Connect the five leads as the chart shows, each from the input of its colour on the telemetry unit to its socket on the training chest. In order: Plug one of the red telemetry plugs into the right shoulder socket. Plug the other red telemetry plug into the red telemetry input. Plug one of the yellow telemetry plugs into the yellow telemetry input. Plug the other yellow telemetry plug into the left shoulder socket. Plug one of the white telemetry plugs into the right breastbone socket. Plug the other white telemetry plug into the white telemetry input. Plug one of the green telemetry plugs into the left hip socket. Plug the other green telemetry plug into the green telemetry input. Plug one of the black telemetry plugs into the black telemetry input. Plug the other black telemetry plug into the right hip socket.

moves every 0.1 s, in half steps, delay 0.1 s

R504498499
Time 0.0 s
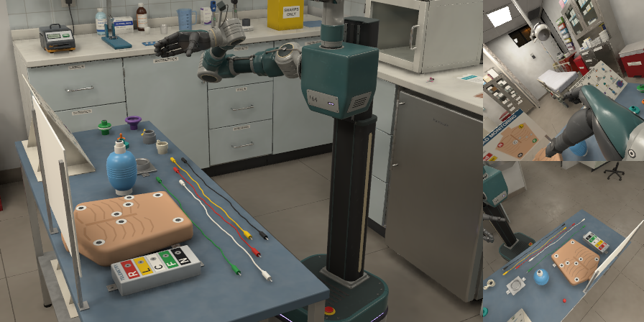C522 R445589707453528417412490547096t515488623i521606624m504606625r487607622l472604602e471626798

Rm500498500
Ri498500500m500481499r500489501l500498501
Ri496500500m500456485r500458494l502476507
Ri495500500m502445462r502437467l506446496
Rm502460457r503451448l507440468
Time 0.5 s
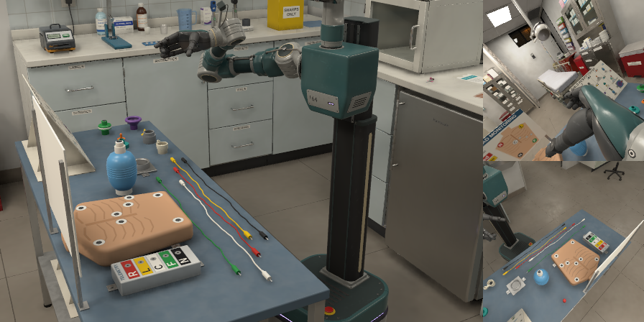C522 R445589707453528417412490547080t515488623i517606624m504560608r488561613l474575609e470626798

Ri498500500m502484470l505463455
Rm501496488l501490466
Rm500499494l500500486
Rm500500495r500500495l500501494
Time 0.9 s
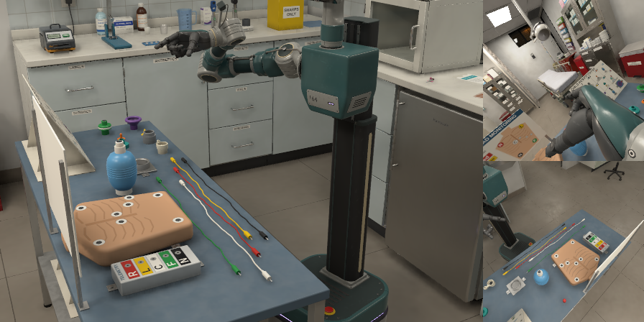C522 R445589707453528417412490547071t515488623i515605624m506543578r490540571l478538563e470626798

R504494499
R504484499e503484506
R504470499e505468511
R504456499e505458509
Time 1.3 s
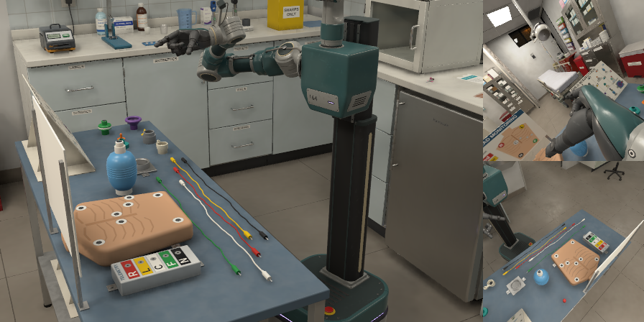C522 R445586707453528417412490547072t515488623i515606624m506544574r490540566l479539560e470623798

R504448499e500454502
R502448498e498458498
R502454498e502460502
R504458499e505458509
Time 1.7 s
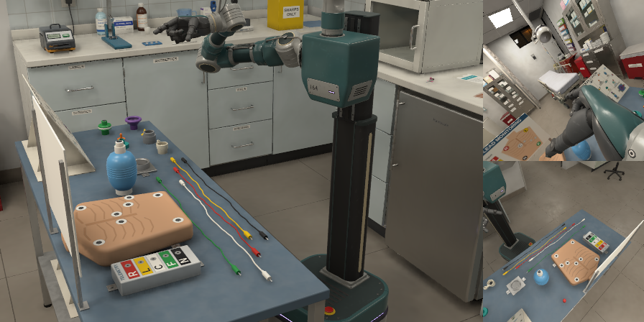C522 R445575707453529417412490547072t515488623i515606624m506544574r490540566l479539560e470614797

R506456501e505454509
R504454501e503458506
R504458499e503458506
R504460497e503460506
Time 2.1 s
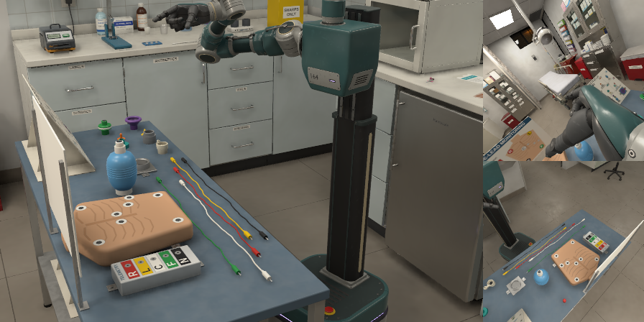C522 R445566707453529417412490547072t515488623i515606624m506544574r490540566l479539560e470605797

R504458499e505458509
R504456499e505456509
R504460499e508454515
R504472499e510462517
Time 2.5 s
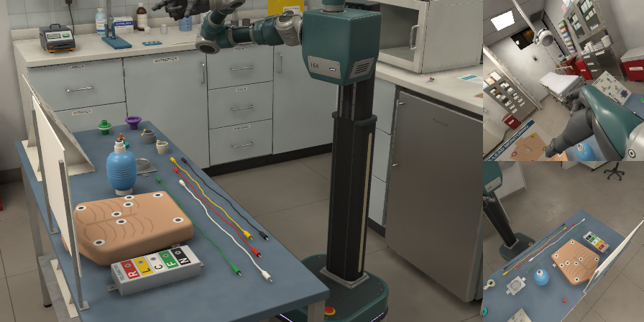C522 R445558707453528417412490547072t515488623i515606624m506544574r490540566l479539560e470595797

hold
hold
hold
hold
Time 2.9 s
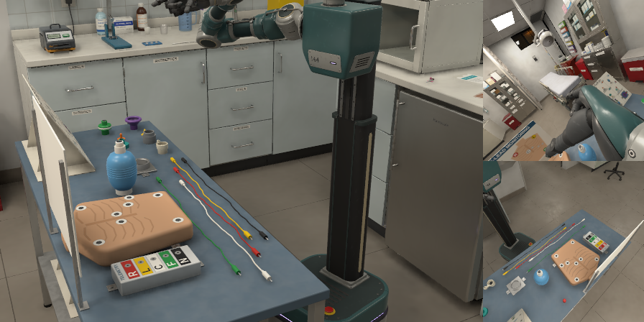C522 R445556707453529417412490547072t515488623i515606624m506544574r490540566l479539560e471593798

hold
hold
B506503505
B516508513
B528514522
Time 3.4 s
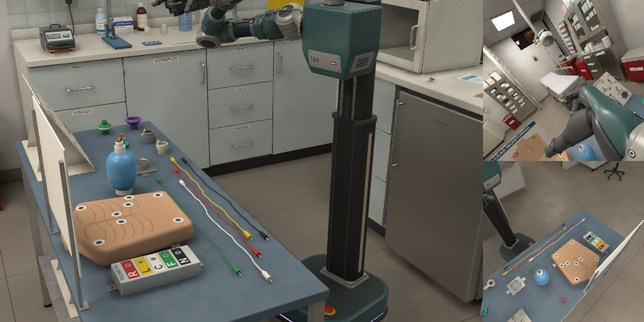C522 R445556705453528416412490546072t515488623i515606624m506544574r490540566l479539560e468593793

B538519529
B546523534
B549525537
B549526538
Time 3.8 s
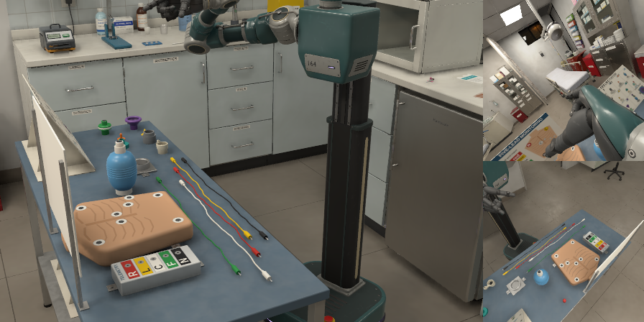C522 R442556674461528412408490538072t515488623i515606624m506544574r490540566l479539560e456593762

B547524537
B542521533
B534517527
B524513519
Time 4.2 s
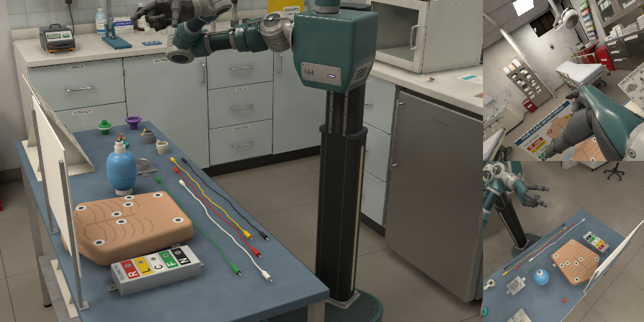C522 R442556638471529409404490528072t515488623i515606624m506544574r490540566l479539560e448593731

B513507510
hold
hold
hold
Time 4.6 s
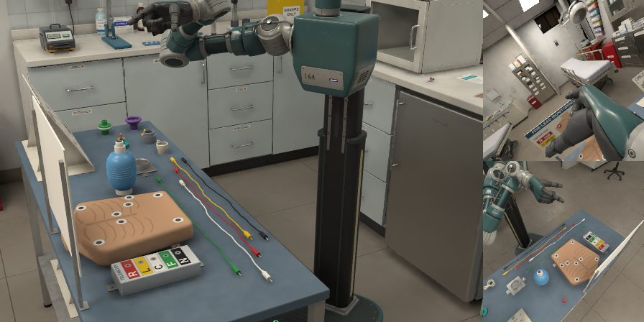C522 R443556630473528408404490525072t515488623i515606624m506544574r490540566l479539560e447593726

hold
hold
hold
hold
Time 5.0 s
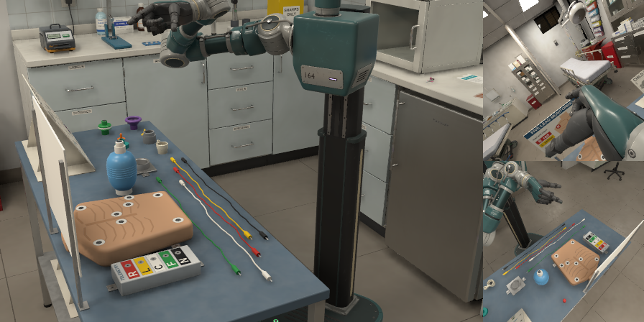C522 R443556630473529408404490525072t515488623i515606624m506544574r490540566l479539560e446593725

hold
hold
hold
R503504504510496503500t500505501i500495501
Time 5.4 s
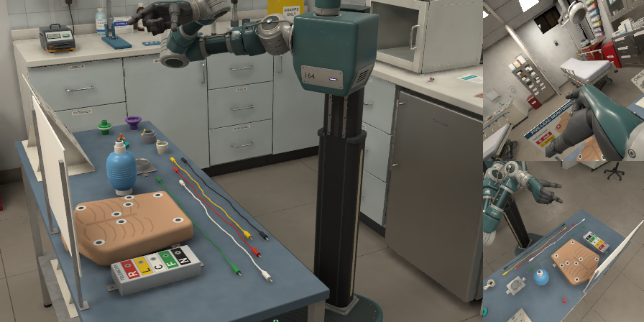C522 R443556630473528408404490525072t515488623i515606624m506544574r490540566l479539560e446593725

R505508511522492505500t500511502i500490502
R504512517531490508500t500512501i500488501
R504514517535488509500t500511499i500487495
R504518519539486509500t500510494i500489491
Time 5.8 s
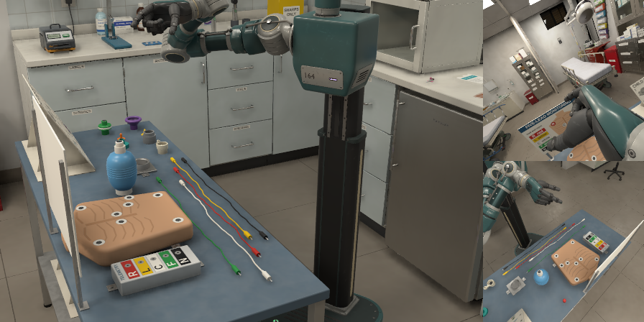C522 R443559633477543413403482517054t515500625i515593625m506544574r490540566l479539560e448587733

R504518519545486512500t500511487i500489484
R506520519547484512500t501511484i501489487
R504522519549484512500t501509488i501490492
R503522521549484512500t501511494i501490498
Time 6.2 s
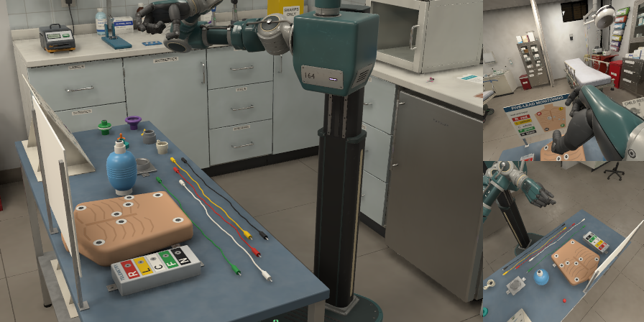C522 R443565638481568429404472499031t516514610i516576609m506544574r490540566l479539560e450582738

R506522519549482510500t501510498i501495500
R506522519547480510500t501510499i501495500
R506524519547478510500t499501499i500498499
R505526521547476508500t499503498i501492497m500500498r500501498l500500498
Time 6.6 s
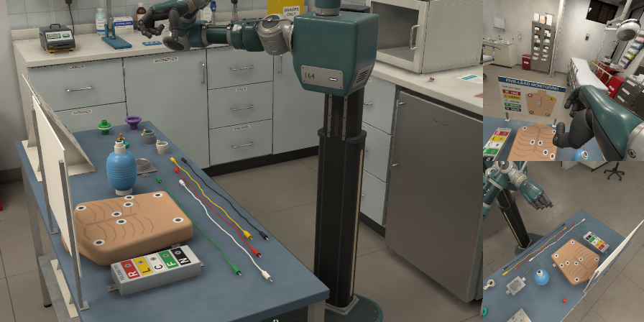C522 R443571643483587454408469475015t517526607i517568608m506544574r490540566l479539560e449582736

R506528519546474506500t500497500i500498500m500500501r500501500l501500500
R504526519546474506500t501502501m500500501
R503528521546472506500t501503500i501497500m500500501r500499500l501500500
R506528519544472506500t501512496i502489495m500500497r500500497l500500498
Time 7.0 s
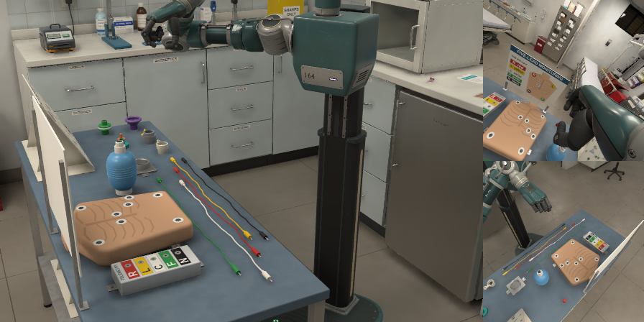C522 R443578649485597484417479449013t517526606i518566607m506544574r490541566l479539560e448582733

R505530521544472506500t500501500i500499500m500500501r500499500l499500500
R505530521544472506500i499505502m500500501r500500501l500500501e500490502
R505532521544472504500e501486508
R505534523542470501500e501496504
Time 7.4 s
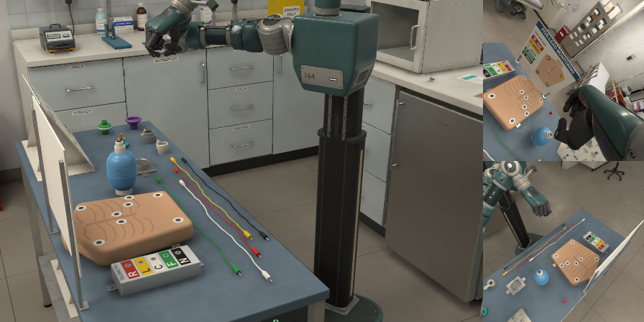C522 R444585654482598512431496428009t517529606i518564607m506543574r490540566l479539559e447581732

R505536523540466499500e503502506
R505538523541466497500e503500510
R505536523539466495500e503500508
R507536525539466493500
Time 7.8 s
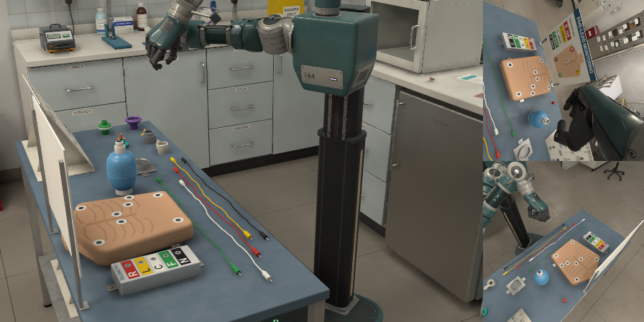C522 R444593660477590537450521416011t517528606i518566608m506543574r490540566l479539560e447582732

R507538525539466493500
R507540525537464493500
R507540525537464493500
R507540527536464490500
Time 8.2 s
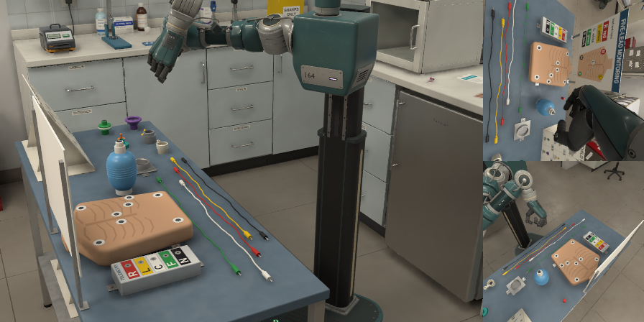C522 R444601666470579554475548416011t517528606i518566608m506543574r490540566l479539560e448583732

R507542527534464486500
R506544529532464484500
R506544529531462482500
R506544529531462480500
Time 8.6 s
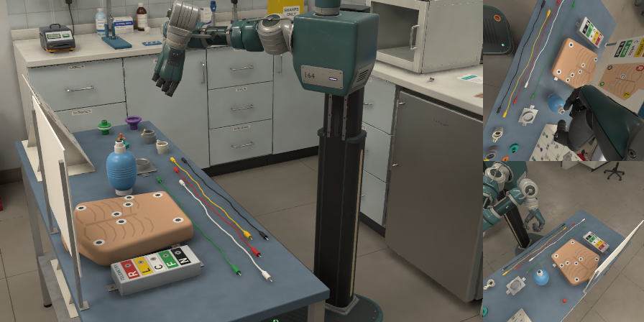C522 R444610673461567563503569428011t517528606i518566608m506543574r490540566l479539560e449584735

R506544529531464480500
R506546529529464480500
R506546531527462477500
R506546531525462475500
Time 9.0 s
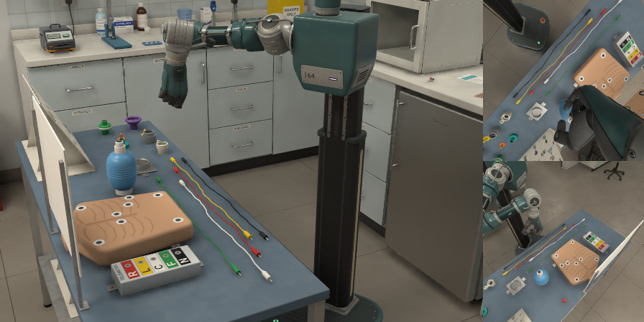C522 R445620679453559565532580450011t517528606i518566608m506543574r490540566l479539560e449585737

R506546531524464473500
R504548533522464469500
R504550533521464466500
R504550533519466466500
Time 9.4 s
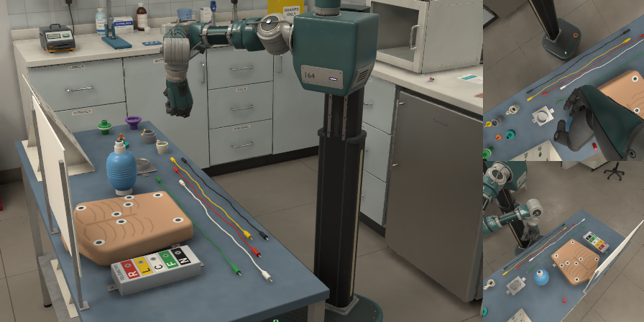C522 R445631686448559561560577477011t517528606i518566608m506543574r490540566l479539560e451585739

R504550533519466466500
R504550533517466464500
R504550533513466461500
R504550535511468461500
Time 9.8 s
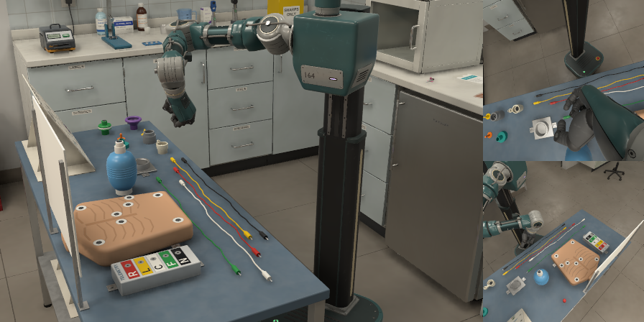C522 R445642693449565556580559504011t517528606i518566608m506543574r490540566l479539560e451586740

R503552537509470459500
R502554534506472456500
R500554534504474456500
R500552532503474458500
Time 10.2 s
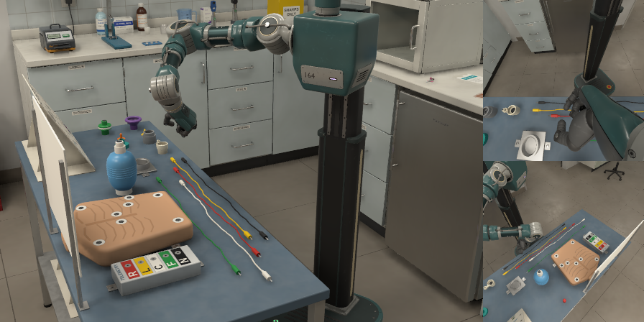C522 R445654700459576550591531527011t517528606i518566608m506543574r490540566l479539560e452587741

R500554530503476460500
R501566526502480466500
R501578520502484472500
R503580510500490484500
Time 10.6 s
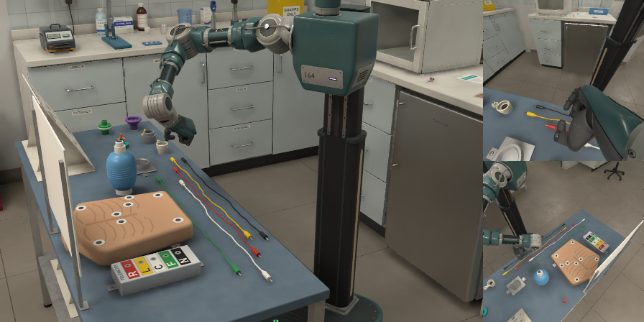C522 R445666706472584547591507541011t517528606i518566608m506543574r490540566l479539560e452591740

R501574504501496494500
R502564500e499532480
R504552501
R502528498
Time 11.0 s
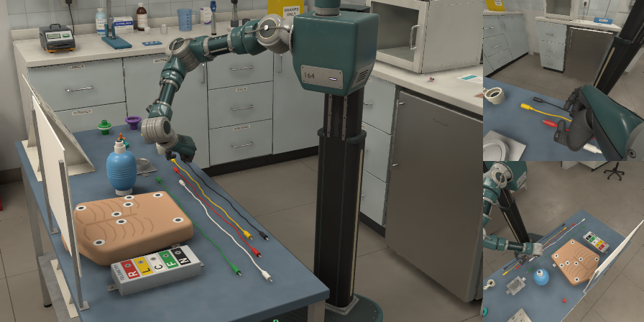C522 R446683707478586547589499545011t517528606i518566608m506543574r490540566l479539560e452600736

hold
R502500500
hold
hold
hold
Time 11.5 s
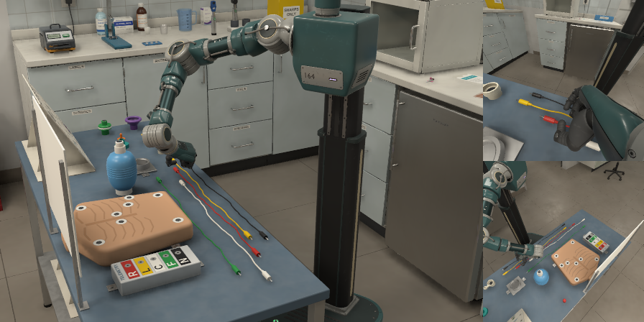C522 R446687707477586546589500545011t517528606i518566608m506543574r490540566l479539560e452602734

hold
R504498501
R506496501
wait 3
R502500502
R499504504
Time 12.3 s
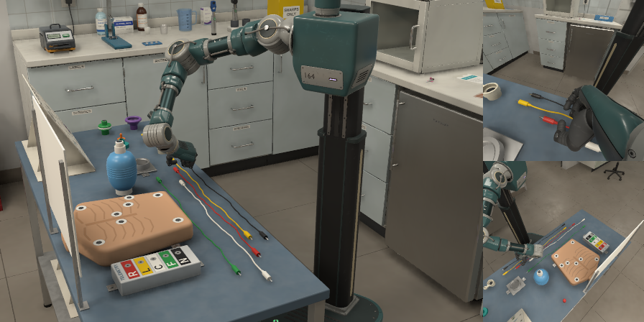C522 R446686707477586546589500545011t517528606i518566608m506543574r490540566l479539560e452601734

R499508508
R499508508
R499508506
R499508506
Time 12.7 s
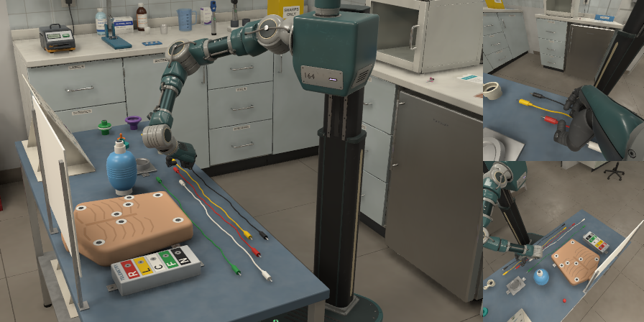C522 R445688709477586546589500545011t517528606i518566608m506543574r490540566l479539560e452602735

R499508506
R499508506
R499508506
R499508508
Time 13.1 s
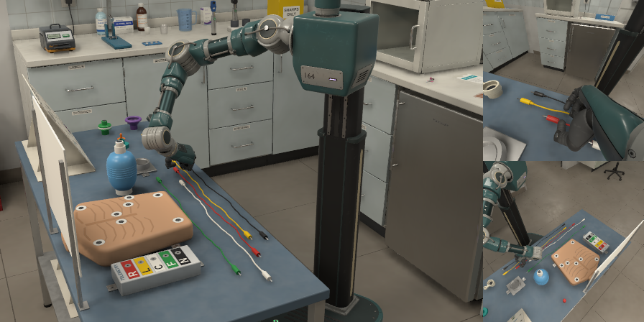C522 R445690710477586546589500545011t517528606i518566608m506543574r490540566l479539560e452602735

R499508508
R499508506
R499508506
R499508506
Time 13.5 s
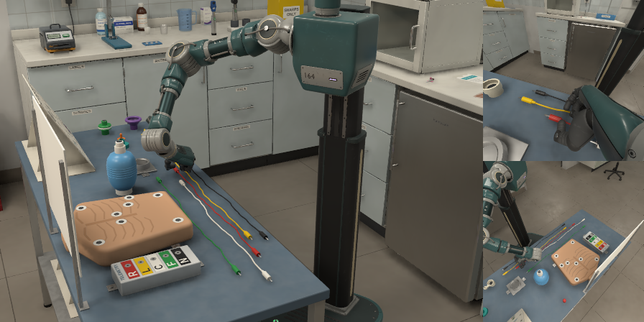C522 R444692711477586546589500545011t517528606i518566608m506543574r490540566l479539560e452603735

R499508506
R499508506
R499508506
R501508506
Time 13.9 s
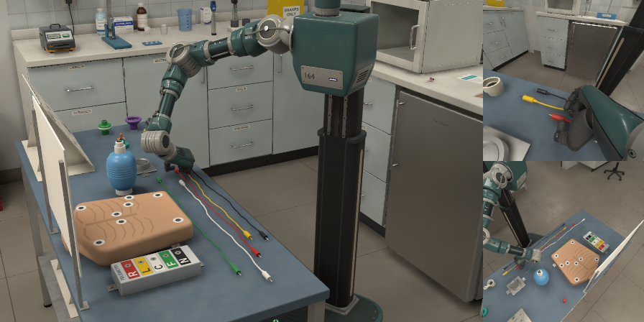C522 R443694713477586546589500545011t517528606i518566608m506543574r490540566l479539560e453604734

R501508506
R499508504
R499508504
R499510504
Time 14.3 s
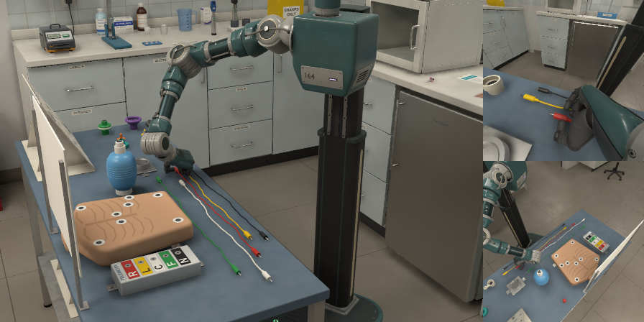C522 R443696714477586546589500545011t517528606i518566608m506543574r490540566l479539560e453604734

R502508502
R502508500
R502498500
hold
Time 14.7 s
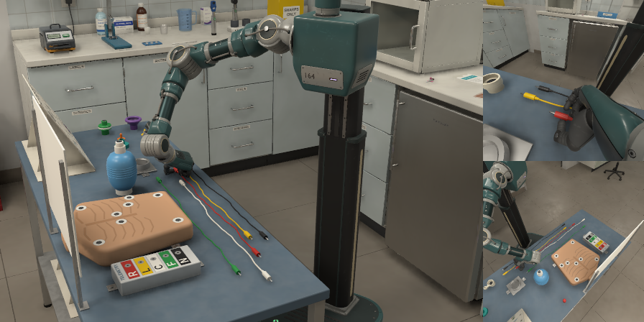C522 R442697714477586546589499545011t517528606i518565607m506543574r490540566l479539560e453605734

hold
Rr499500500
hold
hold
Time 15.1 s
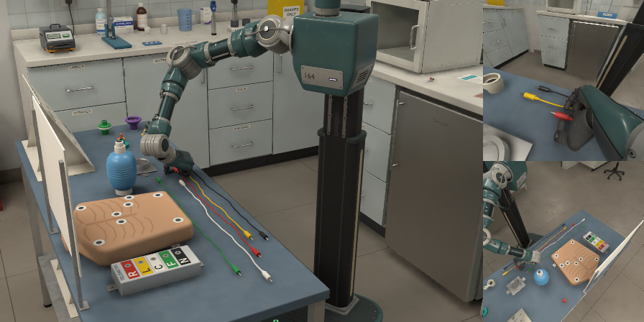C522 R442697714477586546589500545011t517528606i518566608m506543574r490540566l479539560e453605734

Rt500504500i500496500
Rt500505500i500495500
Ri500495500
Ri500495500r501500500
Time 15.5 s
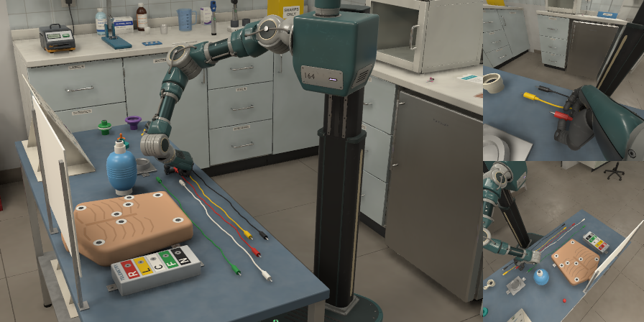C522 R442697714477586546589500545006t517532606i518562608m506543574r490540566l479539560e453605734

Rt500501500i501495500
Rt500502500i501495500
Rt500503500i501495500
Rt500501499i500497499
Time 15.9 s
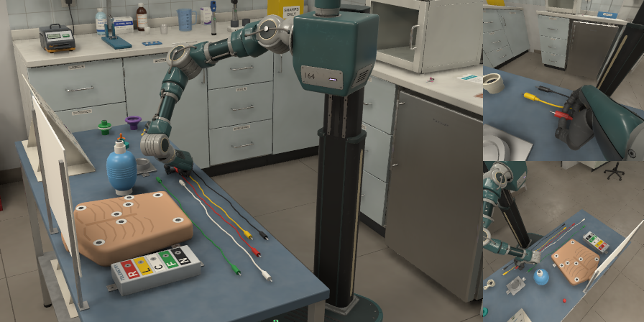C522 R442697714477586546589500545001t517534607i519557608m506543574r490540566l479539560e453605734

R502500500t501505497i501494497m500500497r500500498l500500498
Rt501509495i501491494r500500497
Rt501511495i502490494m500500497l501500497
R502502500m500500497r500500497
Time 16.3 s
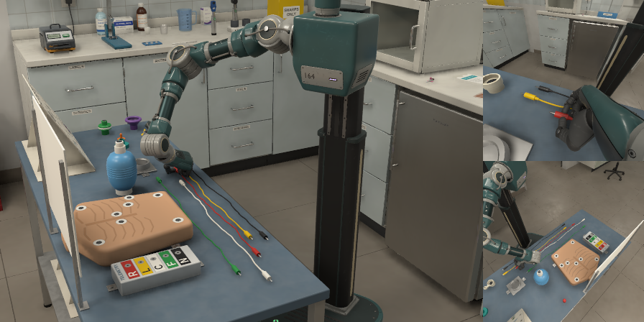C522 R442697714477586546589500545000t518534606i518556608m506544572r490540564l479539558e453605734

Rt501509496i502491495m500500497r500500497l501501497
Rt501506497i501493496m500500497
R502500502t501507497i501492496m500500497r500500497l500500498
Rt501508496i501491495m500500497l500500498
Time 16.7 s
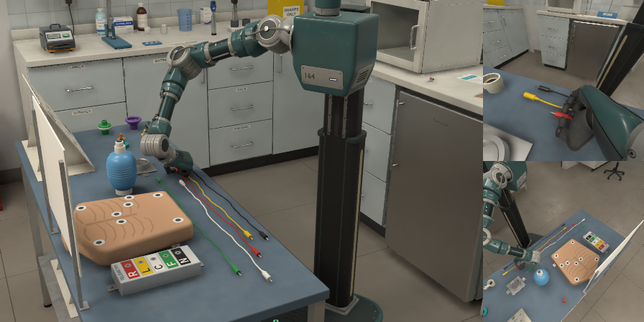C522 R442697714477586546589500545000t518534606i519556608m506544568r491540561l479540555e453605734

Rt501510496m500500497r499500497l500500498
Rt501511495i502489494m500500497l500501498
Rm500501498r500501498
R502498500m500501498l500501499
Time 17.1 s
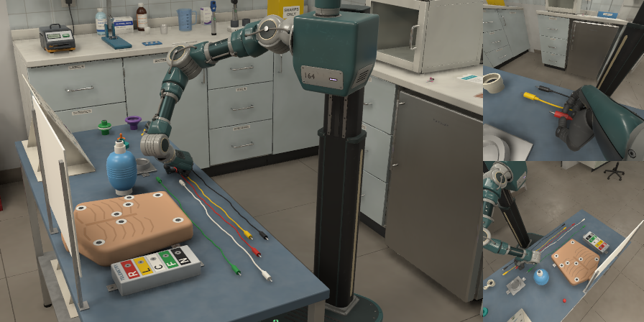C522 R442697714477586546589500545000t518535606i519556608m506544564r490540557l479541552e453605734

R502492500m500501499r500501499l500501499
R502480500t501509496i502491495r499501499
R502466498t500506498i501494497l500501499
R502452496t501505498r500502499
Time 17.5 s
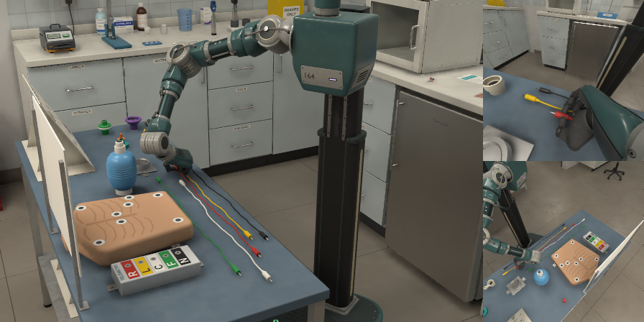C522 R442693714477586546589500545001t517535607i519556609m506545563r490541556l478542551e453602735

R503438494
R500428488498502502500
R495420475496506503500
R493424463491512509500t500507497i501493496
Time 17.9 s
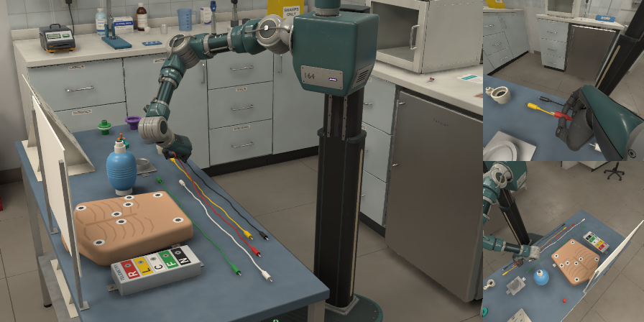C522 R441678711477586545590502543001t518534607i518556609m506545563r490543556l478542551e452594739

R489444446484520514500t501508496i502492495
R486466436480524516500t501509496
R486480434478526515500t500506497i501493496
R486486434478526517500i500494497
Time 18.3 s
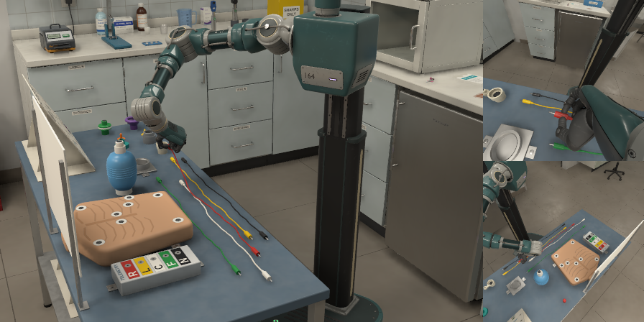C522 R439670699474589538594515529001t518534607i519556609m506545563r490543556l478542551e452591739

R488488436478526517500
R488488434478524517500
R488488434478524517500
R486488434478524517500t501505497
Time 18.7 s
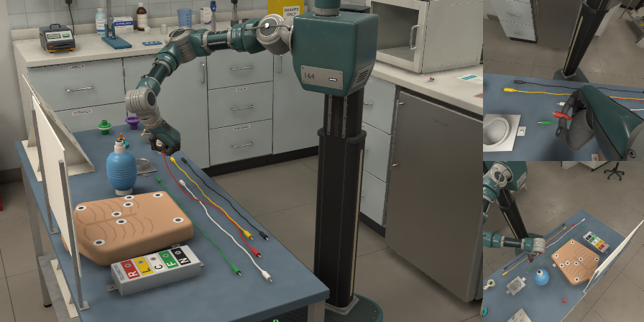C522 R435668683468591528595532505001t517534607i518556609m506545563r490543556l478542551e451592737

R486488434477526519500t501506497
R488488434477526519500
R488490434478524517500t501507497i502493496
R488490434478524517500
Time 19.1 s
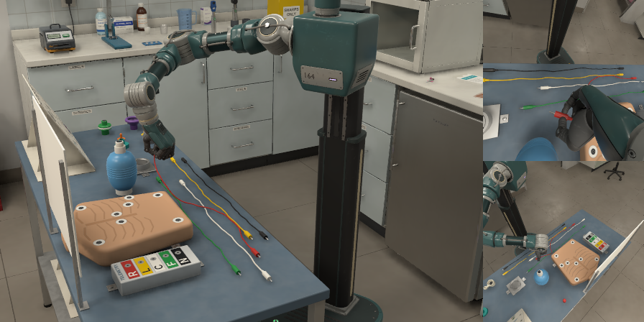C522 R431665668461590520588543481001t517534607i519556609m506545563r490543556l478542551e450594735

R488488434478526517500t501508496i502492495
R488488434478526517500t501509496i501491495
R488488434478524517500t501510495i501491494
R488488434477524519500i501490494
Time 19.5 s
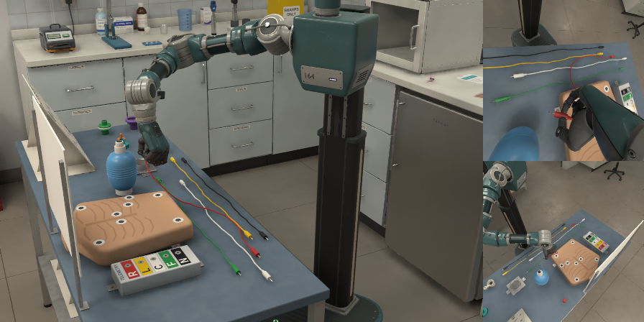C522 R427663654453587514577548458001t517534607i520556609m506545563r490543556l478542551e449597731

R488488434477524519500t501511494i501489493e496510481
R488488434478524517500e497514479
R489490432478524517500e497518475
R489490432477526519500
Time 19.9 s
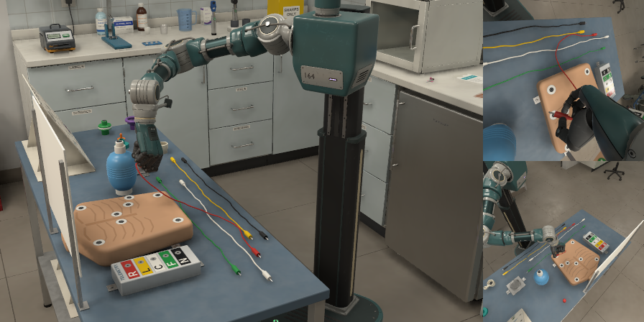C522 R423661639444582510560549437001t517534607i519556609m506545563r490543556l478542551e449601726

R489488432477526519500
R489488432478524517500
R488488434478524517500
R488490434477524519500
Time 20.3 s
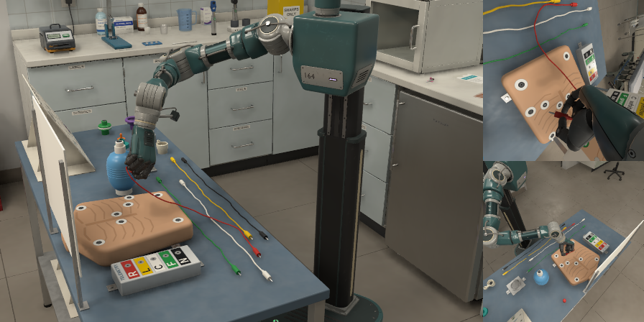C522 R420658624435576508541544420001t517534607i519556609m506545563r490543556l478542551e449606718

R489490432477526519500
R487490432477526519500
R487488432477524519500
R487488432477524519500
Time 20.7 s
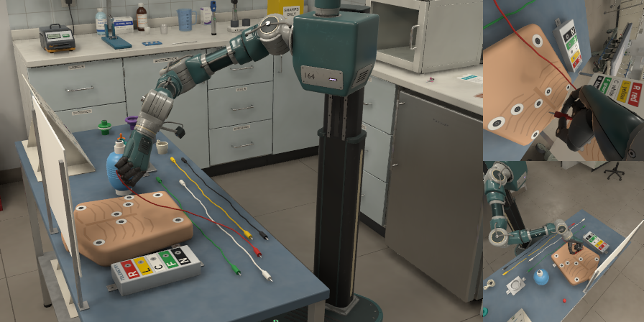C522 R417657611428569509522535409001t517534607i519556609m506545563r490543556l478542551e450612710

R489488432477526519500
R489490432477526519500
R487490432479524519500
R487490432480524518500
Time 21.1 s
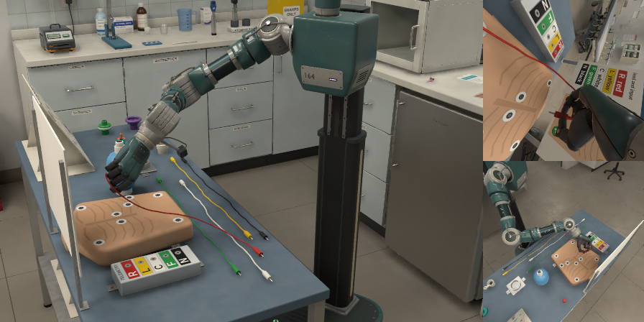C522 R413654595421560513497519402001t517534607i519556609m506545563r490543556l478542551e455622693

R487492432480524518500
R488498436480522518500
R490514440484518514500
R489528446489514511500
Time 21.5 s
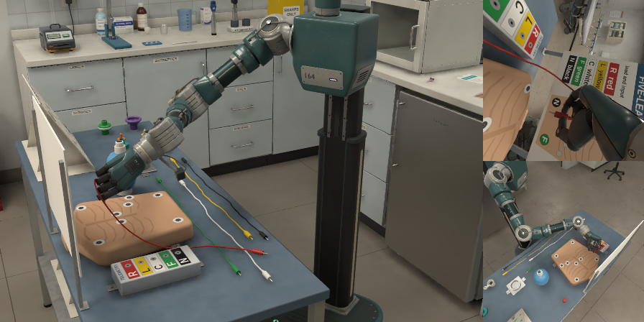C522 R410653582418554518482505402001t517534607i519556609m506545563r490543556l478542551e460625681

R491540461493508507500
R497540477
R499524492
Rt501509495i501491494
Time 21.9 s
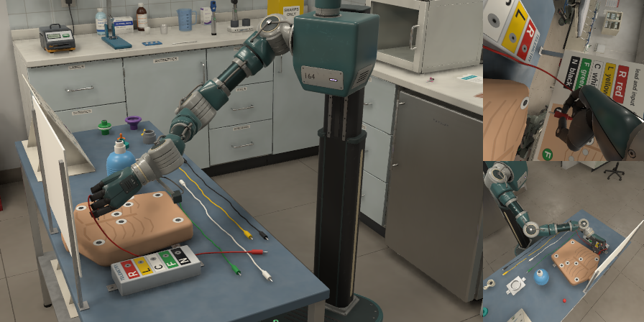C522 R408661575417552520477500403001t517534607i519556609m506545563r490543556l478542551e466628670

Rt501506497i501494496
Ri501494497
hold
hold
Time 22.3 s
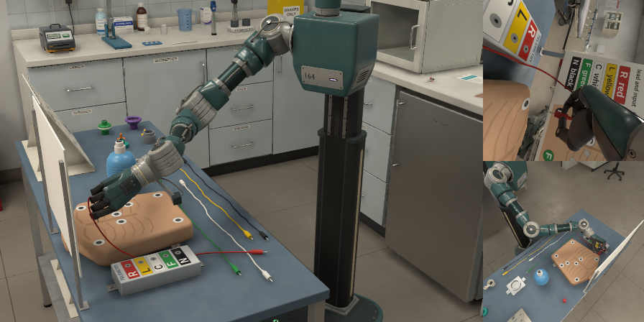C522 R408662575417552520477500403001t518534607i519556609m506545563r490543556l478542551e467628670

hold
R502524500497500506500e504504497
R500546500494500511500
R502552500
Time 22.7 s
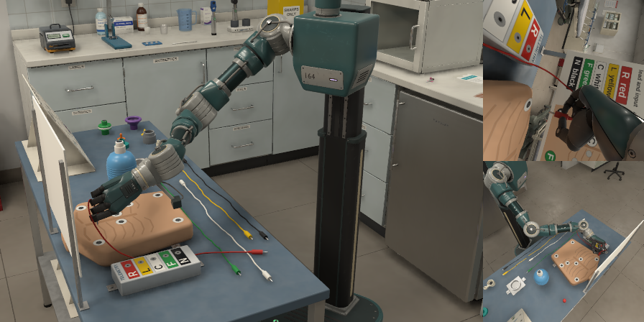C522 R407666575415549519477498403001t518534607i519556609m506545563r490543556l478542551e468629670

R502542498497500506500
R504524501
R504508501
hold
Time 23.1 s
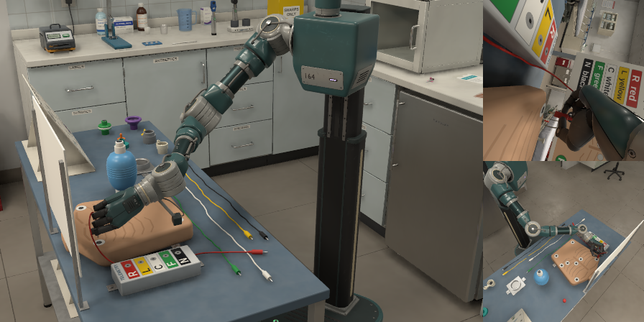C522 R407673575414547519477496403001t518534607i519556609m506545563r490543556l478542551e470631669

hold
R502498500
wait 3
R504500501
R504504502500500502500
R504508502
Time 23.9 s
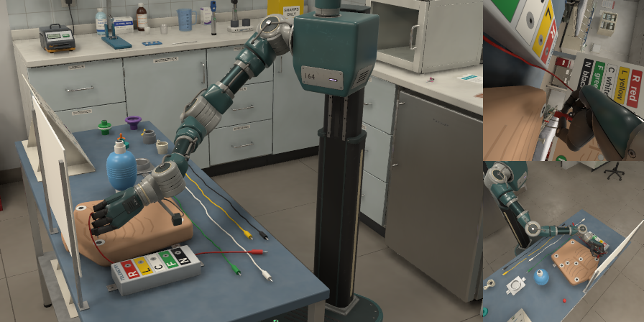C522 R407673574414547519477496403001t518534607i519556609m506545563r490543556l478542551e470631668

R502508500
R502506500
R502506502
R502506502
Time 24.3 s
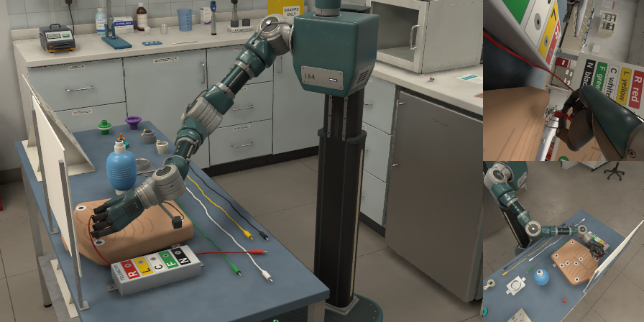C522 R407675574413546518477496403001t518534607i519556609m506545563r490543556l478542551e471632668

R502504500
R504502501
R504502501
R502504502
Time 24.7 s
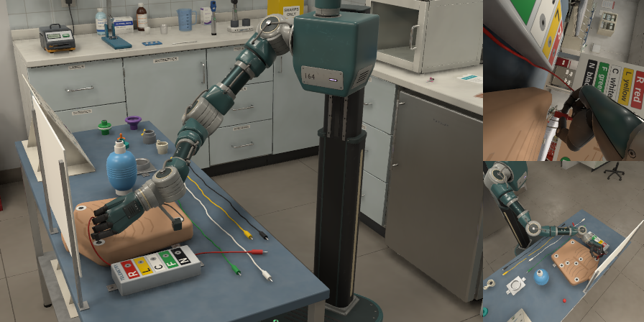C522 R407676575413546519477496403001t518534607i519556609m506545563r490543556l478542551e471632668

R502504502
R502506500
R502506500
R502506500t501507497i501492496
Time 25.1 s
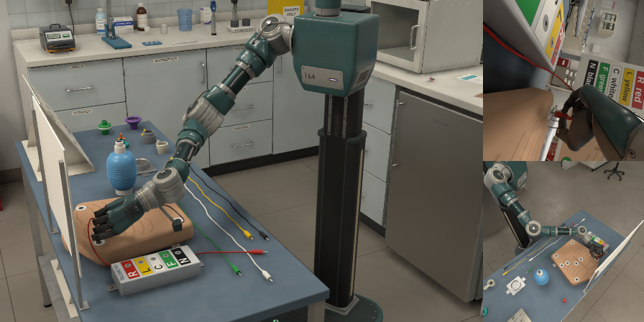C522 R407677575413546519477496403001t517534606i519556609m506545563r490543556l478542551e472632667

R502498500t501508496i501491495
hold
R502496502t502508496
hold
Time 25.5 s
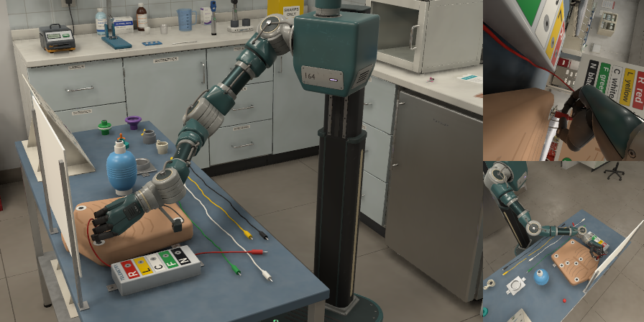C522 R407677574413546519477496403001t517534606i518556609m506545563r490543556l478542551e472632667

hold
hold
R504502501i502492495
R504506501t501509496i502491495
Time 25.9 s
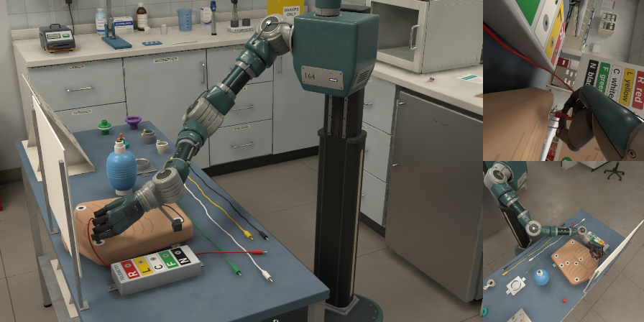C522 R407677575413546519477496403001t517534606i518556609m506545563r490543556l478542551e472632667

R504510502t501510495i502490494
R504512502t502512494i502488493
R504516502t503514493i503487492
R504516502t503516492i503485490
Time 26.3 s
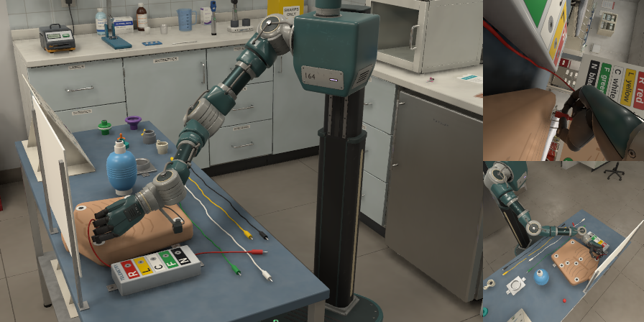C522 R407678575413546518477496403001t516535606i518556609m506545563r490543556l478542551e472632667

R505518505t504517491i504484489
R505522507t504519489i504482487
R503524506
R503524506
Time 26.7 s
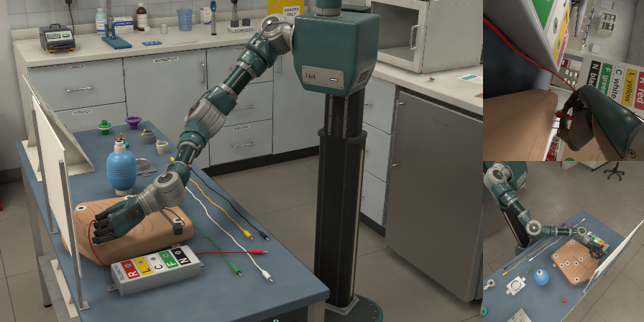C522 R407680575413546518477495403000t516535606i518556609m506545563r490543556l478542551e473633666

hold
R503516506
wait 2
R503504504
R502494500
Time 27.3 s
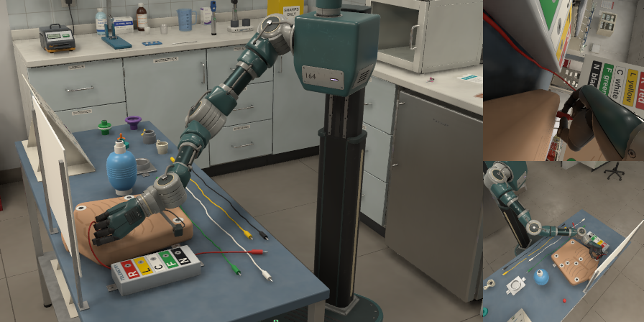C522 R407680575413546518477495403000t516535606i518556609m506545563r490543556l478542551e473633666

R502492500
hold
Rt504516491i504483488
Rt503512494i503487492m500500499
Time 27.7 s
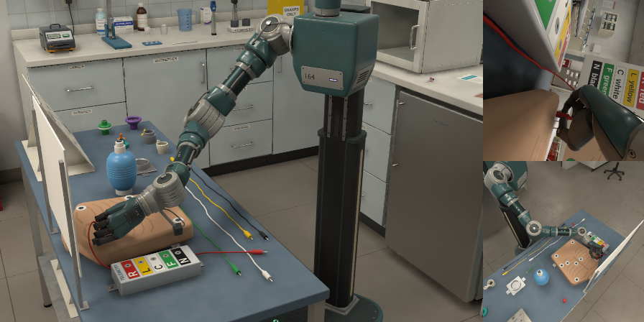C522 R407680575413546519477496403000t517535606i519556609m506545563r490543556l478542551e473633667

Rt502509496i502491494
R504498501t500503499i501497499m500501500
R504500501t499500500i500501500m500500501
R506500501t500499500
R512500500t500498500i500502500
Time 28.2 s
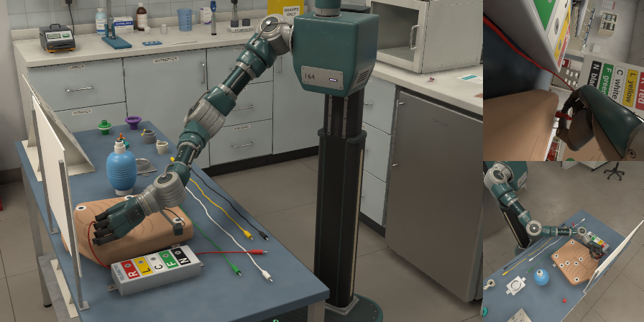C522 R408680575413546519477496403002t517534607i519557609m506545563r490543556l478542551e473633667

R527496497t500497501i500502500
R541488493t500494501i499507499m500499502r500499501l500499501
R545466492t500494500i499508499m500499505r500499502
R543446494t500498499i499506499m500500506r500498506l501498505
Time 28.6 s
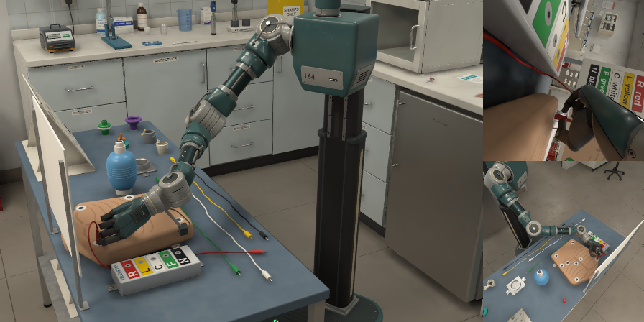C522 R414678574413546518477496403009t517529608i518562609m506544564r490542556l478542551e474634668

R537426495500500500500m500500506r500499504l500499503
R537416497501500496500m500500506l501499506
R548420500498498486500r500500502e481486508
R560440504497496473500m500500503l501499504
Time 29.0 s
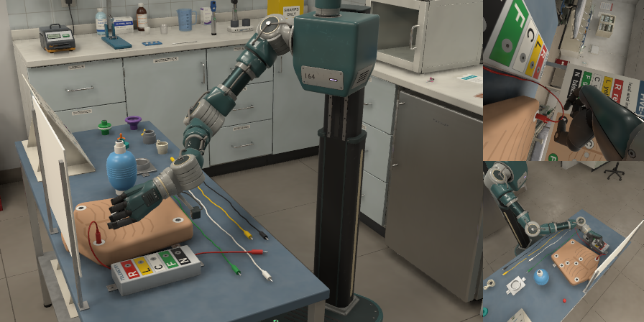C522 R421662572414549518477496403011t517528607i517566608m506544572r490541561l479540557e471633670

R564468506498496467500t501500500r500500502
R561494510497496463500i500499500r500500502
R559508510497496463500r500500502
R557510509497496463500r500500502
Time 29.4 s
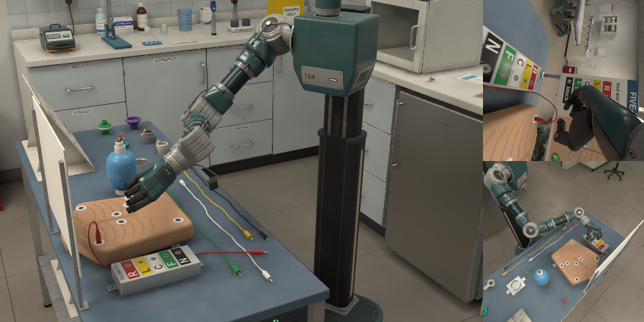C522 R435658573428569513480498402011t518528607i517566608m506544574r490541564l479539559e470634673

R557508509497496463500
R557510509497496461500r500500501
R557510509497496461500
R557510509497496463500
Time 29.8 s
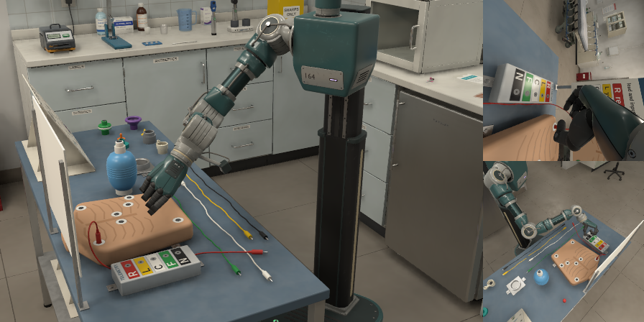C522 R446661575447584510482500402011t518528607i517566608m506544574r490541565l479539559e471636674

R557510509497496463500
R555510509497496463500
R555512509497496463500
R555512509497496463500
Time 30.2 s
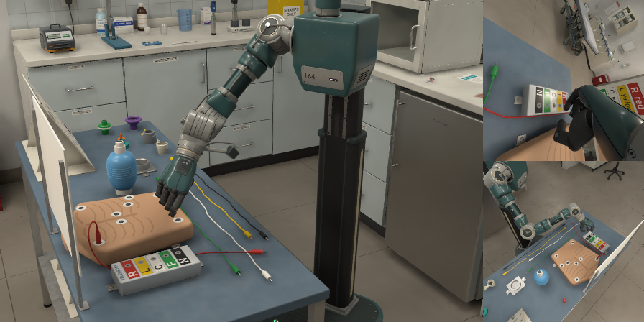C522 R460664577475597506486502401011t518529607i517566608m506544574r490541565l479539559e474639677

R555512509497496461500
R555512509497496461500
R555514509495496463500
R555514509495494463500
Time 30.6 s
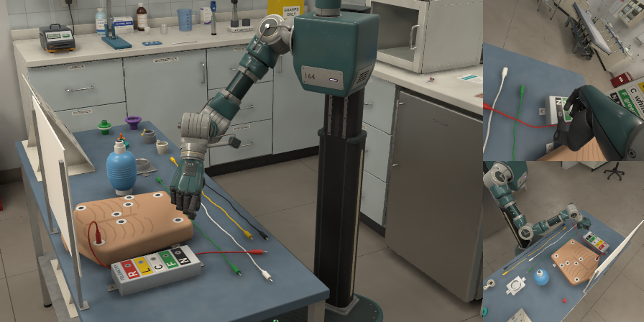C522 R473667578503600502490502401011t518529607i517566608m506544574r490541565l479539559e478643680

R555514511497494463500
R555516509497496463500
R555518509497496463500
R557522509497496463500
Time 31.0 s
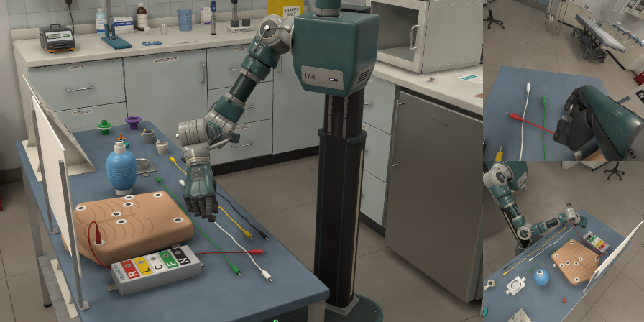C522 R485670580529596499494501400011t518529607i517566608m506544574r490541565l479539559e483647683

R559534510496496467500
R558550507497496473500
R548560506498498484500
R536562505
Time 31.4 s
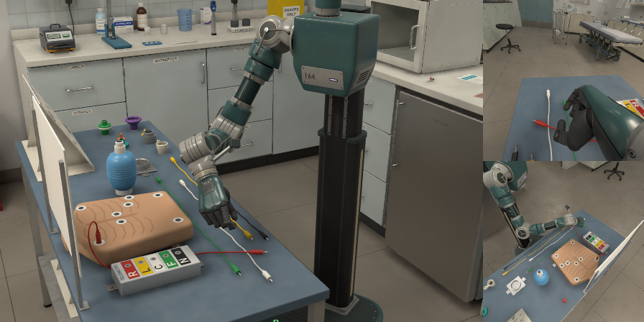C522 R498679582550587498497500400011t518529607i517566608m506544574r490541565l479539559e490652686

R528556504500500498500
R522546503
R514528502
hold
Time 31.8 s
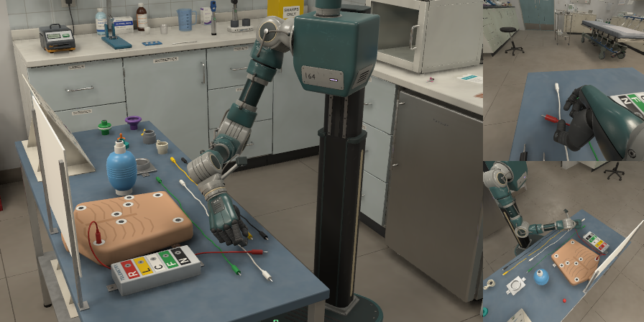C522 R503690583552586499497500400011t518529607i517566608m506544574r490541565l479539559e494654687

hold
hold
R504500501
R508504501
R512506502
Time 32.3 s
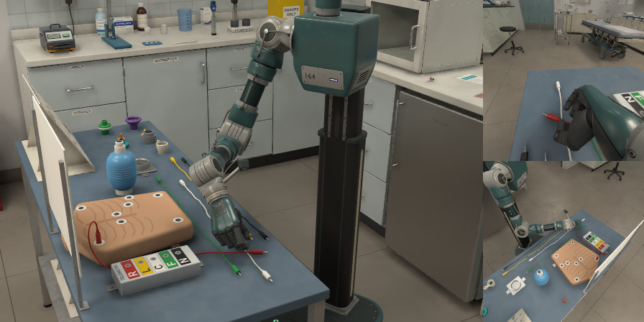C522 R503691583551586499497500400011t518529607i517566608m506544574r490541565l479539559e494654687

R514506504
R512504504
R512504502498498500500
R512504500
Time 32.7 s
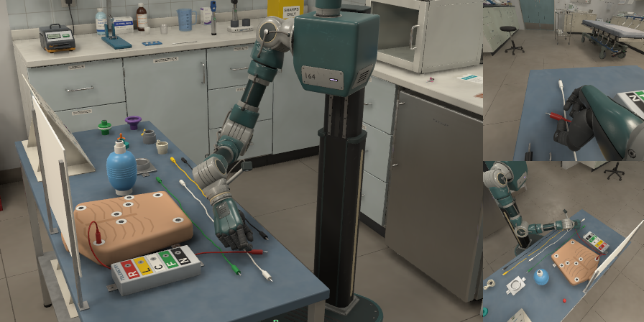C522 R506692583551586498497500400011t518529607i517566608m506544574r490541565l479539559e495655688

R512506502
R510508501
R510508501
R508508501
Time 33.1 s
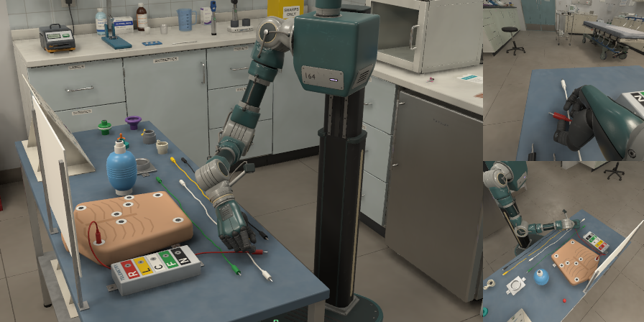C522 R508694583551586498498499400011t518529607i517566608m506544574r490541565l479539559e496655688

R508508501
R506510501
R506510501
R504508501
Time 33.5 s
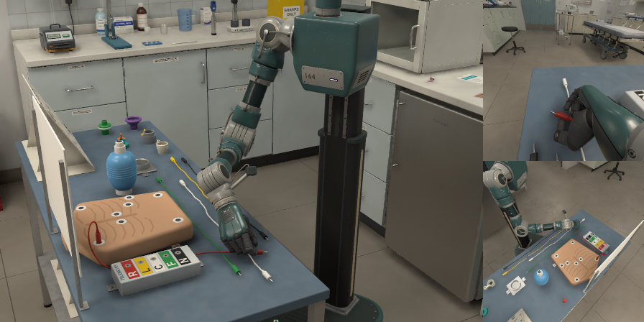C522 R509696583551586498498500400011t518529607i517566608m506544574r490541565l479539559e497656689

R502506500
R502506500
R502506500
R502506500
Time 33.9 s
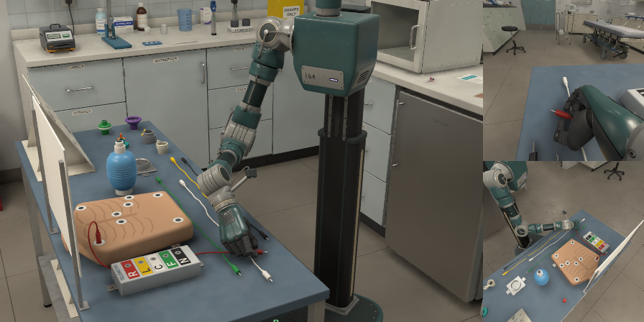C522 R509698583551586498498500400011t518529607i517566608m506544574r490541565l479539559e498656688

R502506500
R504506501
R504506501
R502500500
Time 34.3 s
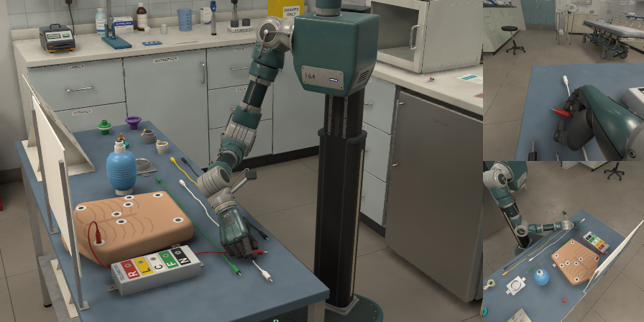C522 R509699583551586498498499400011t518529606i517565608m506544574r490541565l479539559e498656688

hold
Rt499499500
hold
Ri500501499
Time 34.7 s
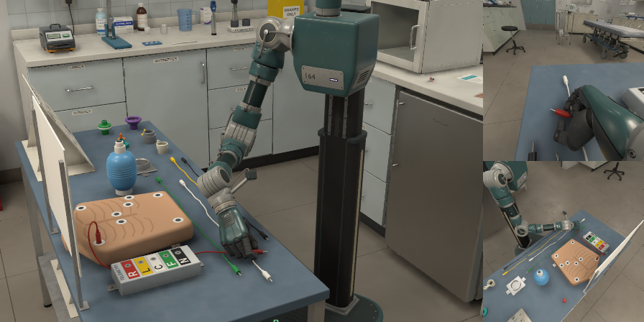C522 R509698583551586498498500400011t518528606i517566607m506544574r490541565l479539559e498656688

hold
Rt499501500i500499500
Rt500505500i501496500
hold
Ri500495500
Ri500496500
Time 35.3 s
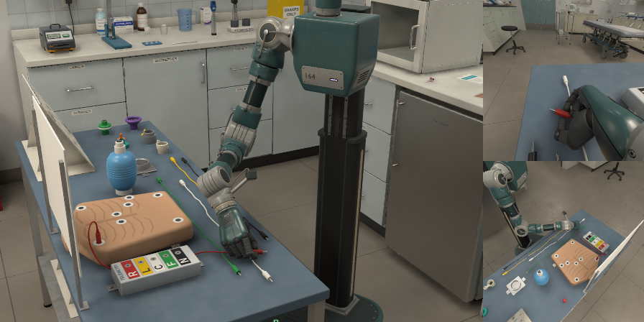C522 R509698583551586498498500400006t518532606i518562607m506544574r490541565l479539559e498656688

Rt500501500i500495500
Rt500502500i501495500
Rt500503500i500498500
Rt500502499i500498499
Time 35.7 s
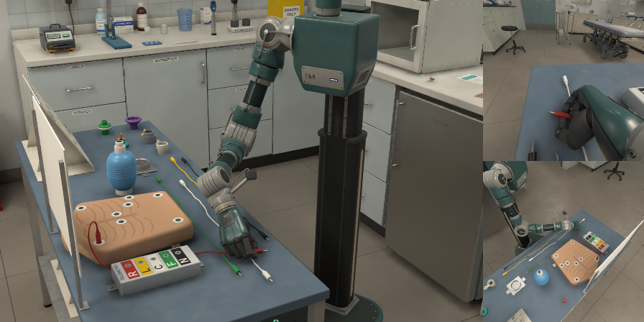C522 R509698583551586498498500400002t518534606i519558608m506544574r490541565l479539559e498656688

Rt500506497i501494497m500500497r500500498l500500498
Rt501509495i502490495r500500497l500500497
R504502501m500500497l501500497
Rt500506497i501493497m500500497r499500497l501501497
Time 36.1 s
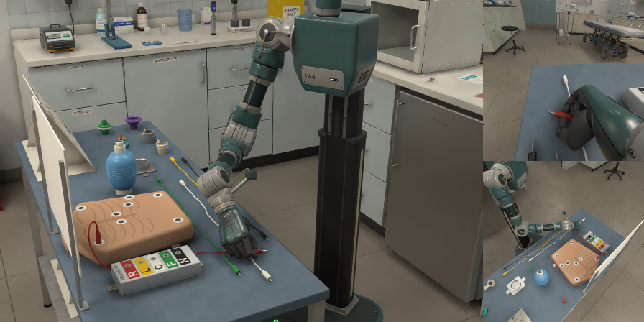C522 R509699583551586498498500400000t518535606i519557607m507544571r491541563l479539557e498656688

Rt500504498i501495498m500500497r499500497
R502504502t500505498m500500497l500500498
Rt500507497i501493497m500500497r500501497l500500498
R502502502t500508497i501492496m500500497l500500498
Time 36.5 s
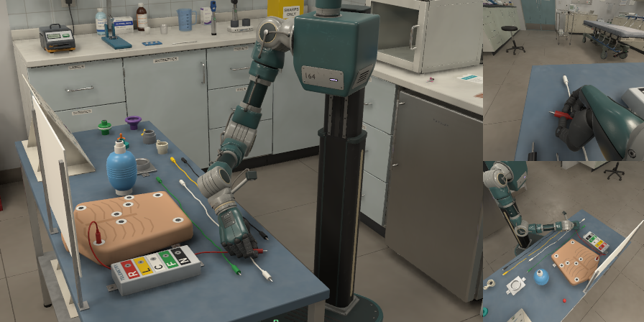C522 R509699583551586498498499400001t518535606i519557608m507544568r490541560l479540554e498656688

Rt501509496i502491495m500500497r500501497l500501498
Rt501510495i502490495m500500497l500501498
Rm500501498r500501498
Rm500501498l500501499
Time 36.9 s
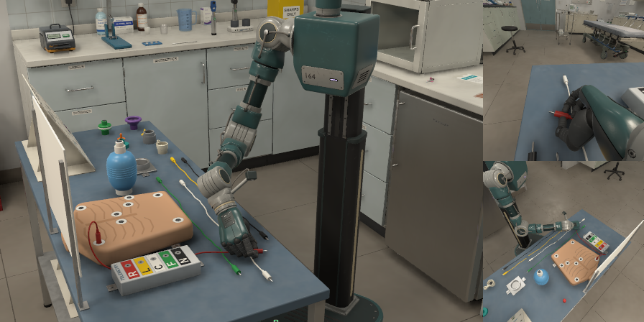C522 R509699583551586498498499400000t518535606i519556608m507544564r490542557l478541552e498656688

Rr500501499
R504496501
R504488501
R502474500t500508496i501492496
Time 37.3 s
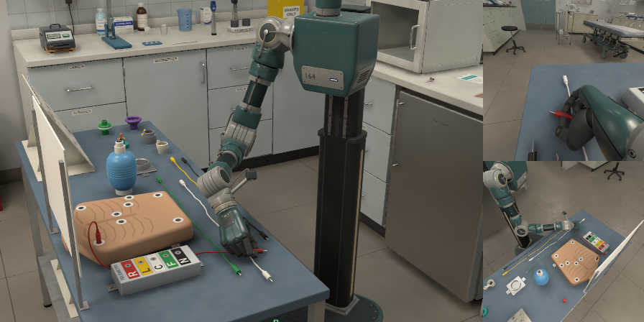C522 R509698583551586499498500400001t518535606i519556608m507545562r490543556l478542551e498656688

R498460500t500505498i501495498
R496444499
R494432499
R484422496501498506500
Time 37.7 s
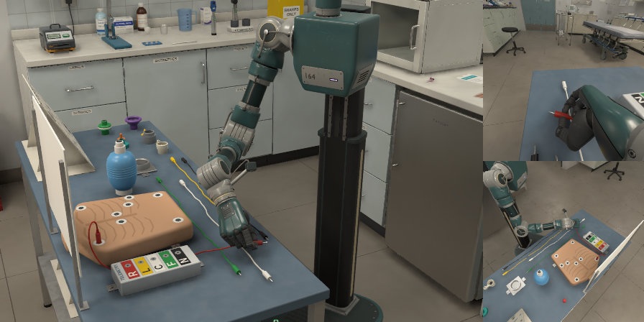C522 R508690583551586498497499400001t518534606i519556608m507545562r490543556l478542551e496655688

R473416490502498514500t501506497i501494497
R460430483503500525500t501507496i501493496
R450452479502502534500t501509496i501492495
R446470479501500538500
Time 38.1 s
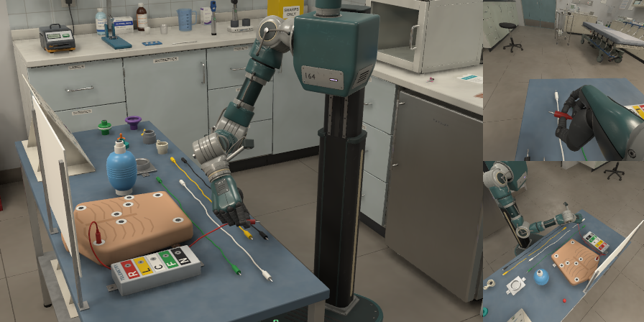C522 R500673580539592499497500400001t518534606i519556608m507545562r490543556l478542551e487650682

R449478477501500538500t500507497i501494497
R447482477501500538500t500505498i501495498
R447484477501500538500
R446484479501502538500
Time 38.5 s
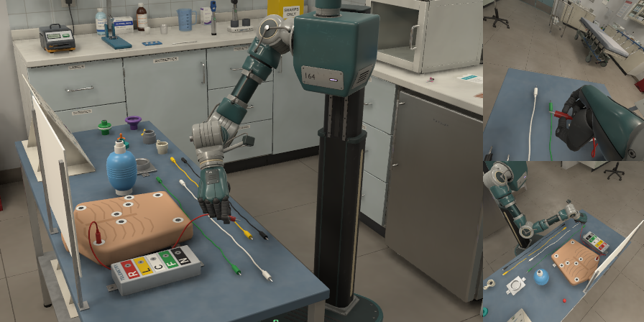C522 R487669575512599500497501400001t518534607i519556608m507545562r490543556l478542551e481644677

R448484479501502538500i501495497
R448484479501500538500
R449486477501500538500
R447486477501502540500
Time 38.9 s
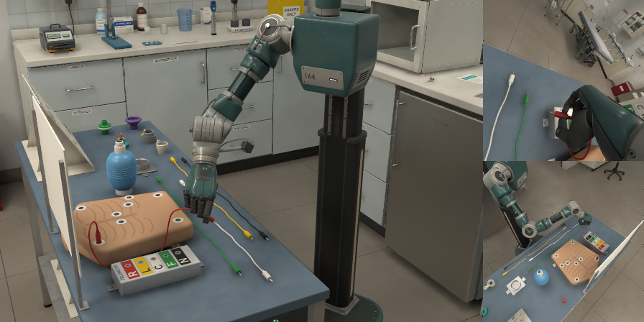C522 R474666571484599502497501400001t518534607i519556608m507545562r490543556l478542551e477640672

R447484477501502540500
R448484479501500538500
R448486479499500538500t500506497i501494497
R446488479499500538500t500507497
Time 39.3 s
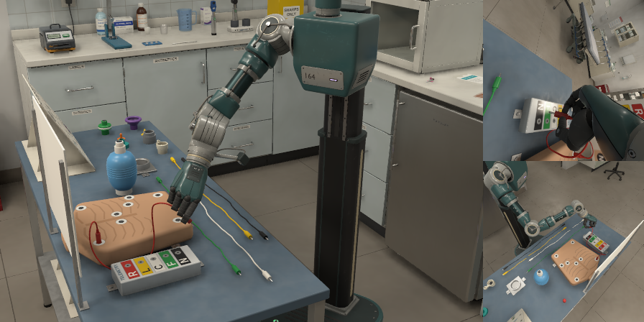C522 R461662566457590503496502400001t518534607i519556608m507545562r490543556l478542551e475636668

R447488477501500538500t501508496i501493496
R447486477501502538500
R447488477501502538500t501509495i502492495
R446490479501500538500t501510495i502491495
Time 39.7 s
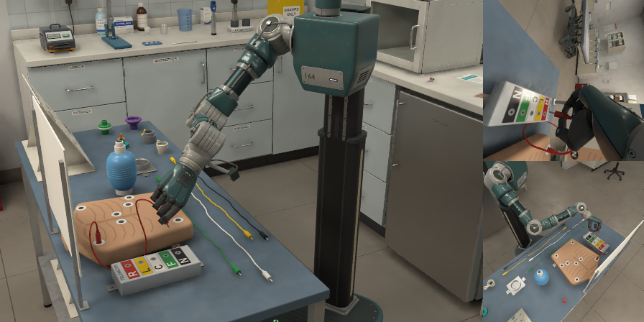C522 R447659561433574505494501400001t518535606i519556608m507545562r490543556l478542551e474632663

R446492481499500536500t501511494i502490494
R448504481500500532500
R450520481501500526500
R460532483500500516500
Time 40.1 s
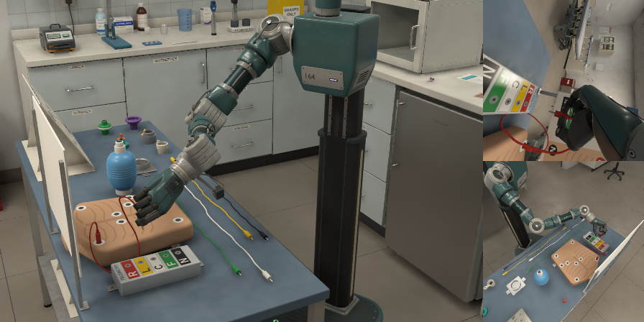C522 R435659557417555506494501400001t518535606i519556608m507545562r490543556l478542551e475630660

R471540488
R486532496
R498514500t501510495i502491495
Rt500507497i501493497
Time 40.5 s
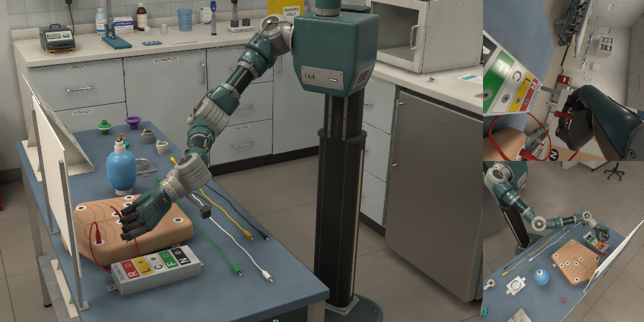C522 R429666555415552506494501400001t518535606i519556608m507545562r490543556l478542551e476630658

Rt500505498i501495498
R502500500
hold
R502498500500500502500
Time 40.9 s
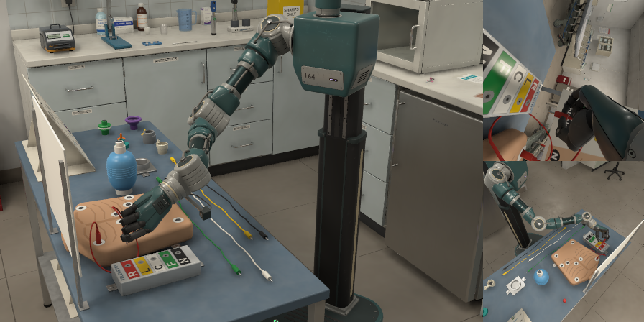C522 R429666555415552505494501400001t518535607i519556608m507545562r490543556l478542551e477630658

hold
hold
hold
R504520501494500501500
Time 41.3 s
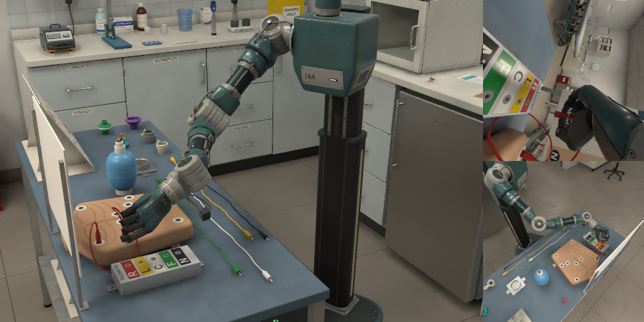C522 R429666554414551505494501400001t518535607i519556608m507545562r490543556l478542551e477630658

R502542498489500505500
R502550498491500505500i501495497
R504538499494500503500
R504522501
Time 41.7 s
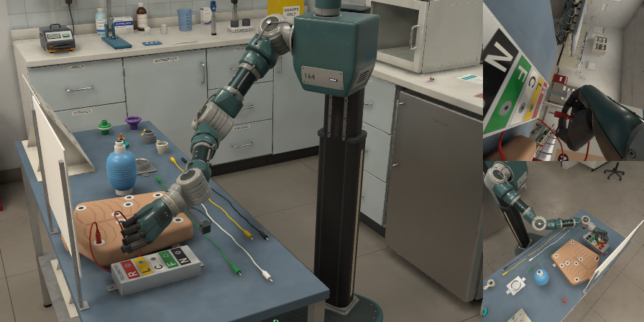C522 R429675554413549502494495400001t518535607i519556608m507545562r490543556l478542551e480633657

R502508500
R502498500
hold
hold
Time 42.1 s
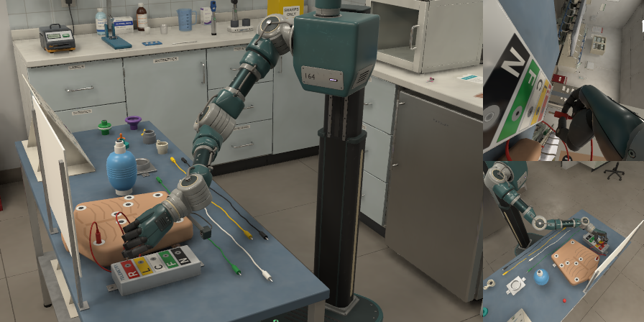C522 R429676554413549502494494400001t518535607i519556608m507545562r490543556l478542551e481633657

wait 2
R502500500
R502506500
R502508500498500500500
R502508500
R502508500
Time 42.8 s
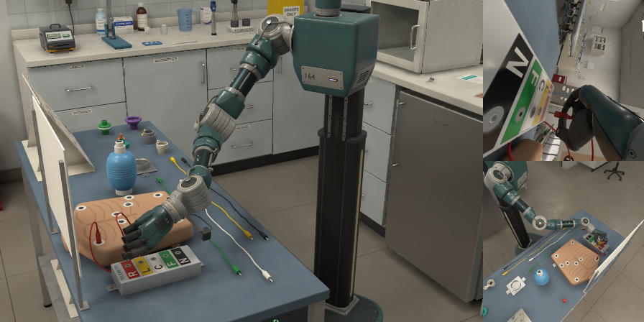C522 R429678554413549502494493400001t518535607i519556608m507545562r490543556l478542551e481633657

R504506501
R504504501
R502504500
R502504502
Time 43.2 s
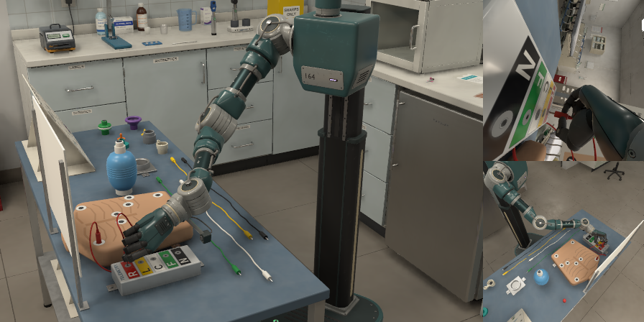C522 R429680554413549502494493400001t518535607i519556608m507545562r490543556l478542551e482633656

R502502502
R502504502
R502504500
R502506500
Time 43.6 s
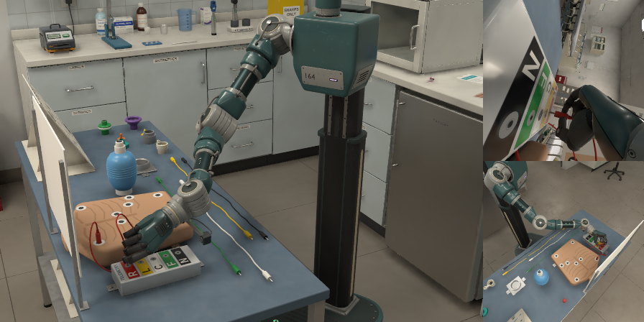C522 R429681554413549502494493400001t517535607i519556608m507545562r490543556l478542551e482633656

R502506502t502506497
Rt503507496i501493496
R502498500t503508496
hold
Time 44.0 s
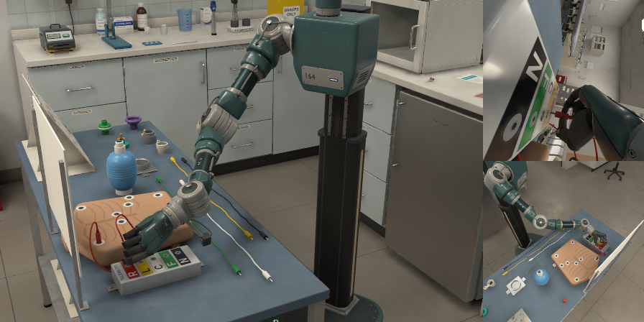C522 R429681554413549502494493400001t517535606i519556608m507545562r490543556l478542551e483633655

hold
R504498501
hold
hold
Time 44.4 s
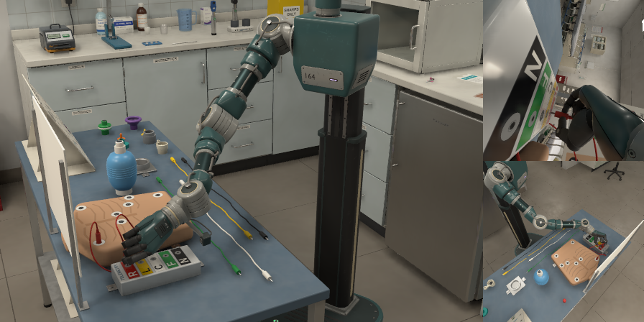C522 R429681554413549502494494400001t518535606i519556608m507545562r490543556l478542551e483633656

R504502502500500500500t502511495i501491495m500500501
R504506502t503516491i503486491
R504508502t503518490i503484490
R504512502i504484490
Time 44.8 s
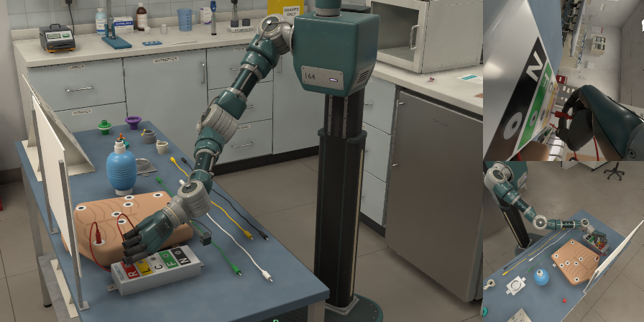C522 R429681554413549502494494400001t517535606i519556608m507545563r490543556l478542551e483633656

R504514502
R506516503t504518489m500500499
R504518502
R503522504
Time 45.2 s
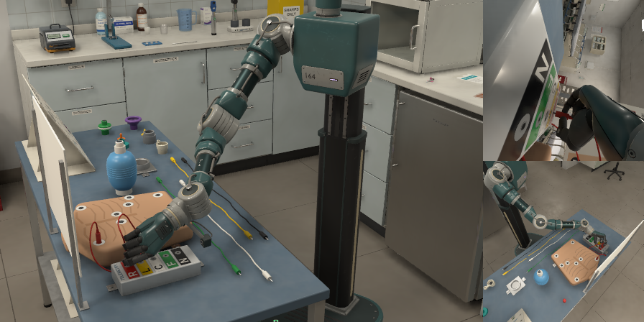C522 R429683554413549502494493400000t517535606i518556608m507545563r490543556l478542551e484633655

R503524506
R503524506
hold
hold
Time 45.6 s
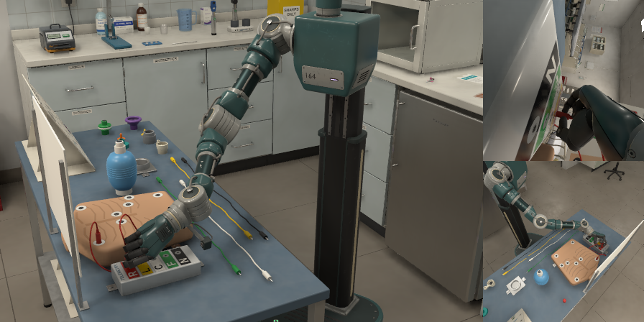C522 R429684554413549501494493400000t516536606i518557608m507545562r490543556l478542551e484634655

hold
R503504504
R504494502
R504492502
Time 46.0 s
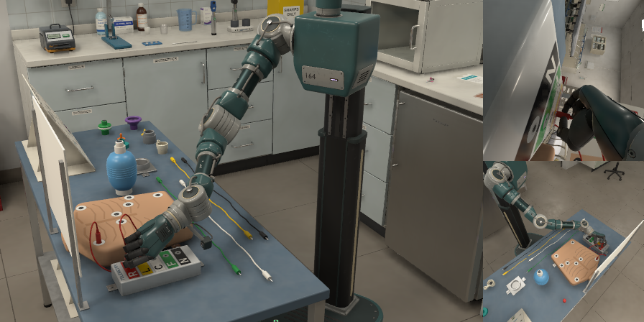C522 R429684554413550502494493400000t516536606i518557608m507545562r490543556l478542551e484634655

R504492502
hold
hold
hold
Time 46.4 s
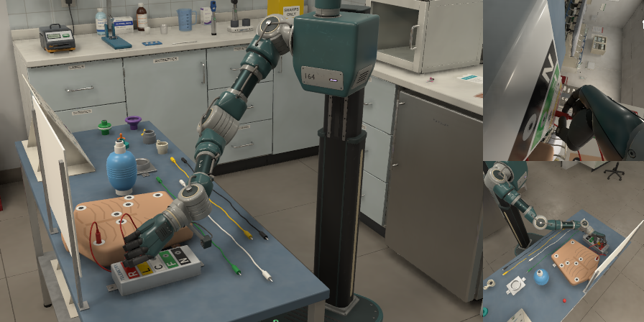C522 R429684554413550502494494400000t518535606i518556608m507545562r490543556l478542551e483634656

R504498501t502514493i503487492
R504500501t501505498i501495498
R508500499t500499500i500501500
R514500500t500499500
R528496502t501498500i500502500
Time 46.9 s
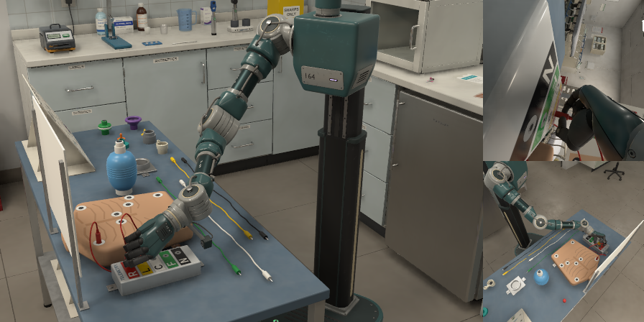C522 R430684554413549502494494400002t518534607i518557609m507545562r490543556l478542551e484634656

R542486501t500497500i499502500
R546464502t500494501i499507499m500499503r500499502l500499502
R544442502t499495500i499507499m500498507r500499504l500499503
R537422507502500498500m500499509r500497505l501497504
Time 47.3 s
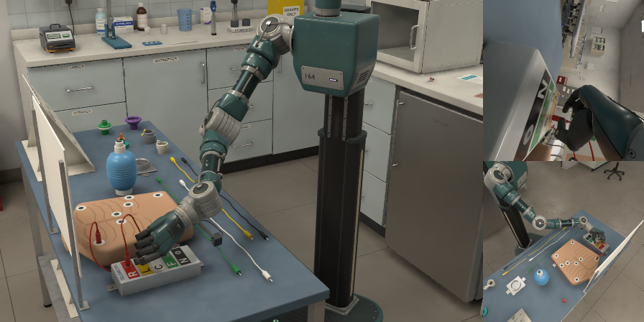C522 R438678554413549502494493400008t518530607i518562608m507544564r490542557l478541552e484637659

R530412516504496497500r500499506l501499505
R523422541511488493500m500500505e452492542
R517444571519482490500r500501503l500500503
R509472588524476487500r500500502
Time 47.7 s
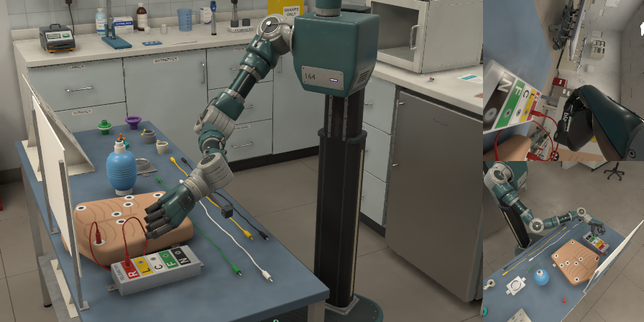C522 R444662560415553499500499400011t517528606i517566608m507543573r490541564l479539557e475636668

R502494593526474483500r500500502l500500502
R500506593528476484500
R498508591526476483500r500500501
R498508593526474483500
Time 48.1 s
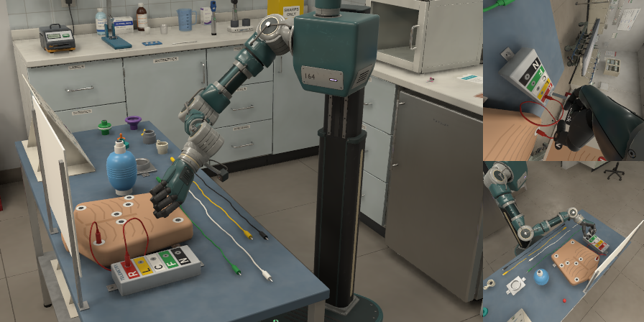C522 R444660577421561495517514402011t517528606i517566608m507543574r490541566l478539559e466633682

R498506593526474483500
R498506593526476483500
R498508593526476483500
R498508593526476483500
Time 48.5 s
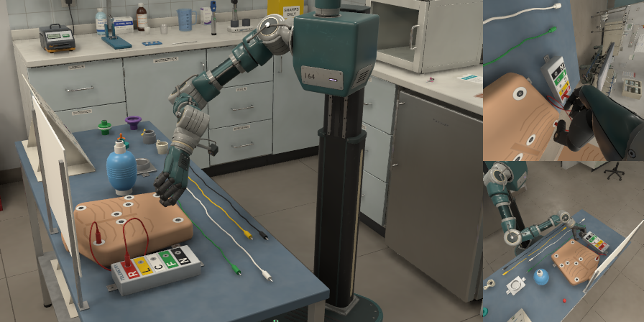C522 R444662598431572493540530413011t517528606i517566608m507543574r490540566l478539560e455623703

R496508592526476483500
R496506590526476483500
R496506590526476483500
R496506590526476483500
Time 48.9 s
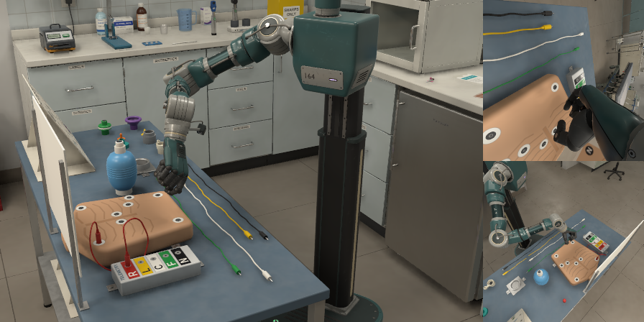C522 R444664615440580495556538427011t517528606i517566608m507543574r490540566l478539560e452616714

R496506590526476483500
R496506590526476483500
R496508590526476483500
R494508590526476483500
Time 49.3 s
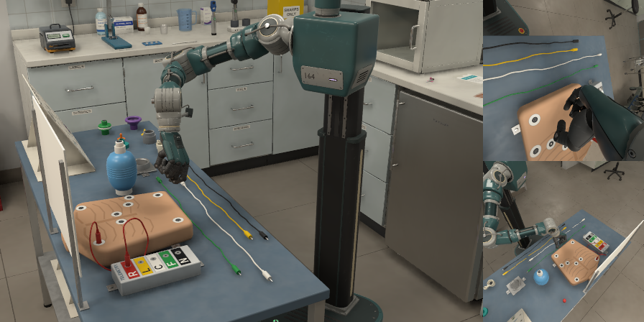C522 R444666637451587501575543449011t517528606i517566608m507543574r490540566l478539560e450604727

R496508590526476483500
R496506590526476483500
R497506588526476483500
R497508588526476483500
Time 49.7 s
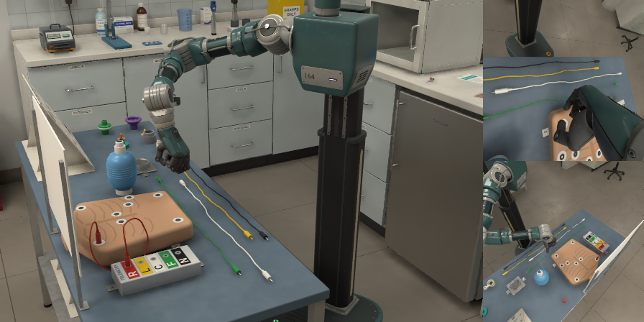C522 R443667656461592509587540473011t517528606i517566608m507543574r490540566l478539560e450597734

R497508588528476484500
R497508588528476485500
R499508589526476485500
R499508589526474483500
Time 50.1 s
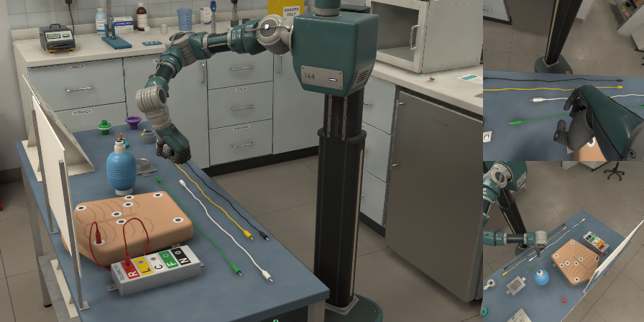C522 R443669676469593521595532497011t517528606i517566608m507543574r490540566l478539560e451593738

R499506589526474483500
R499506587524476485500
R501508587526476485500
R501510587526476485500
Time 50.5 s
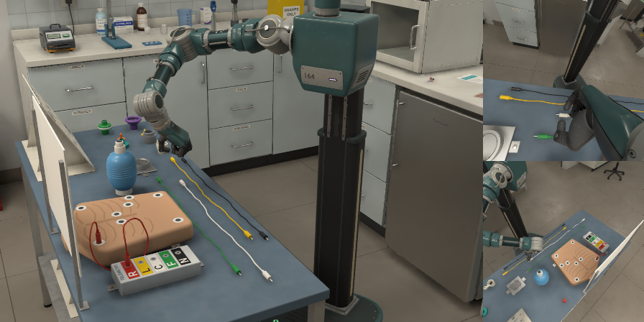C522 R443671695475591533596519520011t517528606i517566608m507543574r490540566l478539560e452590741

R501514587526476485500
R501526585522478487500
R502542579517482490500
R500556561511488493500
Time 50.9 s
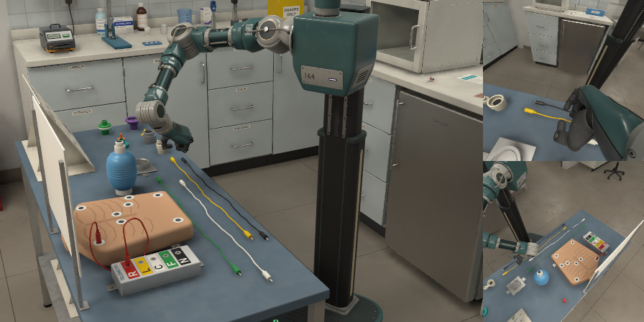C522 R442676714478587544592504538011t517528606i517566608m507543574r490540566l478539560e453590743

R503562541
R503558527502498500500
R503546521
R502526512
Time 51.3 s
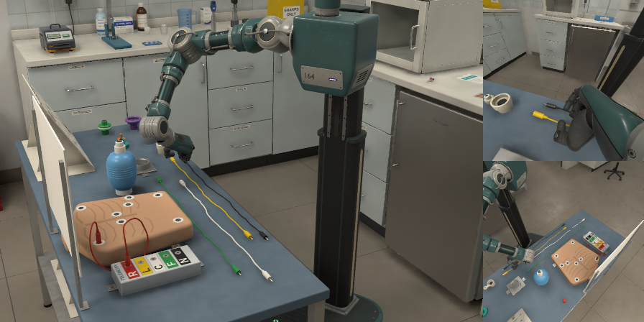C522 R442687722479586547591500542011t517528606i517566608m507543574r490540566l478539560e454594742

hold
hold
hold
R498512502
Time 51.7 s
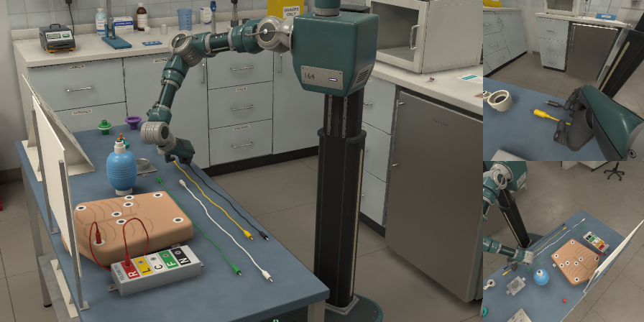C522 R442690724478586547591500542011t517528606i517566608m507543574r490540566l478539560e454596742

R494524503
R495528509
R494524515
R491514523
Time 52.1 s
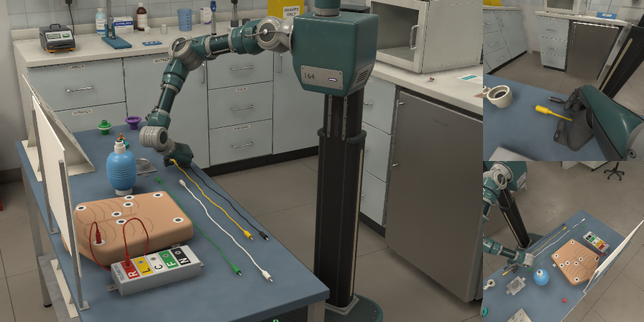C522 R441696726479586547591500542011t517528606i517566608m507543574r490540566l478539560e454599741

R488504531
R485498534
R488498533
R490498527
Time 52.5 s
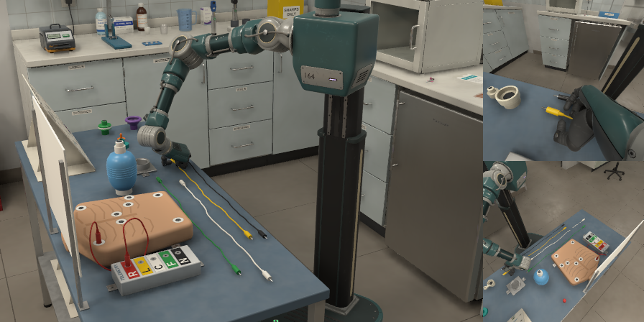C522 R437697733478586547591500542011t517528606i517566608m507543574r490540566l478539560e454597742

R491498521
R496498514
hold
hold
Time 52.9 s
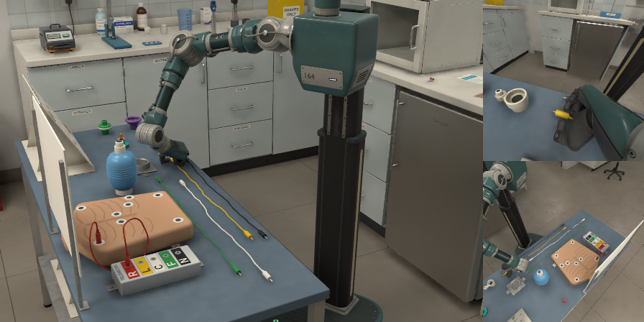C522 R436696736478586547591500542011t517528606i517566608m507543574r490540566l478539560e455596743

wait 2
R502500500
R502502502
R501502504
R504504502
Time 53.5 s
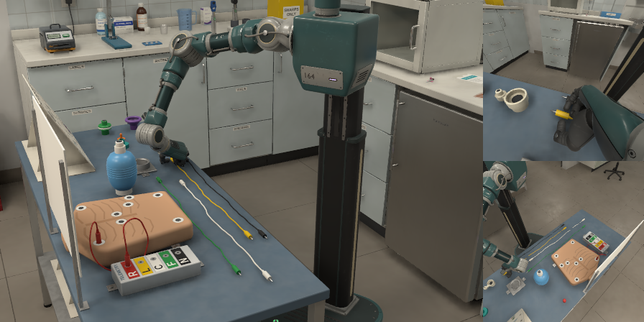C522 R436697736478586547591500542011t517528606i517566608m507543574r490540566l478539560e455596743

R504506501
R502506500
R502498500m499501501
hold
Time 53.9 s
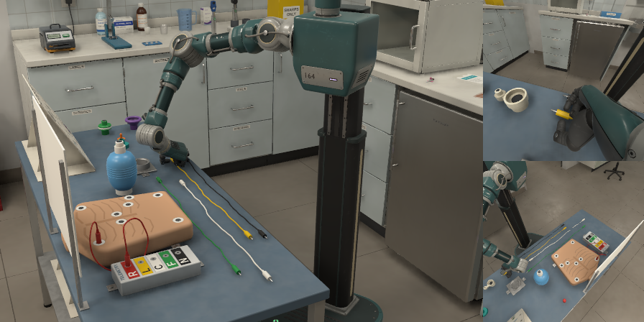C522 R436697736478586547591500542011t518528606i517566608m506543574r490540566l478539560e455596743

hold
hold
hold
hold
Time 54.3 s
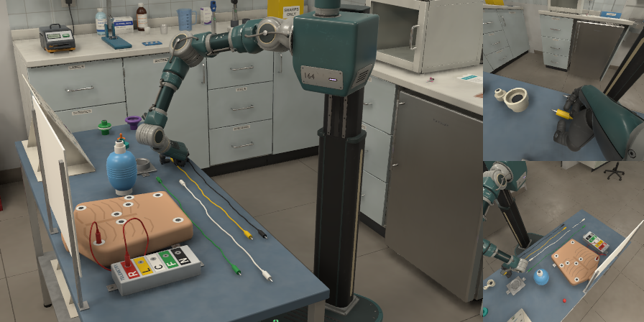C522 R436697736478586547591500542012t518528606i517566608m506544574r490540566l478539560e455596743

Rm501500500
Rt500505500i501495500
hold
Ri501495500
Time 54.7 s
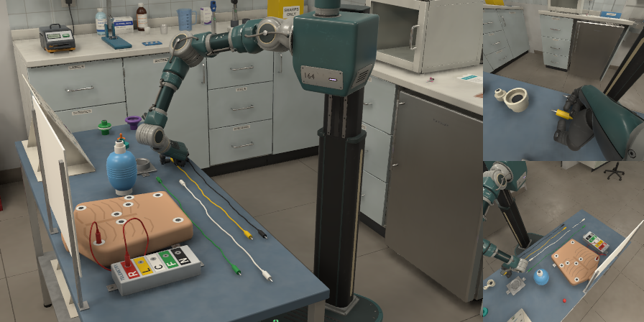C522 R436697736478586547591500542006t518532606i518562608m507544574r490540566l478539560e455596743

Rt500502500i500495500m499500500
Ri500495500
Rt500502500i500495500
Rt500499499i500498499
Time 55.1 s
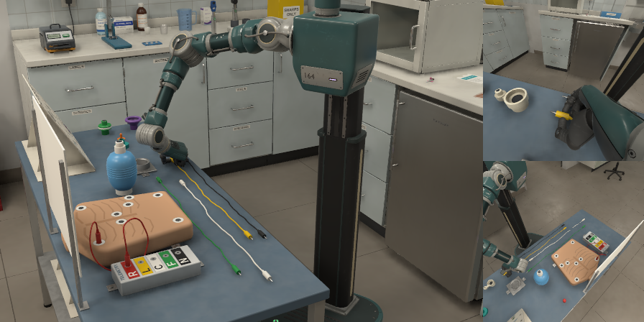C522 R436697736478586547591500542002t518533607i518558608m506544574r490540566l478539560e455596743

R502500500t500504498i501494497m500500498r500500498l501500498
R502502500t501509496i502491495m500500497r500500497
Rt501511495i502490494m500500497l501500497
Rm500500497r500500497
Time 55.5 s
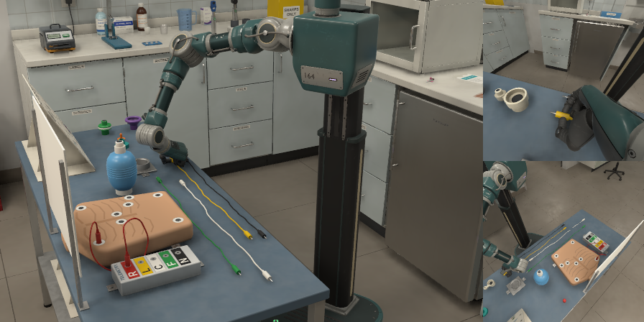C522 R436697736478586547591500542001t518534606i519556607m506543572r490540564l479539558e455596743

Rm500500497r500500497l500500498
R502502500m500500497r500500497l500500498
Rm500500497r500500497l500500498
Ri502490495m500500497l501501498
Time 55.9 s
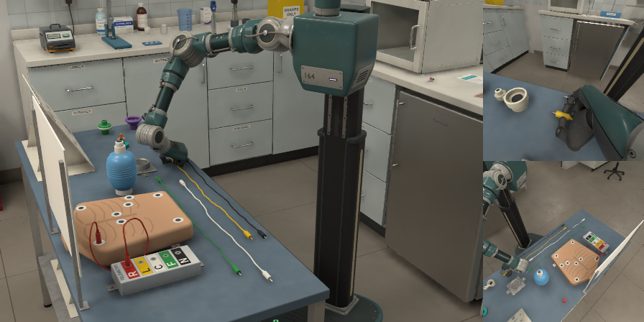C522 R436697736478586547591500542000t518535606i519556607m506544568r490540561l479539555e455597743

Rm500500497r500501497l500501498
hold
Rm500501498l500501498
Rm500501498r499501498
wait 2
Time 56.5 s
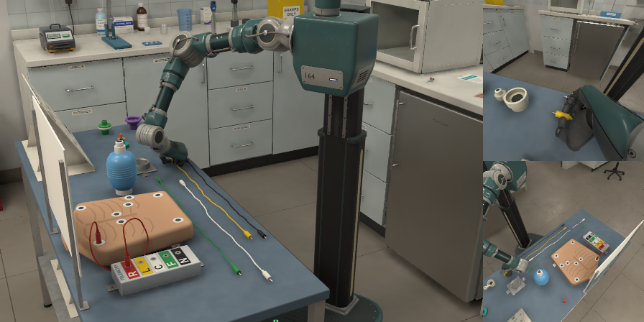C522 R436697736478586547591500542001t518535606i519556608m506545563r490542556l479541551e455597743

R502492500
R504484501
R502468498
R502452496
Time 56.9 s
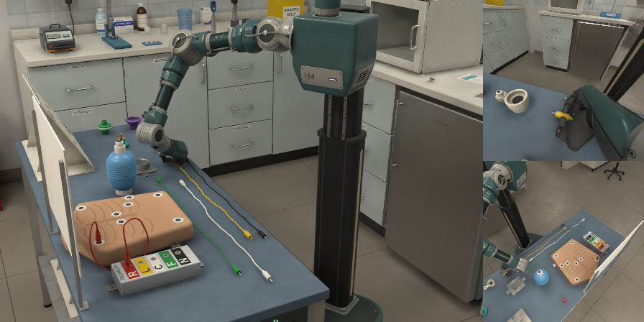C522 R436694736478586547591500542001t518534606i519556608m506545563r490542556l479541551e454594744

R503436494
R503426490
R502420470496506503500
R503422448489514509500
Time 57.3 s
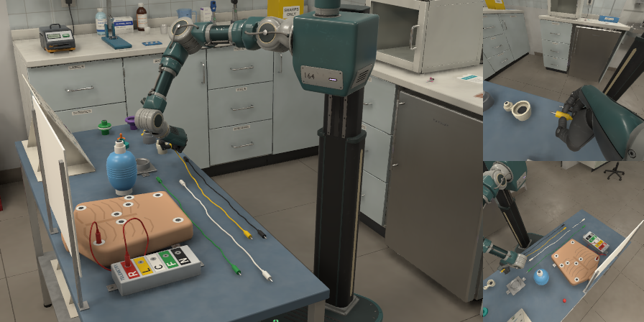C522 R436679733478586546591502541001t518534606i519556608m506545563r490542556l479541551e454583747

R503444428484520514500
R503468416480524518500
R501484411478526517500
R504488410478526517500
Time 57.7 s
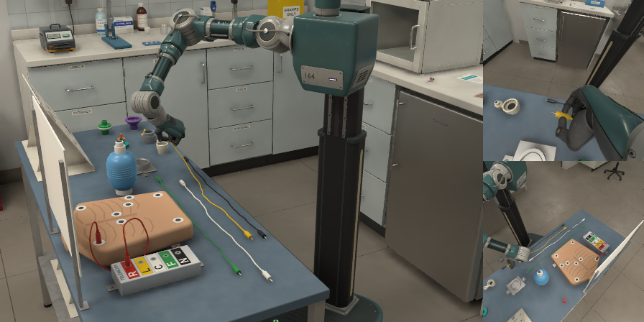C522 R436671715474589537595518524001t518534606i519556608m506545563r490542556l479541551e455579747

R506490410477526519500
R504490410477526519500
R504490410477526519500
R506490410475526519500
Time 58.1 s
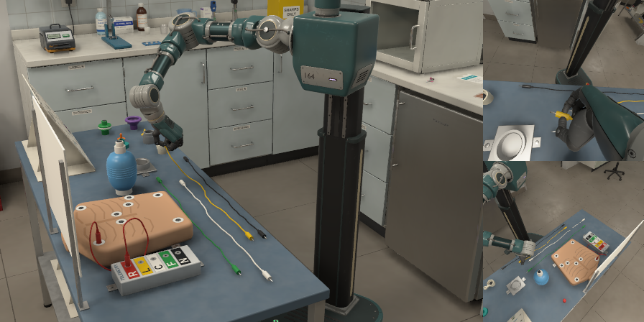C522 R436669697469590529595531504001t518534606i519556608m506545563r490542556l479541551e454582746

R506490410475526519500
R504490410477526519500
R506492410478526517500
R506492410475526519500
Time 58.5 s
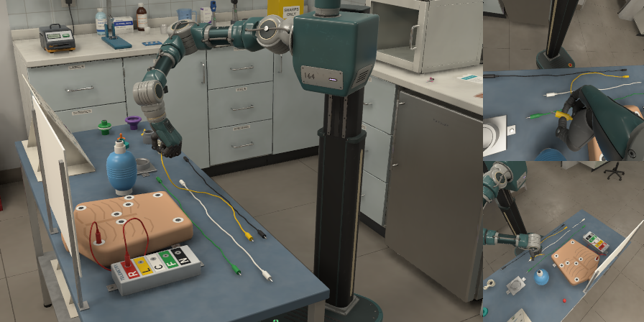C522 R436667677461590521588543479001t518534606i519556608m506545563r490542556l479541551e453587743

R506492410475526519500
R506490410477526519500
R504490410477526519500
R506490410477524519500
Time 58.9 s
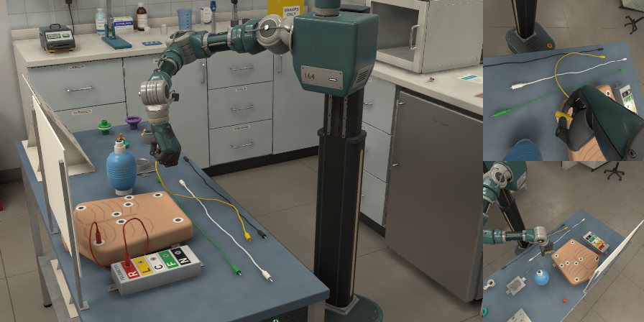C522 R436665655451586514573549452001t518534606i519556608m506545563r490542556l479541551e451596736

R506490408475524519500
R506492408475526519500e496540455
R506492408477526519500
R506492410477526519500
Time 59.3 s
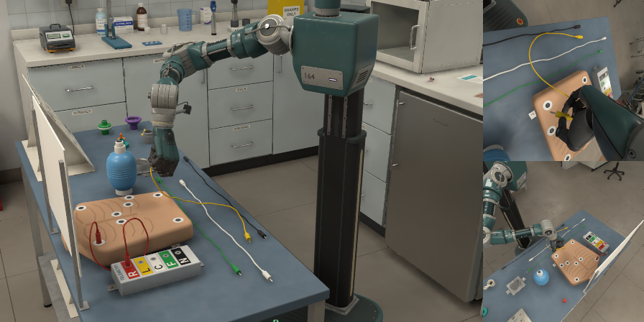C522 R436663635442581510555548432001t518534606i519556608m506545563r490542556l479541551e450606725

R504492410477526521500
R504492408477526521500
R506492408477526519500
R506492408477524519500
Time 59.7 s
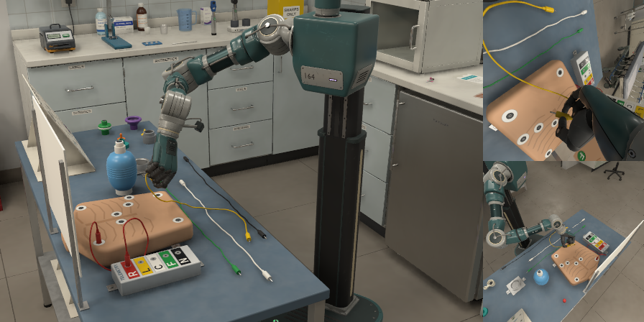C522 R436662617434575509536542417001t518534606i519556608m506545563r490542556l479541551e451614714

R504492408477524521500
R504492408477526521500
R504492408477526521500
R504492408477526521500
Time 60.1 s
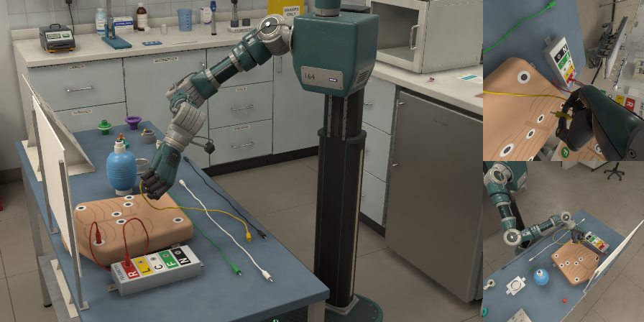C522 R436660595425565511511529405001t518534606i519556608m506545563r490542556l479541551e458626692

R504492408477526519500
R504494410477526519500
R504494410477524519500
R503498414479524519500
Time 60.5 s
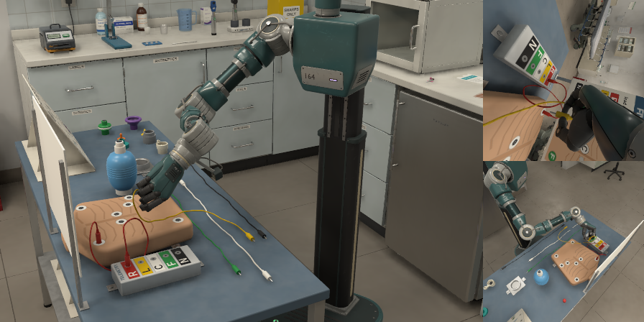C522 R436658575420558516489513401001t518534606i519556608m506545563r490542556l479541551e468631672

R502512420484520518500
R501528430486516514500
R500540450
R502544470
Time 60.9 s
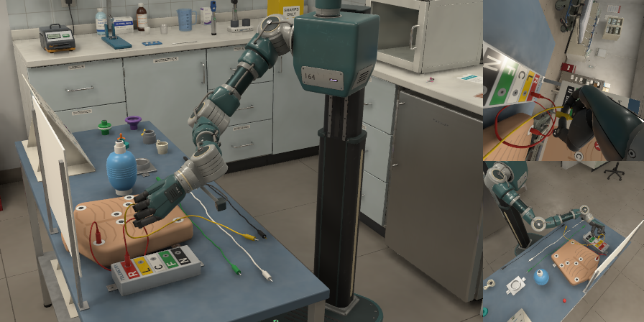C522 R436663560417552521477502403001t518534606i519556608m506545563r490542556l479541551e479631656

R502530488
R500512498
hold
hold
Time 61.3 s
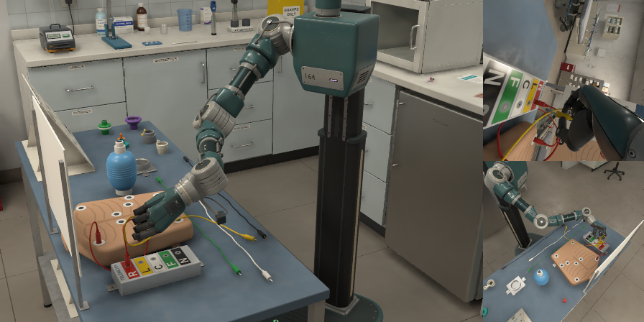C522 R436667558417552520477502403001t518534606i519556608m506545563r490542556l479541551e481631654

hold
hold
hold
R502522500493500505500
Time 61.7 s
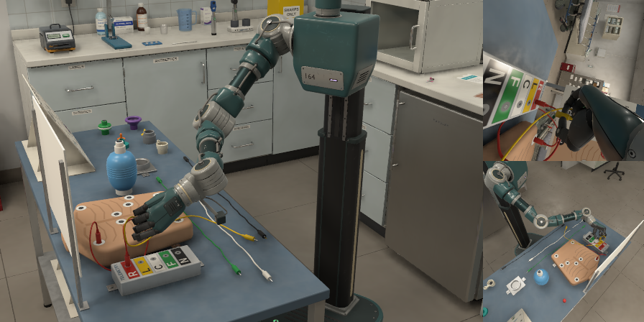C522 R436667558417552520477502403001t518534606i519556608m506545563r490542556l479541551e480631654

R502544498489500509500e513508496
R504550499493500507500
R500536500495500505500
R502522500498500502500
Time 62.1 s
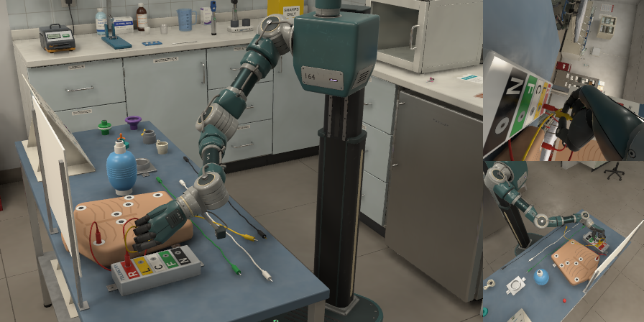C522 R436676558414548518477495403001t518534606i519556608m506545563r490542556l479541551e483632654

hold
R504498501
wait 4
R502500500
R504504501
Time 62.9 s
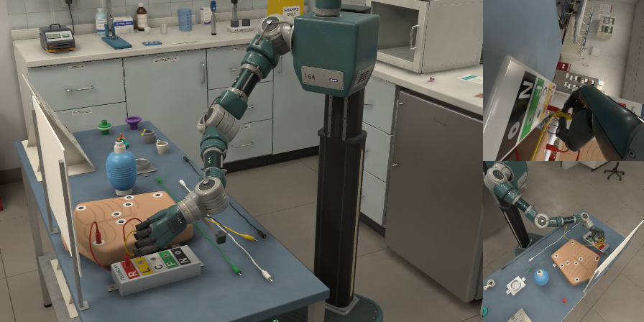C522 R436677558414548518477495403001t518534606i519556608m506545563r490542556l479541551e484633654

R506506501
R504508502
R502508502
R502508502
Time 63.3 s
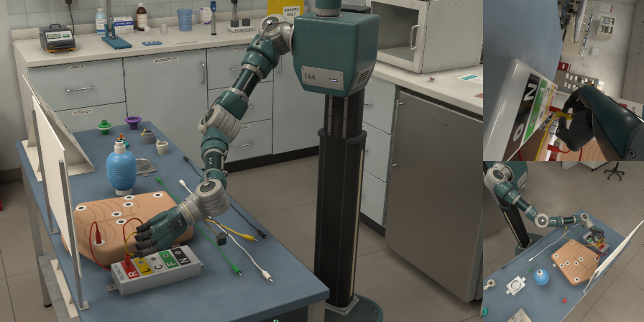C522 R436679558414548518477495403001t518534606i519556608m506545563r490542556l479541551e485633653

R504506501
R504504501
R504504501
R502504500
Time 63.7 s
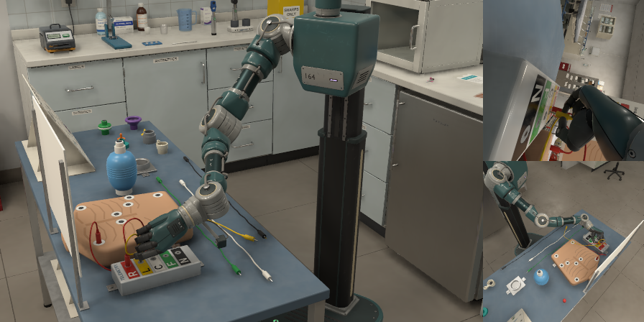C522 R436680558414548518477495403001t518534606i519556608m506545563r490542556l479541551e485633653

R502504500
R504504502
R504504502
R502506502
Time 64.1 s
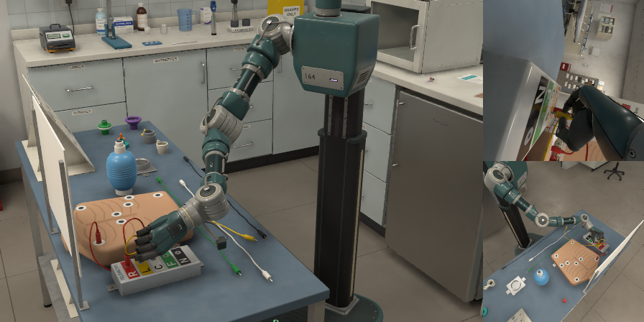C522 R436681558414548517477495403001t517535606i519556608m506545563r490542556l479541551e486633653

R502506502
R502498500t503509496i502490494r500501500l500501499
R502498502
R502498502
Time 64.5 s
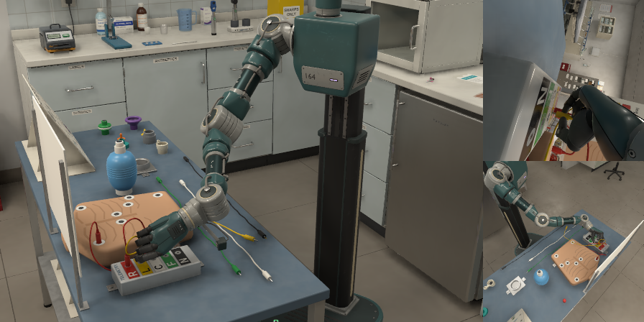C522 R436681558414549517477495403001t518534606i520556608m506545563r490542556l478542551e486633652

hold
hold
hold
R502504502
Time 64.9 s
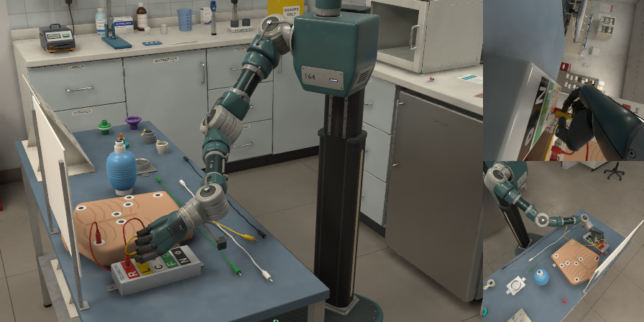C522 R436681558414548517477495403001t518534606i520556608m506545563r490543556l478542551e486633652

R504506502t502514492i502486490l500500501
R504510502t502517491i502484489
R503514504t503518490i503483488
R503514504i504483489
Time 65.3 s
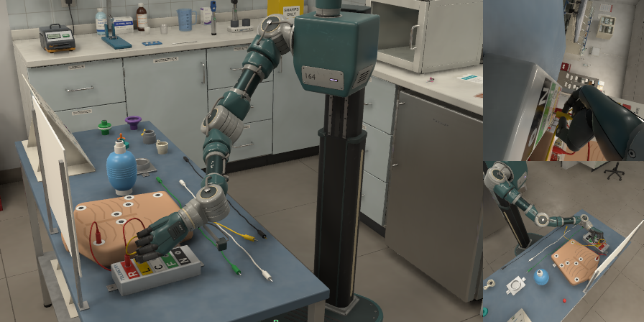C522 R436682558414548517477495403001t517535606i519556608m506545563r490543556l478542551e486633652

R503516504l501500499
R503520504
R503522506
R503524508
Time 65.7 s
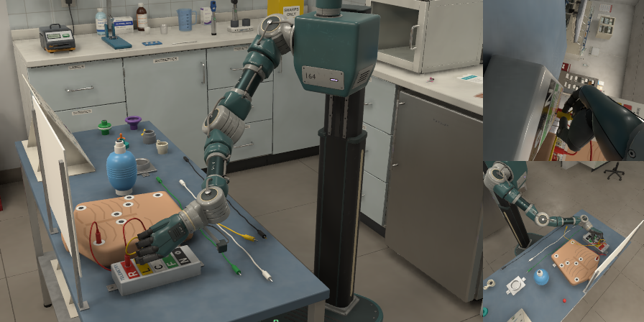C522 R436684558414548517477494403000t516535606i518556608m506545563r490543556l478542551e487633652

R503524508
hold
R505514507
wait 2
R503504504
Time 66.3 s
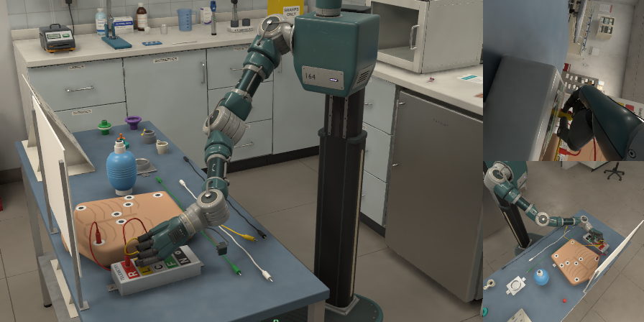C522 R436685558414548517478494403000t516536606i518557609m506545563r490543556l478542551e488634652

R502494502
R502492502
Rt503517490
Rt502513493i503486491m500501499r500501499
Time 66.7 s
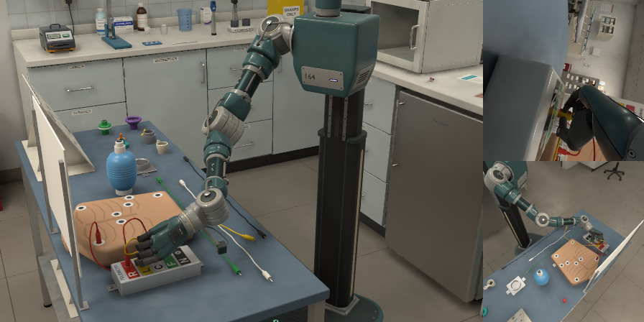C522 R436685558414549518477495403000t517535606i518556609m506545563r490543556l478542551e487634652

Rt502514492i503485490
Rt501511494i502488493
R504498502t500504498i500495498m500499501r500499500
R504504502t500499500i497500499
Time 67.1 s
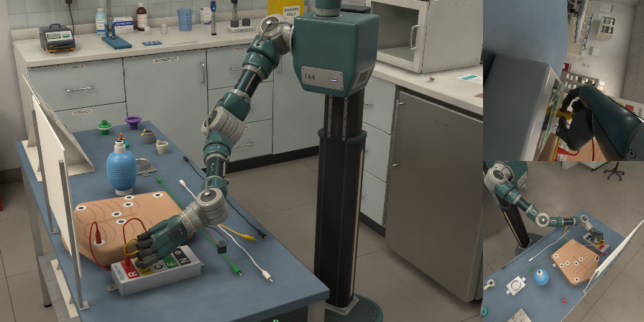C522 R436684558414548517477495403001t518536606i524557610m506545562r490543556l478542550e487634652

R506504503t499498500i494501499
R510500499t500497500
R527494497t500497500i499502499
R541486493t500495501i499506499m500500502r500500502l500499501
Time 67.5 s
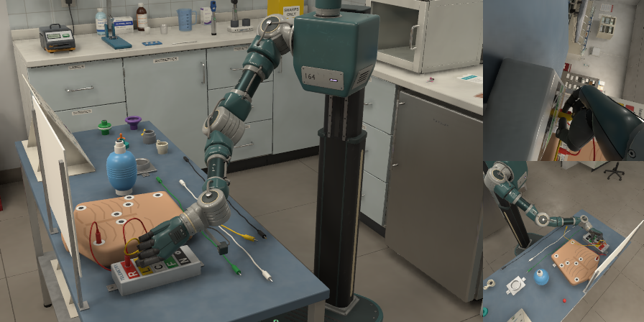C522 R439685558414548518477495403004t517533606i518559609m506544563r490542556l478542550e488634652

R545468494t500495501i499508498m500499506r500497503l500499503
R543446494t500497500i499505499m500500506r500498506l501498506
R537426497i500502500m500500506r500499504l500499504
R534416498501502496500m500500505r500500503
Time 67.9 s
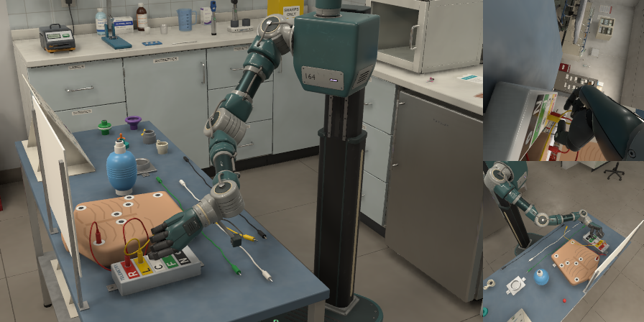C522 R446677557414548517478495403011t517529606i517566608m506544569r490540561l479540555e488635653

R537420509496502485500m500500504r500500502l500500502e481494510
R542436522491502477500r500500502e479500519
R538464531490504470500r500500502
R536492535490504466500m500500501r500500502l500500502
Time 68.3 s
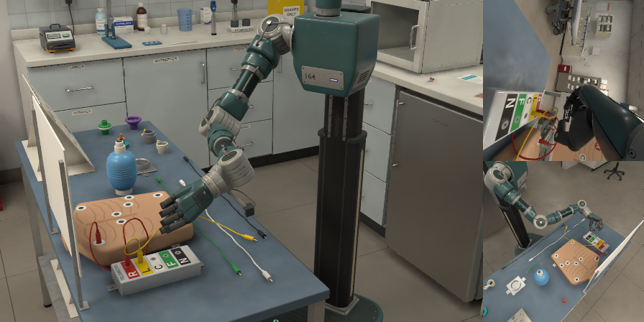C522 R455662560423562516475493403011t517529606i518566608m506544573r490540564l478540557e484635657

R534506537489504464500r500500502
R532508536489504464500r500500502
R532508536489504464500l501499501
R532508536490504466500
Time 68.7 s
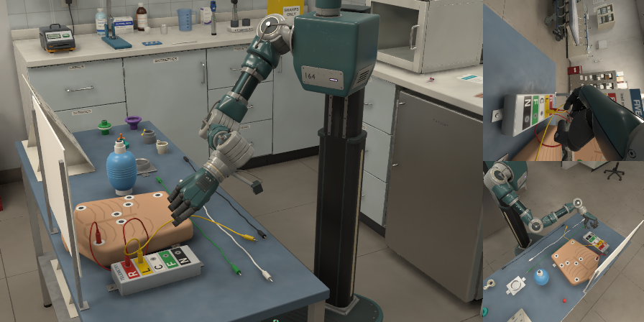C522 R462664567443581511470492405011t517528606i518566608m506544574r490540566l478540559e484641666

R532508534488504466500
R532508534489504464500
R532508536489504464500
R532508536490504466500
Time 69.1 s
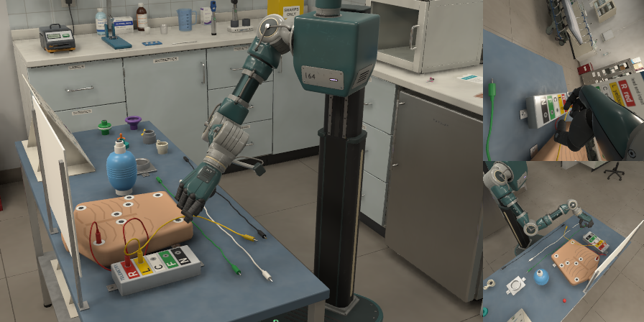C522 R470666575466594504465492407011t517528606i518566608m506544574r490540566l479539560e485646674

R532510536490504464500
R532510536489504464500
R530510536488504466500
R530510536488504466500
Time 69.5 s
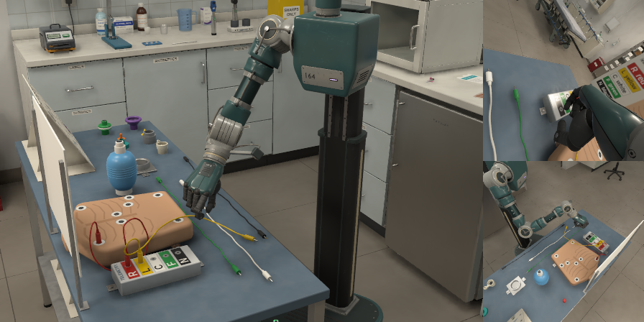C522 R477669582491600496461493408011t517528606i518566608m506544574r490540566l479539560e488650684

R530510536489504464500
R532512536489504464500
R531512538489504464500
R532512536489502464500e513512556
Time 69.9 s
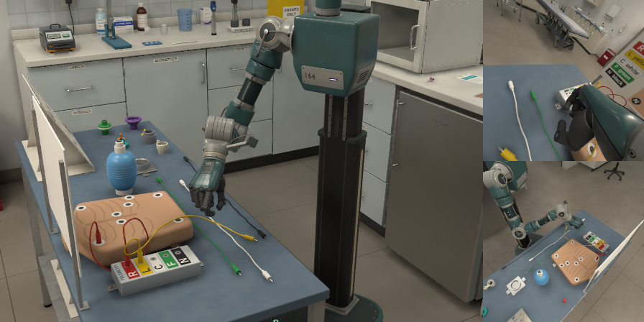C522 R483671589514598488457495410011t517528606i518566608m506544574r490540566l479539560e491653692

R532514536488502466500
R530520536488504466500
R533534539490504468500
R535550539491502475500
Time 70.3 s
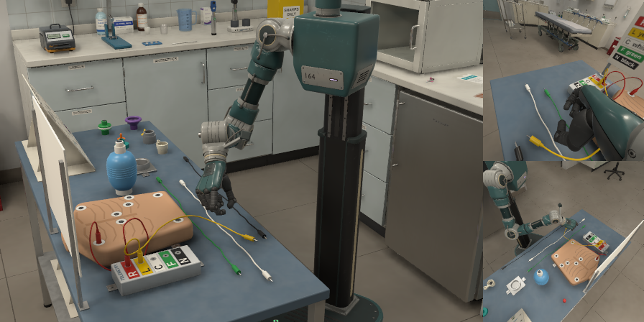C522 R491676597540589478453499412011t517528606i518566608m506544574r490540566l479539560e497657708

R532560532496502485500
R525562523499502494500
R520554517
R514546514
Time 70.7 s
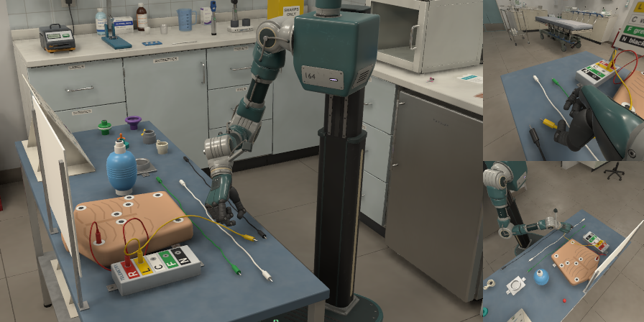C522 R497688603546586476452501412011t517528606i518566608m506544574r490540566l479539560e503658716

R509526509
R506510503
hold
hold
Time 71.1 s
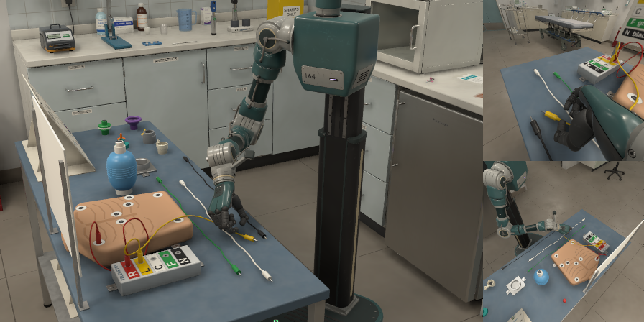C522 R498692604546586476452501412011t517528606i518566608m506544574r490540566l479539560e504658717

hold
R504498501
R508502499
R513504496
R513504496
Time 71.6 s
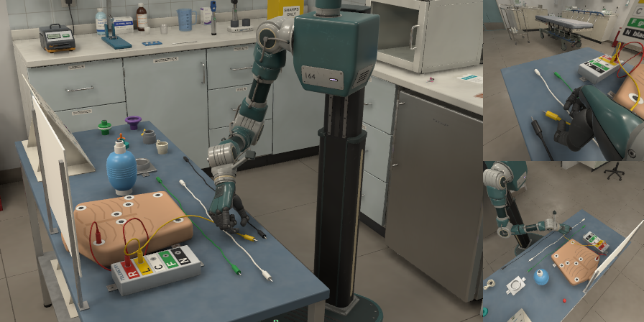C522 R499693603546586476452501412011t517528606i518566608m506544574r490540566l479539560e505658717

R511504495
R510506497
R510506497
R510506497
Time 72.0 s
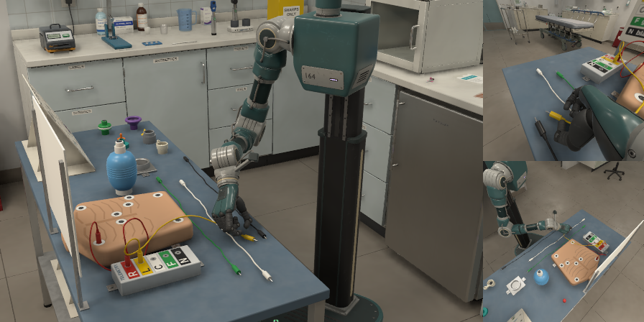C522 R501694603546586476453501412011t517528606i518566608m506544574r490540566l479539560e506659716

R511506495
R511506495
R508506497
R508508497
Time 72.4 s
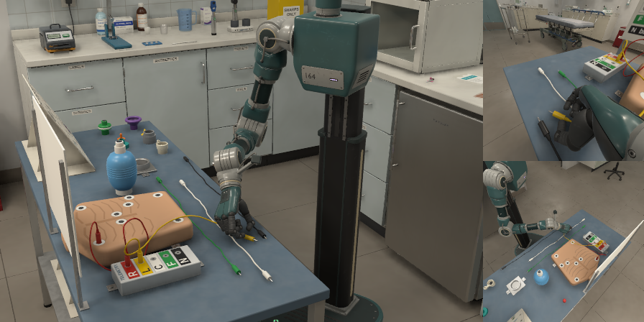C522 R503695602546586476453501412011t517528606i518566608m506544574r490540566l479539560e507659716

R506510497
R504510499
R502510500
R504508501
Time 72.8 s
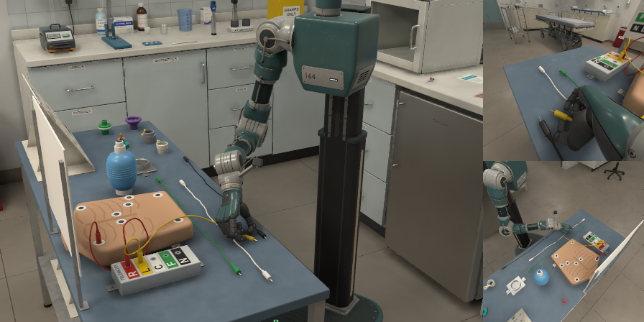C522 R503698601546586476453501412011t517528606i518566608m506544574r490540566l479539560e508659715

R504506501
R502506500
R502506500
R502500500
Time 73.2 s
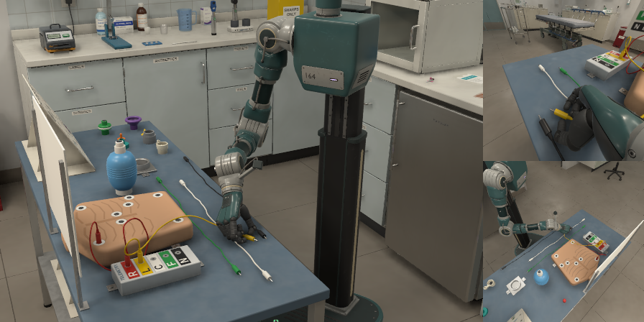C522 R503698601545586476453500412011t517528606i518566608m506544574r490540566l479539560e508659715

hold
Ri500499499
hold
hold
Rr499501500
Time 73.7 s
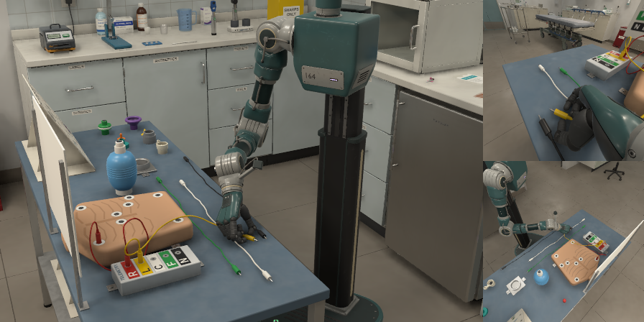C522 R503698601545586476453500412011t517528606i518566607m506544574r490540566l479539560e508659715

hold
Rt500505500i500496500
hold
Ri500496500
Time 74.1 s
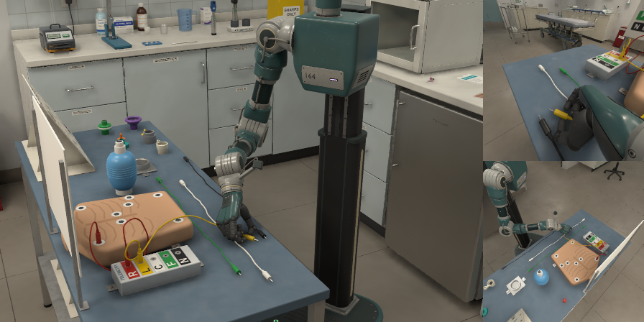C522 R503698601545586476452501412010t517529606i518565607m506544574r490540566l479539560e508659715

Ri500496500r501500500
Rt500501500i500496500
Rt500502500i500495500
Rt500503500i500495500
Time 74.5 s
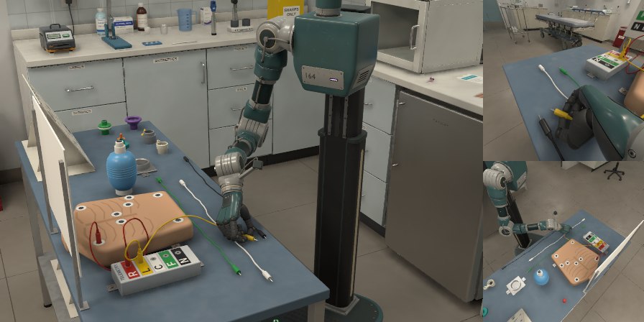C522 R503698601545586476453501412003t517534606i518559608m506544574r490540566l479539560e508659715

Rt500500499i500499499
Rt501505497i501495497m500500498r500500498l500500498
Rt501509495i502491495m500500497r500500497
R502502500t501510495i502490495m500500497l501500497
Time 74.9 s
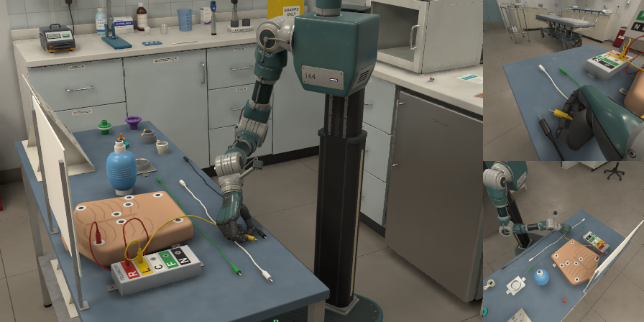C522 R503698601545586476453501412001t517535606i518557607m506544573r490540565l479539558e508659715

Rm500500497r500500497
Rm500500497r500500497l501501497
Rm500500497
Rm500500497r499500497l500500498
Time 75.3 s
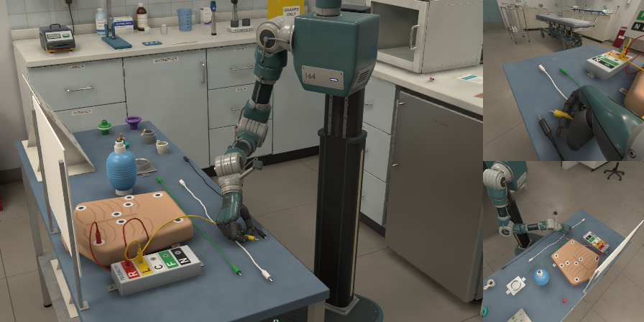C522 R503699601545586476453501412000t517535605i519557607m506544569r491540561l479540555e508659715

R502502500i502490495m500500497l500500498
Rm500500497r500501497l500500498
hold
Rt501510496m500501497r500501498l500501498
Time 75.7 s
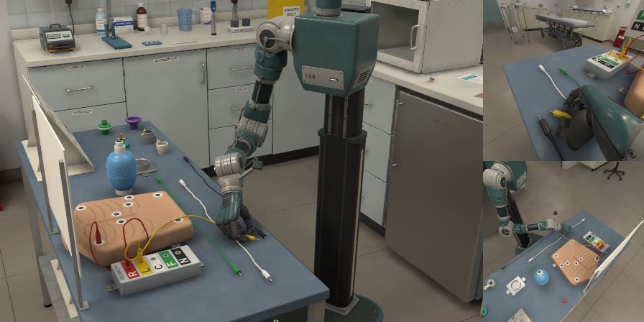C522 R503699601545586476453501412000t518535605i520557608m506544565r490541558l479540553e508659715

hold
hold
R504494501r499501499l500501499
R502484500
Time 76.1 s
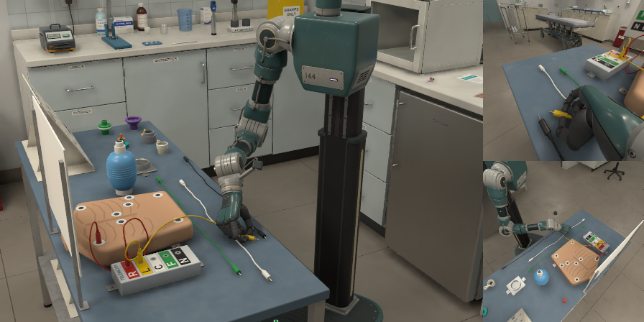C522 R503698601545586476453501412000t517535606i520557608m506545563r490541556l478541551e508659715

R500470502
R498454502
R496440501
R492428503
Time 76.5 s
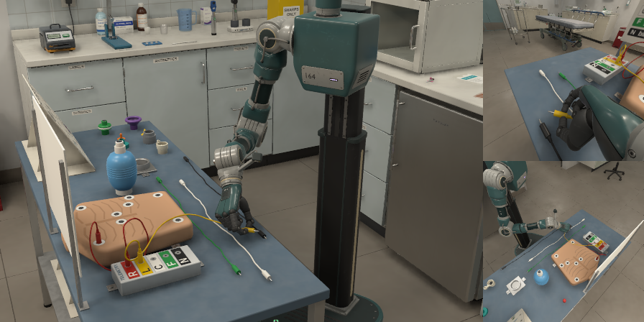C522 R502689601545586476452500412000t517536606i520557608m506545563r490542556l478542551e507659715

R477420505503500506500
R459420509508500515500
R436436512513500522500
R418454514518500529500
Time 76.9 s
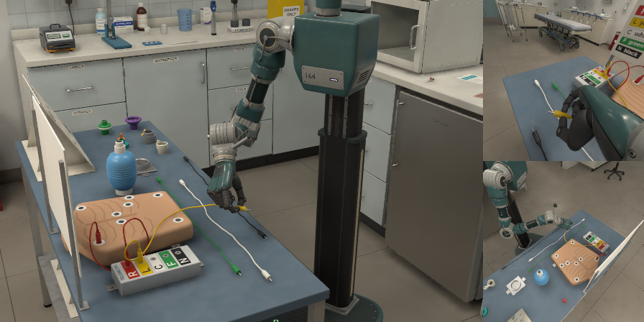C522 R493674603537591480452501412000t517536606i520557608m506545563r490542556l478542551e498657712

R409470514520502533500
R412476513520502535500
R413480515520500535500
R413480515520500533500
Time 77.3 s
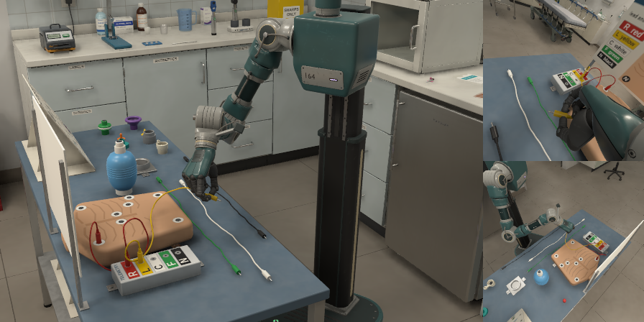C522 R472668607513599494451502413000t517535606i520557608m506545563r490542556l478542551e485651707

R412480513520500533500
R412480513520502535500
R411482515520502535500
R413482515520502533500
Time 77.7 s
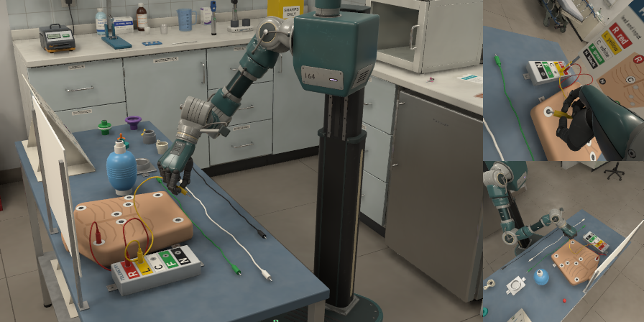C522 R452664611489599509450503414000t517535606i520557608m506545563r490542556l478542551e474644704

R414482513520500533500
R412482513520500535500
R411482515520502535500
R411482515520502533500
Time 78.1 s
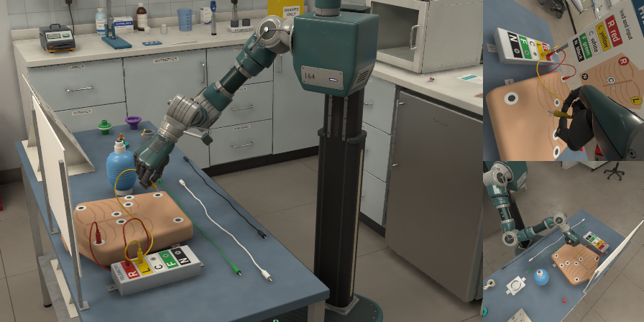C522 R434661614469592522449503414000t517535606i520557608m506545563r490542556l478542551e468639703

R411482515520500533500
R411484515520500535500
R411484515520500535500
R411484515518502535500
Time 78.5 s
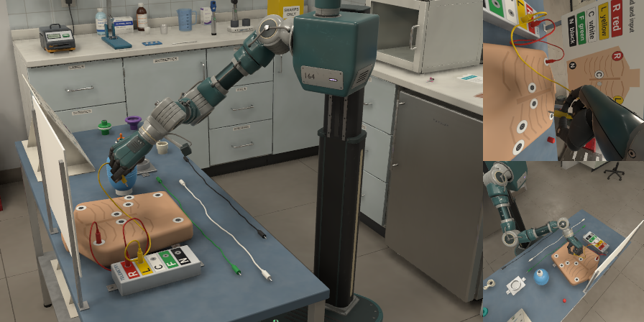C522 R411656618446575538447504415000t517535606i520557608m506545563r490542556l478542551e462632701

R413486515518502533500
R418492514516500530500
R424506512515500526500
R434522512512500520500
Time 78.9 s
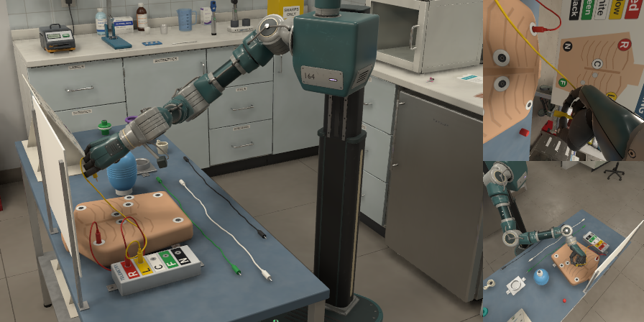C522 R391655622432556547445504416000t517535606i520557608m506545563r490542556l478542551e459629698

R455536508505500511500
R473540505
R490528503
R500510502500498502500
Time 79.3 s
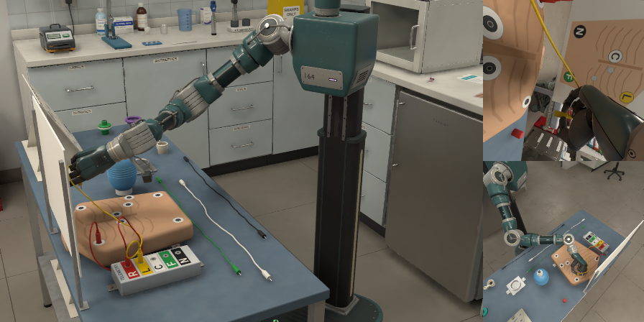C522 R384662623430552548445503416000t517535606i520557608m506545563r490542556l478542551e460630697

R504500501
hold
hold
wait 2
R502518498495500505500
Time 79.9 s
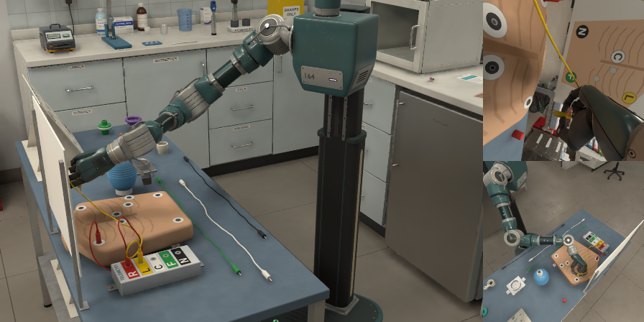C522 R384662623429551548446503416000t517535606i520557608m506545563r490542556l478542551e460630697

R500538498491500509500
R500546498493500509500
R500536500
R502522500498500502500
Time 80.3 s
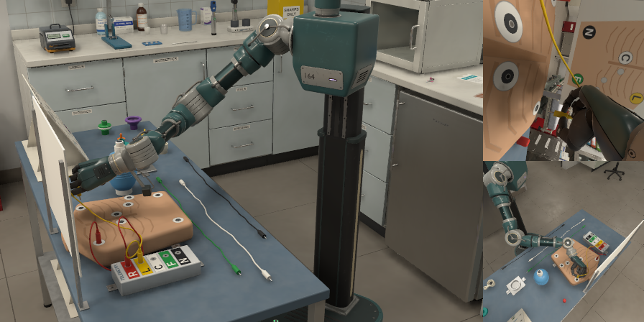C522 R383671622426550546446496416000t517535606i520557608m506545563r490542556l478542551e463633697

hold
R504498501
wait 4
R502500500502500500500
R502506500504500501500
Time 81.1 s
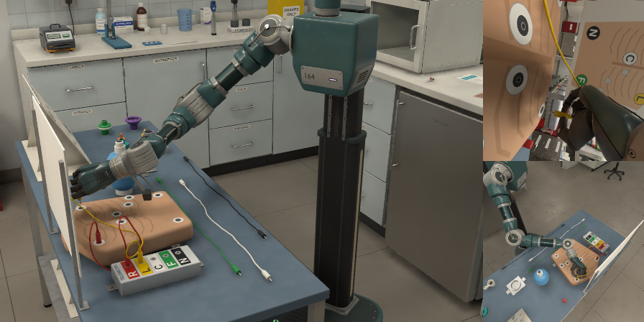C522 R383672622426550545446496416000t517535606i520557608m506545563r490542556l478542551e463634696

R502508500
R502508500
R502506500e497496496
R502506502
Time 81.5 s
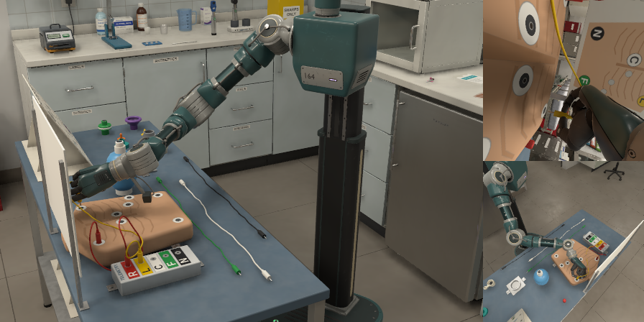C522 R383674622426549546446497416000t517535606i520557608m506545563r490542556l478542551e463634695

R502504502
R504504501
R504504501
R502504500
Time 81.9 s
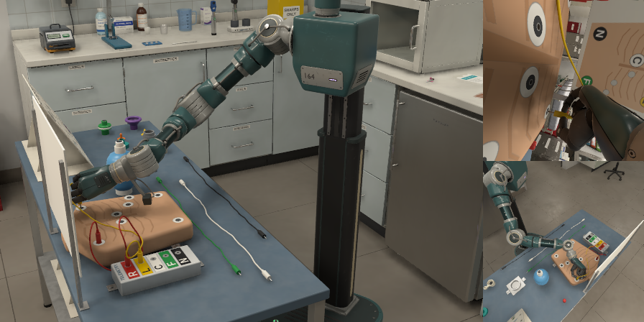C522 R383675622426549546446497416000t517535606i520557608m506545563r490542556l478542551e463634695

R502504500
R502504500
R504504501
R504506501
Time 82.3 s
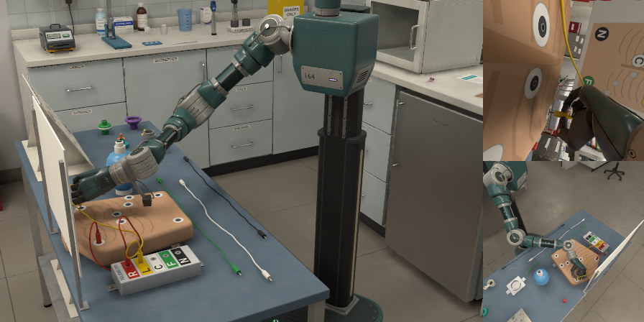C522 R383676622426549546446497416000t516536606i520557608m506545563r490542556l478542551e464634695

hold
R502498500
hold
hold
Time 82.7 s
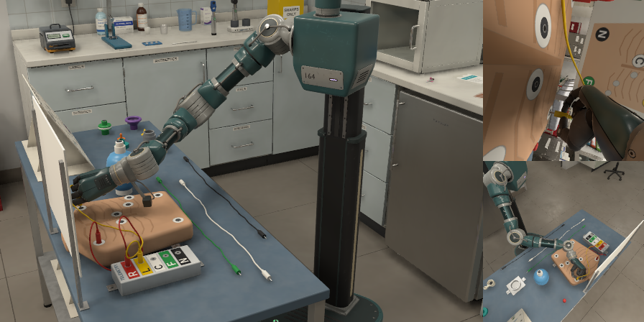C522 R383676622426549546446497416000t516535606i520557608m506545563r490542556l478542551e464634695

hold
hold
hold
R504502502t503512494i501488493r500501500
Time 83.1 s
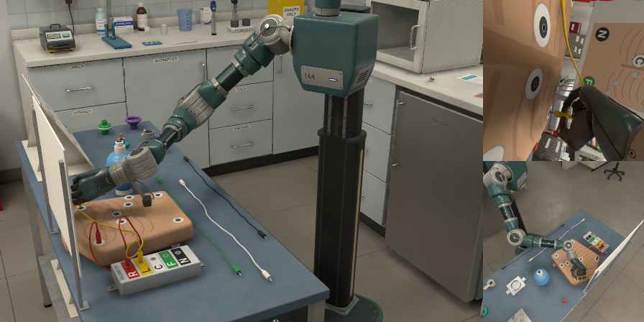C522 R383676622426549546446497416000t516535606i520557608m506545563r490542556l478542551e464634695

R504504502t504517490i502484489
R504508501t504518490i503483489
R504512501
R506516501
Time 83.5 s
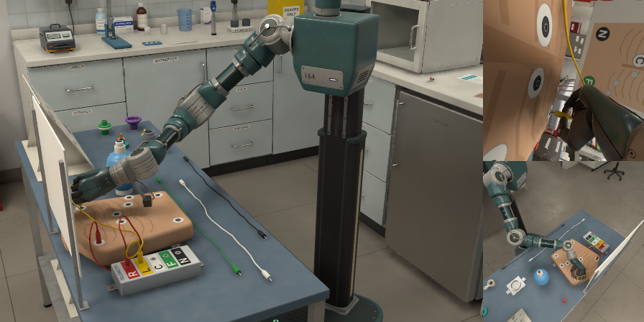C522 R383677623426549546446497416000t515536606i518557608m506545563r490543556l478542551e464634695

R506518501
R506518503
R505522505
R505524505
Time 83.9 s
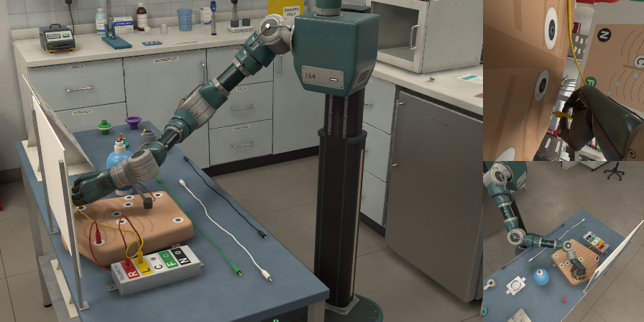C522 R383678623426549546446496416000t514536606i518557608m506545563r490543556l478542551e464635694

R505526505
hold
hold
R505516505502500498500
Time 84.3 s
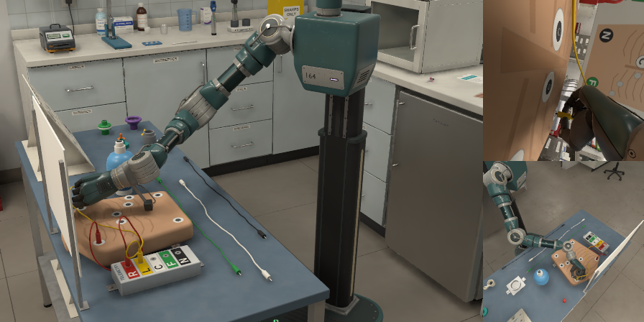C522 R384680623426549546446496416000t513536605i518557608m506545563r490543556l478542551e465635694

R505516505
Rt507518490i504482488
R503518506t507519489i504481487
R501518508
Rt507520488
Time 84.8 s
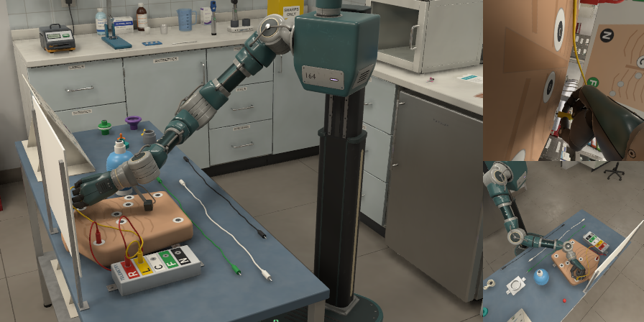C522 R383680623426549546446496416000t513536605i519557608m506545563r490543556l478542551e465635694

hold
R501518506
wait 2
R499520508
hold
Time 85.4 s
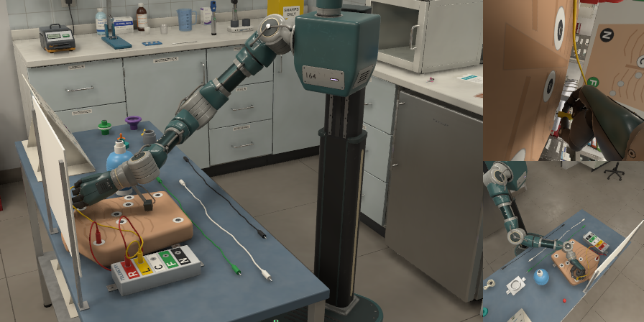C522 R383680623426550545446496416000t513536605i519557608m506545563r490543556l478542551e465635694

R499520508
hold
hold
R505520505
R510520501
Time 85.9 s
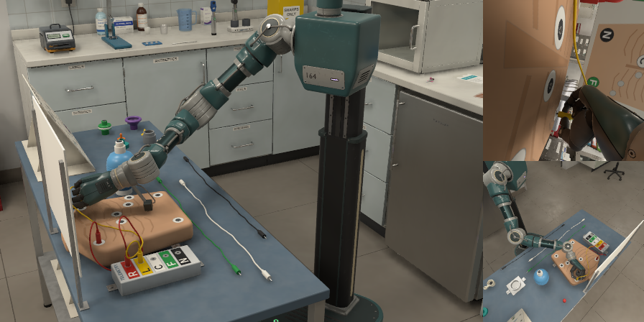C522 R383680623426549545446496416000t513536605i519557608m506545563r490543556l478542551e465635694

R512520500
R510520501
hold
hold
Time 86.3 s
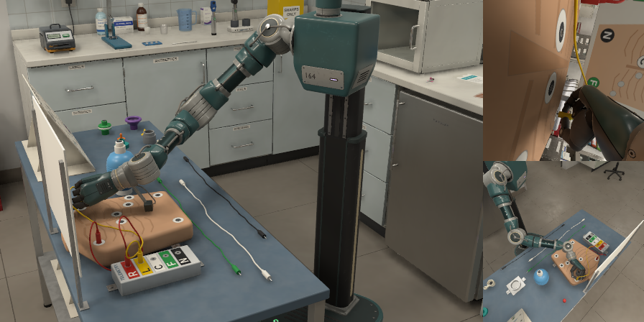C522 R384680623426549546446496416000t512537605i519557608m506545563r490543556l478542551e465635694

R507518507
R507518509
hold
R507518509
hold
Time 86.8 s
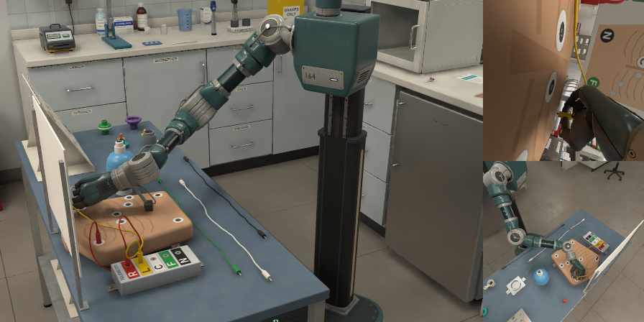C522 R384680623426549546446496416000t512537605i519557608m506545563r490543556l478542551e465635694

R505516507
R505510505
R506502503
R504492501
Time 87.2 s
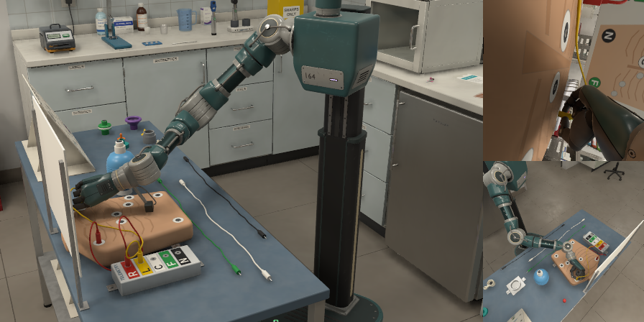C522 R384681623426550546446497416000t514537605i519557609m506545563r490543556l478542551e465635695

R504492501i504479485
hold
hold
Rt505517489i504482487m500500501l500500501
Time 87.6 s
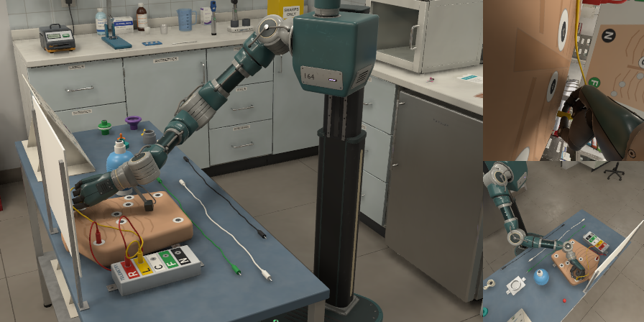C522 R384680623426549546446497416000t515537605i519557609m506545563r490543556l478542551e465635695

R506498501t503508495i501492493m500499505r500499502
R508498499t502496500i499504498m500499509r500498505l501498505
R513498496t502491502i499508499m500500507r500498509l501497508
R526494485t502490503i499508500m500500505l501498506
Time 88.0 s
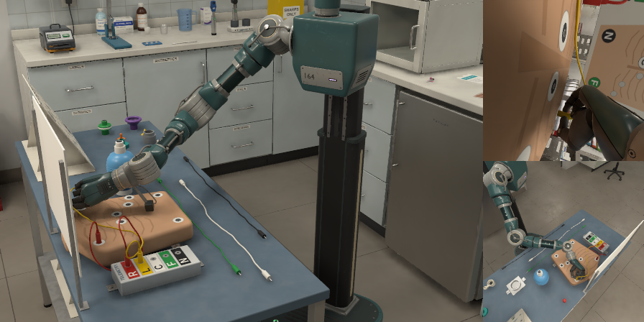C522 R385680623426549546446497416004t517533606i518561607m506544571r490541561l479539556e465636695

R537486479t500494501m500499503l500500504
R539464477t500499499i500501500m500500502r500500502
R537440481t500501499m500500502
R532418484502500498500
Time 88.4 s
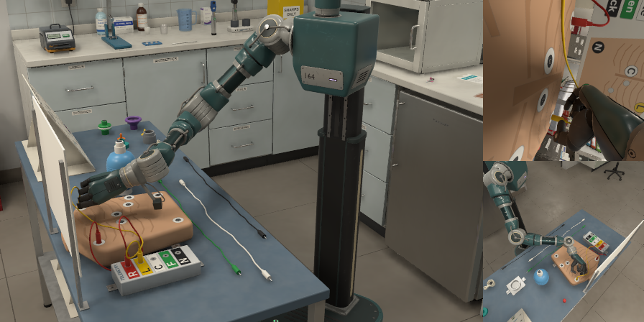C522 R392673618426549546446497416012t517528606i517566608m506544574r490540566l478539560e466636694

R531408492504496497500e479478507
R534422504509488491500e472472527
R538448519516478484500e475474541
R535476529519474480500e477476550
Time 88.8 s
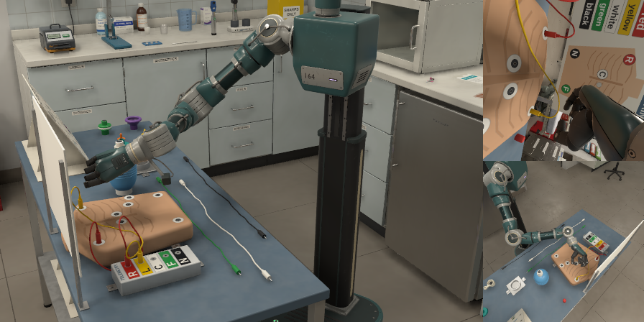C522 R399657618426551543454506412011t518528606i518566608m506543574r490540566l478539560e461631700

R530496534519474478500
R526508534521474479500
R526508534521474479500
R528508534521474479500
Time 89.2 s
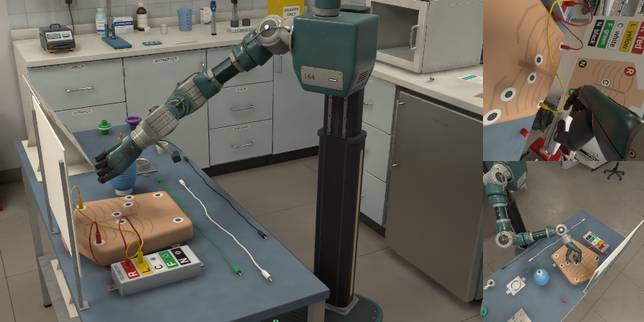C522 R405658625426557536474525407011t518528606i518566608m506543574r490540566l478539560e457626710

R528506534519472478500
R526506534519472478500
R526506534519474478500
R526508532519474478500
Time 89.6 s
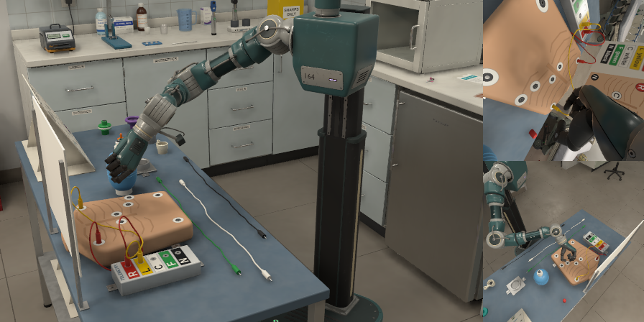C522 R410660631429564530498541409011t518528606i518566608m506543574r490540566l478539560e454619719

R526506532519474478500
R526506532521474479500
R526506532521474479500
R526506534519474478500
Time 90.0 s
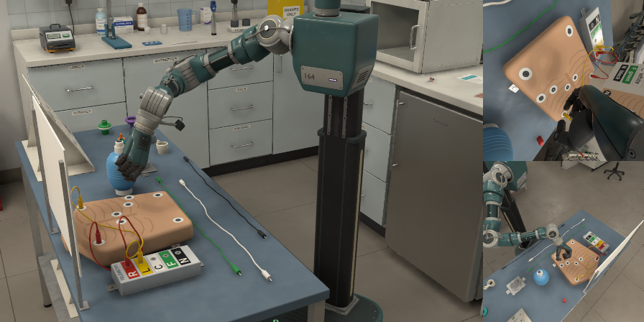C522 R415662638434571526523552418011t518528606i518566608m506543574r490540566l478539560e453613723

R524506533519474478500
R524506531519474478500
R526506530519474478500
R524506531519474478500
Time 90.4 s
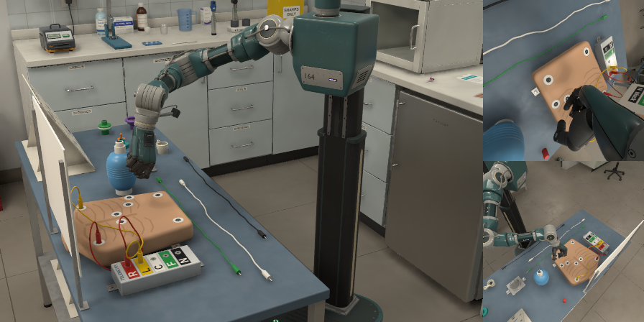C522 R421663644441577524547557433011t518528606i518566608m506543574r490540566l478539560e452609726

R524506531521474479500
R526506532521474479500
R526506530519474478500
R524506531519474478500
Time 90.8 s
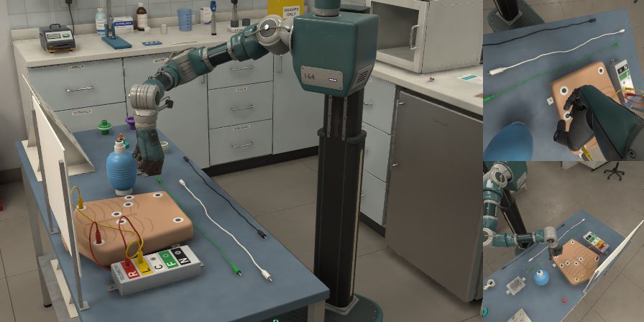C522 R426665651449583525568556453011t518528606i518566608m506543574r490540566l478539560e451608726

R524506531521474481500
R524506529521474481500
R526506530519474478500
R526508530519474478500
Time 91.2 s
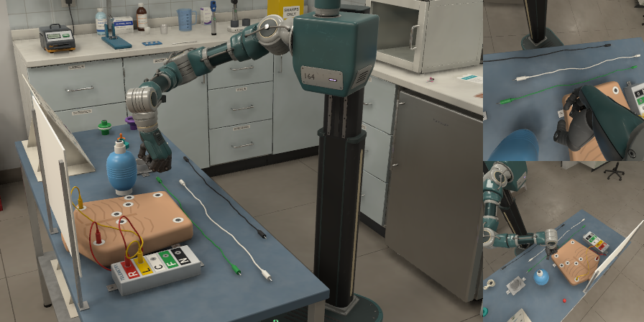C522 R431667657457586527584549475011t518528606i518566608m506543574r490540566l478539560e451608724

R524508529521472481500
R524506529521472481500
R524506529519474478500
R526508530519474478500
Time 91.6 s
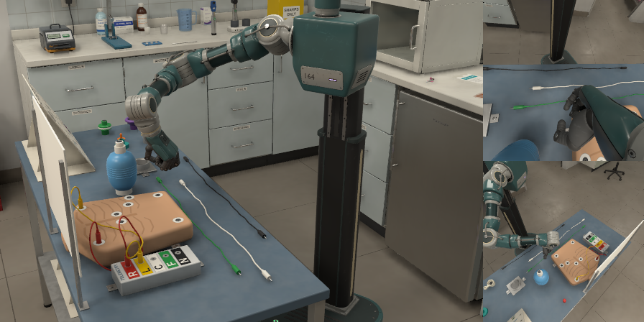C522 R437669664465588532593537500011t518528606i518566608m506543574r490540566l478539560e451610722

R526508530521474481500e494492485
R524508529521474481500e488480482
R524506529521474479500e490480487
R526508530519474478500e490484483
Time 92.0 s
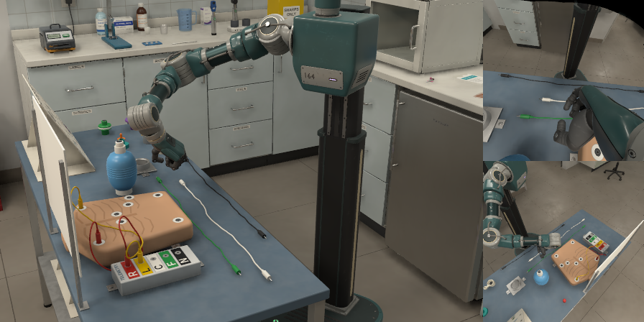C522 R442671670472588539595520523011t518528606i518566608m506543574r490540566l478539560e449607719

R526512532519474480500e492486485
R528526534518476482500e494492485
R532542536516480482500e496498483
R530556532509488489500e500504488
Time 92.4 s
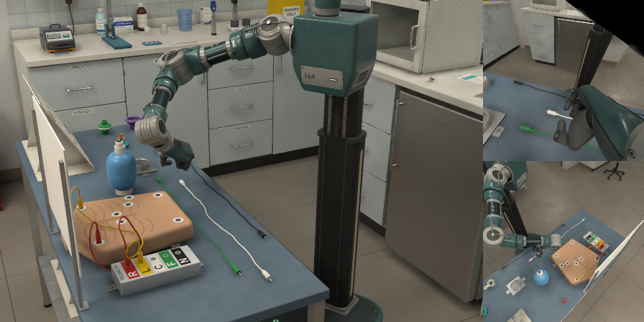C522 R447675677476586544591505540011t518528606i518566608m506543574r490540566l478539560e448605716

R525562527504494497500e505514495
R521558523e508522499
R516548518e506518499
R511528509
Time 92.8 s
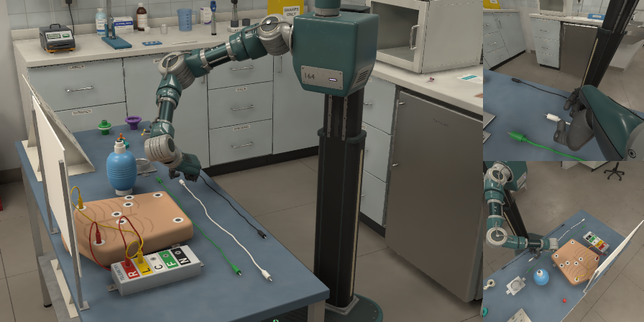C522 R452689683477585547590500544011t518528606i518566608m506543574r490540566l478539560e449609714

hold
R502500500
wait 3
R502500502
R499502506
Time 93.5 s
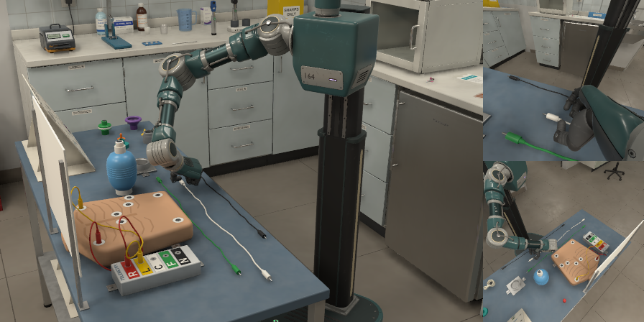C522 R452691683477586546590500544011t518528606i518566608m506543574r490540566l478539560e449609715

R497504508
R497506510
R497506508
R497506508
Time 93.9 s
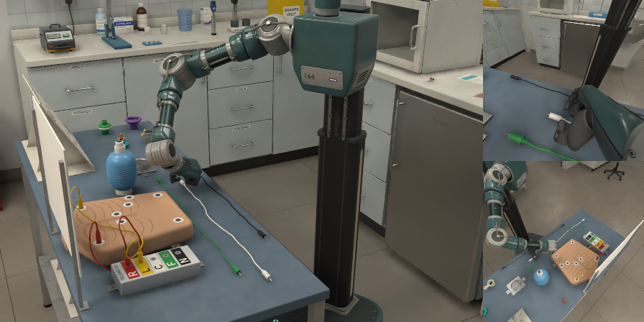C522 R451692685477585546590500544011t518528606i518566608m506543574r490540566l478539560e449609715

R499506508
R499506508
R497506508
R497506508
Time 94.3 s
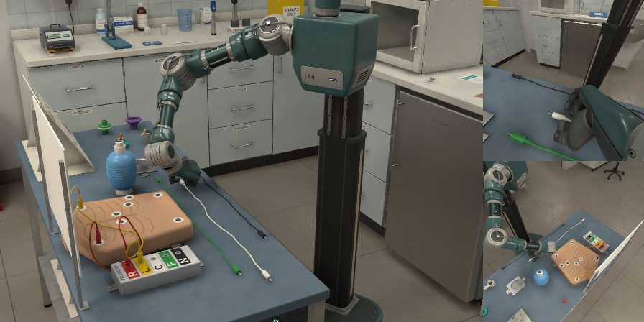C522 R450693686477586546590500544011t518528606i518566608m506543574r490540566l478539560e449609716

R499508506
R501510504
R502510502
R502508502
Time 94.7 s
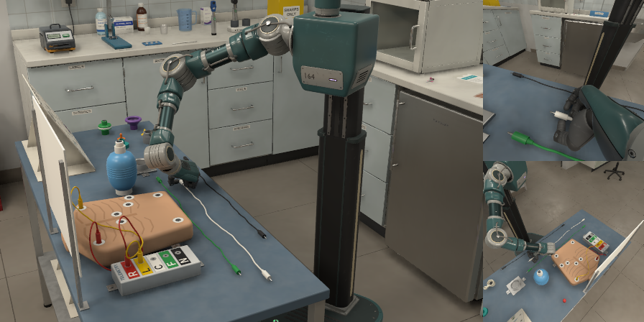C522 R450696687477585546590500544011t518528606i518566608m506543574r490540566l478539560e449610716

R502506500
R502506500
R502506500
R504506501
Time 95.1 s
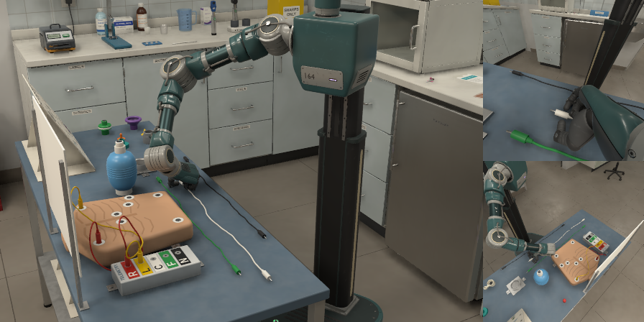C522 R449697687477585546590500544011t518528606i518566608m506543574r490540566l478539560e450611715

R504506501
R502498500
hold
hold
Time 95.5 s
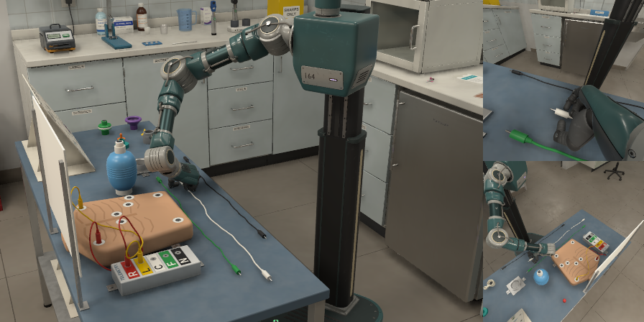C522 R449697687477586546590500544011t518528606i518566607m506543574r490540566l478539560e450611715

hold
hold
hold
hold
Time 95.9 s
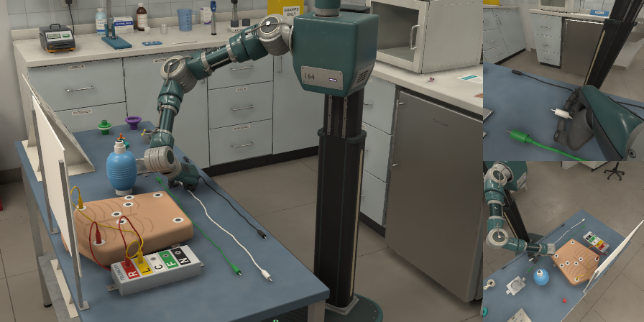C522 R449697687477585546590500544011t518528606i518566607m506543574r490540566l478539560e450611715

Ri500499500
Rt500504500i500495500
hold
Rt500504500i501495500
Ri501495500
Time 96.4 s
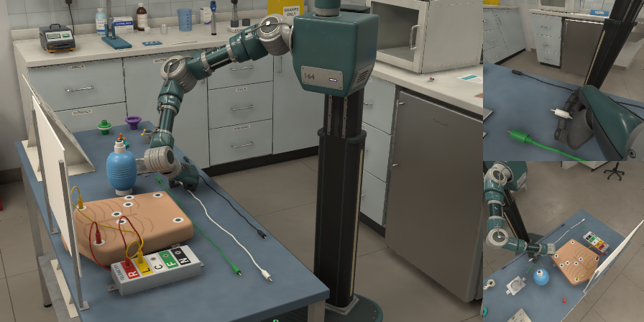C522 R449697687477585546590500544005t518532606i518561608m506543574r490540566l478539560e450611715

Rt500502500i501495500
Rt500502500i500495500
R504500502t500500499i500499499
Rt501505497i501495497m500500498r500500498l501500499
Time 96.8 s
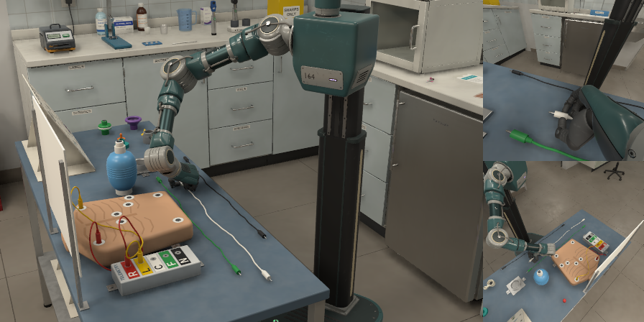C522 R449697687477585546590500544002t518533607i518557608m506543574r490540566l478539560e450611715

R502502500t501509496i502491495m500500497r500500497l501500497
Rt501510495i502490495m500500497r500500497
Rm500500497r500500497l501500497
Rm500500497r500500497
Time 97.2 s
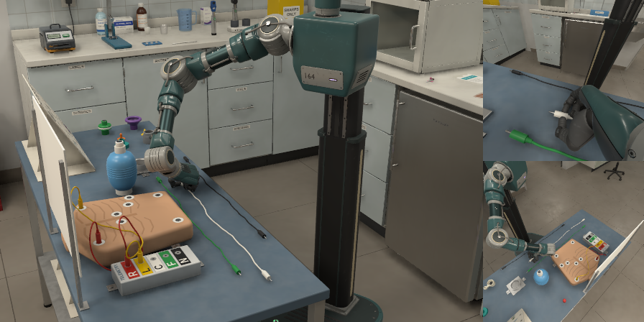C522 R450698687477585546590500544000t518534606i520556607m506543571r490540563l479540556e450611715

Rt501510496i501490495m500500497r500500497l500500498
R502502500m500500497r500500497l500500498
hold
Rt500510495m500500497r500501497l500501498
R502500502
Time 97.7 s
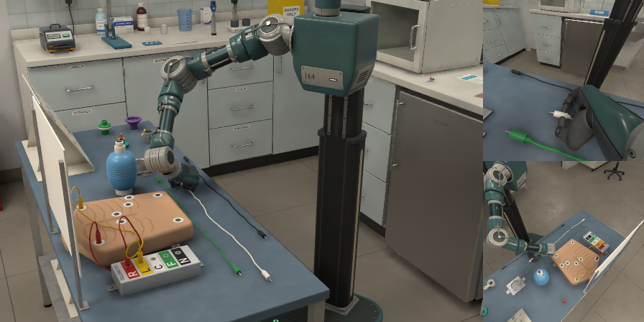C522 R450698687477585546590500544000t519534606i521556608m506544567r490540559l479540554e450611715

Rm500500497l500501498
hold
Rm500501498r500501499l500501499
hold
R502496502
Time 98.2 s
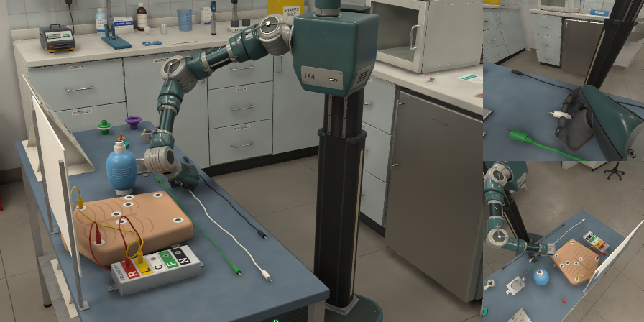C522 R449698687477586546590500544001t518534606i521556608m507544563r490541557l478541551e450611715

R502488502m500501500r500501499
R502472500t500508496i499491495
R502458496t500505498i499494497r499501499
R501444494i500495498
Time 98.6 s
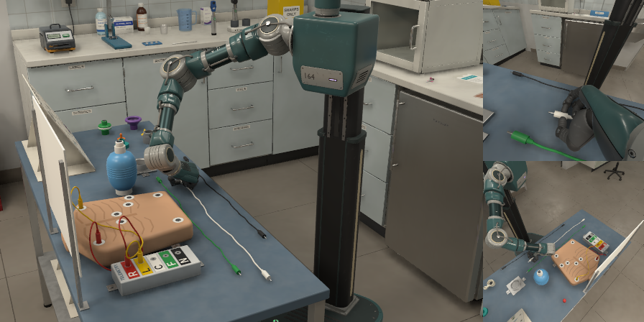C522 R449695687477585546590500544001t518534606i520556608m506545563r490542556l478542551e449610716

R499430494500502500500
R496420487496506503500i501494497
R493416477491512507500t501506497i501493496
R490434468486518512500t501507497
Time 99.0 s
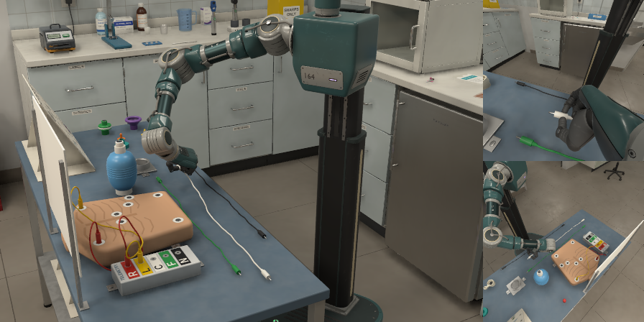C522 R448679685477586545591503542001t517534606i519556608m506545563r489543556l478542551e448602721

R489460462484524518500t501508496i502492496
R489478462481526520500t501509495i502491495
R489486462479526519500
R489488462479526519500t501510495
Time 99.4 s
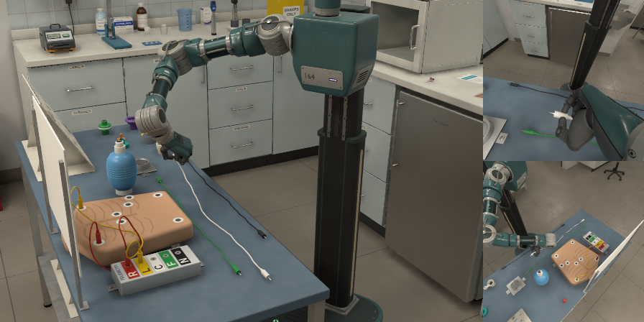C522 R445670676473588538595519524001t518534606i520556608m506545563r489543556l478542551e447598724

R489488464479528519500
R489488462479528519500
R489488462479526519500i501490494
R489488462479526519500t501511495
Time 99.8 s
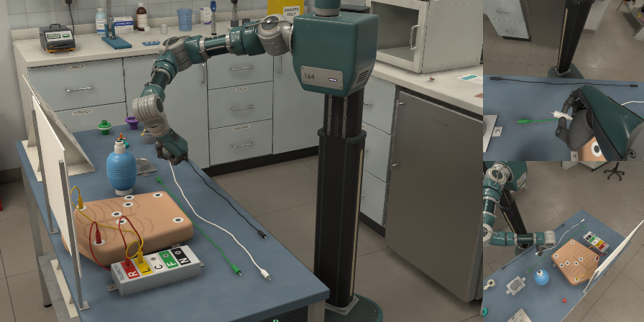C522 R442668668467589531594535500001t518534606i519556608m506545563r489543556l478542551e447596726

R489488462477526519500
R489488462477526519500
R489490464479526519500
R491490462479526519500
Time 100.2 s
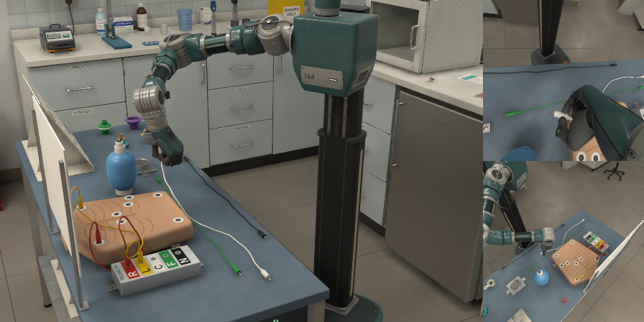C522 R438666659459588524586546476001t518534606i519556608m506545563r489543556l478542551e447594728

R491488462479526521500
R491488462479526521500
R489490462479526519500
R489490460479526519500
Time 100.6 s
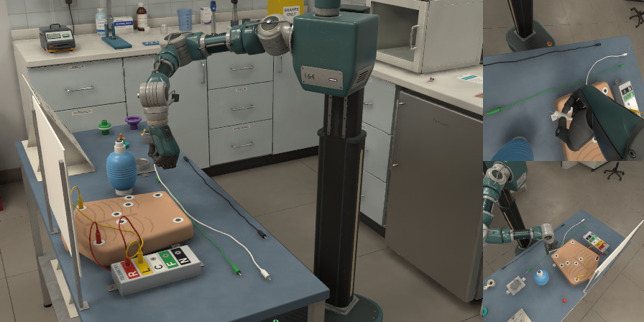C522 R435664651450584520571553453001t518534606i519556608m506545563r489543556l478542551e448594729

R489488460479526519500
R489488460479526519500e498498498
R489490462479526521500
R489490460479526521500
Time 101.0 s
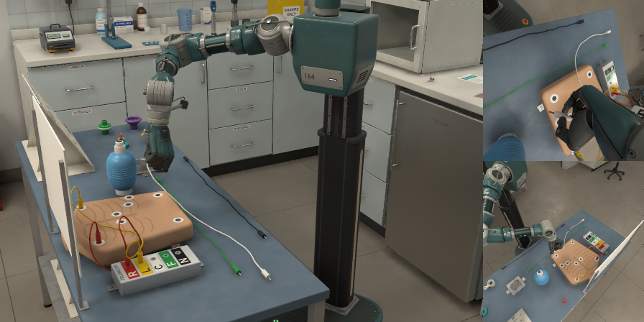C522 R431661642442580518552553433001t518534606i519556608m506545563r489543556l478542551e447594727

R491490461479526519500
R491488461479526519500
R489490462479526521500
R489490460479526521500
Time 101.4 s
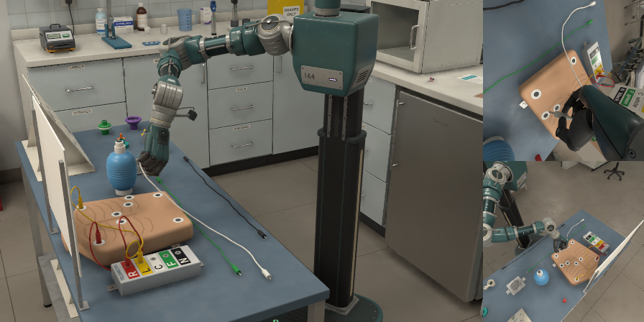C522 R428659634435573519529547417001t518534606i519556608m506545563r489543556l478542551e447598723

R489488460479526521500
R487488460479526519500
R487490460479526519500
R489490460479526521500
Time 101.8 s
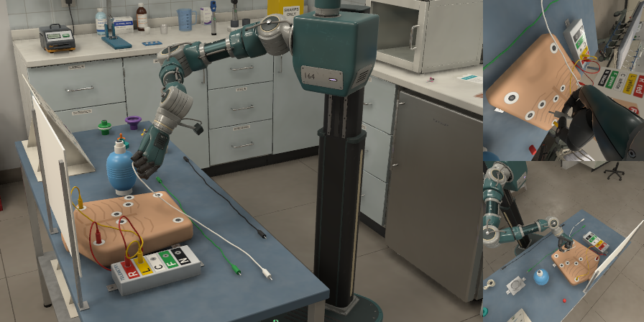C522 R425657625429566522505536407001t518535606i519556608m506545563r489543556l478542551e447604716

R489488458479526521500
R487488458479526521500
R487490458479524521500
R489492460481524520500
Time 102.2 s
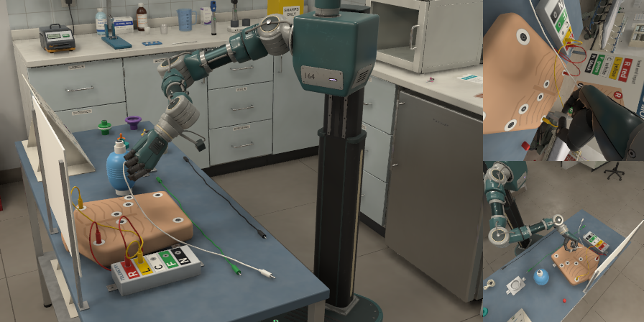C522 R421654617424559527482521404001t518535606i519556608m506545563r489543556l478542551e449612706

R489492462481524520500e511526449
R487504460482522518500e513524447
R487518458484518514500
R489532462491512509500
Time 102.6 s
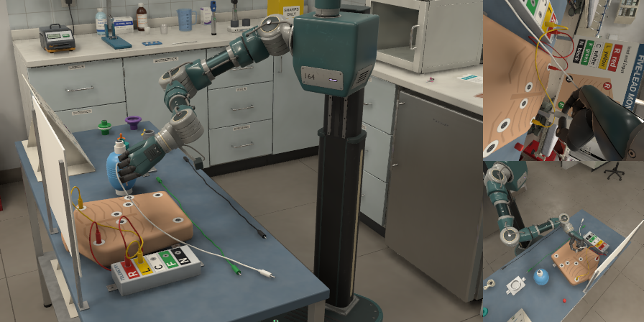C522 R418655608422553532464504407001t518534606i519556608m506545563r489543556l478542551e452618695

R492542471
R496532483500500502500
R501514496
hold
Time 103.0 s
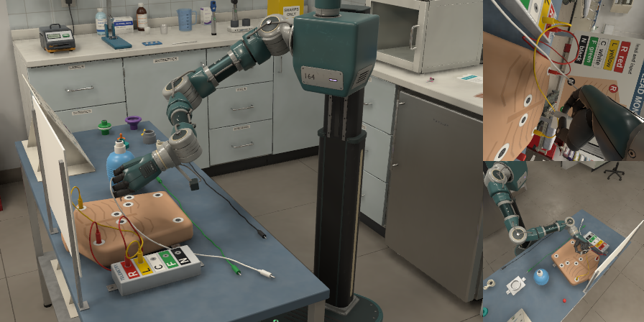C522 R416662603421552534461501408001t518534606i519556608m506545563r489543556l478542551e455621690

hold
hold
hold
hold
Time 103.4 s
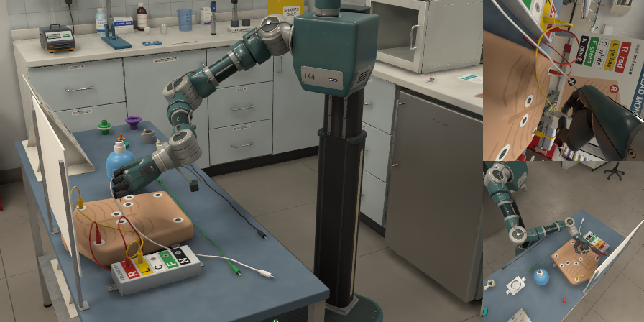C522 R416662603421552534461501408001t518534606i519556608m506545563r489543556l478542551e455621690

R501520494497500506500
R500540488495500507500
R499548490495500505500
R499538494498500504500
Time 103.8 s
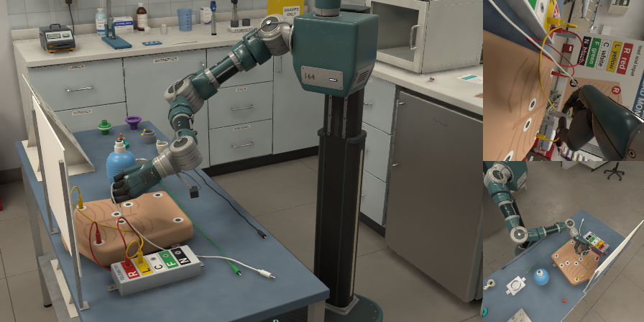C522 R415668602420550533461498408001t518534606i519556608m506545563r489543556l478542551e457624688

R502522500
R504506501
hold
R502498500
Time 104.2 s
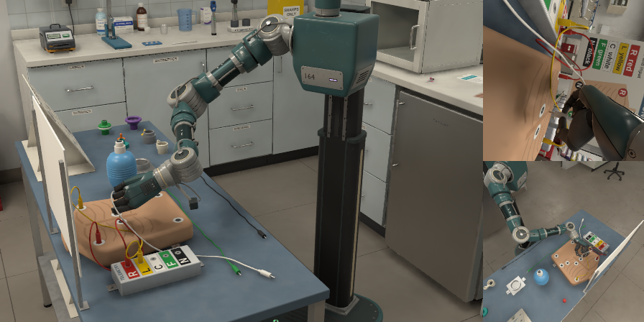C522 R415672601419549533461497408001t518534606i519556608m506545563r489543556l478542551e458626688

hold
hold
hold
R504500501
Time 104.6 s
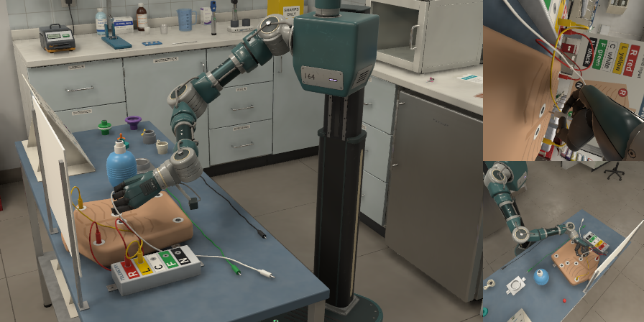C522 R415672601419549533461497408001t518534606i519556608m506545563r489543556l478542551e458626688

R506504503498500498500
R508506503496500498500
R504506502
R502508502
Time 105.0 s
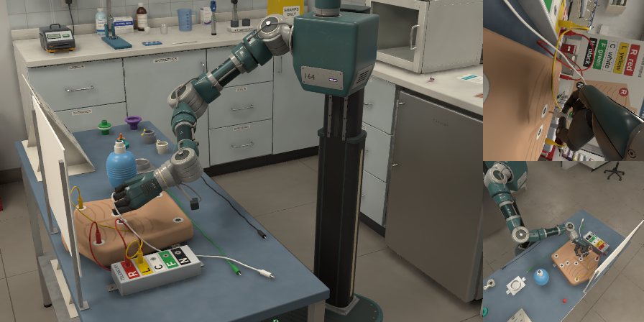C522 R416673601420551532461496408001t518534606i519556608m506545563r489543556l478542551e458626688

R502508500
R504506501
R504504501
R504504501
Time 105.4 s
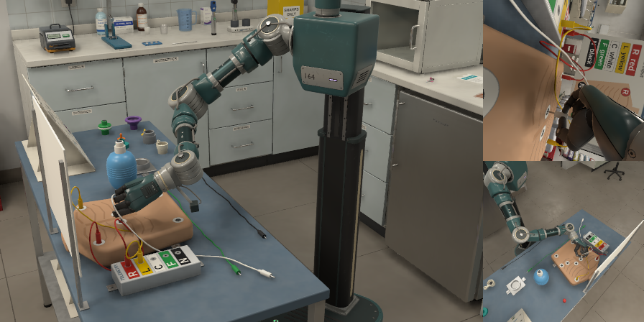C522 R416675602420551532461496408001t518535606i519556608m506545563r489543556l478542551e459627688

R504504501
R502504500
R502504500
R502506500
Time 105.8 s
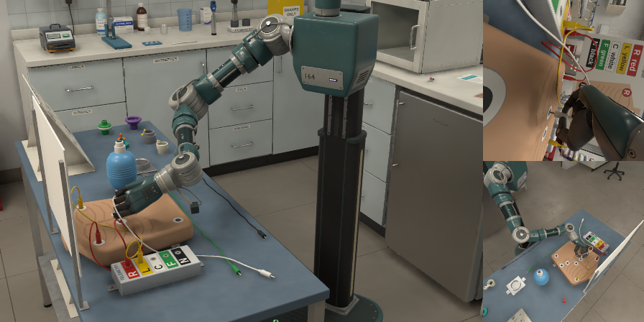C522 R416676602420550532461496408001t517535606i519556608m506545563r489543556l478542551e459627688

R502506500
R502506502
R502498502
hold
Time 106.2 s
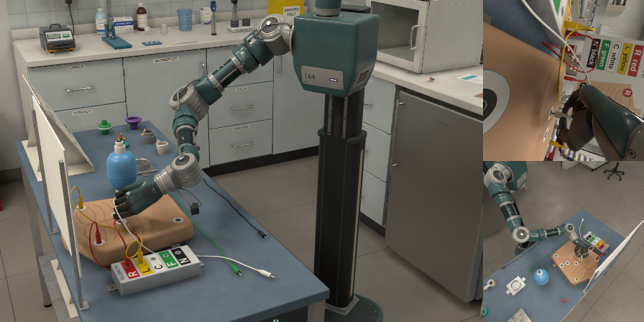C522 R416676601420551532461496408001t517535606i519556608m506545563r489543556l478542551e460628688

R502496500
hold
hold
hold
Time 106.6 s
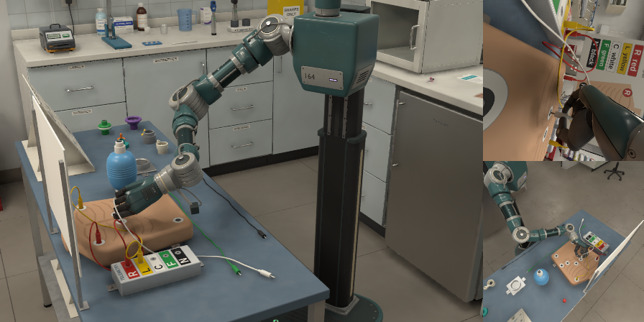C522 R416676601420551532461496408001t517535606i519556608m506545563r489543556l478542551e459627688

R502502502t502516491i503485490
R502506502t503518490i504483489
R504510502t503518489i504483488
R504512502
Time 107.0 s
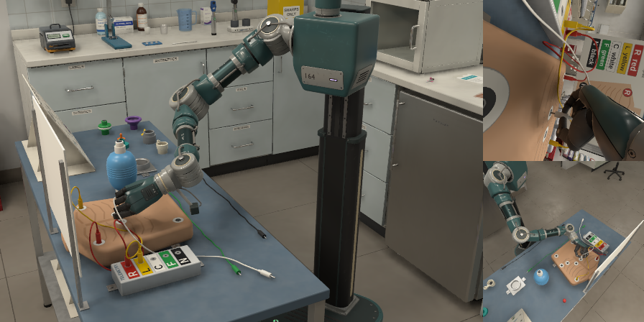C522 R416677602420551532461496408001t517535606i519556608m506545563r489543556l478542551e460628688

R504516502
R504516502
R503518504
R503520506
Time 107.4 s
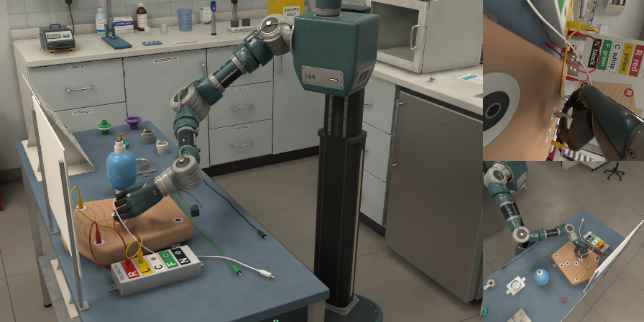C522 R416678602420550532461495408001t516535606i518556608m506545563r489543556l478542551e460628688

R505522507
R505524507502500498500
hold
hold
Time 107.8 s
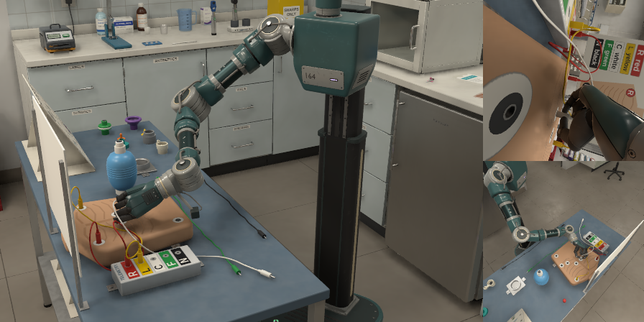C522 R416680602420550532461495408000t515536605i518557608m506545563r489543556l478542551e461629688

R504504502
R504494501
R504492501
hold
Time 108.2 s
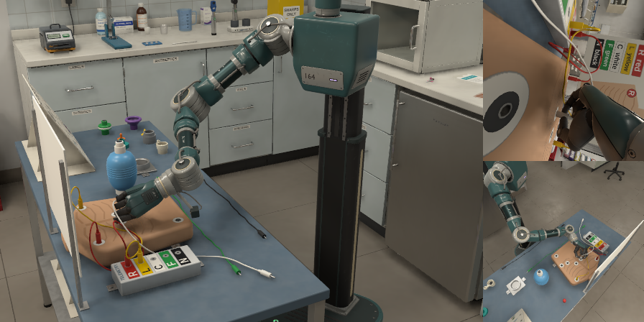C522 R416679602420551532461497408000t516535606i518556608m506545563r489543556l478542551e460629688

R504494502t503514493i503486491m500500499r500501500l500500499
Ri503485490
Rt502515492
R502498500t502510495i502490493m500499503r500499502l501499501
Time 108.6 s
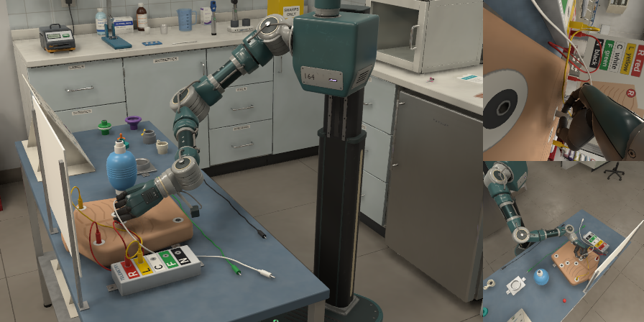C522 R416679602420551532461496408000t517535606i519556609m507545562r490543556l478542550e460629688

R504500501t501501500i500501497m500499506r500499504l501499503
R508500499t500494501i499508499m500498508r501496507l501498506
R512500498t500492502i498509500m500500506r500498508
R525496491t500492502i498508501m500500506r500499505
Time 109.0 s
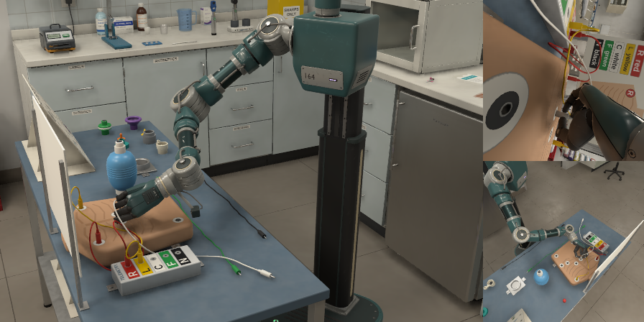C522 R417679602420551532461496408007t517531607i518563608m507543570r490540563l479539556e461629688

R538486485t500497499i499503500r500501503l500500502
R544464484
R542440487i500499500r500500501l500500502
R538420487500500498500e487478490
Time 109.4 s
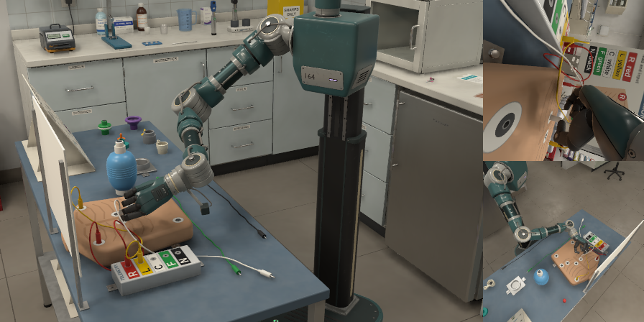C522 R425672599420551532461496408012t517528606i517566608m507544574r490541566l478539558e461629686

R538410487499500496500e484474486
R549424480492502485500l501500501
R562450474485504474500
R566476472482504469500
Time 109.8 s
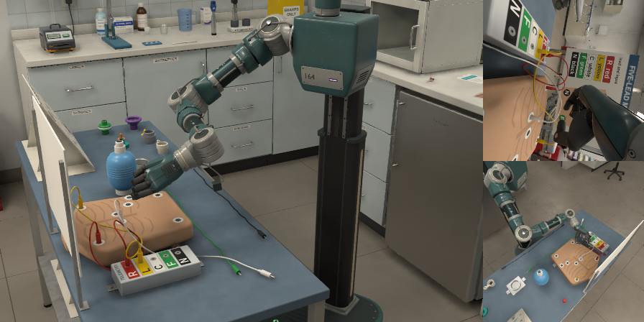C522 R435657594427561529459495409012t517528606i517566608m507544574r490540566l479539559e460626682

R564498474482504467500
R562510476482506465500
R562514474482506465500
R562514474482504465500e518516488
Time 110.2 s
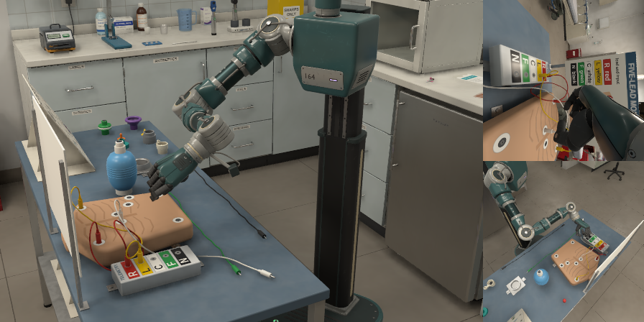C522 R449659588446581522454493411012t517528606i517566608m507544574r490540566l479539559e464630678

R560512475480504467500
R560512475480504467500
R562514476480504465500
R560514475480504465500
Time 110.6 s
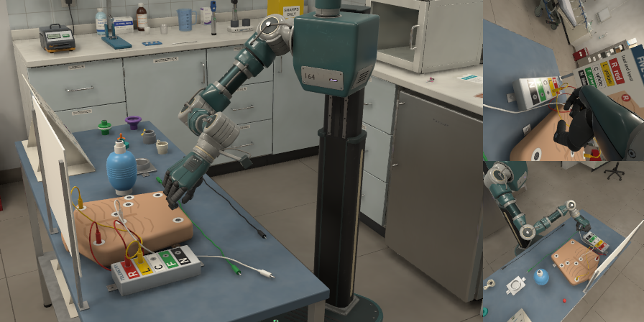C522 R462663582468594510450493414012t517528606i517566608m507544574r490540566l479539559e469635677

R560514475482504465500
R560514475482504467500
R560514475480504467500
R560516475480504465500
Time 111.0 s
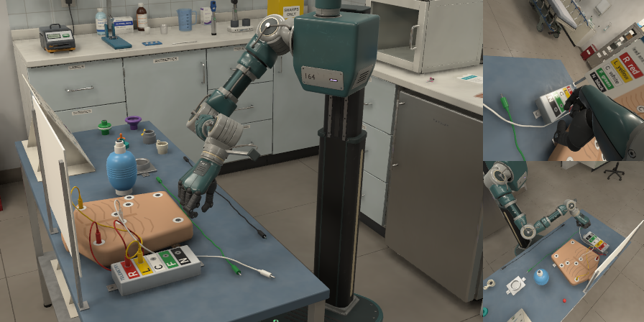C522 R476667576493600497446494416012t517528606i517566608m507544574r490540566l479539559e475640677

R560516475480504465500e526522505
R560516475480504465500
R559518477480504467500
R562518476480504467500
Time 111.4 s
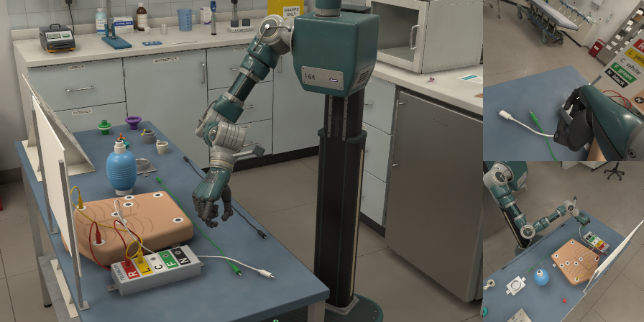C522 R489671570518597482442496419012t517528606i517566608m507544574r490540566l479539559e482645678

R560522475482504467500
R562536476484504470500
R560550475485504474500
R549560480490502483500
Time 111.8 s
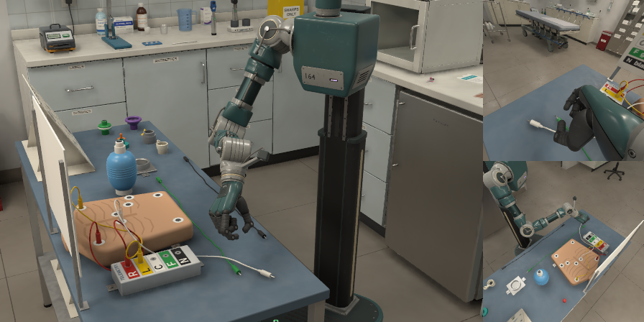C522 R502678564538588470439500421012t517528606i517566608m507544574r490540566l479539559e491651679

R536564485495502493500
R528560487
R523550493
R513526496
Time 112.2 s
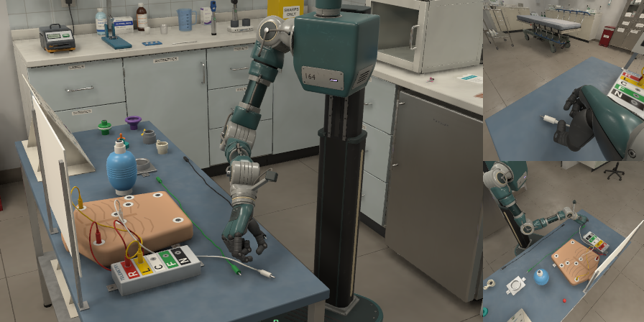C522 R509691561541586468438500421012t517528606i517566608m507544574r490540566l479539559e498654679

R504508499
R502500500
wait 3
R504500499
R508502497
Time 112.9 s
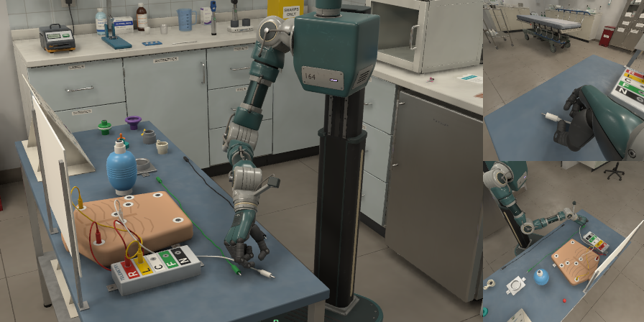C522 R509692561540586468438500421012t517528606i517566608m507544574r490540566l479539559e499654679

R511504495
R511506495
R511506495
R510504497
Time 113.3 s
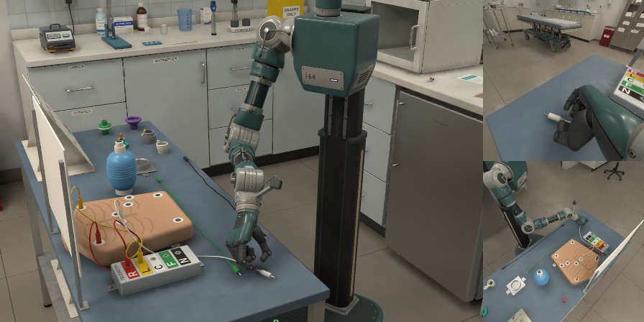C522 R511693560541586468438500421012t517528606i517566608m507544574r490540566l479539559e500654677

R510504497
R511506495
R511508495e501498494
R509508495e499498494
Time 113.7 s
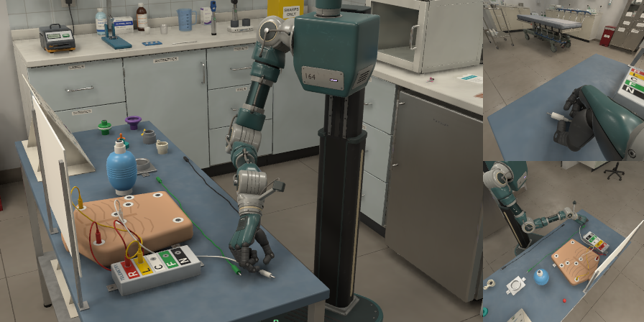C522 R513694559541586468438500421012t517528606i517566608m507544574r490540566l479539559e501654676

R506508497e502498496
R506508497
R506510499
R504510499
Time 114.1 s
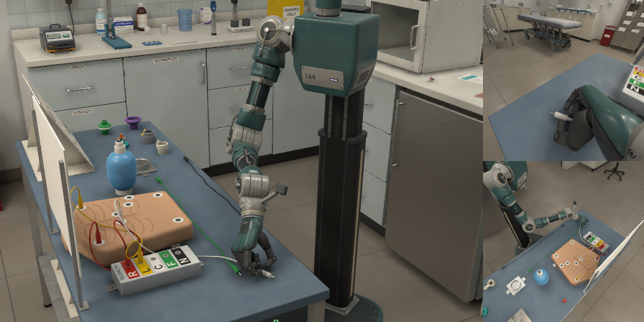C522 R514696558541586468438500421012t517528606i517566608m507544574r490540566l479539559e502654676

R502508500
R502506500
R502506500
R502506500
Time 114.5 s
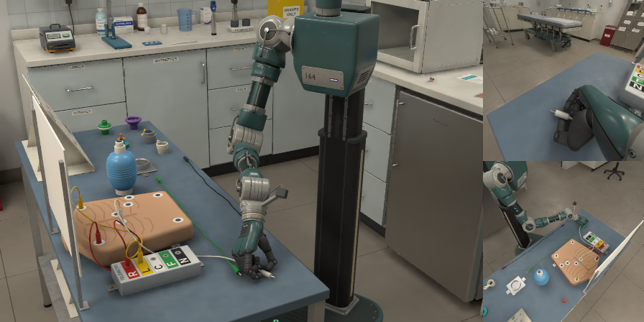C522 R514698558541586468438500421012t517528606i517566608m507544574r490540566l479539559e502654676

R502506500
R502500500
hold
hold
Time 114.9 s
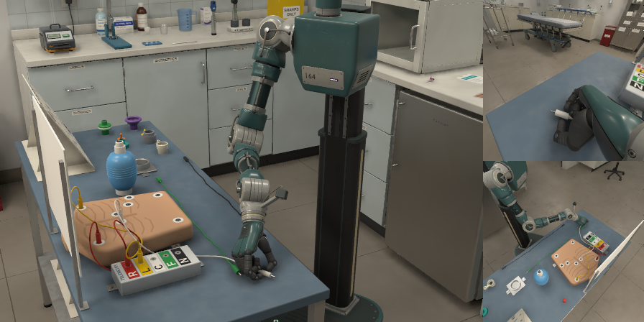C522 R514698558540586468438500421012t518528606i517565608m507544574r490540566l479539559e502654675

hold
hold
Ri500501500
Rt500502500i500498500
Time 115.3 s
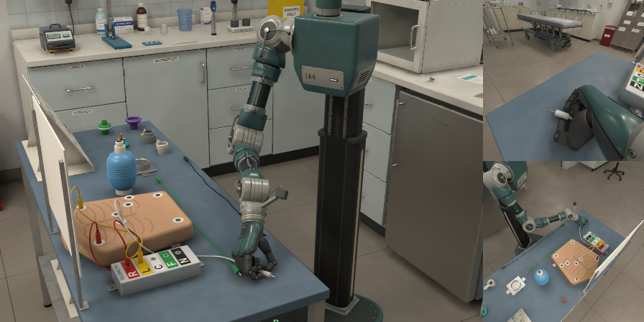C522 R514698558540586468438500421011t518528606i517565608m507544574r490540566l479539559e503654675

Rt500505500i501495500
hold
Ri501495500
R502502502t500502500i500495500
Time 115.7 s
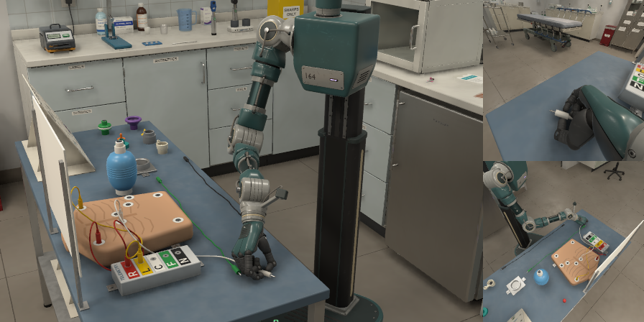C522 R514698558540586468438500421006t518532606i518561608m507544574r490540566l479539559e502654675

Ri500495500
Rt500502500i500498500
Rt500502499i501497499r500500499
Rt500507497i501493496m500500497r500500497l500500498
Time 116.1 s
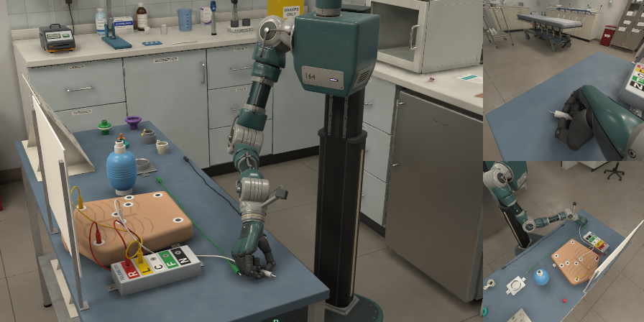C522 R514698558540586468438500421002t518533606i518557608m507544574r490540566l479539559e502654676

Rt501510495i502489494
Rt501509496i502491495m500500497r500500497l501500497
Rt501510495i502491495m500500497r500500497
Rm500500497r500500497l501500498
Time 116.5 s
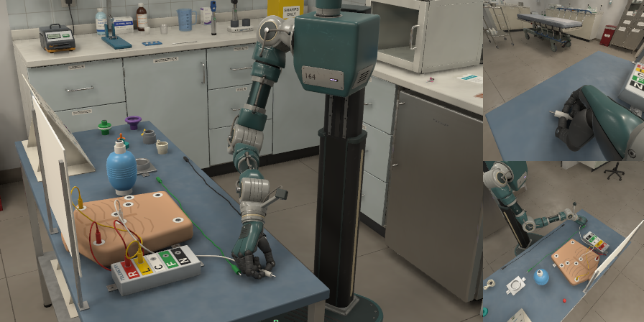C522 R514699558540586468438500421001t518534606i519556607m507544570r490540563l479539557e502654676

Ri501490495m500500497r500500497l500500498
Rm500500497r500500497l500500498
hold
R502494500m500500497r500501497l500501498
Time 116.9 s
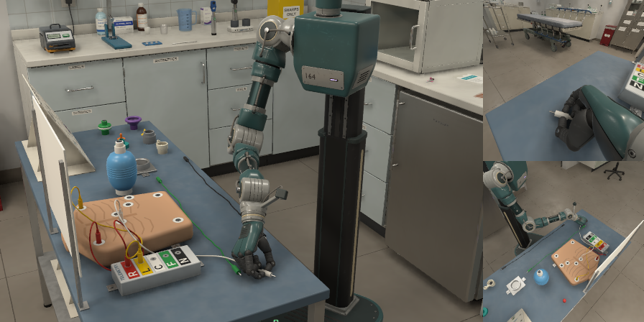C522 R514699558540586468438500421000t518534606i519556607m507544566r490540559l479540554e502654676

R502486500
R502470500t500507497i501493497m500501498l500501498
R500456500t500504498i501495498m500501498r499501499
R496440501l500501499
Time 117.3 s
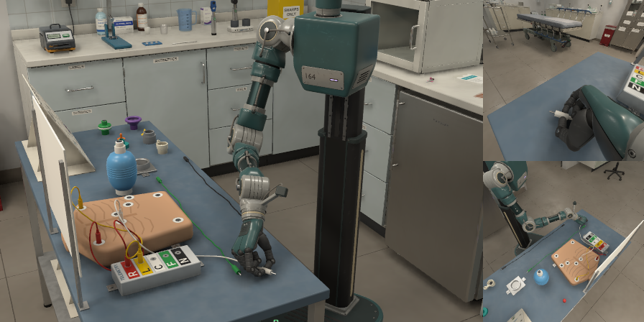C522 R514694558540586468438500421001t518534606i519556608m507544564r490541557l479541552e502654676

R494430501r500502499
R486420500501496506500e449474485
R476418501504494515500t500505498i501494497e432464477
R464434501507490525500t500506497i501493496
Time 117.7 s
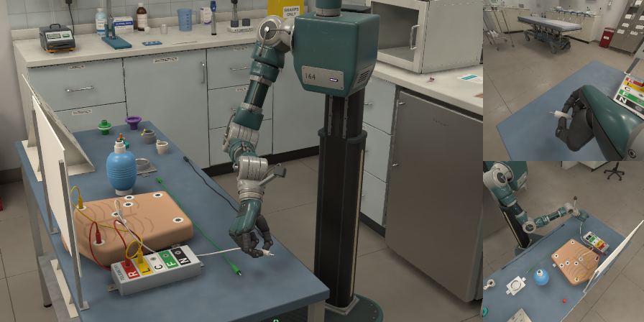C522 R511679558538587469439498420001t518534606i519556608m507545562r490543556l478542551e493650673

R459458503510488532500t501507497
R458474501510486534500t501506497
R458482501510486536500t501504498i501495497e478478483
R458486501510486536500
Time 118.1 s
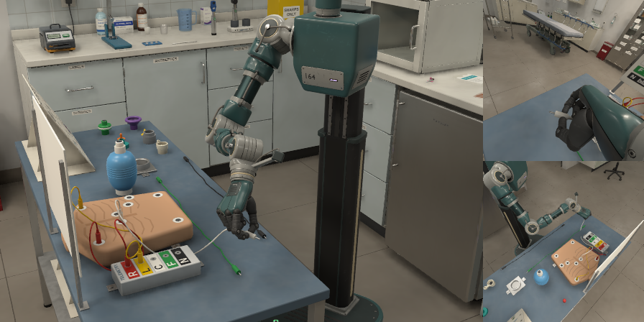C522 R502671558522595477447492416001t518534606i519556608m507545562r490543556l478542551e486645670

R460484501510486536500
R458484501510486536500
R459486503510488534500
R460486501510488534500
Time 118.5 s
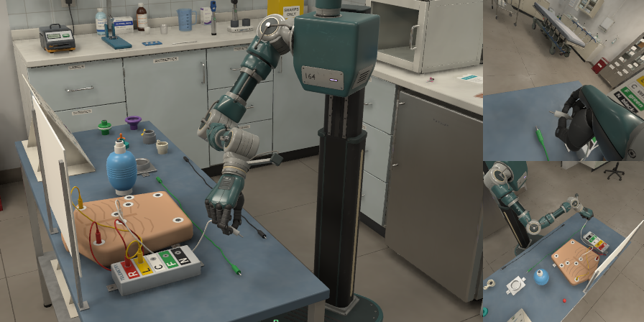C522 R490668559496599486460485409001t518534606i519556608m507545562r490543556l478542551e480639667

R458486501510486536500
R458486501508486535500
R459488503508486533500
R459488503510486534500
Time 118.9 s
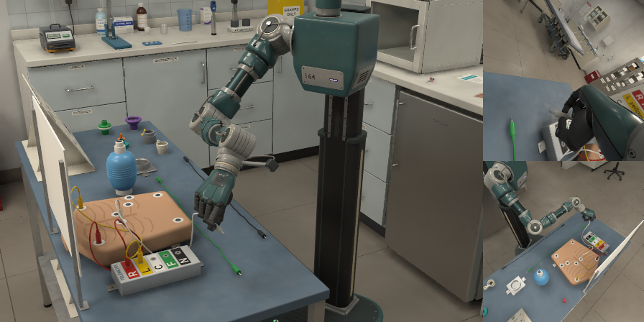C522 R480665559472596491474483405001t518534606i519556608m507545562r490543556l478542551e475634666

R457486503510488536500
R459488503510488536500
R459488503508486535500
R457488503508486533500
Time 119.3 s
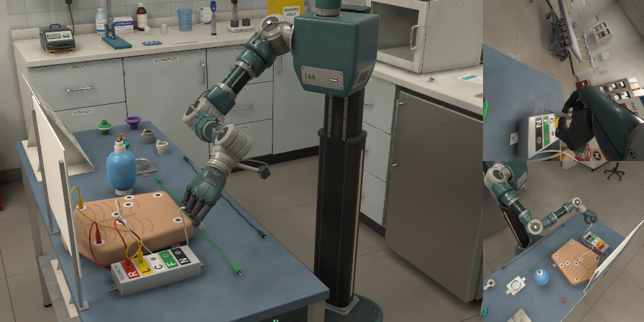C522 R469662560449586494487486402001t518534606i519556608m507545562r490543556l478542551e471630666

R457488503510486534500e475474503
R457490503510486534500
R457490503508488535500
R459492505508488533500
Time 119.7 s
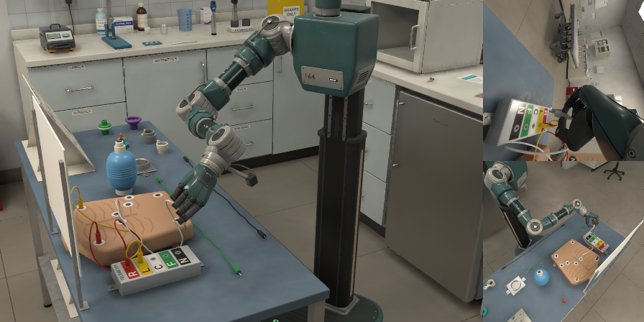C522 R459659560430571493501491400001t518534606i519556608m507545562r490543556l478542551e466625667

R459494503508488531500
R457508505509490527500
R459524503505490523500
R463536503502494512500
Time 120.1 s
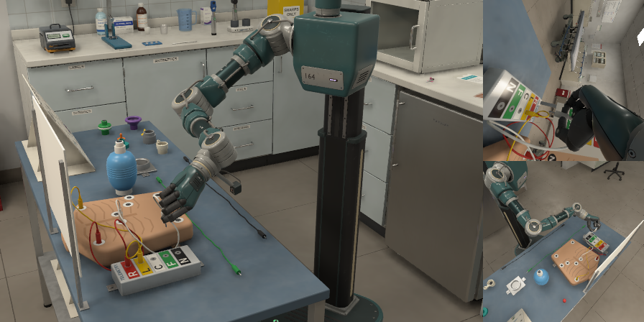C522 R449659561417555491510498401001t518534606i519556608m507545562r490543556l478542551e464624669

R473542503501498504500
R488530502
hold
R502500500
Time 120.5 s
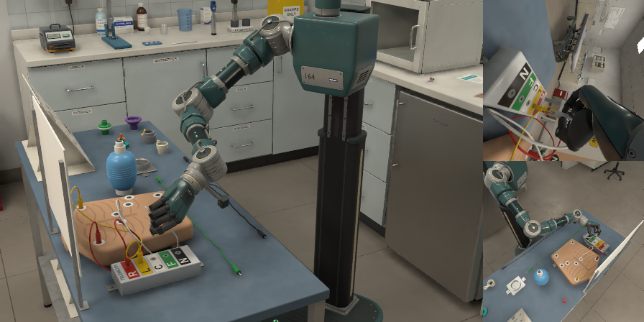C522 R443666561415552490512500401001t518534606i519556608m507545562r490543556l478542551e464625670

hold
hold
hold
hold
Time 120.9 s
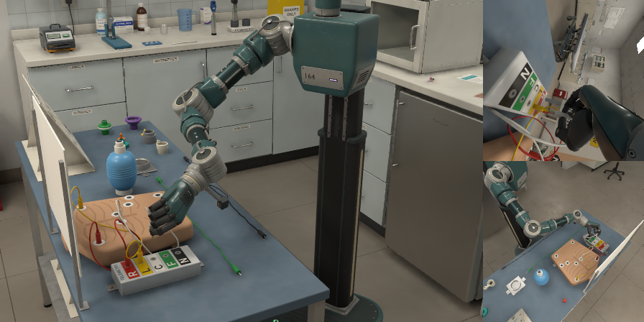C522 R443666561415552490512500401001t518534606i519556608m507545562r490543556l478542551e464625670

hold
R501520496498500502500
R499540494496500503500
R501546494t500505497e517514490
R502538496t500505498e513508490
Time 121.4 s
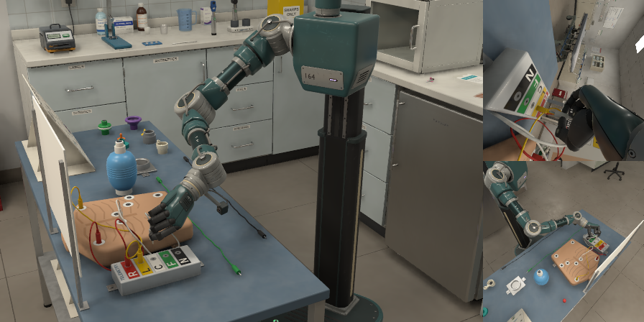C522 R443672560415551489512498401001t518534606i519556608m507545562r490543556l478542551e467628669

R500522500
hold
hold
R504498501
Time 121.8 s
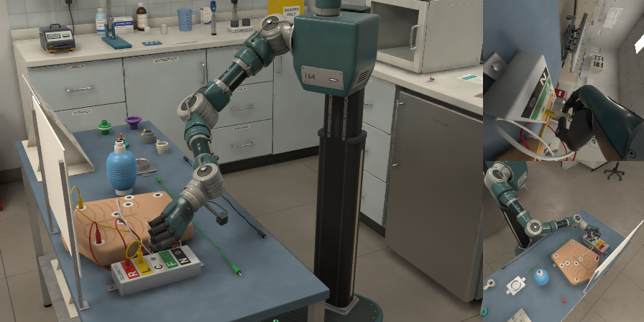C522 R443676560414551489512498401001t518534606i519556608m507545562r490543556l478542551e468628668

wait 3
R502500500
R504506501498500500500
R504510501496500499500
R504510502
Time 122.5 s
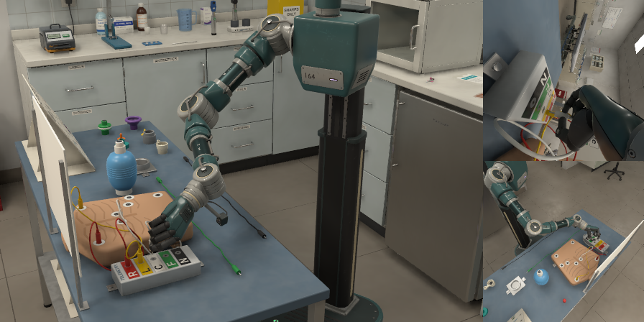C522 R443677560415551488512497401001t518534606i519556608m507545562r490543556l478542551e469629668

R502506500
R502506500
R502506500
R502504500
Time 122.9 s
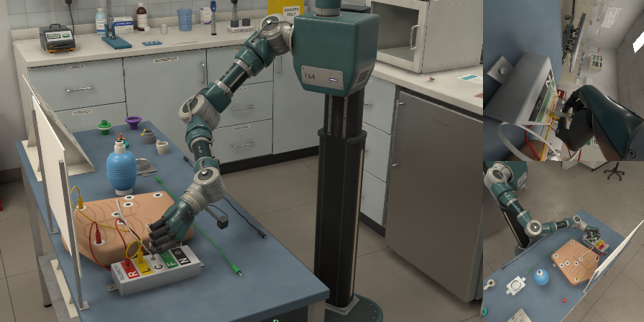C522 R443679560415551488512496401001t518534606i519556608m507545562r490543556l478542551e469630668

R502504500
R502504502
R502504502
R502504500
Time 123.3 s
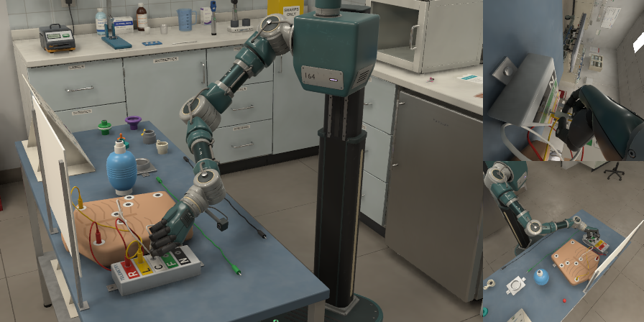C522 R443680560415551488512496401001t518534606i519556608m507545562r490543556l478542551e470630668

R502506500
R502506500
R502498500t501506497i501493497
Rt502507496
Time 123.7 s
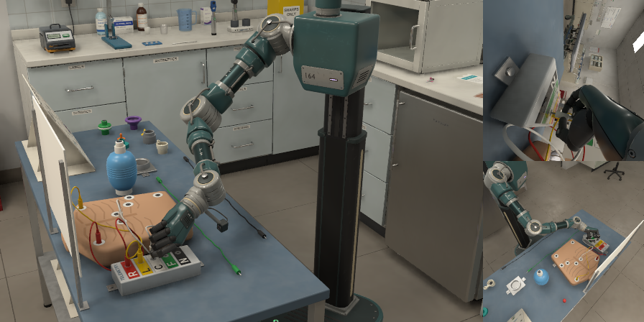C522 R443681560415551488512496401001t517534606i519556608m507545562r490543556l478542551e470630668

hold
hold
Ri501493496
hold
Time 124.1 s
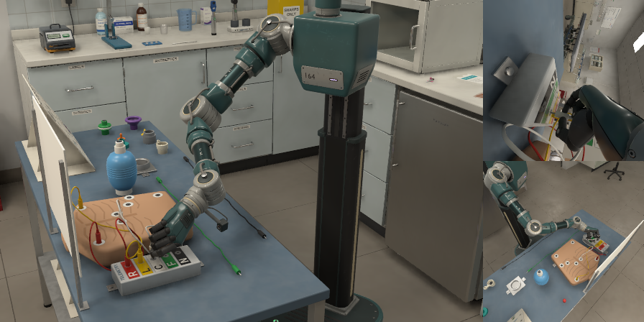C522 R443680560415551488512496401001t517534606i519556608m507545562r490543556l478542551e470630668

Rt501506497
R504502502t501508497
R504506502t502508496i502492496
R504508502t502509495i502491495
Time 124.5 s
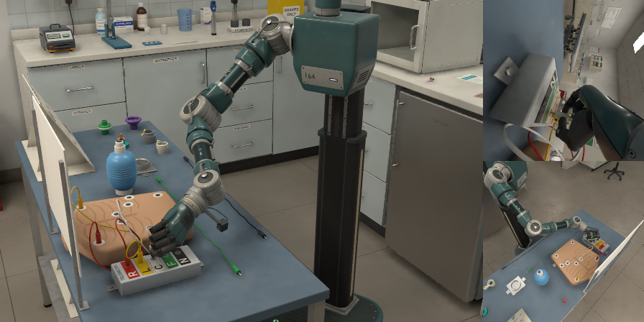C522 R443681560415551488512496401001t517534606i519556608m507545562r490543556l478542551e470631668

R504512502t502511494i502489494
R504516502t503513493i502487492
R504516502t503515492i503486491
R503518504t503516491i503485490
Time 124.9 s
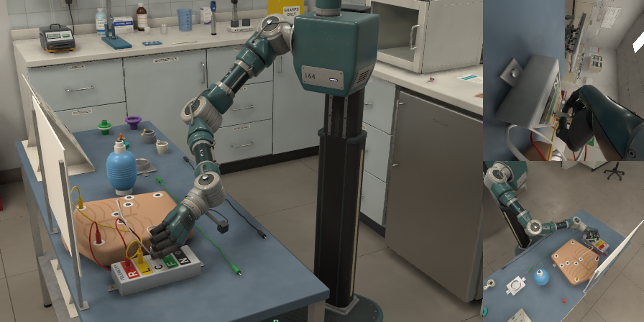C522 R443682560415550488512496401001t517535606i519556608m507545562r490543556l478542551e471631668

R503520504t504517490i504484489
R503524506
R503524506t505517491
R503520504
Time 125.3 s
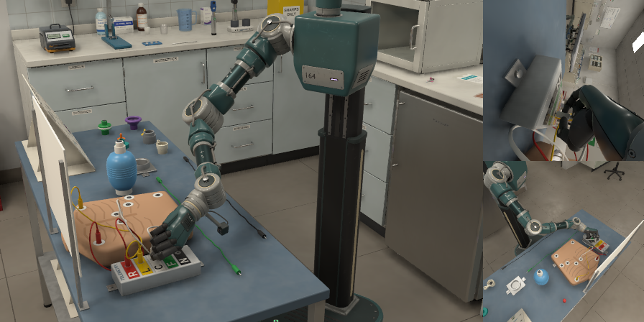C522 R443683560415550487512496401000t516535605i519556608m507545562r490543556l478542551e471632668

hold
hold
R503504504
R504494502
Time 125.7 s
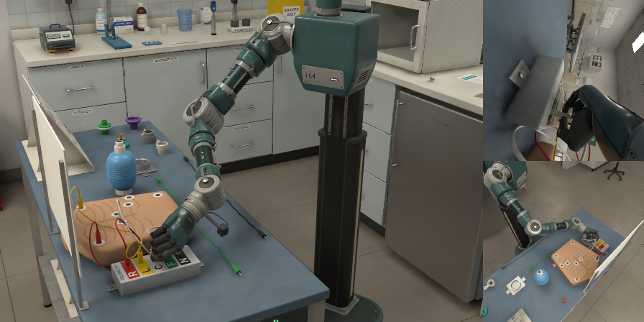C522 R443684560415550487512496401000t516535605i519556608m507545562r490543556l478542551e471632668

R502492500
Rt503517490i504483489
Rt502513493i503487492
Rt501510495i502489494r499501499
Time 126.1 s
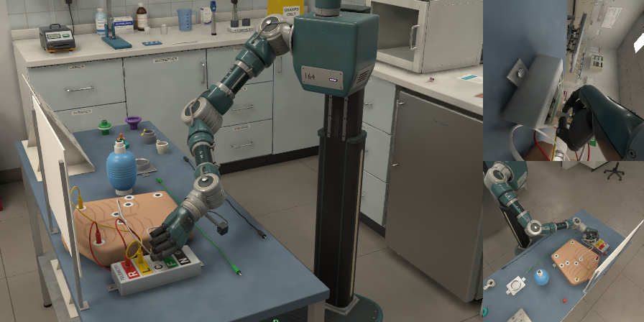C522 R443683560415551488512496401000t517535606i519556608m507545562r490543556l478542551e471632668

Rt501508496i502491495
R504498502t500503499i500497499r500499500
R504500502t500499500i500501500r501499500
R506500503t500499500
R512500502t500498499i500501499
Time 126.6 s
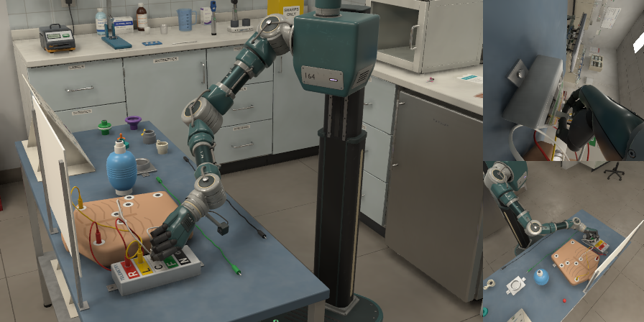C522 R443683561415551488512496401003t517534606i518558609m507545562r491542556l478542551e471632668

R528496504t500497500i500501499
R543486508t500495500i499507499m500500502r500500502l500499501
R545466508i499508500m500499506r499499504
R541444507m500498507r499498507l500498505
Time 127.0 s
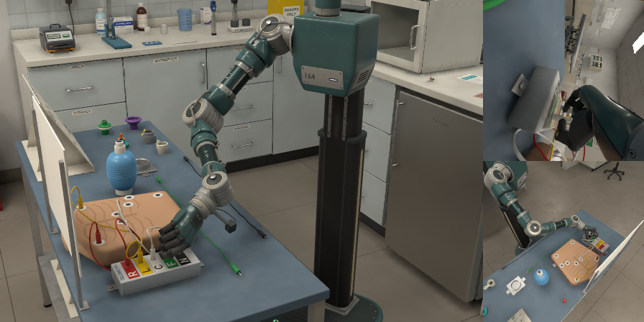C522 R450680562415551487512496401010t517529606i518564608m507544565r491542558l478541552e471633670

R535422509502500500500i500502500m500499507l500499504e477478503
R530410514504496499500m500500506r500500504e469470506
R518422533512488498500r500500502l501499503e456462525
R507444553523480495500r500500502l501499503
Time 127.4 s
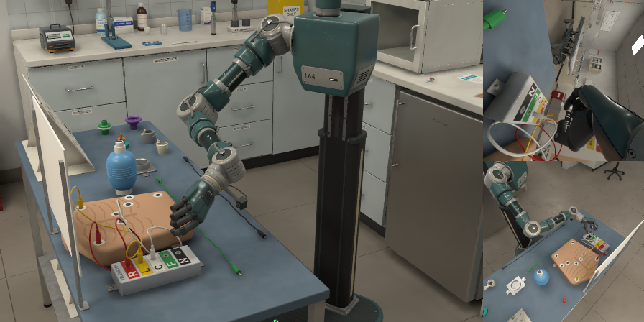C522 R456663565416552486516500401011t517528606i518566608m507543573r490541564l478539556e465627673

R496472564527476493500r500500502
R492494563527474491500r500500502l500500502
R490506563529474492500
R488506563529474492500
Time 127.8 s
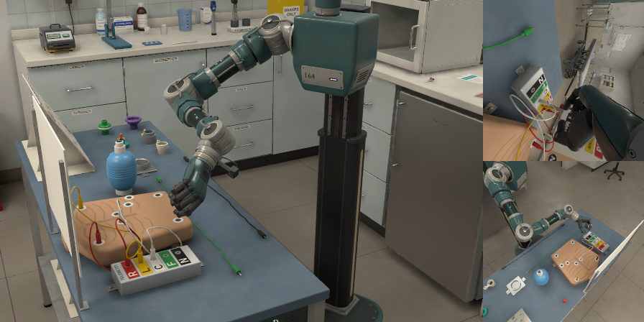C522 R455660578422560482535518408011t517528606i518566608m507543574r490540566l478539559e454618685

R488506563529474492500
R486506563529474492500
R486506563527474491500
R486506561527474491500
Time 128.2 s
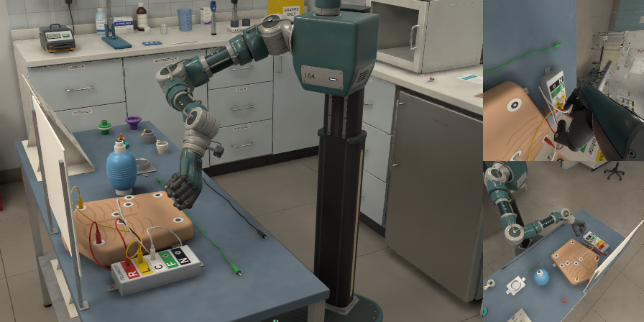C522 R452662591429568480553533422011t517528606i518566608m507543574r490540566l478539560e448608695

R488506561529474492500
R488506561529474492500
R486506561529476492500
R486506561527476491500
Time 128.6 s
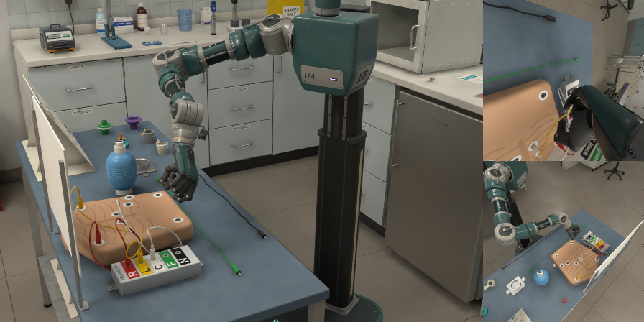C522 R449664604437575482568544442011t517528606i518566608m507543574r490540566l478539560e445601703

R486506561527474491500
R486506561529474492500
R488504559529474492500
R488504559527474491500
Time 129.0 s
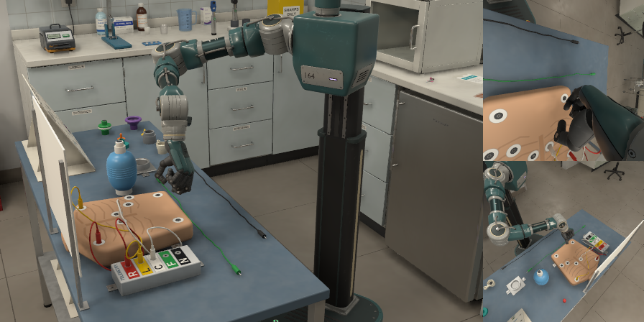C522 R447665617445582487580549466011t517528606i518566608m507543574r490540566l478539560e444596708

R488506561527474493500
R488506561529474494500
R488506559529474492500
R486506559529476492500
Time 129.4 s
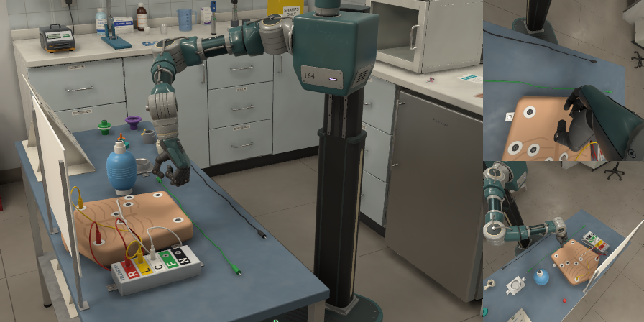C522 R444667631452587494587548493011t517528606i518566608m507543574r490540566l478539560e444594710

R486506559529476494500
R488506559527474493500
R490506559527474493500e498492500
R489506557529474494500
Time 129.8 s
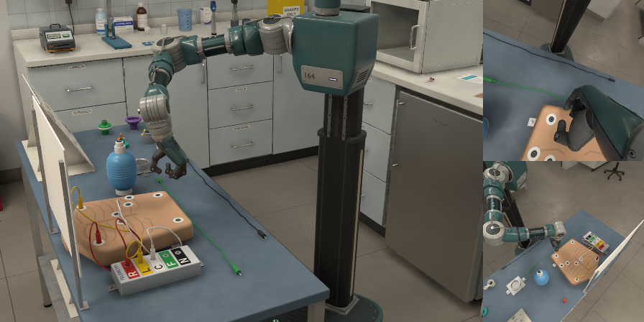C522 R442669642456590502589543516011t517528606i518566608m507543574r490540566l478539560e444594711

R489506557529474494500
R488506559529474492500
R488506559527474493500
R490508559527474493500
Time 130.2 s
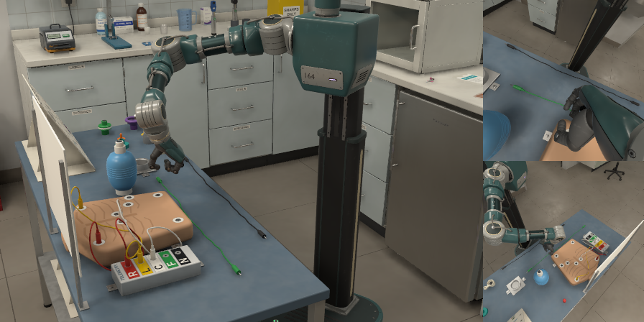C522 R438670657460591514584530544011t517528606i518566608m507543574r490540566l478539560e444593711

R490508559529474494500
R491506557529476494500
R489508557527476493500
R490512559527474493500
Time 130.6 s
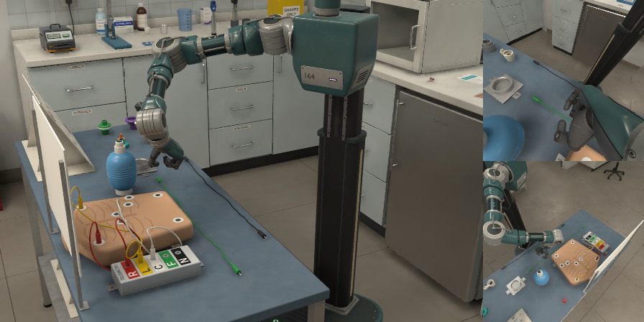C522 R436672670462589525575515564011t517528606i518566608m507543574r490540566l478539560e444594712

R490526561525476493500
R490544561523480495500
R491556551514488498500
R495562538
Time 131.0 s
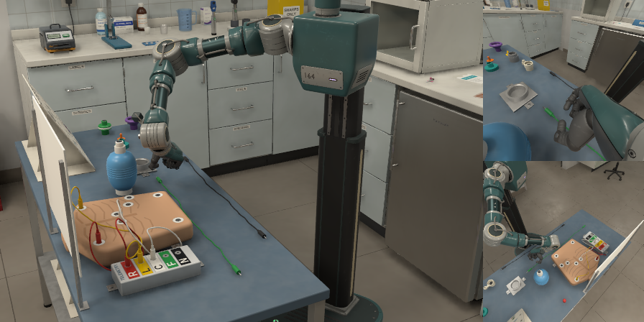C522 R433679682461586533566501575011t517528606i518566608m507543574r490540566l478539560e444596712

R499556526e503516492
R499546520500500500500
R500526512
hold
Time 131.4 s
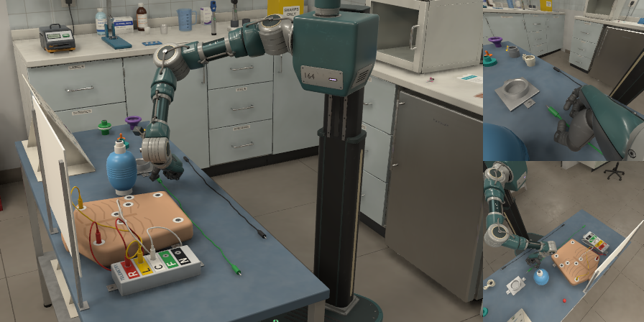C522 R432691687461586534565500576011t517528606i518566608m507543574r490540566l478539560e445600711

hold
hold
R500500502
R499502506
R499504510
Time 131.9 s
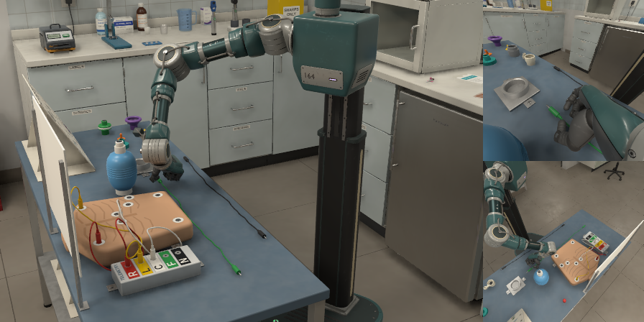C522 R432691688461586533565500576011t517528606i518566608m507543574r490540566l478539560e445600711

R499504510
R497502510
R497502510
R499504510
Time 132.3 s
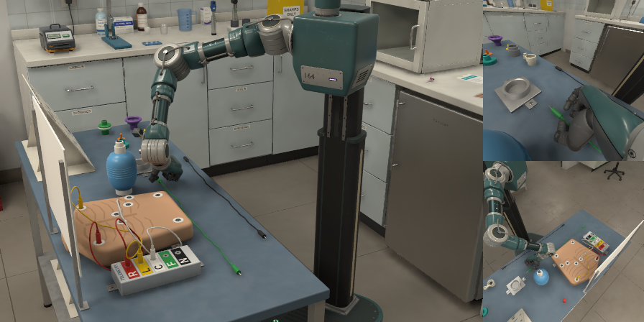C522 R431692690461586533565500576011t517528606i518566608m507543574r490540566l478539560e446600712

R499504510
R497504510
R497506510
R499506508
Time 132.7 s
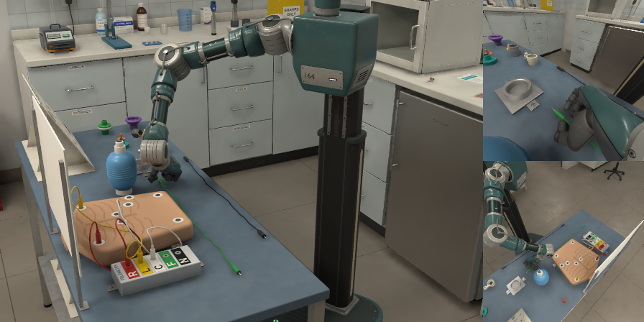C522 R430693692461586533565500576011t517528606i518566608m507543574r490540566l478539560e446600713

R499506506
R499508506
R501510504
R502508502
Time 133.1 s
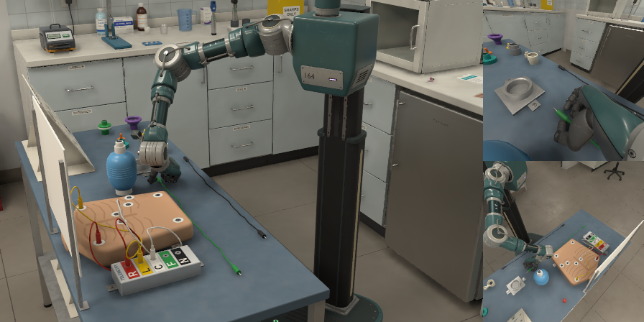C522 R429696693461586533565500576011t517528606i518566608m507543574r490540566l478539560e446601713

R502508500
R502506500
R502506500
R502506500
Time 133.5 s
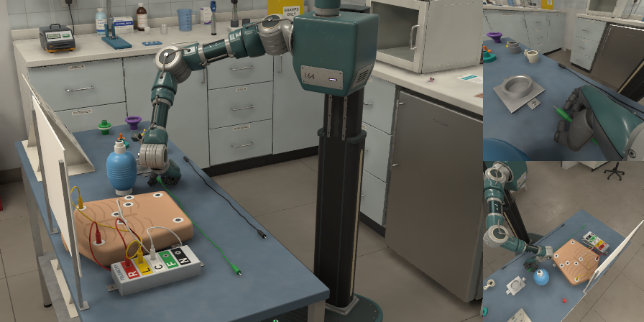C522 R429697693461586533565500576011t517528606i518566608m507543574r490540566l478539560e446602712

R502506500
R502498500t500500501
hold
hold
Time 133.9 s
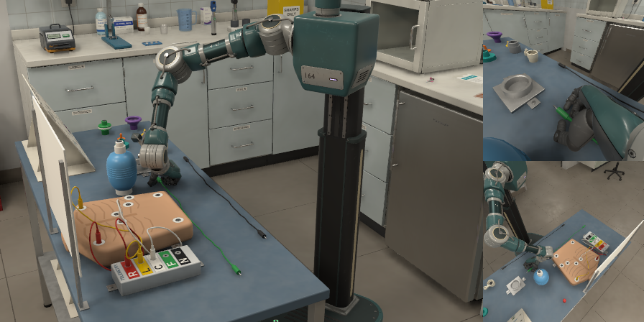C522 R429697693461586533565500576011t517529606i518566607m507543574r490540566l478539560e446602712

hold
Rt500499501
hold
Rt500504500i500496500
Rt500505500i500495500
hold
Ri501495500
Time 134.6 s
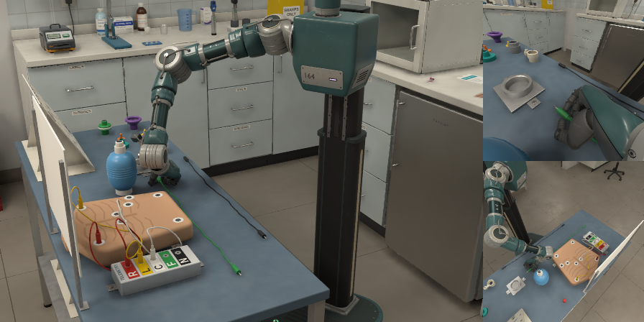C522 R429697693461586533565500576005t518532606i518562608m507543574r490540566l478539560e446602712

Ri501495500
Ri500499500
R504500501t500501498i500498498r500500499
Rt501505497i501495497m500500497r500500497l501501498
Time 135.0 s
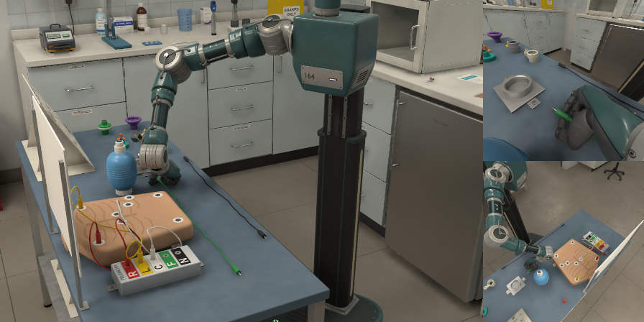C522 R429697693461586533565500576003t518533606i518559608m507543574r490540566l478539560e446602712

Rt501508495i502492495
R502500500t501504498i501495498m500500497r500500497l501501497
Rt500503500i500497499m500500497r500500497
R502502500m500500497r500500497l500500498
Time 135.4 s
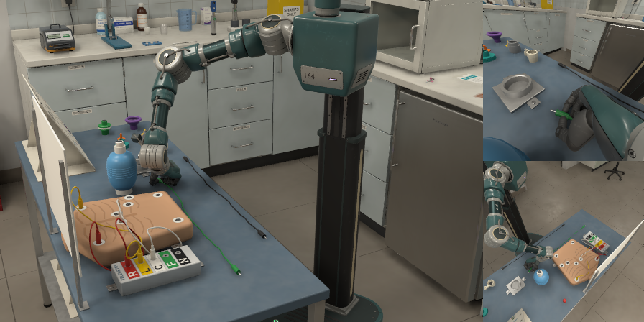C522 R429698693461586533565500576001t518535605i519557607m507544570r490541562l479540556e446603712

Ri500496499m500500497r500500497l500500498
Rt501504499i501495498m500500497r500500497l500500498
Rt501505498i501494498m500500497l500501498
Rt501506498i501493497m500500497r500501497l500501498
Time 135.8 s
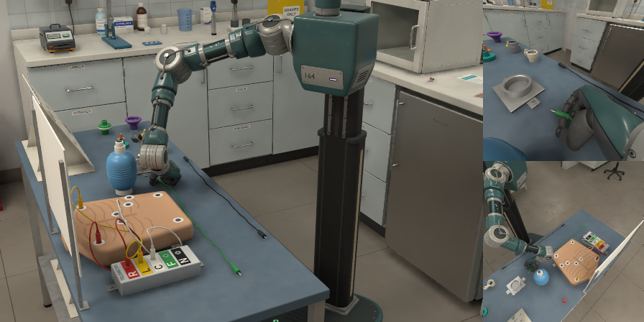C522 R429698693461586533565500576001t518535605i519557607m507544566r490540559l479540554e446603712

Rt500507497l500501498
Rt501508497i502492496m500501498l500501498
Rr500501499
R502498500t501509497i502491496
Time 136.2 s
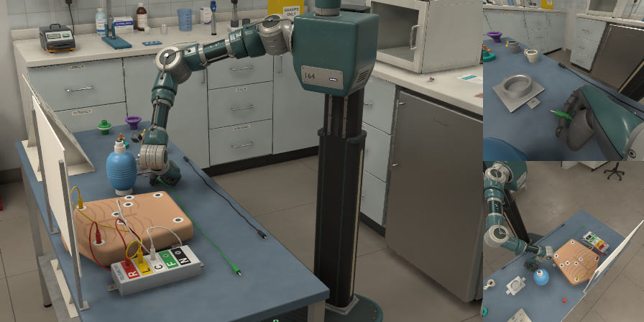C522 R429698693461586533565500576001t518535605i519557607m507544563r490541557l478541552e446603712

R502492502r499501499
R502480502t501508497r499501499
R502464498t501505498i499494497
R502450496t501503499i499496498
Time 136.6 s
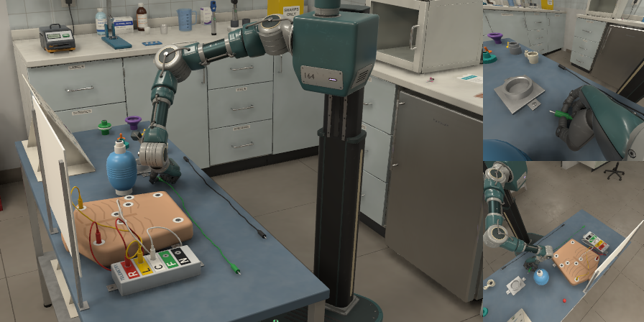C522 R429694693461586533565500576000t517535606i520557608m507545563r490543556l478542551e446600714

R505436495
R503426490498502502500
R504418484493508505500t501504498i501495497
R506424483487516508500t501505498
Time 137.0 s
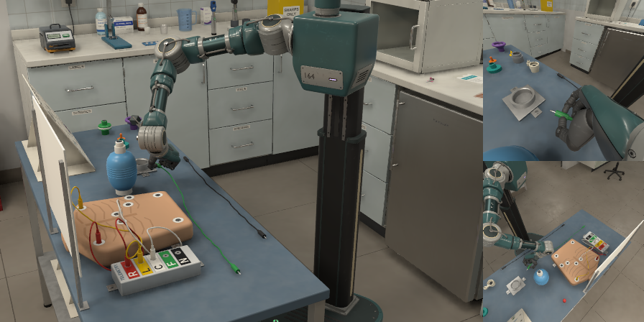C522 R430678691460586532567503574001t518535606i518557608m507545563r490543556l478542551e445594720

R507448481480522512500t501507497i501493496
R505472480478524513500t501506497i501494496
R505484480478526513500t501505498i501495497
R507488481476528513500t501503499i501496498
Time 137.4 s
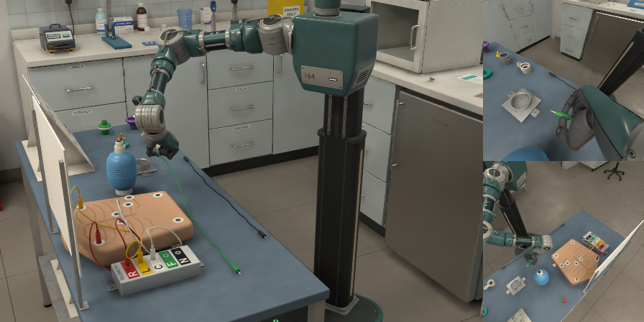C522 R430671686457587526578520560001t518535606i518557608m507545563r490543556l478542551e446589726

R507488481476526513500
R507488481476526513500
R507490481476526513500
R507490481476526513500
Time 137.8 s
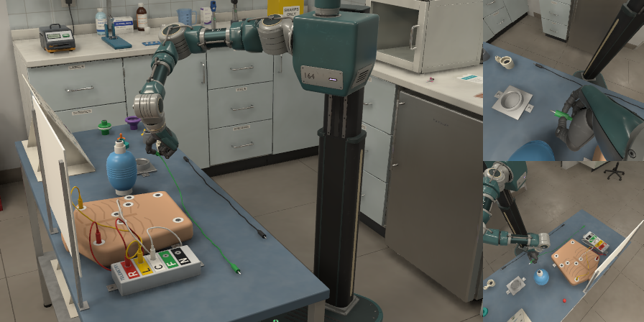C522 R431668682453586519584537538001t518535606i519557608m507545563r490543556l478542551e447587731

R507490481476526515500
R507488481476526515500
R507490481476526513500
R507490481476526513500
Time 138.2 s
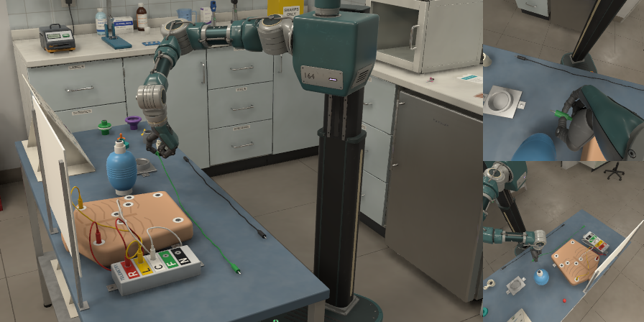C522 R431666677447584514585551514001t518535606i519557608m507545563r490543556l478542551e449584736

R507488481476526513500
R507488481476526513500
R507490481476526515500
R507490479476526515500
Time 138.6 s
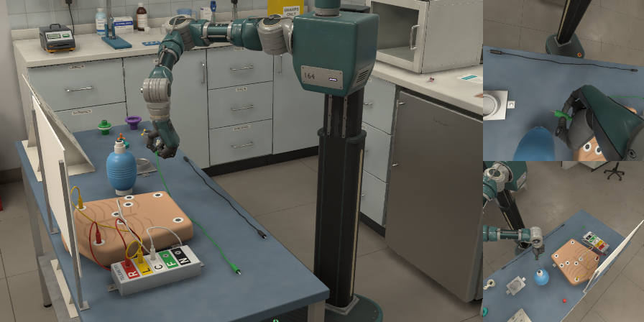C522 R432664672441580510579560488001t518535606i519557608m507545563r490543556l478542551e451582741

R505490478476526513500
R507490479476526513500
R507490481476526515500
R507488481476526515500
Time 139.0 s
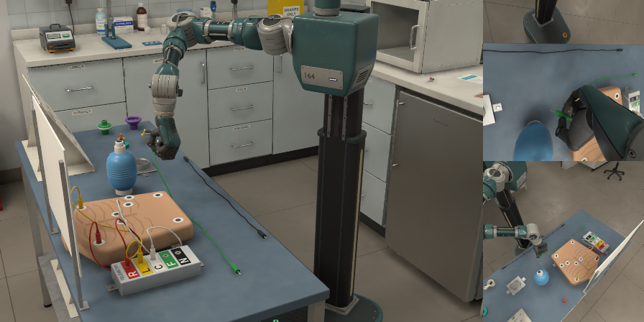C522 R432662668435575509568563462001t518535606i519557608m507545563r490543556l478542551e453580745

R507490481476526513500
R507490479476526513500
R507490479476526515500
R507490479476526515500
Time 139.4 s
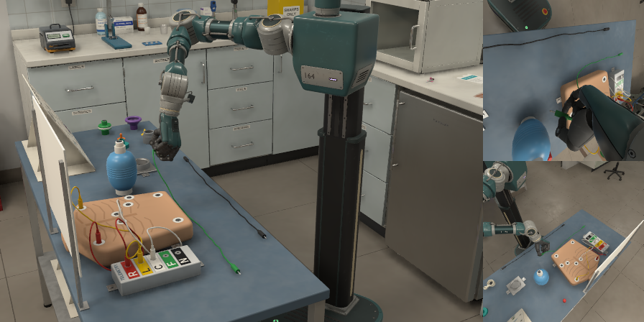C522 R432660663429570509552560439001t518535606i519557608m507545563r490543556l478542551e454579746

R507490479476526513500
R507490479476526513500
R505490478476526515500t502504499i501495497
R505490478476528515500
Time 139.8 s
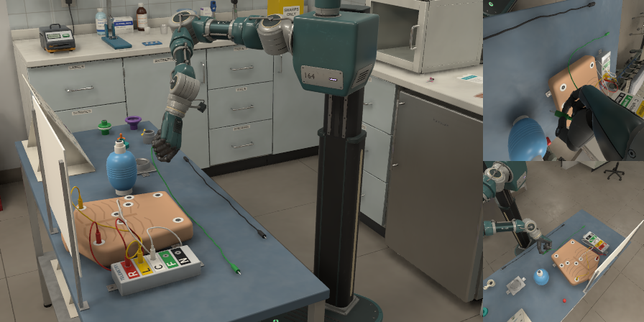C522 R433657659424564511532552421001t518535606i519557608m507545563r490543556l478542551e454580745

R505490478476528515500
R507490479476526515500
R507490479478526513500
R505490478478526513500
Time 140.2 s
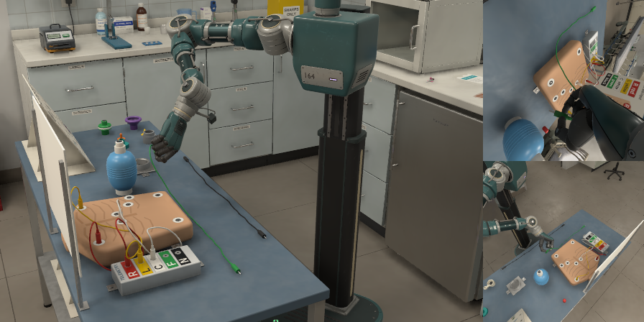C522 R433655654421559516510539409001t519535607i519556608m507545563r490543556l478542551e451584741

R505488478476526515500e488518470
R505490478476526515500e486518466
R505490476478526515500
R505500476480524514500
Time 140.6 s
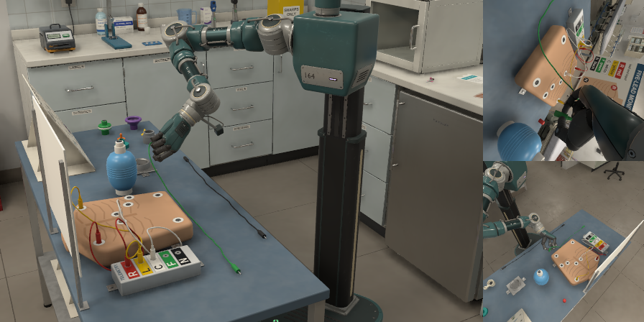C522 R434653650419554521491524403001t519535607i519556608m507545563r490543556l478542551e449587735

R504516472482520512500t500505498i501495497
R506530471489514509500
R506540472
R505538478498502502500i500495497
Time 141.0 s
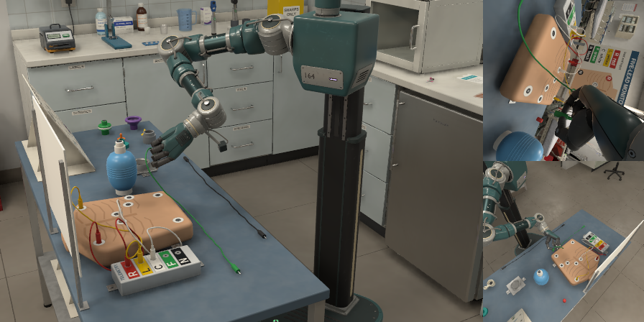C522 R434659643418551526477513403001t519535607i519557608m507545563r490543556l478542551e447597723

R503520490
R504504499
hold
hold
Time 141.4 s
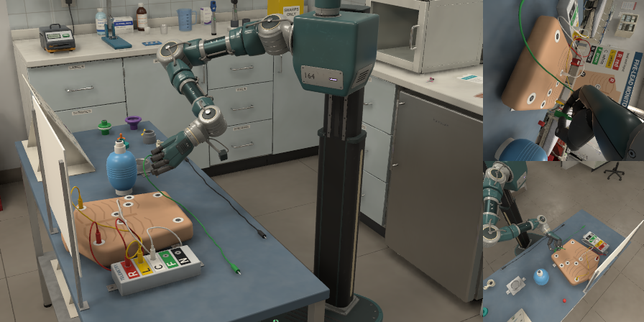C522 R434662642418551526477512403001t519535607i519556608m507545563r490543556l478542551e447599721

R502500500
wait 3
R505520495493500509500
R505540493486500516500
R505546493488500513500
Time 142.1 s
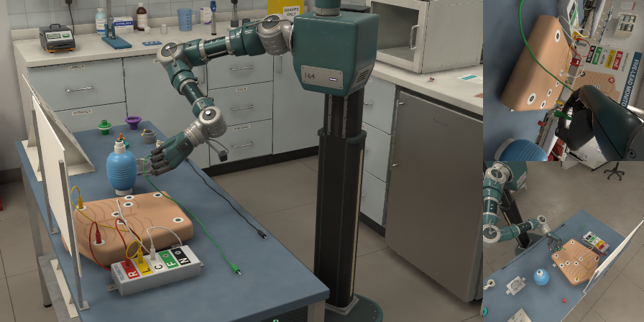C522 R434663642417550525477510403001t519535607i519556608m507545563r490543556l478542551e447600720

R504536497493500507500
R504520499
R504508501
hold
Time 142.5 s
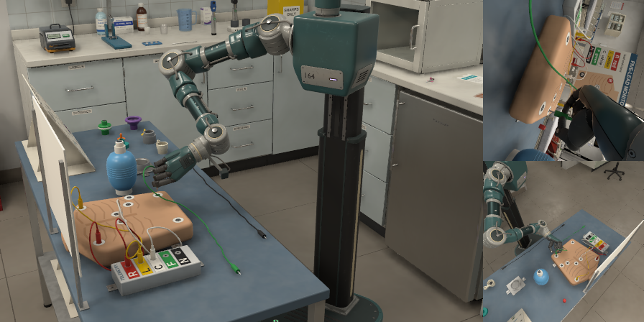C522 R435671641414546522476502403001t519535607i519556608m507545563r490543556l478542551e448606717

hold
hold
hold
hold
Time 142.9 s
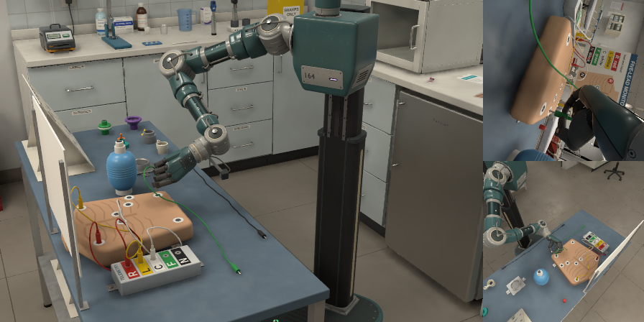C522 R435671641414546522476502403001t519535607i519556608m507545563r490543556l478542551e448607717

hold
hold
R502500502
R504504502498500498500e496492499
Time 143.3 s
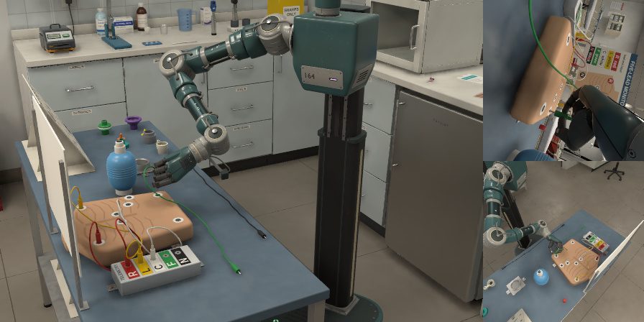C522 R435671641414546522476502403001t519535607i519556608m507545563r490543556l478542551e448606717

R504508502
R502508500500500498500
R502508500
R502506500
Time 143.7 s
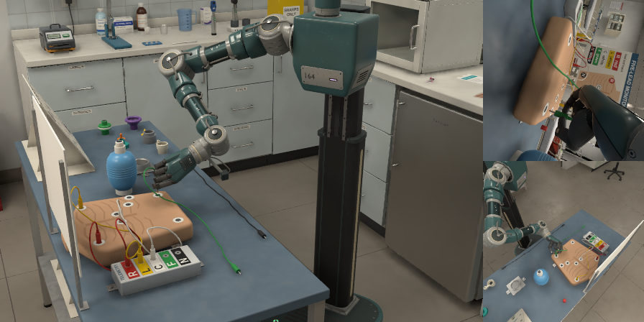C522 R435673641415547522476503403001t519535607i519556608m507545563r490543556l478542551e448606717

R504506501
R504506501
R502504500
R502504500
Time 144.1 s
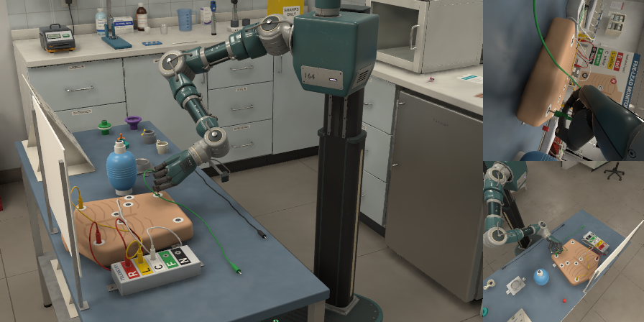C522 R435675641415547522476502403001t519535607i519556608m507545563r490543556l478542551e448607716

R502504500
R504504502
R504504502
R502506500
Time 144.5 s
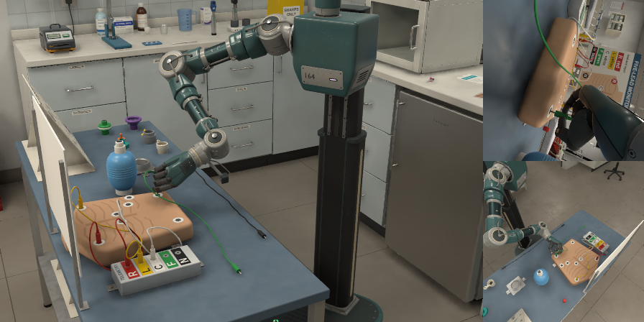C522 R435676641415547522476502403001t518535607i519557608m507545563r490543556l478542551e448607716

R502506500t501506498i501494497
R502498500t501507497i501493496
Rt501508497
R502498500
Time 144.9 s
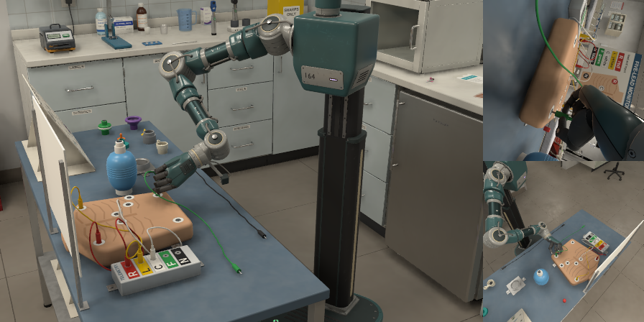C522 R435676641415547522476503403001t518535607i518557608m507545563r490543556l478542551e448607716

hold
Ri502492496
hold
hold
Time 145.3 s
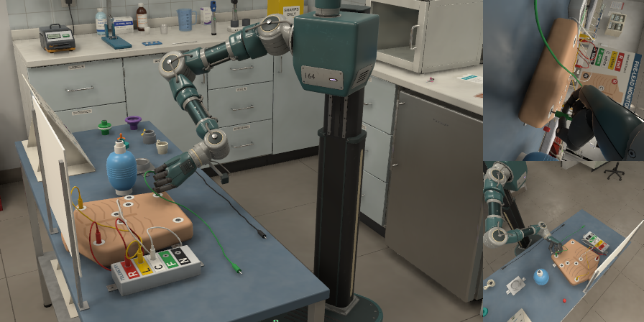C522 R435676641415547522476502403001t518535607i518557608m507545563r490543556l478542551e448607716

R502502502t502513493i502487492
R502504502t503517490i503483488
R502508502
R502512502t503518489
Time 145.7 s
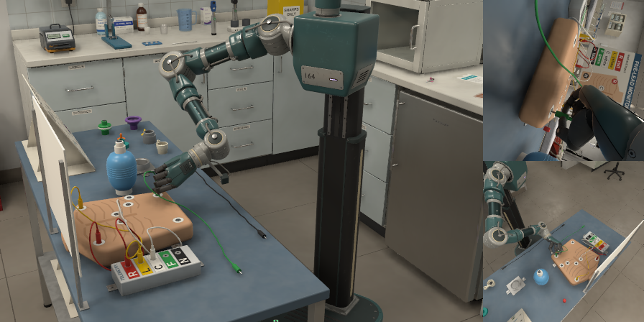C522 R435676641415547522476502403000t518535607i518557608m507545563r490543556l478542551e449608716

R502514502
R502514502
R503518504
R503520506
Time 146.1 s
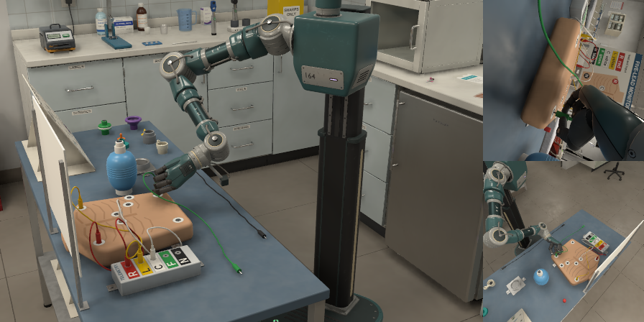C522 R435678641414547522476502403000t516536606i518557608m507545563r490543556l478542551e449609716

R503522506
R505522507t506517491
R505522507t504516491i504482489
hold
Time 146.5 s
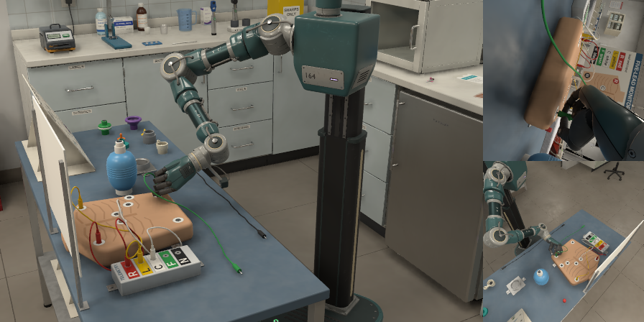C522 R434679641414547522476501403000t516536605i518557608m507545563r490543556l478542551e449609715

hold
hold
R504500502
R502494500
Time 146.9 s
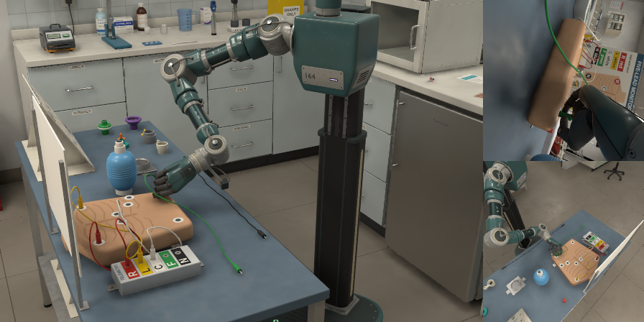C522 R435680641415547522476502403000t516537605i518557609m507545563r490543556l478542551e449610715

R502494500
R502494502
hold
hold
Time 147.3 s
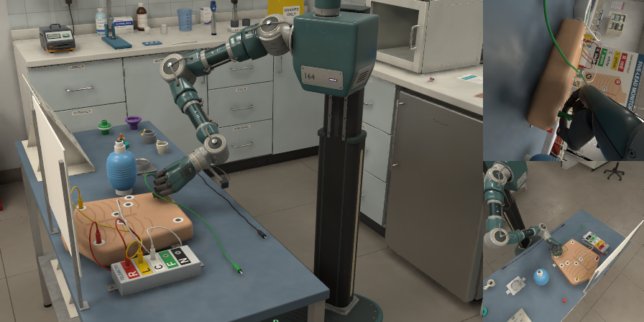C522 R435680641415547522476503403000t517536606i518557609m507545563r490543556l478542551e449609716

R502500502t502514492i503485490
R504502501t501506497i502493496
R506502501t500499500i499500500
R512502500i499501500
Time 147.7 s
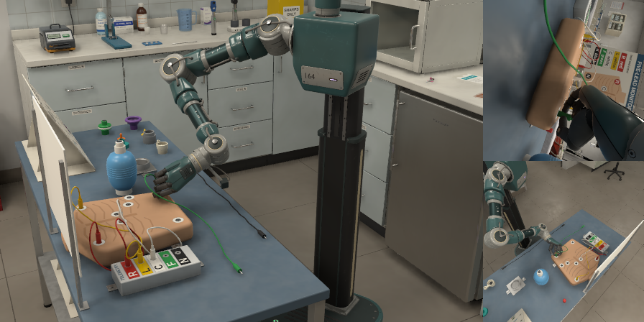C522 R435680641414547522476502403000t517536606i519557609m507545563r490543556l478542551e449610715

R527498495t500498500i499502500
R539488491t500497500i500502499
R544468490t500495500i499505499m500500502r500499501l500499501
R542446489t500494500i499507499m500499506r501497503l500500503
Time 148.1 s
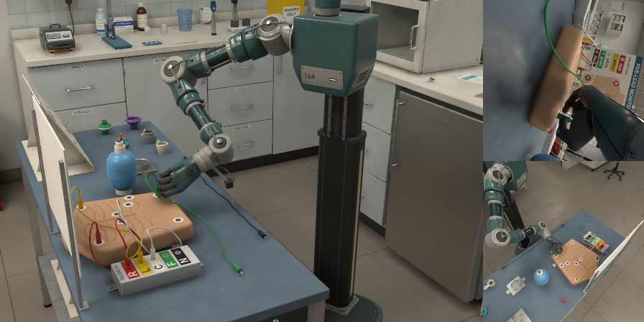C522 R440678640415547522476503403004t517533606i518560609m507545563r490543556l478542551e450611713

R536424490i499505500m500498507r500498506l500499504e491480495
R532412488498502498500i500502500m499499507r500499504l501497504e489474494
R535422476491506489500m499500505r500500503l501498504e492482485
R541442463484510482500t501500501r500500502l501499504
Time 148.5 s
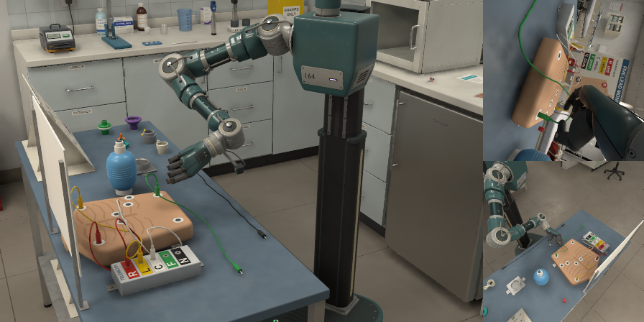C522 R448662637416549522475501403011t517528606i517566608m506543571r490540561l478539556e448608711

R538470455481512477500m500501502r500500502
R532494454479514473500r500500502
R530506455479516473500r500500502
R530510457477514473500r500500502
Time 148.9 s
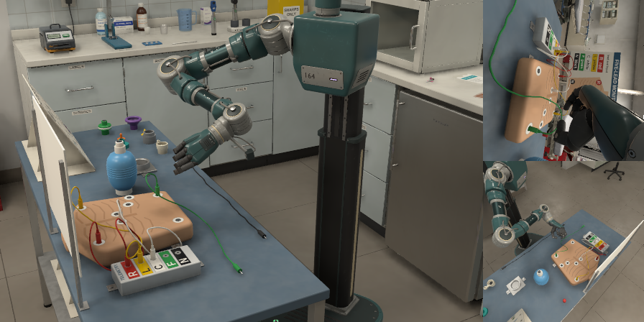C522 R456658628429567521466493406011t518528607i518566608m506544574r490540564l479539559e449611704

R530510457477514473500r500500502
R528510457479514473500e507514475
R528510455479514473500e507514475
R528508455477514473500e509518481
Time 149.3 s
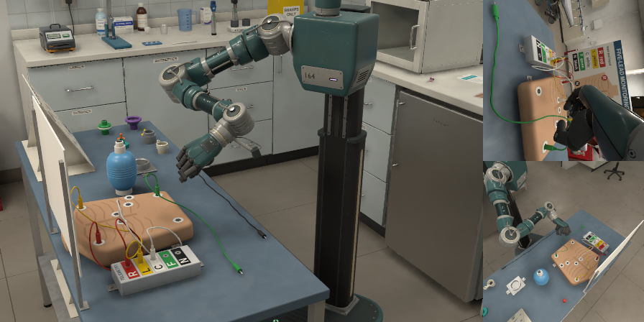C522 R462661618446583516454486412011t518528607i518566608m506544574r490540566l479539559e451615698

R530510457477514473500e510520485
R529510459477514473500
R530512457477514473500
R528512457477514473500
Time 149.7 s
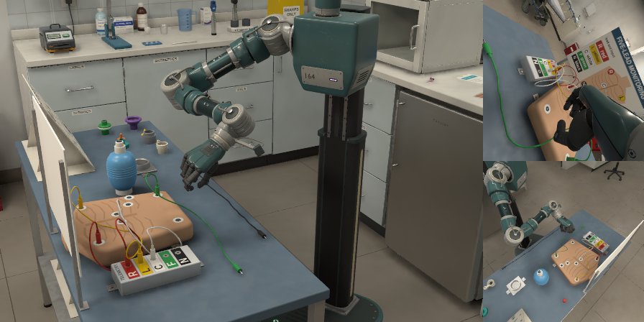C522 R468664608465594506442483421011t518528607i518566608m506544574r490540566l479539559e454620694

R530512457479512473500
R527512459479514473500
R527512459477514473500
R530512457477514473500e515520490
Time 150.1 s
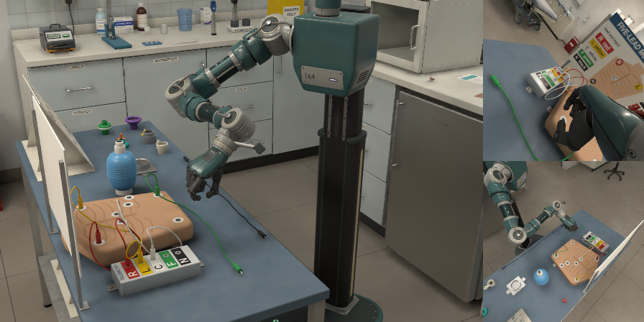C522 R474667598485599493430484430011t518528607i518566608m506544574r490540566l479539559e457625692

R529512459477514473500
R530512457477514473500
R527514459477514473500
R529514459479514473500
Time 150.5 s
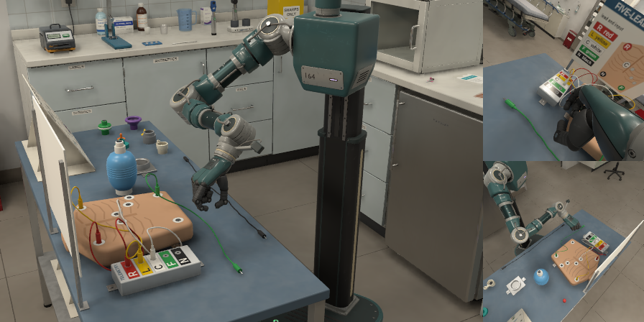C522 R481670589504597477421489440011t518528607i518566608m506544574r490540566l479539559e462631689

R530514457479514473500
R530520455477514475500
R530534455479512477500e532530488
R532550458484510482500e534528484
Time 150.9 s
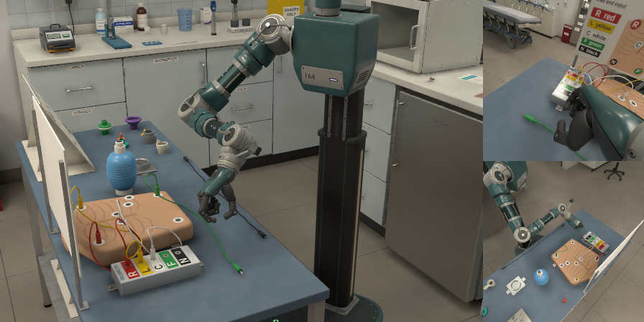C522 R487675579519590461413496450011t518528607i518566608m506544574r490540566l479539559e468637687

R527558463489506489500e537528481
R522562471495504495500e535524482
R517556480
R512544483
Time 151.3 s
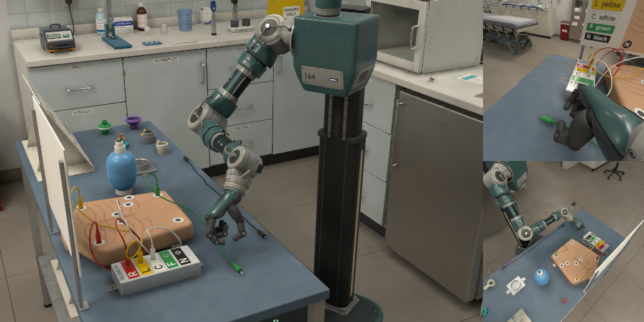C522 R492687571524586454411500454011t518528607i518566608m506544574r490540566l479539559e476642683

R509526491
hold
hold
hold
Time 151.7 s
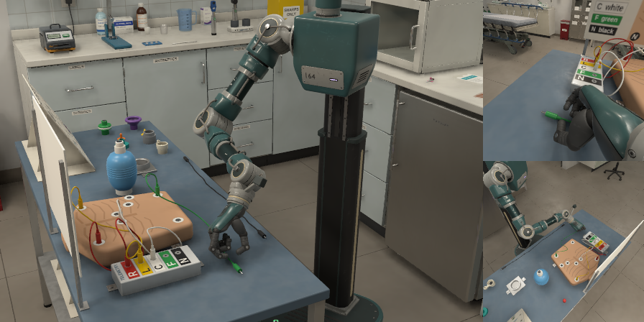C522 R494692569524586454411500454011t518528607i518566608m506544574r490540566l479539559e478644682

R502500498
R505502495
R507504491
R507504491
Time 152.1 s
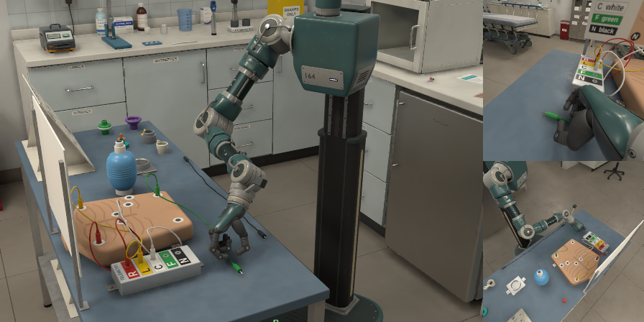C522 R494693568524586454411500454011t518528607i518566608m506544574r490540566l479539559e479644681

R507504493
R507504493
R509504491
R507504491
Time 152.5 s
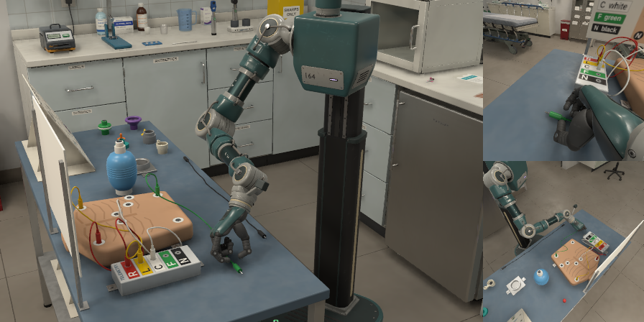C522 R495693567524586454411500454011t518528607i518566608m506544574r490540566l479539559e480644679

R507506493
R507506493
R507506493500502500500
R505508495
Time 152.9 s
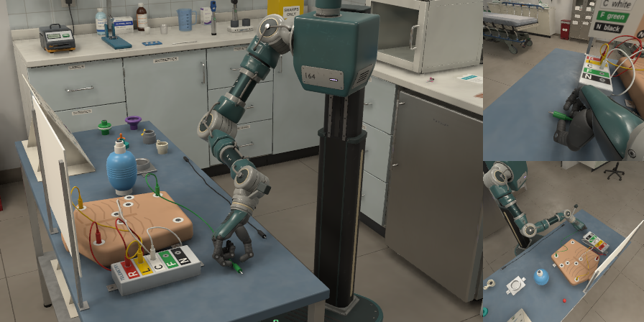C522 R496695565524586454411500454011t518528607i518566608m506544574r490540566l479539559e482645677

R505510495
R504508497
R504508499
R502508500
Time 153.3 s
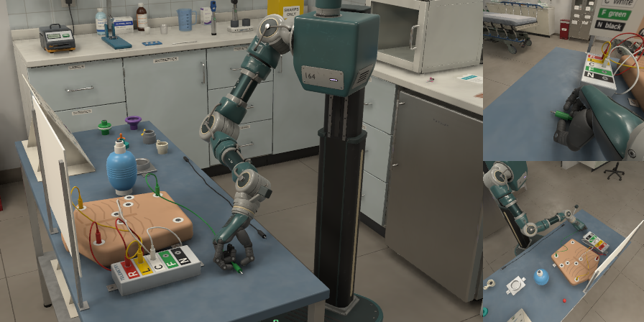C522 R497697564523586454411500455011t518528607i518566608m506544574r490540566l479539559e483645676

R502508500
R502506500
R502500500
hold
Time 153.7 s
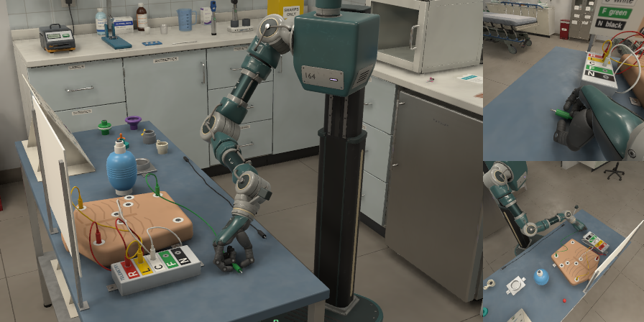C522 R497698564523586454411500455011t518528607i518566608m506544574r490540566l479539559e483646676

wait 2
Ri499500500
hold
Rt500502500i500498500
Rt500505500i501495500
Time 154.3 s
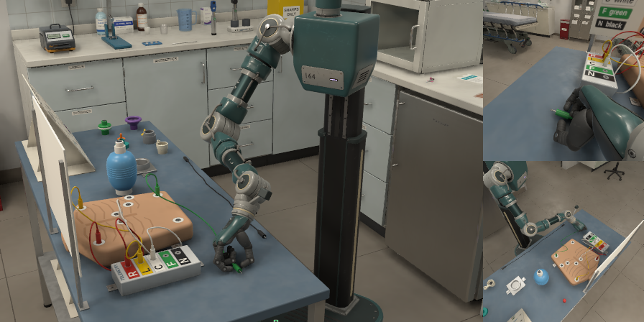C522 R497698564523586454411500455011t518528607i517565608m506544574r490540566l479539559e483646676

hold
Ri501495500
R502502500i500495500
Rt499501500i500495500
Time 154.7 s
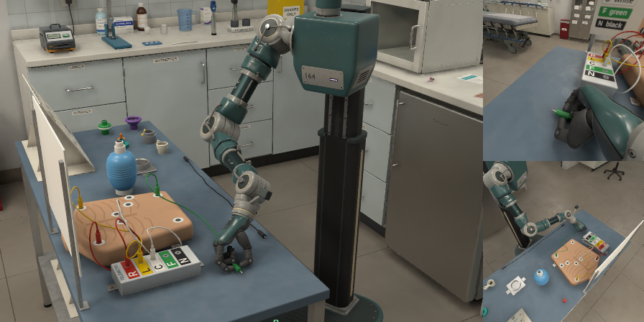C522 R497698564523586454411500454004t518533607i519560608m506544574r490540566l479539559e483646676

Rt499502500i500497500
Rt500502498i501497498
Rt500506496i501493496m500500497r500500497l500501498
Rt501510494i502490494l501500497
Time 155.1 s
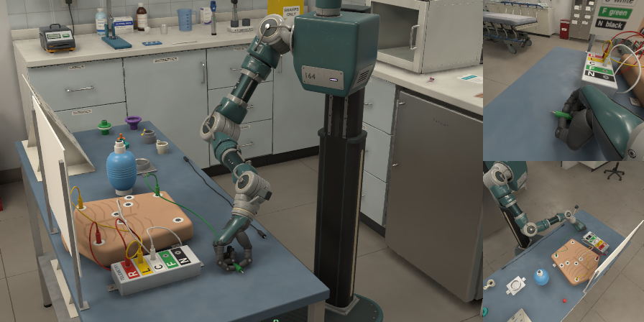C522 R496698564523586454411500455002t518534606i519557608m506544574r490540566l479539559e483646676

Rt500507497i501493497m500500497r500500497l501500497
Rt500504499i501496499m500500497r500500497l501501498
Rm500500497r500500497l500500498
Rt500505498i501495498m500500497r500500497l500500498
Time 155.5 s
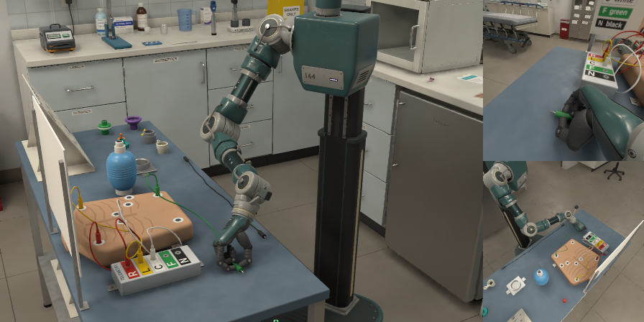C522 R496698564523586454411500455001t518534606i519556607m506544569r490540562l479540556e483646676

Rt500507497i501493497m500500497r500500497l500500498
Rt500508496i501492496m500500497l500501498
R502494500t501509495i502491495m500500497r500501498l500501498
R502486500t501510495i502490495m500500497r500501498l500501498
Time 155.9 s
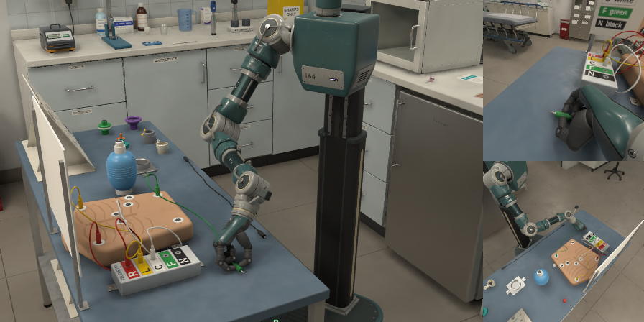C522 R497698564523586454411500455001t518534606i519556608m506544566r490540559l479540553e483646676

R502472500t501508496i501492496m500501498
R500458500t500504498i498495498m500501498r500501499l500501499
R498444502m500501499
R496434501i500495498r499502499e474480497
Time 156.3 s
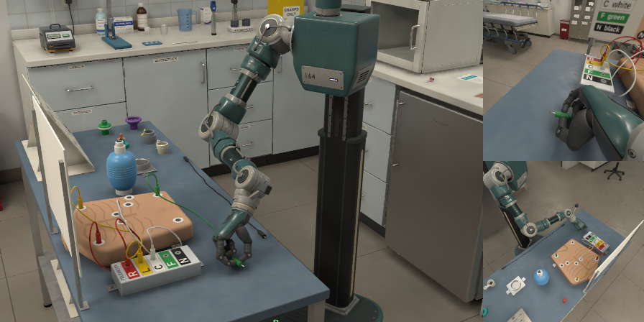C522 R496693564523586454411500455001t518534606i519556608m506545563r490541557l478541551e482645676

R488422500503496506500
R482416498508492513500t500505498i501495497
R480430497512488518500
R478456499517484524500
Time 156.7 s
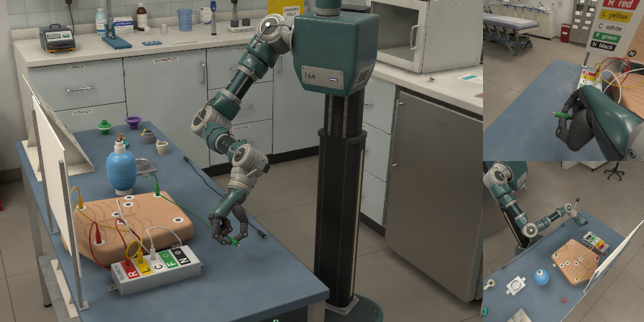C522 R493675564520589458413496451001t517534606i519556608m506545562r490543556l478542551e475638673

R476474499518484529500
R476482497518484529500e477466475
R478486497518482529500e479466477
R476486499518482529500e482468480
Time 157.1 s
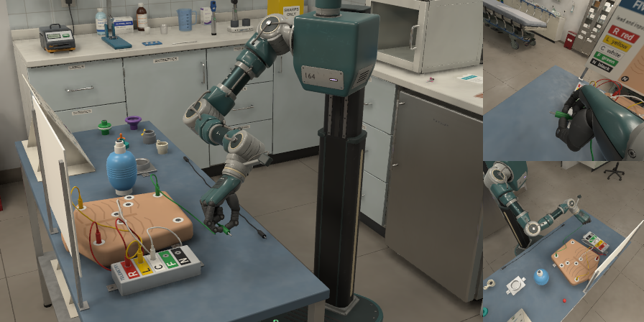C522 R487670564505596472421487440001t517534606i519556608m506545562r490543556l478542551e470631668

R478486499518484529500
R478486499518484529500
R480488499518484529500
R478488499518484529500
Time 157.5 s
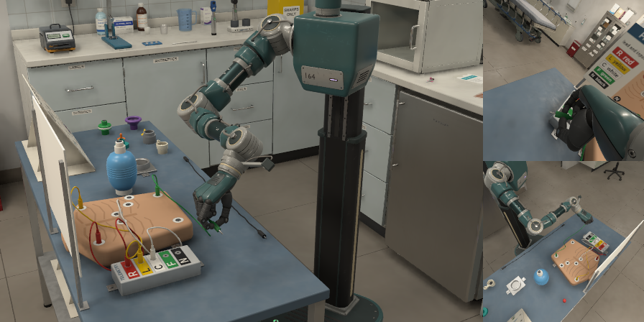C522 R480667564487598485433481428001t517534606i519556608m506545562r490543556l478542551e468625664

R478486499516482528500
R478486499516482528500
R478488499518484529500
R478488499518484529500e492472483
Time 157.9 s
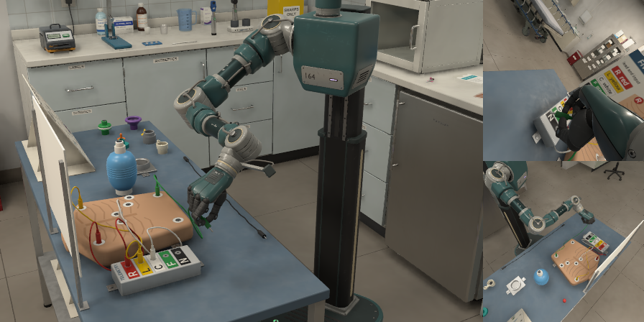C522 R474664564468595496447478418001t517534606i519556608m506545562r490543556l478542551e466620661

R480488499518484529500e490470485
R478488499519484527500
R478490499519484527500
R478488501516482528500
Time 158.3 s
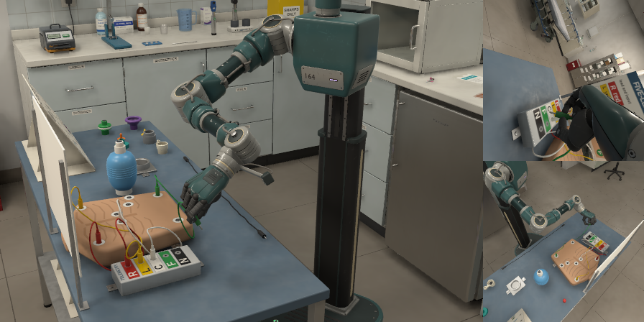C522 R468662564450586504462481410001t517534606i519556608m506545562r490543556l478542551e464615658

R480490501516482528500
R478488501518484529500
R478490501518484529500
R478490501518484529500
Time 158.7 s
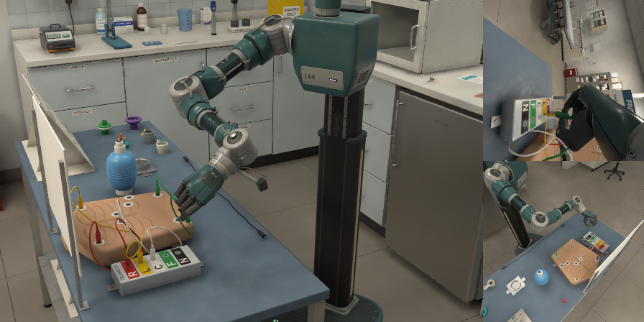C522 R463660564434575507475487404001t517534606i519556608m506545562r490543556l478542551e463612658

R477492503517484526500
R476494501515484524500e492480497
R474508501513486522500
R471524502512488520500
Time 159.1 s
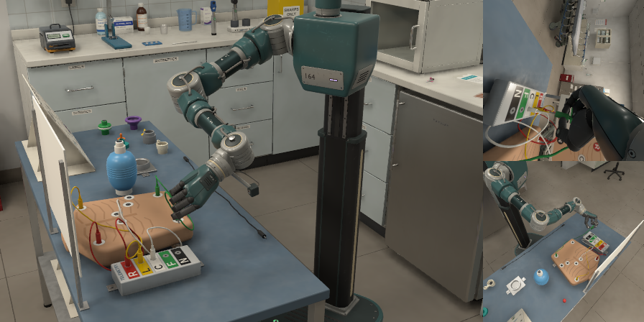C522 R456657564419558506490497401001t517534606i519556608m506545562r490543556l478542551e461608657

R471538502509494511500
R476542501503498504500
R488530500
hold
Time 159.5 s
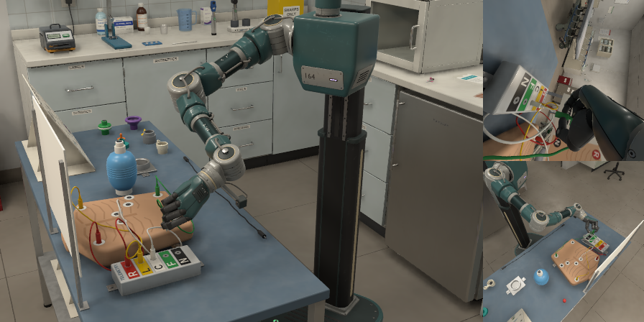C522 R450665564414551506494502400001t517534606i519556608m506545562r490543556l478542551e462610658

hold
R502498500
hold
Rt499505497
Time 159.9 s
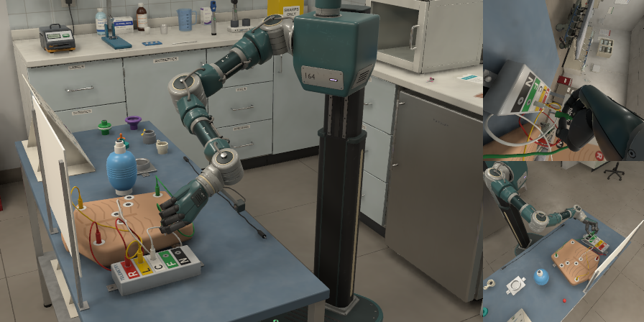C522 R450666564414551505494501400001t517534606i519556608m506545562r490543556l478542551e462610658

hold
hold
hold
R504520499492500503500
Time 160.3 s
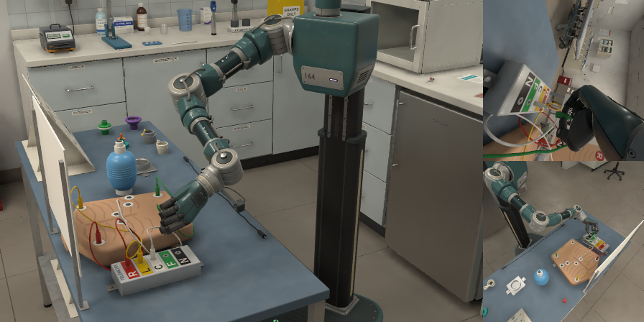C522 R450666564414552505494501400001t516534606i519556608m506545562r490543556l478542551e462610658

R506542497485500506500
R506550499487500504500i501494497e519528496
R504538499
R502522500496500501500
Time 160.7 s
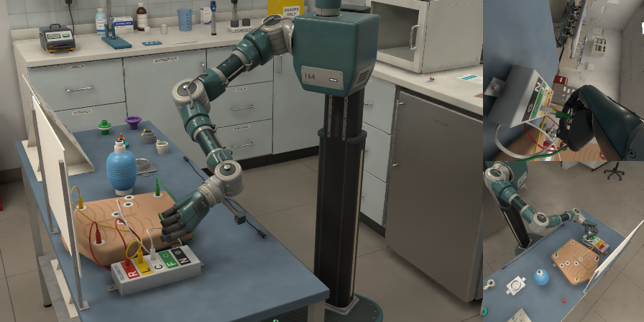C522 R450674564413550502494493400001t516534606i519556608m506545562r490543556l478542551e465616657

hold
hold
hold
hold
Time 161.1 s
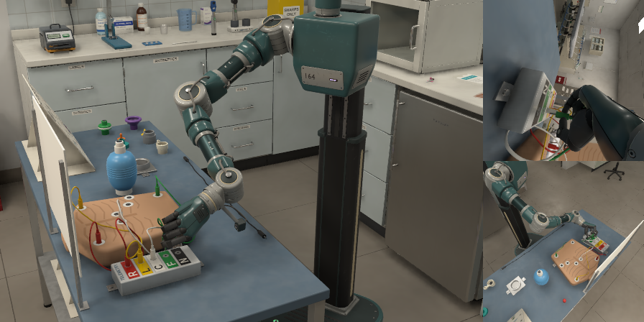C522 R450676564413549501494492400001t516534606i519556608m506545562r490543556l478542551e466617657

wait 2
R504502501498500502500
R504506502492500503500
R506510503490500503500
R504510502
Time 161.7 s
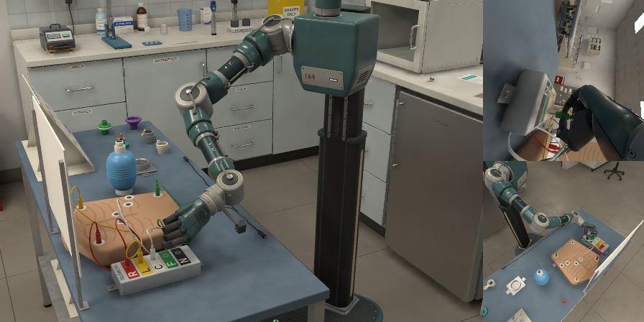C522 R451677564412548499494487401001t516534606i519556608m506545562r490543556l478542551e467618658

R504508501
R502506500
R502504500
R504504501
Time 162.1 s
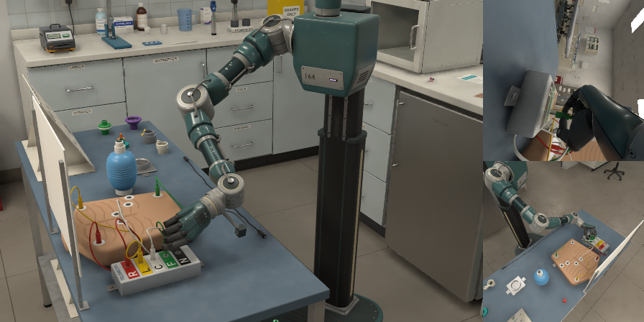C522 R451679564412548498494487401001t516534606i519556608m506545562r490543556l478542551e467619658

R504504501
R502504500
R502506500
R502506500
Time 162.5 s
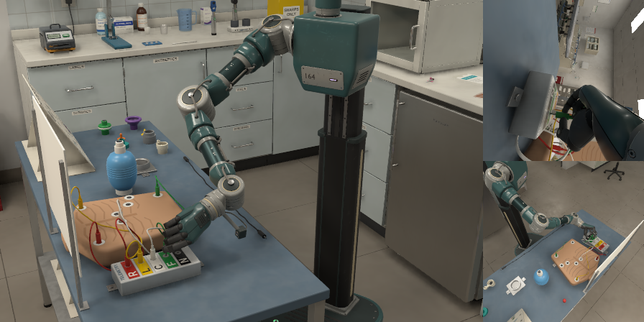C522 R451680564412548498495487401001t516534606i519556608m506545562r490543556l478542551e468620658

R502504502
R502506502
Rt501506497i501493496
Rt502507497i502492496
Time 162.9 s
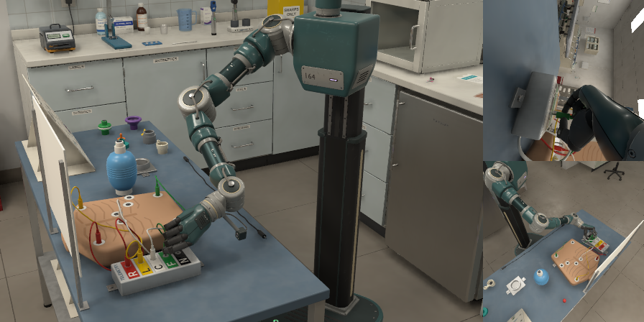C522 R451681564412548498495487401001t515535606i519556608m506545562r490543556l478542551e468620658

R502498500t502508496i502491495
Rt504509496
Rt503509496
hold
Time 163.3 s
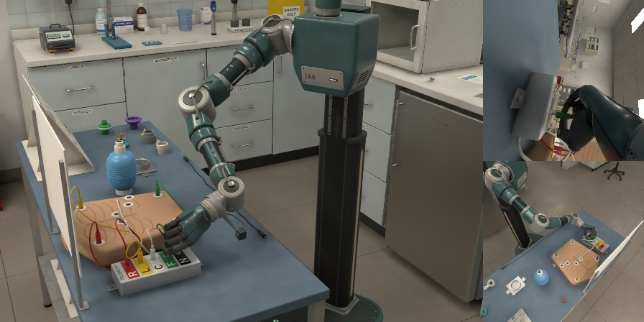C522 R451681564412548498495487401001t516534606i519556608m506545562r490543556l478542551e468620657

hold
hold
R502504502t503514492i502487492m500500501
R502506502t504518490i503484490
R502510502i503483489
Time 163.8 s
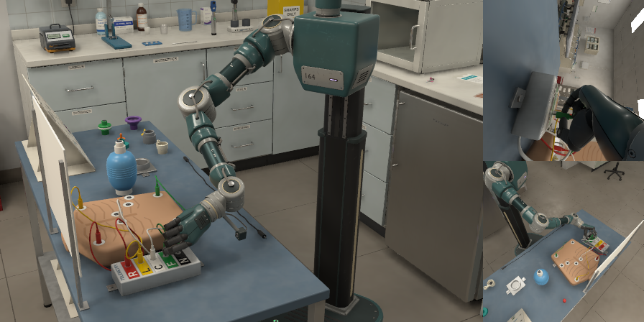C522 R451681564412548498494487401001t515535606i519556608m506545563r490543556l478542551e468620658

R500514502t504518490
R500514502
R501516504
R501520504
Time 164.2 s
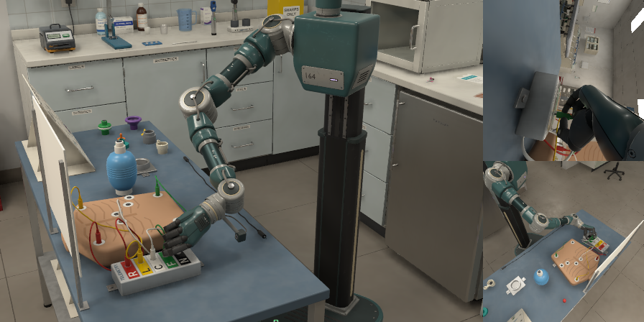C522 R451682564412548498495486401000t515535606i519556608m506545563r490543556l478542551e469621657

R501522506
R503524506
R503520506
hold
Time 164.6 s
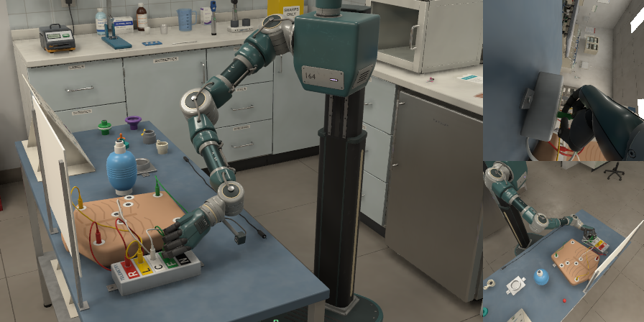C522 R450684564412548498495486401000t513536605i519556608m506545563r490543556l478542551e470622657

hold
hold
R503504504
R502494502
R502492502
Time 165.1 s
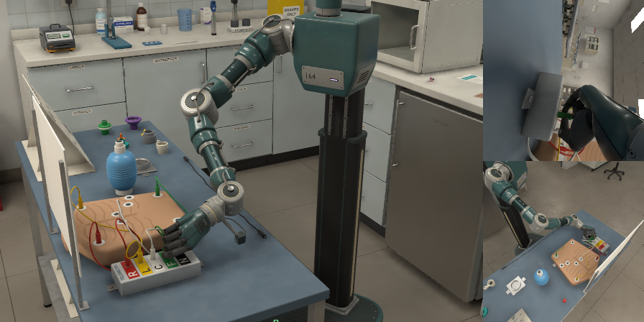C522 R450684564412548498494487401000t514536606i519556608m506545563r490543556l478542551e469622658

R502494502
Rt504513493i502487492m500500499r500501499
Rt504514492i503486491
Rt503511494i502489493
R502500502t500504498i500496498m500500501r500499500
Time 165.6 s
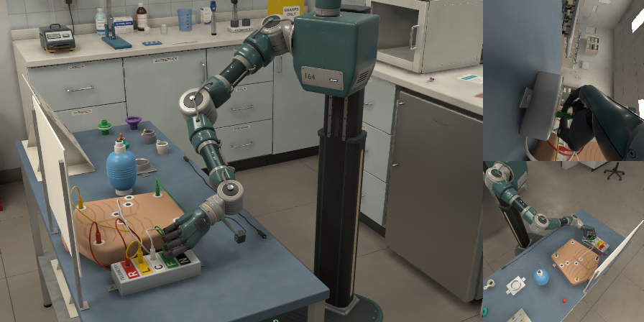C522 R450683564412548498495487401000t515535606i519556608m506545562r490543556l478542551e469622658

R502502500t500499500i501500500m500500501
R506502501t500499500i500501500
R512500502t500498500i500501500
R526496501t500497500i500502499
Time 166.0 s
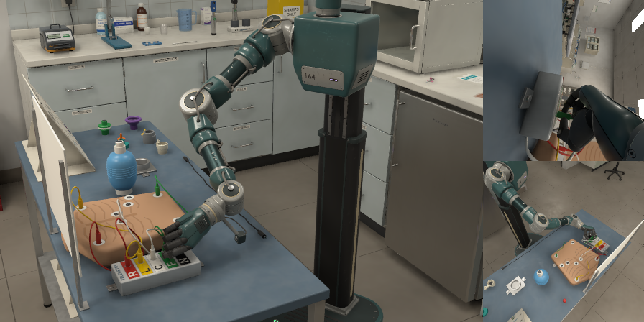C522 R451684564412548499494487401003t515534606i519558609m506545563r490542556l478542551e469622658

R542488501t501494501i500506499m500499502r500500502l500499501
R546466502t502495500i499508499m500499505r500500504e499490492
R544444502i499506500m500498507r500499503l501498505e491480491
R536424505i499502500m500499507r500498506l501499504e480470497
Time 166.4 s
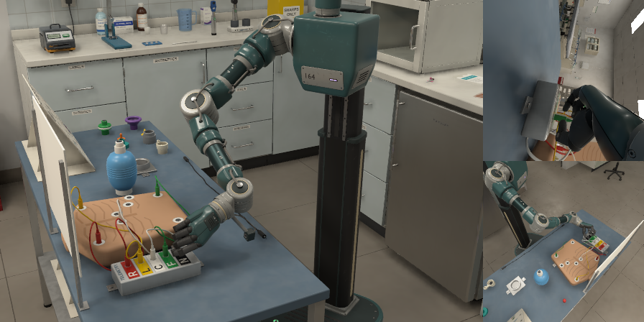C522 R458679564412548498495486401011t516528606i518565608m506544567r490542559l478541552e469620657

R531414512504498499500t501500500m500500505r500499505
R521420537511490495500m500501503r500499504l500500502
R514438562517482490500m500500502r500500502
R502466581524478487500r500500502l500500502
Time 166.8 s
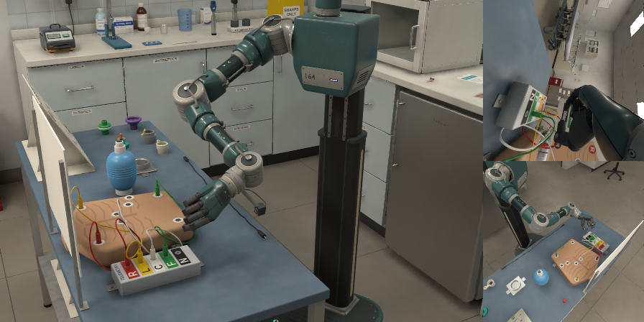C522 R464662569414550496500491400012t517528606i517566608m506544573r490540564l478540557e459612663

R495492586526476485500m500500501e443458579
R493504586526476485500l500500502e451460582
R493508586526476485500e457460585
R493506586526476485500l501500501e463456586
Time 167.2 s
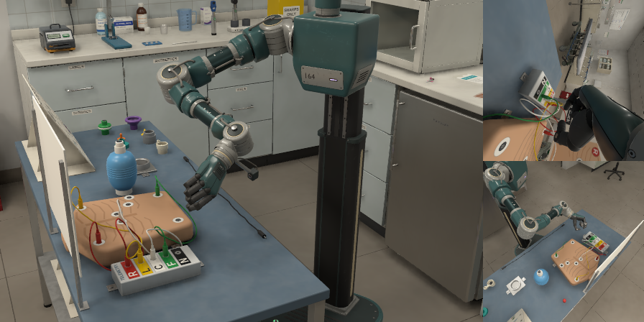C522 R463660585420559492515507401012t517528606i517566608m506543574r490540566l478540558e451606677

R493506588526476485500
R493506588524476483500
R493508586524476483500l500499500
R493506586526476485500
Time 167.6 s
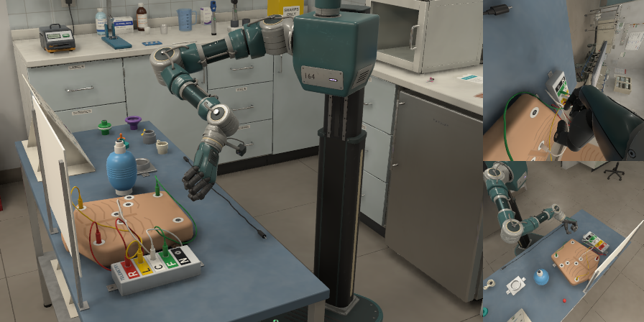C522 R462662605430570489537523410012t517528606i517566608m506543574r490540566l479540559e444595700

R493506586526476485500
R493506584526476483500
R493506584526476483500
R493506584526476483500
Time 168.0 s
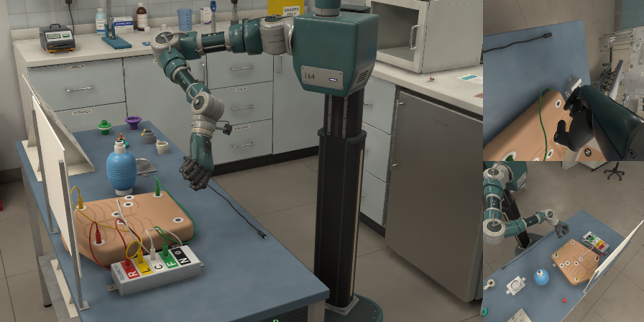C522 R460664624439579491555534424012t517528606i517566608m506543574r490540566l479539559e443587716

R491506584524476485500
R491506582524476485500
R493506584526476485500
R491506582526476485500
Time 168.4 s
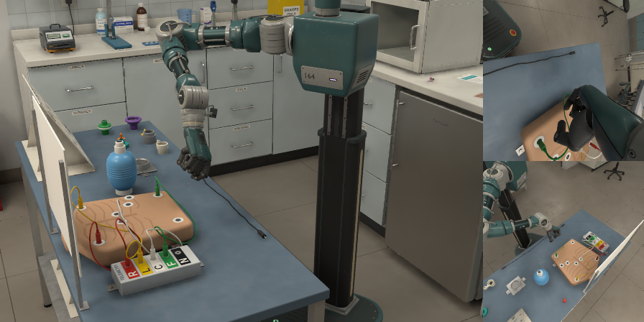C522 R459665642450586496572539442012t517528606i517566608m506543574r490540566l479539559e446582730

R491508582526476483500
R491506584526476483500
R491506584526476485500
R493506584526476485500
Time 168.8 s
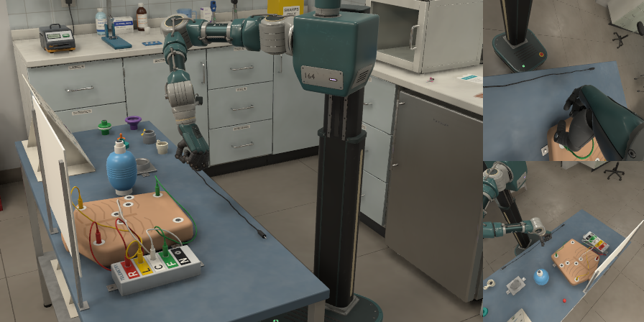C522 R457667660460591504585539464012t517528606i517566608m506543574r490540566l479539559e450581738

R493508582526476485500
R491508582526476485500
R491508584526476485500
R491508584526476485500
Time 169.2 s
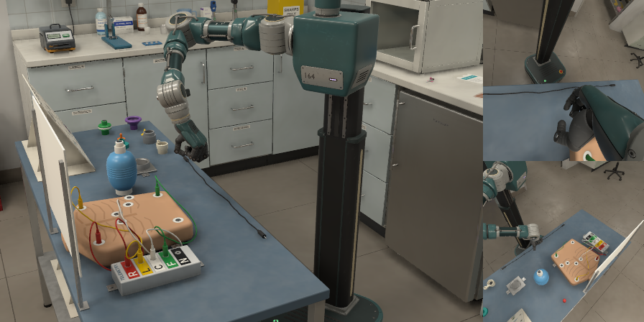C522 R455669678468594515593534487012t517528606i517566608m506543574r490540566l479539559e452580743

R491508584526476487500
R493508582526476487500
R493508582526476487500
R493508582526476485500
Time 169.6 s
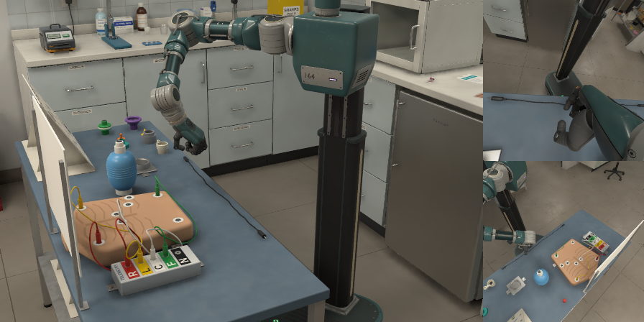C522 R454671696475593526597524510012t517528606i517566608m506543574r490540566l479539559e454580746

R493508582526476485500
R493510582526476487500
R493514582524476487500
R496528578522478489500
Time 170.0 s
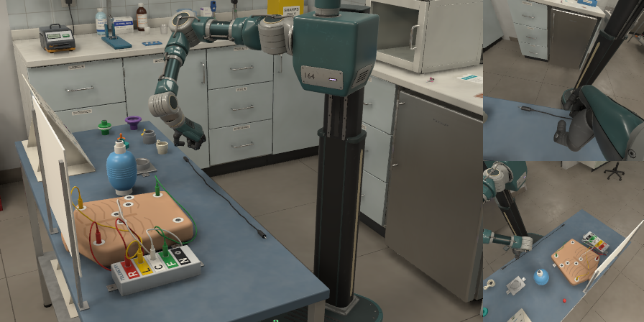C522 R452673714478589539595510530012t517528606i517566608m506543574r490540566l479539559e454580747

R497544572517482490500
R497556556511490495500
R497560538
R499554526502500500500
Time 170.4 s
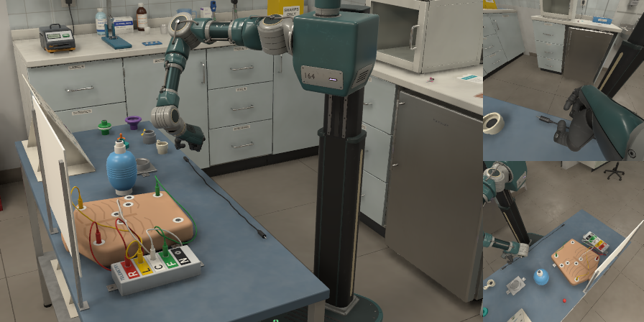C522 R451683729479586546591500541012t517528606i517566608m506543574r490540566l479539559e453583743

R501544520
R503526510
hold
hold
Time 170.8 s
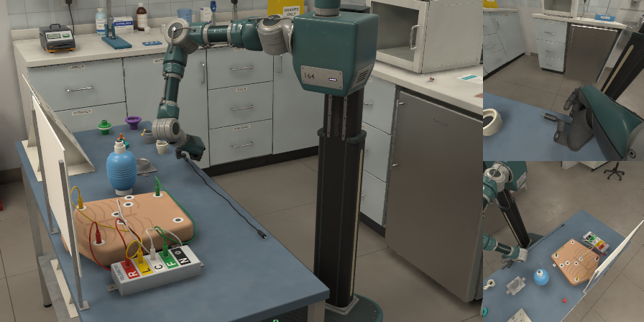C522 R451691732480586547591499541012t517528606i517566608m506543574r490540566l479539559e451586741

R502498500
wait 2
R502500502
R499502506
R497504510
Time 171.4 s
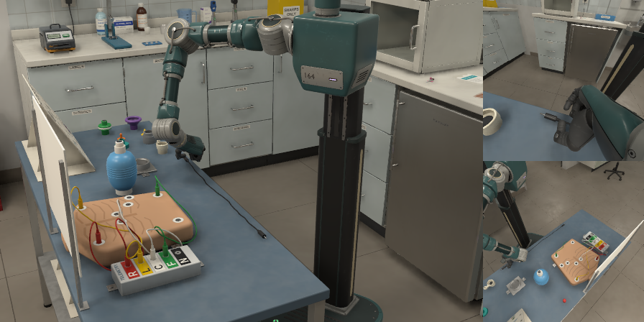C522 R451691732479586547591500541012t517528606i517566608m506543574r490540566l479539559e451586741

R497504510
R497504508
R497504508
R497504510
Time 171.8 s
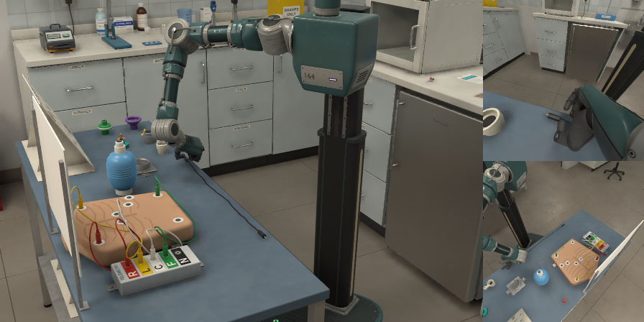C522 R449692734479586547591500541012t517528606i517566608m506543574r490540566l479539559e451586741

R499504510
R499504508
R497504508
R497506508
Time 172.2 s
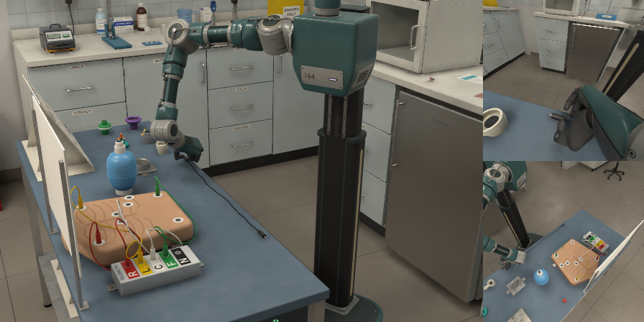C522 R448693736480586547591499541012t517528606i517566608m506543574r490540566l479539559e452586741

R499508506
R499508504
R499508504
R501508504
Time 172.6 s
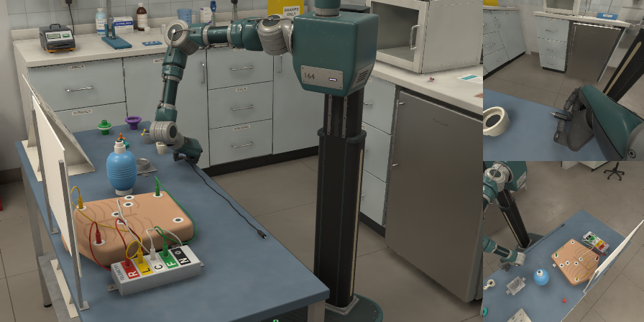C522 R447695738479586547591500541012t517528606i517566608m506543574r490540566l479539559e451587740

R502508500e494502487
R502508498
R502506498
R504506502
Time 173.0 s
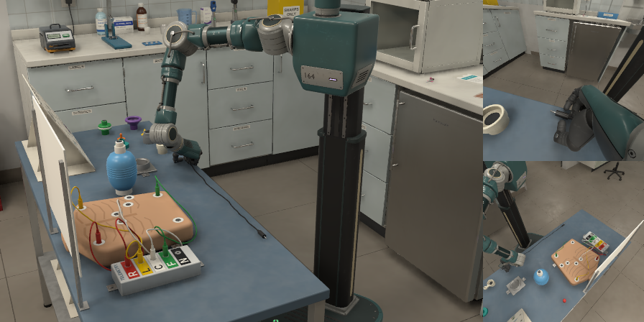C522 R447697738479586547591500541012t517528606i517566608m506543574r490540566l479539559e450587738

R502506502
R502498500
hold
Rt500500501
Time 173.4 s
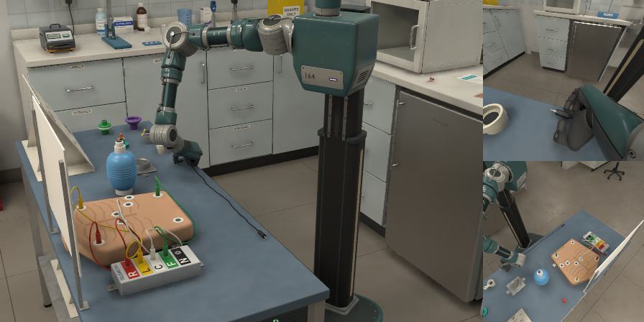C522 R447697738479586547591500541011t517528606i518566608m506543574r490540566l479539559e450587738

hold
hold
hold
hold
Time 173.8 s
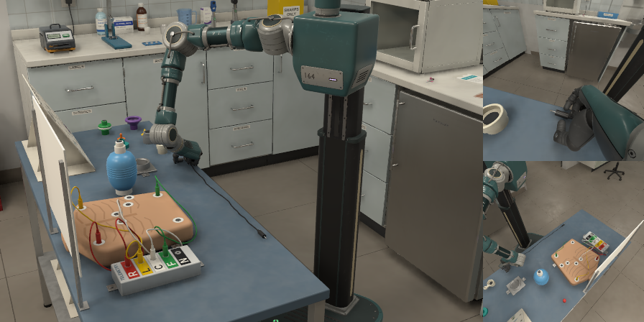C522 R447697738479586547591500541011t518528607i517566608m506543574r490540566l479539559e450587738

Rt500504500i501496500
Rt500505500i501495500
Ri501495500
Ri500495500
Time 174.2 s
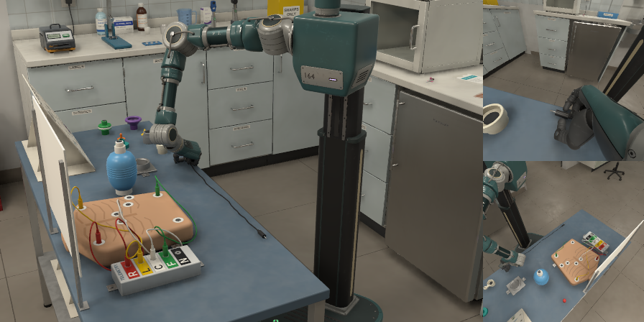C522 R447697738479586547591500541005t518532607i518561608m506544574r490540566l479539559e450587738

Ri500495500
Rt499502500i500495500
Rt500501500i500500499
R502500500t500502498i501497498m500500499
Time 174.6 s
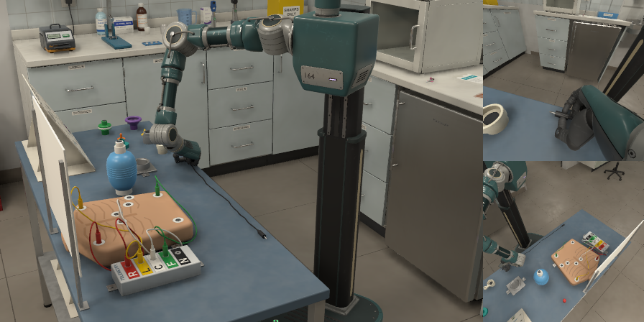C522 R447697738479586547591500541002t518533607i518558608m506544574r490540566l479539559e450587738

Rt501507496i502493496m500500497r500500497l501501498
Rt501510495i502489495
R502500500m500500497r500500497l501500497
R502502500m500500497r500500497l500500498
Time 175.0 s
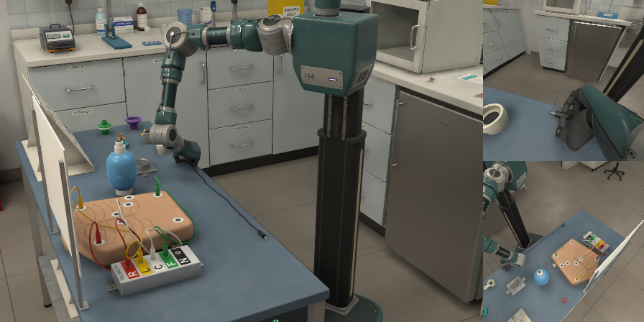C522 R447697738479586547591499541001t518534606i519556607m506544571r490540563l479539557e450587738

Rt501507497i501493497m500500497l500500498
Rt501508496i501492496m500500497r500500497l500500498
R502500500t500509496i501491496m500500497l501501498
Ri501490495m500500497r500501497l500501498
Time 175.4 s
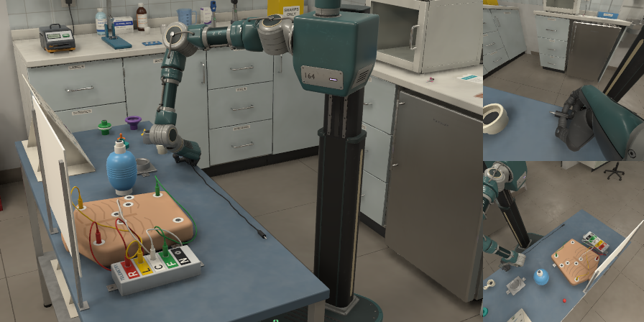C522 R447697738480586547591499541000t518535606i519556607m506544567r490540560l479540554e450587738

Rm500500497l500501498
Rm500500497r500501498l500501498
Rm500501498r500501498
R502500500
R502492500
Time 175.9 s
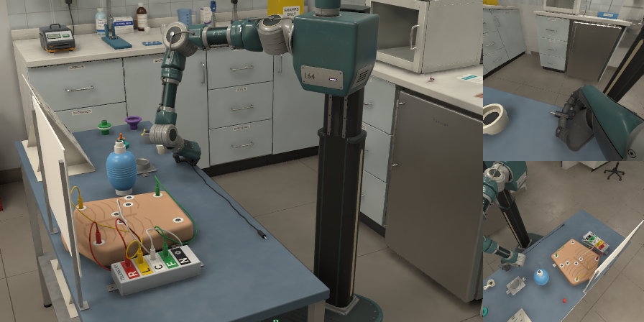C522 R447697738479586547591499541000t518534606i519556608m506544563r490541557l479541552e450587738

R502480500t501510495r499501499l500501499
R502466498t501508496i502492495m500501499
R505452495t500504498i501495497r500501499
R505438493i501496498
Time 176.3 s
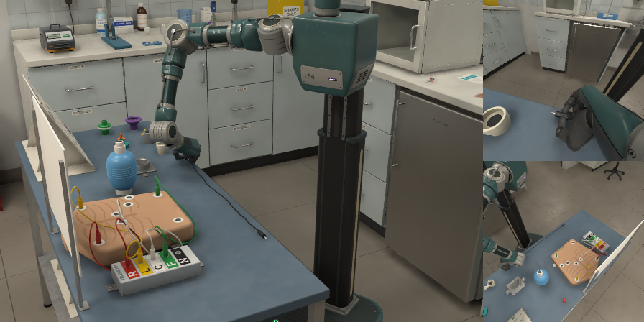C522 R447692737479586547591500541001t518534606i519556608m506545563r490542556l478542551e452584743

R504428486498500502500r500501500
R504422470494506503500t501505497i501494497
R505426448489512507500t501506497i501493496
R508446426482518512500t501507496
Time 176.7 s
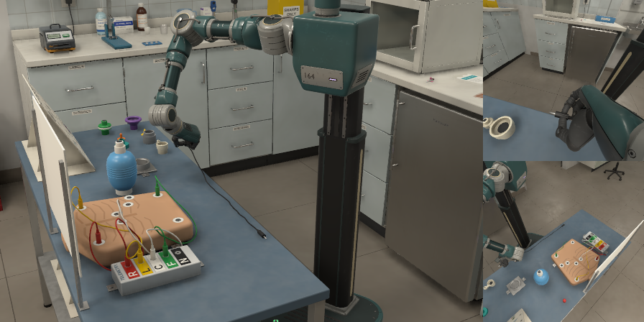C522 R448677732479587544592503538001t518534606i519556608m506546562r490543556l478542551e458579752

R507466412478522513500t501509496i502492495
R508480406476524513500i502491495
R508486406474524515500t500508496i501492495
R510488407474524515500
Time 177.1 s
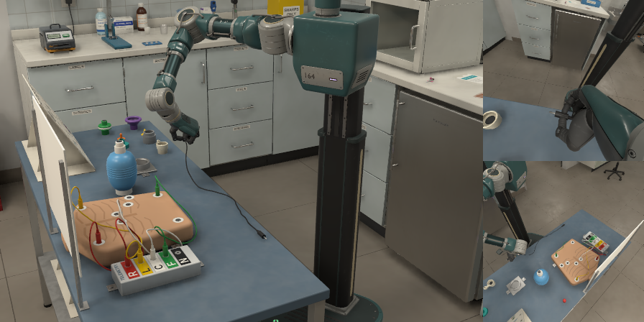C522 R449670713476591533596517521001t518534606i519556608m506546562r490543556l478542551e458578752

R510490409474524515500i502492495
R510490409474524515500t501510495i502491494
R510488409474524515500
R510488409472524515500
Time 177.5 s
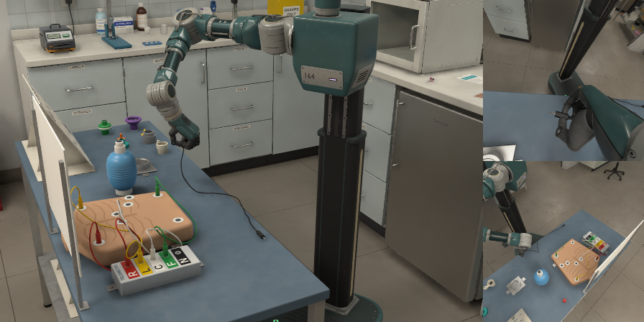C522 R450668693471593520595530499001t518534606i519556608m506546562r490543556l478542551e456579749

R510490409472524515500
R510490409474524515500
R512490409474524515500
R510490409474524517500
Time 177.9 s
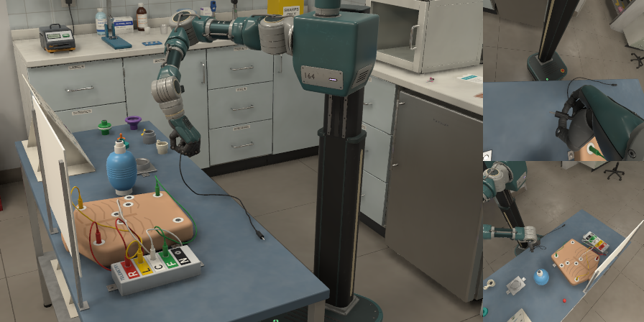C522 R451666672463593508589538476001t518534606i519556608m506546562r490543556l478542551e453580744

R510490409474524517500
R510490409474524515500e481504463
R512490409472524515500e481500459
R510490409472524516500
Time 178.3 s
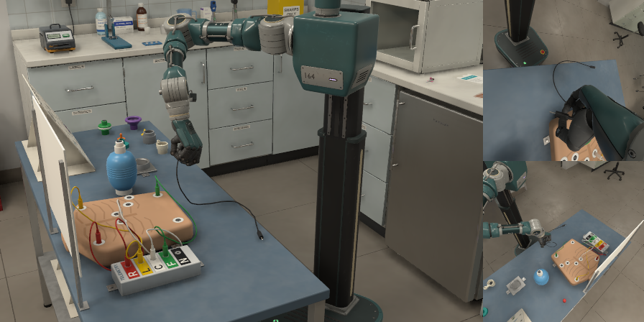C522 R452664652454589498579540453001t518534606i519556608m506546562r490543556l478542551e448581735

R512492409474524517500
R512492409474524515500
R510492409474524515500
R508492408474524517500
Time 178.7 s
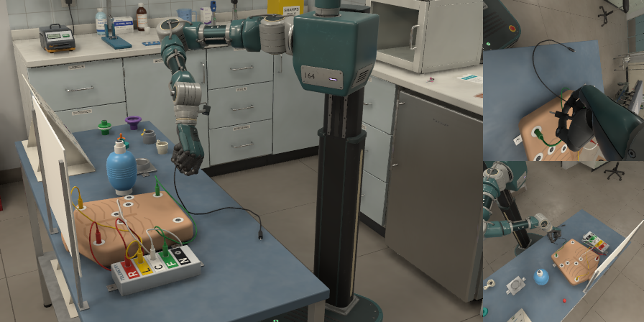C522 R454662631443582491564537433001t518534606i519556608m506546562r490543556l478542551e444584722

R510490407474524517500
R510492407474524517500
R508492406473524519500e499536417
R508492406473524519500
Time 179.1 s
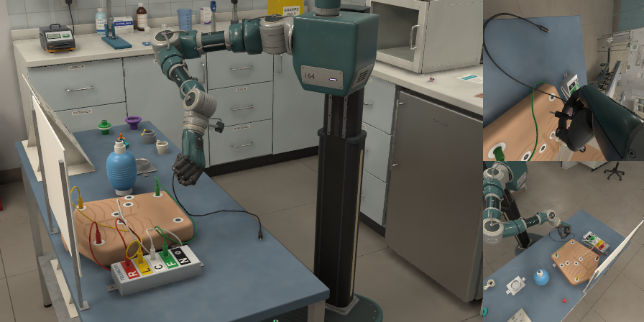C522 R455659611433573487547529416001t518534606i519556608m506546562r490543556l478542551e443591705

R508490404474524517500
R510492405474524517500
R508492406474524517500
R508496408474524517500e532542411
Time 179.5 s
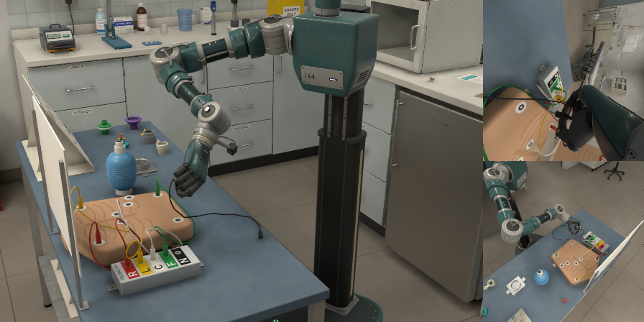C522 R456657590423563487528516405001t518534606i519556608m506546562r490543556l478542551e447601685

R507502412476522517500e537538414
R508514422482516514500
R506528436487512510500
R504542456
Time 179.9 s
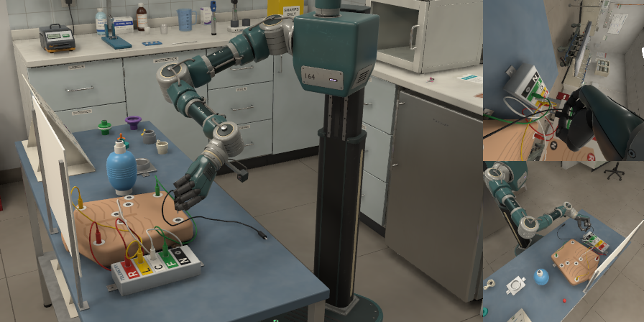C522 R458659572416554490514502401001t518534606i519556608m506546562r490543556l478542551e455609669

R501542474498502504500
R501526490
Rt501508496i502492496
Rt500504498i501495498
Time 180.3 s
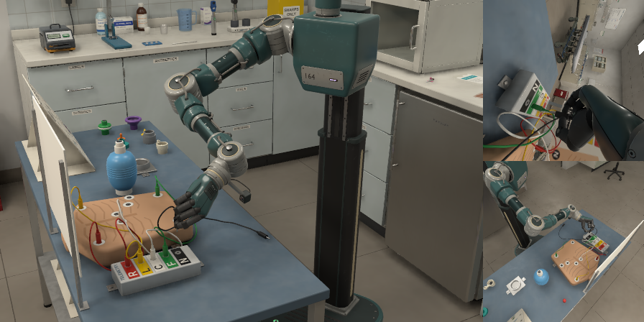C522 R458665567415552490512501401001t518534606i519556608m506546562r490543556l478542551e458612665

Ri500496498
R502500500
hold
Rm500500501
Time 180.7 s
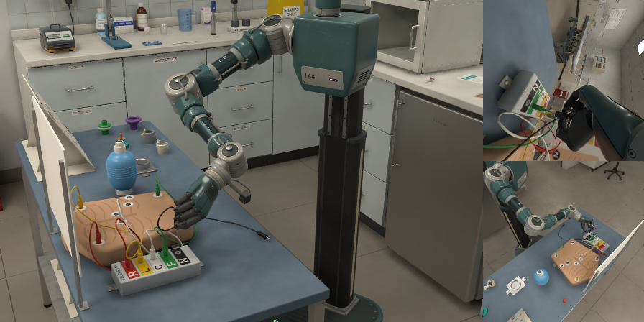C522 R458665567415551490512501401001t517534606i519556608m506546562r490543556l478542551e458612665

hold
hold
R502522500494500499500
R502544498488500498500
R502550498490500499500i501495497e514526500
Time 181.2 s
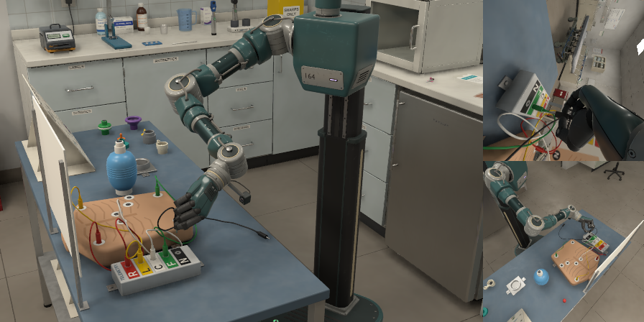C522 R458669567415552489512498401001t517534606i519556608m506546563r490543556l478542551e460616666

R502540498494500499500e513516496
R502522498
hold
Rt501505498i501494498
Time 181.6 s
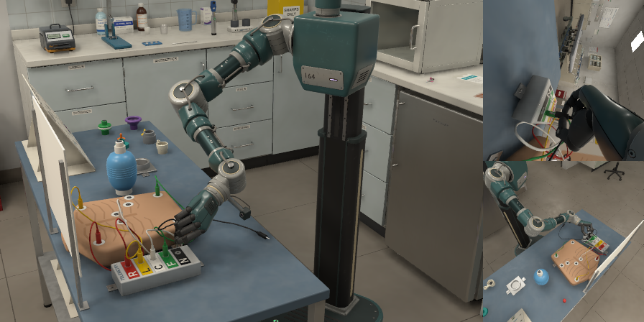C522 R457676567415552487512494401001t517534606i519556608m506546563r490543556l478542551e462618666

hold
hold
R502500500
hold
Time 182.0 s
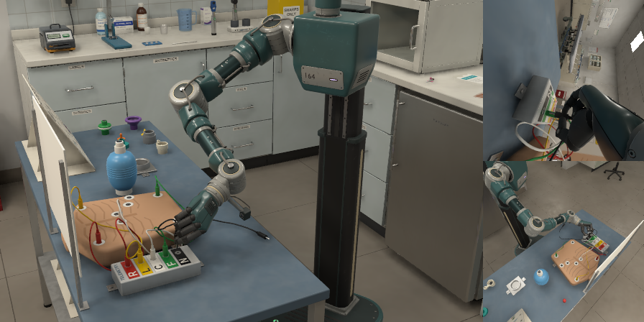C522 R457676567415552487512494401001t518534607i519556608m506546563r490543556l478542551e462618666

hold
hold
R504500501
R506502501498500498500
R508504501499500496500
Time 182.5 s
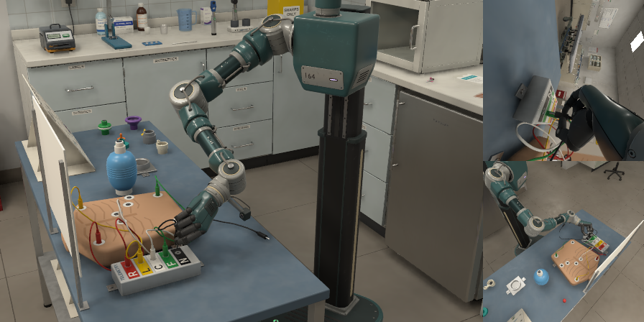C522 R458676567416552487512494401001t518534607i519556608m506546563r490543556l478542551e462618666

R506506503
R502508502
R502508500
R502506500
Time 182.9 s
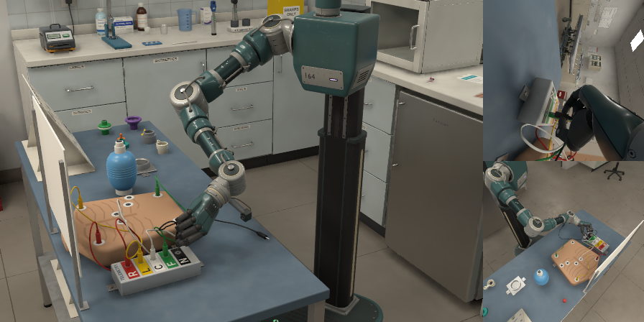C522 R458678567416553487512493401001t518534607i519556608m506546563r490543556l478542551e462619666

R502504500
R502504500
R504504501
R504504501
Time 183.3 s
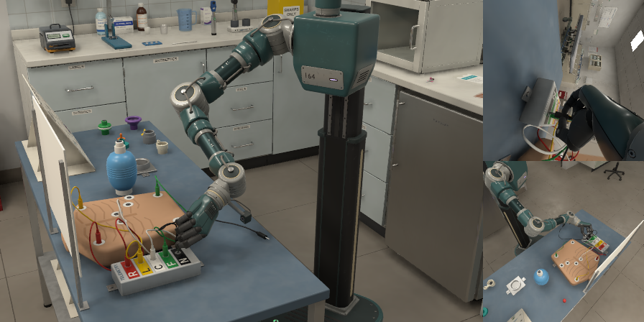C522 R458679567416553487512493401001t518534607i519556608m506546563r490543556l478542551e463620666

R502504500
R502506500
R502506500
Rt501507497i501493496
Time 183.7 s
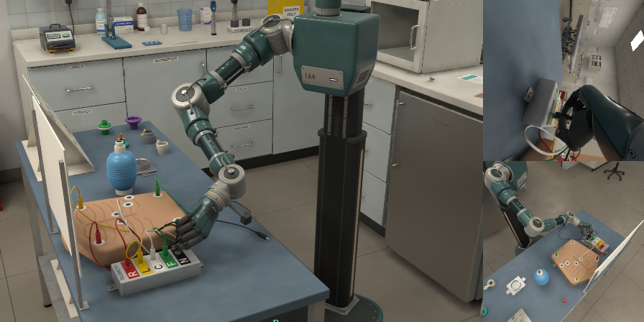C522 R458680567416553487512493401001t517534606i518556609m506546563r490543556l478542551e463620666

Rt501508497
Rt501509496i502491495
Rt502510495
Rt502511495i502490494
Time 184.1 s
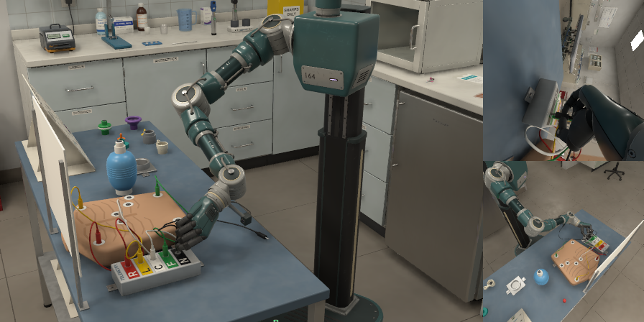C522 R458680567416553487512493401001t517534606i519556609m506546563r490543556l478542551e463620666

R502504502t503516491i503485490
R502508502t503518489i504483488
R502510502t503519489
R504512502
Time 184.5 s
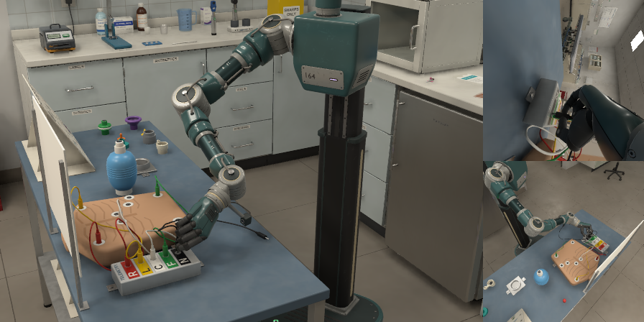C522 R458681567416553487512493401001t517535606i518556608m506546563r490543556l478542551e463621666

R504512502
R502516502
R501520504
R501522504
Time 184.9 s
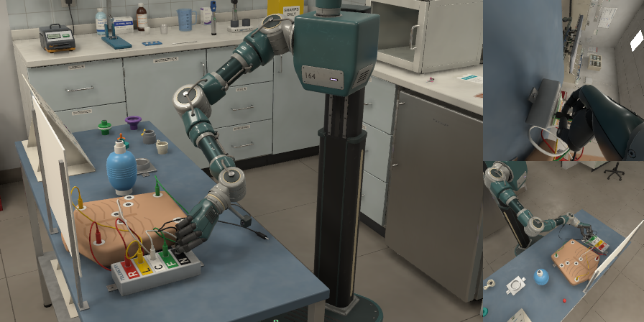C522 R458682567416553486512493401001t515535606i518556609m506546563r490543556l478542551e464621666

R503524506
R503524506
R503520506
R503520506
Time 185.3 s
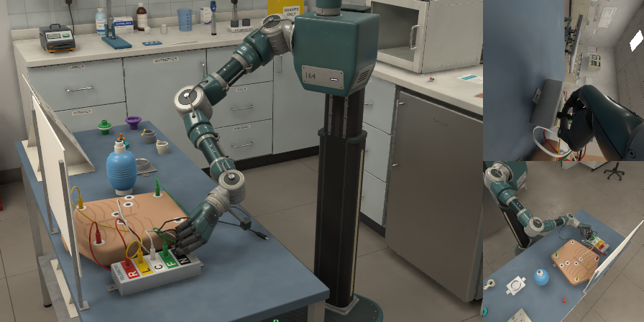C522 R458684567416553486512492401000t514536605i518556609m506546563r490543556l478542551e465622666

hold
hold
R502506502
R502496500
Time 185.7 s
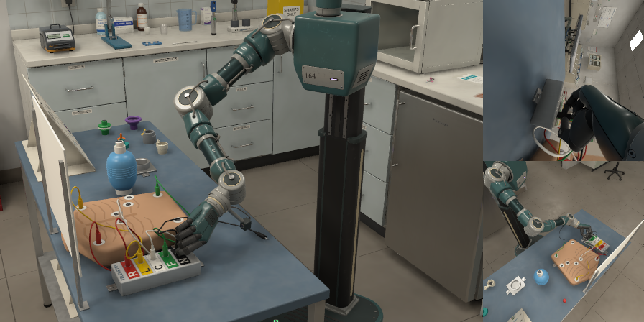C522 R458684567416553486511493401000t514536605i518556609m506546563r490543556l478542551e464622666

R502494500
hold
hold
Rt504514493i503485491m500500499
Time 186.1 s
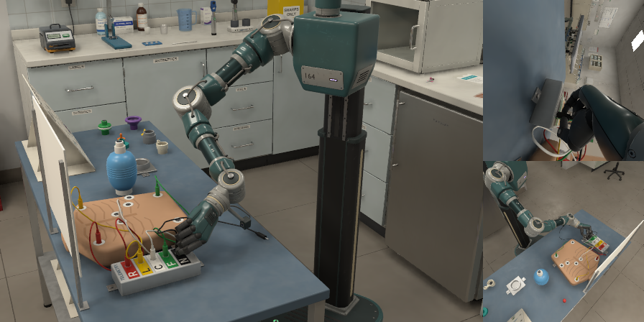C522 R458684567417553487512493401001t515535606i518556609m506546563r490543556l478542551e464622666

Rt503509496i502490494r500501499
R502496500r500500499
Rt503509496
R502496500
Rt503511495i502489493
Rt503513494i503487492
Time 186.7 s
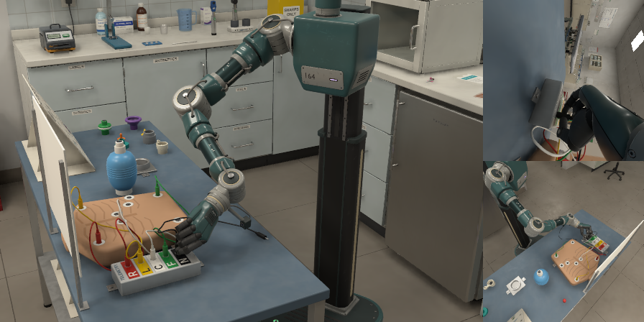C522 R458683567416553487512493401001t516535606i518556609m506546562r490543555l478542550e464622666

Rt503515493i503486491
Rt503515492i503485490m500500501r500500501
R502500500t503510494i502491493m500499503r500499502l500499502
R502502500t502501498i500501497m500499506r500499503l501499503
R506502503t501494500i498509499m500498508r500497507l501497506
R514500502t502493501i499510500m500499505r500498508l501498507e501498494
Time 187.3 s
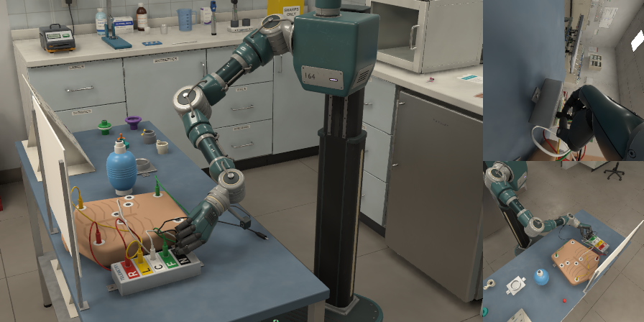C522 R458684567416553487512493401001t517535605i518558607m507544567r490542558l479541553e464622666

R528496506t501493501l500499505e503500492
R541486507t500498500i500503500m500500504e503500494
R547468510r500500501l500500501
R543444508i500499500r500500501
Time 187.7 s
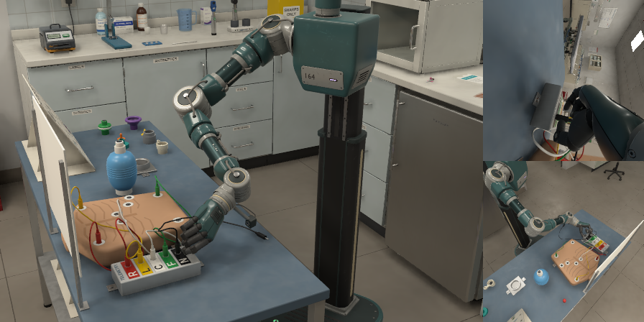C522 R464682568417553486512493401012t518528606i518566608m507543573r490540565l479539559e464622665

R537420509500502500500
R533410510499504496500e482468496
R534422515496508485500
R536446521493512475500
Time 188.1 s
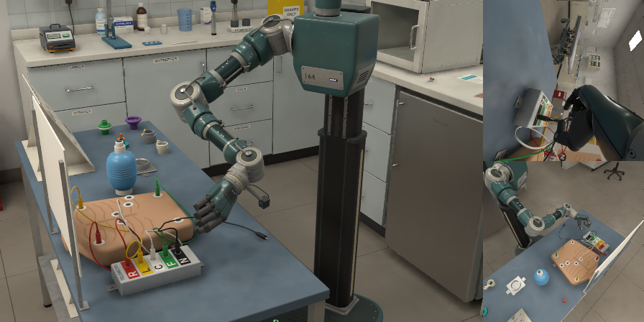C522 R471667570417555487510492401011t517528606i518565608m507543574r490540566l479539559e462618665

R531476526490514468500
R525496525488516466500
R523506525490516466500
R523508525490516466500
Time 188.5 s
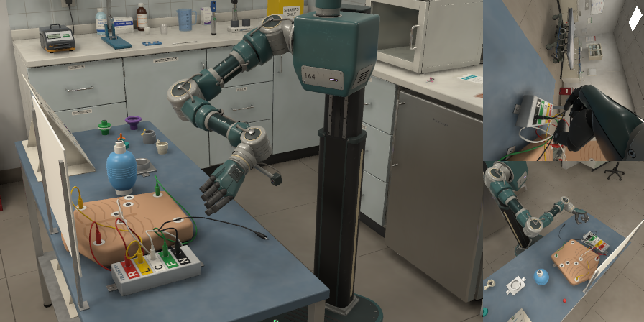C522 R478661575432573490496483402011t517528606i518565608m507543574r490540566l479539559e460619670

R523508525488516466500e497514526
R523510527488516466500
R521510527490516466500
R521510525490516466500
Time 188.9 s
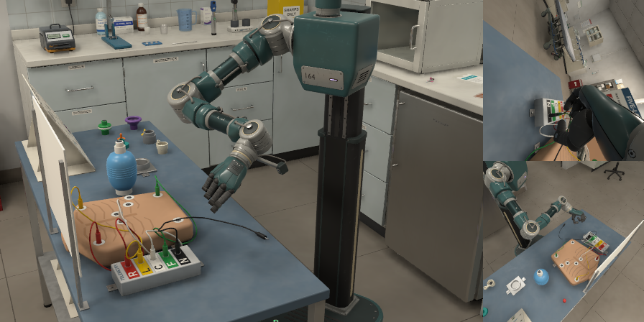C522 R482664580449585490482478404011t517528606i518565608m507543574r490540566l479539559e460622674

R521510525490516466500
R523510527488516466500
R523510527488516466500
R521510527490516466500
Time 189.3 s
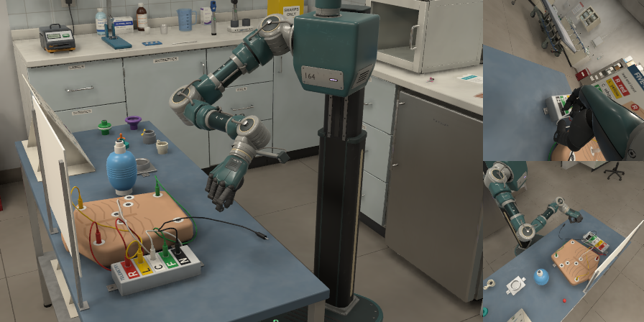C522 R488667586473596487463477410011t517528606i518565608m507543574r490540566l479539559e461627683

R521510527490516466500e499510538
R521510527488516466500e499510540
R523512527488514466500e500512544
R523512527490514466500
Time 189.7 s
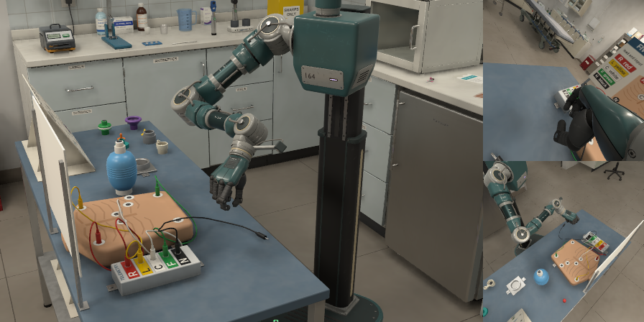C522 R493669592496598481447482417011t517528606i518565608m507543574r490540566l479539559e461630692

R523512527490516466500
R521514527488516466500
R522514529488516466500
R522518529490516468500
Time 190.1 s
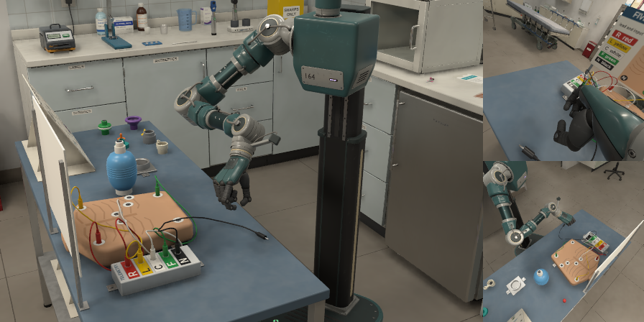C522 R498672597518594472435490425011t517528606i518565608m507543574r490540566l479539559e463633703

R526532532490514470500
R528546534491512473500
R528560532494508483500e521514541
R525564523497504494500
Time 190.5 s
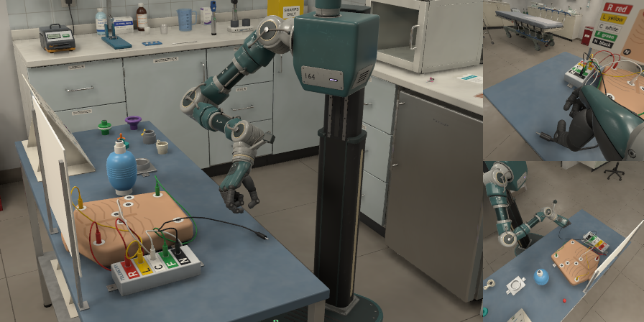C522 R504680604534586463427500432011t517528606i518565608m507543574r490540566l479539559e467637713

R522560519
R516548516
R511528509500500500500
hold
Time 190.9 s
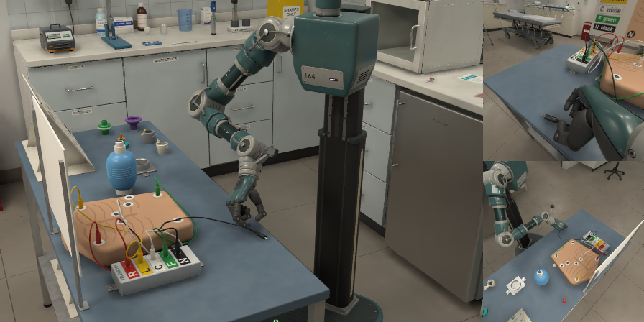C522 R507691607535586462426500433011t517528606i518565608m507543574r490540566l479539559e471640716

hold
hold
R502500498
R507502495
R509504493
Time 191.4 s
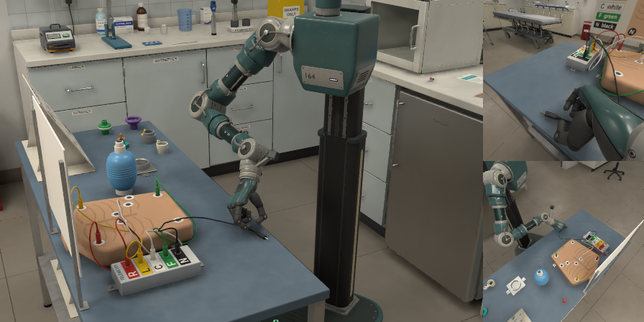C522 R508692607535586462426500433011t517528606i518565608m507543574r490540566l479539559e472641716

R511504493
R509504493
R509504493
R509504493
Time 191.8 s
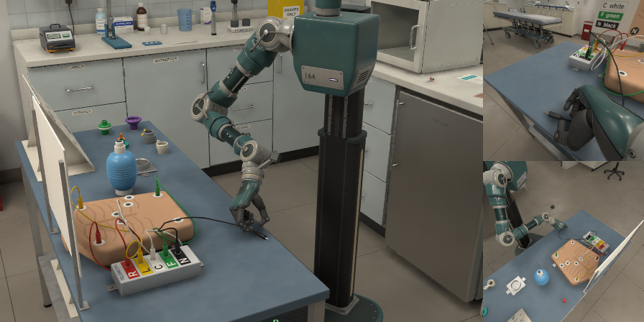C522 R509693606535586462426500433011t517528606i518565608m507543574r490540566l479539559e473642714

R511504493
R511504493
R509506493
R509506493
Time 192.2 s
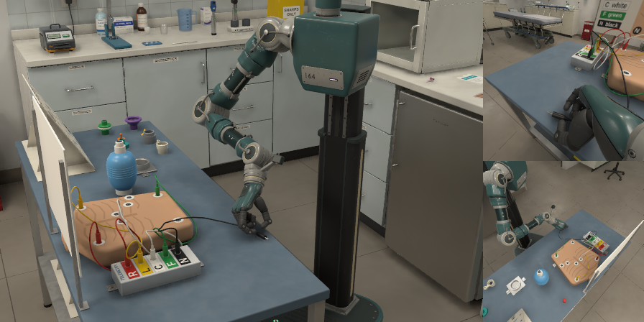C522 R511694604535586462426500433011t517528606i518565608m507543574r490540566l479539559e474643713

R507508495
R506508497
R506510497
R504510499
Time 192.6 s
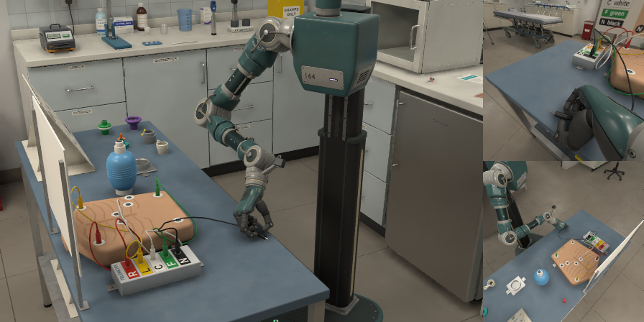C522 R512696603535586462426500433011t517528606i518565608m507543574r490540566l479539559e476645711

R502510500
R502506500
R502506500e496498498
R502508500
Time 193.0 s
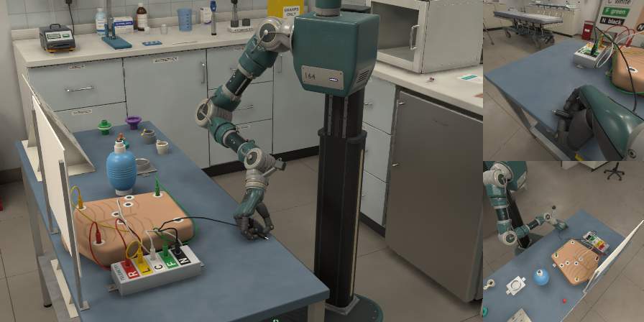C522 R512698603535586462426500433011t517528606i518565608m507543574r490540566l479539559e476645711

R502500500
Rt500500501
Ri500501501
hold
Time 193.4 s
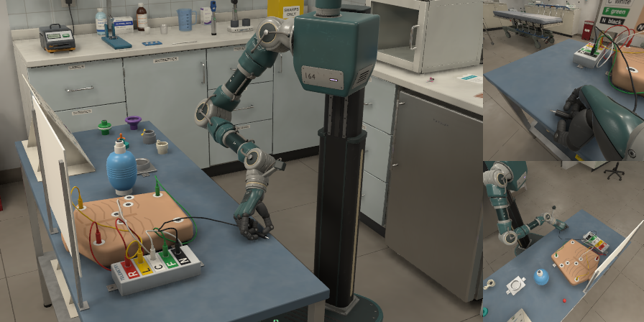C522 R512698603535586462426500433011t518528607i518565608m507543574r490540566l479539559e476645711

Ri499501501
hold
Rt500504500i500497500
Rt500505500i501495500
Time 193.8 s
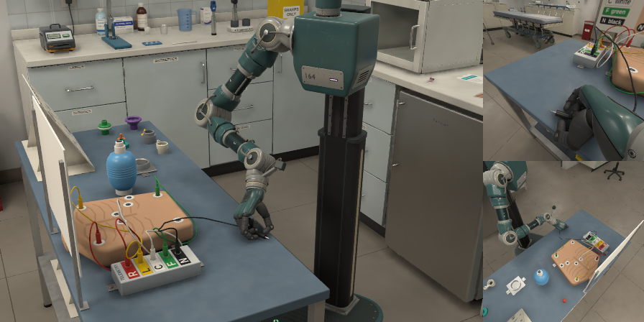C522 R512698603535586462426500433010t518529607i517565608m507543574r490540566l479539559e476645711

hold
Rt500503500i501495500
Ri500495500
R502502500i500495500
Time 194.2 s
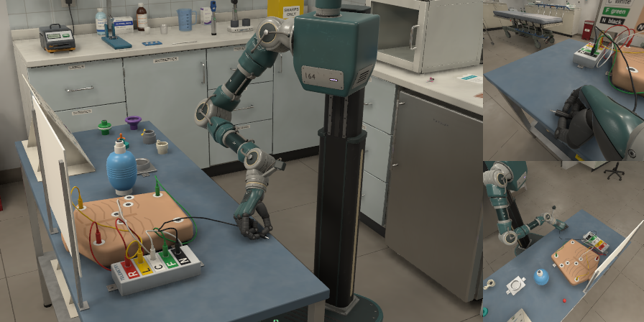C522 R512698603535586462426500433003t518533607i519559608m507543574r490540566l479539559e476645711

Rt500500499i500498499
Rt500505497i501494497m500500498r500500498l500500498
Rt501510495i502491495m500500497r500500497
Rt501510495i502490495m500500497r500500497l501500497
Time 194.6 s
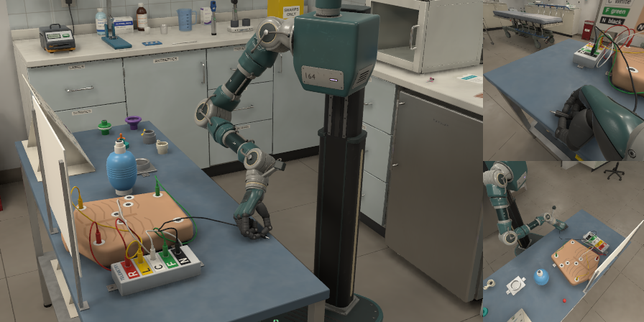C522 R512698603535586462426500433001t518534606i519556607m507543572r490540564l479539558e476645711

R504502501t501510495m500500497r500500497
Rt500507497i501494497m500500497r500500497l501501498
Ri501493497m500500497r500500497l500500498
Rt500508496i501492496m500500497r500500497l500500498
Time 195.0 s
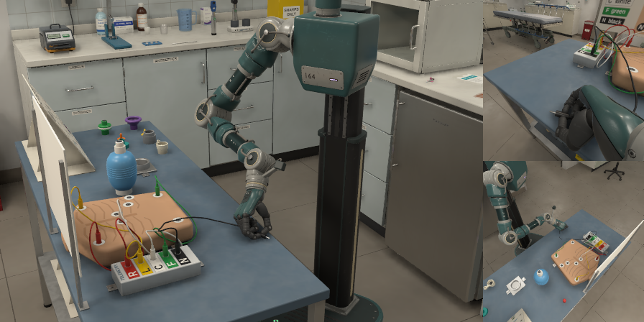C522 R512698603535586462426500433000t518534606i519556607m507543568r490540561l479540555e476645711

Rt501509496i502491496m500500497l500500498
Rt501510495i502491495m500500497r500501497l500501498
Rm500500497l500501498
Ri500490495m500501498
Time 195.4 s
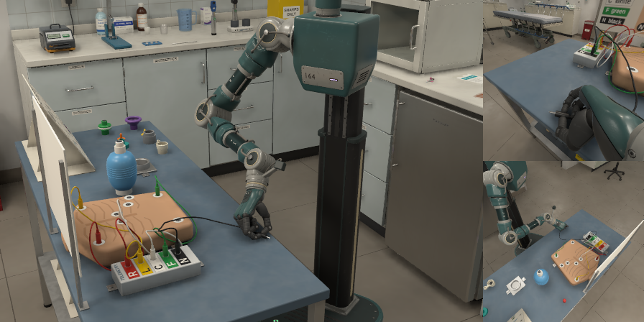C522 R512698603535586462426500433000t518535606i520556607m507543565r491541557l479540552e476645711

R502502500m500501498r499501499l500501499
hold
hold
R502494502m500501500r500502499
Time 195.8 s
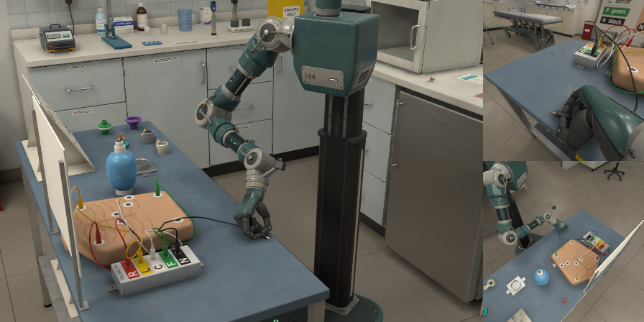C522 R512698603535586462426500433001t518535606i519556607m507544563r490542557l478541551e476645711

R502486502
R500470500t501508496i502492496
R498454500t500505498i501495497l500500499
R496440499t500504498i500496498
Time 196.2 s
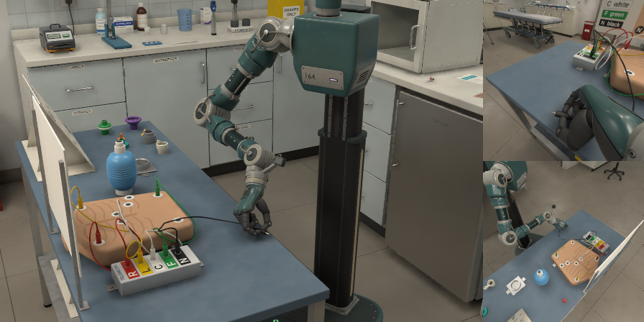C522 R512692603535586462426500433001t518534606i519556608m507545563r490543556l478542551e474644711

R494430499e473478492
R486418500503496508500t501504498e464470483
R478416499508492515500t501505498i501495497e461466477
R470434498511490524500t501506497i501494496e464466469
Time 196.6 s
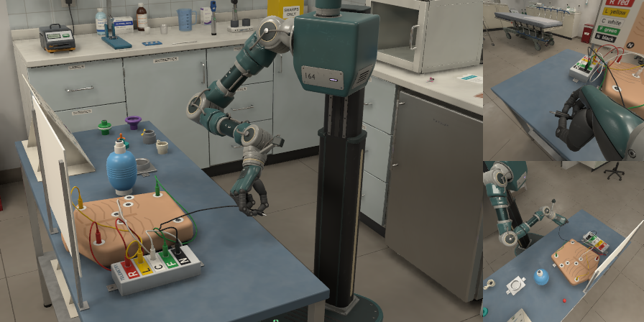C522 R508676603531588465428498431002t518534606i519556608m507545563r490543556l478541550e468638708

R468458498514488530500t501507497i502493496
R468474498516486532500t500506497i501494497
R468480498516486532500t501504498i501496498
R468482498516486532500
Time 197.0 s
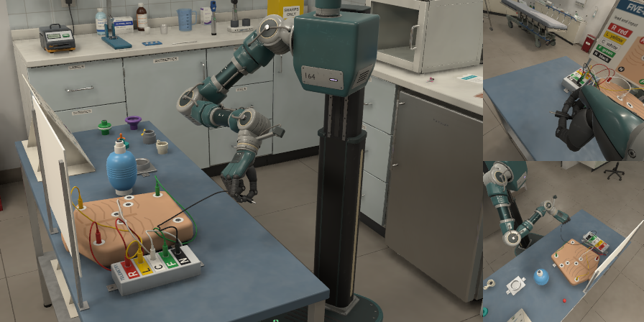C522 R501669603515596476435491425001t518534606i519556607m507545563r490543556l478541550e463634703

R468482498514486532500
R468482498514486534500t500504498
R466482498516486534500
R468482498516486532500
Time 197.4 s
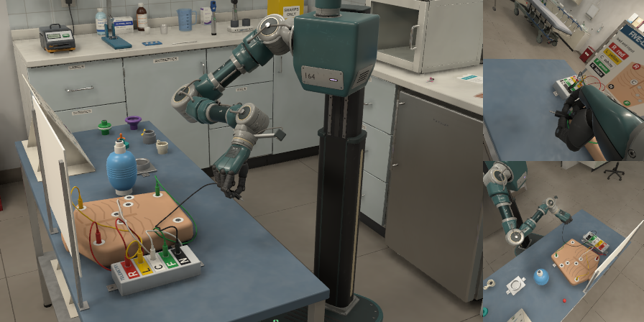C522 R492666603493599487446486417002t518534606i519556608m507545563r490543556l478541550e460630697

R468484498516486532500
R468484500514486532500e484472480
R468484500514486532500
R466484500516486532500
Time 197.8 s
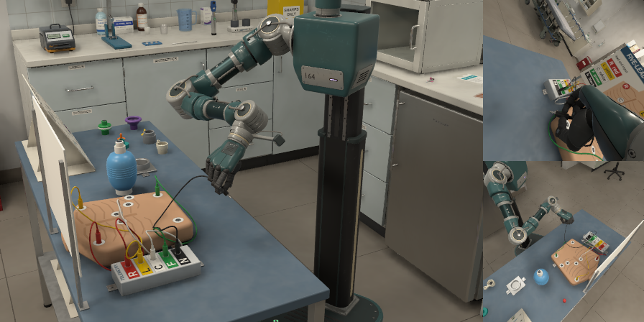C522 R483662603468595497460484410002t518534606i519556608m507545563r490543556l478541550e456623691

R468484498516486532500
R468484498514488532500
R468484500514488532500
R468486500514486532500
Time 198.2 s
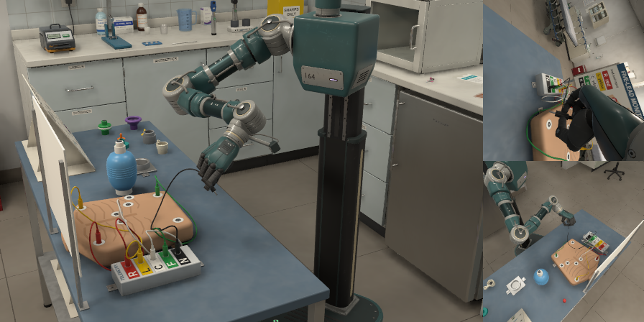C522 R476659603449586503471486405002t518534606i519556608m507545563r490543556l478541550e454620689

R468486500514486534500
R468486500516486534500
R468486500516486532500e486474496
R466488500514488530500e486474500
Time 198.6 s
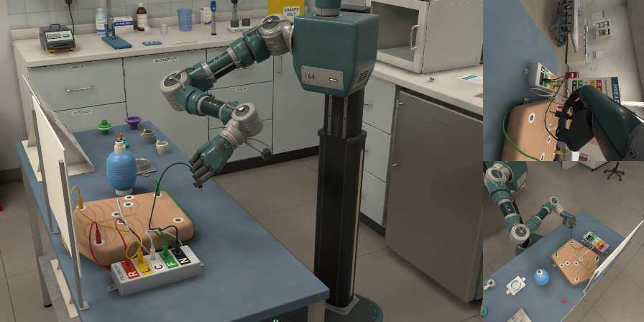C522 R466655603427568506485493401002t518534606i519556608m507545563r490543556l478541550e452615687

R466494502513488528500
R466508502511488526500
R464522501509490521500
R468536500
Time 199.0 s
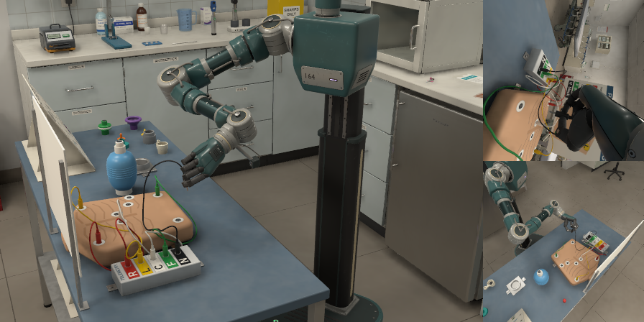C522 R457655603415553505494500400002t518534606i519556608m507545563r490543556l478541550e450612689

R478542501
R490528501
hold
R502500500
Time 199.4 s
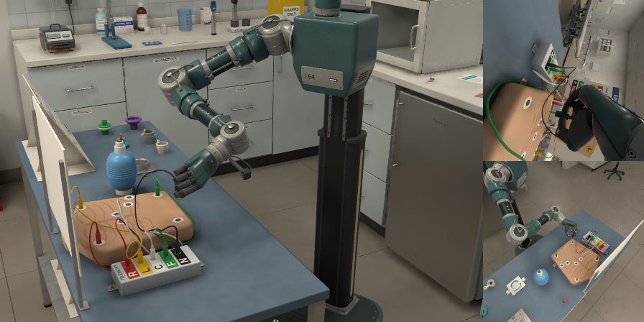C522 R454661603415552505495500400002t518534606i519556608m507545563r490543556l478541550e451614690

hold
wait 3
R502522498495500509500
R502544498488500515500e515526492
R504550499490500513500t501505498i500495498
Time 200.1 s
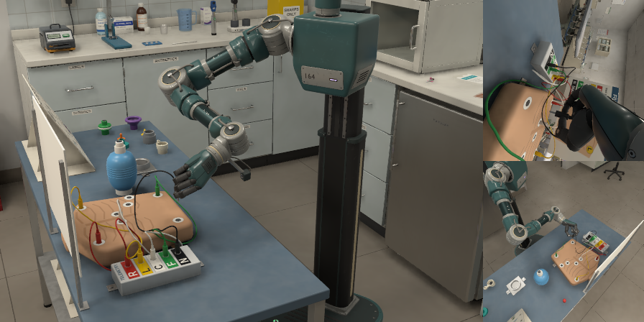C522 R454665603413549504495498400002t518534606i519556608m507545563r490543556l478541550e452617690

R504540499493500507500t501504498
R504524501
hold
hold
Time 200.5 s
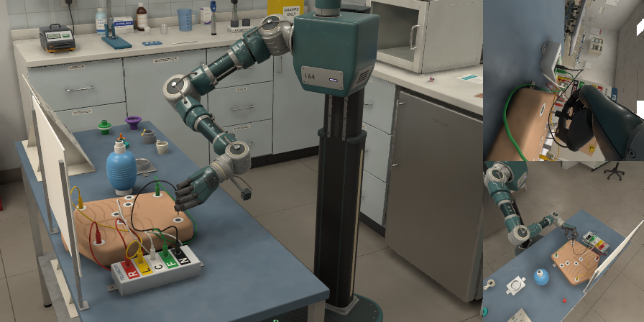C522 R454672602411545502495493400002t518534606i519556608m507545563r490543556l478541550e454620689

hold
hold
R502500500
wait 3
R504500501504500502500
R504506501508500503500
R504510501508500501500
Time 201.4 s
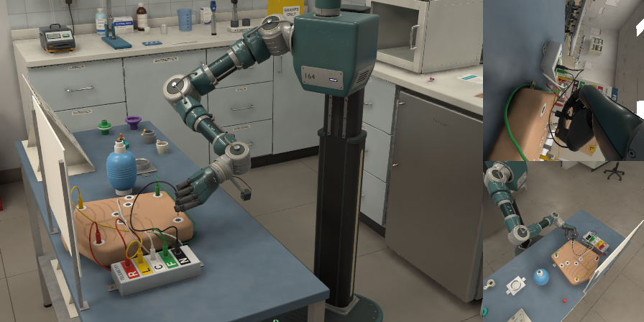C522 R454672602410544502495495400002t518534606i519556608m507545563r490543556l478541550e454620688

R504510501
R504508502
R502506502
R502506500
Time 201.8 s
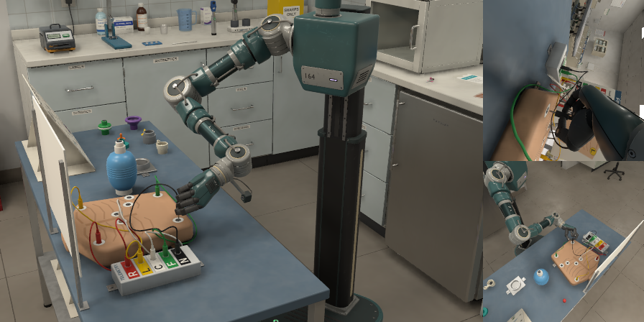C522 R454674603410544504495498400002t518534606i519556608m507545563r490543556l478541550e455621688

R502504500
R502504500
R502504500
R502504500
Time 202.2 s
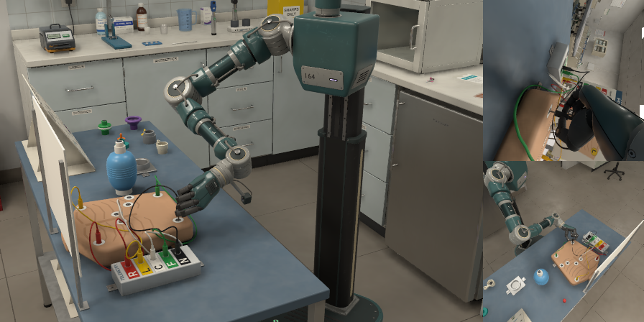C522 R454675603410544504495498400002t518534606i519556608m507545563r490543556l478541550e455621688

R504504501
R504506501
R502506502t500505498i501494497
R502498500i501493496
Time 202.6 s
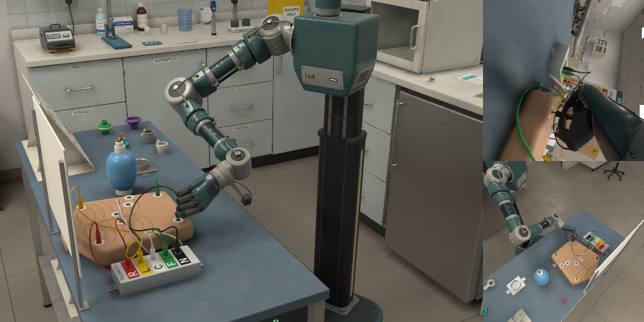C522 R454676602410544504495497400002t518534606i519556608m507545563r490543556l478541550e456622688

Rt501506497
hold
hold
hold
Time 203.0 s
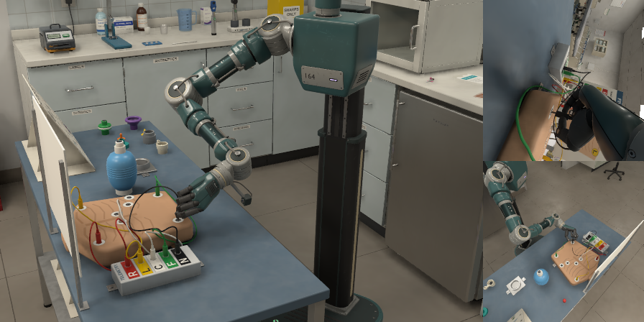C522 R454676602410544504495498400001t518534606i519556607m507545563r490543556l478541550e455622688

hold
R502502502t500505498i501495497
R502506502t500507497i501493496
R502510502t501508496i502491495
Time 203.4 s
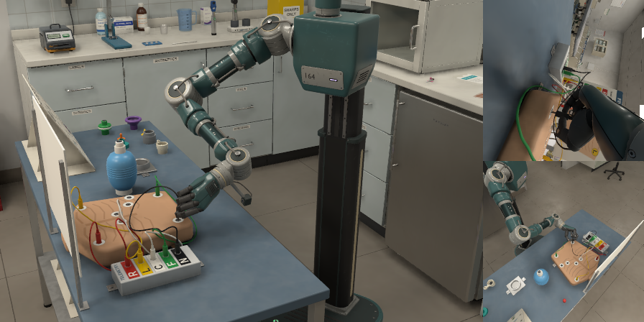C522 R454676603410544504495497400001t517534606i519556607m507545563r490543556l478541550e456622688

R502512502t502510495i502489494
R501516504t502512494i502488493
R501516504t502513493i503486492
R503518506t503515492i503485490
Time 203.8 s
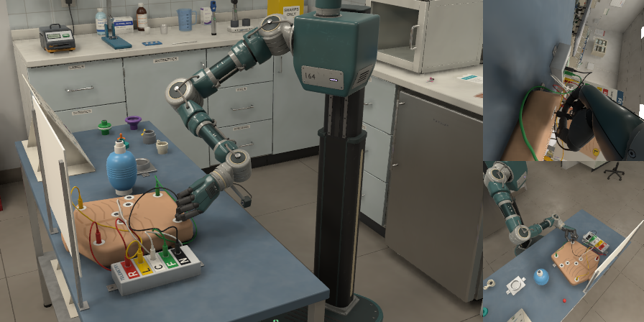C522 R454678602410544503495497400001t516535605i521557608m507545563r490543556l478541550e456622688

R503520508t504516492i501483488
R503520506
R503522506
hold
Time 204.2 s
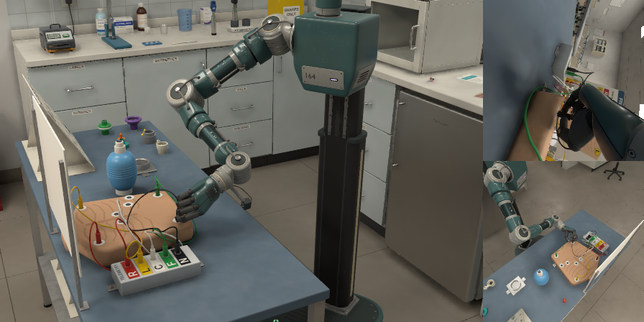C522 R454680603410544503495497400000t515536605i519557608m507545563r490543556l478541550e457623688

R503514508
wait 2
R503504504
R502494502
R502492500
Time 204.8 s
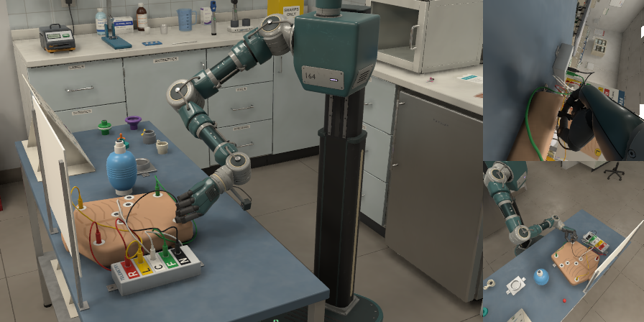C522 R454680603410544503495497400000t516536605i519557608m507545563r490543556l478541550e456623688

hold
hold
hold
R504498501t503512494i502486491
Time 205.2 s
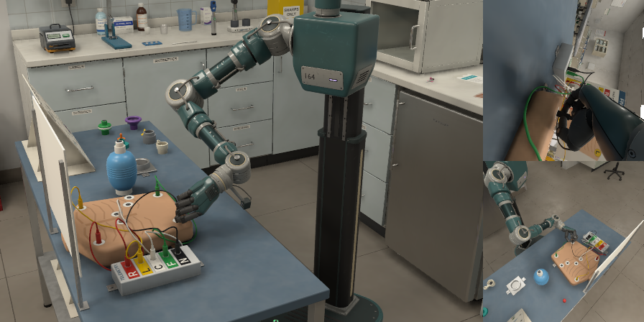C522 R454679603410544504495498400000t517536606i519557608m507545563r490543556l478541550e456623688

R504502501t501504498i501495497
R508502501t500499500i500501500
R514502502t500499500
R526496499t500498500i500502500
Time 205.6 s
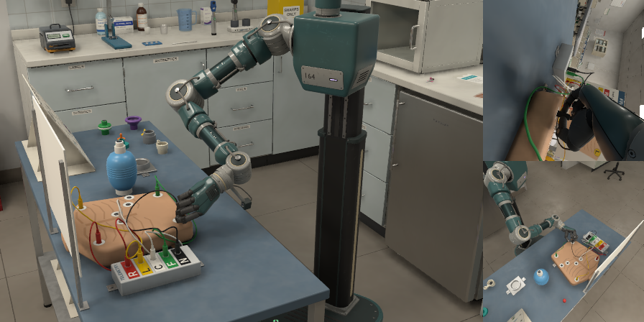C522 R455680603410544504495498400002t517535606i519558608m507545563r490543556l478541550e457624688

R540486499t500497500i500502500
R544466500t500494500i499507499m500499502r500499502l500499501e502498484
R542446499t499491501i498510499m500498506r500498504l501498505e496490483
R536422499t500493502m500498507r500497505l501499504e492482487
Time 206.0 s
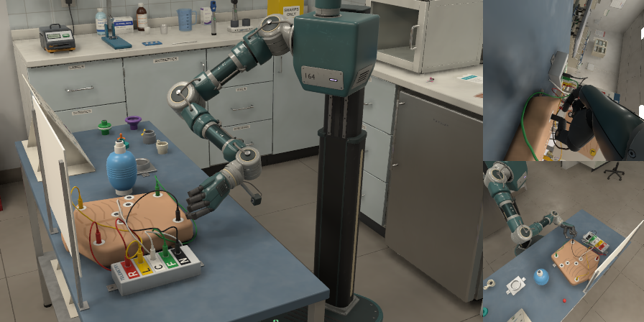C522 R463673602410544503495497400011t517528606i518565607m507544565r490542558l478540552e457624685

R534408500500500498500t500496500m500499507r500499506l501498504e487476490
R533398506501500490500t500499500m500500505l500499504e483470494
R535396511501500480500r500501503l500500504e482468496
R535400513500500472500m500501502r500500502e482466500
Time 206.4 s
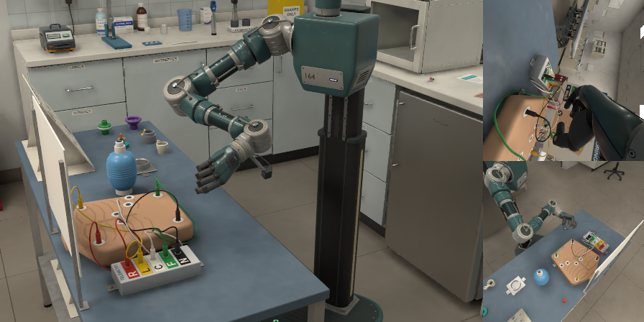C522 R469655603413549503495498400017t517524606i517569607m507543573r490541563l478539557e455619684

R532408516500500466500e483466504
R532416516500500466500r500499501e483470504
R530426516500500466500r500499501
R526434514500500470500
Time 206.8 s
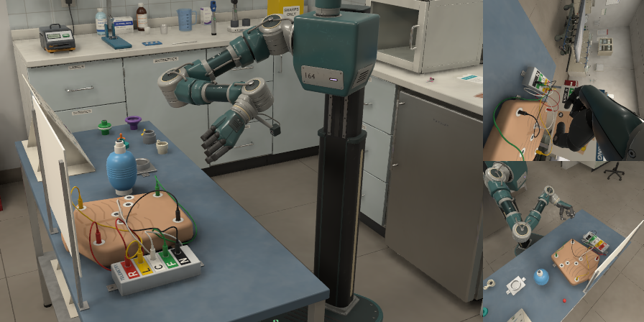C522 R477635607430571502495498400017t517524607i517569607m507544574r490540565l478539559e451611684

R523442513502500472500
R521450511501500476500
R517458508500500482500
R511476506499500490500
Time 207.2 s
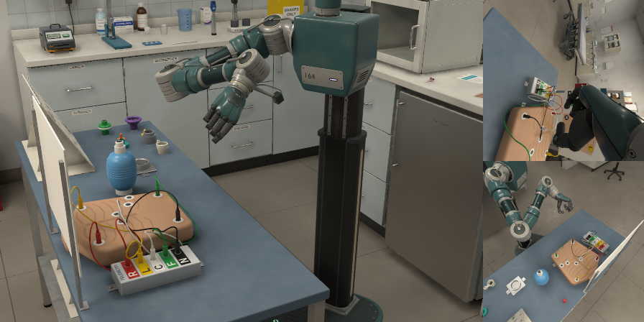C522 R481626609443582502495499400017t517524607i517569607m507544574r490540566l478539559e450609683

hold
hold
R502498500
hold
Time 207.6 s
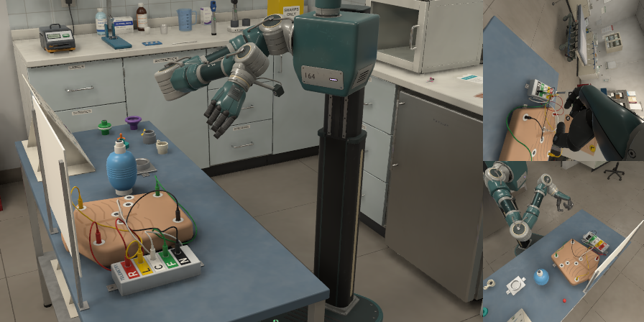C522 R482624609446584502495499400017t517524607i517569607m507544574r490540566l478539559e450608683

hold
hold
hold
hold
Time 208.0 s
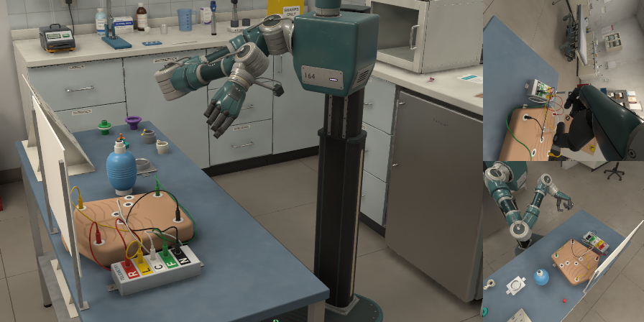C522 R482624609445584502495499400017t517524607i517569607m507544574r490540566l478539559e450608683

hold
hold
hold
hold
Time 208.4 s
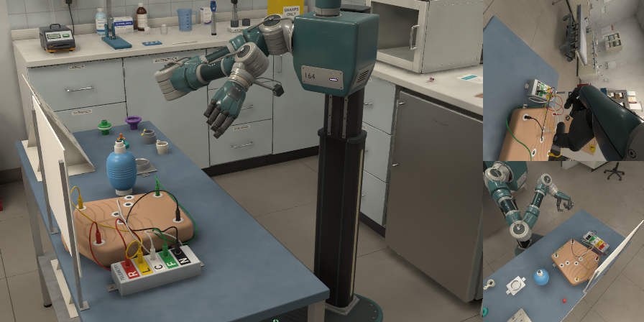C522 R482624609445584502495499400017t517524607i517569607m507544574r490540566l478539559e450608683

done
